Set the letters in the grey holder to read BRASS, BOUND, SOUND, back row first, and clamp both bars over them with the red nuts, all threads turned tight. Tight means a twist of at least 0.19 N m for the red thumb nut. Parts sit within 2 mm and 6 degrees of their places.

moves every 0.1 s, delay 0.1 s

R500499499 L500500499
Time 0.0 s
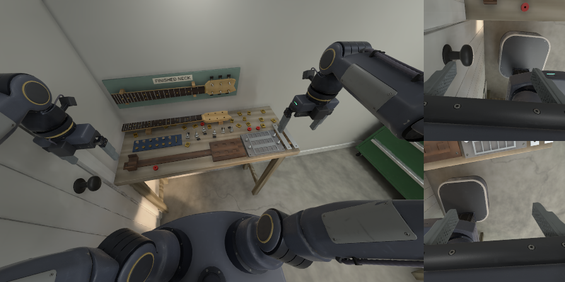C552 R574596335500600500600500510110e573535257 L410598309500600500599500510110e412539230 E493552

B502497501
R500500499 B507488503
L501499500 B513475506
B520463508
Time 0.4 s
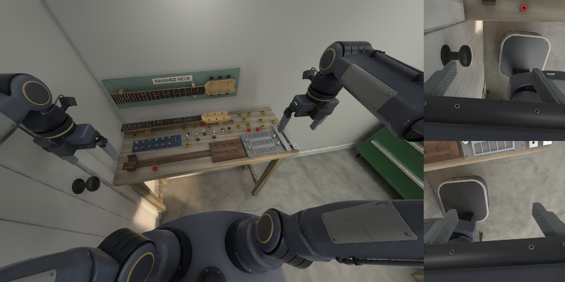C552 R574595335500600500600500510110e573535256 L410598309500600500599500510110e412539230 E493552

B525454510
B528450512
B530447513
B530446513
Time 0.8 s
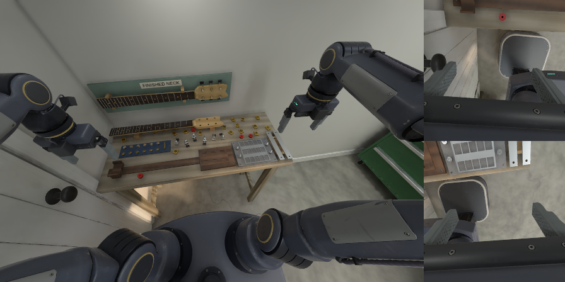C552 R574596335500600500600500510110e573535257 L410598309500600500599500510110e412539231 E493552

B528450512
B524457510
B519466508
B513476506
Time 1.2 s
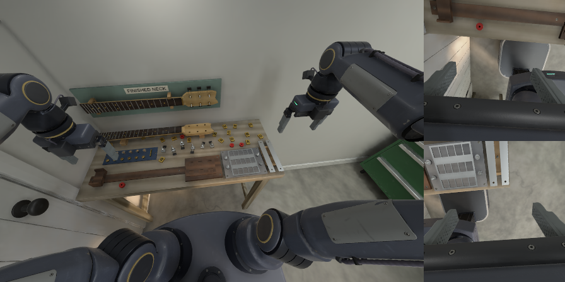C552 R573596335500600500600500510110e572535256 L409598308500600500599500510110e411539230 E493552

B506488503
hold
hold
hold
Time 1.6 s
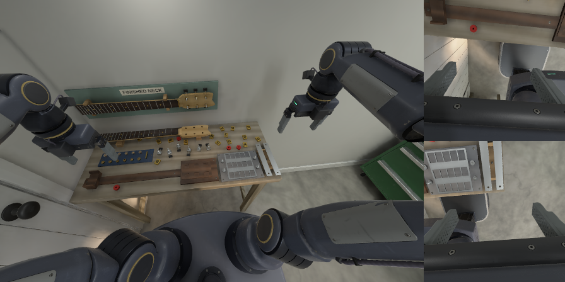C552 R574595335500600500599500510110e573535257 L409598308500600500599500510110e412539230 E493552

hold
hold
hold
hold
E504500
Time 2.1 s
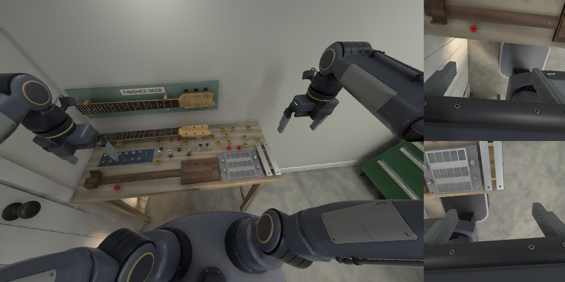C552 R574596335500600500600500510110e573535257 L410598309500600500599500510110e412539230 E493552

E520500
E541500
E553500
E544500
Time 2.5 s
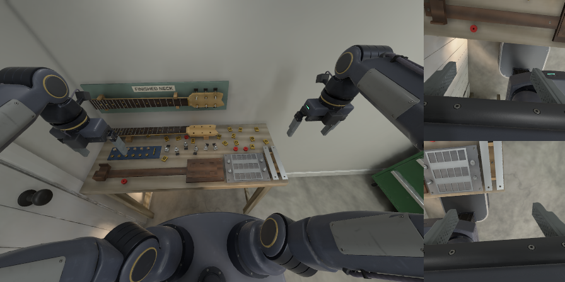C552 R587596324500600500600500497110e576535247 L420598319500600500600500497110e413539241 E501552

hold
hold
hold
hold
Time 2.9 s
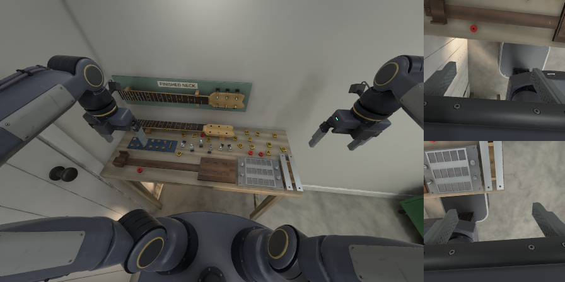C552 R595596316500600500599500488110e577535240 L429598326500600500599500488110e414539249 E506552

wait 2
R496512507500500500460 L504508510501494500460
R492525515500501500460 L508517523502486500460
R489538524500501500460 L512527536503478499460
R487545528 L514532544504473498462
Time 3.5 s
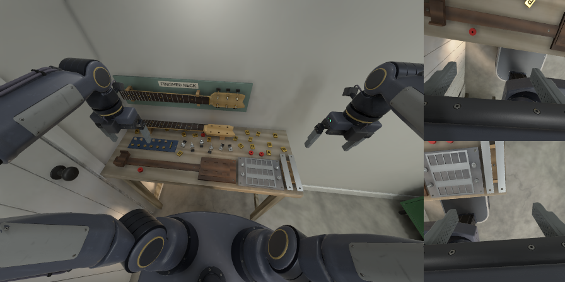C552 R593603320500600500599500487109e580535246 L431603333500600502600500502095e419536257 E506552

R486549530500501500460 L515534547504471498500
R485549531501501500460 L516534547505470498500
R485549530501501500460 L516535547505469497500
R485549530501501500469 L516536548505469497500
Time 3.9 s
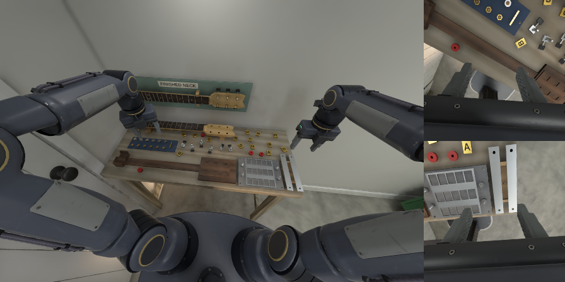C552 R587624334500600500599500486052e587540262 L438618352501600507590496544064e430535277 E506552

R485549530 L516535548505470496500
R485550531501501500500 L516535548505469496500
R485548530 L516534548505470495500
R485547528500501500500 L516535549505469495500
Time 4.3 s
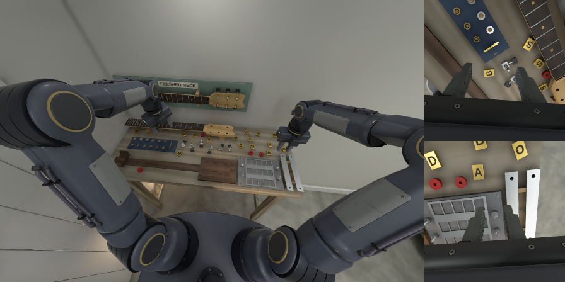C552 R581643345500600500599500485028e590547277 L444632370501599513566489575064e438538292 E506552

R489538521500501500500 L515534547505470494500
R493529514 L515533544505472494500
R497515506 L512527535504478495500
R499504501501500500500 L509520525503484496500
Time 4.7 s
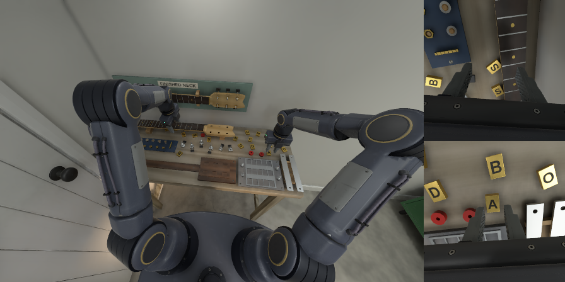C552 R576662355500600499599500483028e590557293 L452649392502598520523480595064e451552314 E506552

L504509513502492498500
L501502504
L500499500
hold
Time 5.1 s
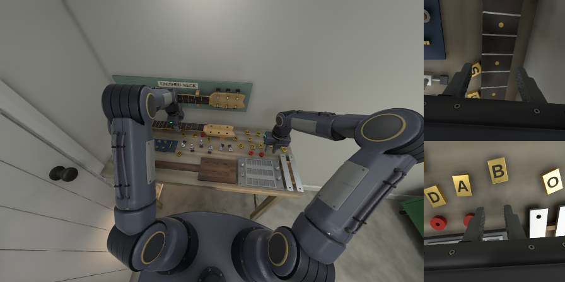C552 R576662355500600500599500483028e590557293 L454653397502598522512478597064e453554317 E506552

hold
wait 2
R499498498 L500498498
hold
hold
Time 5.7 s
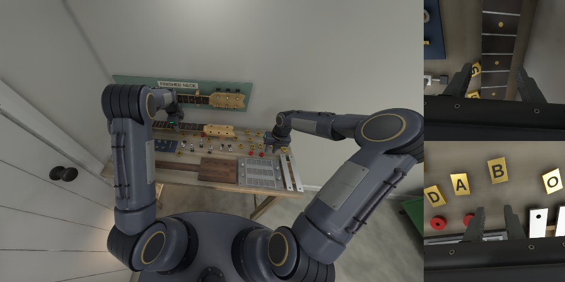C552 R576662355500600500599500483028e590556293 L454652397503598522513478597064e452554317 E506552

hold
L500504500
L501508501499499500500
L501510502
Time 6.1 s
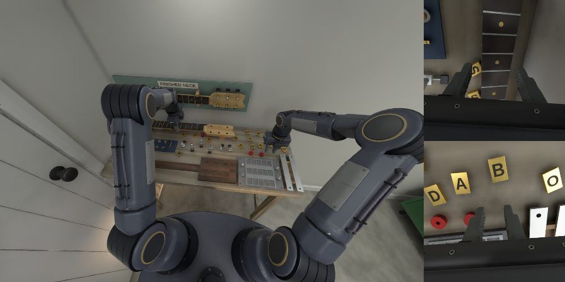C552 R576661355500600500599500483028e590557293 L454654397502598522512478597064e453555318 E506552

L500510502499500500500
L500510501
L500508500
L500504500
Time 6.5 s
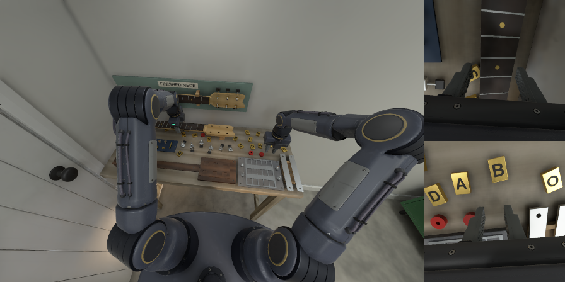C552 R576661355500600500599500483028e590557293 L454658398502598520512480597064e453557320 E506552

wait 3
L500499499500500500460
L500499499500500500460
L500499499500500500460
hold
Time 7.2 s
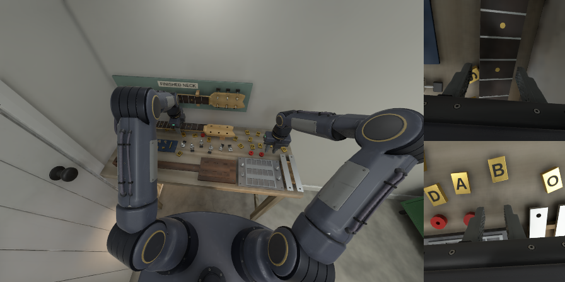C552 R576661355500600500599500483028e590556293 L454659398502598520512480597064e453558321 E506552

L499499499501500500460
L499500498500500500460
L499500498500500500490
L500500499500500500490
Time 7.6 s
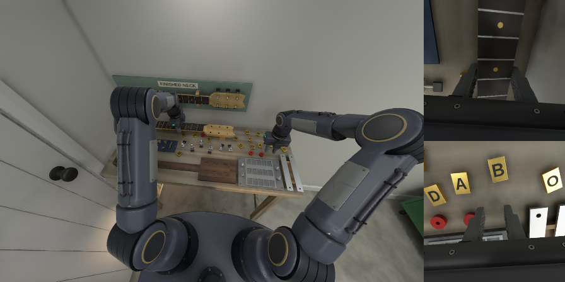C552 R576661355500600500599500483028e590557293 L454659398502598521512479597047e453558320 E506552

R500495499 L500498499500500500490
R500488499e503498496 L500496499
R494487507 L499487495
R484494521 L499475489
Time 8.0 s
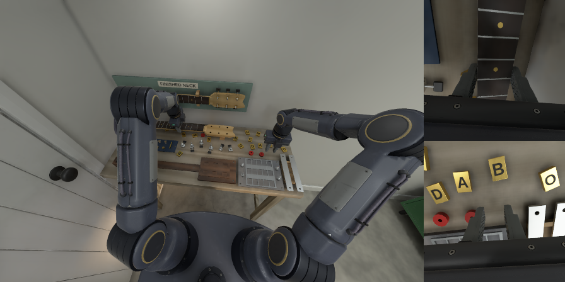C552 R575658356500600500599500483028e590556292 L454657398502598520512480597047e453557319 E506552

R478503528 L498473479
R479510527500501500500 L496479468
R486510518 L496489460
R494505507 L497495457
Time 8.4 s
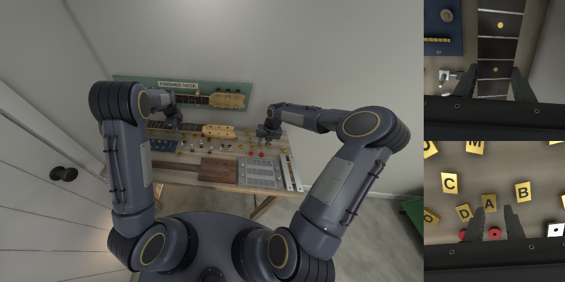C552 R568661367500600499598500483028e586562302 L453650385502598521512479597047e451547308 E506552

R499501501 L497497457500500501500
L497498457
L496498458
L496499458
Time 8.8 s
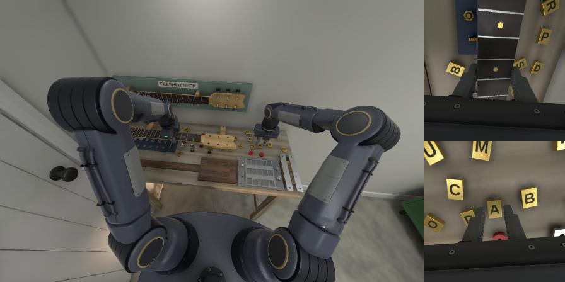C552 R567662368500600500598500483028e585563303 L451649368501598521512479597047e448539297 E506552

L496498459
L496498458
L496499458
L497501457
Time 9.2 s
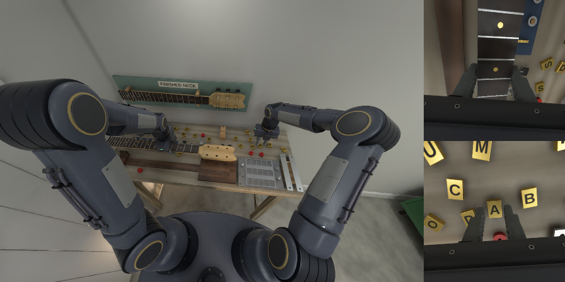C552 R567662368500600500598500483028e585563303 L449649352501598521512479597047e444536288 E506552

L497506464500500501500
L498513475
L499513487
L499506494
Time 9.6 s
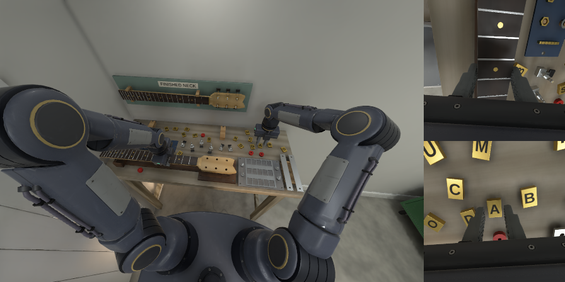C552 R567662368500600500598500483028e585563303 L448654340501598521512479597047e442534281 E506552

hold
hold
hold
R500502498 L500500501
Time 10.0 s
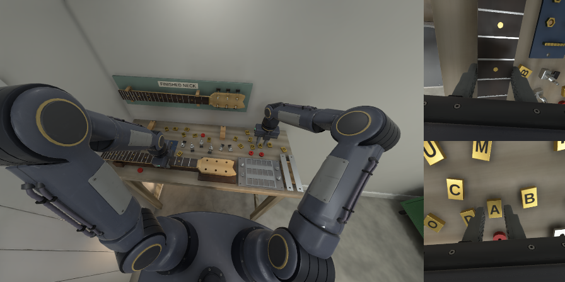C552 R567662368500600500598500483028e585563303 L448655339501598521512479597047e442534281 E506552

R500505497 L500503502500500501500
R501507498 L500505501
R501507499 L500505500
R500504499 L500505499
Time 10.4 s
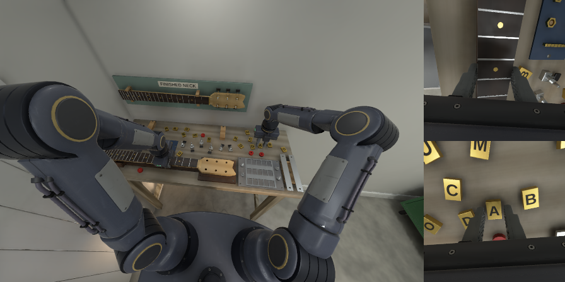C552 R568665368500600500598500483028e585564304 L448657340500598521513479597047e444534284 E506552

L500504499
L500504499
L500504499
L500502499
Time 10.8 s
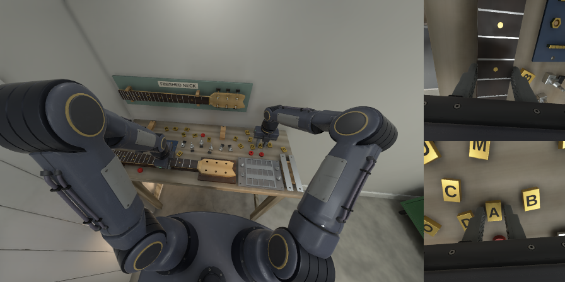C552 R567665367500600500598500483028e585564304 L448660340500598521512479597047e445535287 E506552

L500501499
hold
hold
L500498499
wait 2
R500499499
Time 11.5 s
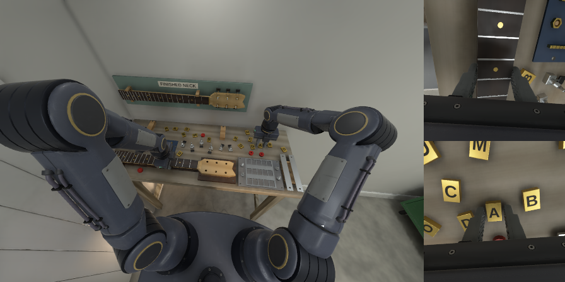C552 R567665368500600500598500483028e585564304 L448660340500598521513479597047e445535287 E506552

R500499499500500500472 L500499499500500500515
hold
hold
hold
hold
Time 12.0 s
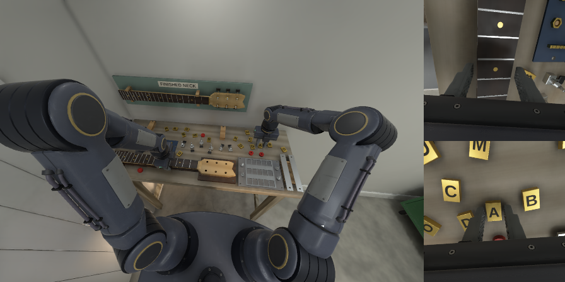C552 R567665368500600500598500483022e585564304 L448660340500598521513479597062e445535287 E506552

hold
R500497499 L500495498
R500490499 L500485496
R498483493 L500475493499504501500
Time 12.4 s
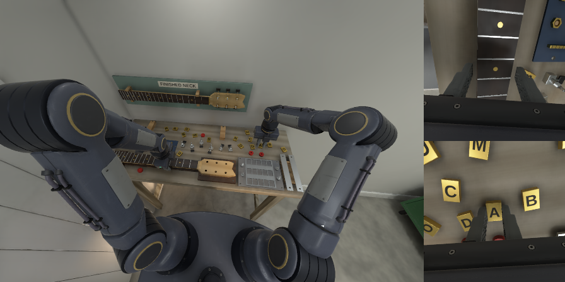C552 R568664367500600500598500483021e585563303 L448658340500598521513479597062e444534284 E506552

R493480478501499500500 L500471493495516503500
R488484460500497500500 L501470493491527504500
R485491447500497500500 L502471492488533504500
R484498445500497500500 L504474490488533503500
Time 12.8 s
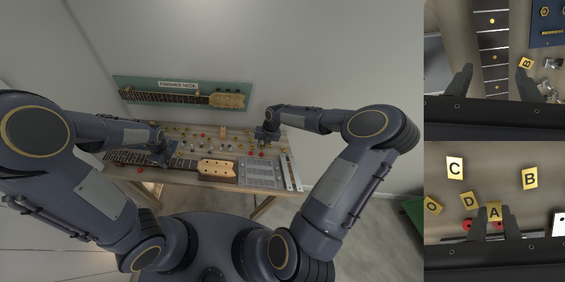C552 R564658356500600500599500485021e585553293 L448646337500599512540489591062e436533275 E506552

R488503456 L505481488491526501500
R493505471499499500500 L504488490494517500500
R497503487 L502495495497508500500
R499501496
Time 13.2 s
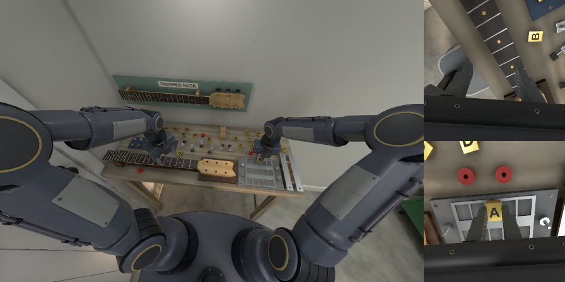C552 R559659340500600500599500487021e584549287 L450639334500600500568500573062e433533273 E506552

hold
hold
L500499498
hold
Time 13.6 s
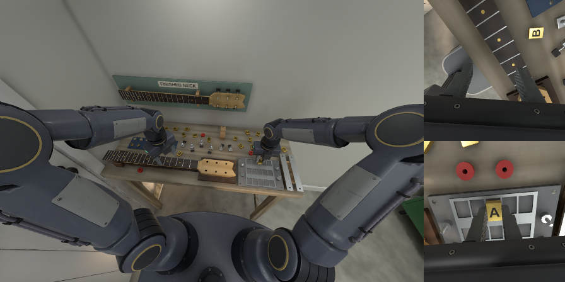C552 R559659340500600500599500487021e584549287 L450639333500600500568500573062e433533273 E506552

R499502499
R499506499
R500507499
R500506500
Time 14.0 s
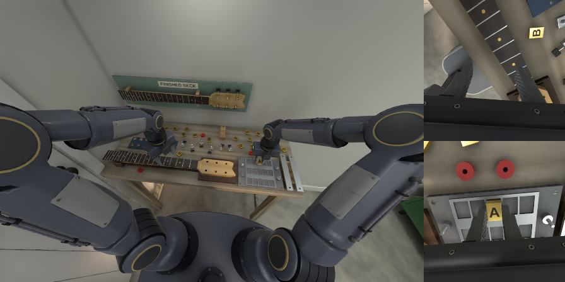C552 R559661340500600500599500488021e584549288 L450639333500600500568500573062e433533273 E506552

R500504499
hold
hold
R500500499499500500515
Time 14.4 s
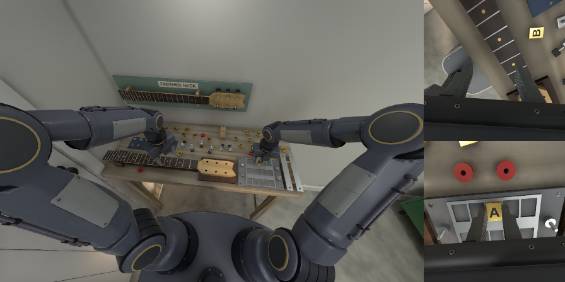C552 R559662340500600500599500487021e584550289 L450639333500600500568500573062e433533273 E506552

hold
hold
hold
hold
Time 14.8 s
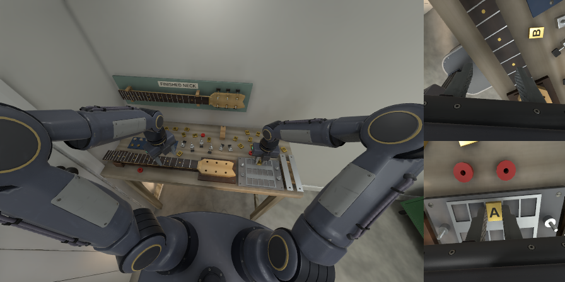C552 R559663340500600499599500487036e584550289 L450639333500600500568500573062e433533273 E506552

hold
R500496499
R500489499
R494484503501496500500
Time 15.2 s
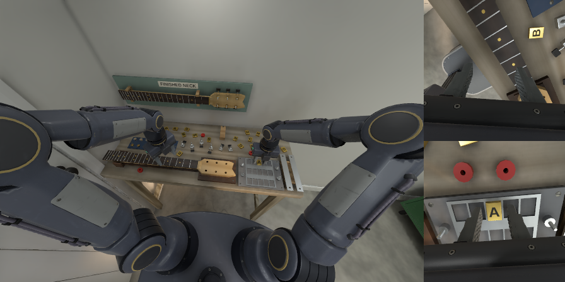C552 R559661340500600499599500487036e584549288 L450639333500600500568500573062e433533273 E506552

R479483512501487500500
R464485521500478500500e492508518
R453487528500471500500e487515529
R446489532500467500500
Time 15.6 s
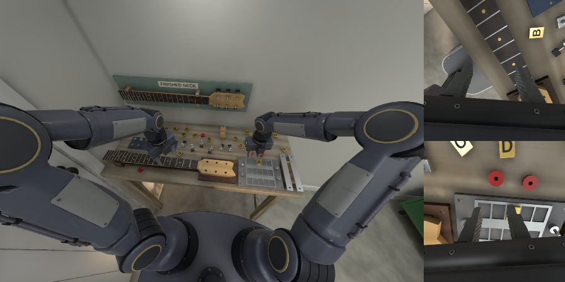C552 R546655348500600500599500517036e581552294 L450639333500600500568500573062e433533273 E506552

R444489533500465500500
R445489533500466500500
R444488533501466500500
R445489533501466501500
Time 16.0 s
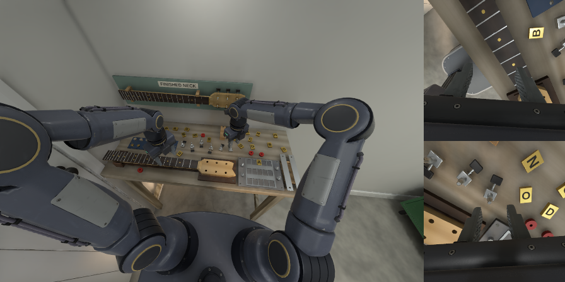C552 R522650363501600499578500563036e569561309 L450639333500600500568500573062e433533273 E506552

R444489533500465501500
R447497532500465500500
R454515527501465500500
R468530519501469501500
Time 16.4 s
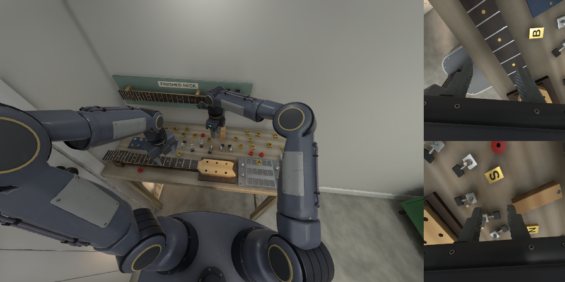C552 R500650377501600499536501593036e551575321 L450639333500600500568500573062e433533273 E506552

R486534510501478501500e488529513
R498528503501487501500e500519508
R501516500501494500500e502509503
R501504499501498500500
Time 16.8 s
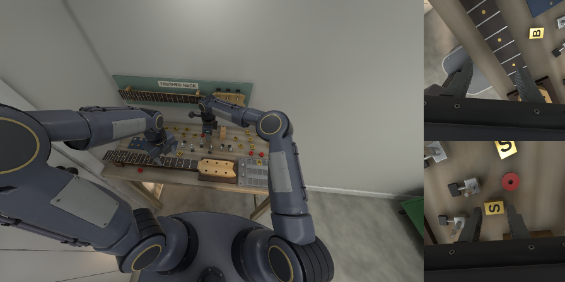C552 R496662380500600499513501599036e548584324 L450639333500600500568500573062e433533272 E506552

hold
R501499499
hold
hold
R501499499
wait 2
R501502499
R502505498
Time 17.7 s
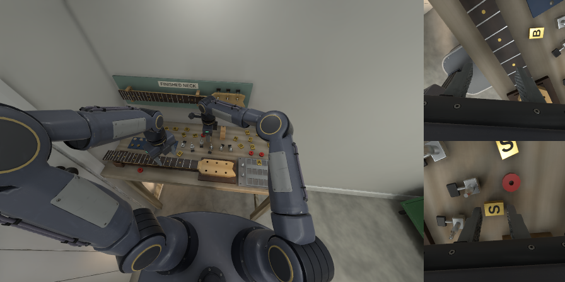C552 R496662380500600500513500599036e548584325 L450639333500600500568500573062e433533273 E506552

R502507498
R501507499
hold
hold
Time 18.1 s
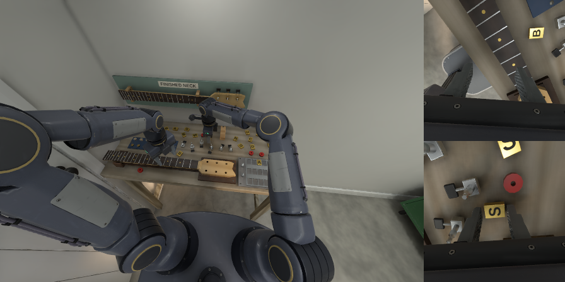C552 R496665380500600500513500599036e548584325 L450639333500600500568500573062e433533273 E506552

hold
R500499499500500500464 L501499499500500500474
hold
hold
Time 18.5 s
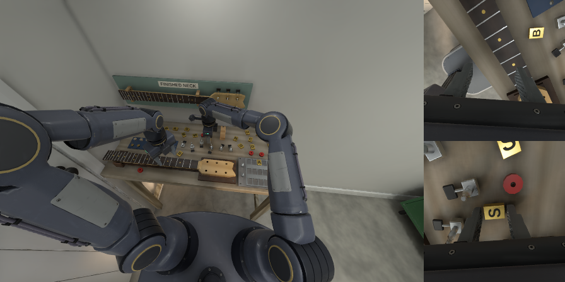C552 R496665380500600499513500599036e548585325 L450639333500600500568500573062e433533273 E506552

hold
hold
hold
hold
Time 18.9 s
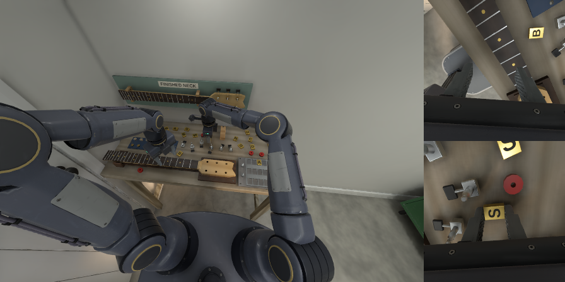C552 R496665380500600499513500599029e548585325 L450639333500600500568500573059e433533273 E506552

hold
hold
hold
R501497499 L501500501500502500500
R501485499 L502503512500511500500
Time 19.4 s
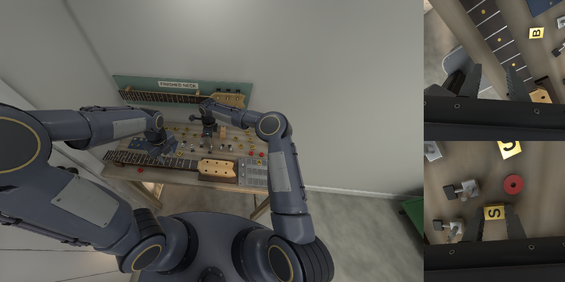C552 R496665380500600500513500599029e548585325 L450639333500600500569500572036e434533273 E506552

R502471498501503500500 L504506526501523500500
R510465495501517500500 L505509537501534500500
R519468489500533501500 L506510543500541500500
R532479482500544501500 L507511546500544501500
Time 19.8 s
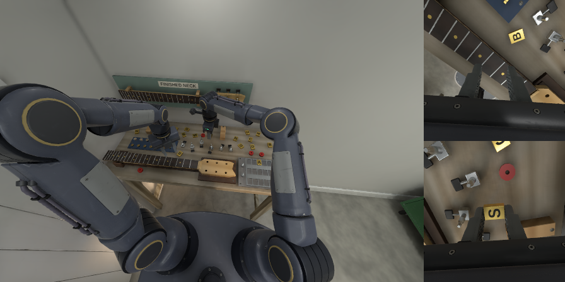C552 R500653378500600501537499593029e552575321 L452643348500600500594500535036e441536287 E506552

R543489477499549500500e534471481 L507511546501545500500
R548497474499551500500e535473478 L507510545501545500500
R547499474500551500500e530474476 L506510546501545500500
R547500474500551500500 L506511545500544500500
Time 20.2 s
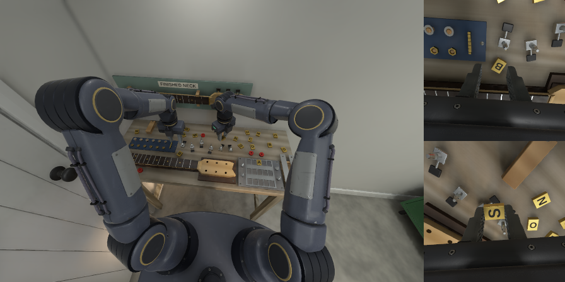C552 R519650367500600501590500544029e566562311 L455648368500600500595500469036e444544305 E506552

R547500474499551500500 L506512545500544500500
R547500475499550501500 L506515543501544500500
R547500475500551500500 L505519539501543500500
R547500474500552500500 L504524526501535500500
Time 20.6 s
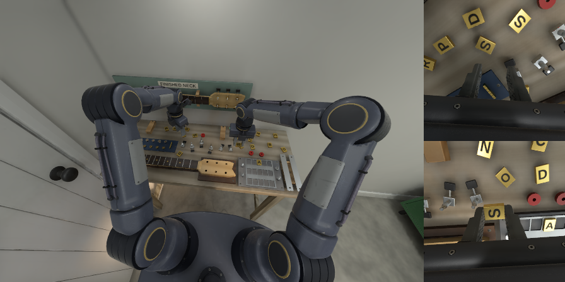C552 R539651356500600501596501470029e574552298 L458655387500600499558499418036e443557320 E506552

R547500474500552500500 L502525512501524500500
R547500474499551500500 L500516502501512500500
R547501474499551500500 L500505499
R546504475500551500500
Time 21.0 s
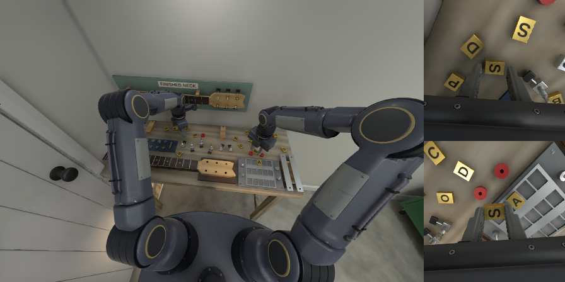C552 R559651345500600500548500412029e578545285 L459662390500600500538500408036e443563324 E506552

R542508477500549500500e509494483
R529517484500539500500
R515523491500527500500
R504516497500514500500
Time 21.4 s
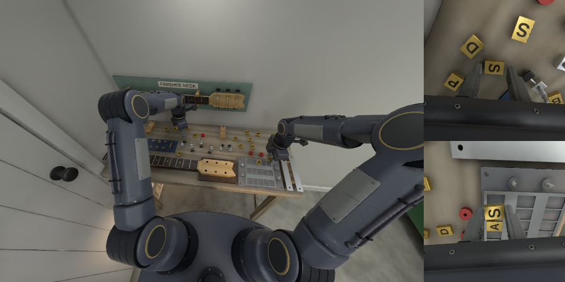C552 R571658338499600500492500400029e580544283 L459662390500600500538500408036e443563324 E506552

hold
R500499499
hold
L500500499
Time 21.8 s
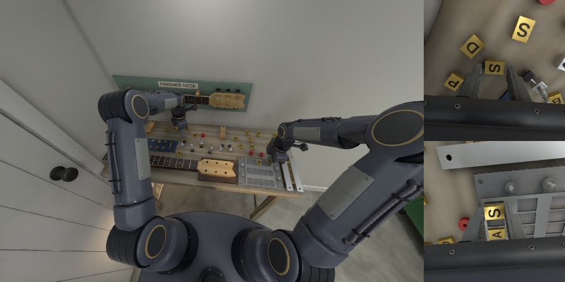C552 R572660338499600500488500401029e580545283 L459662390500600500538500408036e443563324 E506552

R499502499 L500502499
R499506499 L500505499
R499507499 L500507499
R500506499 L500507499
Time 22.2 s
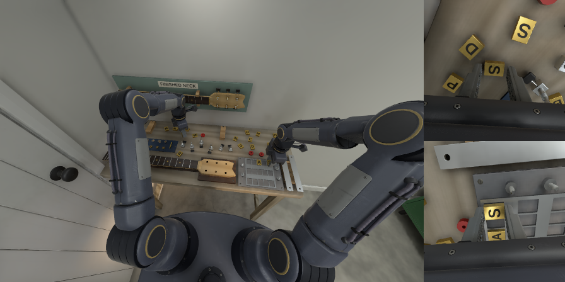C552 R572662338499600500488500401029e580545285 L459664390500600500538500408036e443564325 E506552

L499504499
hold
L500500499
hold
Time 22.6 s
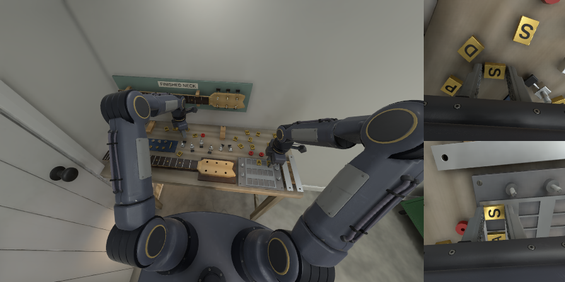C552 R572663338499600500488500401029e580546285 L459665390500600500538500408036e443564325 E506552

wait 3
R499500499
hold
hold
R499499499500500500510 L500499499500500500464
R499499499500500500507
hold
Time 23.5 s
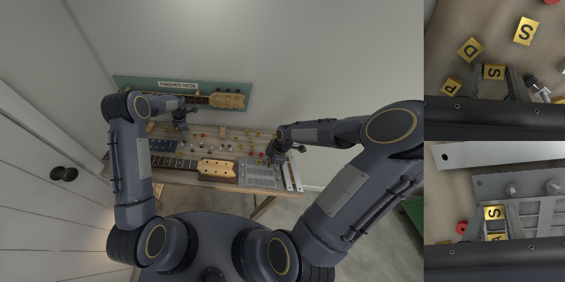C552 R571663338500600501488500401031e579546285 L459665390500600500538500408036e443564325 E506552

hold
hold
hold
R500498499 L499498499
R500492499 L499492499
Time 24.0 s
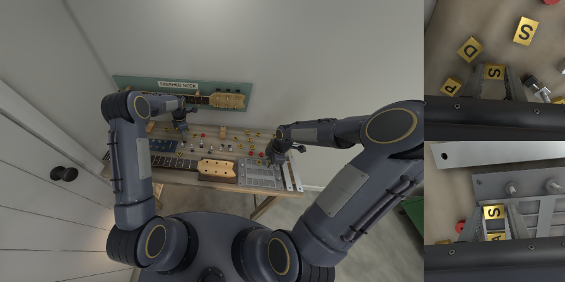C552 R571663338499600500488500401036e579546285 L459665390500600500538500408029e443564325 E506552

R501484500500499500500 L499483497500498500500
R508475500500493500500 L499473487500490500500
R517470501500485500500 L501467476500481500500
R534473503500478500500 L515466468500473500500
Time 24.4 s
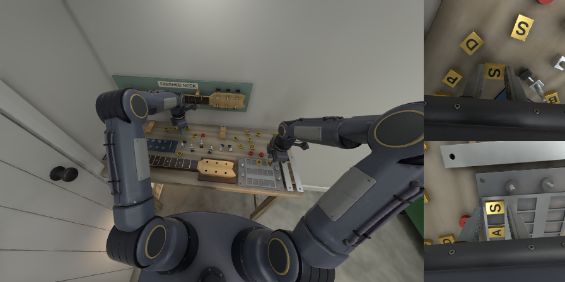C552 R574655338499600500495500400036e581543279 L458657386500600500547500412029e443557319 E506552

R549479507500474500500 L531470465500467500500
R556485508500473500500 L547482469500465500500
R557488508500472499500 L556493474500465500500
R558488508500470499500 L561498477500464500500
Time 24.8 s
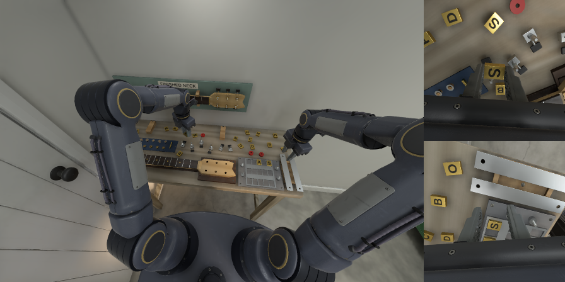C552 R594646341499600500532500405036e588545276 L473647373500600500583500444029e452547309 E506552

R557488507500471499500 L560499478500464499500
R556488507500472500500 L559500478500464499500e542499490
R554489506500473500500 L559500478500464499500e545501488
R543495505501479499500 L559499478500465500500e543504487
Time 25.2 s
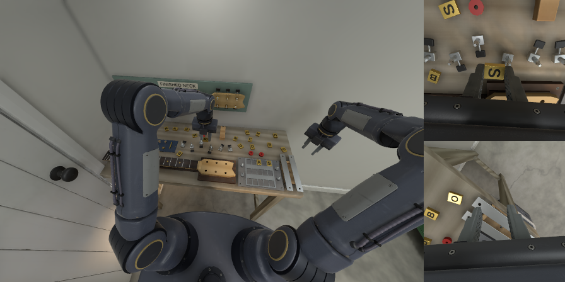C552 R619642344499600500568500426036e596551278 L498647364500600500600500493029e469546304 E506552

R531501504501486499500 L560499478500464500500e543507486
R514502502500493499500 L558499479500464499500e542509485
R503500500 L558499479500464499500
L559499478500464499500
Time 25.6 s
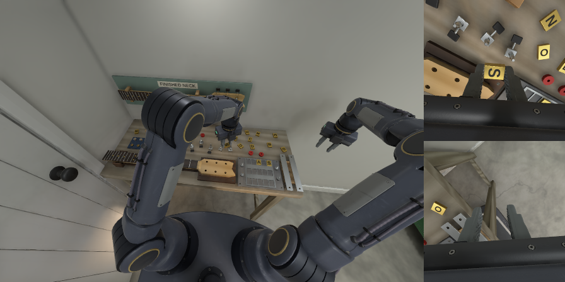C552 R630642346500600500580500440036e598554279 L524647354500600500589500545029e487550297 E506552

L560499478500464499500
L558499479500465500500
L557501479500465500500
L552511480500466499500
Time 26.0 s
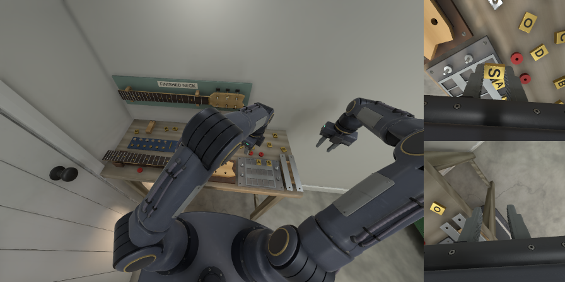C552 R630642346500600500580500440036e598554279 L550647345500600500554501584029e505558289 E506552

L542522484501468499500
L524528491501475499500
L508526496500484499500
L499516499
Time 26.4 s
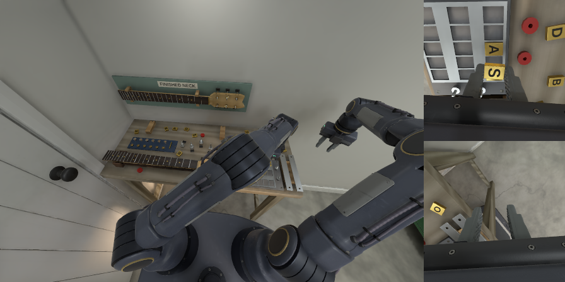C552 R630642346500600500580500440036e598554279 L565657339500600500517500599029e514568287 E506552

L498505500500498500500
hold
hold
hold
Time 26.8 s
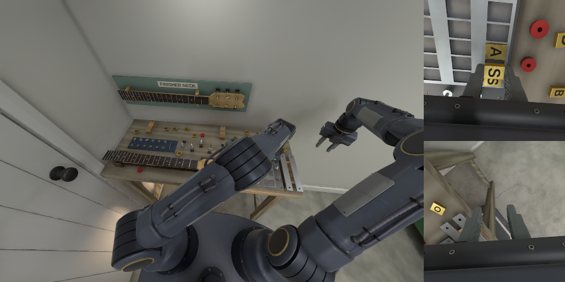C552 R630642346500600500580500440036e598554279 L565659339500600500513500599029e515569287 E506552

hold
L498499500
R498498500
L498499499
R499499499
hold
R499499499
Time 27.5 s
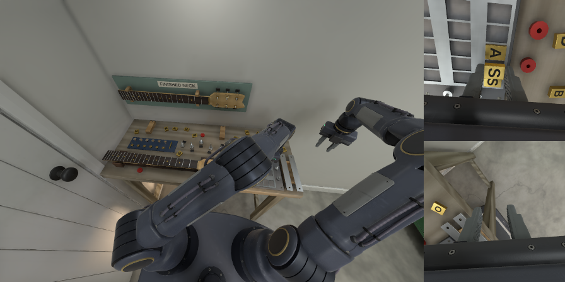C552 R630642346500600500580500440036e598554279 L565659339500600500513500599029e514569287 E506552

L498503499
L498507499
L499508499
L499506499
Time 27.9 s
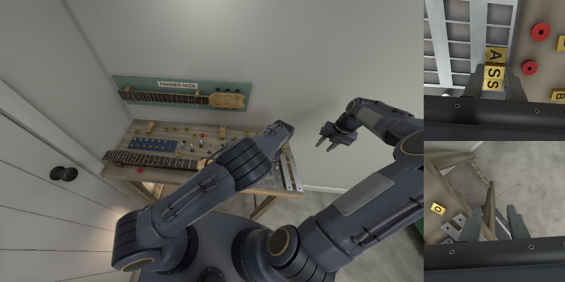C552 R630641346500600500580500440036e598554279 L564662339500600500513500599029e515570287 E506552

hold
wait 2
L499499499500500500510
L499499499500500500507
hold
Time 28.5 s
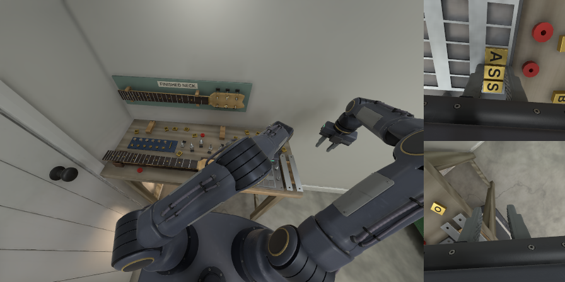C552 R630641346500600500580500440036e598554279 L564663339500600500513500599031e515570288 E506552

hold
L499495499
L499488499
R492501502500493500500 L499475499501504499500
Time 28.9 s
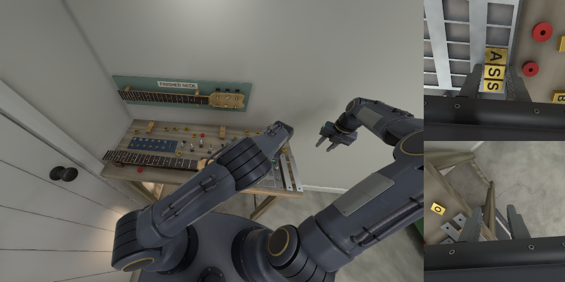C552 R630641346500600500580500440036e598554279 L564661339500600500513500599036e515569287 E506552

R481506507500479500500 L499462499501512499500
R470509512500466500500 L492453502501520498500
R465511515500458500500e503507508 L480451507501525498500
R464511516500455500500 L463464513502527498500
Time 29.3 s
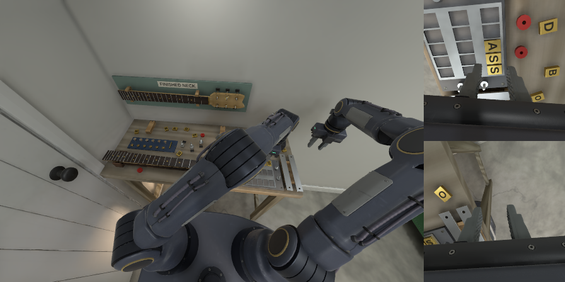C552 R619645351500600500598500480036e598555282 L561643340503600501538498592036e506559287 E506552

R464512515500453500500 L448486518502528498500
R463512515501454500500 L441503520502529498500
R462512515501453500500 L437509522503529499500
R463512515500453500500 L438510521504529499500
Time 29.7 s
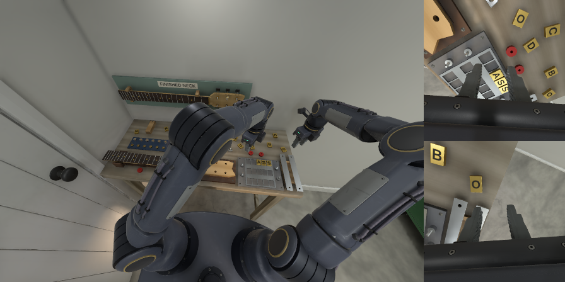C552 R604651358500600500588500548036e599559287 L538641350507600503573493568036e490548292 E506552

R464512516500453500500 L437510521504529499500
R464512516500454500500 L438509522504529499500
R463512516501453500500 L436510523504530499500
R466513514501458500500 L437510522504529499500
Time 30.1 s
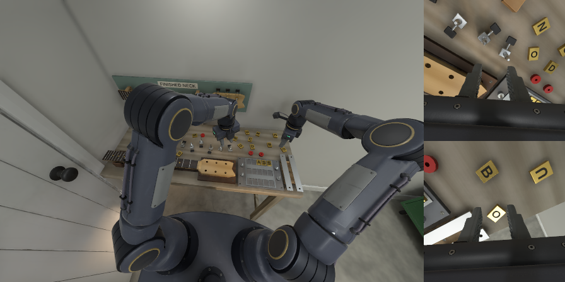C552 R589657365500600500537500593036e598565295 L511645360511599505594488531036e471544300 E506552

R473515511500467500500 L438510521504529499500
R481512507500479500500e499514513 L438510521505529499500
R491506503500491500500e501508506 L437510522506529499500
R498500500501498500500e501503501 L439509521506529500500
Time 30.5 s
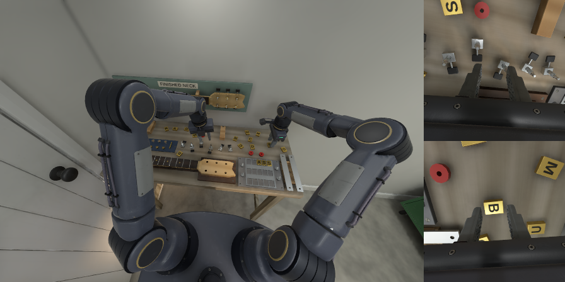C552 R581662369500600500503500600036e597570300 L485650370515599506598486488036e452546307 E506552

L439509521506529500500
L438510522506529500500
L439510522506528500500
L437510522507529500500e466519512
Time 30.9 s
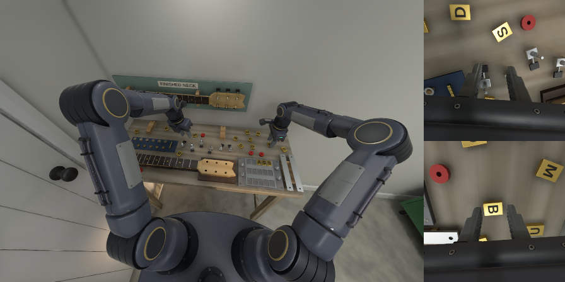C552 R581661369500600500503500600036e597569300 L462654379518598508587488452036e439549311 E506552

L438510522507528500500e467521511
L443509525508528500500
L449509532508528501500
L465508535507524501500
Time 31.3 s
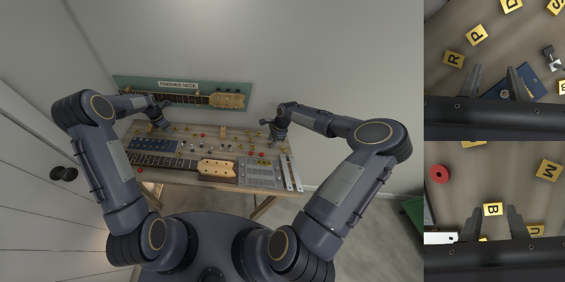C552 R581661369500600501503499600036e598569300 L435659392522597510556495417036e422562318 E506552

L485508533505517501500
L499506523503510500500
L503502510
hold
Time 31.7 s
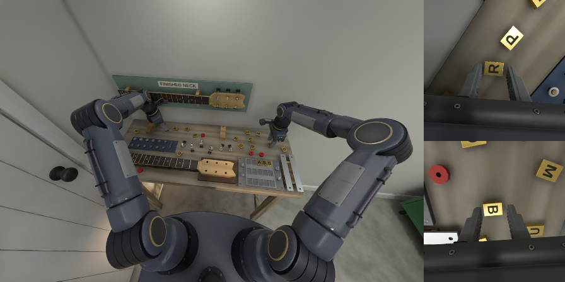C552 R581662369500600500503500600036e598569299 L431661402524596510541499409036e420572324 E506552

hold
hold
L501500499
hold
R501500499 L502500498
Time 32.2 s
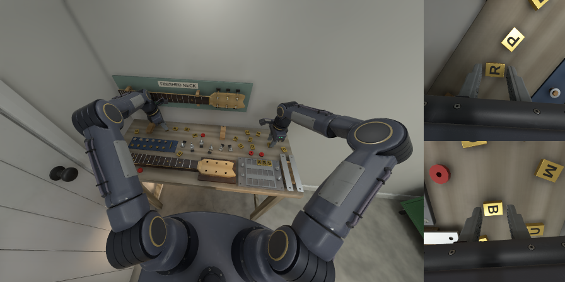C552 R581661369500600500503500600036e598569299 L431661402524596510541500409036e420572324 E506552

L502500499
L502499499
hold
L500499499
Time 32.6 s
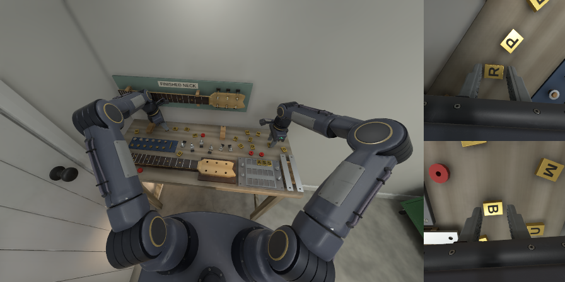C552 R581662369500600500503500600036e598570299 L432662402524597510541500409036e420572324 E506552

hold
R500502498 L500501499
R500505497 L500503499
R500507497 L500506499
R500508499 L500507499
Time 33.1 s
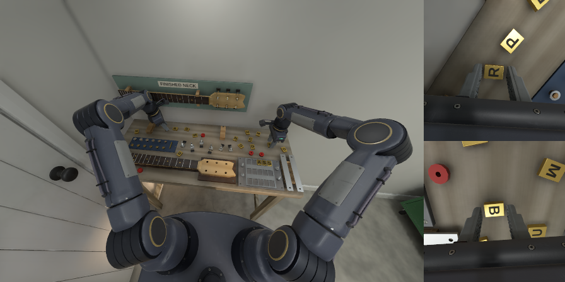C552 R581664368500600500503500600036e598570300 L432663402524597510541500409036e420573325 E506552

R500505499 L500505499
R500502499
hold
hold
hold
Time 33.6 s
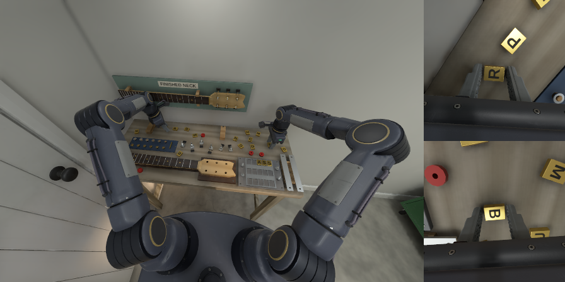C552 R581665369500600500503500600036e598571300 L432665402524596510541500409036e420574325 E506552

hold
L499498499
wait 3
L500499498501500501464
hold
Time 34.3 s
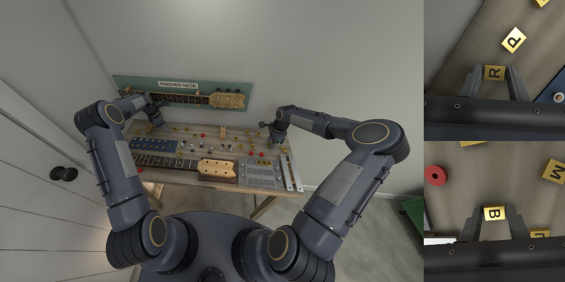C552 R581665369500600500503500600036e598571300 L432664402524597511541500409036e420573325 E506552

L500499499500500500500
hold
hold
hold
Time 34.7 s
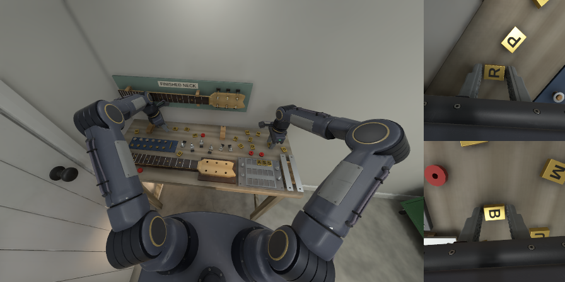C552 R581665369500600500503500600036e598571300 L432664402524597511541500409036e420573325 E506552

hold
hold
hold
hold
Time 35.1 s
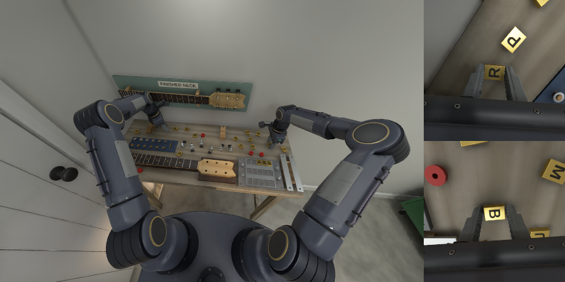C552 R581665369500600500503500600036e598571300 L432664402524597511541500409029e420573325 E506552

L500497499
L500492499
L501489497
L505492490
L508496483
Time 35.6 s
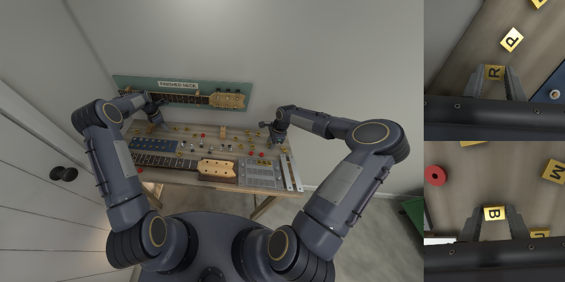C552 R581665369500600500503500600036e598571300 L432662401524597511541500409029e420572324 E506552

L508497480
L508492480
L508475480
L513463479500501500500
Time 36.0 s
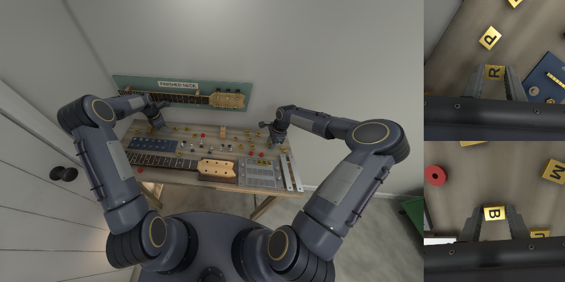C552 R581665369500600500503500600036e598571300 L436659393524597511541500409029e420565319 E506552

L527470480500503500500
L542486480499505500500
L554495477499507500500
L560497474500508500500
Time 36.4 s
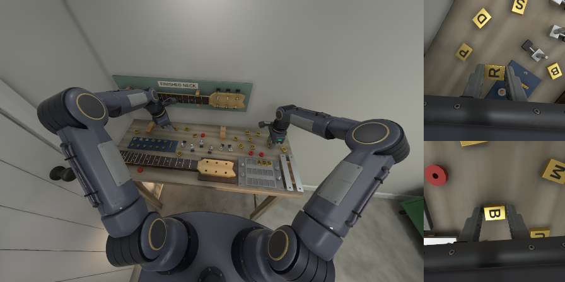C552 R581665369500600500503500600036e598571300 L452649384524597509535500406029e425553311 E506552

L563497473500508500500
L564497473500508500500
L564498473500508500500
L565498472500509500500
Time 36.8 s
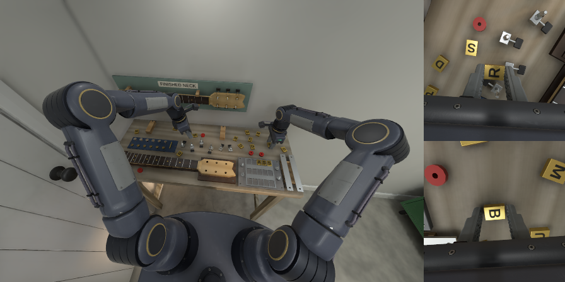C552 R581665369500600500503500600036e598571300 L476648373524597507525500403029e432550309 E506552

L563498473499508500500
L564498473499508500500
L564498473500508500500
L564498473500508499500
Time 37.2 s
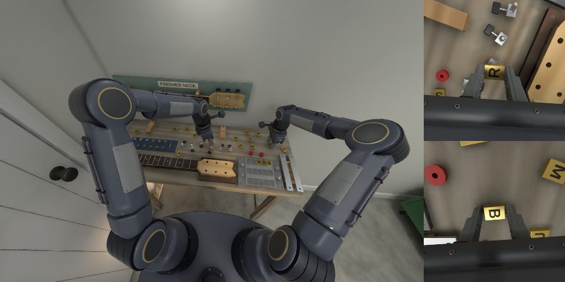C552 R581665369500600500503500600036e598571300 L506648360524597503511500401029e447548310 E506552

L564498472500508499500
L563498473500508499500e540503501
L563497473500508499500e542505500
L563500473500508499500e541510502
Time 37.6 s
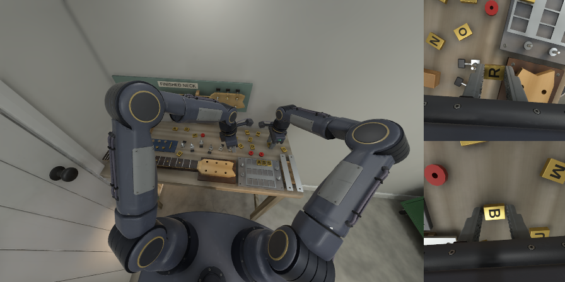C552 R581665369500600500503500600036e598571300 L530648350525597500501499400029e459549311 E506552

L558510475500508499500
L547520480500508499500
L526527488500506499500
L508526496501503499500
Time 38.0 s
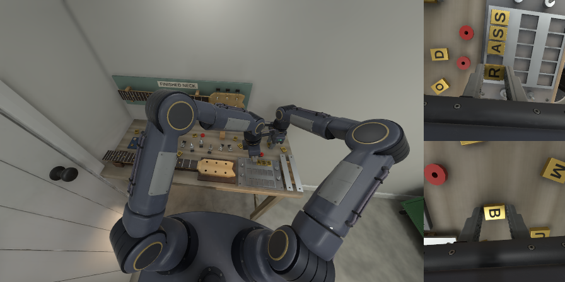C552 R581665369500600500503500600036e597571300 L553655340525597496489499401029e478557313 E506552

L498515500
hold
L498499499
L499499499
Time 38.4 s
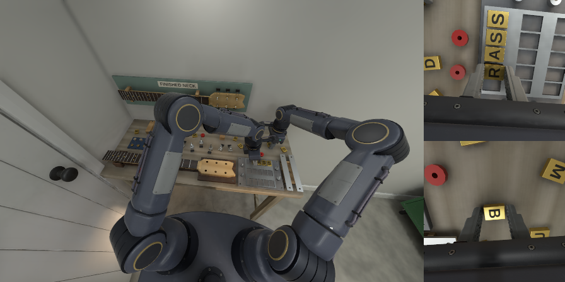C552 R581665369500600500503500600036e598571300 L553659340526597497488500401029e479558314 E506552

hold
hold
L498499500
hold
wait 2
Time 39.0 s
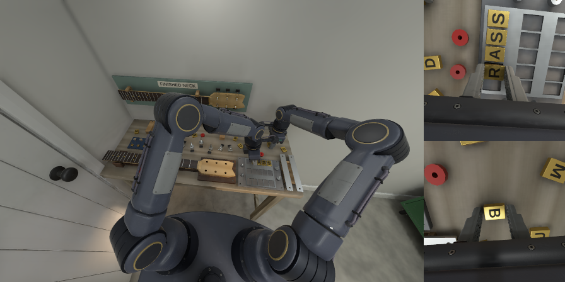C552 R581665369500600500503500600036e598571300 L553659340526597497488500401029e479558314 E506552

L499502499
L500505500
L499507500
L499506499
L499503499
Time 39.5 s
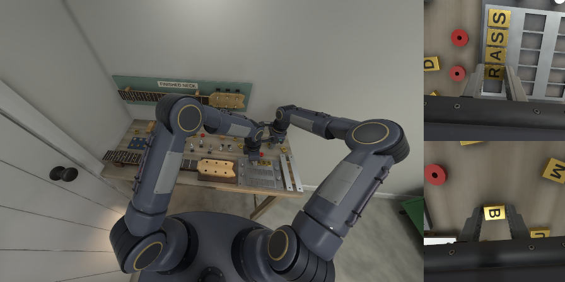C552 R581665369500600500503500600036e598571300 L553662340526597497488500401029e480560315 E506552

hold
hold
R499499499500500500464 L499500499500500500510
L499500499500500500507
hold
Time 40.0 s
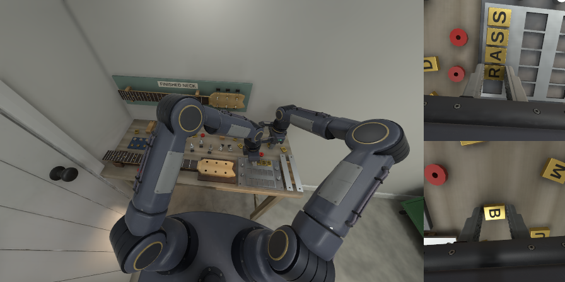C552 R581665369500600500503500600034e598571300 L553662340526597497488500401029e480560315 E506552

hold
hold
hold
L499491499
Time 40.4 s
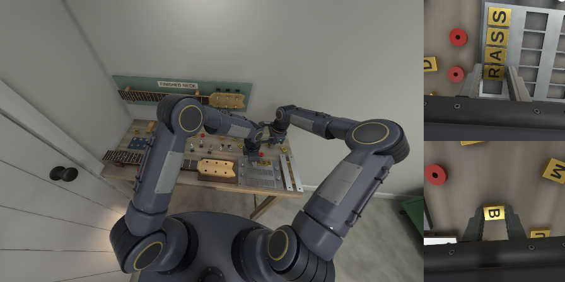C552 R581665369499600500503500600029e598571300 L553662340526597497488500401036e480560315 E506552

L499477499
R499495499 L490474500498493501500
R499487499 L473484503495480502500
R492482494 L457494506493469504500
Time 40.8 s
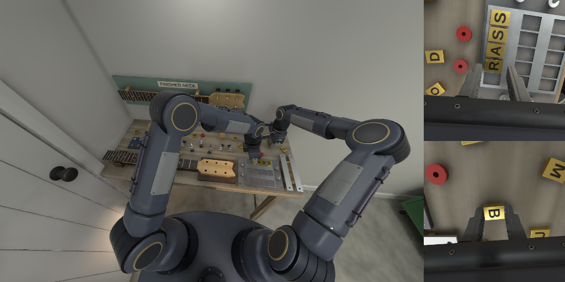C552 R581664369500600500503500600029e597571300 L550655340525597497495498400036e477556313 E506552

R479481483500502499500 L448500507492462505500
R464486471500503499500 L446502507491459505500
R452491461500504500500 L444503507491456505500
R449497457499504501500 L445503507493457505500
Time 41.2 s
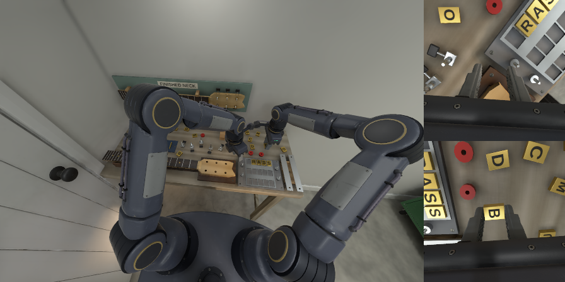C552 R567658358500600501507499600029e593560294 L526655345519598498558487419036e468548307 E506552

R448499456499504501500 L445503507493457506500
R455502463500503500500 L446503508494458505500
R467505473500502500500 L446503508495458505500
R481505483 L445503507495457505500
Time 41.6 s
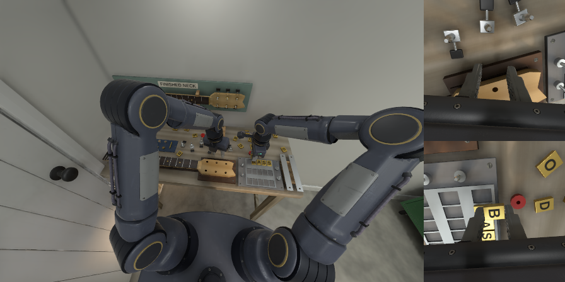C552 R549659343500600501512499599029e587554292 L503657349513599499595487472036e463544303 E506552

R492502492 L446503507496457505500
L446503507497457505500
L445503507497456505500
L444503507498456505500e502500501
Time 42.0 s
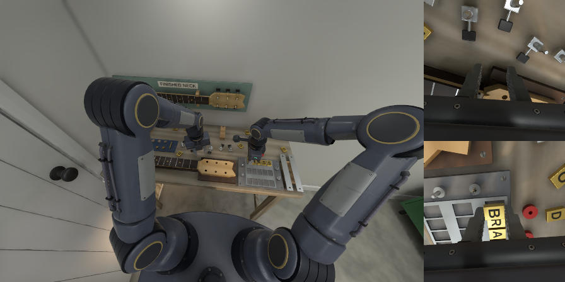C552 R546659341500600500512500599029e586554292 L479658353506600499593494536036e460543301 E506552

Re503503502 L445504507499457505500e503502503
L452505507500463504500e502504506
L463508505500473503500
L475507503500483502500
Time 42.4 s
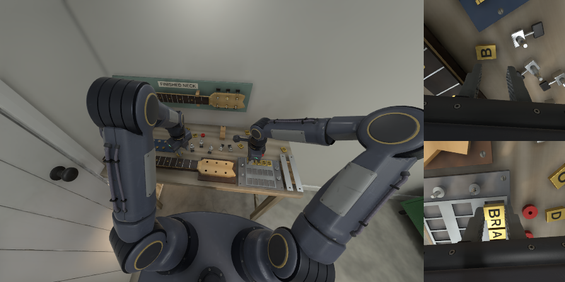C552 R547660341500600500512500599029e587554293 L459661356501600500561499579036e460544303 E506552

L489503501500493501500
hold
hold
hold
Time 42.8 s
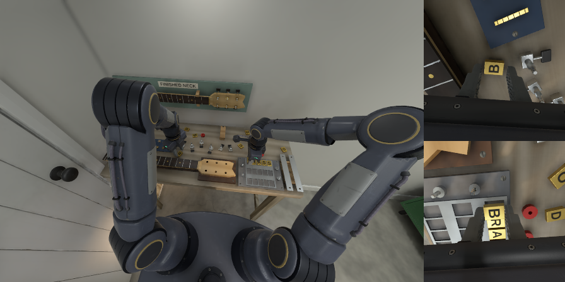C552 R547660341500600500512500599029e587554293 L456662357500600500556500583036e460544304 E506552

hold
L500500498
L501500498
hold
hold
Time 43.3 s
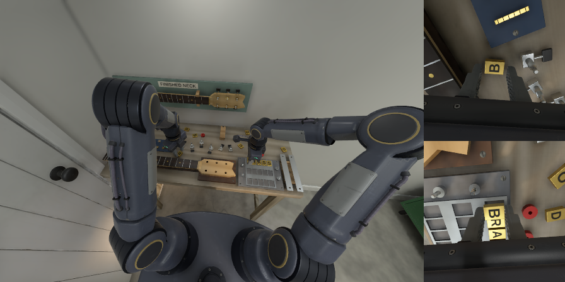C552 R547660341500600500512500599029e587554293 L457662356500600500556500583036e460544304 E506552

hold
R500503500 L499503499
R500507500501501500500 L499506500500499500500
R500508500 L500508500
R500506499 L500507499
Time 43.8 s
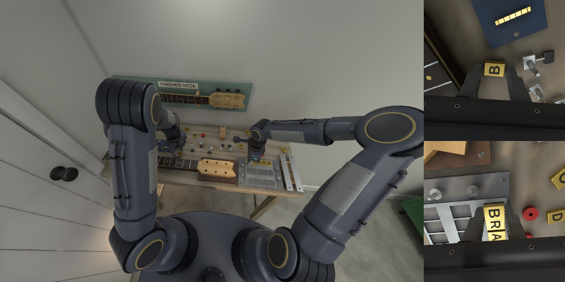C552 R547662341500600501513499599029e587555294 L456664356500600500555500583036e461546306 E506552

R500503499
L500501499
hold
hold
R500499499500500500510
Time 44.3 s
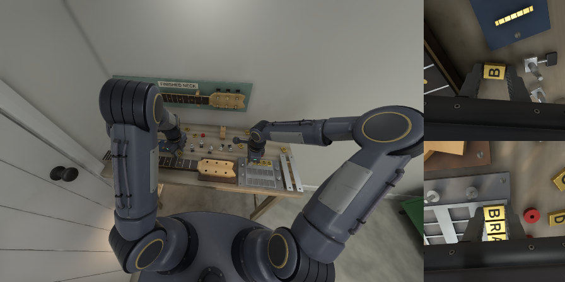C552 R547663341500600501513499599029e587556294 L457666356500600500555500583036e461546307 E506552

R500499499500500500507
hold
hold
hold
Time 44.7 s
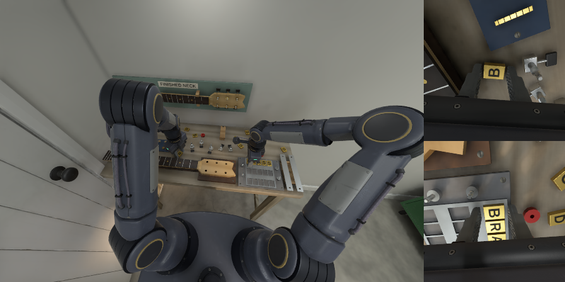C552 R547663341500600501513499599036e587556294 L457666356500600500555500583036e461546307 E506552

R499492499
R500485502501502500500
R502486517504512501500
R504492535507525503500
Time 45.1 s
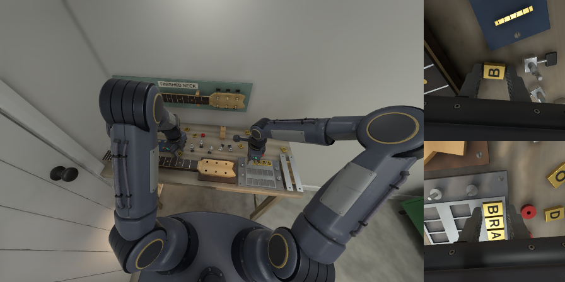C552 R547659344499600503520497598036e587554293 L457666356500600500555500583036e461546307 E506552

R505497549509535505500
R506499556511540506500
R506501556511541508500
R507501557511541510500
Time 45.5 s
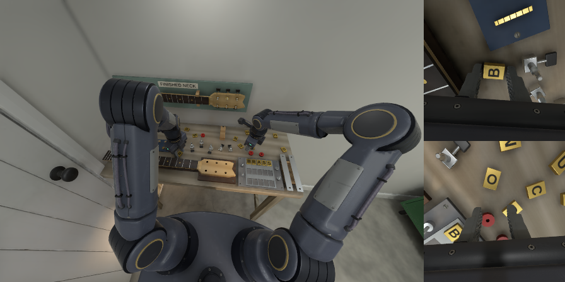C552 R550658367497598519569489571036e583557299 L457666356500600500555500583036e461546307 E506552

R507501556510540512500 L500499499
R506501554510538513500e491517520
R505504545508531511500e493517518
R504506532505521508500
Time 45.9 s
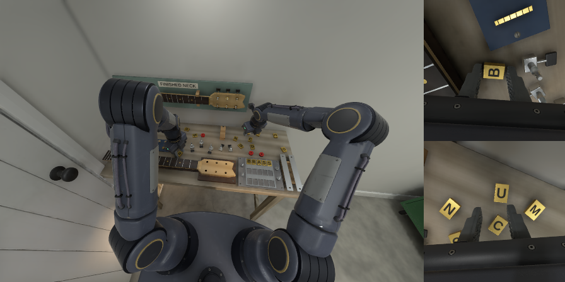C552 R553660389495594534597497524036e579563306 L457665356500600500555500583036e461546306 E506552

R502504517503511504500
R500501505502503501500
hold
hold
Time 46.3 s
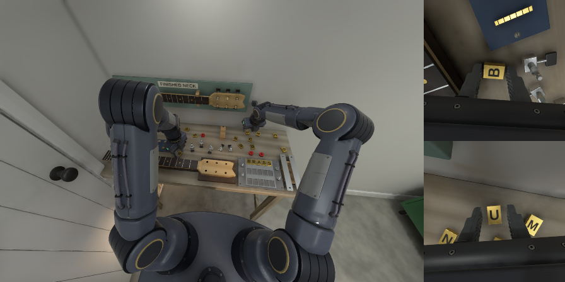C552 R553661394495593537599500514036e578565309 L457666356500600500555500583036e461546306 E506552

R500503498500500500492
R499506498500499500500
R499508498
R499507498
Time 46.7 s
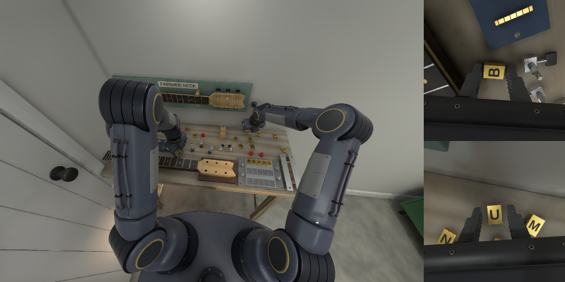C552 R553663394494593537599500515028e578566309 L457666356500600500555500583036e461546306 E506552

R500504499
R500501499
hold
hold
hold
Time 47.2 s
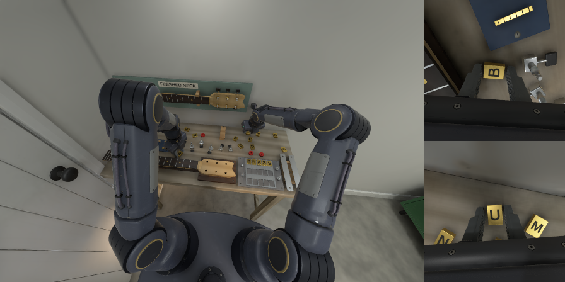C552 R553665394494593537599500515028e578567310 L457666356500600500555500583036e461546306 E506552

hold
R500499499500500500472
hold
hold
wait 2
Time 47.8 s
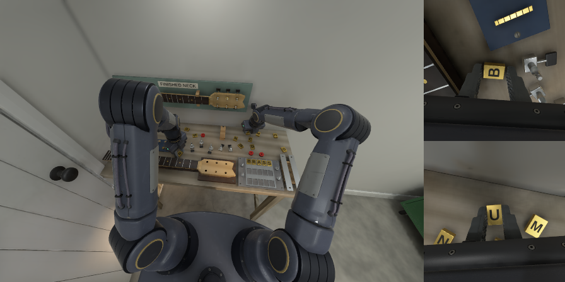C552 R553665394494593537599500515021e578567310 L457666356500600500555500583036e461546306 E506552

hold
R500495499
R500487499
R500482491500501500500
R501483477500503500500
R503487460500505500500
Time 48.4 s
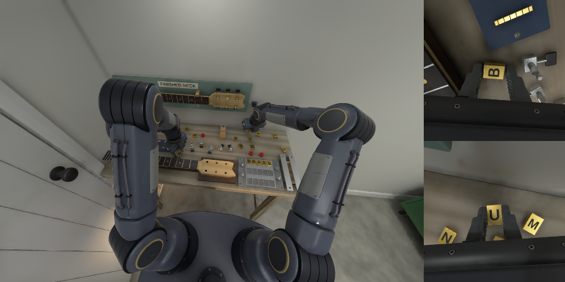C552 R553660391495593537599500514021e578561305 L457666356500600500555500583036e461546306 E506552

R504492446500507500500
R504497439500507500500
R505499436499507500500
R505500437499507500500
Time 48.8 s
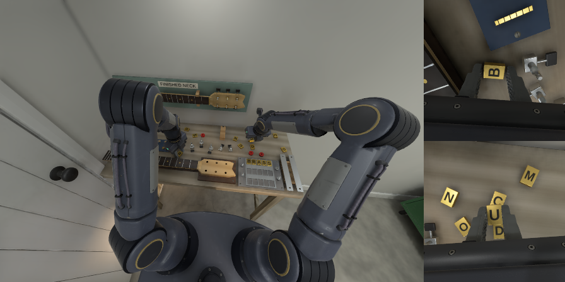C552 R555657372498592538600500506021e576550294 L457666356500600500555500583036e461546306 E506552

R505500435499508500500e491477465
R505500437500508500500e491480465
R505500439500507500500
R504502448500506500500
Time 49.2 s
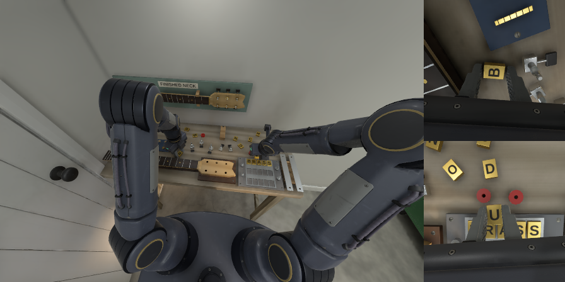C552 R556657345502593538600500494021e572540279 L457665356500600500555500583036e461546307 E506552

R502505463499504499500
R501506477499502499500
hold
hold
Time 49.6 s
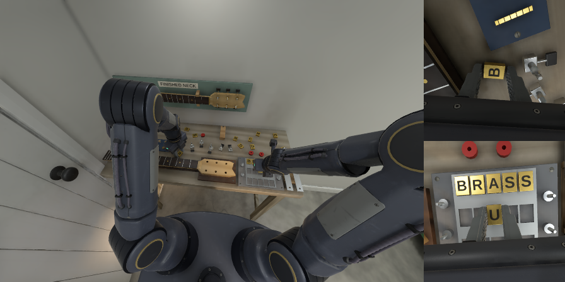C552 R557658329505593537599500488021e568536271 L457665357500600500555500583036e461546307 E506552

hold
R500499499
R500500499
R500503500
R500506500
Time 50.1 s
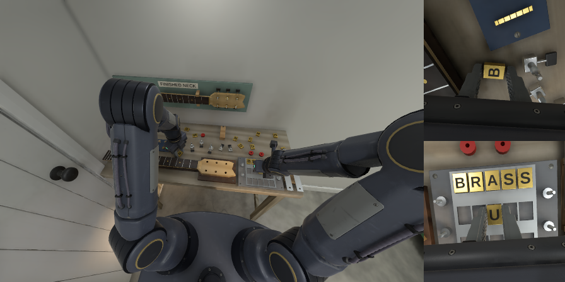C552 R557659328505593537599500488021e568536271 L457665357500600500555500583036e461546307 E506552

R500507500
R500506499
hold
R500503498
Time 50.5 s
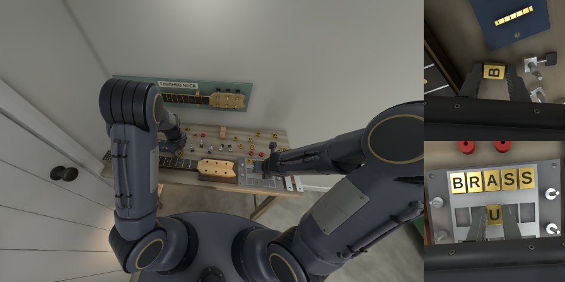C552 R558661329505593537599500488021e564536274 L457665357500600500555500583036e461546307 E506552

hold
hold
R500500499499501500500
R500498498498501500500e503500498
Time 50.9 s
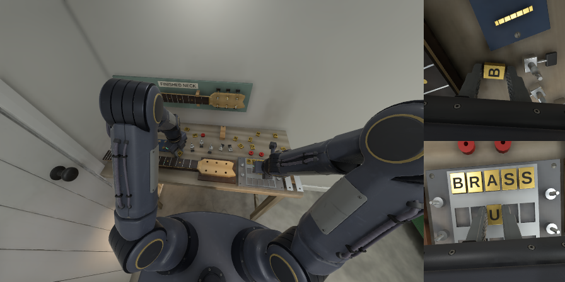C552 R558661329505592538599500488021e564536274 L457666357500600500555500583036e461546307 E506552

R500497498e501499498
Re500499499
R500500499
R500503499
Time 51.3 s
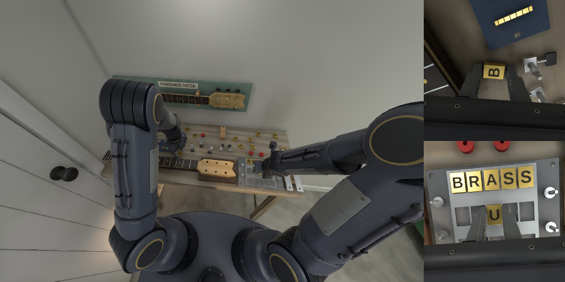C552 R558661328505593536599499487021e564536274 L457666357500600500555500583036e461546307 E506552

R500503499
R500502499
R500502499
R500500499500500500500
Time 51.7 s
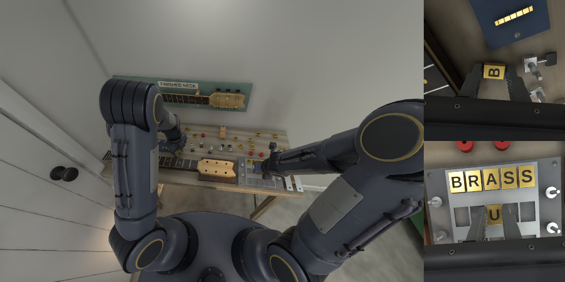C552 R558662328505593536599500488021e563536275 L457666356500600500555500583036e461546307 E506552

hold
hold
R500500499500500500515 L500499499500500500464
hold
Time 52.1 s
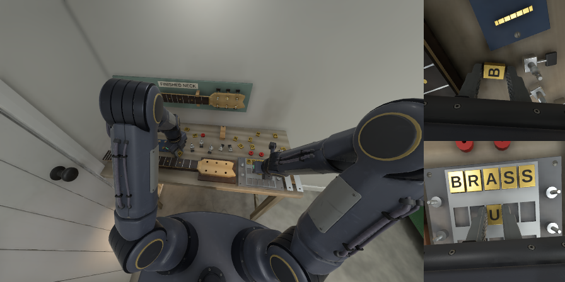C552 R558662328505593536599500488021e562536275 L457666356500600500555500583036e461546307 E506552

hold
hold
hold
hold
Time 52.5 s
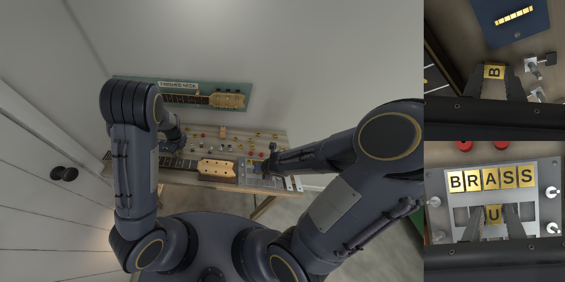C552 R558662328505593536599500488036e562536276 L457666356500600500555500583029e461546307 E506552

R500498499 L500497499
R500492500 L500485499
R502486501500502501500 L503473498500503500500
R513487509497511504500 L518475494501515500500
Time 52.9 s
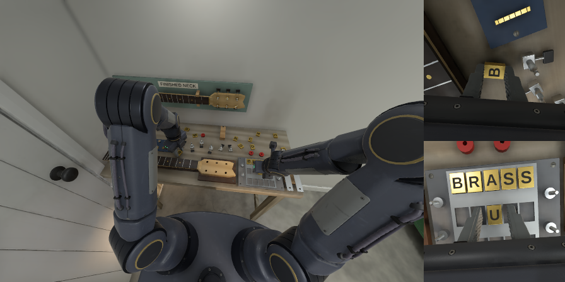C552 R558659328505593536599500486036e567536272 L457660356500600500557500582029e460544303 E506552

R526493520494522508500 L536485489500530500500
R537499530492531511500 L550493485500541500500
R542502535490537512500 L557495483500547500500
R545503537489541511500 L561495480500551500500
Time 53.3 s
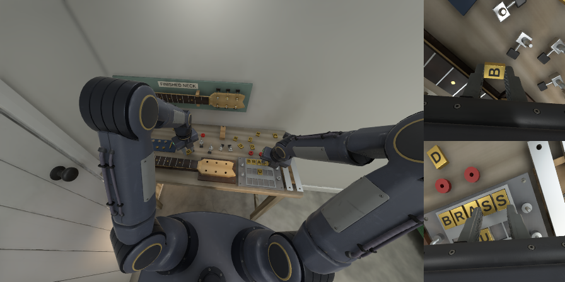C552 R573658340504597523584510446036e578541277 L477655350500600500592500539029e462540297 E506552

R544503536489541509500 L560496480500550500500
R544503536490541507500 L560496481500550500500
R543503535490539505500 L560496481500551500500
R534505528492529502500 L559496482499550500500
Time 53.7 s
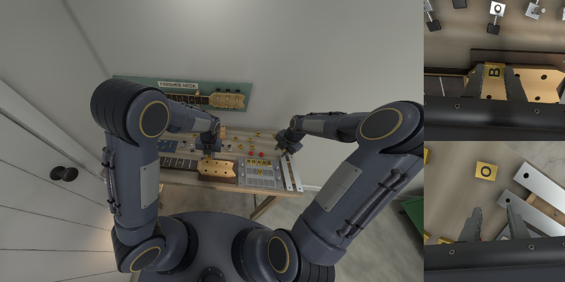C552 R589660354501600507543506410036e581548288 L499654343499600501597501474029e466541296 E506552

R524507519495519501500 L560496481499550499500
R512505510498510500500 L560496481500551499500
L559496481500551499500
R499498500 L559499481500550500500
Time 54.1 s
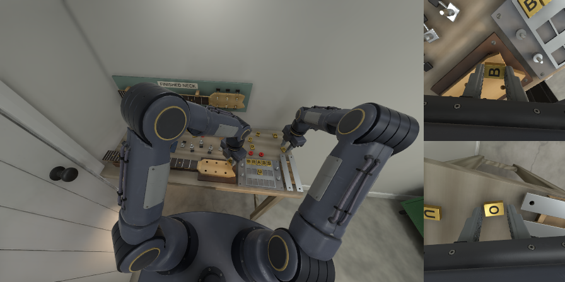C552 R598662361499600500519500402036e583557299 L525653335500600500553500415029e474544298 E506552

L554504483500547500500
L536515488500537499500
L516522494500524499500e516515508
L504516498500512499500e509509504
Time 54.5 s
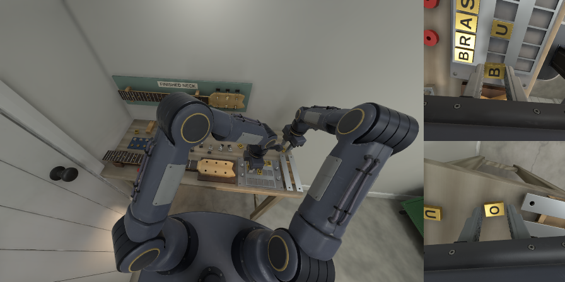C552 R598662361500600500520500402036e582557299 L544658328500600500491500400029e486553303 E506552

Le503503502
hold
hold
hold
hold
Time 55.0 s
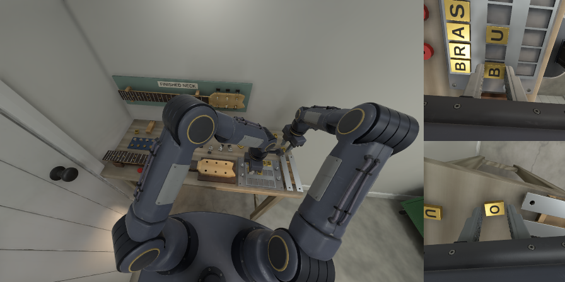C552 R598662361500600500520500402036e582557299 L545660328500600500487500401029e487554303 E506552

L498499499
R498498499 L497499500
hold
hold
hold
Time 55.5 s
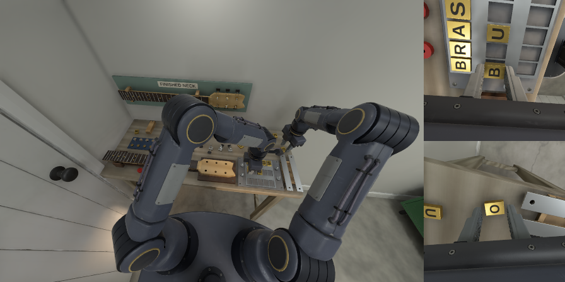C552 R598662361500600500520500402036e582557299 L544660329500600500488500401029e487554303 E506552

R499503499 L499503498
R499506499500499500500 L499506498
R499507499 L499507499
R499506499 L499506499
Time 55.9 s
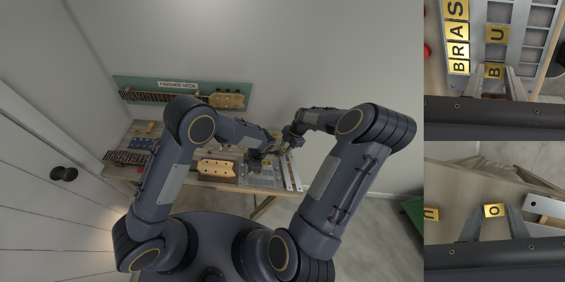C552 R598664361500600500521500402036e582558300 L544662328500600500488500401029e488554304 E506552

R499504499
L499501499
hold
hold
R499499499500500500464 L499499499500500500510
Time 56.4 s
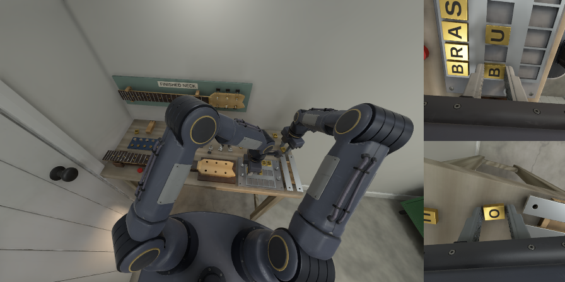C552 R598665361500600500521500402036e583559300 L544663328500600500488500401029e488555304 E506552

L499499499500500500507
hold
hold
hold
hold
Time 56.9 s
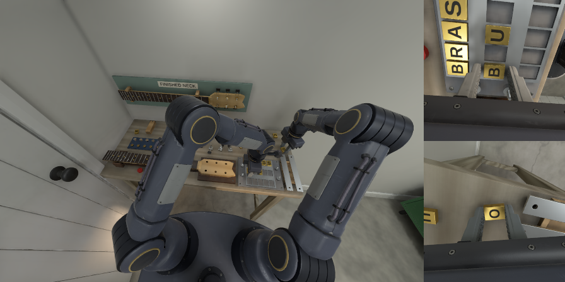C552 R598666361500600500521500402029e583559300 L544663328500600500488500401039e488555304 E506552

L499492499
L499478499
R499494500 L493468502500494500500
R499487500 L482465506500484500500
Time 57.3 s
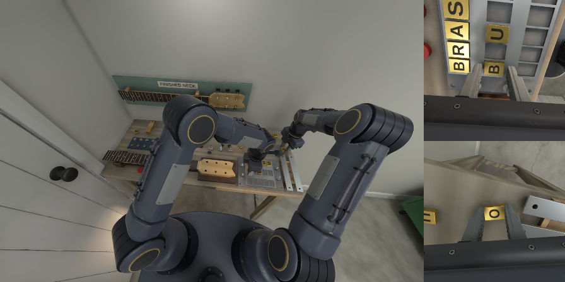C552 R598666361500600500521500402029e583559300 L544659328500600500488500401036e486553303 E506552

R492482494501501499500 L466473513500473500500
R478482484500504500500 L449487520500466500500
R464486474500508500500 L438497524500463500500
R452492466500510500500 L434500526500462500500
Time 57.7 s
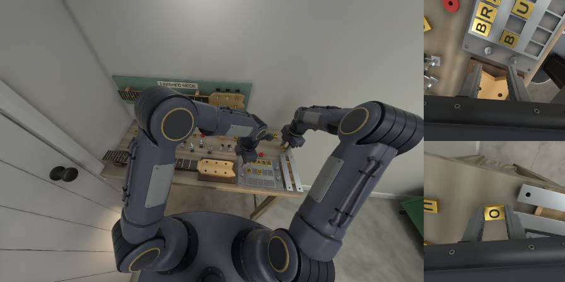C552 R592659357500600500517500401029e578551294 L528648336500600500530500405036e472544299 E506552

R445497460500511500500 L434501526500461500500
R444499458499512500500 L434502526500461500500
R446499460499511500500 L437502525500462500500
R447499461500511500500 L436502526500462501500
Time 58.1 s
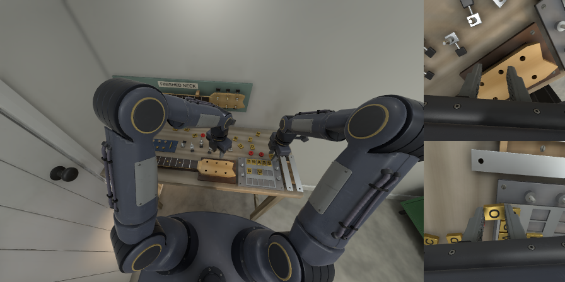C552 R572658343500600501502501400029e571544287 L504649346501600500572499431036e463542299 E506552

R454501466500510500500e485490486 L436501526500462501500
R467504475499507501500e490496494 L436501526501463500500
R480505485499504501500e493499500 L436502526501462500500
L435502526500461501500
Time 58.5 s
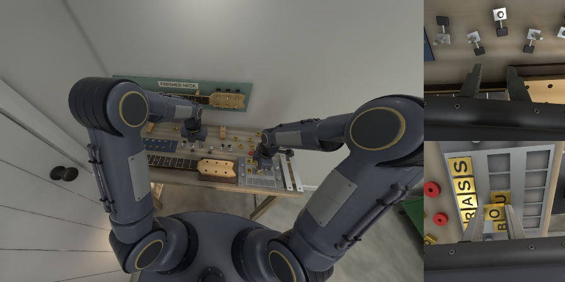C552 R552659328500600500488500401029e563539281 L473650360501600500599499488036e453542302 E506552

R498500498 L437502526500462501500
L436501527500461500500
L435501526500461500500
L435502525501462500500
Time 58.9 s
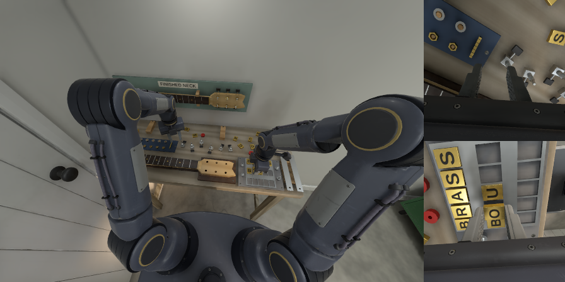C552 R551659328500600500487500401029e563539281 L446651372500600500589500545036e448547309 E506552

L436502526501463501500
L437501526500462501500
L438501526500462500500
L436502526501461500500
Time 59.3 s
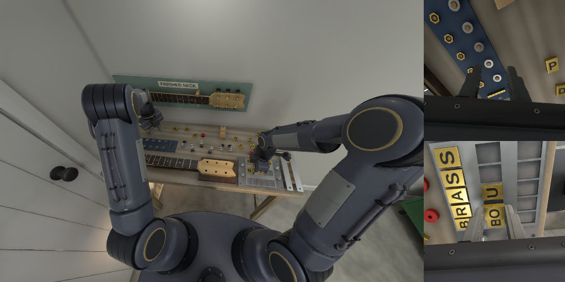C552 R551659328500600500487500401029e563539281 L422652382500600500557500582036e443554317 E506552

L437503525501462500500
L439505525501463500500
L449513520501468501500
L472524512501477501500
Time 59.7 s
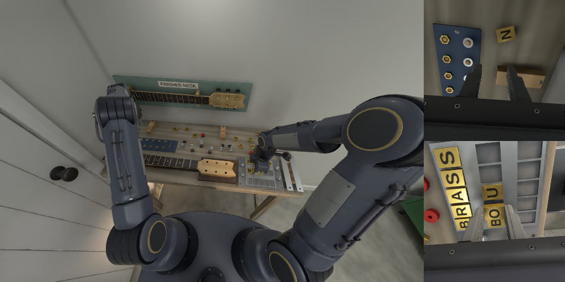C552 R551659328500600500487500401029e564539281 L392654395500600500497500600036e429577330 E506552

L489522505501486500500
L498510501
hold
hold
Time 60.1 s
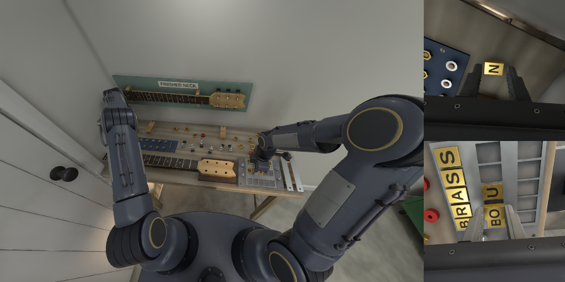C552 R551659328500600500487500401029e564539281 L387662397500600500480500598036e427582332 E506552

hold
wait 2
R502500499 L502499499
hold
L502498499
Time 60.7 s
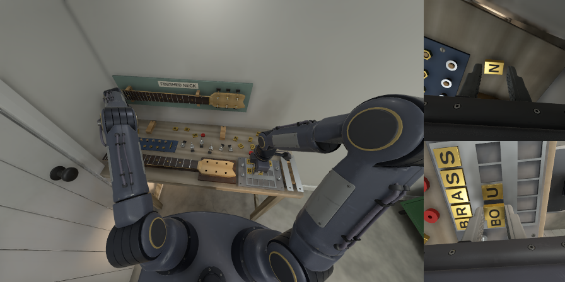C552 R551660328500600500487500401029e564539281 L387661397500600501480500598036e427582332 E506552

hold
L501499499
hold
R500503499 L501503499
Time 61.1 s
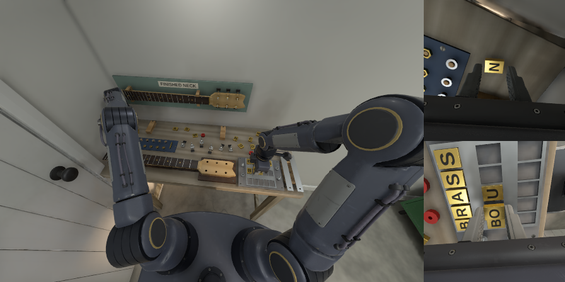C552 R551660328500600500487500401029e564539281 L387661397500600501480500598036e427582332 E506552

R500507499500499500500 L501506498
R501508499 L500508498
R501506499 L500507499
R500503499 L501504499
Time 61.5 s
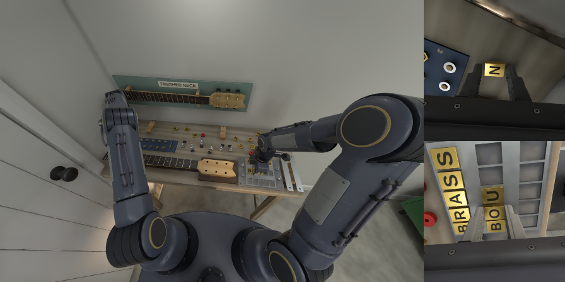C552 R551663328500600500488500401029e563540284 L387665397500600500480500598036e427583333 E506552

R500501499 L501501499
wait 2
R501500499500500500510 L500499499500499500464
R501500499500500500507
hold
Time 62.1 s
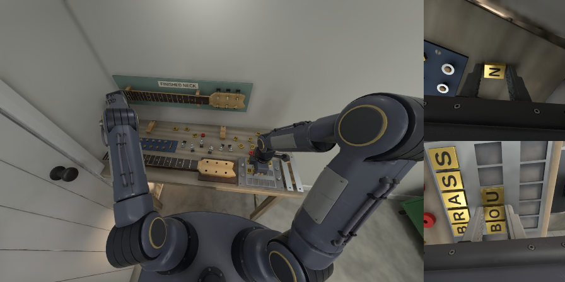C552 R551663328500600500488500401029e563540284 L387665397500600500479500598036e427584333 E506552

L501498499
hold
hold
R500497499 L501497499
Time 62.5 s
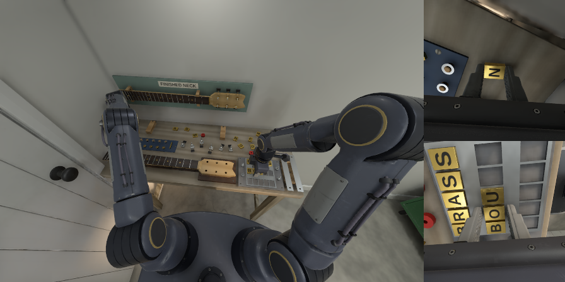C552 R551663328500600500488500401036e563540284 L387665397500600500479500598029e427584333 E506552

R500490499 L501492499
R504481500500497500500 L504488497
R511473502500488500500 L511487494
R523471505500479500500 L517489492e517485498
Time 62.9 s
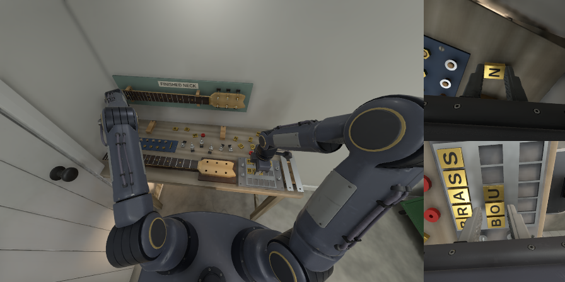C552 R553656328500600500495500400036e566538278 L390662396500600501479500598029e429580332 E506552

R541476510500471500500 L520490492e518484497
R553483513500466501500 L521485492
R558488515500464500500 L520469492
R558490515500465500500 L523462490499501500500
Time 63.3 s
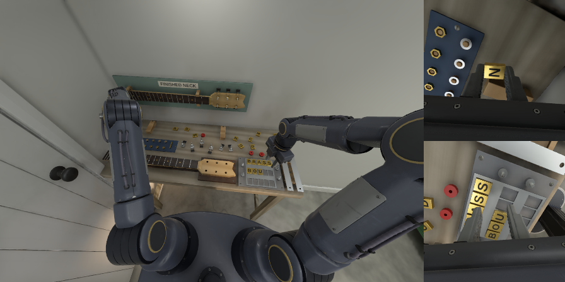C552 R570648333499600500535500406036e574538273 L397656393500600500479500598029e434574330 E506552

R557490515500465500500 L533474486499502500500
R558490515501464500500 L545490482500502500500
R559490515501464500500 L556499478500503500500
R559489516501464499500 L564501475500504500500
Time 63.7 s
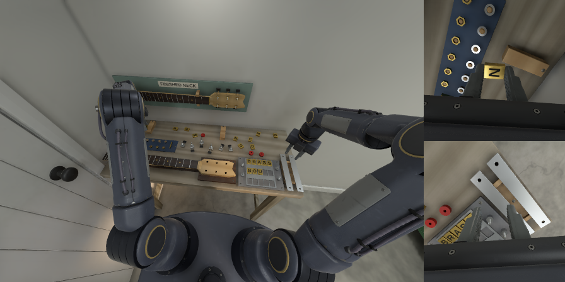C552 R595644339499600500577500436036e582541274 L412648387500600500482500598029e443561323 E506552

R556490515500465499500 L564502474500504500500
R551493514500468499500 L565502474500503500500
R540499511501477500500 L564502474499503500500
R527503507501486500500 L564502474499504500500
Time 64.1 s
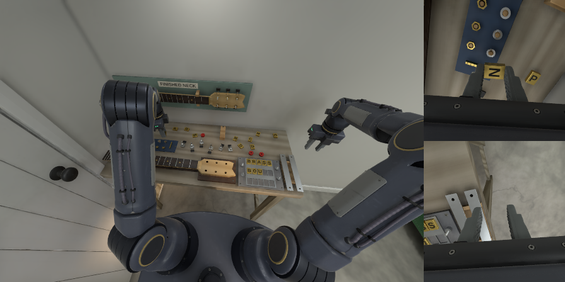C552 R620641346499600500598501482036e591549280 L443649375499600500488499599029e459548310 E506552

R512502503500493499500 L564503474500504499500e531490480
L565503474500504499500
L564502475500504500500
L563502475500504500500
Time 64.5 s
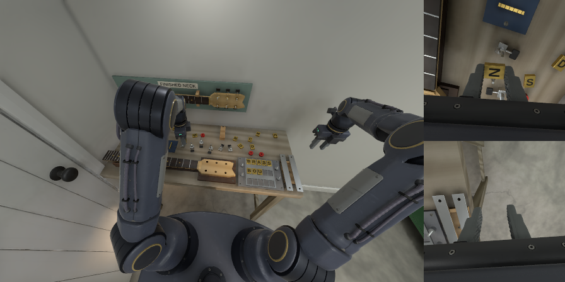C552 R623642347500600500599500488036e593551282 L467650365500600500493500600029e469545303 E506552

L565503475500504499500
L565503474500504499500
L564502474500503499500
L563502474500503500500
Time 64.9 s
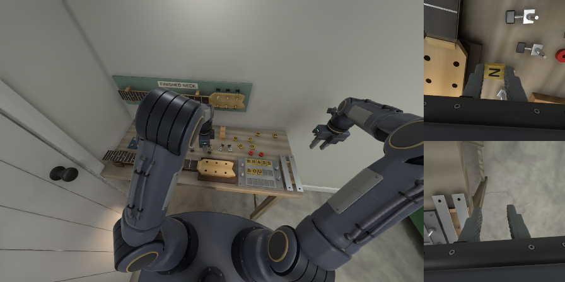C552 R623642347500600500599500488036e593551282 L498652353500600501499499600029e484545292 E506552

L562502475500504500500
R499499499 L564502475500504499500
L563502476500504499500
L564503475500504499500
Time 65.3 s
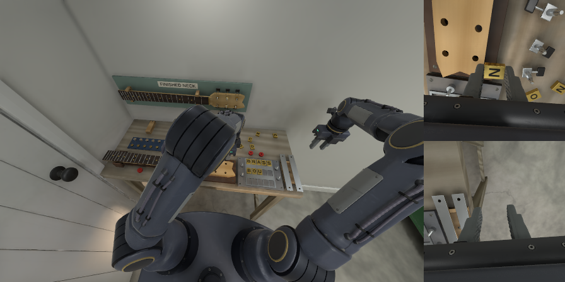C552 R623642347500600500599500488036e592551282 L522653343500600501504499600029e494548286 E506552

L564503474500504500500
L562503475500503500500
L563503475500503499500
L554506479500504499500
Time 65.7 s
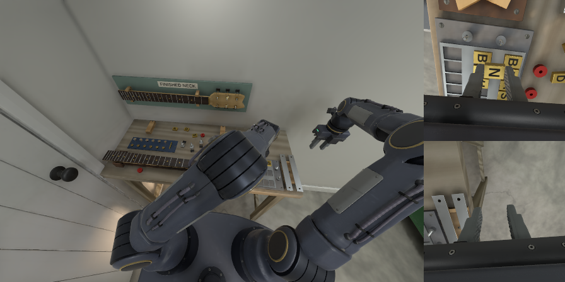C552 R623642347500600500599500488036e592551282 L550655332499600500509500600029e506555279 E506552

L537513485
L520515491
L506508497
hold
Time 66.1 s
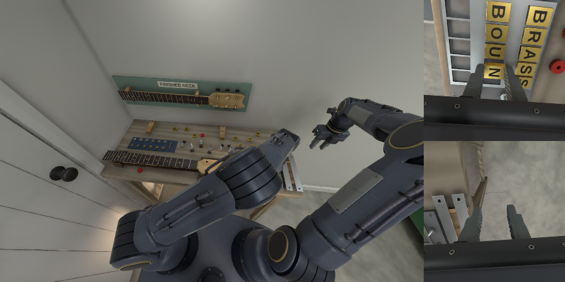C552 R623642347500600500599500488036e592551282 L564660326500600500512500599029e515564277 E506552

L498499500
hold
L499499499500501500500
hold
R498498499
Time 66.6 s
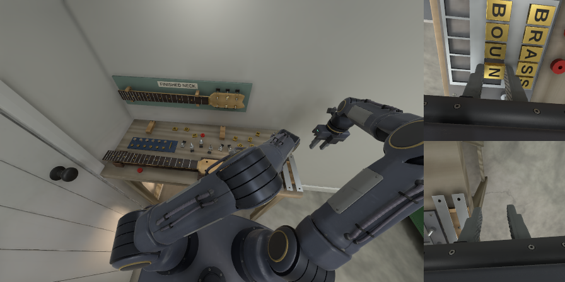C552 R623642347500600500599500488036e592551282 L564660326500600500513500599029e515564277 E506552

hold
hold
hold
L497502499
L496505499501500499500
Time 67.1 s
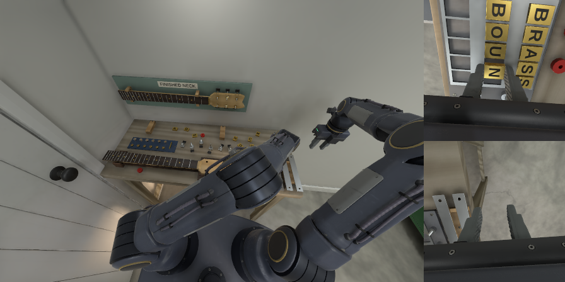C552 R622642347500600500599500488036e592551282 L564660326500600500513500599029e515564277 E506552

L497507499
L499506499
hold
L499501500
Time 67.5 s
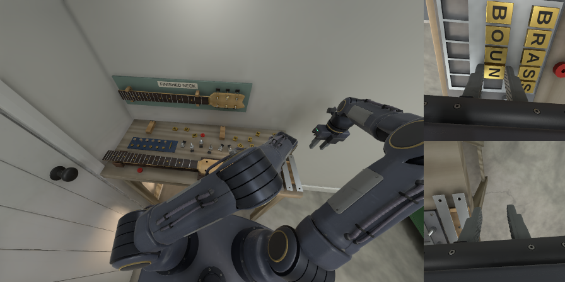C552 R622642347500600500599500488036e592551282 L563663326501600501513499599029e515564277 E506552

hold
hold
L499499499
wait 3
R499499499501500500492 L499499499500500500510
L499499499500500500507
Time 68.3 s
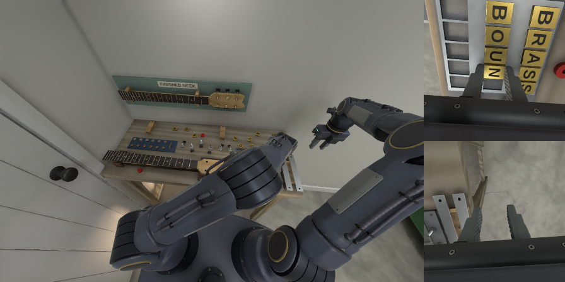C552 R622642347500600500599500488036e592551282 L563663326501600501513499599029e515564277 E506552

R499499499500500500500
hold
hold
hold
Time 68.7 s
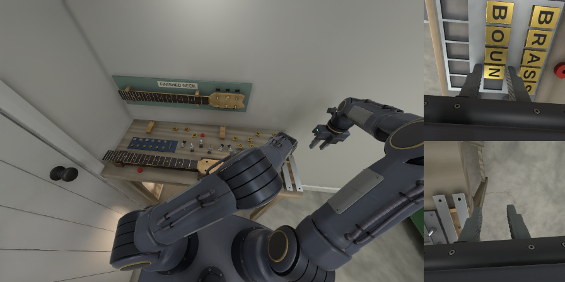C552 R622642347500600500599500488036e592551282 L563663326501600501513499599036e515564277 E506552

hold
hold
hold
hold
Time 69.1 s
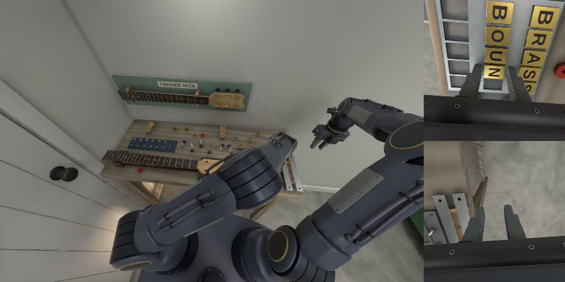C552 R623642347500600500599500488028e592551282 L563663326501600501513499599036e515564277 E506552

R495500503 L497497500
R488505513501499500500 L494490500
R479511526503499500500 L486484504501502500500
R471516537504498500500 L475483512501508500500
R466519542505498499500 L463486521502515500500
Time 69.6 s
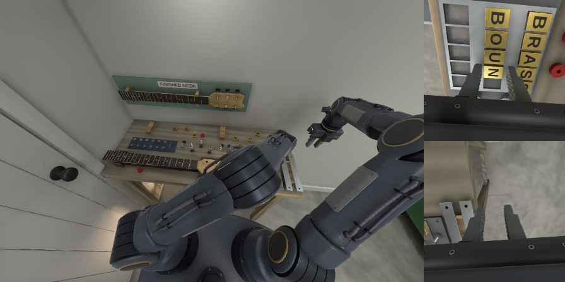C552 R617645355500600503599501489028e591554289 L559658328501600502516498599036e511560278 E506552

R464520545505498499500 L453488528503520500500
R463520546505497500500 L446488531503523500500
R464520546506497500500 L443488532504524500500
R468519541505498499500 L442489533504524500500
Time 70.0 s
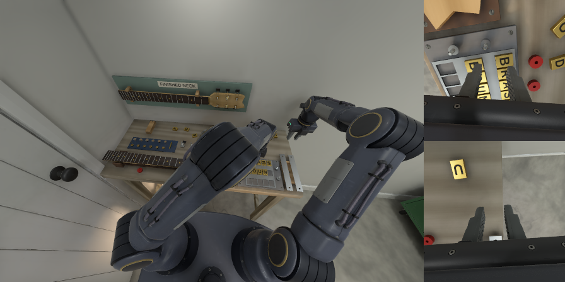C552 R602654375500600509600501493028e586562302 L539653341502600505545494589036e497550286 E506552

R477517529504499499500 L444489532504524501500
R484514518 L443488533504524502500
R493507507 L444488533504524502500
L444489533504524502500
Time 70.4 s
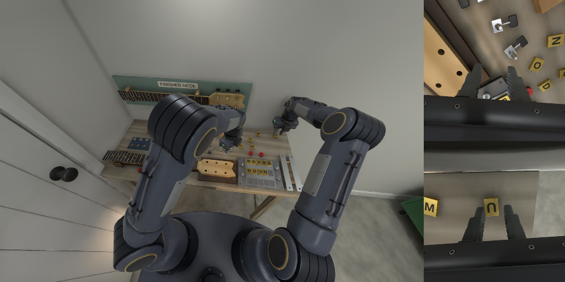C552 R594662386501599513600500494028e583568308 L516649355504599510573490568036e480544294 E506552

R500498499 L444489532505524502500
L444489532505524502500
L444489532504524503500
L443489533504524503500
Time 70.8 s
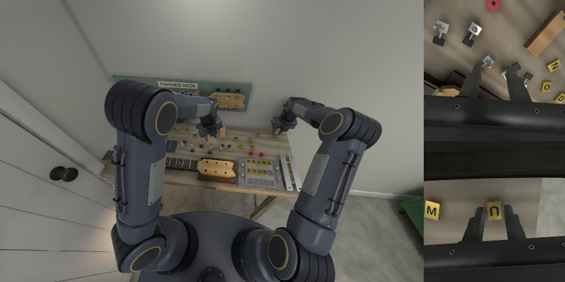C552 R594662386501599514600500494028e583568308 L493644370506599515592489538036e463543301 E506552

L444488533505524503500
L445492534505524504500
L451501536505523504500
L460516537505523504500
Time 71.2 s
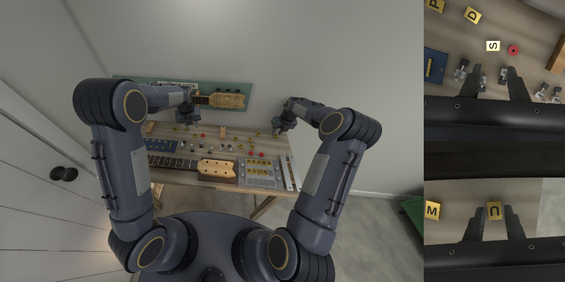C552 R594662386501599514600500494028e583568308 L472641383507598519599492507036e452544305 E506552

L479535535505523504500
L494545529505521504500
L501541520504515503500
L502528511503509502500
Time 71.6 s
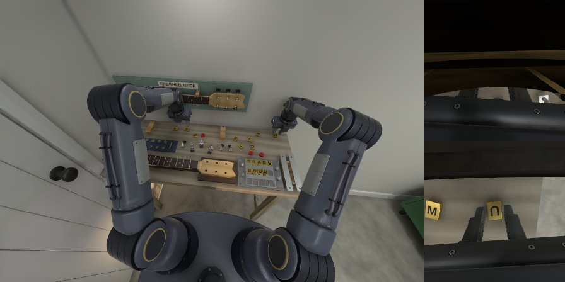C552 R594662386501599514600500494028e583568308 L461654398508597523597498474036e446556318 E506552

L502514504
L501502500501501500500
hold
hold
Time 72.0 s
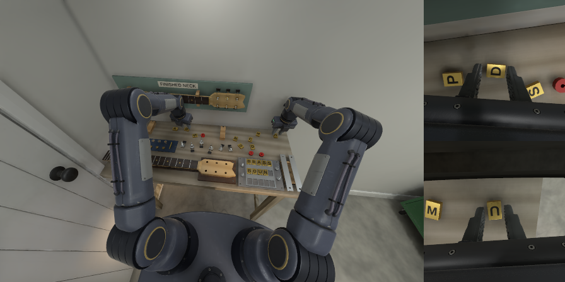C552 R594661386501599514600500494028e583568308 L462661401509597524594500466036e446560322 E506552

hold
hold
R500500499 L500500499
hold
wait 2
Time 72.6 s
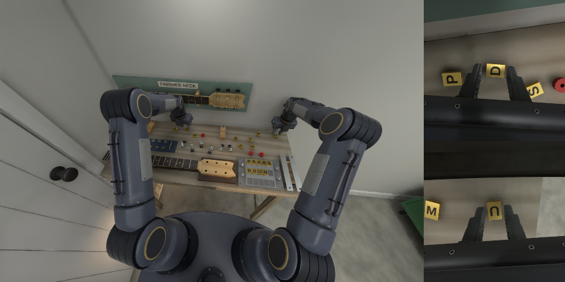C552 R594662386501599514600500494028e583568308 L462661401509597524594500466036e446560323 E506552

R500501498 L500502499
R500504498 L501506499
R500507498500499500500 L501508499
R500507499 L501507500
R499504499 L500504499
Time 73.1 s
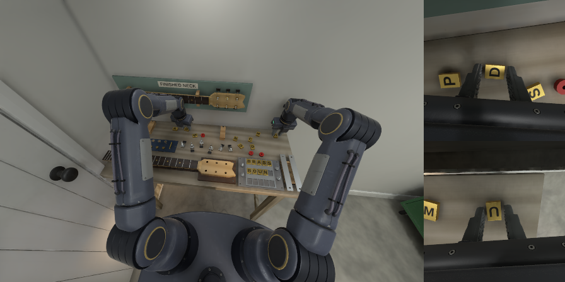C552 R594664386501599514600500495028e584569309 L462664401509597524594500466036e446562323 E506552

R499501499
hold
hold
L500499500500500500464
hold
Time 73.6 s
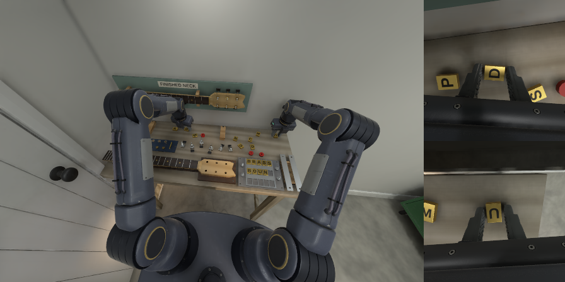C552 R594665386501599514600500495028e584570309 L462665401509597524594500466036e446562324 E506552

hold
hold
L499498498
L499492495
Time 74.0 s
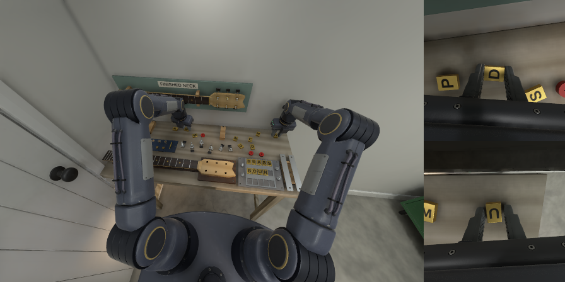C552 R594665386501599514600500495028e584570309 L462665401509597524594500466029e446562324 E506552

L499483490
L498471483500505500500
L500462476499510501500
L510459467498514502500
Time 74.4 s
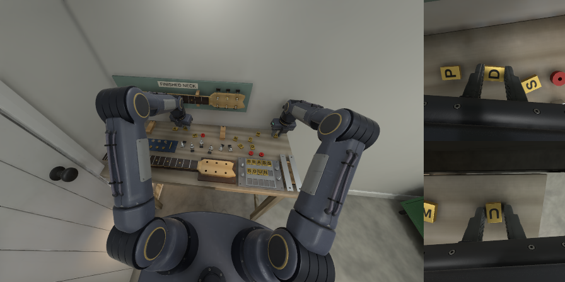C552 R594665386501599514600500495028e584569309 L462656396510597524592500462029e443554316 E506552

L523463461498517502500
L539479461498519501500
L551496464498518501500
L558505465498518501500
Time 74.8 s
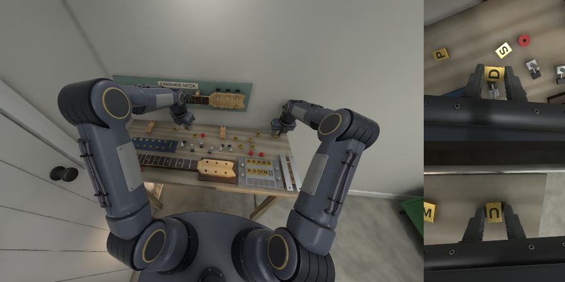C552 R594665386501599514600500495028e584570309 L474644381513597519580501440029e444546307 E506552

L560507466498519501500e523498499
L560507466499519500500e524500500
L557507467499518500500e523501502
L557507467499518499500e524503503
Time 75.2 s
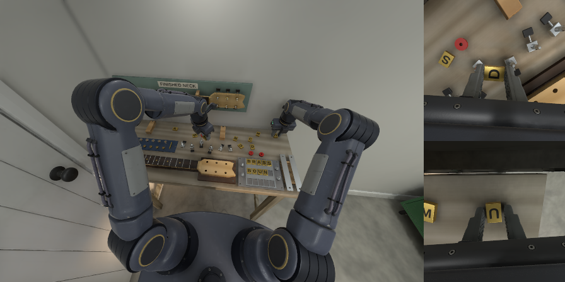C552 R594665386501599514600500495028e584569309 L499648366515598513561501421029e454545306 E506552

L557507468499518499500e525505504
L558507467500518499500
L557507467500518499500
L559507466500518498500
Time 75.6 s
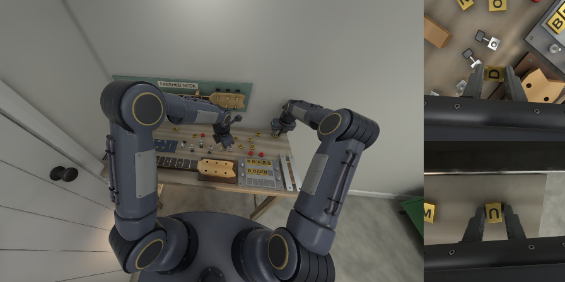C552 R594665386501599514600500495028e584570309 L520651354518598508540500409029e462546307 E506552

L557507468500518498500
L559507467500519498500
L557507467501518498500
L556507468501517497500
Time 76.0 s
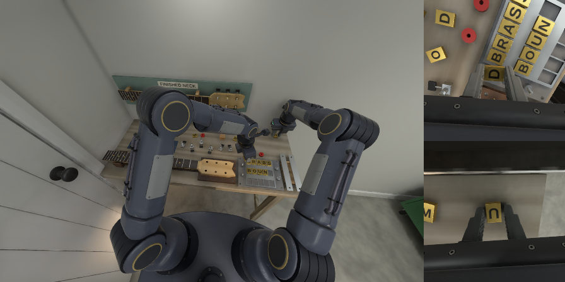C552 R594665386501599514600500495028e584570309 L546654340522598502514499401029e476551308 E506552

L552507470501516497500
L539508477500512498500
L526508484500508498500
L512505492
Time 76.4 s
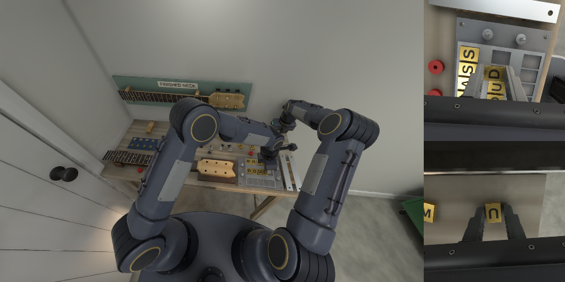C552 R594665386501599514600500495028e583570309 L567658327524597498491500400029e490559307 E506552

hold
hold
hold
hold
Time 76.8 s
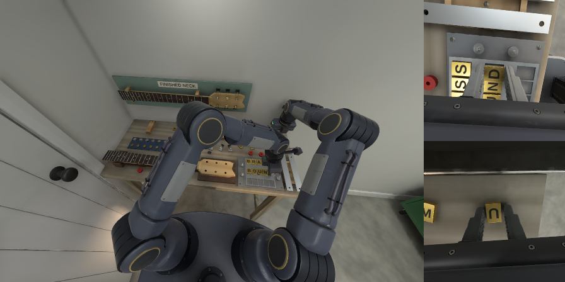C552 R594665386501599514600500495028e583570309 L570659325525597497488500401029e492560307 E506552

hold
L498498500
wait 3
L500503499
L500506498
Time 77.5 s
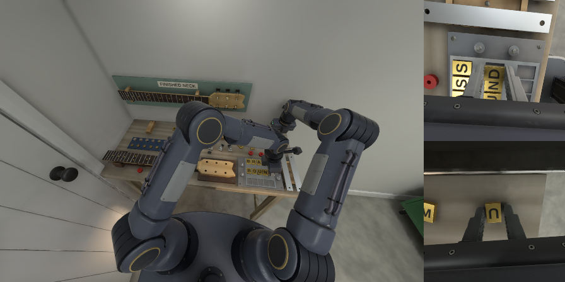C552 R594665386501599514600500495028e583570309 L570659325525597497488500401029e492560307 E506552

L500507498
L499506499
hold
L499501499
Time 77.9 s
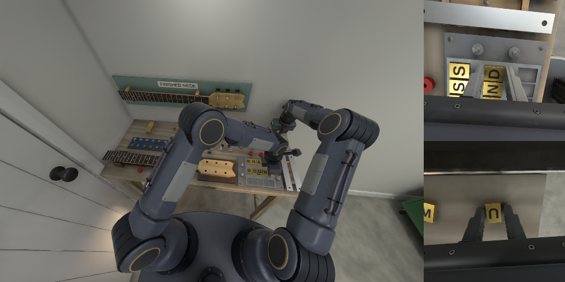C552 R594665386501599514600500495028e583570309 L571662325526597497488500401029e493562308 E506552

hold
hold
R499499499501500500472 L499500499500501500510
L499500499500501500507
hold
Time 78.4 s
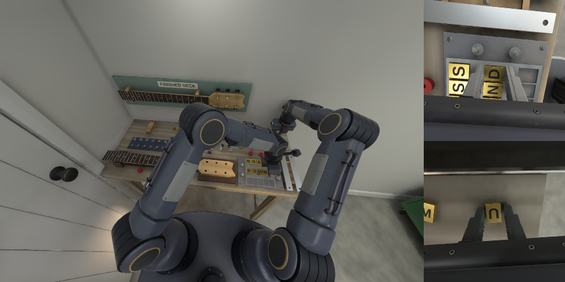C552 R594665386501599514600500495028e584569309 L571662325525597497487500401029e493562308 E506552

hold
hold
hold
R499495499 L499495500
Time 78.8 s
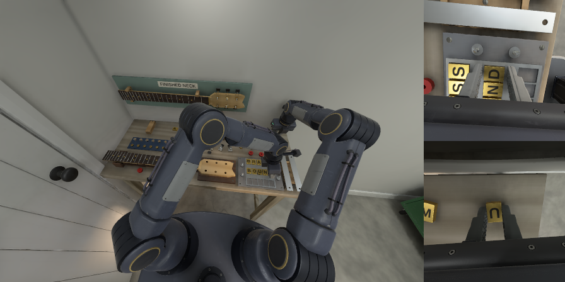C552 R594665386500599515600500495021e584569309 L571662325525597497487500401036e493562308 E506552

R499487499 L499488500
R496482493499492499500 L490484503499496500500
R490481482498477497500 L475485510498489501500
R485486472497465496500 L460487520496481503500
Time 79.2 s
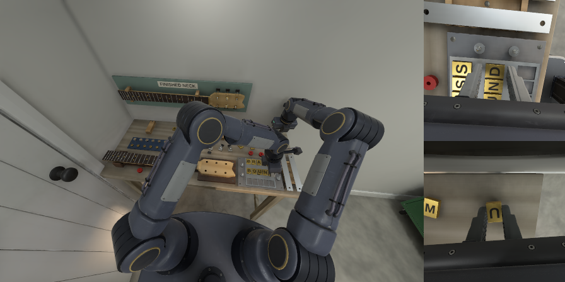C552 R593660384500599514600499504021e584565305 L568658326525597497491499400036e488558307 E506552

R482492466496459495500 L449490525495476504500
R482497464496457496500 L443492528494474505500
R481499464496456497500 L442492528494473505500
R481499463496456497500 L442492529495472504500
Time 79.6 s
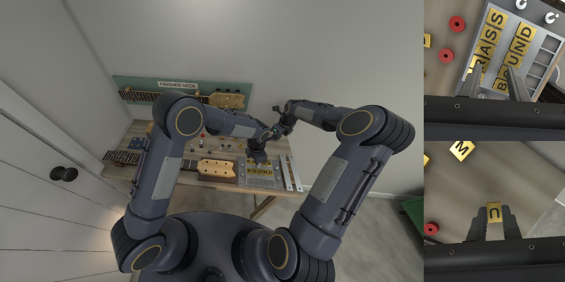C552 R586657370500600509579495561021e586558297 L547654338520598497527492404036e476552308 E506552

R481499462496456497500 L441492529496472504500
R481499463496456498500 L441492529496473505500
R481499463495456499500 L442492528496473505500
R480499463496456500500 L441492529497472504500
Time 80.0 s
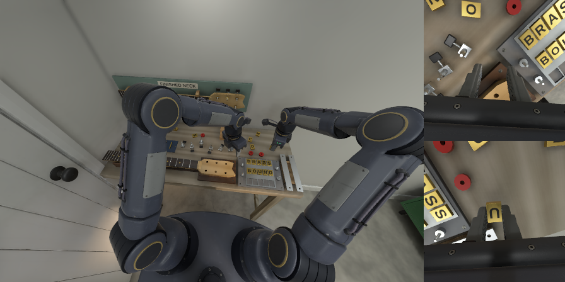C552 R579658357500600503534497594021e588554291 L525651350515599498560489420036e468549308 E506552

R481499462496456501500 L441492529497472504500
R481499463496457501500 L442493528498473505500
R481499462496455502500 L441492530498471505500
R480499462496455503500 L442494530498472504500
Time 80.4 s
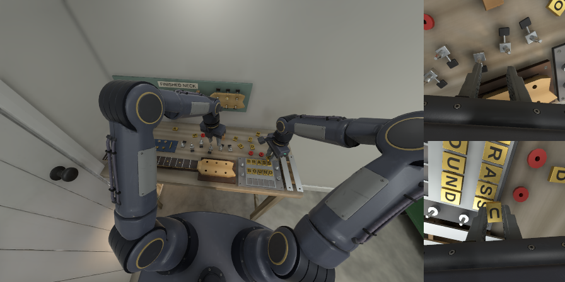C552 R570658341499600497470503595021e590551284 L501648363510600499587491452036e459547308 E506552

R481499463496456503500 L443496532499472504500e494506509
R481500464497457504500 L454508533500473504500
R482500463497456505500 L472525536500473504500
R483501466497461504500 L488535532500477504500
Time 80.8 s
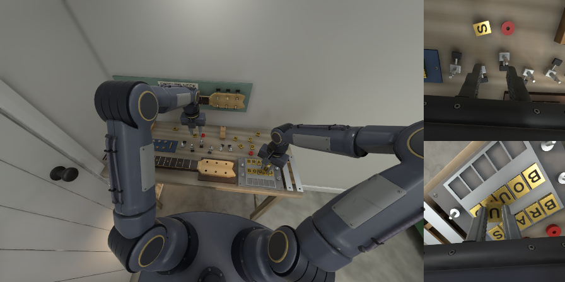C552 R562658326499600491417504556021e592548278 L478648377504600500600496492036e456550312 E506552

R486504472497470504500 L497534524500484503500
R490505481498481503500 L501524513501491501500
R496502491 L502510504501497500500
R499499497500499500500
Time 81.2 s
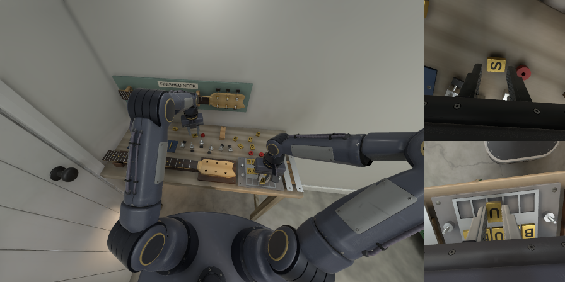C552 R556659314498599487401500513021e593548276 L475661388500600500598500518036e462561322 E506552

R499499499500500500500 L500499499500500500500
hold
hold
hold
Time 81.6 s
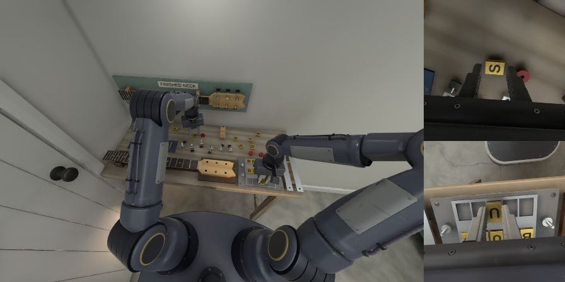C552 R556659313498599487401500512021e593548276 L475662388500600500598500519036e462561323 E506552

hold
L500500498
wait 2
L500499499
hold
R500500499
R500503500 L500502500
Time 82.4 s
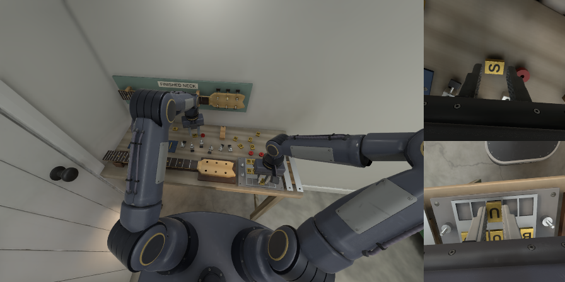C552 R556659313498599487401500512021e593548276 L475662388500600500598500519036e462561323 E506552

R499507500499500500500 L500506500
R499508500 L500508499
R500506499 L499507499
R500503499 L499504499
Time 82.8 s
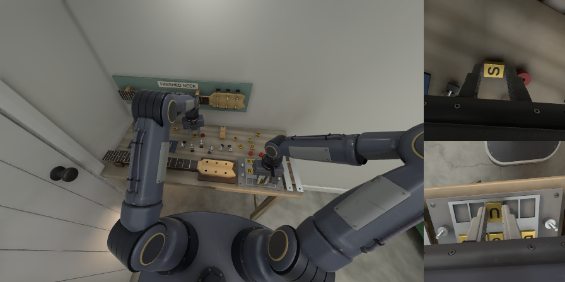C552 R556663314498599486401500512021e593550279 L475665388500600500598500519036e463563324 E506552

hold
hold
R499500499500501500515 L500499499500500500464
hold
hold
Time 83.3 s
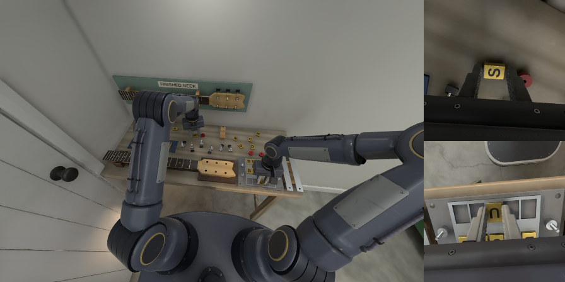C552 R556663314498599485401500513021e593550280 L475665388500600500598500519036e463563324 E506552

hold
R500500499
hold
R500498499 L499498499
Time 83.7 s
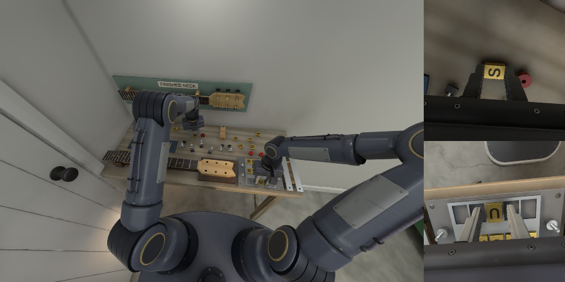C552 R556663314498599485401500513036e593550280 L475665388500600500598500519029e463563324 E506552

R499492499 L499492499
R499486502501502499500 L500482499500501500500
R500487517502514498500 L503469497501509500500
R500492535503527496500 L507459491500518500500
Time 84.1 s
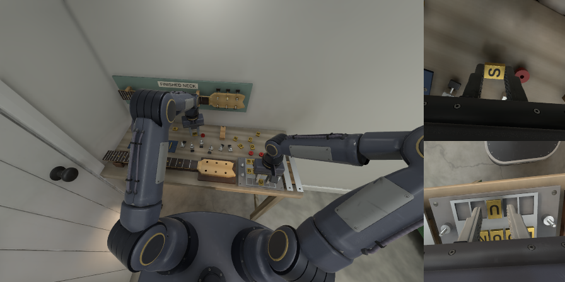C552 R556659317498599487402501521036e592548278 L476658388500600500599500514029e462560321 E506552

R499498548503537495500 L521464477500525500500
R499501554504542495500 L536476462500529501500
R499502556504545496500 L545488452500532501500
R500502554504544497500 L546495451499532500500
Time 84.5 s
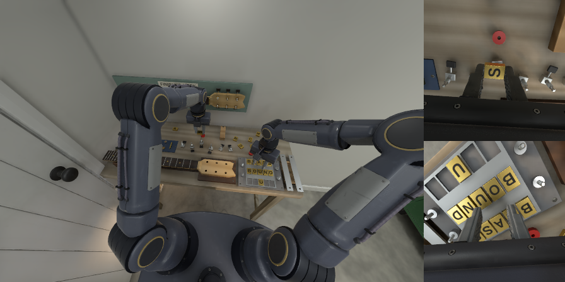C552 R556659339499600492431505573036e588553290 L489647374500600501596501472029e462549311 E506552

R499502555505544497500 L546499451499531500500
R499503554505543497500 L546500451499531500500
R499505546504535498500e487517526 L547500450500532500500
R500507533503525499500 L547499450500532499500
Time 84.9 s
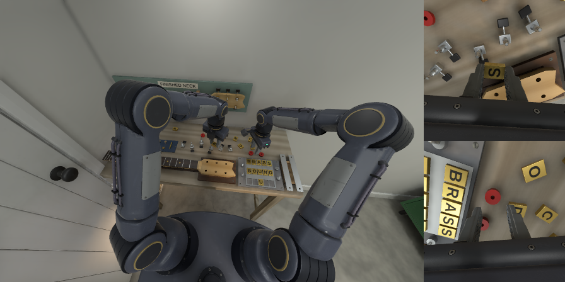C552 R556661361500600498485502599036e582559301 L509648352499600500573501431029e466545303 E506552

R500505517502512500500 L546499450499531500500
R499502506502504500500 L547499450499532500500
L546500451500531500500
L546501451500532499500
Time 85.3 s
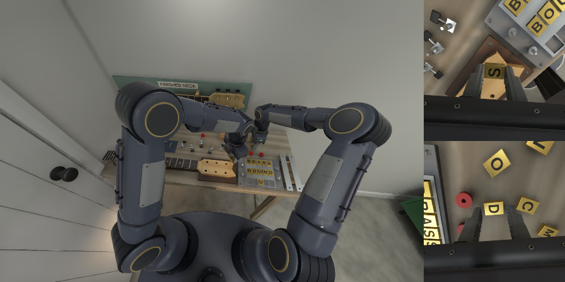C552 R556662366500600500496500600036e580561304 L529648331499600500533501406029e473544298 E506552

L541510456499531499500
L535520463499529500500
R499499499 L522528476500522500500
L507527491500513499500
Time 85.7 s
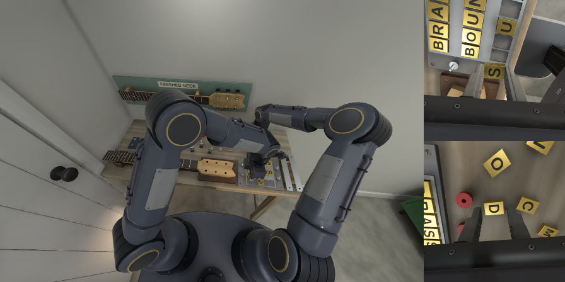C552 R556662366500600501496499600036e580561304 L543655316499600500493500400029e484548298 E506552

L499517498500506499500
hold
hold
hold
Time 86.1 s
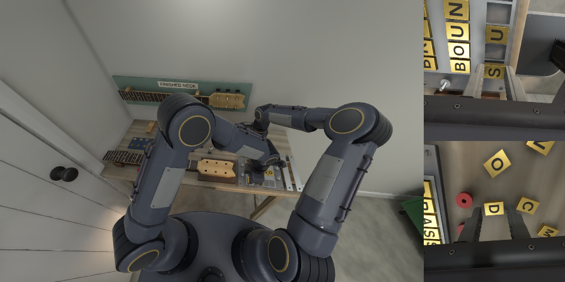C552 R556662366500600501496499600036e580561304 L543660315500600500487500401029e486550300 E506552

hold
hold
L499499500
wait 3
R499503499 L499503499
R498506499 L498506499
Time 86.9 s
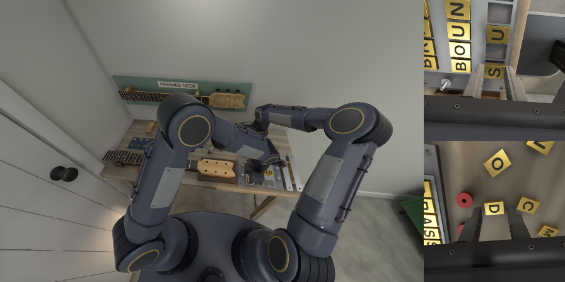C552 R556663366500600501496499600036e580561304 L543660315500600500487500401029e486550300 E506552

R499507499 L498507500
R499506499 L499505500
R499504499 L499503499
hold
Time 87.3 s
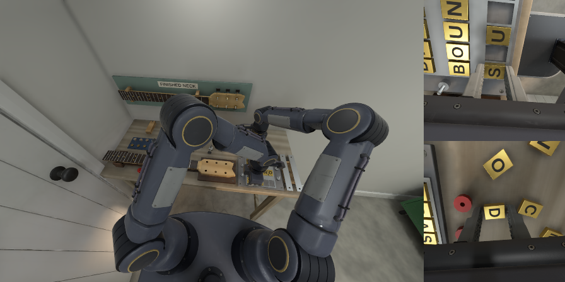C552 R556665366500600501496499600036e580562305 L543663316500600500487500401029e487551300 E506552

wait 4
R498499500
hold
hold
hold
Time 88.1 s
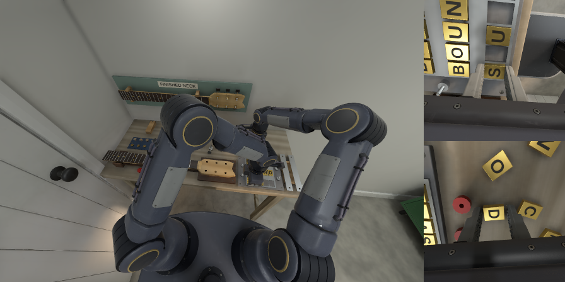C552 R556666366500600501496499600036e580563306 L543663316500600500487500401029e487551300 E506552

R499499499500500500464 L499500499500500500510
L499500499500500500507
hold
hold
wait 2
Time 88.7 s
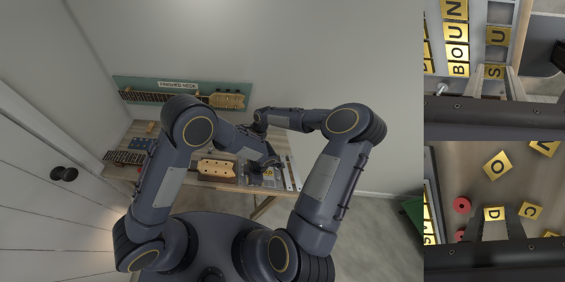C552 R556666366500600500496500600029e580563306 L543663316500600500487500401029e487551300 E506552

hold
hold
L499494499
L499487499
R499495499 L495478500500501500500
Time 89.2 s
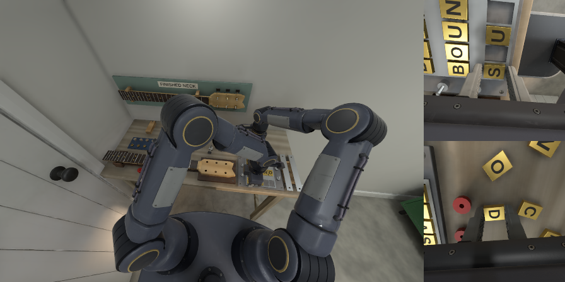C552 R556666366500600500496500600029e580563306 L543662315500600500487500401036e486550300 E506552

R499488499 L487470502500503500500
R501482491500501500500 L472468506500505500500
R504481476500502500500 L454471509500506500500
R509485459500504500500 L444477511500506500500e451482491
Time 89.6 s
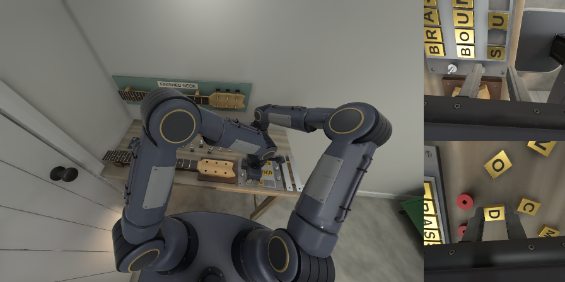C552 R556661364500600501497499600029e581558300 L535650318500600500482500402036e472543298 E506552

R513492445500505500500 L439480512500507500500
R515497437500506500500 L439481512500507500500
R515499436499506500500 L440482512500507501500
R514499437499506500500 L448487511500506501500
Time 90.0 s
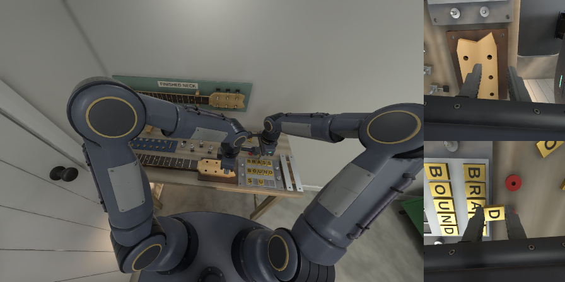C552 R562657340500600501504499600029e585546282 L510641324501600500472500404036e450537292 E506552

R514500437499505500500 L458495509500504501500
R512502446500504500500 L473500505
R509505461500503500500 L488500502
R506505477 L497500500500500500500
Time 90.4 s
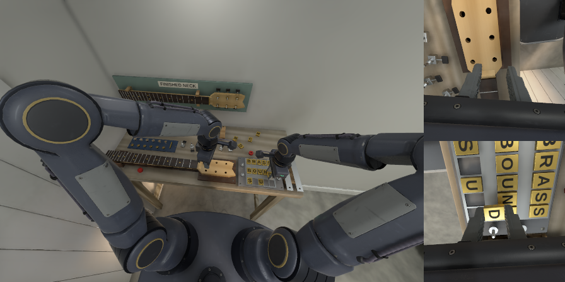C552 R566658318500600501511499599029e585541269 L495639327500600500468500405036e442536290 E506552

R502502491499501500500
hold
hold
hold
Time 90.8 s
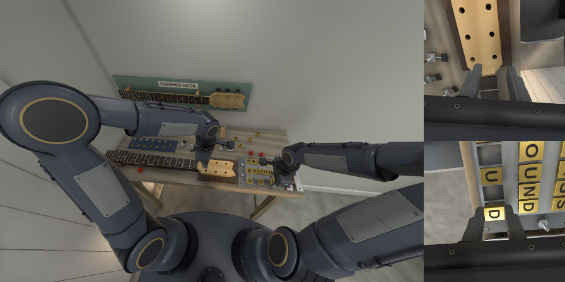C552 R568659313500600500513500599029e585540266 L494639327500600500468500405036e442536289 E506552

hold
R500499499
L500500499
hold
R500500499 L500499499
hold
R500500499
R500503500
R500506500
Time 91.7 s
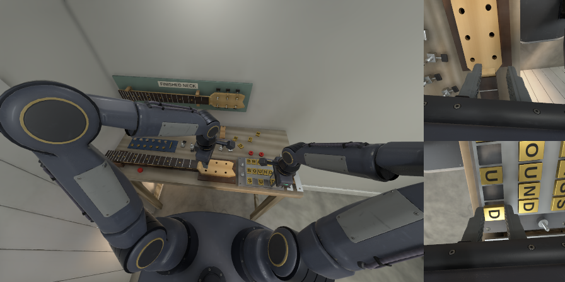C552 R568660313500600500513500599029e585540266 L495639327500600500468500405036e442536289 E506552

R499508500
R499506499
R500503499
R500501499
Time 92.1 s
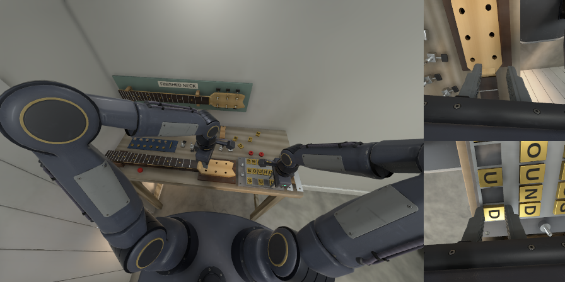C552 R568663313500600500513500599029e586541269 L495639327500600500468500405036e442536289 E506552

hold
hold
R500500499500500499510
R500500499500500499507
hold
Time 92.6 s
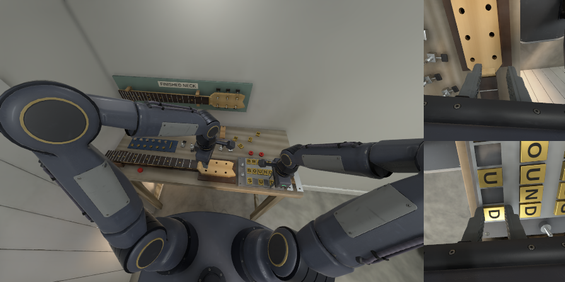C552 R568663313500600500513500599029e586541269 L495639327500600500468500405036e442536289 E506552

hold
hold
hold
R499495499
R499487499
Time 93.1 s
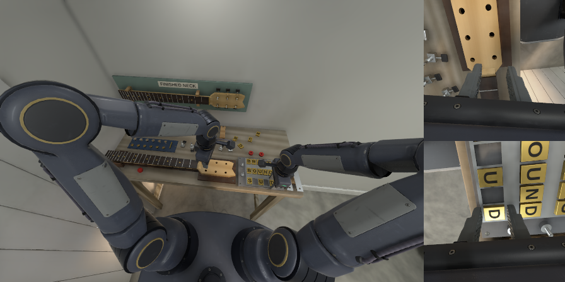C552 R568663313500600500513500599036e586541269 L495639327500600500468500405036e442536289 E506552

R496485507501510500500
R489489521501527500500
R483495532500541501500
R480498537500548501500
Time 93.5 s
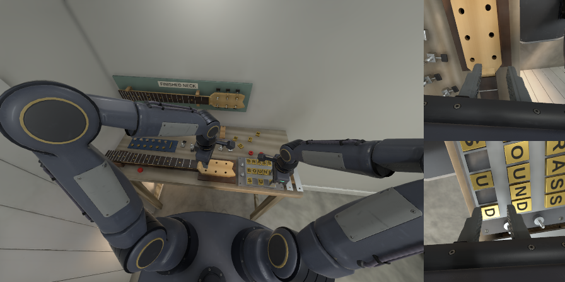C552 R566658317500600501530499595036e584540269 L494639327500600500468500405036e442536290 E506552

R479500537500551500500
R478501538500552500500
R479501539500552500500
R479501539500552500500
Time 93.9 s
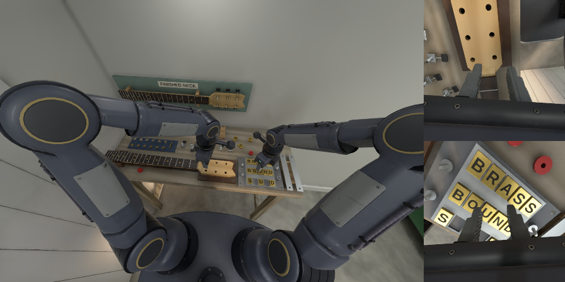C552 R557658335500600500591500542036e575544286 L495639327500600500468500405036e442536289 E506552

R479501538500552500500
R480501537501551500500
R480501537501551500500
R480501537501551500500
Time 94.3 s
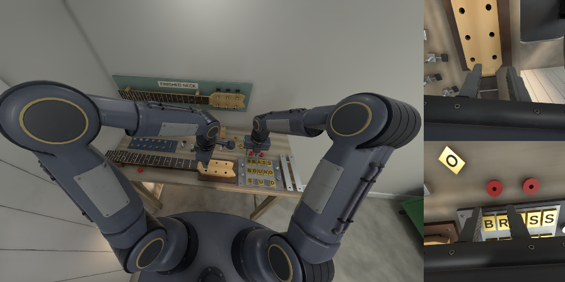C552 R548659352500600500594500467036e563549298 L495639327500600500468500405036e442536289 E506552

R481503535501546500500
R483506530501537500500
R489506520500525500500
R495503509
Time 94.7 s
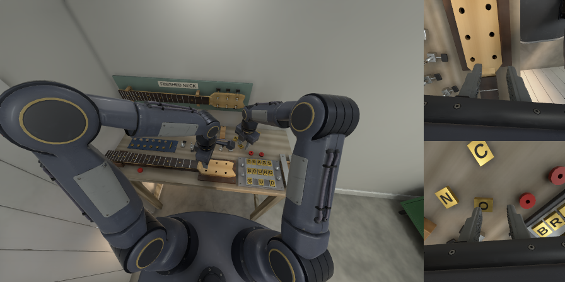C552 R541661367501600500558500418036e553555306 L495639327500600500468500405036e442536289 E506552

hold
R500499499501500500500
hold
L500500499
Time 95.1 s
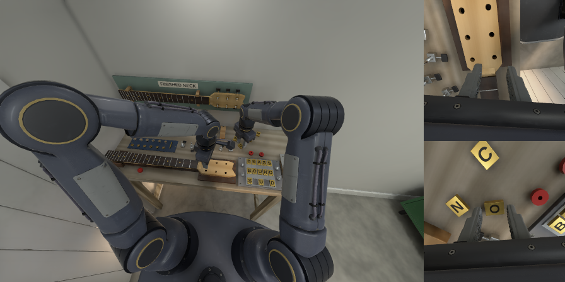C552 R540662368501600500553500415036e552555307 L495639327500600500468500405036e442536289 E506552

R501501499
R501505499500499501500
R500507499
R500508498500499500500
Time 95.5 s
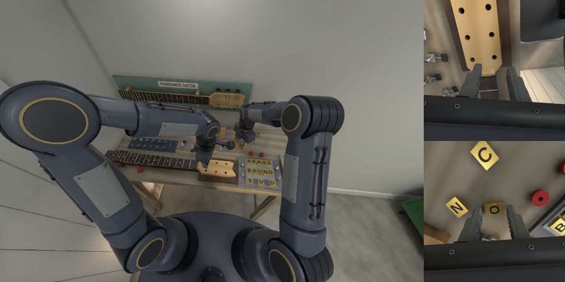C552 R541663368500600500554500416036e553556307 L495639327500600500468500405036e442536289 E506552

R500506498
hold
hold
hold
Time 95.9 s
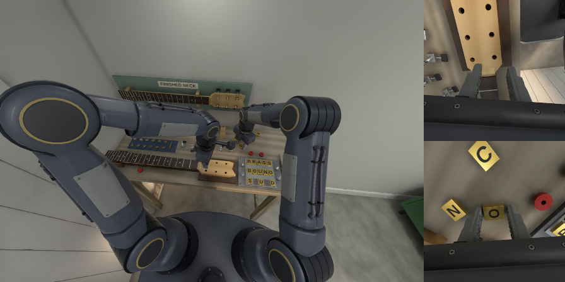C552 R541665368500600500554500416036e552557308 L495639327500600500468500405036e442536289 E506552

R500499499500500500464
hold
hold
hold
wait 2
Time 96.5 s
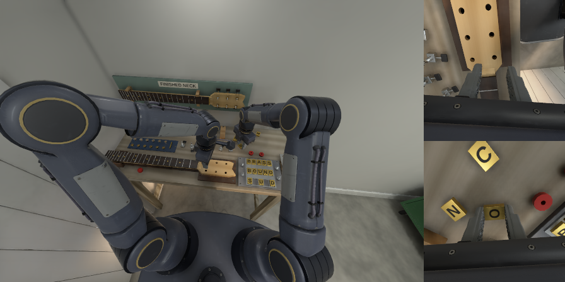C552 R541665368500600500554500416029e552557308 L495639327500600500468500405036e442536289 E506552

R500495500
R500488499
R501480494501490500500
R502475485500473500500
R505478474500458500500
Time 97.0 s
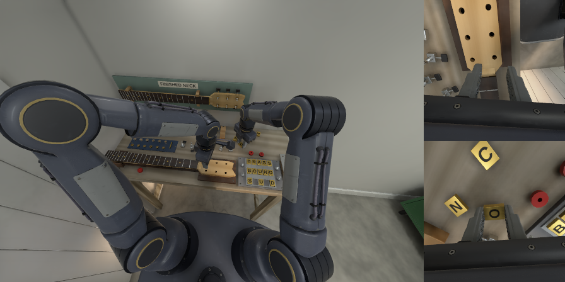C552 R541660366500600501563500423029e555552303 L495639327500600500468500405036e442536289 E506552

R507487465500452500500
R507494460500449500500
R507498459500449500500
R508500457500448499500
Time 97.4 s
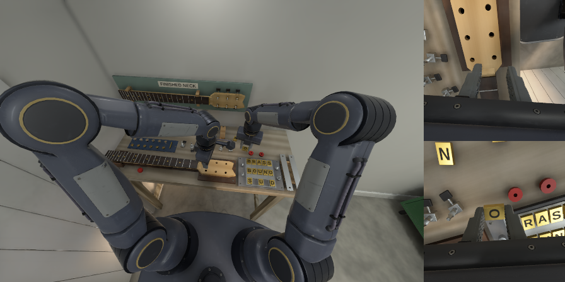C552 R543655352500600501598500483029e565546293 L495639327500600500468500405036e442536289 E506552

R508500457500448499500
R507499457499448500500
R507499458499449500500
R508500459500450499500 L506501506501501502500
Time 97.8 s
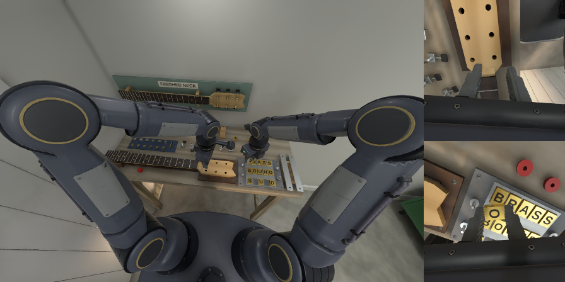C552 R546655334500600501583500556029e574542282 L495639327500600500468500405036e442536289 E506552

R508501459500449499500 L516504518503502504500
R506505464499455500500 L527507531504502507500
R504513473499463500500 L536509542505503510500
R503514484500476500500 L541510548506504512500
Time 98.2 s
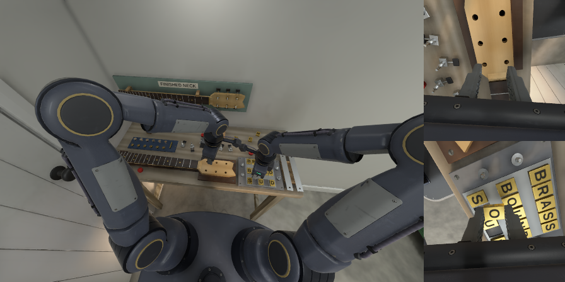C552 R549657318500600501528500596029e579540275 L503641337492600504465501406036e456541300 E506552

R501507493500489500500 L544511551506504513500
L543511551506503513500
L543511551506504513500
L536514550506504512500
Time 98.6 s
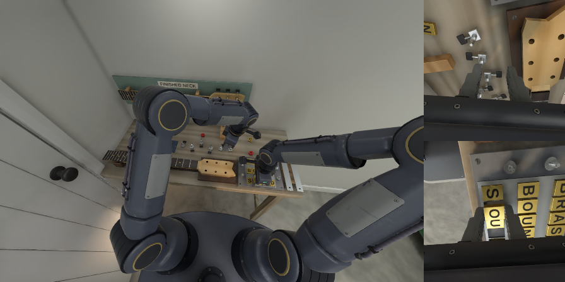C552 R549660315500600500512500599029e579541275 L522646358474596512460501408036e483558312 E506552

L527521549505504512500
L516526543505503510500
L507528532504502508500
L501523521503502505500
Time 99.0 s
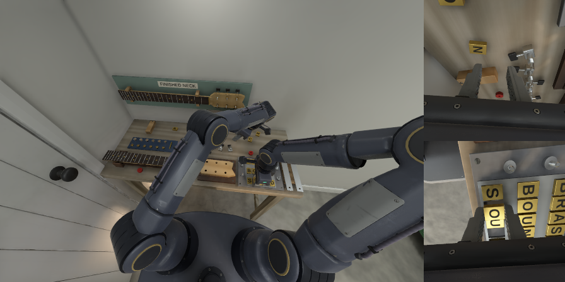C552 R549660315500600500512500599029e579541275 L533656377459589520456500410036e500582318 E506552

L499513510
hold
hold
hold
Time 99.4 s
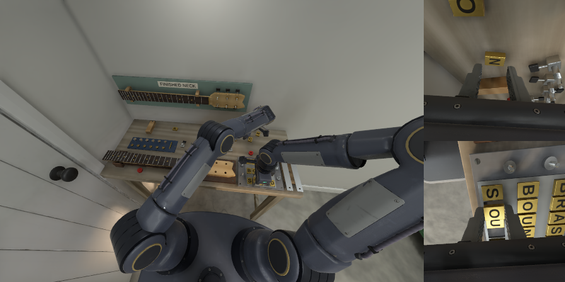C552 R549660315500600500512500599029e579541275 L533661381457587522455500411036e502587319 E506552

hold
L499499500
hold
hold
hold
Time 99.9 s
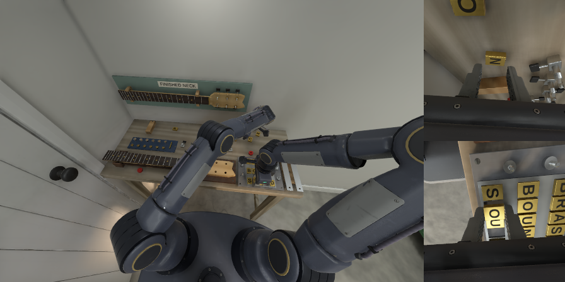C552 R549660315500600500512500599029e579541275 L533661382457587522454500411036e502587319 E506552

R499503499501500500500 L498502499
R498506499 L498505500
R498507499 L498507500
R499506499 L499507499
hold
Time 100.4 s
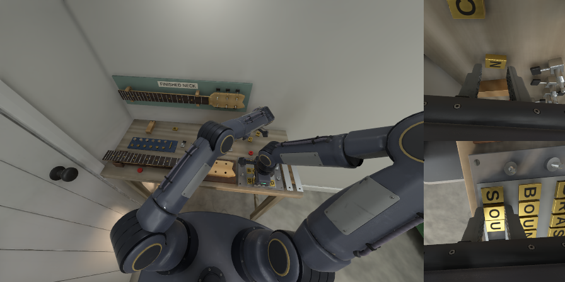C552 R549662315500600501512499599029e579541277 L533663382457587522454500411036e502588319 E506552

hold
R499500499
hold
R499500499500500500510 L499499499500499500464
R499500499500501500507
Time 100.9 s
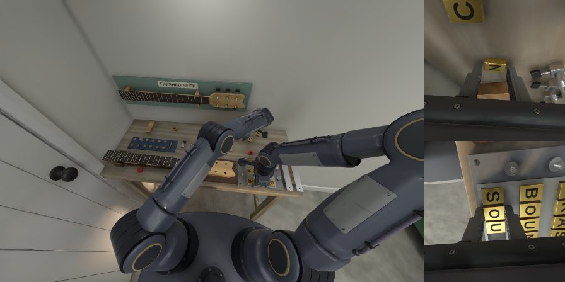C552 R549663315500600501512499599029e579541278 L533664382457587522455500411036e502588319 E506552

L499500499500500500500
hold
R499498500 L499498499
R499492500 L499492499
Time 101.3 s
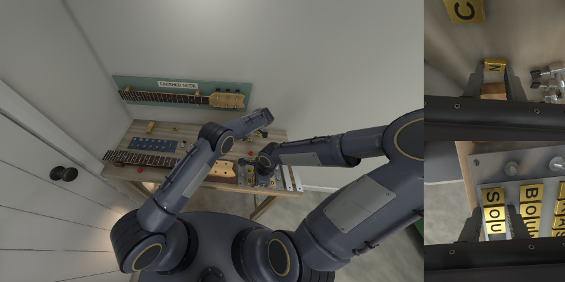C552 R549663315500600501513499599036e579541278 L533664382457587522455500411029e502589319 E506552

R500483500 L499484497501498499500
R508474502500505500500 L499482487506486492500
R518470507500511500500 L500484477510472485500
R535474515500516500500 L502487470511463481500
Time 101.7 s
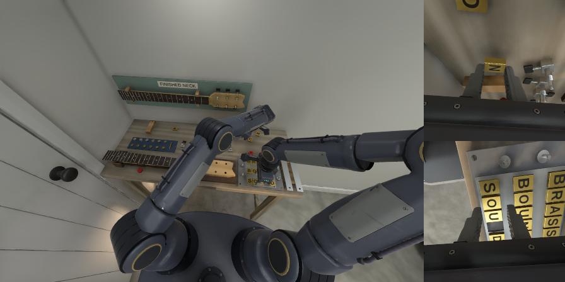C552 R553653317500600501521499598036e580539268 L533658377462590521475511404029e498578317 E506552

R549482522500520500500 L505490469510460480500
R556487525500521500500 L509493469509459481500
R556489525500520500500 L511496469507458481500
R557490525500520500500 L513498469505457481500
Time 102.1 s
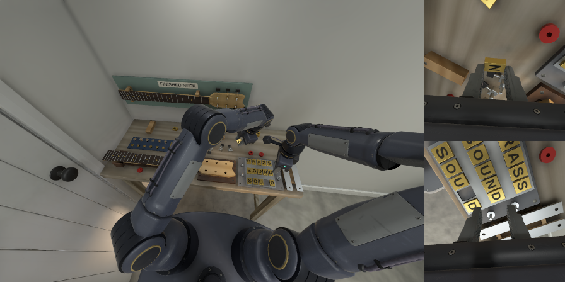C552 R576647327499600501549500587036e584539265 L537655364479597515539522411029e493564311 E506552

R557490525500521499500 L514499469503457482500
R556490525500521499500 L515500470501457483500
R557489526500521499500 L516501470500456483500
R557489526500521499500 L516501470497455484500
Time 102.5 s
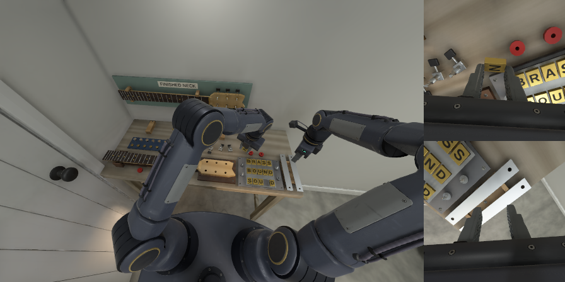C552 R601643337500600500573500568036e588543271 L543655351497599510588507454029e491557304 E506552

R555491524500520500500 L516501469495455484500
R545497519500515500500 L516500469493456484500e501488483
R532502514500510499500e513516516 L516500469492456485500e502489483
R515502507501505499500 L515500470490457487500
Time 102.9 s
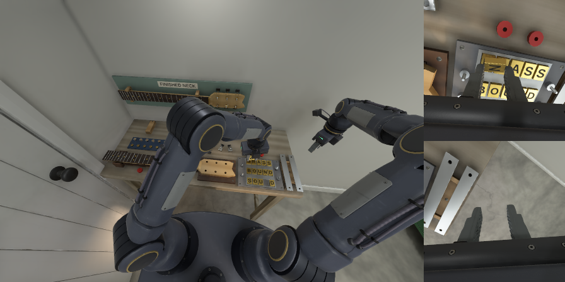C552 R621642346499600500587501549036e594550280 L550656338515599504597484518029e491552297 E506552

L515500470487457487500
R499499500 L515499470485458487500
L516499470483457487500
L516500470482459488500
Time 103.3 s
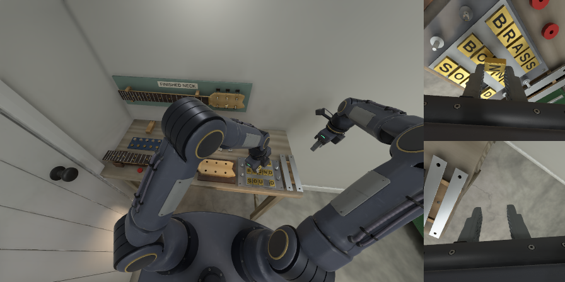C552 R622642347500600500588500548036e595551280 L557657325533594498562480576029e490548292 E506552

L516501471481461489500
L513503474482467491500
L510505478485475494500
L505503487492487497500
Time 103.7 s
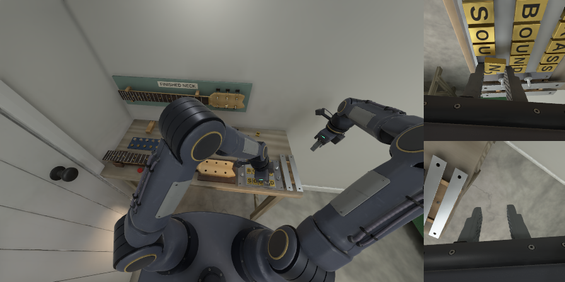C552 R622642347500600501588500548036e594551280 L563658315546589495520496598029e490548291 E506552

hold
L499499499500500499500
hold
hold
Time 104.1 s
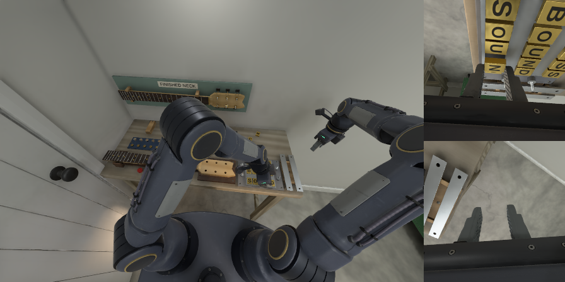C552 R622642347500600501588500548036e594551280 L563659313548588494512500599029e490548292 E506552

hold
hold
R499498499
R498498499
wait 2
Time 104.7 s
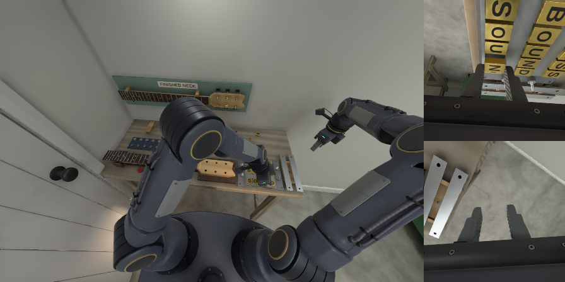C552 R622642347500600501588500548036e594551280 L563658313548588494513500599029e489548292 E506552

hold
L499503499501500498500
L499506499503499497500
L498507499
L499505499501500499500
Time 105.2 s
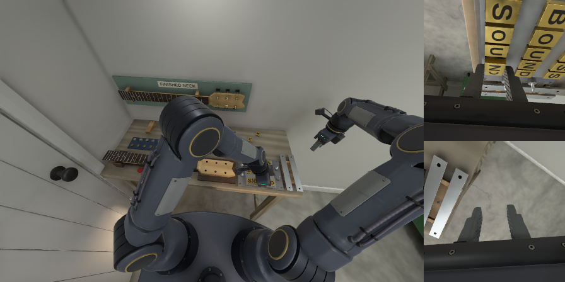C552 R622642347500600501588500548036e594551280 L563660313550587496512498599029e489549294 E506552

L499504499
hold
hold
L499498499
L499496500501500499500
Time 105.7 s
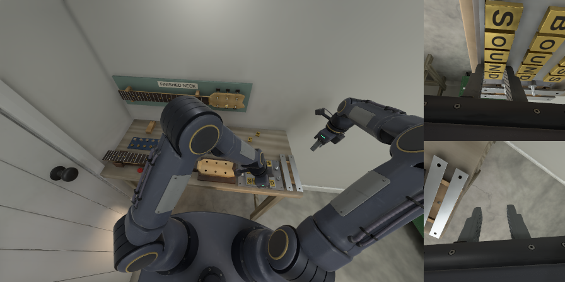C552 R622642347500600501588500548036e594551280 L563662313550586496512497599029e489549296 E506552

L499496500
hold
L499500499
L499502499
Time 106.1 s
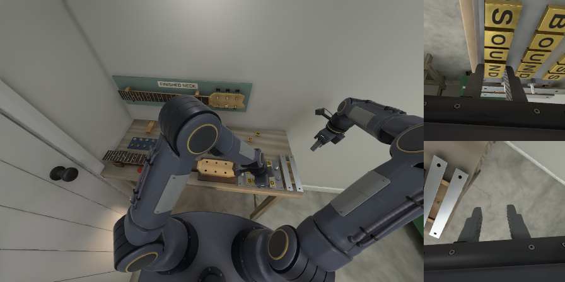C552 R622642347500600501588500548036e594551280 L563661313551586497512496599029e488549295 E506552

L499503499
L499503499
hold
hold
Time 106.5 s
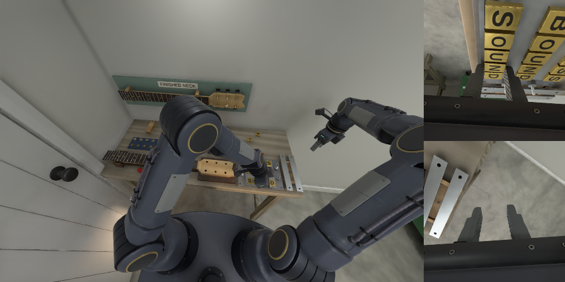C552 R622642347500600501588500548036e594551280 L563662313551586497512496599029e488550296 E506552

L499498499499500498500
L499495499497500497500
hold
hold
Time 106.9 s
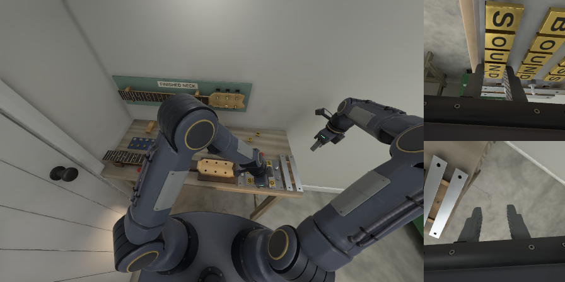C552 R622642347500600501588500548036e594551280 L563661313553584495512499599029e486550299 E506552

L499501499500500499500
L499502499
L498503500
L499502499
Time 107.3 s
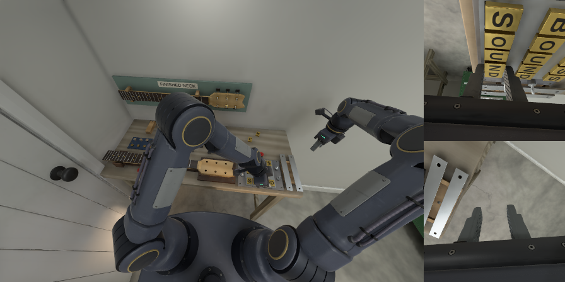C552 R622642347500600501588500548036e594551280 L563661313554584494512499599029e486551300 E506552

L499501499
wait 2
L499499499
L499497499500500499500
L499496499
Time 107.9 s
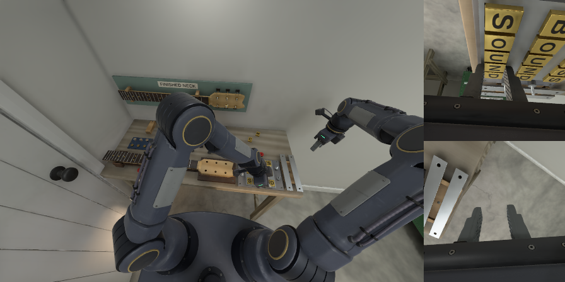C552 R622642347500600501588500548036e594551280 L563661313554584494512499599029e485551300 E506552

hold
L499501499
L499503499
L499503499
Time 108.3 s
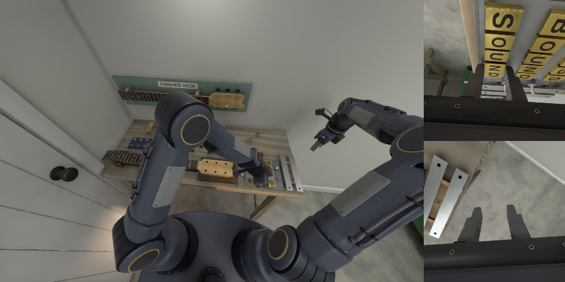C552 R622642347500600501588500548036e594551280 L563661313555583494512499599029e485551301 E506552

L499502499
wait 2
L499499499
L499497499
L499496499
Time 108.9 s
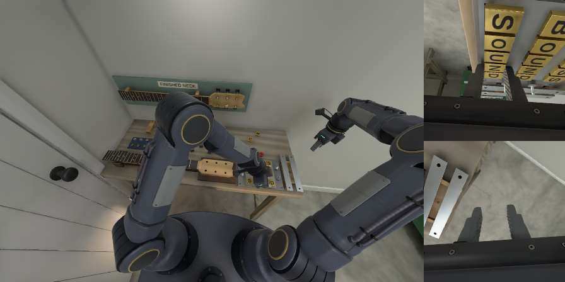C552 R622642347500600501588500548036e594551280 L563661313555583494512499599029e485551301 E506552

L499497499500500499500
L499500500
L499502500
L499503499
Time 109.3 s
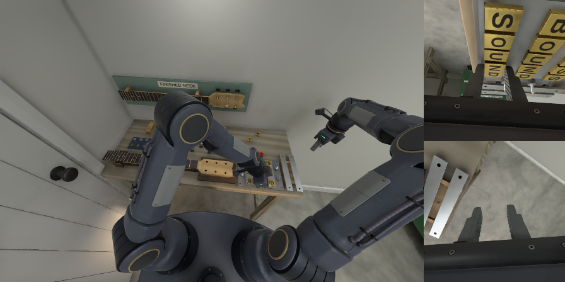C552 R622642347500600501588500548036e594551280 L563661313555583494512499599029e484551301 E506552

L499503499500500500500
hold
hold
L499499499
hold
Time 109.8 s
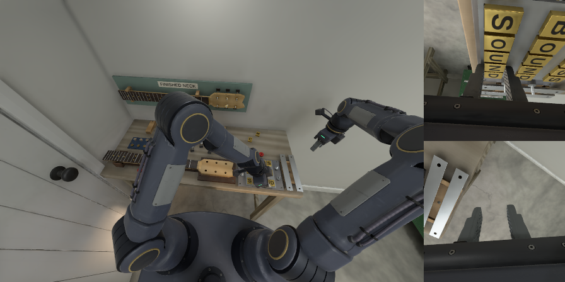C552 R622642347500600501588500548036e594551280 L563661313555583494512499599029e484551302 E506552

hold
hold
R499499499500500500497 L499499499500500500510
R499499499500500500497 L499499499500500500507
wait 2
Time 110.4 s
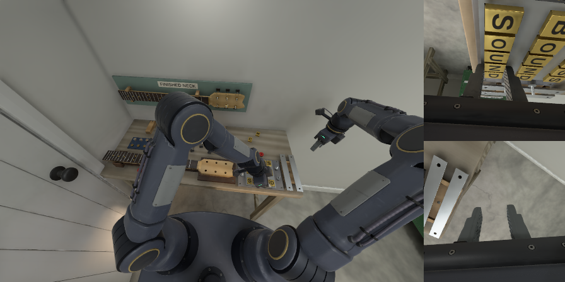C552 R622642347500600500588500548033e594551280 L563661313555583494512499599029e485551302 E506552

hold
hold
R495501498500502500500 L499497500
R483507494500508500500 L499492499
R470513490500516500500 L493486503501502501500
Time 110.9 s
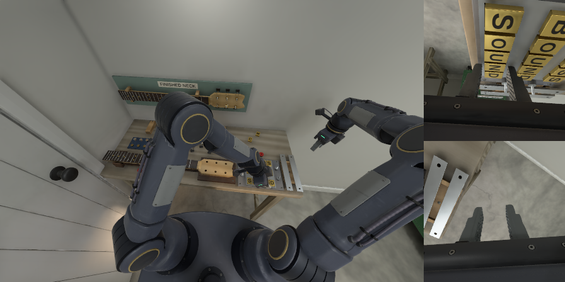C552 R621642346500600500589500546033e593550279 L563661313555583494512499599036e484550301 E506552

R458519486500523499500 L479484514505507503500
R451523484500528500500 L464485528509511505500
R450524484500528500500 L453487536510515507500
R454524485500526500500 L446487542511518509500
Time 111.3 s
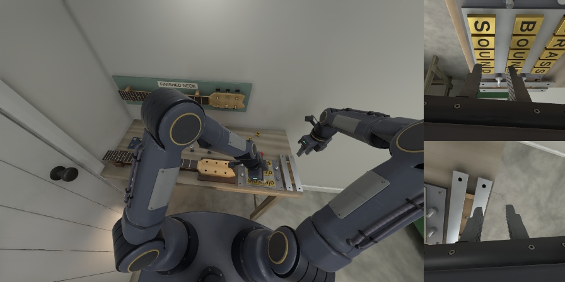C552 R603652341500600500599500512033e587546279 L553655322550586495524491597036e477545298 E506552

R466520488500519500500 L445487543512519510500
R479515492500512501500 L445487543511520510500
R491507496 L445488542510520510500
R497502499500501500500 L445488542509520510500
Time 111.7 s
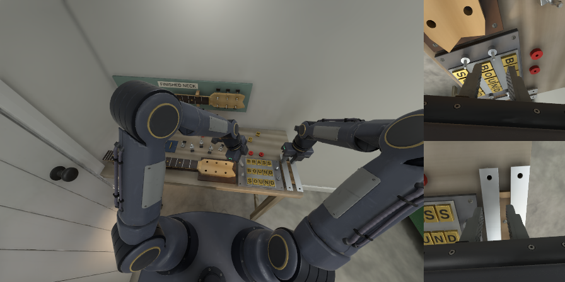C552 R591660337500600500599500488033e584546281 L530649341537593498552482583036e467543299 E506552

L445487542509520510500
R499499499 L445487543508520510500
L445487542507521510500
L446490543506521510500
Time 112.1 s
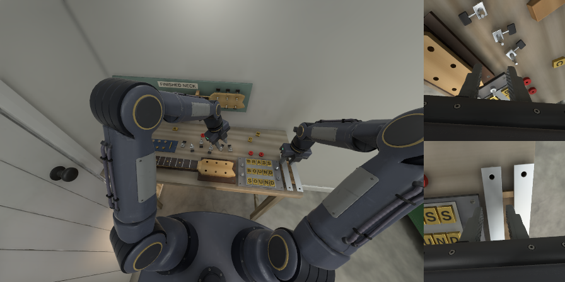C552 R591660337500600500599500488033e584546281 L507644360523597501577482561036e459544303 E506552

L449496544505521511500
L458511544505521511500
L474533541504521511500
L489547534503519510500
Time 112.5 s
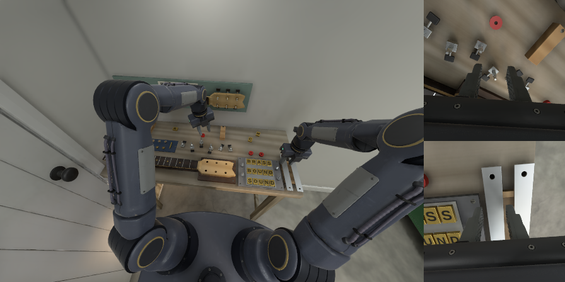C552 R591660337500600500599500488033e584546281 L488645379508600503594491533036e459552314 E506552

L499545523503514507500
L501531512502509504500
L501515504
hold
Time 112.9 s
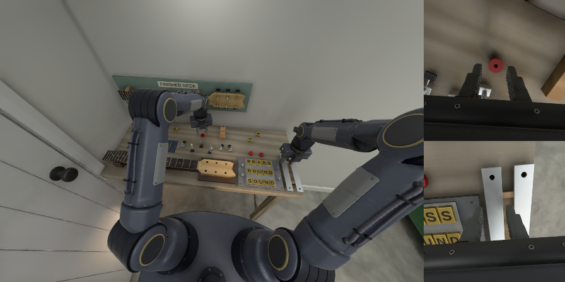C552 R590660337500600500599500488033e584546281 L486662388499600505599500515036e463562322 E506552

hold
hold
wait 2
R500500500 L500499499
hold
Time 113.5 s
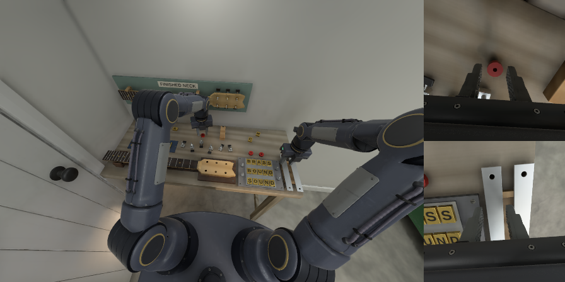C552 R591660337500600500599500488033e584546281 L487662388499600505599500515036e464562322 E506552

hold
hold
R499502498 L500502499503494501497
R499506498 L500505499506489501500
R500508498 L501507498504492501500
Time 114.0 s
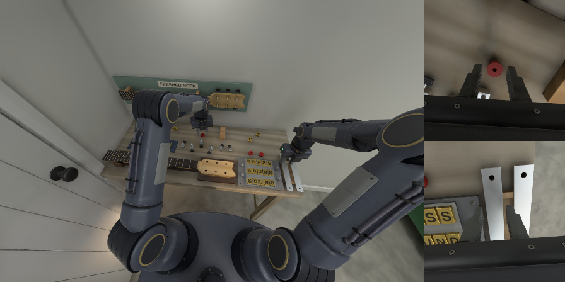C552 R591661337500600500599500488033e585546282 L487663388498600508598500521036e466561321 E506552

R500508499 L500507499
L499506499500499500500
R499501499
hold
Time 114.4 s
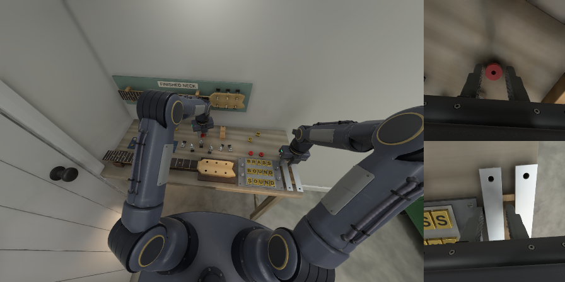C552 R591664337500600500599500488033e585547283 L487666388497599510597500525033e467561321 E506552

hold
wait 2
R499499500500500500467
hold
hold
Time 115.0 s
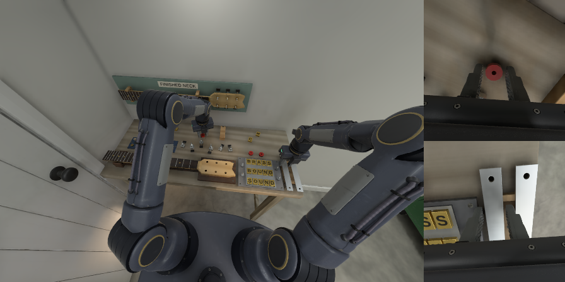C552 R591664337500600500599500488031e585547284 L487666388497599510597500526033e467561322 E506552

hold
hold
hold
R500495499
R500488499
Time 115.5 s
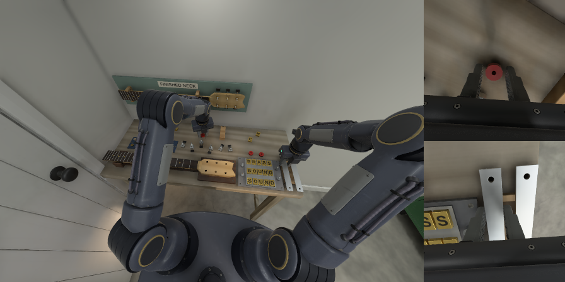C552 R591663337500600500599500488026e585547283 L487666388497599510597500526033e467561321 E506552

R496481499500494500500
R490477498500483500500
R482479498500473500500
R474486497500468500500
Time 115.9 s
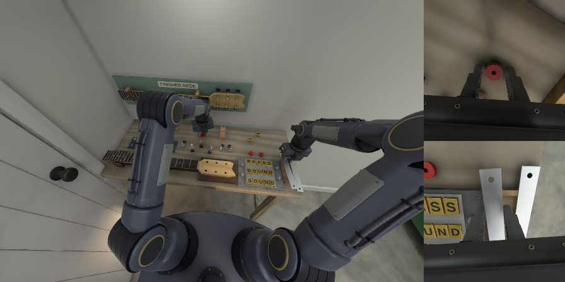C552 R587655336500600500599500511026e584544278 L487666388497599510597500526033e467561322 E506552

R469494497500468500500
R468497497500467500500
R468498498500468500500
R468499497500468500500
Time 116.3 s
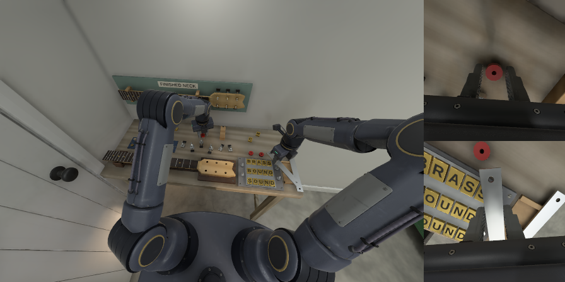C552 R574653336500600500583500556026e583543277 L487666388497599510597500526033e467561322 E506552

R468500497500468500500
R468499497500467500500
R468499497500467500500
R468499497500468500500
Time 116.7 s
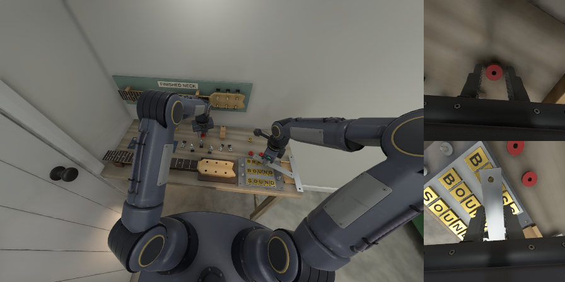C552 R560654335500600500547500588026e581543279 L487666388497599510597500526033e467561322 E506552

R471501497500471500500
R475504497500477500500
R483504498500485500500
R492502499
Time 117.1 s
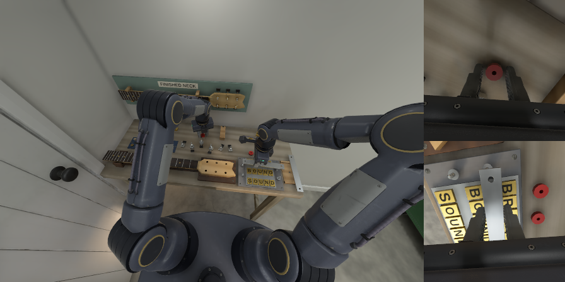C552 R550655335500600500513500599026e579545283 L487666388497599510597500526033e467561321 E506552

R498499499
hold
hold
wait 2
R500501499
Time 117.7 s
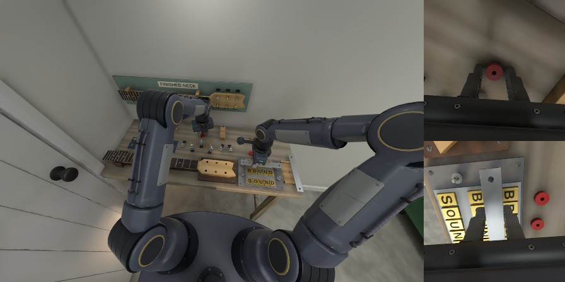C552 R549655334500600500513500599026e579545284 L487666388497599510597500526033e467561322 E506552

R500503499500499500500
R499504499
R499504499
R500504499
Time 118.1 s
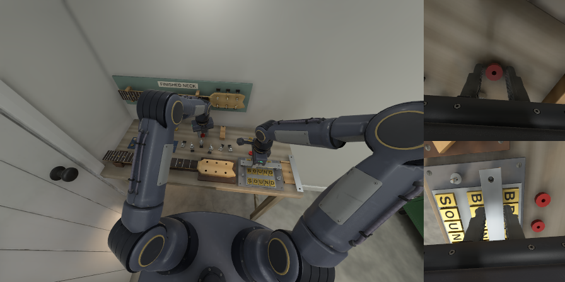C552 R549657335500600500512500599026e579545285 L487666388497599510597500526033e467561321 E506552

R500504499
R499504499
R499504499
R500504499
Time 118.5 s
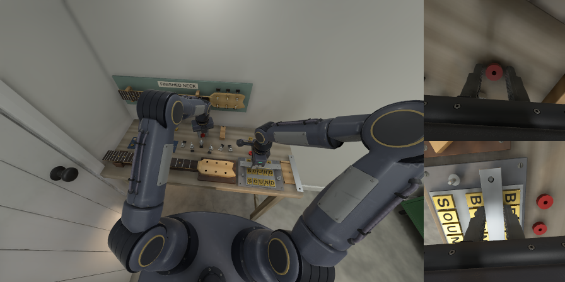C552 R549659334500600500512500599026e579546286 L487666388497599510597500526033e467561322 E506552

R500505499
R500505499
R499504499
hold
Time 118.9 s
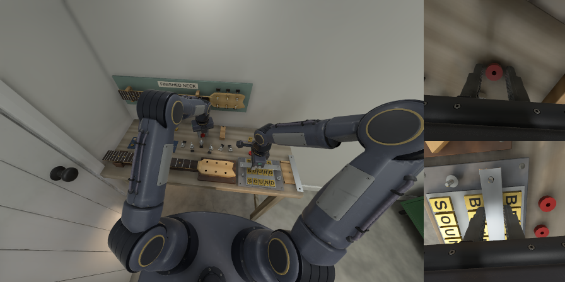C552 R549661334500600500512500599026e579547288 L487666388497599510597500526033e467561321 E506552

hold
R500500499
hold
R500500499500500500510
R500500499500500500508
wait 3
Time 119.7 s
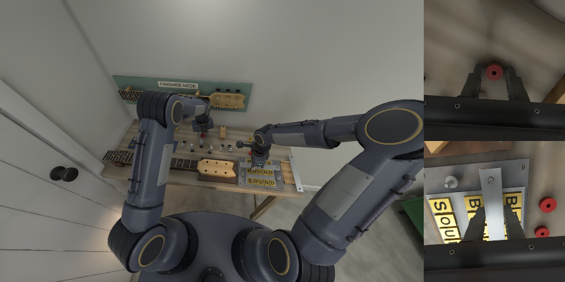C552 R549661334500600500512500599034e579547288 L487666388497599510597500526033e467561322 E506552

hold
R500498499
R499491499
R502484500501503500500
R515481500501516500500
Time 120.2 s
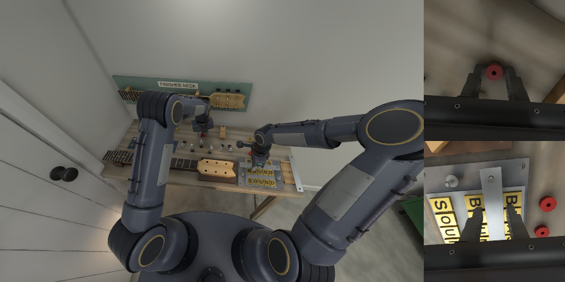C552 R549659334500600500512500599034e579546285 L487666388497599510597500526033e467561321 E506552

R532483500500530500500
R547490501500541500500
R556497502500548500500
R560501501500550500500
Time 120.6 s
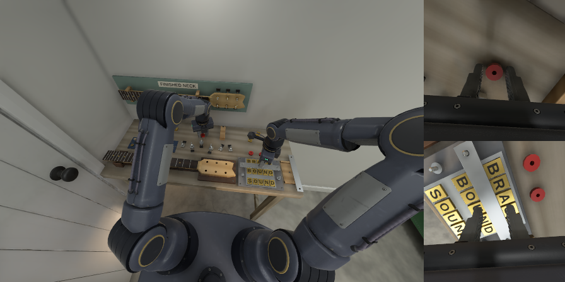C552 R565654335500600501557500582034e582543278 L487666388497599510597500526033e467561322 E506552

R563502501500551500500
R561502501500550500500
R557504501500547500500
R543511500500538500500
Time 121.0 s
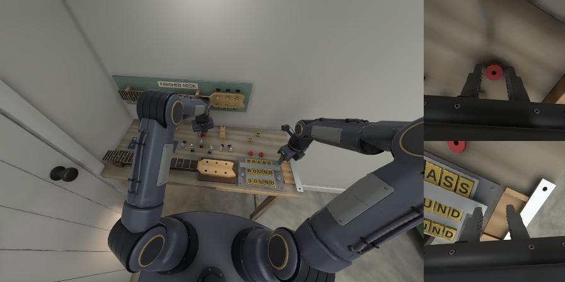C552 R591655335500600501598500521034e586544277 L487666388497599510597500526033e467561322 E506552

R528517500500527499500
R513512500500513499500
hold
hold
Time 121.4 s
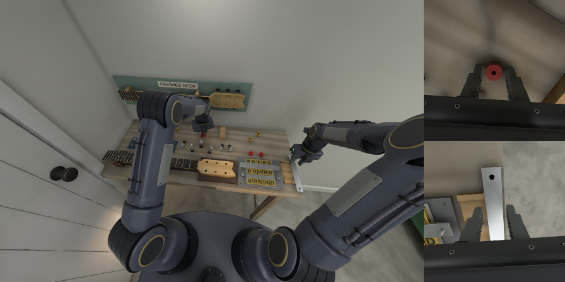C552 R602660335500600500599500487034e588547280 L487666388497599510597500526033e467561321 E506552

hold
hold
hold
R498503499
R498506499
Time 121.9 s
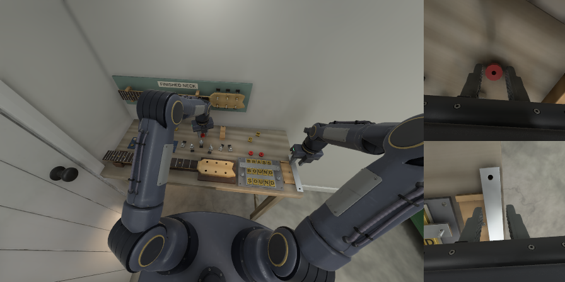C552 R602660335500600500599500488034e588547280 L487666388497599510597500526033e467561322 E506552

R498508500
R499508499
R499505499
hold
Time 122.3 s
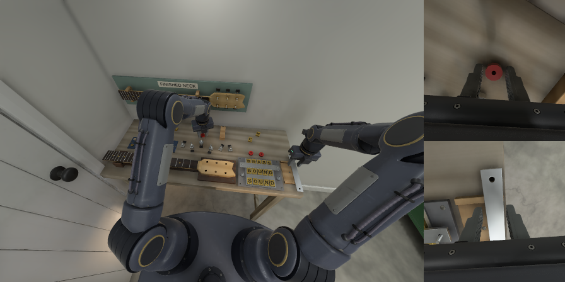C552 R601664335500600500599500488034e588548282 L487666388497599510597500526033e467561321 E506552

hold
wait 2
R500499499500500500466
hold
hold
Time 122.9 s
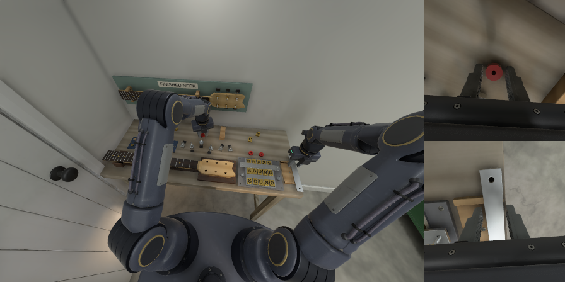C552 R602664335500600500599500488028e588548282 L487666388497599510597500526033e467561322 E506552

hold
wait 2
R499495499
R499488499
R496481498500506500500
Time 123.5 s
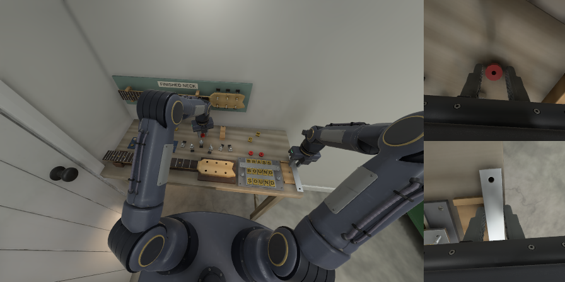C552 R602663335500600500599500488026e588548281 L487666388497599510597500526033e467561321 E506552

R491477496500518500500
R484480492500527500500
R478487489500531500500
R474493487500532500500
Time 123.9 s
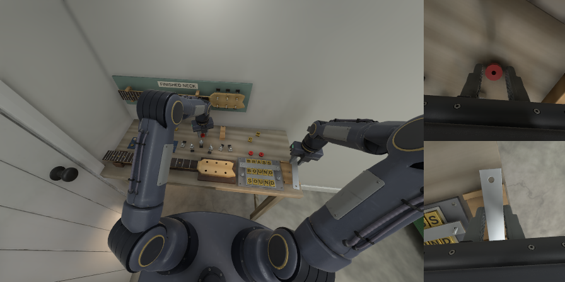C552 R598655334500600501594500465026e584544277 L487666388497599510597500526033e467561322 E506552

R473497487499532500500
R472498486499533500500
R472499487500533500500
R472499486500533500500
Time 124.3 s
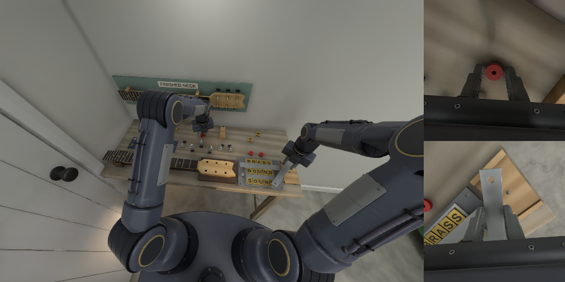C552 R585654328500600500563500422026e577539273 L487666388497599510597500526033e467561322 E506552

R472499486500533500500
R472499486500533500500
R472499486500533501500
R474501487500530501500
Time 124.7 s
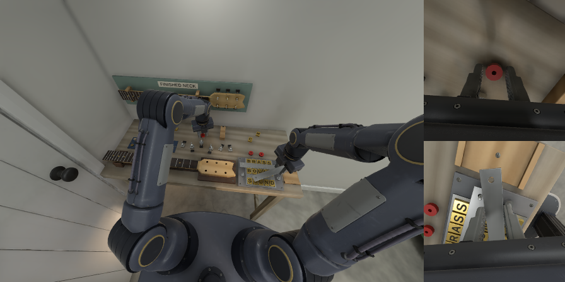C552 R575654324501600500525500403026e573537271 L487666388497599510597500526033e467561322 E506552

R478504489500524500500
R484504492500516500500
R493501496500507500500
hold
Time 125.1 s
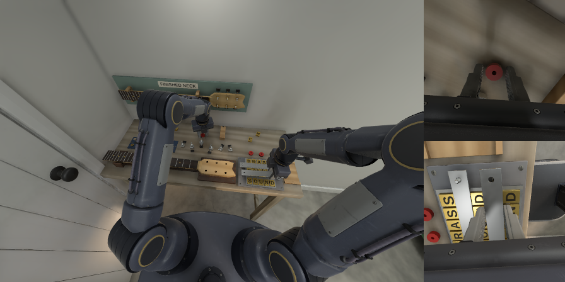C552 R566655319500600500488500401026e569535270 L487666388497599510597500526033e467561322 E506552

hold
hold
R499500500
R500502499
R500503499
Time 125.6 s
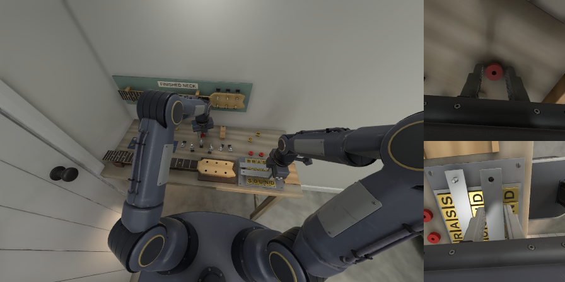C552 R565655319500600500488500401026e568536271 L487666388497599510597500526033e467561322 E506552

R500504499
R499504499
R499504499
R499504499
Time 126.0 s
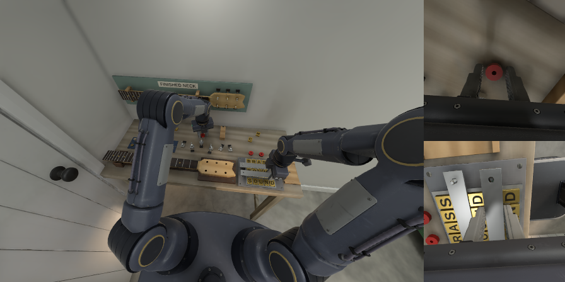C552 R566657319500600500488500401026e568536272 L487666388497599510597500526033e467561322 E506552

R500504499
R500505499
R499505499
R499504499
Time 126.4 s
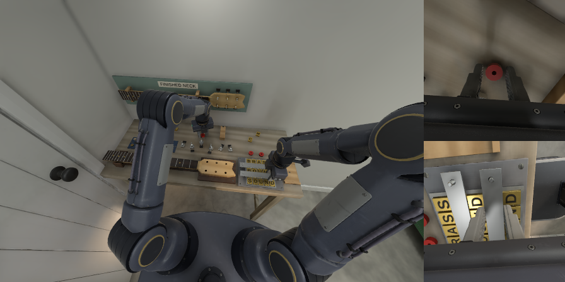C552 R566659319500600500488500401026e568537274 L487666388497599510597500526033e467561322 E506552

R500504499
R500503499
hold
hold
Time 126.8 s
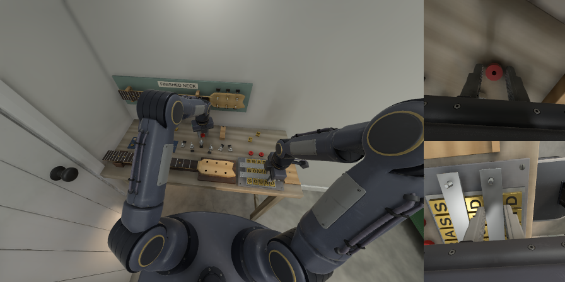C552 R566661319500600500488500401026e567537276 L487666388497599510597500526033e467561322 E506552

R500500499500500500510 L500499499500500500467
R500500499500500500508
hold
hold
hold
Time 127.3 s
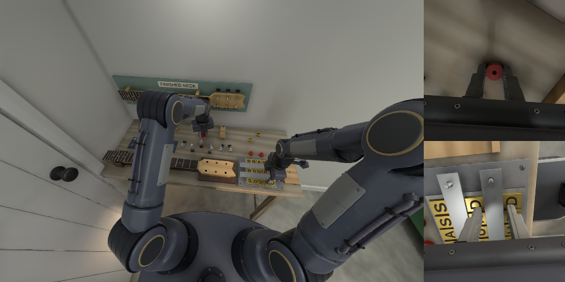C552 R566662319500600500488500401036e567537276 L487666388497599510597500526024e467561322 E506552

hold
R499495499 L499495497
R499488499 L498488494
R504479500501494500500 L500476492
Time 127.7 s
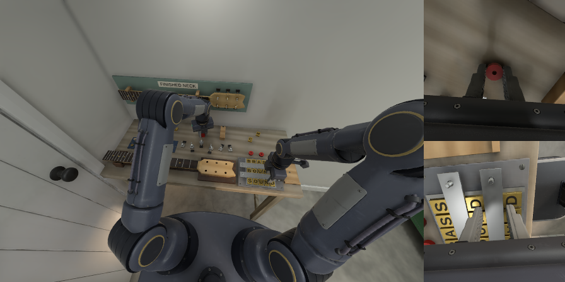C552 R565659319500600500488500401034e568537274 L487664387497599510597500526024e466560320 E506552

R513471501501483500500 L503465493500499500500
R528471504500472500500 L514463487500497500500
R545477507499464500500 L531471476500496500500
R556484508500459500500 L545484467500496500500
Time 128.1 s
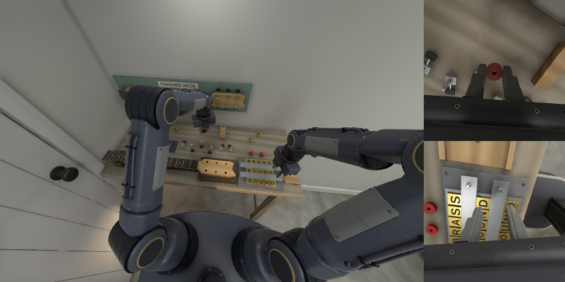C552 R577648321500600500525500403034e575536264 L494650381497599510596500529024e468552312 E506552

R559488508500458500500 L549495464500497500500
R560489509500457499500 L550501462500497500500
R560489510500457499500 L550503462500496500500
R559489509500458500500 L550503463500496500500
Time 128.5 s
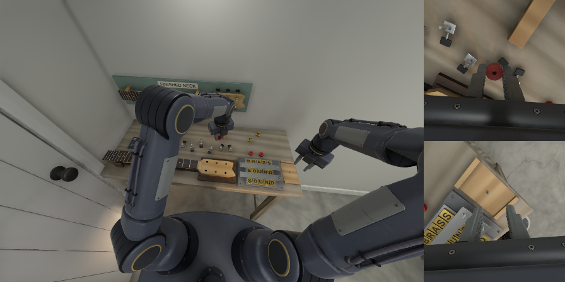C552 R603644325500600500577500436034e581538266 L515649365496599510594500534024e479549304 E506552

R559489508500458500500 L550503463500496500500
R551493507501464499500 L550503462500496500500
R539500506501474499500 L550502462499497499500
R524503503500484500500 L549502462499497499500
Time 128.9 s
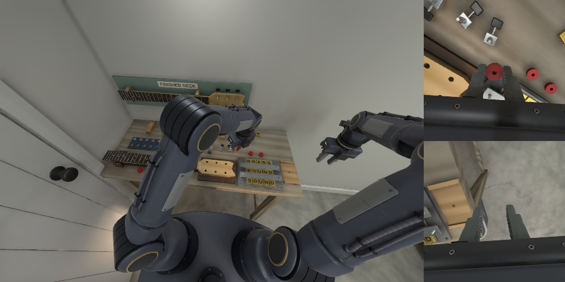C552 R623641328500600500598500478034e586542270 L534651350495599510592500539024e488550297 E506552

R509502501 L549503463500496499500
L550503462500496500500
L550502462500496500500
L549502463500497500500
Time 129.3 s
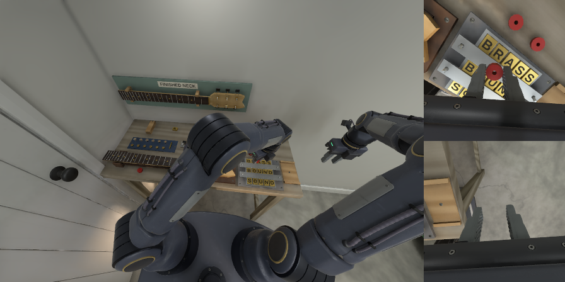C552 R628642328499600500599501488034e589544273 L555652334495599509590501544024e501555289 E506552

L548503464500497499500
L540504469500497499500
L529505477
L517504486500499500500
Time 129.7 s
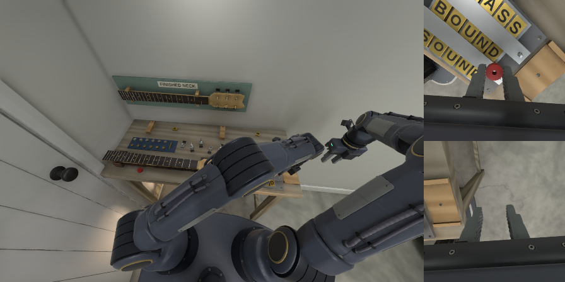C552 R628642329499600500599501487034e588544273 L575654319495599509588500548024e514565281 E506552

L506502494
hold
hold
hold
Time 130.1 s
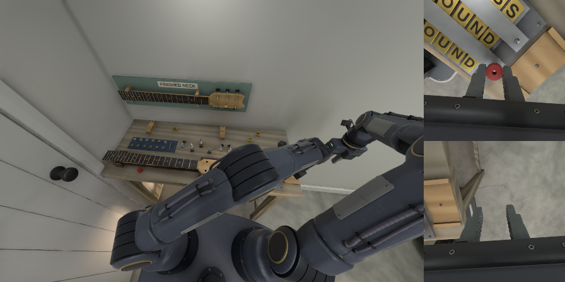C552 R628642329499600500599501487034e588544273 L577655318494599509587501549024e515566280 E506552

hold
hold
R499498499 L498499500
hold
L498499500
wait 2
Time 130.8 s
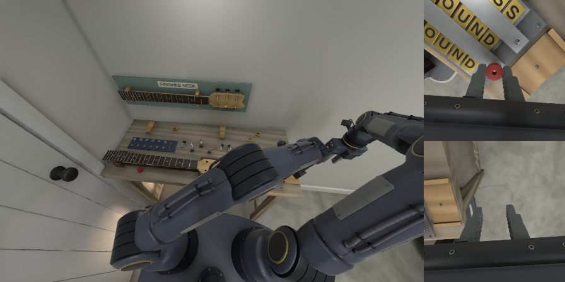C552 R628642329499600500599501487034e588544272 L577655318494599509587501549024e515566280 E506552

hold
L500500499
L500503499
L499506499
L499507499
L499507499
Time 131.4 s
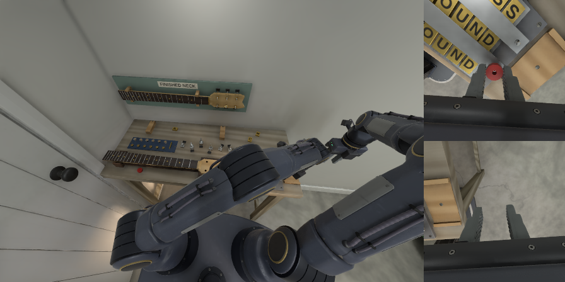C552 R628642329499600500599501487034e588544272 L577657318494599509587501549024e516567280 E506552

hold
hold
hold
L499500500501500500510
L499500500501500500509
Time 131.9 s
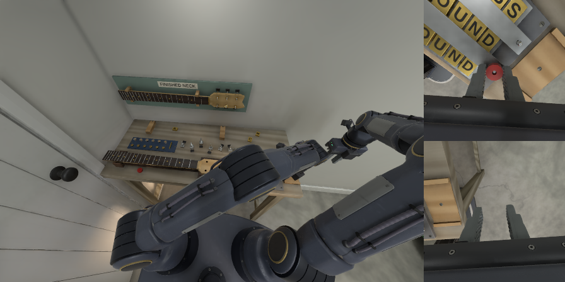C552 R628642329499600500599501487034e588544273 L577658318494599509587501549024e516567281 E506552

hold
hold
hold
hold
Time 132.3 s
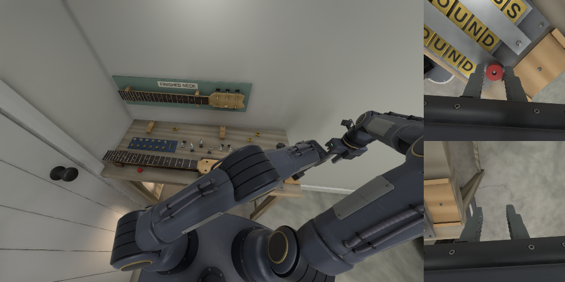C552 R628642329499600500599501487034e588544273 L577659318494599509587500549033e516567280 E506552

L499495498
L499487498
L493486508500494499500
L482492524499482497500
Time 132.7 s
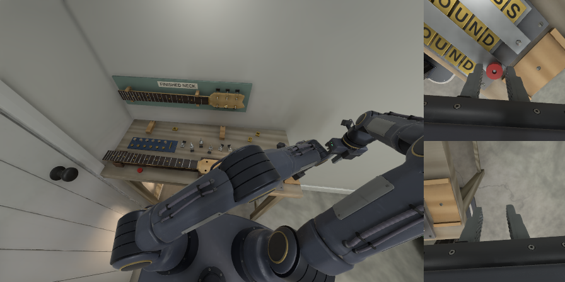C552 R628642329499600500599501487034e588544273 L577657318494599510587500549033e516566280 E506552

L471500539498471496500
L465506547498464495500
L461508553498460495500
L460510554497459496500
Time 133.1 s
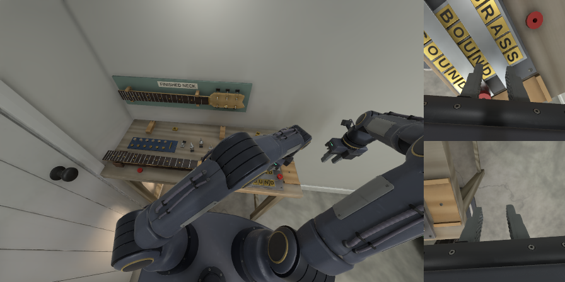C552 R628642329499600500599501487034e588544273 L567656333497600506563498578033e511564287 E506552

L466510547497465497500
L474512535498475498500
L483510521499485499500
L493504509500494499500
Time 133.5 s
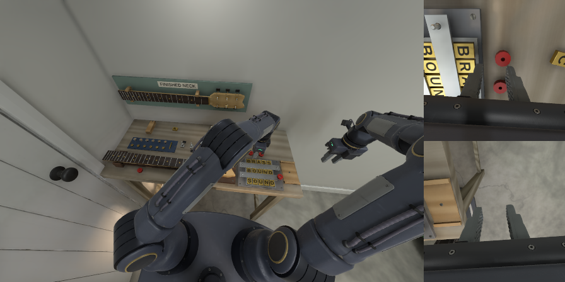C552 R628642328499600500599501487034e589544272 L552662354500600500515500599033e506569301 E506552

hold
L499499499501500500500
L499499498
hold
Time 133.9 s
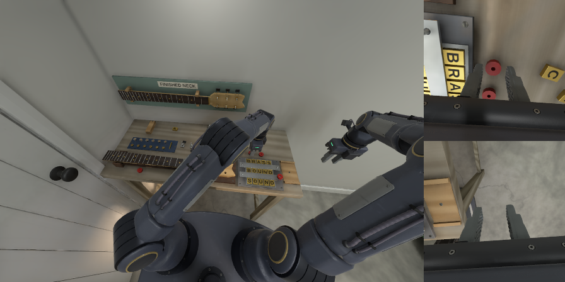C552 R628642328499600500599501487034e589544272 L552662356500600500512500599033e506569301 E506552

L499500499500498500500
L499501499500493500500
L499503498500490500500
L499503498500490500500
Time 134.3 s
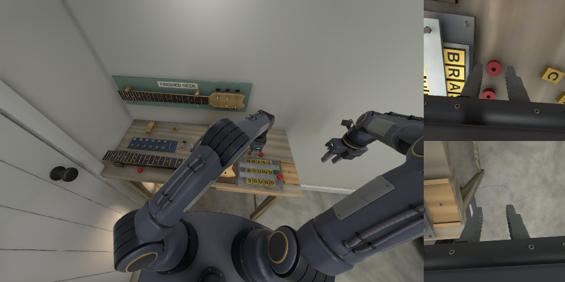C552 R628642328499600500599501487034e589544272 L552662355500600500507500600033e507569301 E506552

L498505498500492500500
L499506499
L499505499500499500500
hold
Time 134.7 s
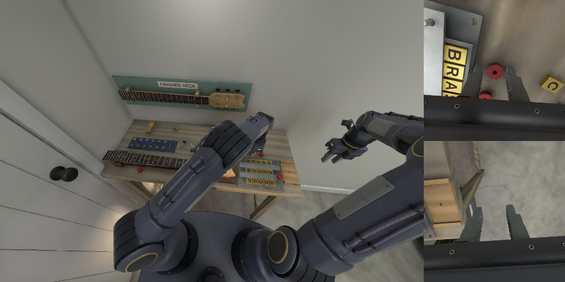C552 R628642328499600500599501487034e589544272 L552665355500600500496500600033e508570300 E506552

L499500499
hold
hold
L499499499500500500467
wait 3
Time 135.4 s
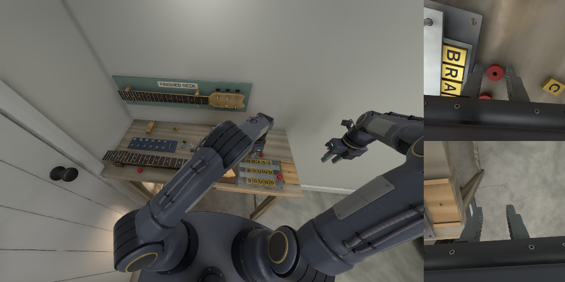C552 R628642328499600500599501487034e588544272 L552666355500600500496500600028e508570300 E506552

hold
hold
R493500498500490499500 L499495499
R482502495500474499500 L499488499
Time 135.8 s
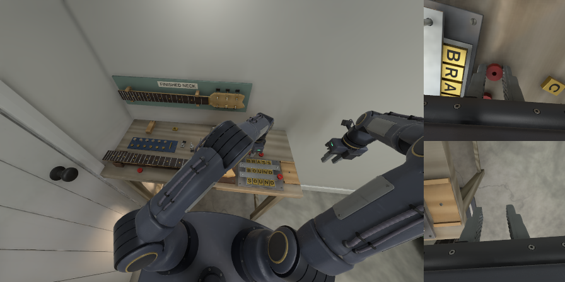C552 R627642328500600500600500492034e588544272 L552665355500600500496500600023e508570300 E506552

R474504493500460500500 L496478495500493499500
R472505493500453500500 L490471487500482499500
R472505493501450500500 L480473475500471500500
R472505493500449500500 L470484461500463501500
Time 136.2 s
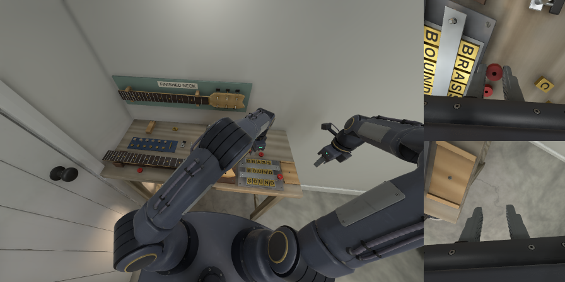C552 R616644326500600500584500554034e587542267 L548655350501600500472500596023e505561293 E506552

R472505493500448500500 L468494458500464500500
R472505493500449500500 L475501467500474500500
R471505493500449500500 L484503481499485500500
R472505494500449500500 L493502492
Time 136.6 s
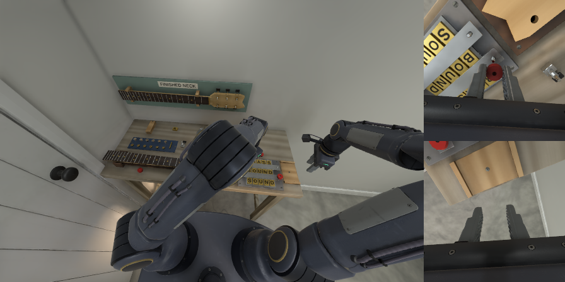C552 R606647324500600500532500595034e587541264 L538654337500600500438500578023e502553283 E506552

R472505494500449500500 L498500497500499501500
R472505493500449500500
R472505493500450500500
R472505493500450500500
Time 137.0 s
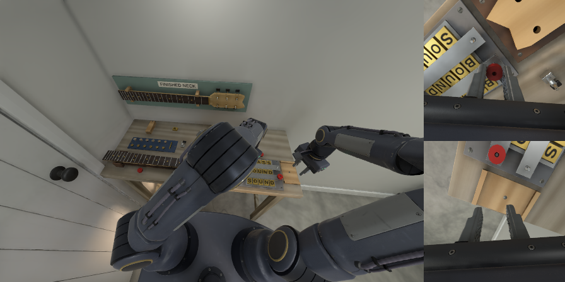C552 R593650321500600500450500587034e587540262 L537655336500600500436500577023e502552281 E506552

R471505493500449500500
R472505493500449500500
R474507493500453500500
R478509494500463501500
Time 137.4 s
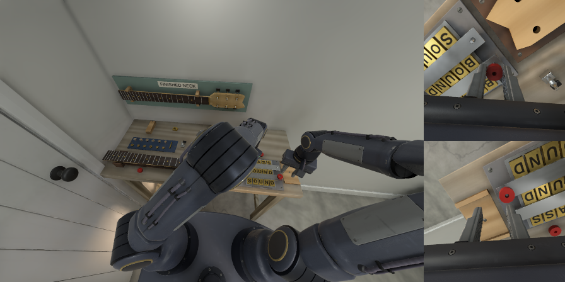C552 R581652319501600500405501531034e587540262 L537655336500600500436500577023e502552281 E506552

R483509496500475501500
R491504498500489500500
hold
R499499499
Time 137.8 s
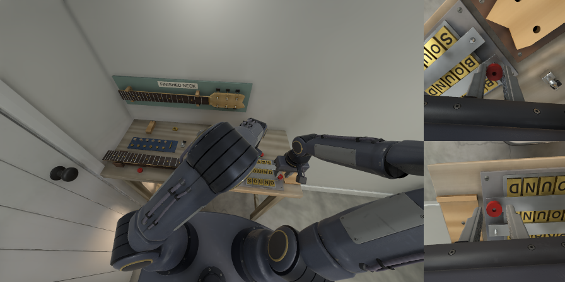C552 R577655318500600500400500509034e587541264 L537655336500600500436500577023e502552281 E506552

hold
hold
R499503499500497500500 L499499500
R500506499500493500500 L499500500
R500507499 L499504500
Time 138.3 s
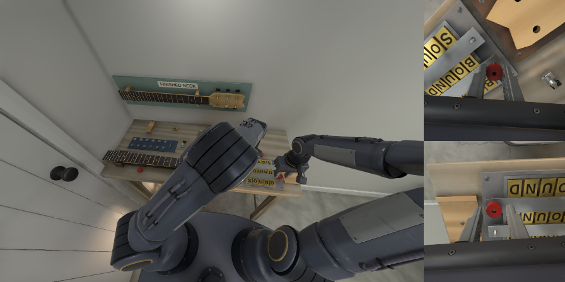C552 R577656318500600500400500504034e588541265 L537655336500600500436500577023e502552281 E506552

R499507499 L499507499
L499508499
L499507499
L499505499
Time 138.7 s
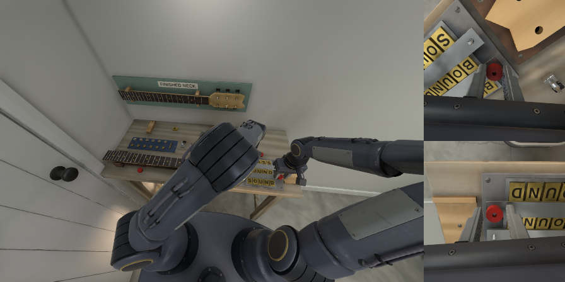C552 R577658318500600500400500503034e589542266 L537658336500600500436500577023e503554282 E506552

hold
L499500500
hold
R499500500500500500466
hold
R499499499
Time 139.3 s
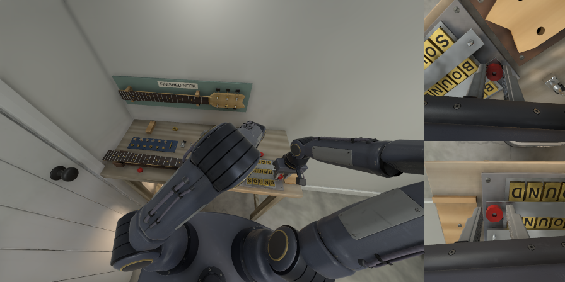C552 R577659318500600500400500503034e589542266 L537658336500600500436500577023e504554282 E506552

hold
R499499499
hold
R499499499501504500500 L499500500500504499500
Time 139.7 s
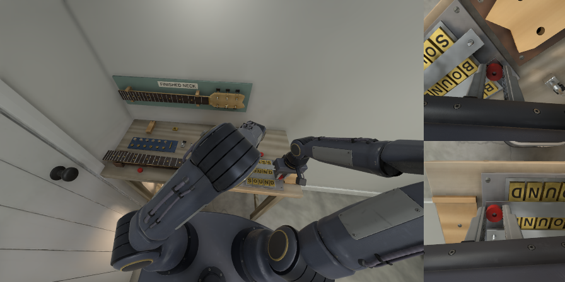C552 R577658318500600500400500503023e589542266 L537658336500600500436500577023e504554282 E506552

R499499499501525500500 L499500500500525499500
R499499499500547500500 L499500500500548500500
R499499499500558500500 L499500500500559500500
R499499499500560500500 L499500500500560500500
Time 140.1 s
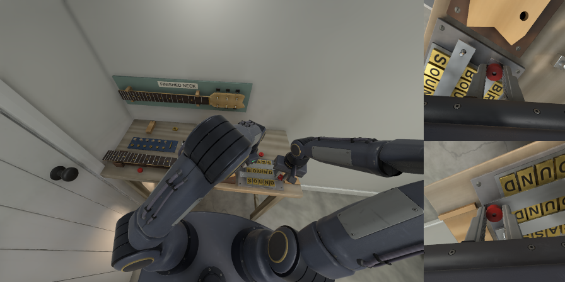C552 R577658318500600500418500557023e587541267 L537658336500600500489500599023e499552287 E506552

R499499500500560500500 L499500500500560500500
R499499500500561500500 L499500500500562500500
R499499500500562501500 L499500500500562500500
R499499500500561501500 L499500500500561500500
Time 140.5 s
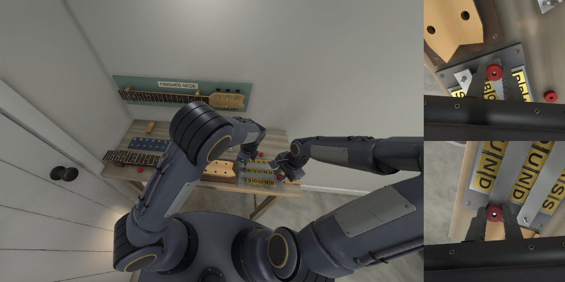C552 R577659318500600500493500600023e584540268 L537658336500600500571500571023e492551295 E506552

R499499500500561500500 L499500500500561500500
R499499500500560500500 L499500499500560500500
R499499500500560500500 L499500499500560500500
R499499500500560500500 L499500499500560500500
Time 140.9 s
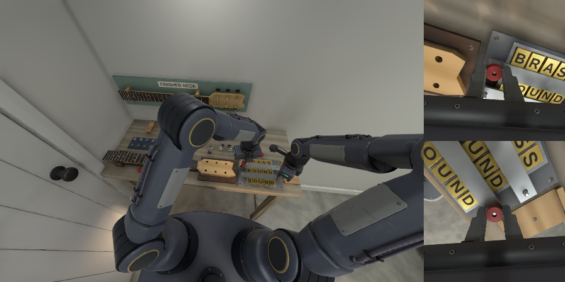C552 R577659318500600501566500575023e581539268 L537658336500600501600500500023e487551300 E506552

R500499500500561500500 L499500499500560500500
R500499499500561500500 L499500499500560500500
R500499499500561500500 L499500499500561500500
R500499499500561500500 L499500499500562500500
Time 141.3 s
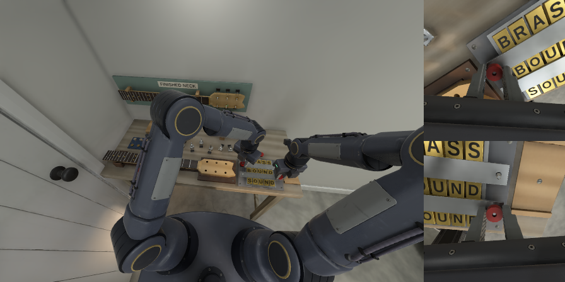C552 R577659318500600500599500485023e576538270 L537658336501600500554500416023e479554309 E506552

R500499499500561501500 L499500499501562500500
R500499499500560501500 L498500499501560500500
R500499499500562500500 L498500499500561500500
R500499499500561500500 L498500499500561501500
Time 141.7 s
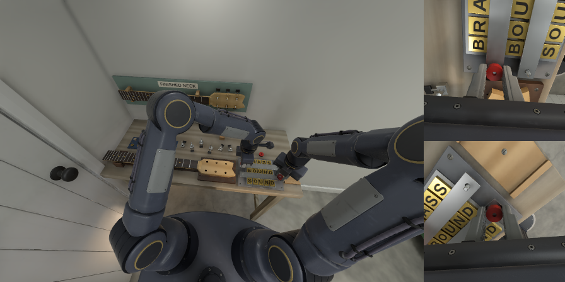C552 R577659318500600500549500413023e572537272 L537658336501600500466500406022e473558316 E506552

R499499499500560500500e481498507 L499500499501560500500
R499499499500561499500 L499500500500560500500
R499499499500562499500 L499500500500562500500
R499499499500560500500 L499500500500560500500
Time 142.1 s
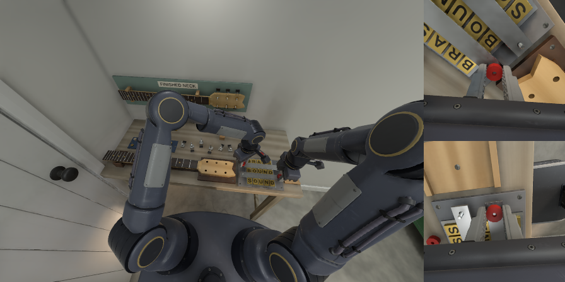C552 R577659318500600500462500407023e564536274 L537658336500600500405500468022e469563322 E506552

R499499499500560500500 L499500500501560500500
R499499499500559500500 L499500500501560500500
R499499499500560500500 L499500500500560500500
R499499499500557500500 L499500500500557500500
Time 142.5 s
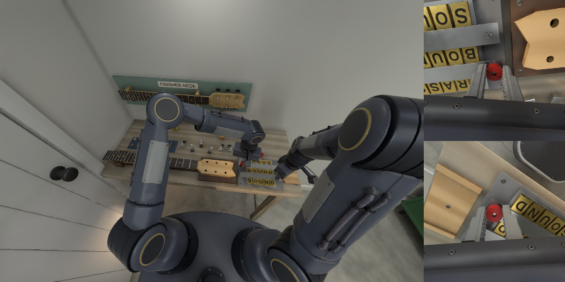C552 R577659318500600500408500462023e556536277 L537659336500600500410500544022e467567326 E506552

R499499499500535500500 L499500500501535500500
L499500500500514500500
R500499499500502500500
hold
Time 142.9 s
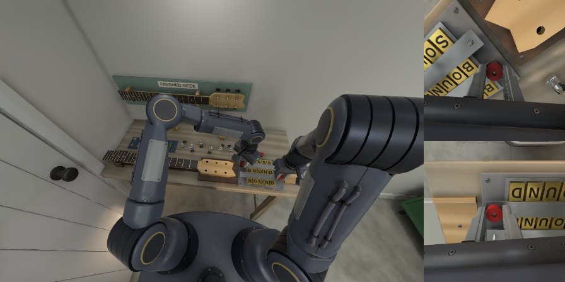C552 R577659318500600500400500504023e549537280 L537659336500600500437500578022e465570329 E506552

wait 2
R500499499500500500510 L499500500501499500510
R500499499500500500509
hold
L499500499
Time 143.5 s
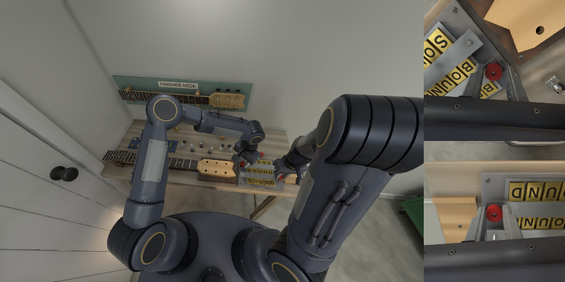C552 R577659318500600500400500504023e549537280 L537659336500600500437500577032e465570329 E506552

L500500498500500500500
hold
hold
L499499499
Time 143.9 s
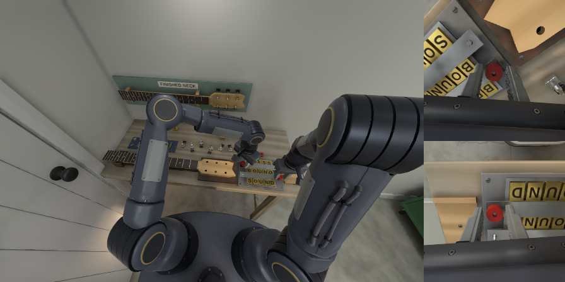C552 R577659318500600500400500504032e549537280 L537659336500600500437500578032e465570328 E506552

R499500500500486500500 L499499499500486500500
R498500500500462500500 L499499499500463500500
R499500500500445500500 L500499499500446499500e505491493
R499499499500441500500 L500499499500441499500
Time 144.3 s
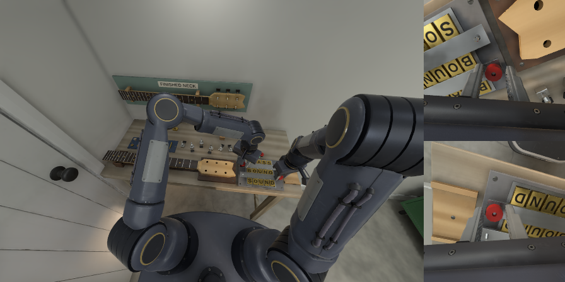C552 R577659318500600500410500457032e555536278 L537659336500600500409500541032e466567326 E506552

R499499499500441500500 L499500499500439500500
R499499499500440500500 L499499499500439500500
R500499499500440500500 L500499500500440500500
R499499499501440500500 L499499499500440500500
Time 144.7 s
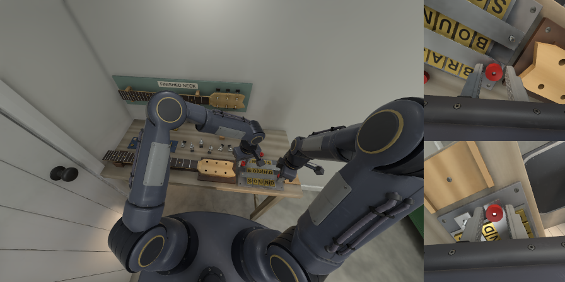C552 R577659318500600500476500403032e565536274 L537659336500600500411500454032e470562321 E506552

R499499499500439500500 L499499499500439500500
R499499499500438500500 L499499499500438500500
R500499500500439500500 L499499500500438500500
R499499499500440500500 L499499500500439500500
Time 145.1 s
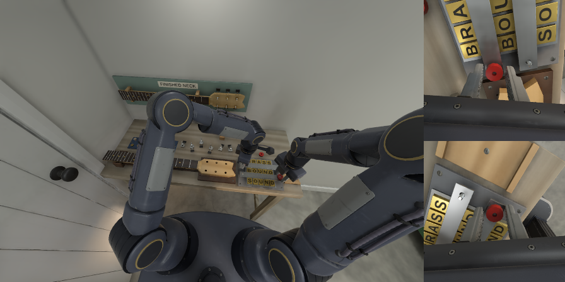C552 R577659318500600500552500415032e570537272 L537659336500600500470500405032e474558317 E506552

R499499499500440500500 L500499499500440499500
R499500499500440500500 L499499499500441500500
R499500499500439500500 L499499499500439500500
R499499499500440500500 L499499499500440500500
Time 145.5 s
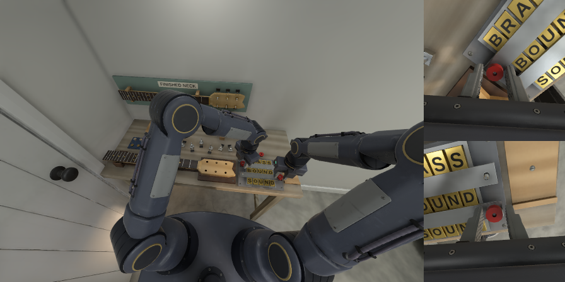C552 R577659318500600500600500498032e577538270 L537659336500600500565500424032e480553308 E506552

R499499499501440500500 L499499499500439500500
R499499499501440500500 L499499499500439499500
R499499499500439499500 L499500499500439499500
R499499499500439499500 L499500499500440500500
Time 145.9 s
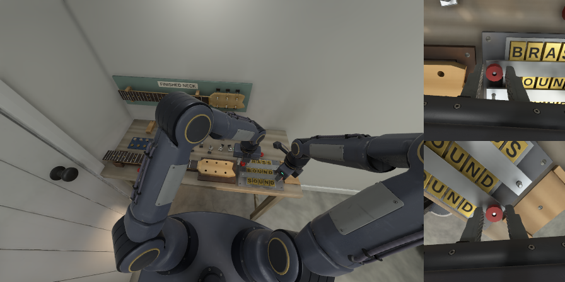C552 R577659318500600500563500578032e581539269 L537659336501600500600499504032e486551301 E506552

R499499499500440500500 L499500499500441500500
R499499499500440500500 L499499499500440500500
R499499500501440500500 L499499499500440500500
R499500500500439500500 L499499499500439500500
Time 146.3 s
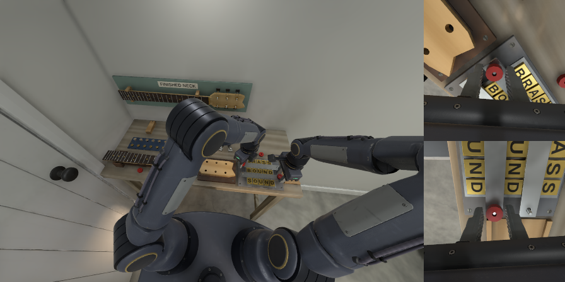C552 R577659318500600500479500598032e585540268 L537659336500600500559500580032e494551293 E506552

R499499499500440500500 L499499499500440500500
R499499499500439500500 L499499500500440499500
R499499499501439500500 L499499500500440499500e515504486
R499500499501440500500 L499500499500440500500
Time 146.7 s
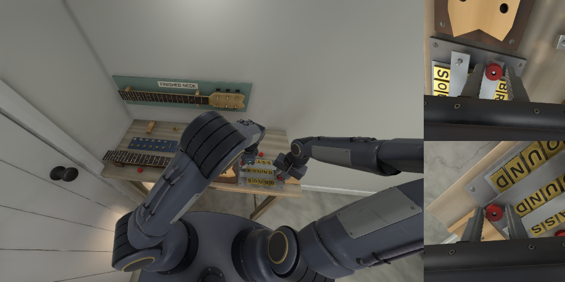C552 R577659318500600500411500545032e588542267 L537659336501600500475500597032e500552286 E506552

R499499499500453500500 L499500499500453500500
R499499499500476500500 L499500499500476500500
hold
L499499499
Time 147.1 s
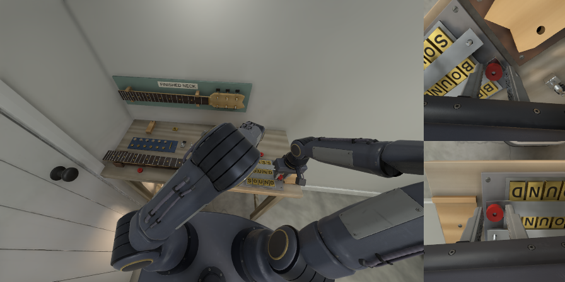C552 R577659318499600500400499503032e589543266 L537659336500600500436500577032e504554282 E506552

hold
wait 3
L500499498
hold
L499500499
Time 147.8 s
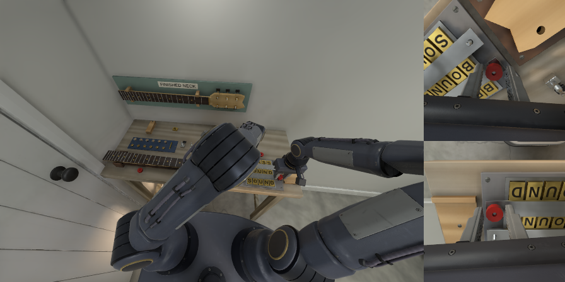C552 R577659318499600500400499504032e589543266 L537659336500600500437500577032e504554282 E506552

hold
R499499499500500499468 L499500499500500500468
L499499499
hold
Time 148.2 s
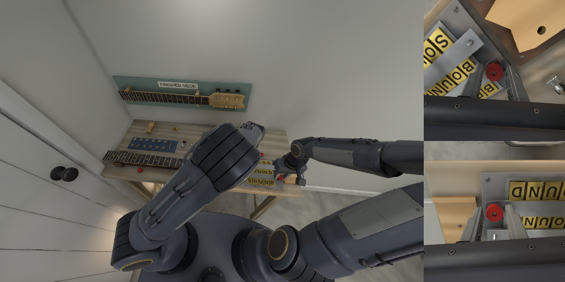C552 R577659318500600500400500504032e589543266 L537659336500600500437500577032e504554282 E506552

hold
hold
hold
R499500499500504500500 L499499499500504500500
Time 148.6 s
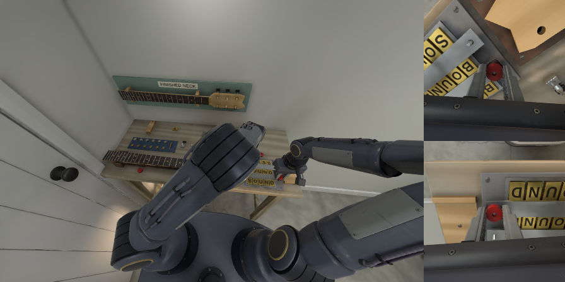C552 R577659318500600500400500504023e589542266 L537659336500600500437500577022e504554282 E506552

R499500499500525500500 L499499499500525500500
R499500499500547500500 L499499499500547500500
R499500499500558500500 L499499499500558500500
R499500499500560500500 L499499499500560500500
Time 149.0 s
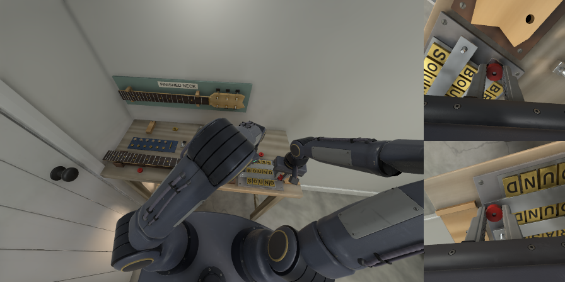C552 R577659318500600500412500548023e587542267 L537659336500600500479500598022e499552287 E506552

R499500499500560500500 L499499499500560500500
R499500499500561500500 L499499499500561500500
R499500499500561500500 L499499499500561500500
R499500499500561500500 L499499499500561500500
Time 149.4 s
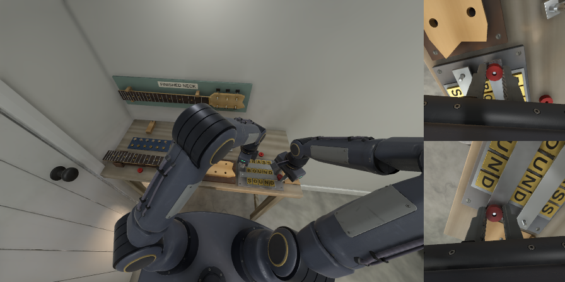C552 R577659318500600500472500596023e585541268 L537659336500600500554500584022e494551293 E506552

R499500499500560500500 L499500499500559500500
R499500499500561500500 L499500499500561500500
R499500499500560500500 L499500499500560500500
R499500499500560500500 L499499499500560500500
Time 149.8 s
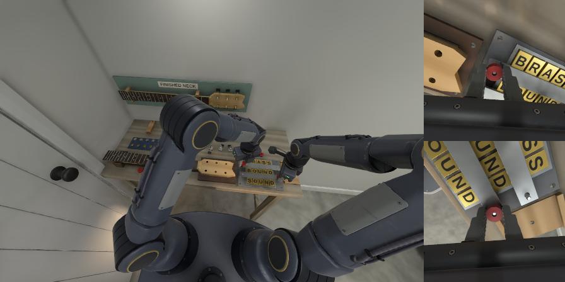C552 R577659318500600500567500575023e581539269 L537659336500600500600500499022e485552302 E506552

R499500499500561500500 L499500499500560500500
R499500499500560500500 L499500499500560500500
R499500500500561500500 L500500499500561500500
R499500499500560500500 L500500499500560500500
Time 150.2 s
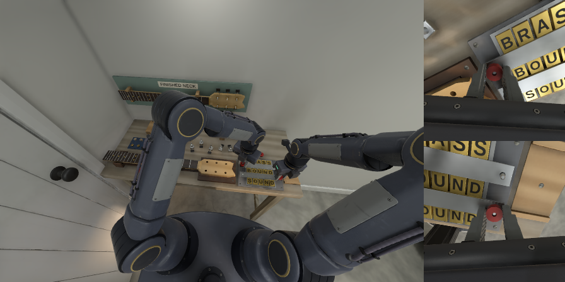C552 R577659318500600500600500505023e578538270 L537659336501600500570500428022e481553308 E506552

R499500499500562500500 L500500499500561500500
R499500499500560500500 L500500499500560500500
R499500499500560500500 L500500499500560500500
R499500499500562500500 L500500499500562500500
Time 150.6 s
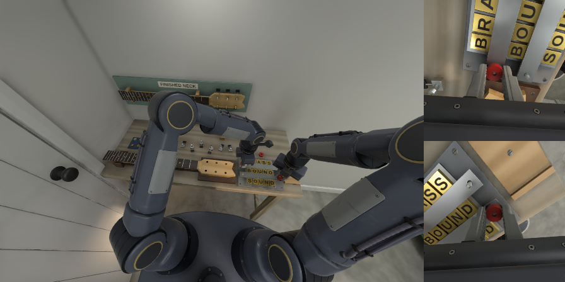C552 R577659318500600500558500419023e572537272 L537659336500600500477500403022e474558316 E506552

R499500499500561500500 L500500499500561500500
R499500499500560500500 L500500499500560500500
R499500499500560500500e479499508 L499500499500560500500
R499500499500560500500 L499500499500560500500
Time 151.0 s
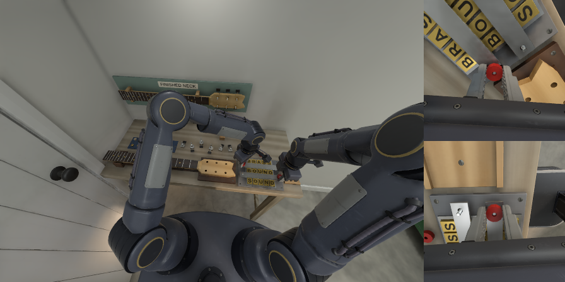C552 R577659318500600500473500404023e565536274 L537659336500600500410500457022e470563322 E506552

R499500499500562500500 L499500499500562500500
R499500499500560500500 L499500499500560500500e491516514
R499500499500560500500 L499500499500561500500
R499500499500557500500 L499500499500558500500
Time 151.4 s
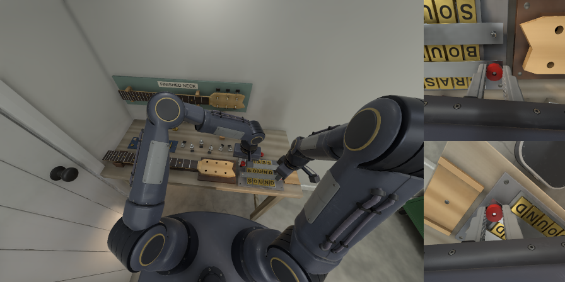C552 R577659318500600500408500461023e554536278 L537659336500600500410500544022e466569328 E506552

R499500499500537500500 L499500499500537500500
hold
R499499499500502500500 L499500499500502500500
hold
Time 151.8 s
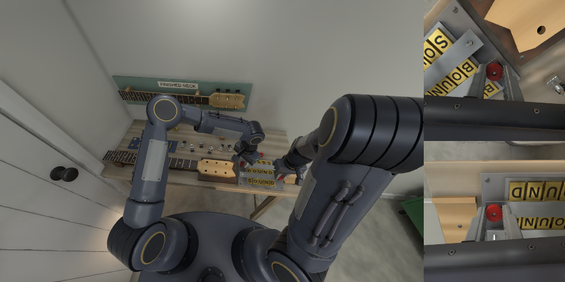C552 R577659318500600500400500504023e550537280 L537659336500600500438500578022e465571329 E506552

R499499499500500500510 L499500499500500500510
R499499499500500500509
hold
hold
hold
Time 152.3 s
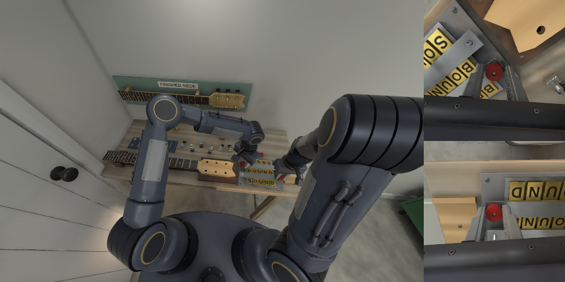C552 R577659318500600500400500505026e550537280 L537659336500600500438500578032e465571329 E506552

hold
R500500499500496500500 L500499499500496500500
R500500499500475500500 L500499499500475500500
R500499500500452500500 L500499499500452500500
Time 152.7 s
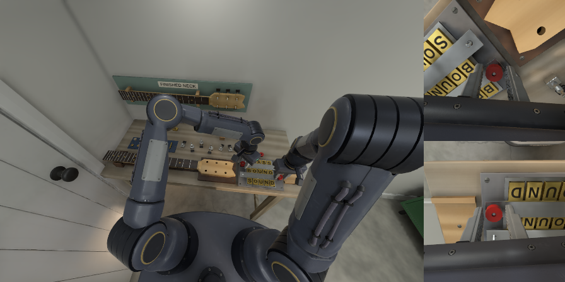C552 R577659318500600500400500498032e552537279 L537659336500600500433500574032e466570328 E506552

R500499499500442500500 L500499499500442500500
R499499499500440500500 L499499499500440500500e507489490
R499499499500440500500 L499499499500440500500
R499499500501439500500 L499499499500439500500
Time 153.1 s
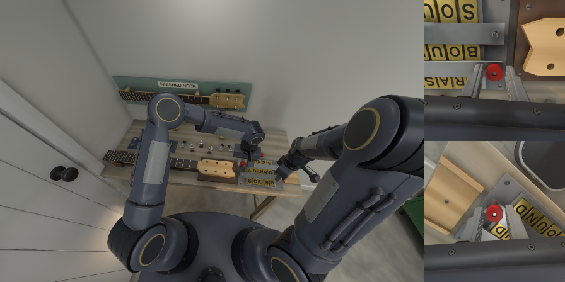C552 R577659318500600500436500423032e562536275 L537659336500600500400500498032e468564324 E506552

R500499499501440500500 L499499499500440500500
R499499499500440500500 L499499499500439500500
R499499499500439500500 L499499499500438500500
R499500499500440500500 L499499499500440500500
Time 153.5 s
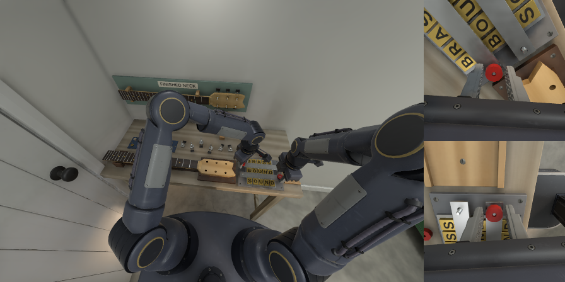C552 R577659318500600500520500402032e570537272 L537659336500600500440500420032e473559318 E506552

R499500499500440499500 L500499499500440500500
R499499499500440499500 L500499500500440500500
R499499499500439500500 L499499500500439500500
R499499499500439500500 L499500499500439500500
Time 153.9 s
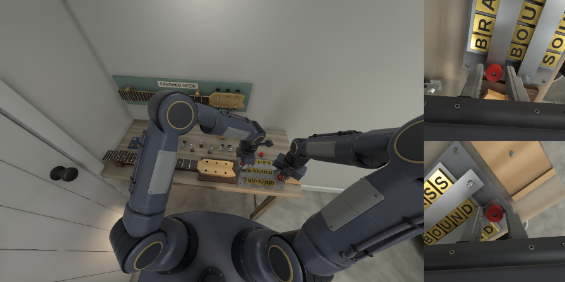C552 R577659318500600500589500455032e576538270 L537659336500600500524500403032e478555311 E506552

R499499500500440500500 L499500499500440500500
R499499499500440500500 L499499499500440500500
R500499499500440500500 L499499499500440499500
R499499499500439500500 L499499499500440500500
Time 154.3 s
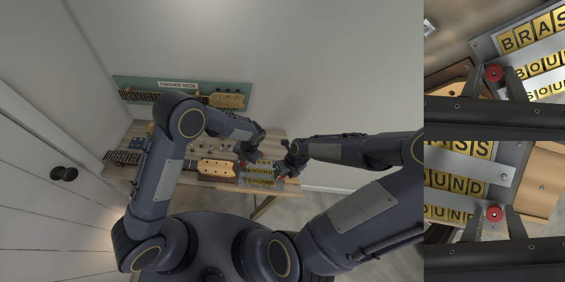C552 R577659318500600500591500541032e580539269 L537659336500600500591500459032e484552304 E506552

R499499500501440500500 L499499499500440500500
R499500499501439500500 L499499499500439500500
R499500498500440499500 L499500499500440500500e513499486
R499499499500439499500 L499500500500440500500
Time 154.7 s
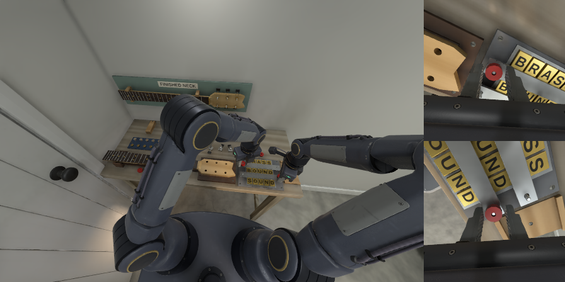C552 R577659318499600500535500594032e583540268 L537659336500600500594500535032e489551298 E506552

R499499500500440500500 L499499500500440499500
R499499500500440500500 L499499499500439499500
R499499499500439500500 L499499498500439500500
R499499499501438500500 L499499499500439500500
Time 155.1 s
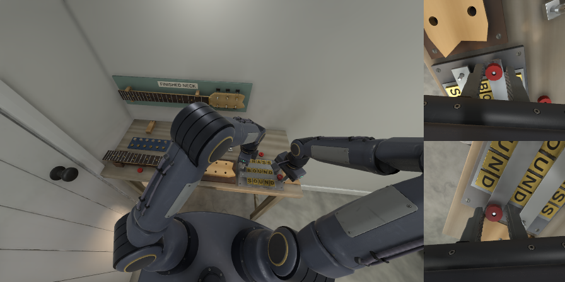C552 R577659318500600500440500580032e587541267 L537659336500600500520500598032e497552289 E506552

R499499499501440500500 L499499500500440500500
R499499499500445500500 L498500499500445500500
R499500499500464500500 L499499499500464500500
R499500499500487500500 L499499499500487500500
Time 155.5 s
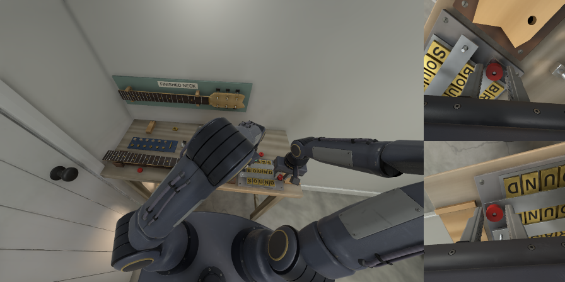C552 R577659318500600500401500516032e589542266 L537659336500600500446500584032e502553283 E506552

hold
L499500499
R499499499500500500468 L499500499500501500468
hold
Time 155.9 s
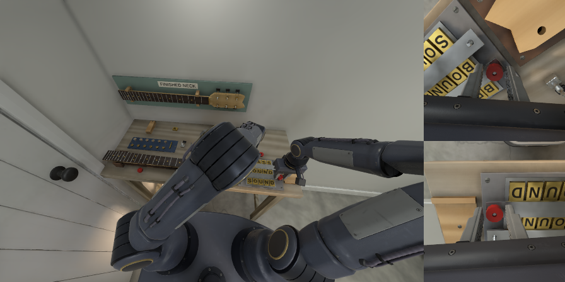C552 R577659318500600500400500504032e590543266 L537659336500600500437500578032e503554282 E506552

hold
hold
hold
hold
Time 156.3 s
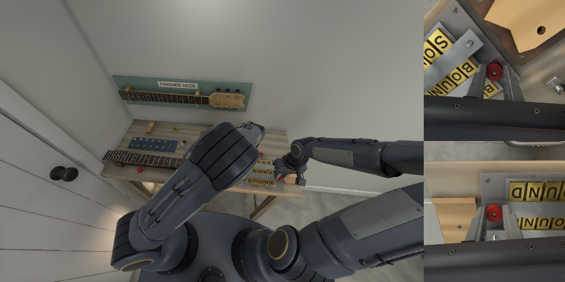C552 R577659318499600500400499504023e590543266 L537659336500600500437500578023e503554283 E506552

R499499500500505499500 L499499499500504500500
R499499500500525500500 L499499499500525500500
R499499499500547500500 L499499499500547500500
R499499499500558500500 L499499499500558500500
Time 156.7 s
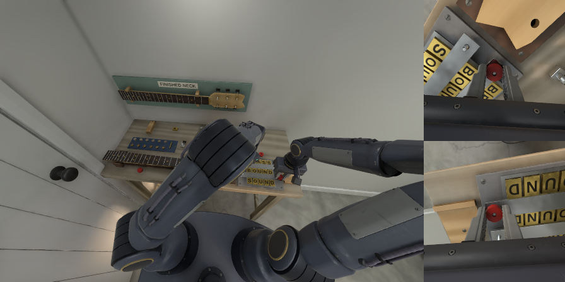C552 R577659318499600500407500538023e589542267 L537659336500600500468500595022e501553285 E506552

R499499499500561500500 L499499499500561500500
R499499499500560499500 L499499499500560500500
R499499499500562499500 L499499499500561500500
R499499499500561500500 L499499499500560500500
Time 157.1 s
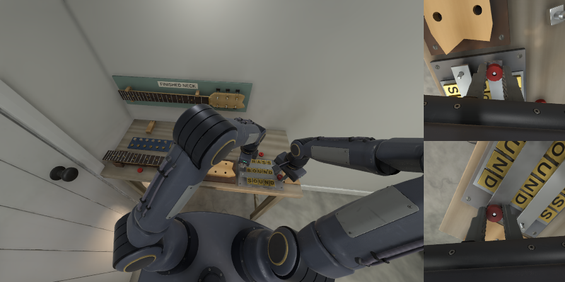C552 R577659318500600500463500593023e586541267 L537659336500600500545500589022e495551291 E506552

R499499499500560500500 L499499499500560500500
R499499499500560500500 L499499499500560500500
R499499499500560500500 L499499499500560500500
R499499499500561500500 L499499499500561500500
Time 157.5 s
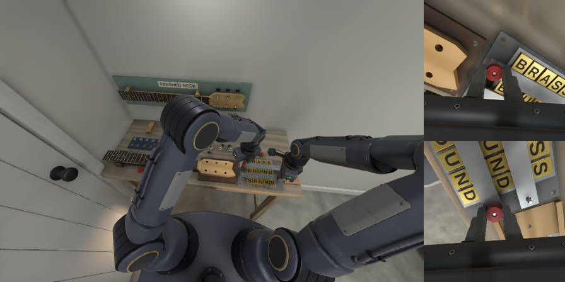C552 R577659318500600500558500581023e582539268 L537659336500600501600500509022e487551300 E506552

R499499499500561500500 L499499499500561500500
R499499499500561500500 L499499499500561500500
R499499499500560500500 L499499499500560500500
R499499499500560500500 L499499499500560500500
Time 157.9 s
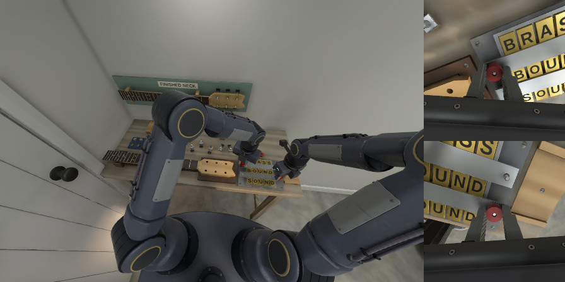C552 R577659318500600500600500504023e578538270 L537659336501600500569500427022e480553308 E506552

R499499499500560501500 L499499499500559500500
R499499499500561501500e486497506 L499499499500560501500
R499499499500561500500 L499499499500561500500
R499499499500562500500 L499499499500562500500
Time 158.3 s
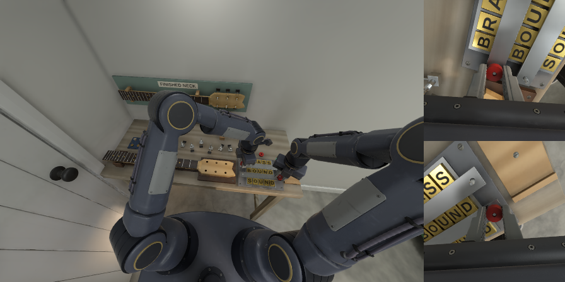C552 R577659318500600500566500425023e573537272 L537659336500600500487500401022e475557315 E506552

R499499499500561500500 L499499499500561500500
R499499499500561500500 L499499499500561500500
R499499499500561500500 L499499499500561500500
R499499499500560500500 L499499499500561500500
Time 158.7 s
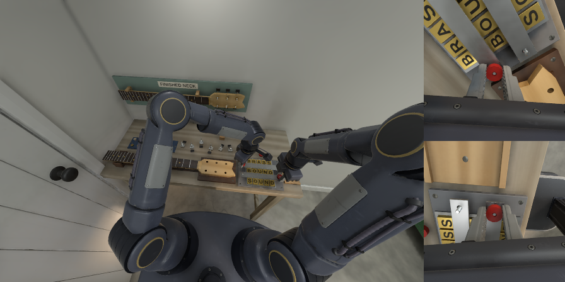C552 R577659318500600500494500400023e568536273 L537659336500600500421500439022e471561320 E506552

R499499499500561500500 L499500499500562500500
R499499499500560500500 L499499499500560500500
R499499499499561500500 L499499499500561500500e491516514
R499499499499561500500 L499499499500561500500
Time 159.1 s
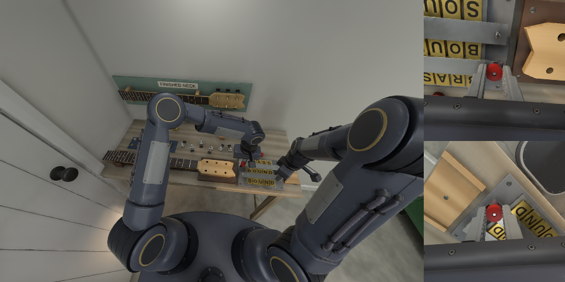C552 R577659318500600500412500453023e557536277 L537659336500600500406500535022e466568327 E506552

R499499499500556500500 L499499499500556500500
R499499499500535500500 L499499499500535500500
R499499499500514500500 L499499499500514500500
hold
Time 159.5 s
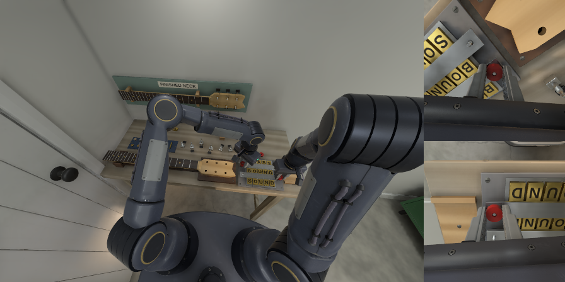C552 R577660318500600500400500505022e550537280 L537660336500600500438500578022e465572329 E506552

hold
R499499499500500500510 L499499499500500500510
hold
hold
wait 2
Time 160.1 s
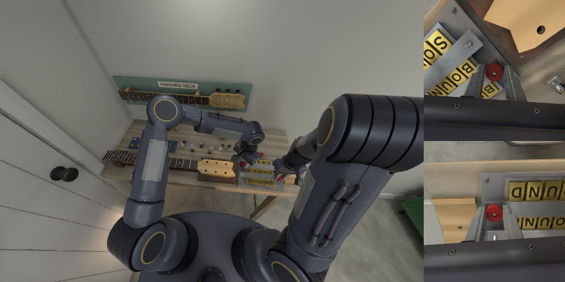C552 R577660318500600500400500506033e550537281 L537660336500600500438500579032e465571329 E506552

L500500499
R500499499500495500500 L500500499500496500500
R500499499500475500500 L500499499500475500500
R500499499500453500500 L499499499500453500500
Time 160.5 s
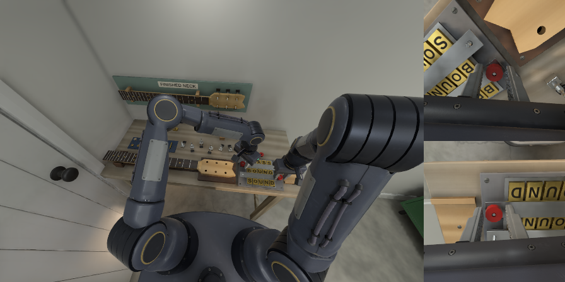C552 R577660318500600500400500498032e552537280 L537660336500600500433500574032e466571328 E506552

R500499499500442500500 L499499499501442500500
R499499500501439500500 L499500499500439500500
R499499500501439500500 L500499499500439499500e507490490
R499499499500440500500 L500499500500439500500
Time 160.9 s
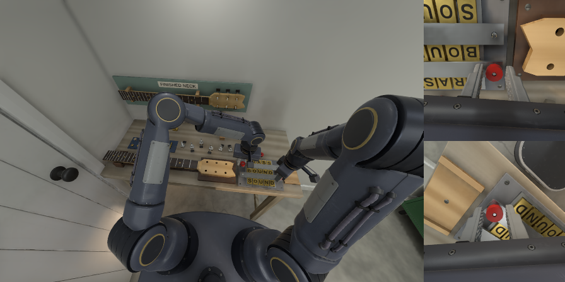C552 R577659318500600500435500424032e562536276 L537660336500600500400500500032e468565324 E506552

R499499499500439500500 L499499499500438500500
R499499499500440500500 L499499499500440500500
R499500499500440500500 L499499499500440500500
R499500499500440500500 L499499500500439500500
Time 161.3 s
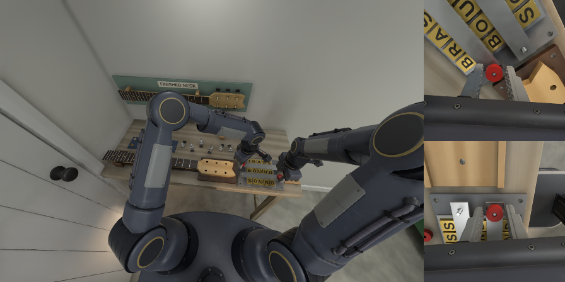C552 R577659318500600500520500402032e570537273 L537659336500600500439500421032e473559318 E506552

R500499499500440500500 L499499499500440500500
R499499499500439500500 L499499499500440500500
R499499499501439500500 L499499499500439500500
R499499499501440500500 L499500499500440500500
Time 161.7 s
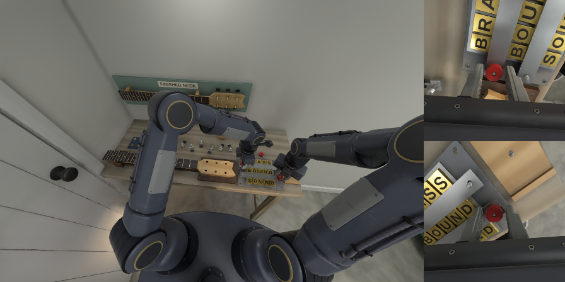C552 R577659318500600500583500445032e574538271 L537659336500600500513500401032e476556313 E506552

R499499499500441499500 L499499499500441500500
R499499500500440499500 L499499499500440500500
R499499500500439500500 L499499500500439500500
R499499499500440500500 L499499499500440500500
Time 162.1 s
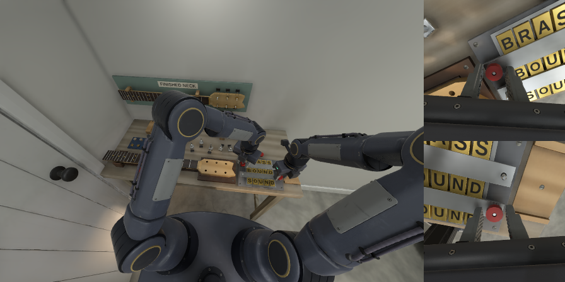C552 R577659318500600500591500541032e580539269 L537659336500600500591500458032e484552304 E506552

R499499499500440500500 L499499499500440499500
R499499499500440500500 L499500499500440499500
R499499499500440500500 L499500499500440500500
R499500499501439500500 L499499499500440500500
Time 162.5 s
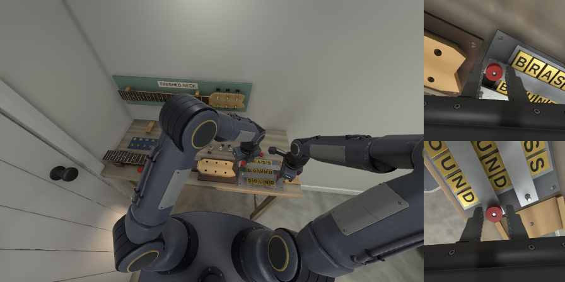C552 R577659318500600500525500597032e584540268 L537659336501600500589499545032e490551297 E506552

R499500499501440500500 L499499499500440500500
R499499499500441499500 L499499499500440500500e515502486
R499499499500439499500 L499500499500439500500
R499499500500438500500 L499499500500439500500
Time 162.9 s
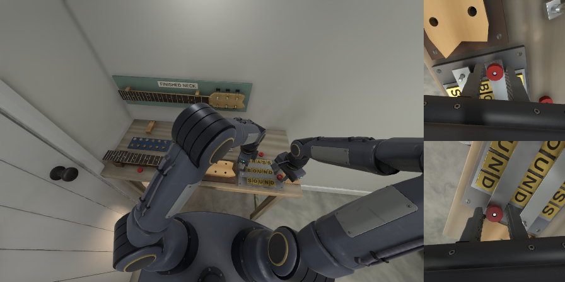C552 R577659318500600500441500581032e587542267 L537659336500600500521500598032e497552290 E506552

R499499499500438500500 L499499499500439500500
R499499499500444500500 L499499499500444500500
R499499499500464500500 L499500499500464500500
hold
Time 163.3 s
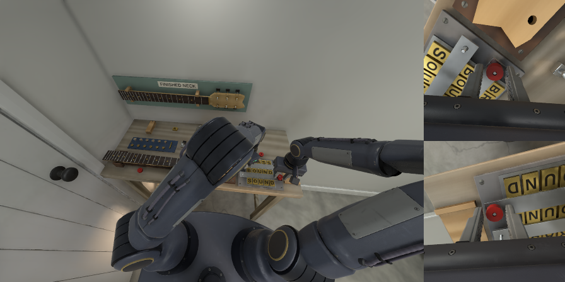C552 R577659318500600500400500510032e590543267 L537659336500600500442500581032e503554283 E506552

R499500499500498500500 L499499500501498500500
R499500499
hold
R499499499501500500468 L499499499500501500468
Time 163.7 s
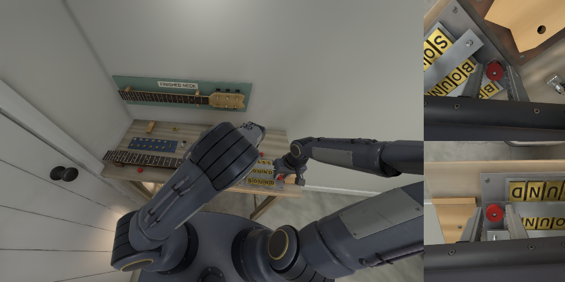C552 R577659318500600500400500505032e590543267 L537659336500600501438500578032e503554283 E506552

hold
hold
hold
hold
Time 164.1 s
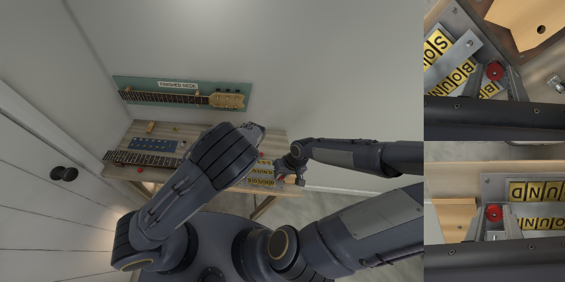C552 R577659318500600500400500505023e590543266 L537659336500600500438499579027e503554283 E506552

hold
R499499500500505500500 L499500499500504499500
R499499500500525500500 L499500499500524500500
R499499500500546500500 L499500499500546500500
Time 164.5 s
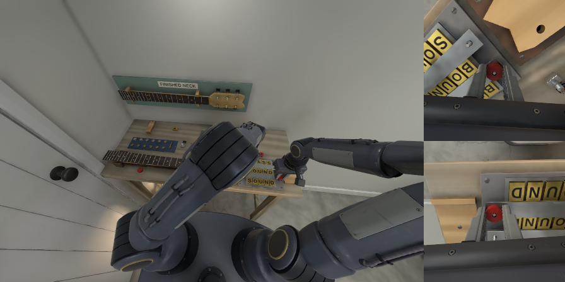C552 R577659318500600500401500512022e589543267 L537659336500600501443500582022e502553284 E506552

R499499500500556500500 L499500499500557500500
R499499500500560500500 L499500499500559500500
R499499500500560500500 L499500499500559500500
R500499500499560500500 L499500499500560500500
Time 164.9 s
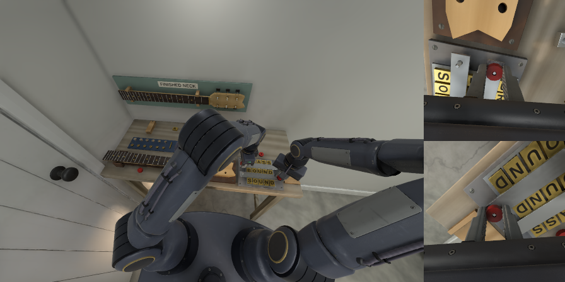C552 R577659318500600501441499581022e586541268 L537659336500600501522499598022e495551291 E506552

R500499499499559500500 L499500499500559500500
R500499499500559500500 L499500499500558500500
R500499499500560500500 L499500499500559500500
R500499499500559500500 L499500499500559500500
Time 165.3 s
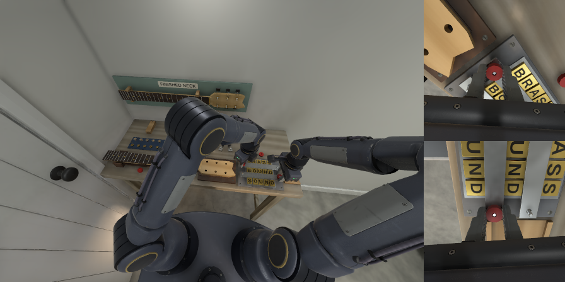C552 R577659318500600501525499597022e583540269 L537659336501600501589499546022e488551299 E506552

R500499499500558500500 L499500499500559501500
R499499499500559500500 L499500499500559501500
R499499499500560501500 L499500499500560500500
R499499499500560501500 L499500499500559500500
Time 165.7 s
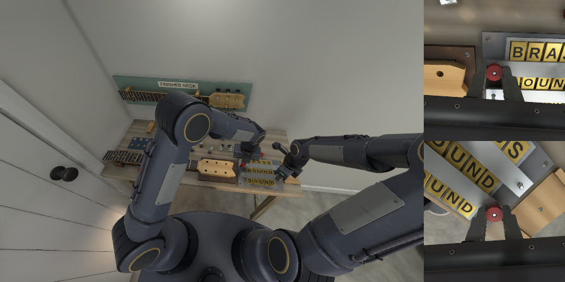C552 R577659318500600501584499554022e580539269 L537659336501600500596500472022e484552304 E506552

R499499499500560501500 L500500499500559500500
R499499499500559501500 L500500499500559500500
R499499499500559501500 L500500499500559500500
R499499499500559501500 L500500499500558500500
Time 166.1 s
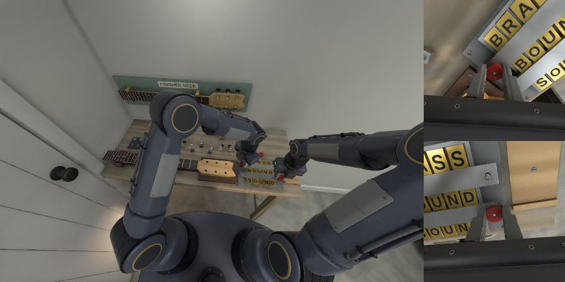C552 R577660318501600500591500459022e575538271 L537659336500600500529500404022e477556313 E506552

R499499499500558501500 L500500499500558500500
R499499499500558501500 L500500499500558500500
R499499499500560500500 L500500499500560500500
R499499499500559500500 L500500499500559500500
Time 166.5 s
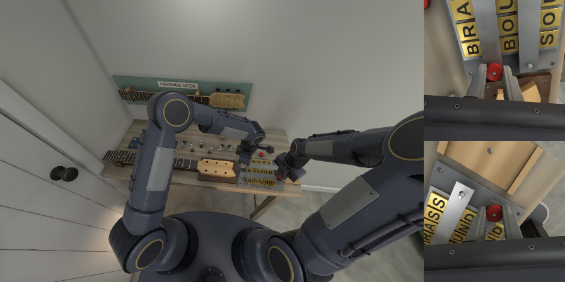C552 R577660318500600500528500404022e570537273 L537659336500600500446500416022e472560319 E506552

R499499499500559500500 L500500499500559500500
R499499499500558500500e479499508 L500500499500559500500
R499499499500559500500 L500500498500560500500
R499499499500558500500 L499500498500558500500
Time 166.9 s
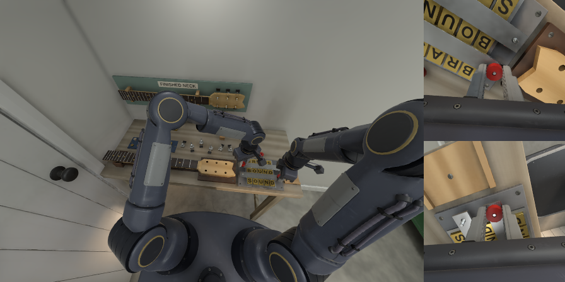C552 R577660318500600500453500412022e564536275 L537659336500600500403500478022e469564323 E506552

R499499499500559500500 L499500498500559500500
R499499500500556500500 L499500498500556500500e492516513
R499499500500545500500 L499500499500546500500
R499499500500536500500 L499500499500536500500
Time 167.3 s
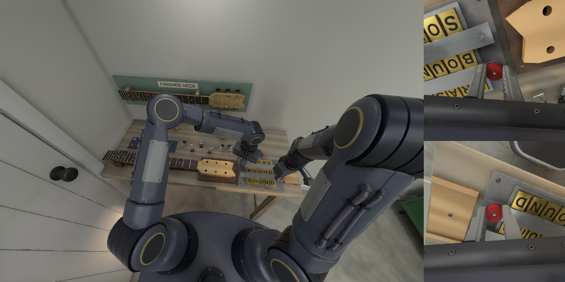C552 R577660318500600500403500477022e554537279 L537659336500600500419500558022e465570328 E506552

R499499500500530500500 L499500499500530500500
R499499500500527500500 L499500499500527500500
R500499500500518500500e487503505 L499500499500518500500
R499499499500499500500e500500501 L499499499500499500500
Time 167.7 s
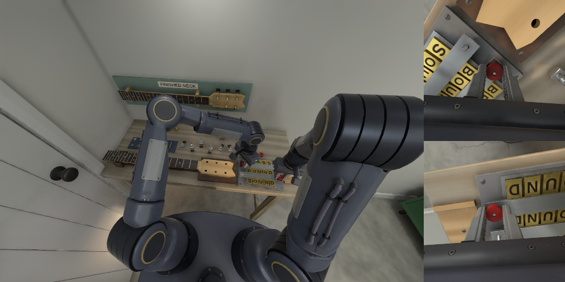C552 R577660318500600500404500526024e547538282 L537660336500600500456500590023e464573330 E506552

hold
hold
hold
hold
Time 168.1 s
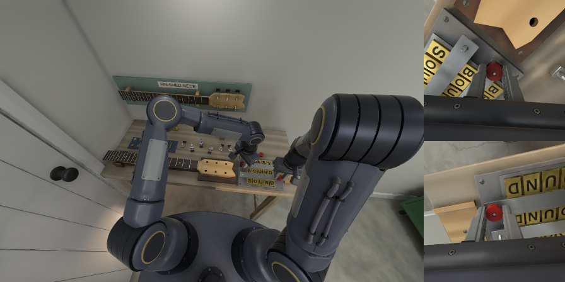C552 R577660318500600500403500523023e548538282 L537660336500600500452500588022e464573330 E506552

R499499499500511500500e488504505 L500499499500506500500
R499499499500522500500e475508511 L500499499500511500500
R499499499500528500500e467511515 L499499499500515499500
R499500499500526500500e468512515 L499499499500515499500
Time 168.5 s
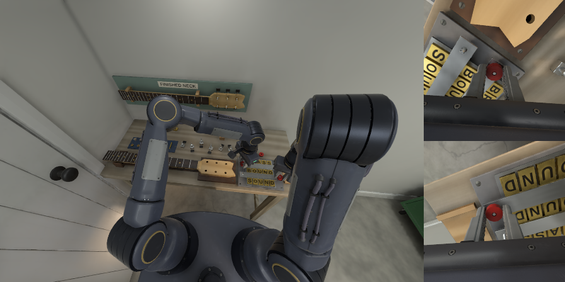C552 R577660318499600500411500546024e540540285 L537660336500600500463500593023e464574331 E506552

R499500499500517500500 L499499499500510500500
hold
hold
R499500499500501500510 L499499499501501500510
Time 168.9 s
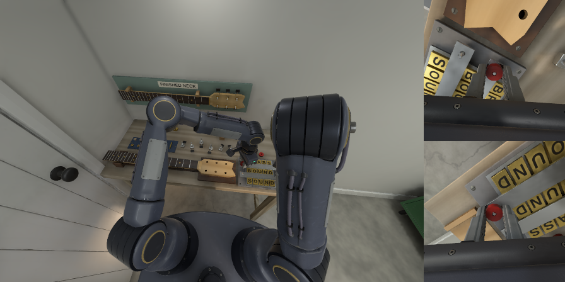C552 R577660318500600500419500558024e535542288 L537660336500600500470500595024e463574331 E506552

R499500499500501500508
L499499499500501500500
hold
hold
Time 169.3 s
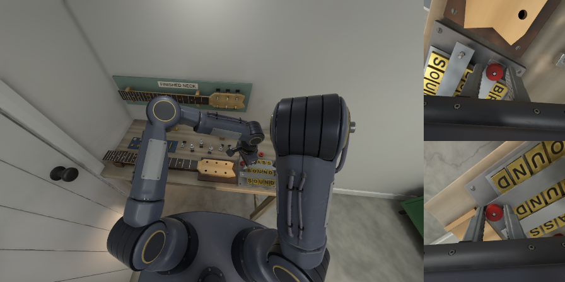C552 R577660318500600500419500559032e535542288 L537659336500600500471500596034e463574331 E506552

hold
R500499499500496500500e497501501 L500498499
R499499498500480500500e498500500 L500492499
R498499498500463499500 L500484499
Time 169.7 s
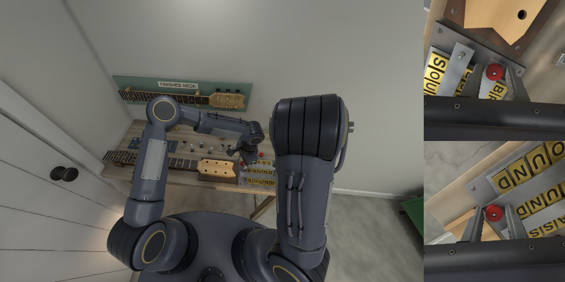C552 R577660318500600500413500549032e535542288 L537658336500600500471500596034e463574331 E506552

R498499498500454500500 L500474499
R499499499500453500500e529489489 L499468499
R500499499501454500500 L499467499
R500499499501456500500 L499470499
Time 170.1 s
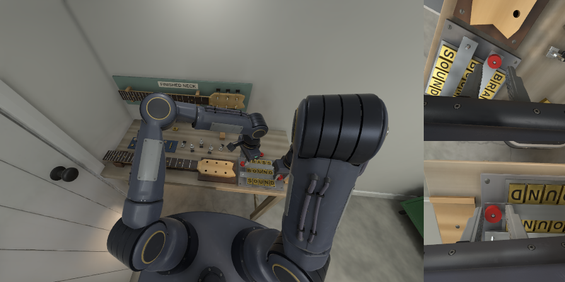C552 R577660318500600500400500491032e542540284 L537648336500600500471500596034e462570329 E506552

R500499499500473500500 L500482499
R499499500500490500500
R499499500
R499499499500500500500
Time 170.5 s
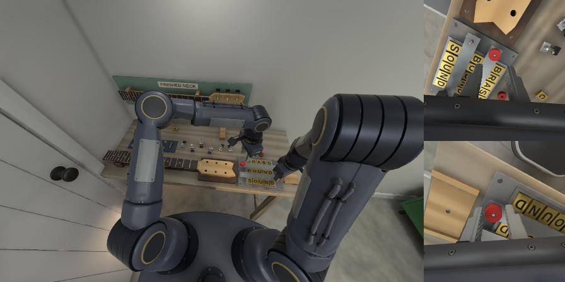C552 R577660318500600500409500459032e548538281 L537642336500600500471500596034e461567327 E506552

R500499499500500500468
hold
hold
R499499499 L499499499
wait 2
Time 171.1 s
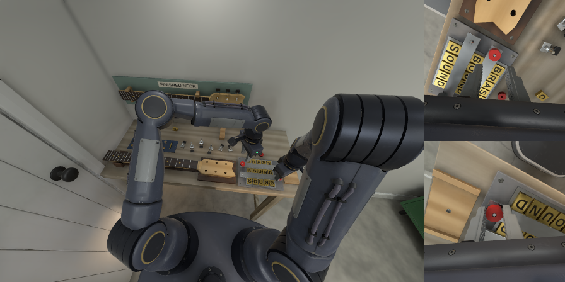C552 R577660318500600500409500459024e548538281 L537642336500600500471500596034e461567327 E506552

R498499499500501500500
R498499499500506500500
R498499499500512500500
R498499498500515500500
R499499498500514500500
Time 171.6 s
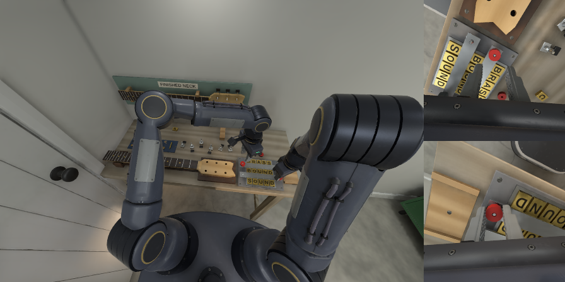C552 R577660318500600500405500468024e546538282 L537642336500600500471500596034e461567327 E506552

R498499498500509501500
hold
hold
R498499498499505500500
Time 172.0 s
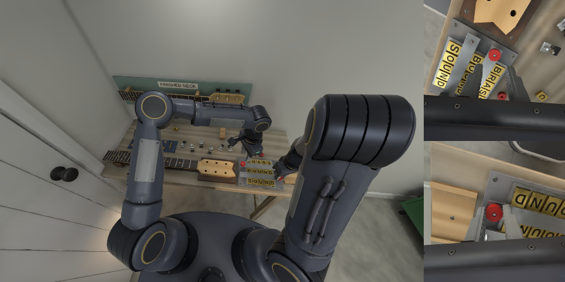C552 R577660318500600501403500477024e546538282 L537642336500600500471500596034e461567327 E506552

R498499498499509500500
R498499498500511500500
R498499498500510500500
R498499498500507500500
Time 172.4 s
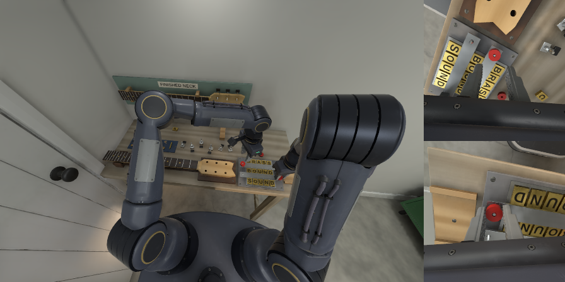C552 R577660318500600500401500488024e544539283 L537642336500600500471500596034e461567327 E506552

hold
hold
R498499499500506501500
R498499499500512501500
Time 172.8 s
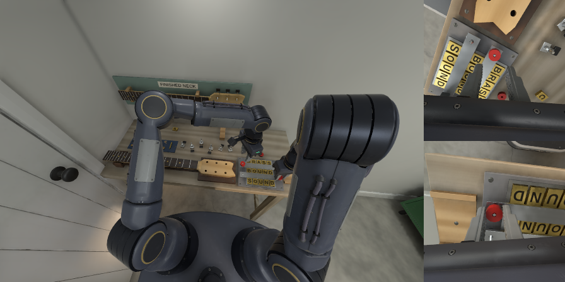C552 R577660318500600500400500492023e543539283 L537642336500600500471500596034e461567327 E506552

R498500498500515500500
R498500498500514500500
hold
R498500498499504500500
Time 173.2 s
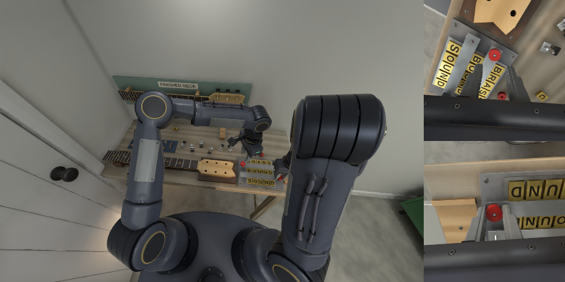C552 R577660318500600501401500511023e541540284 L537642336500600500471500596034e461567327 E506552

hold
hold
R499499499500500500500
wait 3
R499499499500500500511 L499499499500500500511
hold
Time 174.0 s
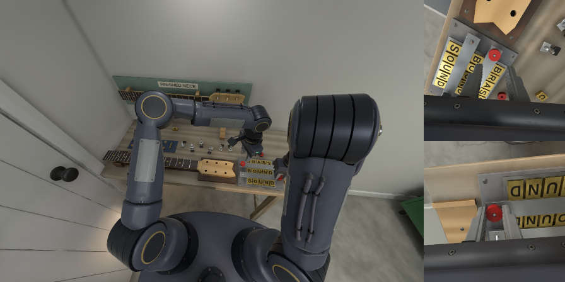C552 R577660318500600500401500512022e540540285 L537642336500600500471500596034e461567327 E506552

hold
hold
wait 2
L499500500
R499493499500501500500 L487501500501490500500
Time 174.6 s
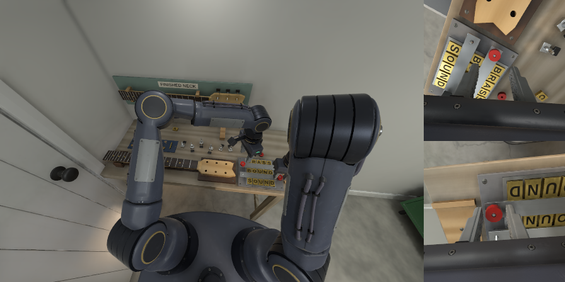C552 R577660318500600500401500512033e540540285 L537642336500600500471500596045e461567327 E506552

R499486499 L472503499502478499500
R495483508500487500500 L458504499503467499500
R492486519500470500500 L452505499503460499500
R489494528500458500500 L451506499503457498500
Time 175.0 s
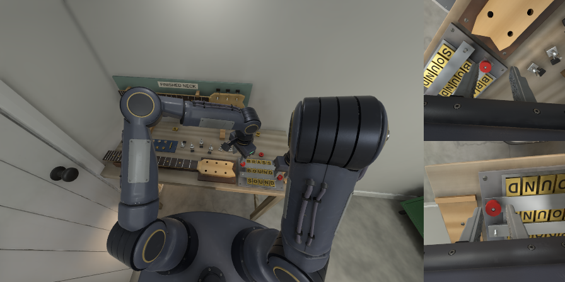C552 R576655321500600500400500500033e540538281 L525643336501600504439498579045e449559322 E506552

R487502535500452500500 L449506499503455497500
R486507538500451500500 L449506499502455497500
R487509537500451500500 L450506499502456496500
R487509536501451500500 L450506500503456496500
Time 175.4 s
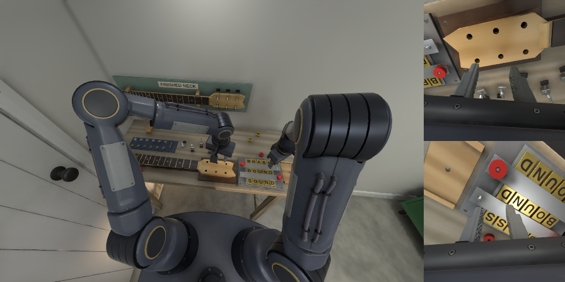C552 R571656336500600499424500436033e545542289 L503646337502600508403500525045e435550310 E506552

R486509536501451501500 L449506499503456496500
R488511532500458501500 L449506499502455495500
R491512526500469500500 L450505499502455494500
R495508514501483500500 L451505499503457494500
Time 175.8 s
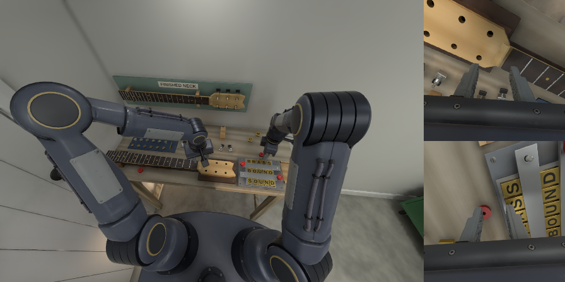C552 R566661350500600499479499402033e549548298 L482649337502599513408507461045e425543296 E506552

R498503505 L450506499503456494500
R500500500501499500500 L450506499502456493500
L452505499502458492500
L456506499502462493500
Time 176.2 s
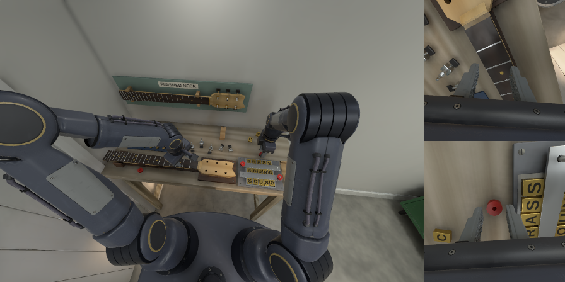C552 R565662353500600500489500401033e550549299 L463652337503598517445516418045e422540286 E506552

L465506499502471495500
L479504500501483497500
L492501499
hold
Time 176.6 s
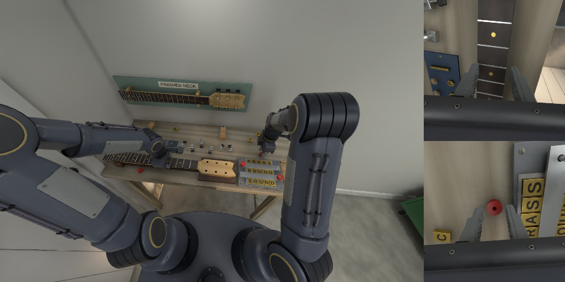C552 R565662353500600500489500401033e550549299 L448654338503598521487521403045e420539280 E506552

L501499499
L501499499500500500500
hold
hold
R501500499
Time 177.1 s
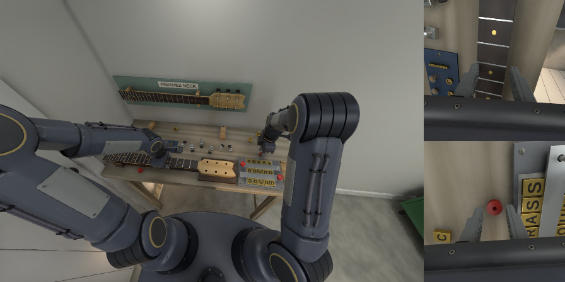C552 R565662353500600500489500401033e550549299 L448654338503598521488521403045e419539280 E506552

hold
R501499499
hold
hold
L500499499500500500519
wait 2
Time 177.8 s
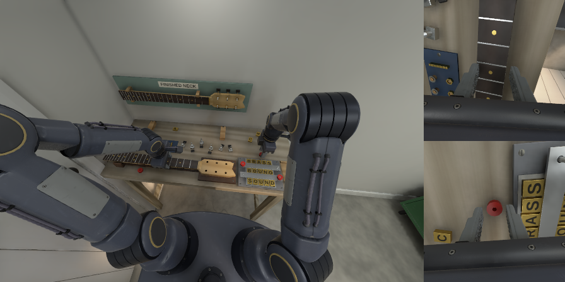C552 R566662353500600500489500401033e550549299 L448654338503598521488521403045e419539279 E506552

hold
hold
hold
R500500499500497500500 L501501500
R500500499500491500500 L502504501
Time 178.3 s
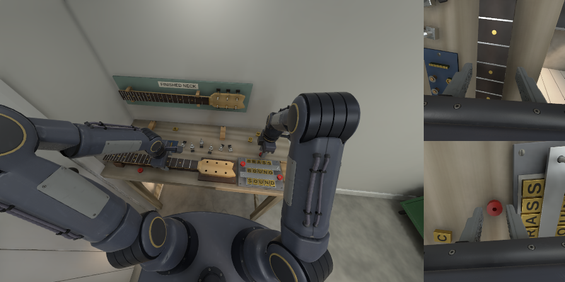C552 R566662353500600500489500401033e550549299 L448654338503598521488521403064e419539280 E506552

R501501499500485500500 L502508502
R501501499500483500500 L501510502
R501501499500482500500 L500511502
R501500499500483500500 L500509501
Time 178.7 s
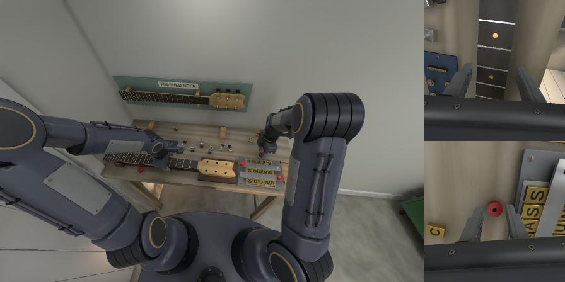C552 R566663353500600500510500401033e553549299 L448658339503598520488521403064e420540285 E506552

R500500498500483500500 L501507500
R500501498500483500500
R500501499500482500500
R501500499500483500500 L500499500
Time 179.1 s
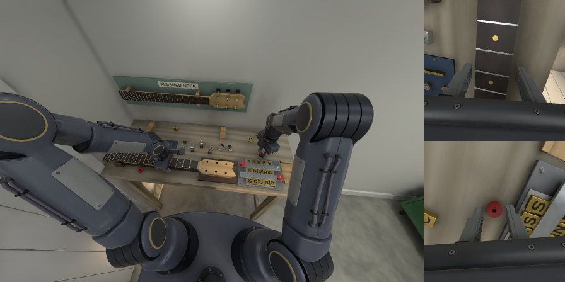C552 R566663353500600500536500407033e556549299 L448660339503598520488521403064e420541287 E506552

R501500499500483500500
R500501499500483501500
R500502499500485500500
R501504499500492500500
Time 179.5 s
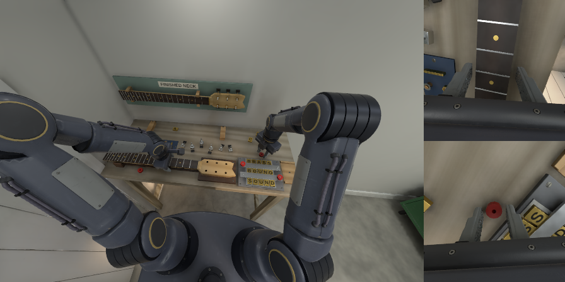C552 R566664353500600500556500417033e558549299 L448660339503598520488521403064e420541287 E506552

R500506499
hold
hold
hold
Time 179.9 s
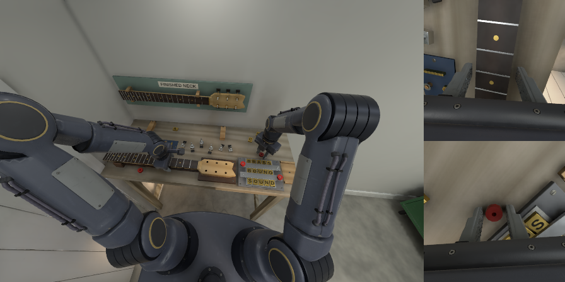C552 R566666353500600500562500421033e559550300 L448660339503598521488521403064e420541287 E506552

hold
hold
hold
L501499499
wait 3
R500500499500500500467 L500500499500500500460
L500500499500500500460
L500499499500500500460
L500499499501500500460
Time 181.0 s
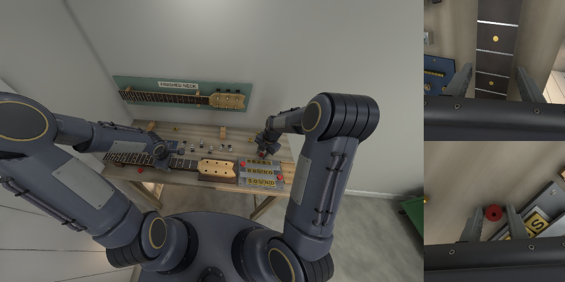C552 R566666353500600500562500421024e559550300 L448661339503598520488521403053e420541287 E506552

L500500498500500500460
L500500499500500501490
R500496499 L500499499500500501490
R500489499 L500496499500500500490
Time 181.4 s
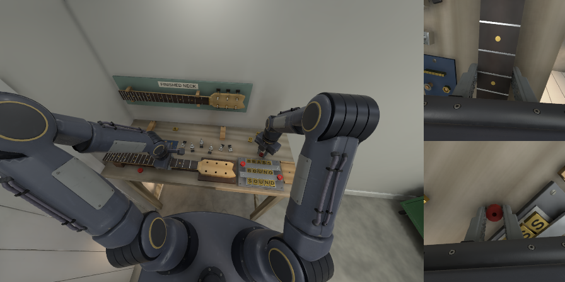C552 R566666353500600500562500421024e559550299 L448660339502598521488521403047e420541287 E506552

R500483499501492500500 L500488499
R501482499501474500500 L501474499
R502484497500458500500 L501464502
R503487494500450500500 L501463510
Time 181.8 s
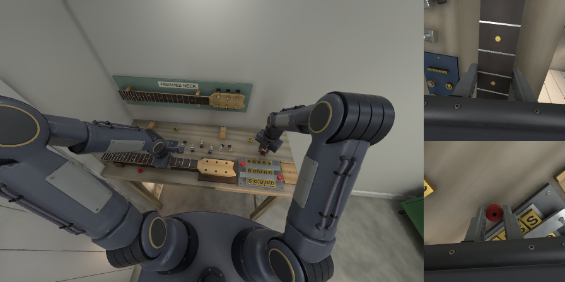C552 R566659353500600500579500439024e563546295 L449654339503598520488521403047e420539279 E506552

R505489492500447500500 L502471520
R506492490500446500500 L503483530
R507494489500446500500 L503494537
R507496488500446500500 L503501538501500499500
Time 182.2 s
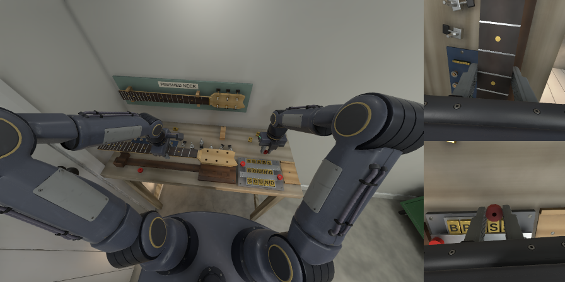C552 R568655349500600500599500513024e572545289 L449644350503598520488520403047e420540283 E506552

R507497487500445500500 L503504538501500499500
R507497487500445500500 L503505537e497517535
R508498487500445500500 L503505538e499518534
R508498487500445500500 L503505538
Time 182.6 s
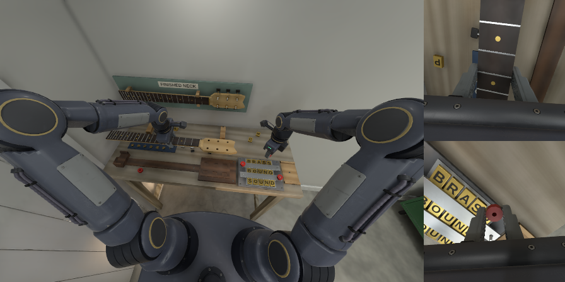C552 R571654345500600500567500574024e578545285 L451646364503598520488520403047e419545294 E506552

R507499487500447500500 L504504537
R507499487500447500500 L503504537
R508499486500445500500 L504505538501500499500
R508499487500445500500 L504505538
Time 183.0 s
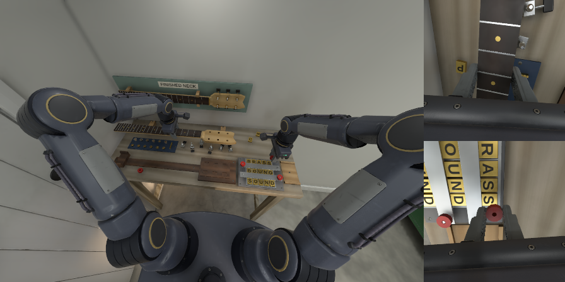C552 R574654340500600500494500600024e584545280 L452649381504598520488521403047e421552307 E506552

R507500487500446500500 L503506534
R507500487501445500500 L502509527
R508500487501447500500 L501509518
R507502488500456500500 L501503507
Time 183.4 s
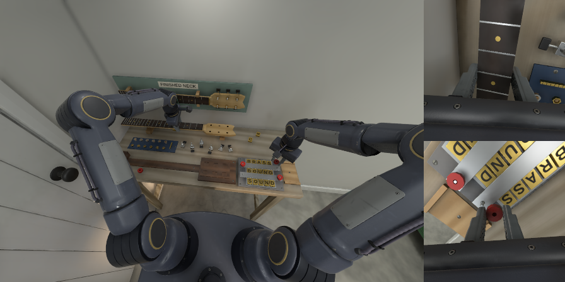C552 R577654334500600500417500556024e590545273 L454654396505598520488521403047e424563319 E506552

R506502490500467500500 L500498501500500500500
R504501494500482500500 L500497499
R501500497
R499500499
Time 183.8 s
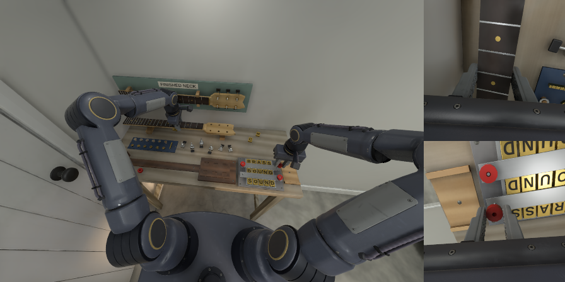C552 R579655331500600500402500519024e592545272 L454654398505598520489521403047e424564320 E506552

hold
hold
L500500499
R499501499 L500503500501500501500
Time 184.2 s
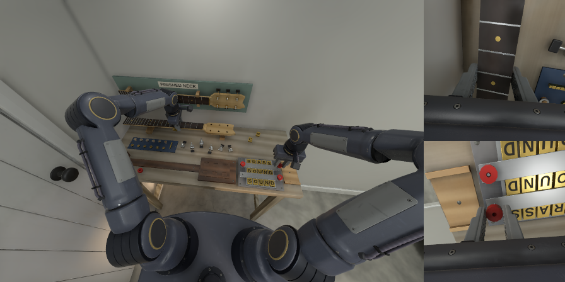C552 R579655331500600500402500519024e592545272 L454655398505598520489521403047e424564320 E506552

R499504499 L500505500
R500507499 L501505499
R500508499 L500504499
R500508499 L500504499
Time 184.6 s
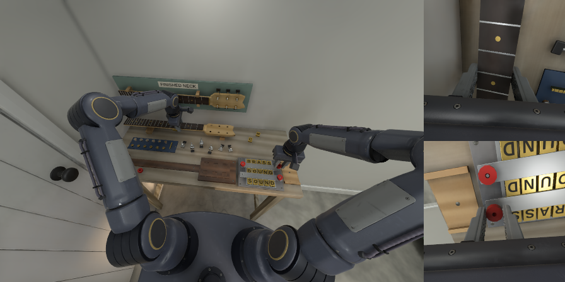C552 R579657331500600500402500520024e592546273 L454657398504598521488521403047e424565321 E506552

L500504499500500500500
L500504498
L499502499
hold
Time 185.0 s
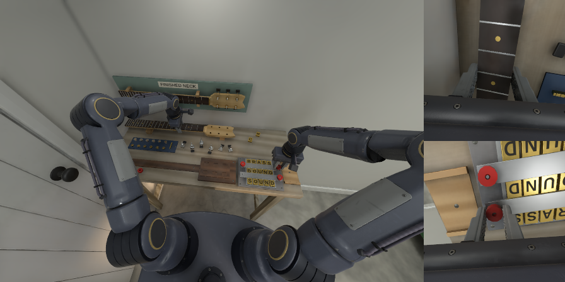C552 R579659331500600500402500520024e593547274 L454660398504598521488521403047e425566322 E506552

hold
L500498499
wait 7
L500499499500500500515
hold
hold
hold
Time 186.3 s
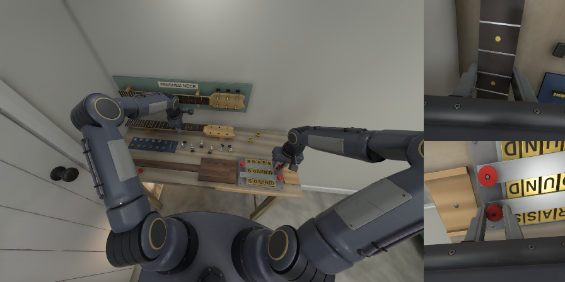C552 R579659331500600500402500520024e593547274 L455660398504598521488521403058e425566322 E506552

hold
hold
L499497498
L499486496
L496478490500498500500
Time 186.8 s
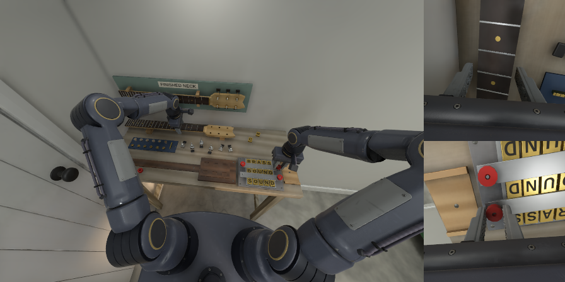C552 R579659331500600500402500520024e593547274 L454659398504598520488521403062e424564321 E506552

L487483477498491499500
L476494462496484497500
L468502451495478497500
L464505444494474497500
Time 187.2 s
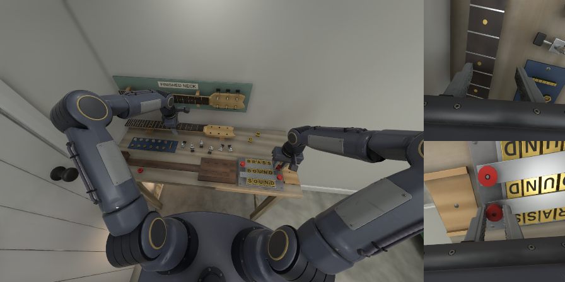C552 R579659331500600500402500520024e593547274 L447653387503598518505517402062e420556310 E506552

L462507440494473497500
L461507439494473497500
L462507440494472498500
L462507441493472499500
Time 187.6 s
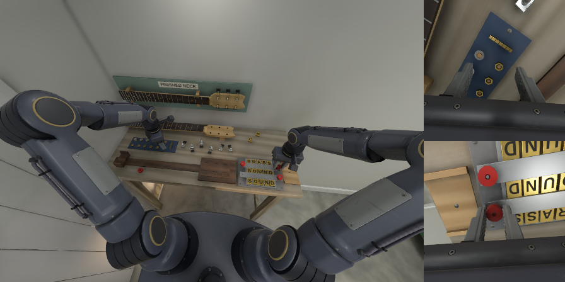C552 R579659331500600500402500520024e593547275 L430657362502599510544508411062e415547295 E506552

L462507440493473499500
L465507445494475500500
L472509456496480500500
L481510469497487500500
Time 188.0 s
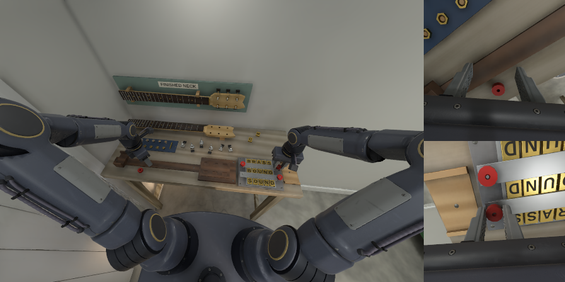C552 R579659331500600500402500520024e593547275 L416659341500600503572502431062e414543286 E506552

L490507483498494501500
hold
hold
L500499500500499500471
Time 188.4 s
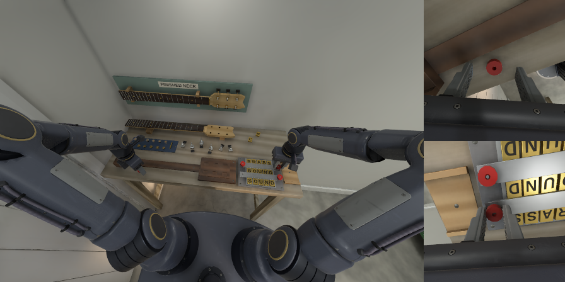C552 R579659331500600500402500520024e593547275 L411662332500600500580500440062e414542283 E506552

L500501500500493500500
L500503500500486500500
L500504500500482500500
L500504499500482500500
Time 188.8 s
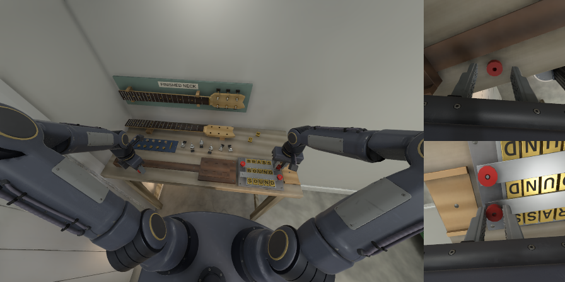C552 R579659331500600500402500520024e593547275 L411663333500600500586500449041e414543284 E506552

L500505499500489500500
L500506499
L500504499
hold
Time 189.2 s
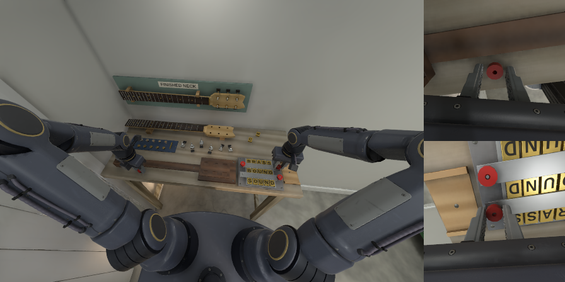C552 R579659331500600500402500520024e593547275 L411666333500600500593500464033e414544287 E506552

hold
hold
L500499499501500500467
hold
hold
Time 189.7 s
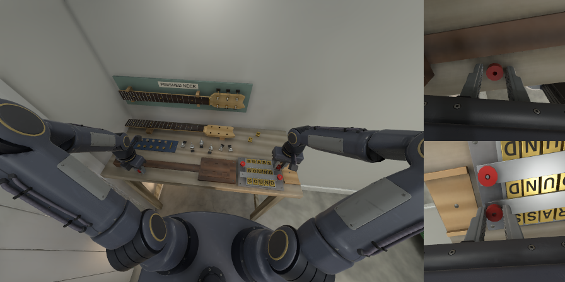C552 R579659331500600500402500520024e593547275 L411666333500600500593500464033e414544287 E506552

hold
hold
hold
hold
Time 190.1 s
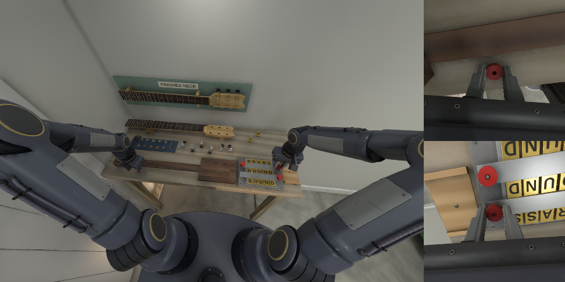C552 R579659331500600500402500520024e593547275 L411666333500600501593501464023e414544286 E506552

hold
L500495499
L500488499
L507480499500495500500
L518473498500485499500
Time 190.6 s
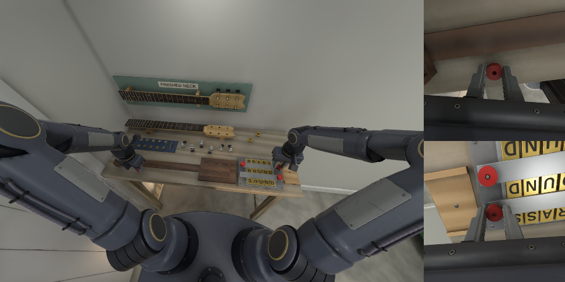C552 R579659331500600500402500520024e593547275 L412661333500600501594501467023e416542283 E506552

L534475497500476499500
L552484496500469500500
L564494496499466500500
L567498495500464499500
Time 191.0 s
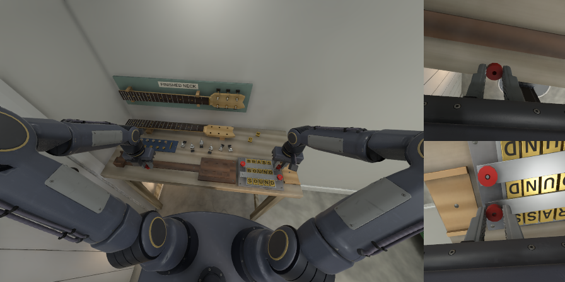C552 R579659331500600500402500520024e593547275 L432654331499600500600501508023e421538279 E506552

L565499495500464499500
L565499495500465499500
L567500495500464499500
L568500495500463499500
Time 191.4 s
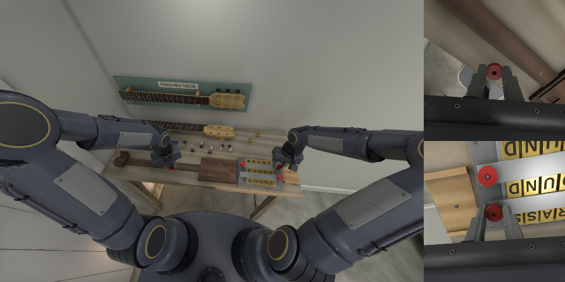C552 R579659331500600500402500520024e593547275 L460654329499600500582500557023e429537286 E506552

L566499496500464499500e532502523
L568499496500464499500
L568499495500464499500
L567499495501464499500
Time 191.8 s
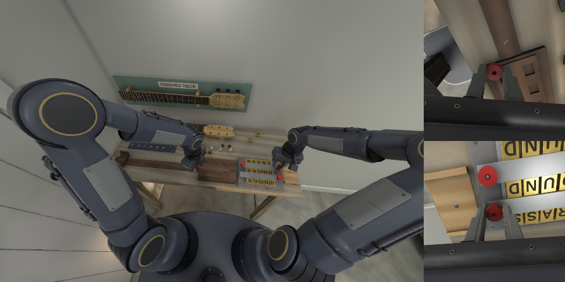C552 R579659331500600500402500520024e592547275 L489654327499600500543500591023e446538294 E506552

L566500495501463499500
L567500496500463499500
L565499496500465499500
L564499496500466500500e558510488
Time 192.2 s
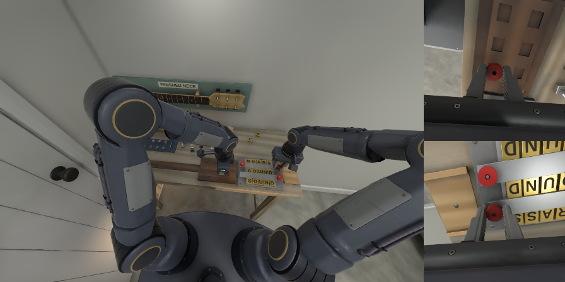C552 R579659331500600500402500520024e592547275 L517654324500600500491500600023e469541295 E506552

L554500496500471500500e556510480
L541503497501479499500e544510481
L523503498501488499500e527507488
L509501499500495499500
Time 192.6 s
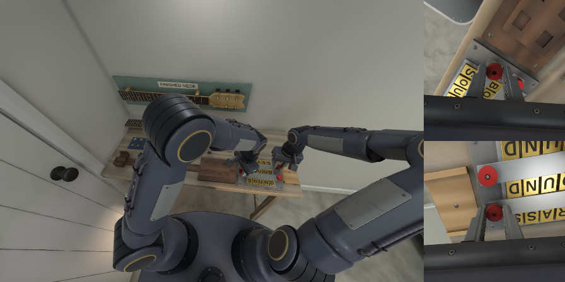C552 R579659331500600500402500520024e592547275 L535655323500600500459499591023e487545288 E506552

hold
hold
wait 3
L498500500
hold
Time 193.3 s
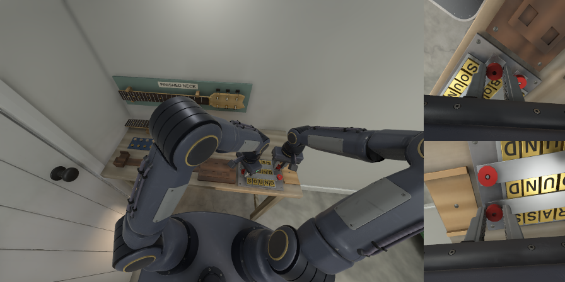C552 R579659331500600500402500520024e592547275 L536655323500600500458500591023e488545288 E506552

hold
L499499499
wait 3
L499500500e505501496
L499503500e508502495
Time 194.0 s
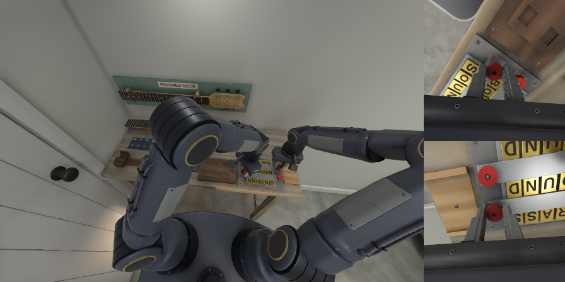C552 R579659331500600500402500520024e592547275 L536655323500600500459500591023e488545287 E506552

L500507499e508504496
L499509499e508504498
L499508499e507504498
L499504499e504502499
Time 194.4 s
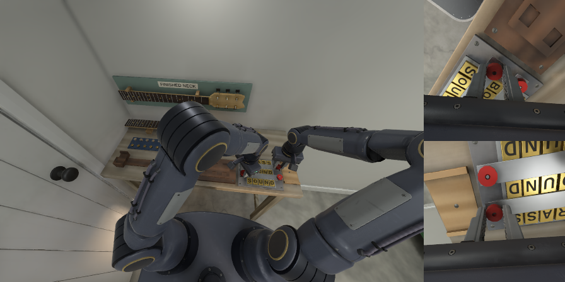C552 R579659331500600500402500520024e592547275 L536658323500600500459500591023e492546286 E506552

Le502501500
hold
hold
R499501499500524500500 L499500499501524500500e500500501
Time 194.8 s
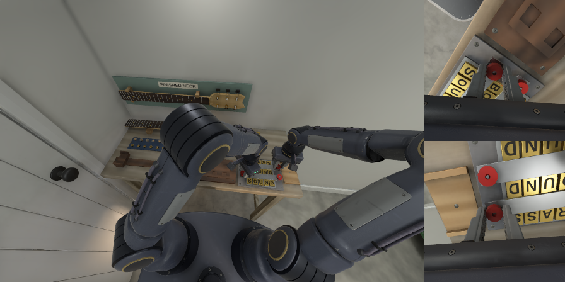C552 R579659331500600500402500520024e592547275 L536659323500600500459500591023e492546286 E506552

R499501499500549500500 L499500499501549500500
R499501499500561500500 L499500499500561501500
R500501499500561500500 L499500499500561501500
R500501499500563500500 L499500499500562500500
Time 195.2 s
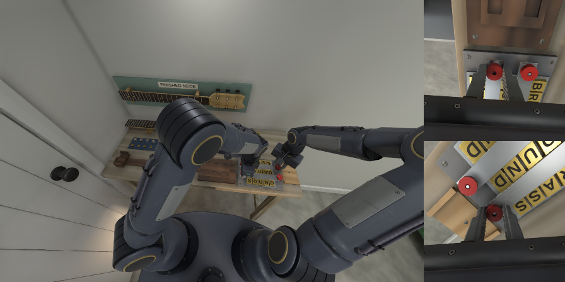C552 R579659331500600500444500583024e588545276 L536659323499600501536500593023e488547291 E506552

R500501499500563500500 L499500499500561500500
R500501499500561500500 L499500499500560500500
R499501499500561500500 L499500499499560500500
R499501499500562500500 L499500499500561500500
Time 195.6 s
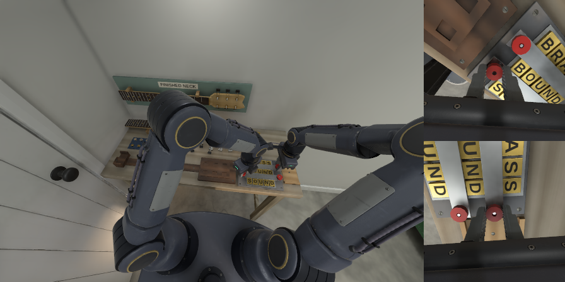C552 R579659331500600500531500595024e584543277 L536659323500600501595500530022e482548299 E506552

R499501499500562500500 L499500499500561501500
R500501499500561500500 L499500499500560501500e486510521
R500501499500562500500 L498500499500560500500
R499501499500562500500 L498500499499561501500
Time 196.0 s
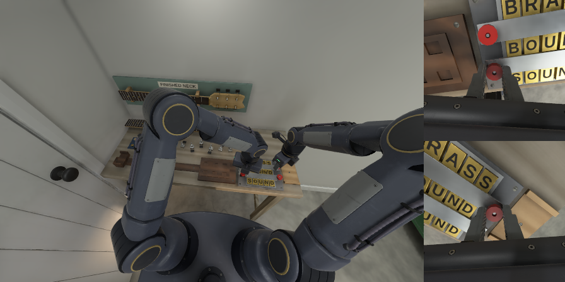C552 R579659331500600500589500545024e580542278 L536659323500600501589500454022e478550305 E506552

R499501499500562500500 L498500499500561501500
R499501499500562500500 L498500499500561501500
R499501499500562500500 L499500499500561501500
R500501499500562500500 L499500499500561501500
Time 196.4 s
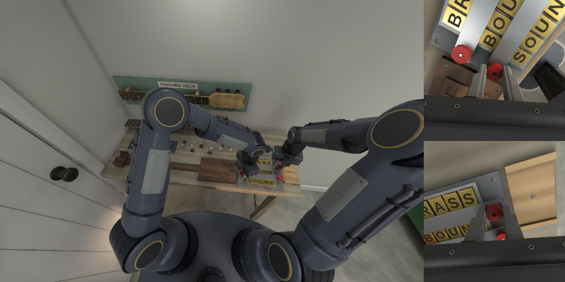C552 R579659331500600500586500449024e572540280 L536659323500600501508501400022e471555315 E506552

R500501499500563500500 L499500499500562501500
R499501499500562500500 L499500499500561501500
R499501499500562500500e477499509 L499500499500562501500e490516517
R499501499500562500500 L499500499500561500500
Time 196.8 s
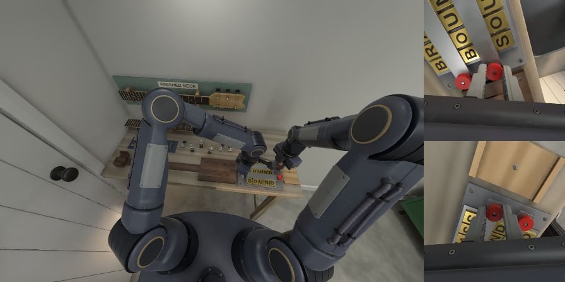C552 R579659331500600500514500401024e564540283 L536659323500600501427500432022e467561321 E506552

R499501499500563500500 L499500499500561500500
R499501499501562500500 L499500499500561500500
R499501499500561500500 L499500499500561501500
R499501499500561500500 L499500499500560501500
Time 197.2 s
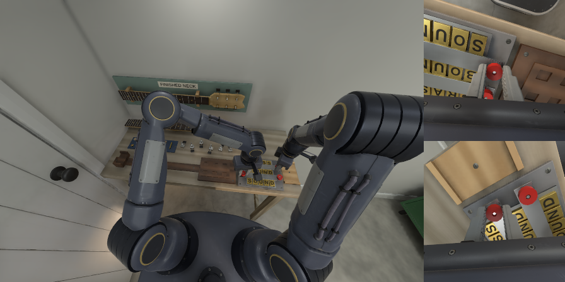C552 R579659331500600500439500421024e557540285 L536659323500600501400500504022e465566326 E506552

R499501499500562500500 L499500499500561501500e494519513
R499501499500561500500 L499500499500561501500
R499501499500557500500 L499500499500556501500e495521513
R500501499500537500500 L499500499500535501500
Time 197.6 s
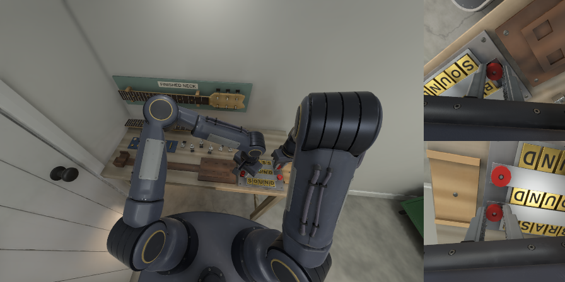C552 R579659331500600500400500508024e543543291 L536659323501600501449500586022e462575332 E506552

L499500499500513501500
hold
hold
R500499499
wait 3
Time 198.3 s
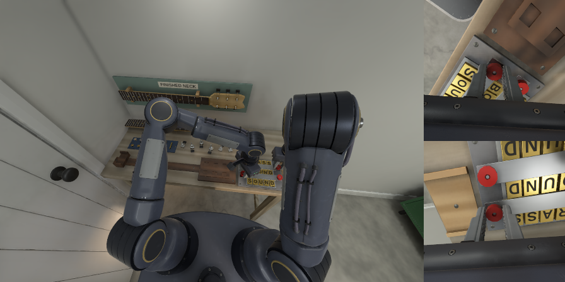C552 R579659331500600500402500520024e542543291 L536659323500600500459500591022e462577333 E506552

R500499499500500500510 L499500499500500500510
R500499499500500500508
hold
hold
hold
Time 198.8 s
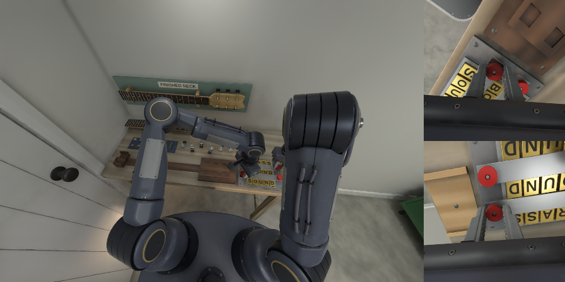C552 R579659331500600500402500520026e542544291 L536659323500600500459500591032e462577333 E506552

hold
R499500499500498500500 L500499499500498500500
R499500499500480500500 L499500499500479500500
R499501499500457500500 L499500499500456500500
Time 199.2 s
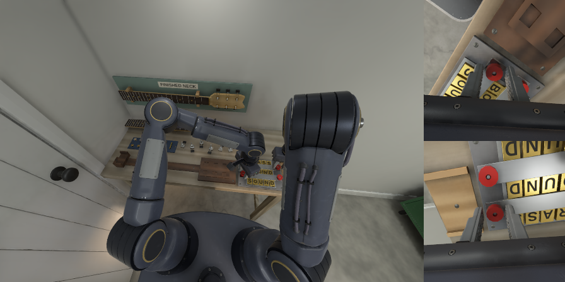C552 R579659331500600500401500515032e543543291 L536659323500600500455500589032e462576332 E506552

R499501499500443500500 L500499499500443500500
R500500500500440500500 L500499499500440500500e505487492
R500499500500440500500 L499499499500440500500
R499499499501439500500 L499499500501439500500
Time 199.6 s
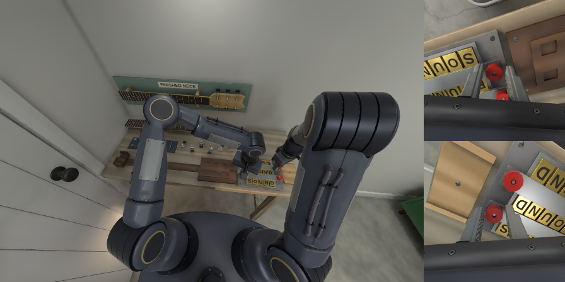C552 R579660331500600500415500448032e551541288 L536659323500600500408500539032e463571329 E506552

R499499499501439500500 L500499499501439500500
R500499499500440500500 L500499499500439499500e506487489
R500499499500440499500 L499500499500439499500
R499499499500439500500 L499500499500439500500
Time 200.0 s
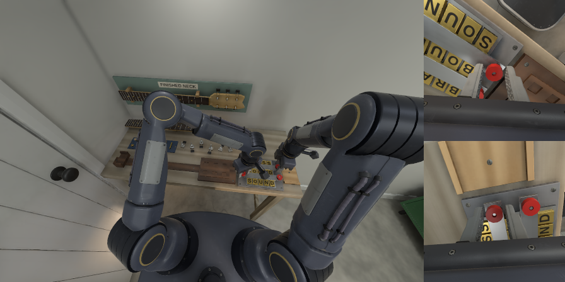C552 R579660331500600500488500401032e562540284 L536659323500600501412500452032e466564324 E506552

R499499499500439500500 L499499499500439500500
R499499499500440500500 L499499499500439500500
R499499499500439500500 L499499500500438500500e509489487
R499500499500439500500 L499499499500439500500
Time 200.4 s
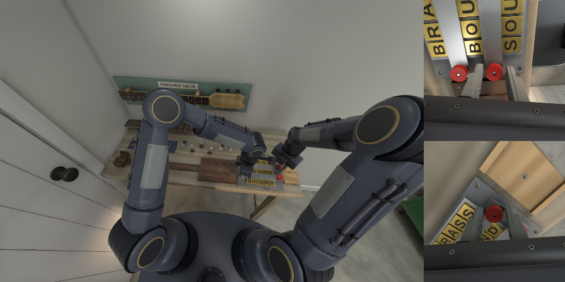C552 R579660331500600500578500438032e572541281 L535659323500600500495500400032e471557317 E506552

R499500500500440500500 L499499499500441500500
R499499499500439500500 L499499499501439500500
R499499499500439500500 L500500499501438499500
R499499499500439500500 L499499499500439499500
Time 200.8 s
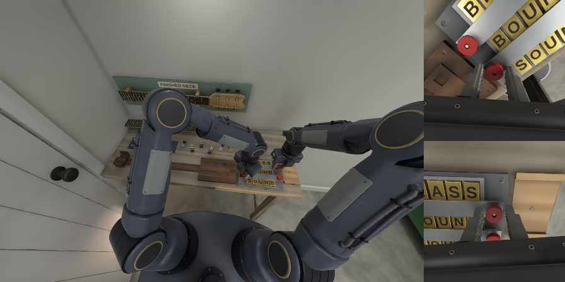C552 R579660331500600500598500522032e579542279 L536659323499600501575501434032e476552309 E506552

R499499499501440500500 L499499500500440500500e510493486
R499499499501439500500 L499499499500439500500
R499499499500439499500 L499500499500440500500
R499499499500440499500 L499499499500440499500
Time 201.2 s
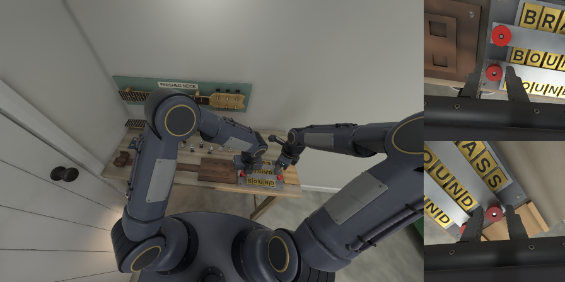C552 R579660331500600500543500590032e584544277 L535659323500600500598500517032e480549302 E506552

R499500499500440500500 L499499499500440499500
R499500499500440500500 L499499499500440500500
R499499500500439500500 L499500499500439500500
R499499500500440500500 L499500499501441500500
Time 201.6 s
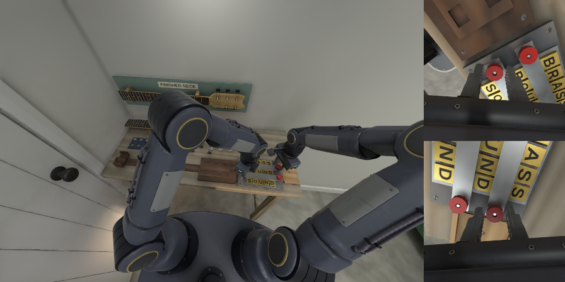C552 R579660331500600500457500590032e589546276 L536659323500600500548500588032e486547293 E506552

R499499499500439500500 L499500499501439500500e514499482
R499499499501441500500 L499499499500440500500e518501478
R499499499501459500500 L499499500500459500500
R499499499500484500500 L500499499500485500500
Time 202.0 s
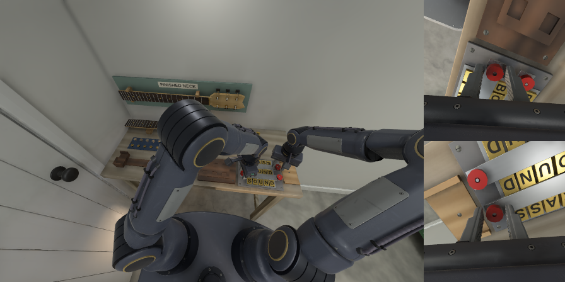C552 R579660331500600500404500527032e593548275 L535659323500600500464500593032e493547285 E506552

hold
L498499500
hold
L499499499501500500500
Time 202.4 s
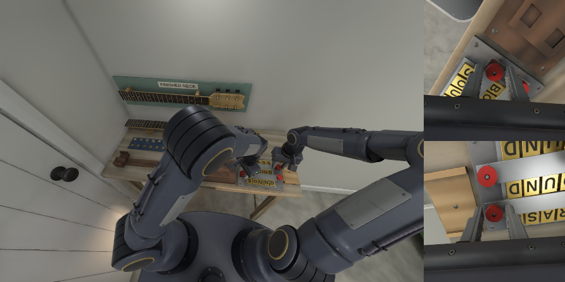C552 R579660331500600500402500520032e593548275 L535659323500600500459500591032e493547285 E506552

hold
hold
R498499499
hold
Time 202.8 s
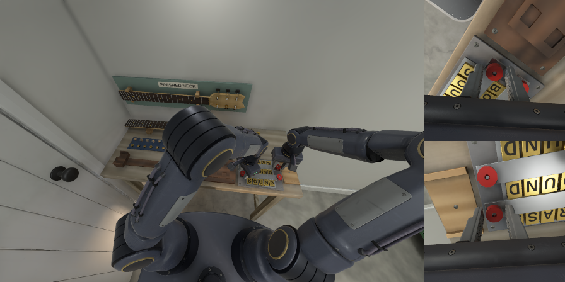C552 R579660331500600500402500520032e593548275 L536659323500600501459499591032e493547284 E506552

hold
hold
R499499499500500500468 L499500499500500500468
hold
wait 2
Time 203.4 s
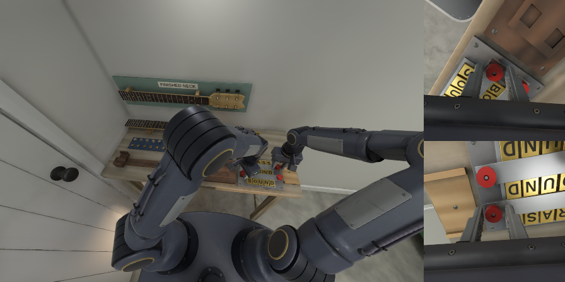C552 R578659331500600500402500520032e593548275 L535659323500600501459499591023e493547284 E506552

hold
hold
hold
hold
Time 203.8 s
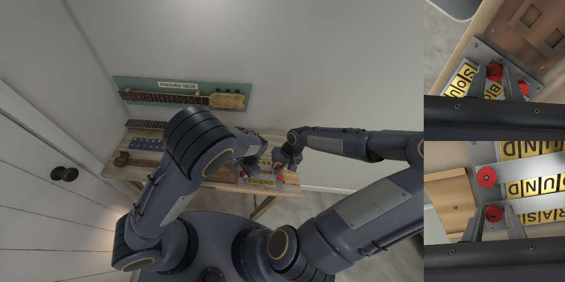C552 R579659331500600500402500520024e593548275 L535659323500600500459499591022e493547284 E506552

hold
hold
R499499499500509500500 L499499499500509499500
R499499499500532500500 L499499499500532500500
R499499499500552500500 L499499499500552500500
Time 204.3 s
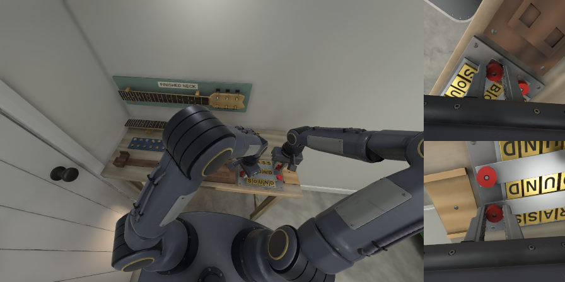C552 R578659331500600500405500531024e592547275 L535659323500600501469499595022e492547286 E506552

R499499499500560500500 L499499499500560500500
R499499499500560500500 L499499499500560500500
R499499499500561500500 L499499499500562500500
R499499499500560500500 L499499499500561501500
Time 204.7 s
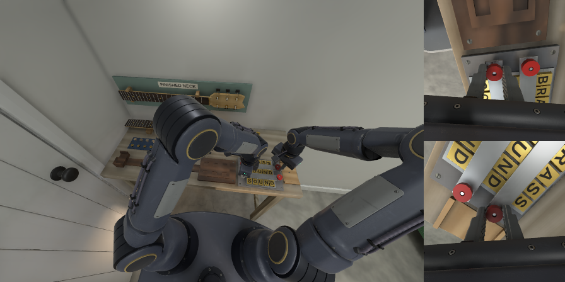C552 R579659331500600500452500588024e588545276 L536659323500600501543499590022e487547292 E506552

R499499499500561500500 L499499499500560501500
R499500499500560500500 L499499499500559500500
R499500499500560500500 L499499499499560500500
R499500499500560500500 L499499499500560501500
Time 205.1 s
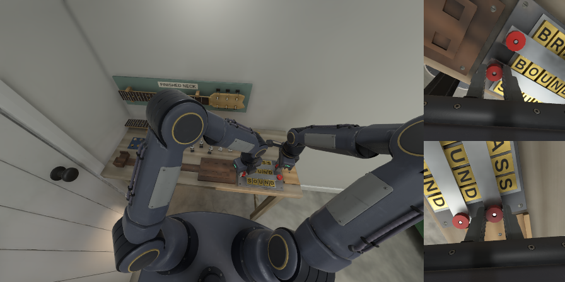C552 R579660331500600500549500587024e582543278 L536659323500600501599500511022e480549302 E506552

R499499499500561500500 L499499499500560501500
R499499499500561500500 L499499499500561501500
R499500499500560500500 L499499499500561501500
R499500499500560500500e483496506 L499499499500560501500e487512521
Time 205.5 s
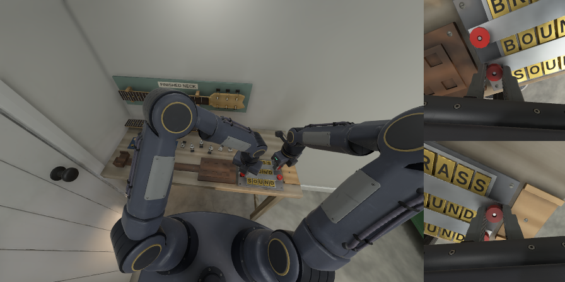C552 R579660331500600500599500515024e577542279 L536659323500600501570500429022e475552310 E506552

R498500499500560500500 L499499499500560501500
R498500499500562500500 L499499499500561501500
R498500499500561500500 L499499499500561501500
R498499499500560500500 L499499499500560500500
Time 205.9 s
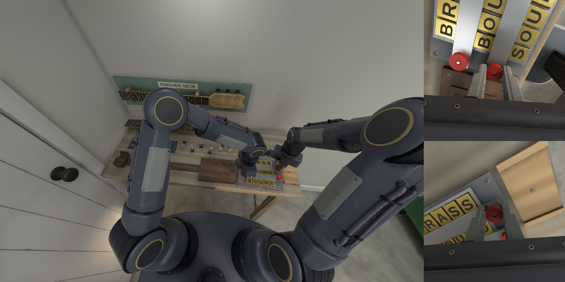C552 R579660331500600500573500432024e569540282 L536660323500600501488501401022e470558318 E506552

R498500499500560500500 L499499499500560500500
R498500499500561500500 L499499499500561500500
R498500499501561500500 L499499499500561500500
R498500499501560500500 L499499499500561500500
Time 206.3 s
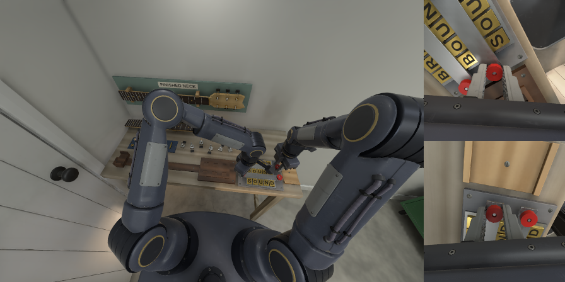C552 R579660331500600500492500400024e561540284 L536660323500600500415500448022e466564324 E506552

R498500499500560500500 L499499499500560501500e493518514
R498500499500560500500 L499499499500560501500
R498500499500560500500 L499499499500561500500
R498500499500560500500 L499499499500560500500
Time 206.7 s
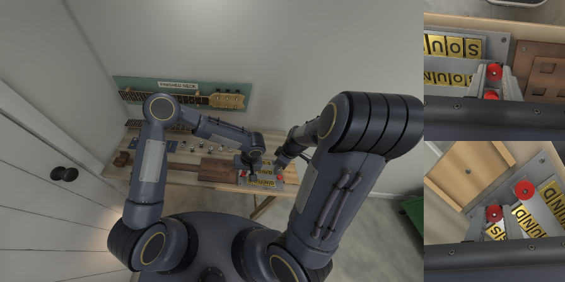C552 R579660331500600500417500444024e551541288 L536659323500600500406500534022e463571329 E506552

R498500499500560500500 L499499499500560500500
R498499499500551500500 L499499499500551501500
R498499500500527500500 L499499499500528501500e498510506
R499499500500509500500
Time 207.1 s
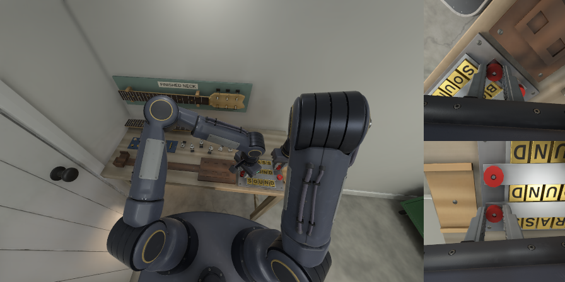C552 R579660331500600500402500519024e542544291 L536659323500600500457500590022e462576332 E506552

L499499499500501500500
hold
hold
R499499500500499500510 L499499499500500500510
R499499500500499500508
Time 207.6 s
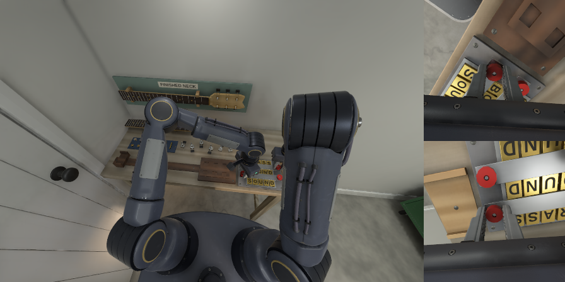C552 R579660331500600500402500522024e542544292 L536660323500600500460500592022e462576332 E506552

hold
hold
R499500498
hold
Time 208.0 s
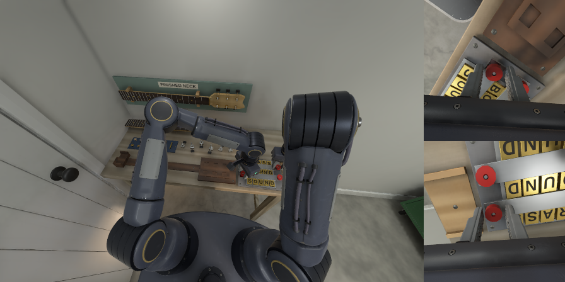C552 R579660331500600500402500521032e542544292 L536659323500600500460500592032e462576332 E506552

R499499499500491500500 L499500499500491500500
R500499499500468500500 L499500499500468500500
R500499499500448500500 L500499499500448500500
R500499499501440500500 L500499499501440500500
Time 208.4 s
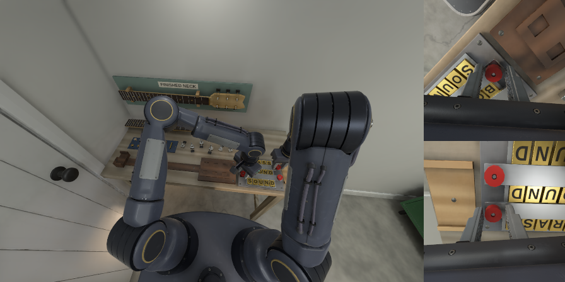C552 R579660331500600500402500479032e547542290 L536660323500600500426500567032e463573330 E506552

R499499499501439500500 L500499499501439500500e505486491
R499499499500440500500 L500499499500440499500
R499499499500439500500 L499499500500439499500
R500499499500440500500 L499499499500440500500
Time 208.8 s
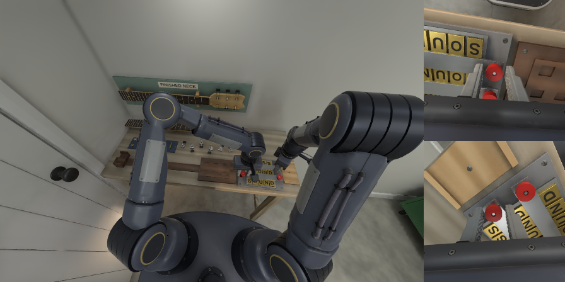C552 R578660331500600500446500416032e556540286 L536660323500600500400500495032e465568327 E506552

R500499499500439500500 L499499499500439500500
R499499500500440500500 L500500499500439500500
R499499500500440500500 L499499499500439500500
R499500499500441500500 L499499499500440500500e508489487
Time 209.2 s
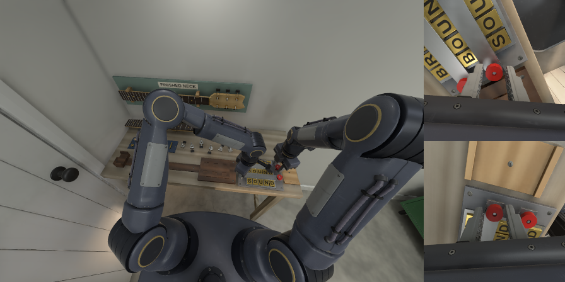C552 R579660331500600500543500410032e567540283 L536660323500600500452500413032e469560319 E506552

R499499499500440500500 L499499500501440500500
R499499499500440500500 L499499499501440500500
R500499499501439500500 L500499499500439499500
R499499499501441500500 L499500499500440499500
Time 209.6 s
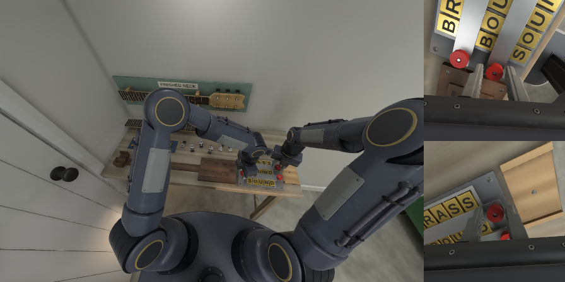C552 R579660331500600500597500477032e575541280 L536659323500600501538501407032e473554313 E506552

R499499499500440499500 L499499499500440500500
R499499499500439499500 L499499499500439500500e511492485
R499499499500438500500 L499499499500438500500
R499500499500440500500 L499499499500440500500
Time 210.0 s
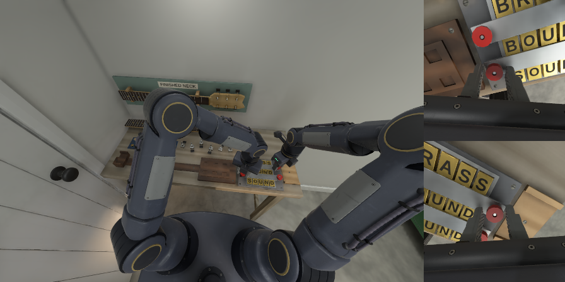C552 R579660331500600500579500561032e581543278 L535660323500600500596500472032e478550305 E506552

R499499499500439500500 L499499499501439499500
R499499499500440500500 L499500500501440499500
R499499499500439500500 L499499499500439500500
R499500499500439499500 L500499499500440500500
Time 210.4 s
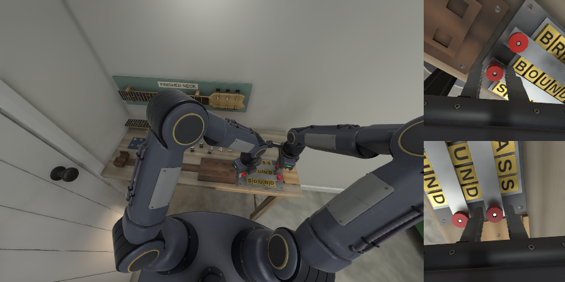C552 R579660331500600500501500600032e586544277 L536659323500600500581500558032e484547297 E506552

R499499500501440500500 L499500499500441500500e513497484
R499499499500440500500 L499500499500440499500
R499499499500441500500 L499499499500440499500
R499499499500440500500 L499499499501440500500
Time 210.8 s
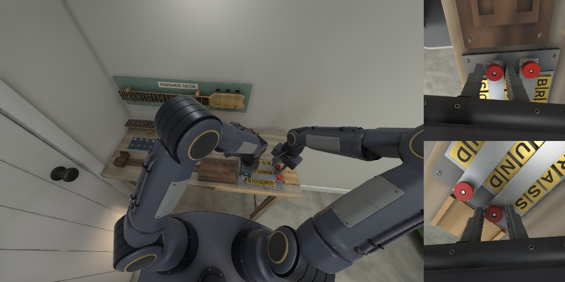C552 R578660331500600500423500564032e591547276 L536660323500600500506500600032e490547289 E506552

R499499499501448500500 L499499499501449500500
R499499499501471500500 L499499499500472500500
hold
L498500500500499500500
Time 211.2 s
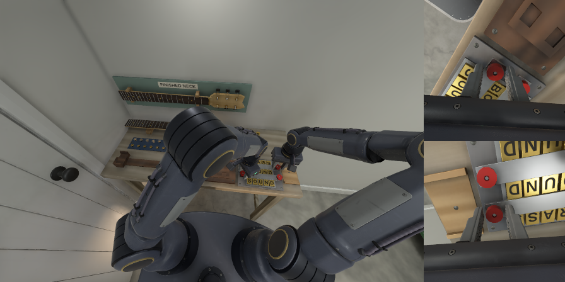C552 R578660331500600501402500520032e593548275 L535660323500600500459500591032e494547284 E506552

hold
hold
R499499499500500500468 L500499499500501500468
hold
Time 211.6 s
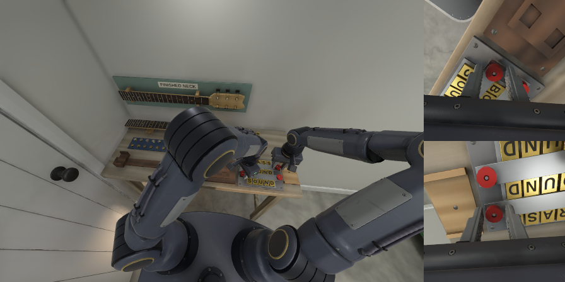C552 R578660331500600501402499521032e593548275 L535660323500600500460500592032e494547284 E506552

hold
hold
hold
hold
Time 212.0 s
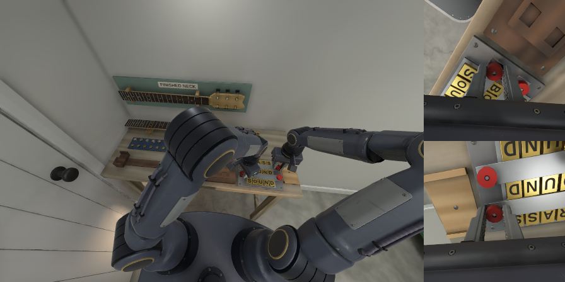C552 R579660331500600500402500521024e593548275 L536660323500600500460500592023e494547284 E506552

hold
hold
R499500500500510500500 L499499499500509500500
R499500500500533500500 L499499499500532500500
R499500500500551500500 L499499499500552500500
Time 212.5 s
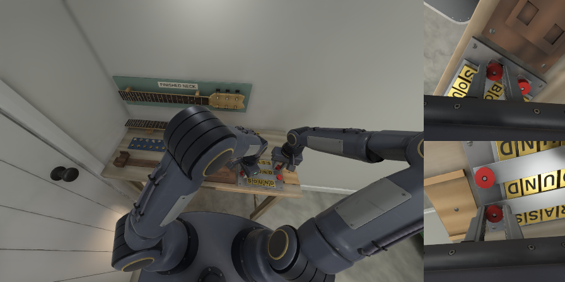C552 R579660331500600500405500532024e593548275 L536660323500600500470500595022e493547285 E506552

R499500500500560500500 L498499499500560500500
R499500500500561500500 L498499499500560500500
R499500499500562500500 L498499499500561500500
R499500499500561500500 L498499499500560500500
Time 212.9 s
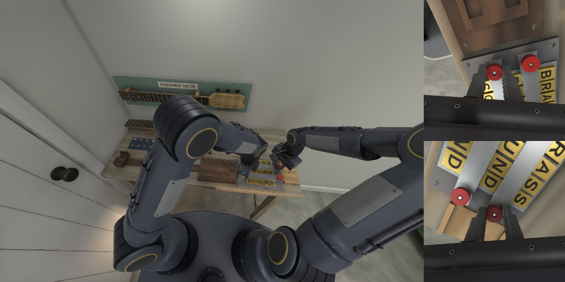C552 R578660331500600500463500593024e589546276 L536660323500600501554500584022e488547292 E506552

R499500499500562500500 L499499499500561501500
R499500499500560500500 L499499499500560501500
R499500499500560500500 L499500499500560501500
R499500499500561500500 L499500500500561501500
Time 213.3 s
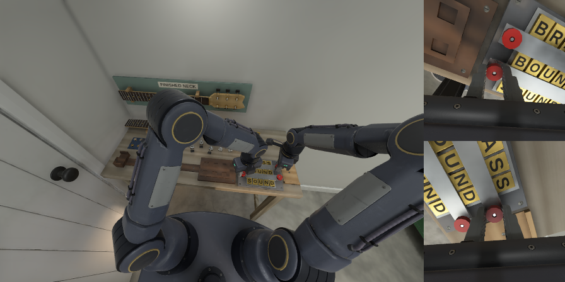C552 R579660331500600500559500581024e583543278 L536660323500600501600500499022e481549302 E506552

R499500499500561500500 L499500500499561501500
R499500499500561500500 L499500500500560501500
R499500499500561500500 L499500500500561500500
R499500498500561500500 L499500499500561500500e487512520
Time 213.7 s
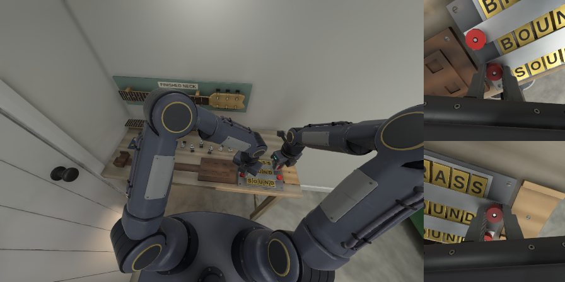C552 R579660331500600500599500515024e579542279 L536660323500600501571500429022e477551308 E506552

R498500498500562500500 L499500499500562501500
R498500498500561500500 L499500499500561501500
R498500498501559500500e481498506 L499500499500560500500
R498500498501560500500 L499500499500560500500
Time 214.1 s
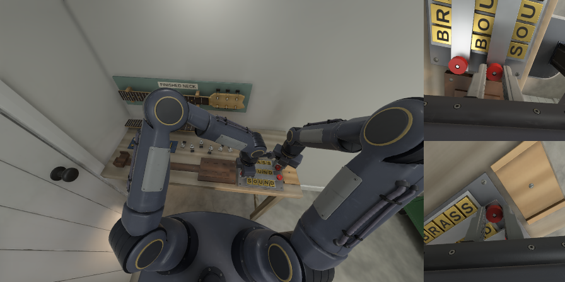C552 R579660331501600500565500424024e570540282 L535660323500600501476501403022e470558317 E506552

R498500499500561501500 L499500499500561500500
R498500499500561501500 L499500499500560500500
R498500499500560500500 L499500499500560501500
R498500499500561500500 L499500499500562501500e492518516
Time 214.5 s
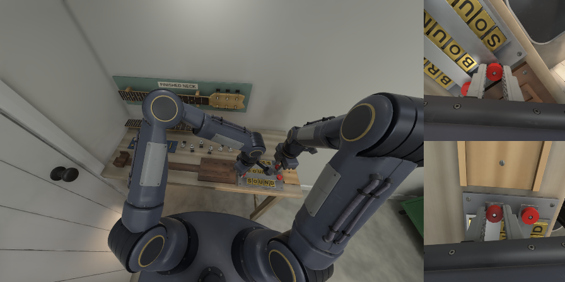C552 R579660331500600500482500402024e562540284 L536660323500600501410500457022e467563323 E506552

R498500499500561500500 L499500499500562501500
R498500499500560500500 L499500499500560500500
R498500499500562500500 L499500499500561501500
R498500499500560500500 L499500499500560501500
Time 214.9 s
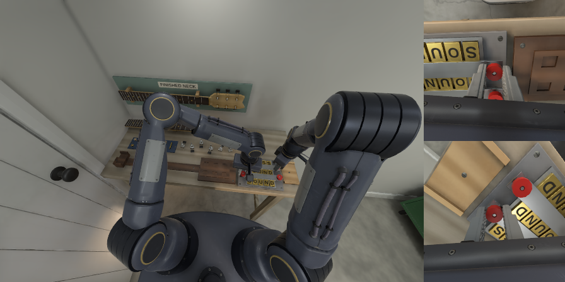C552 R579660331500600500417500444024e554541287 L536660323500600501406500534022e464569328 E506552

R498500499500560500500 L499500499500561501500e494519512
R498500500500551500500 L499500499500552501500
R498500500500528500500 L499500499500528501500
hold
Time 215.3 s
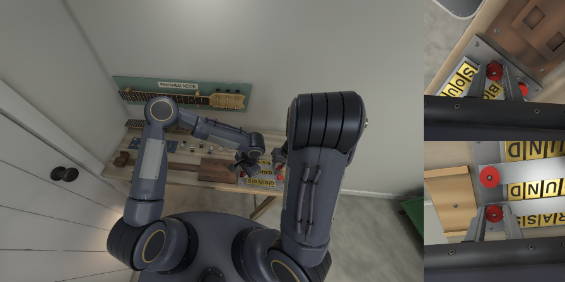C552 R579660331500600500402500521024e542544292 L536660323500600501460500592022e462576332 E506552

hold
R499499499500500500500
hold
hold
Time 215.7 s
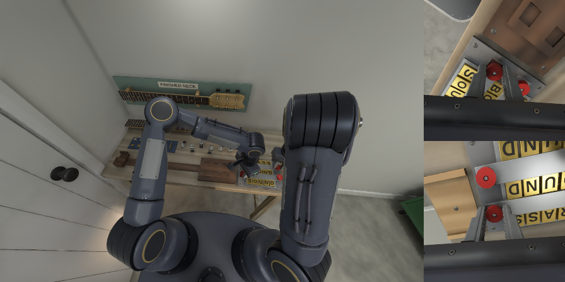C552 R579660331500600500403500523024e542544292 L536660323500600501461500592022e462576332 E506552

hold
R499499499500499500510 L498500499500500500510
R499499499500499500508
R499499499500500500500
L499499499
hold
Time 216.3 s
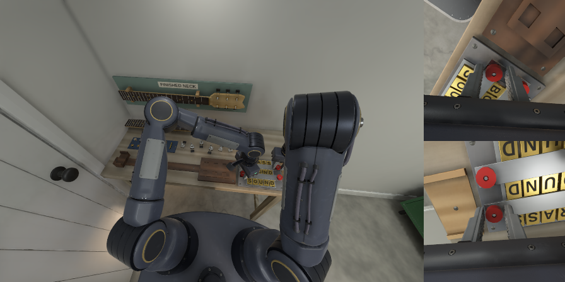C552 R579660331500600500403500523032e542544292 L535660323500600501461500592032e462576332 E506552

R500500500500484500500 L500499499500484500500
R499500500500459500500 L500500499500460500500
R499499499500444500500 L500499499500445500500
R500499499501440500500 L499499499500440500500e503487492
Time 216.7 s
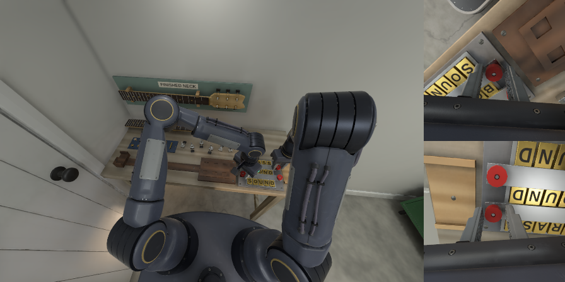C552 R578660331500600500404500474032e548542289 L536660323500600500423500563032e463572330 E506552

R500499499501439500500 L499499499500438500500
R499499499500440500500 L500500499500440500500
R499499499500440499500 L500499500501440500500
R500499500500439500500 L499499499501439500500
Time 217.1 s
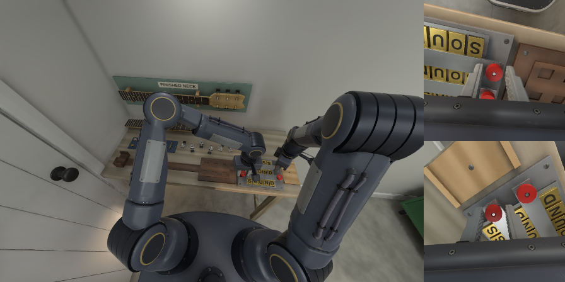C552 R578660331500600500451500413032e557540286 L536660323500600500401500489032e465567326 E506552

R499499499500440500500 L499499499500440499500
R499499499500441500500 L499499499500440499500e507488489
R499499499500439500500 L499499499500438500500
R500500499500440500500 L499500499500439500500
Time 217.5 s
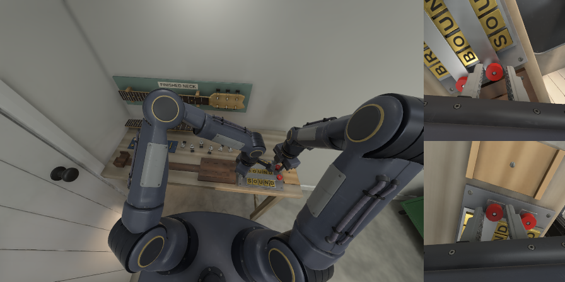C552 R579660331500600500547500412032e568540283 L536660323500600500456500410032e469559319 E506552

R500500499500439500500 L500499500500439500500
R499499499500438500500 L499499499500439500500
R499499499500439500500 L499499499501439500500
R499499499500440500500 L499499499501439499500
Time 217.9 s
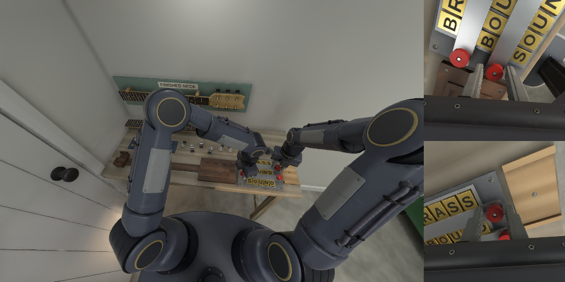C552 R579660331500600500599500483032e576542280 L535660323499600501544501410032e474554312 E506552

R499499499500440500500 L499499499500440499500e509492486
R499499500501440500500 L499499499500440500500
R499499500501440500500 L499500500500440500500
R499499499500440499500 L499499499500440499500
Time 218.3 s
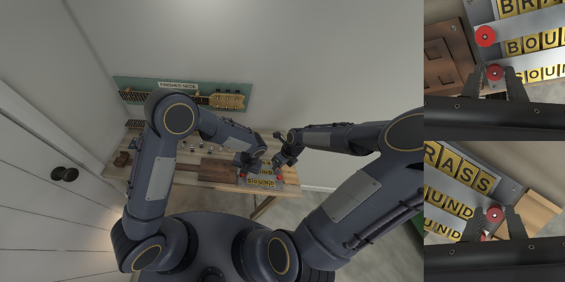C552 R579660331500600501575500567032e582543278 L535660323500600500598501479032e479550305 E506552

R499499499500441499500 L499499499500441499500
R499499499500441500500 L499499499500441500500
R499499499500440500500 L499500499500440500500
R499499499500440500500 L499500499500440500500
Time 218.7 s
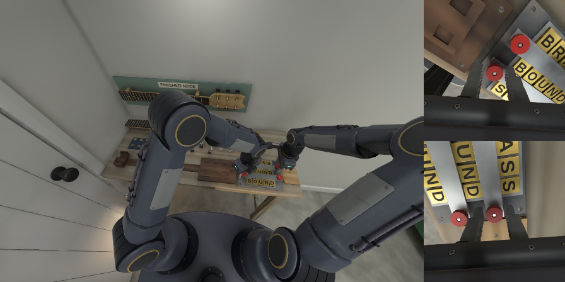C552 R579660331500600500496500600032e587545277 L535660323500600500579500562032e485548296 E506552

R499500499500439500500 L499500499500439500500e514498482
R499500499500439500500 L499499499501439500500
R499499499500439500500 L499499499501439500500
R499499499501440500500 L499499499500440499500
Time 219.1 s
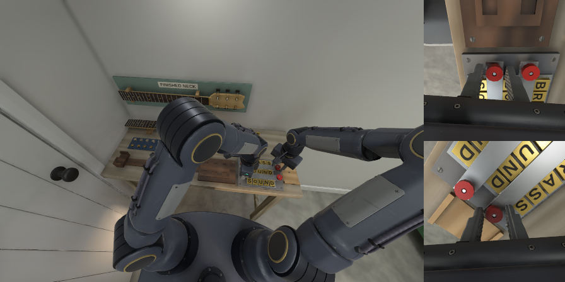C552 R578660331500600500419500559032e591547276 L535660323500600500500500600032e491547287 E506552

R499499499501454500500 L499499500500455499500
R499499499500479500500 L499499500500480500500
hold
hold
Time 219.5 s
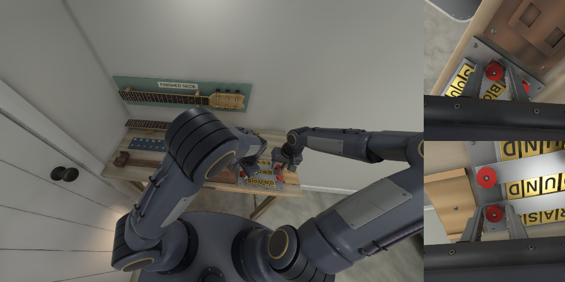C552 R579660331500600500402500521032e594548275 L535660323500600500460500592032e494547284 E506552

R499499500500500500468 L499500499501500500468
hold
hold
hold
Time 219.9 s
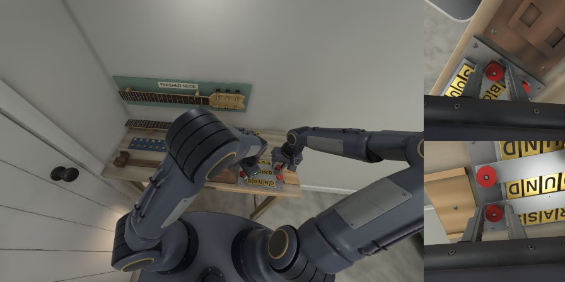C552 R579660331500600500402500521024e594548275 L535660323500600501460499592023e494547283 E506552

R498500499 L499499499500501500500
R498500499500516500500 L499499499500516500500
R498500499500539500500 L499499499500539500500
R498500499500554500500 L499499499500554500500
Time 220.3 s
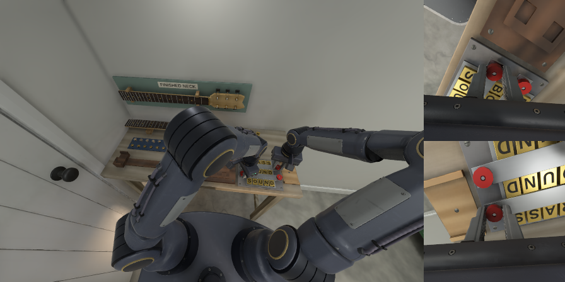C552 R579660331500600500411500546024e592548276 L535660323500600501486499599022e492547286 E506552

R498500499500559500500 L499499499500558501500
R498500499500560500500 L499499499500558501500
R498500499500561500500 L499499499500560500500
R498500499500560500500 L499499499499559500500
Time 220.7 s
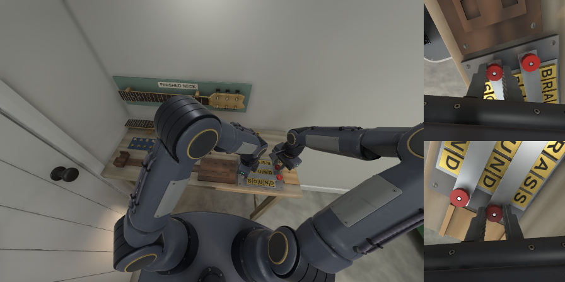C552 R579660331500600500477500597024e588545277 L535660323500600501566499575022e486547294 E506552

R498500499500560500500 L499499499499560501500
R498500499500559500500 L499499499500559501500
R498500499500559500500 L499499499500559501500
R498500499500560500500 L499499499499558501500
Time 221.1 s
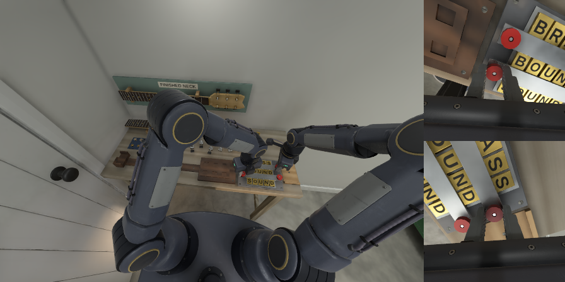C552 R579660331500600500560500580024e583543278 L536660323500600501600500496022e481549302 E506552

R498500499500559500500 L499499499499558501500
R498500499500560500500 L499499499500559501500
R498500499500560500500 L499499499500560500500e486511520
R498500499500559500500 L499500499500558500500
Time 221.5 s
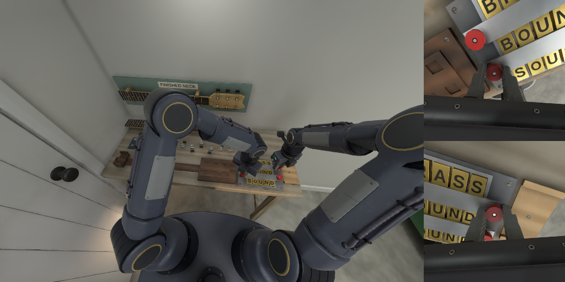C552 R579660331500600500600500505024e577542280 L536660323500600501562501421022e475552310 E506552

R498500499500559500500 L499500499500558501500
R498500499500560500500 L499500499500559501500
R498500499500559500500 L499500499500559501500
R498500499501559500500e480498507 L499500499500558500500
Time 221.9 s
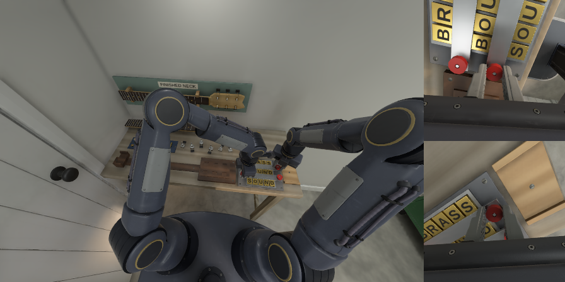C552 R579660331500600500568500427024e571541281 L536660323500600501480501402022e471557316 E506552

R499500499501560500500 L499500499500559500500
R499500499500560500500 L499500499500560501500
R499500499500559501500 L499500499500559501500
R499500499500558500500 L499500499500558500500e491517516
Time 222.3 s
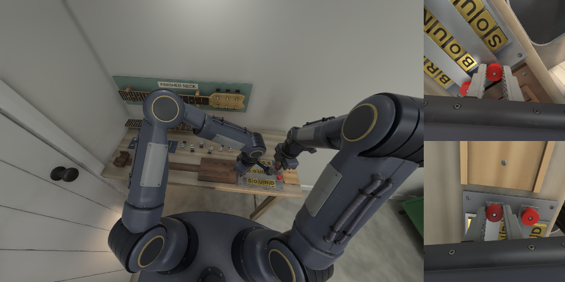C552 R579660331500600500488500401024e563540284 L536660323500600501412501452022e467562322 E506552

R499500499500560500500 L499500499500560501500
R499500499500559500500 L499500499500559501500
R499500499500558500500 L499500499499558501500
R499500499500559500500 L499500499499559501500
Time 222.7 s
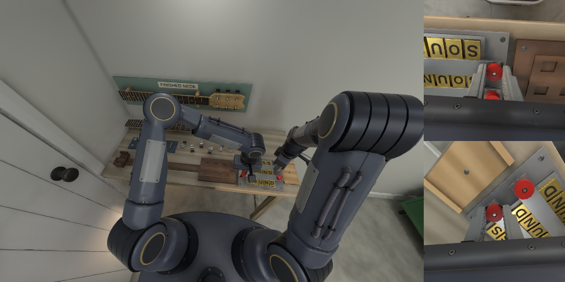C552 R579660331500600500422500438024e556541287 L536660323500600501404500527022e465568327 E506552

R498500499500558500500 L499500499500558501500e494517511
R498500499500551500500 L499500499500551500500
R498500499500539500500 L499500499500539500500
R498500499500531500500 L499500499500531500500
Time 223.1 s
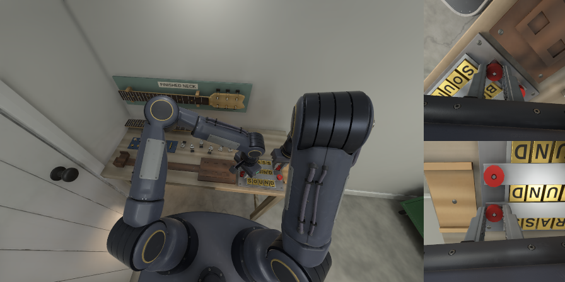C552 R579660331500600500401500517024e543543291 L536660323500600500456500590022e462575332 E506552

R498500499500528500500 L499500499500528500500
R498500499500521500500e485507507 L499500499500521500500
L499500499500510500500
hold
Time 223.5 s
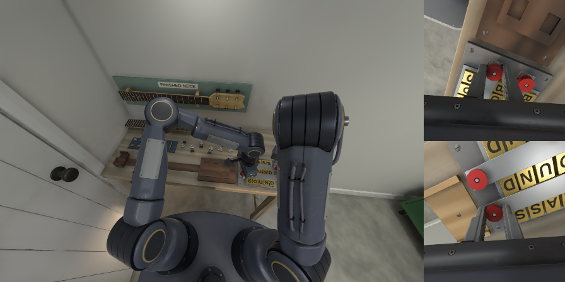C552 R579660331500600501410500545024e539545293 L536660323500600500483500599022e462577333 E506552

hold
R498500498500506501500e491506505
R498500498500512501500e483510508
R498500499499513500500e480512509
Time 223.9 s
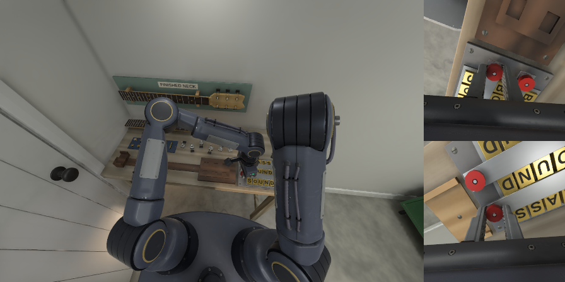C552 R579660331500600501415499553024e534547295 L536660323500600500484500599022e462577333 E506552

R498500499499512500500e481512509
R498500499500508500500
hold
hold
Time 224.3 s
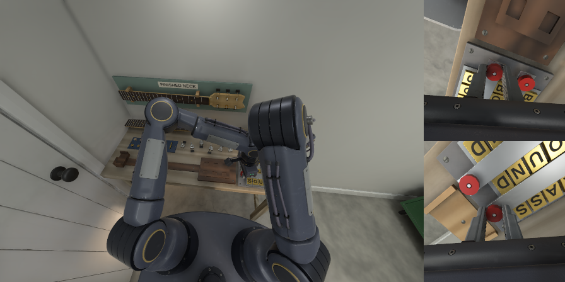C552 R579660331500600500422500563022e529550297 L536660323500600500484500599022e462577333 E506552

R499499499500500500500
hold
hold
hold
R499499499500500500510
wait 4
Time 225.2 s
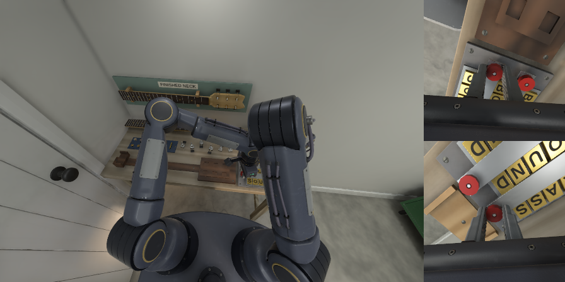C552 R579660331500600500422500563033e529550297 L536660323500600500484500599022e462577333 E506552

hold
R500499499500498500500
R499500499500483500500
R499500499500465500500
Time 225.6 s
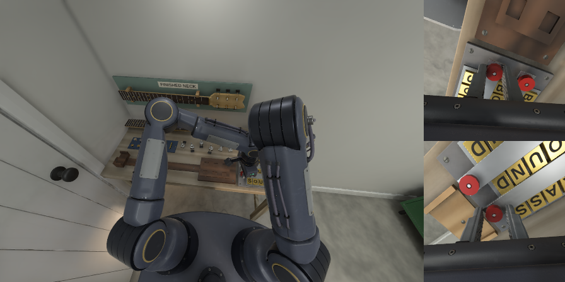C552 R579660331500600500416500555032e531549296 L536660323501600500484500599022e462577333 E506552

R499499499500456500500
R500499499500454500500
R499499500500454500500
R499499499500454500500
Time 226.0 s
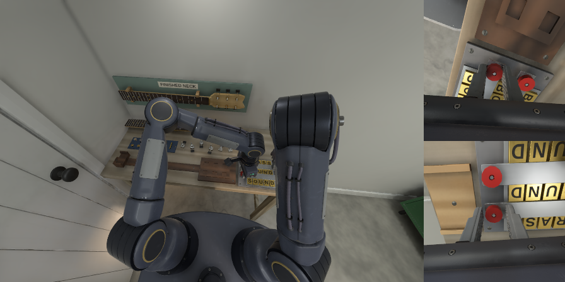C552 R579660331500600500400500500032e537546294 L536660323501600500484500599022e462577333 E506552

R499499499500468500500
R499499499500488500500
R499499500
hold
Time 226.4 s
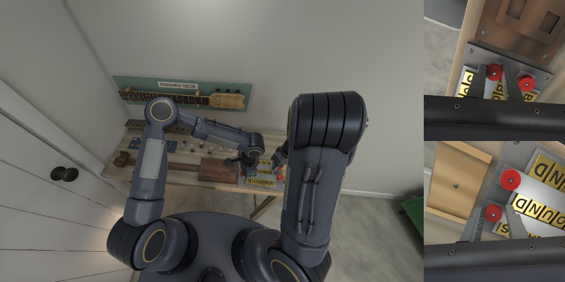C552 R578660331500600500407500463032e544543291 L536660323501600500484500599022e462577333 E506552

R500499499500501500468
hold
hold
hold
hold
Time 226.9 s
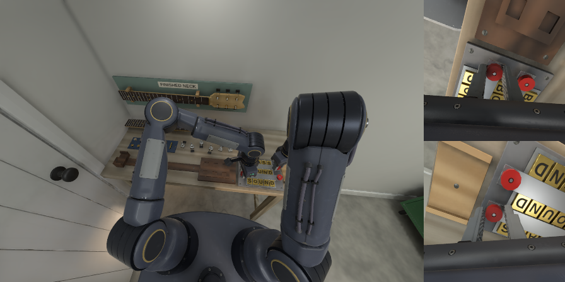C552 R579660331500600500407500464025e544543291 L536660323501600500484500599022e462577333 E506552

hold
hold
R499500499500504500500
R499500499500510500500
R499500499500514500500
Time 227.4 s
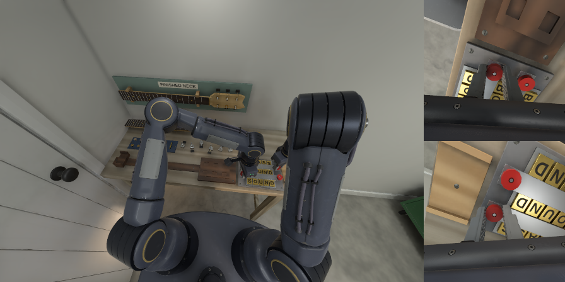C552 R579660331500600500406500467024e543544292 L536660323500600500484500599022e462577333 E506552

R499500499500515500500
R499500499500510500500
hold
hold
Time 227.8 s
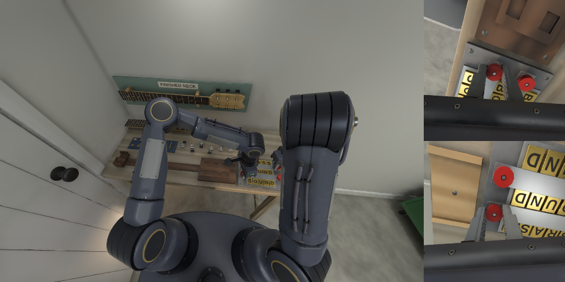C552 R579660331500600500401500483023e541544292 L536660323500600500484500599022e462577333 E506552

R498499499500506500500
R498499499500512500500
R499499498500514500500
R499499498500514500500
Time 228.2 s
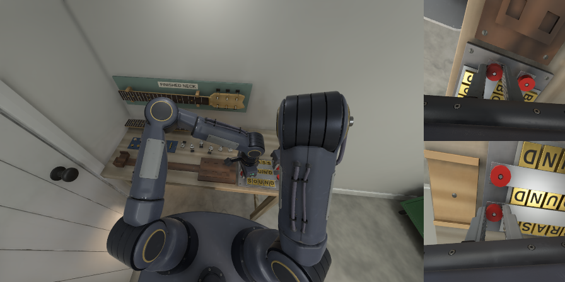C552 R579660331500600500400500493023e539545293 L536660323500600500484500599022e462577333 E506552

R498499498500510500500
hold
hold
R499499499500500500500
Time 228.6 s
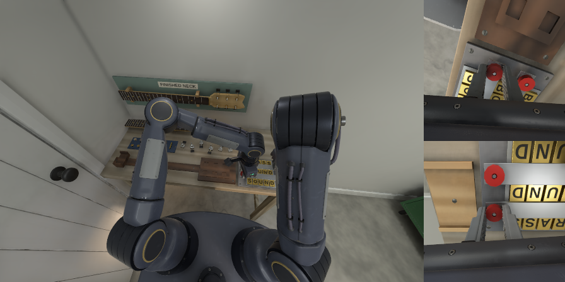C552 R579660331500600500400500504022e538546293 L536660323500600500484500599022e462577333 E506552

hold
hold
hold
R499499499500500500515 L499500499500500500515
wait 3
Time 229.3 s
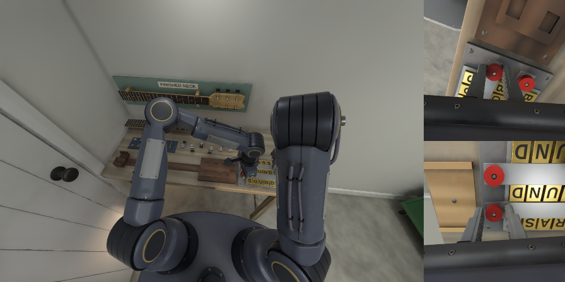C552 R579660331500600500400500504037e538546293 L536660323500600500484500599037e462577333 E506552

L499498499
R500493499500501500500 L500492499
R499485498 L500485499
R501473496 L497473498
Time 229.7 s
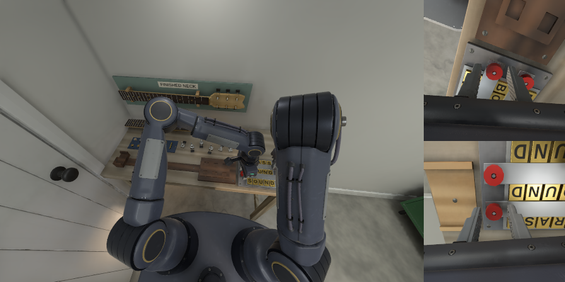C552 R579657331500600500400500505037e537544291 L536657323500600500484500599037e461575332 E506552

R504463494 L494462496
R509456489 L488456491
R514455483 L481456487
R519460479 L476460484
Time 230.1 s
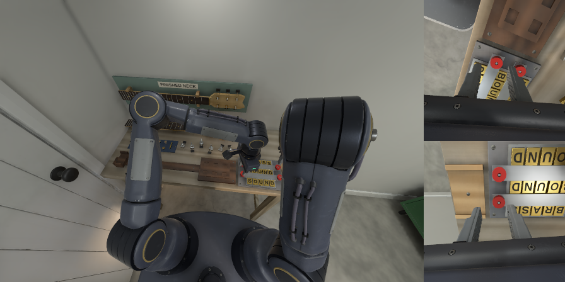C552 R583640326500600501400500504037e537538279 L531640320501600500484500599037e454566327 E506552

R522466477 L474466482e473482486
R519476480 L477476484
R513486486 L483486488
R507493492 L491494494
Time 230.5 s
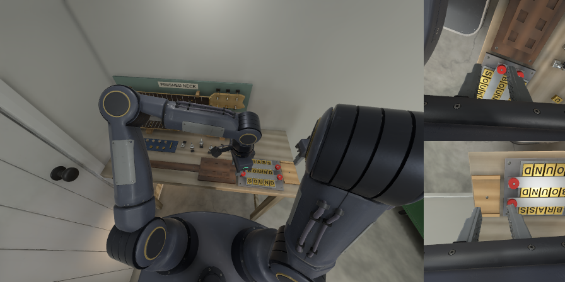C552 R590629319500600500400500504037e540534270 L521629314501600501484500599037e444559322 E506552

L497498498
hold
hold
hold
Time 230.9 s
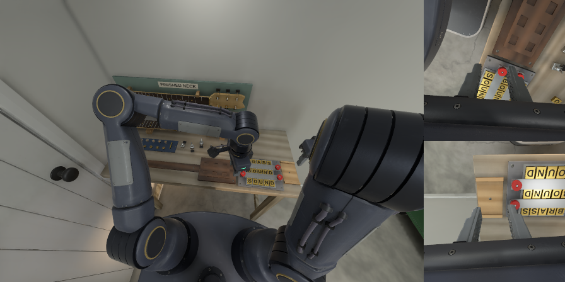C552 R591629318500600500400500504037e541534270 L521628314500600500484500599037e443559321 E506552

hold
hold
L500500499
hold
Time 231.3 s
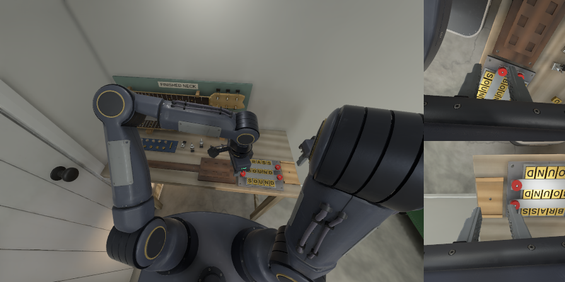C552 R591629318500600500400500504037e541534270 L521629314500600500484500599037e444559321 E506552

hold
hold
hold
hold
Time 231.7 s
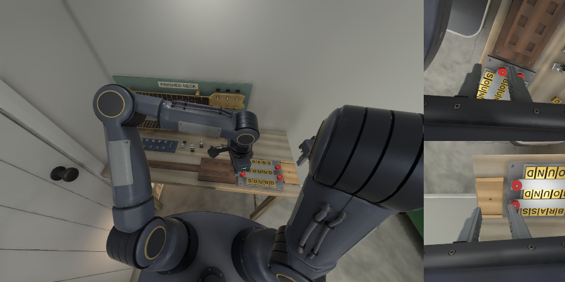C552 R591629318500600500400500504037e541534270 L521629314500600500484500599037e444559321 E506552

done
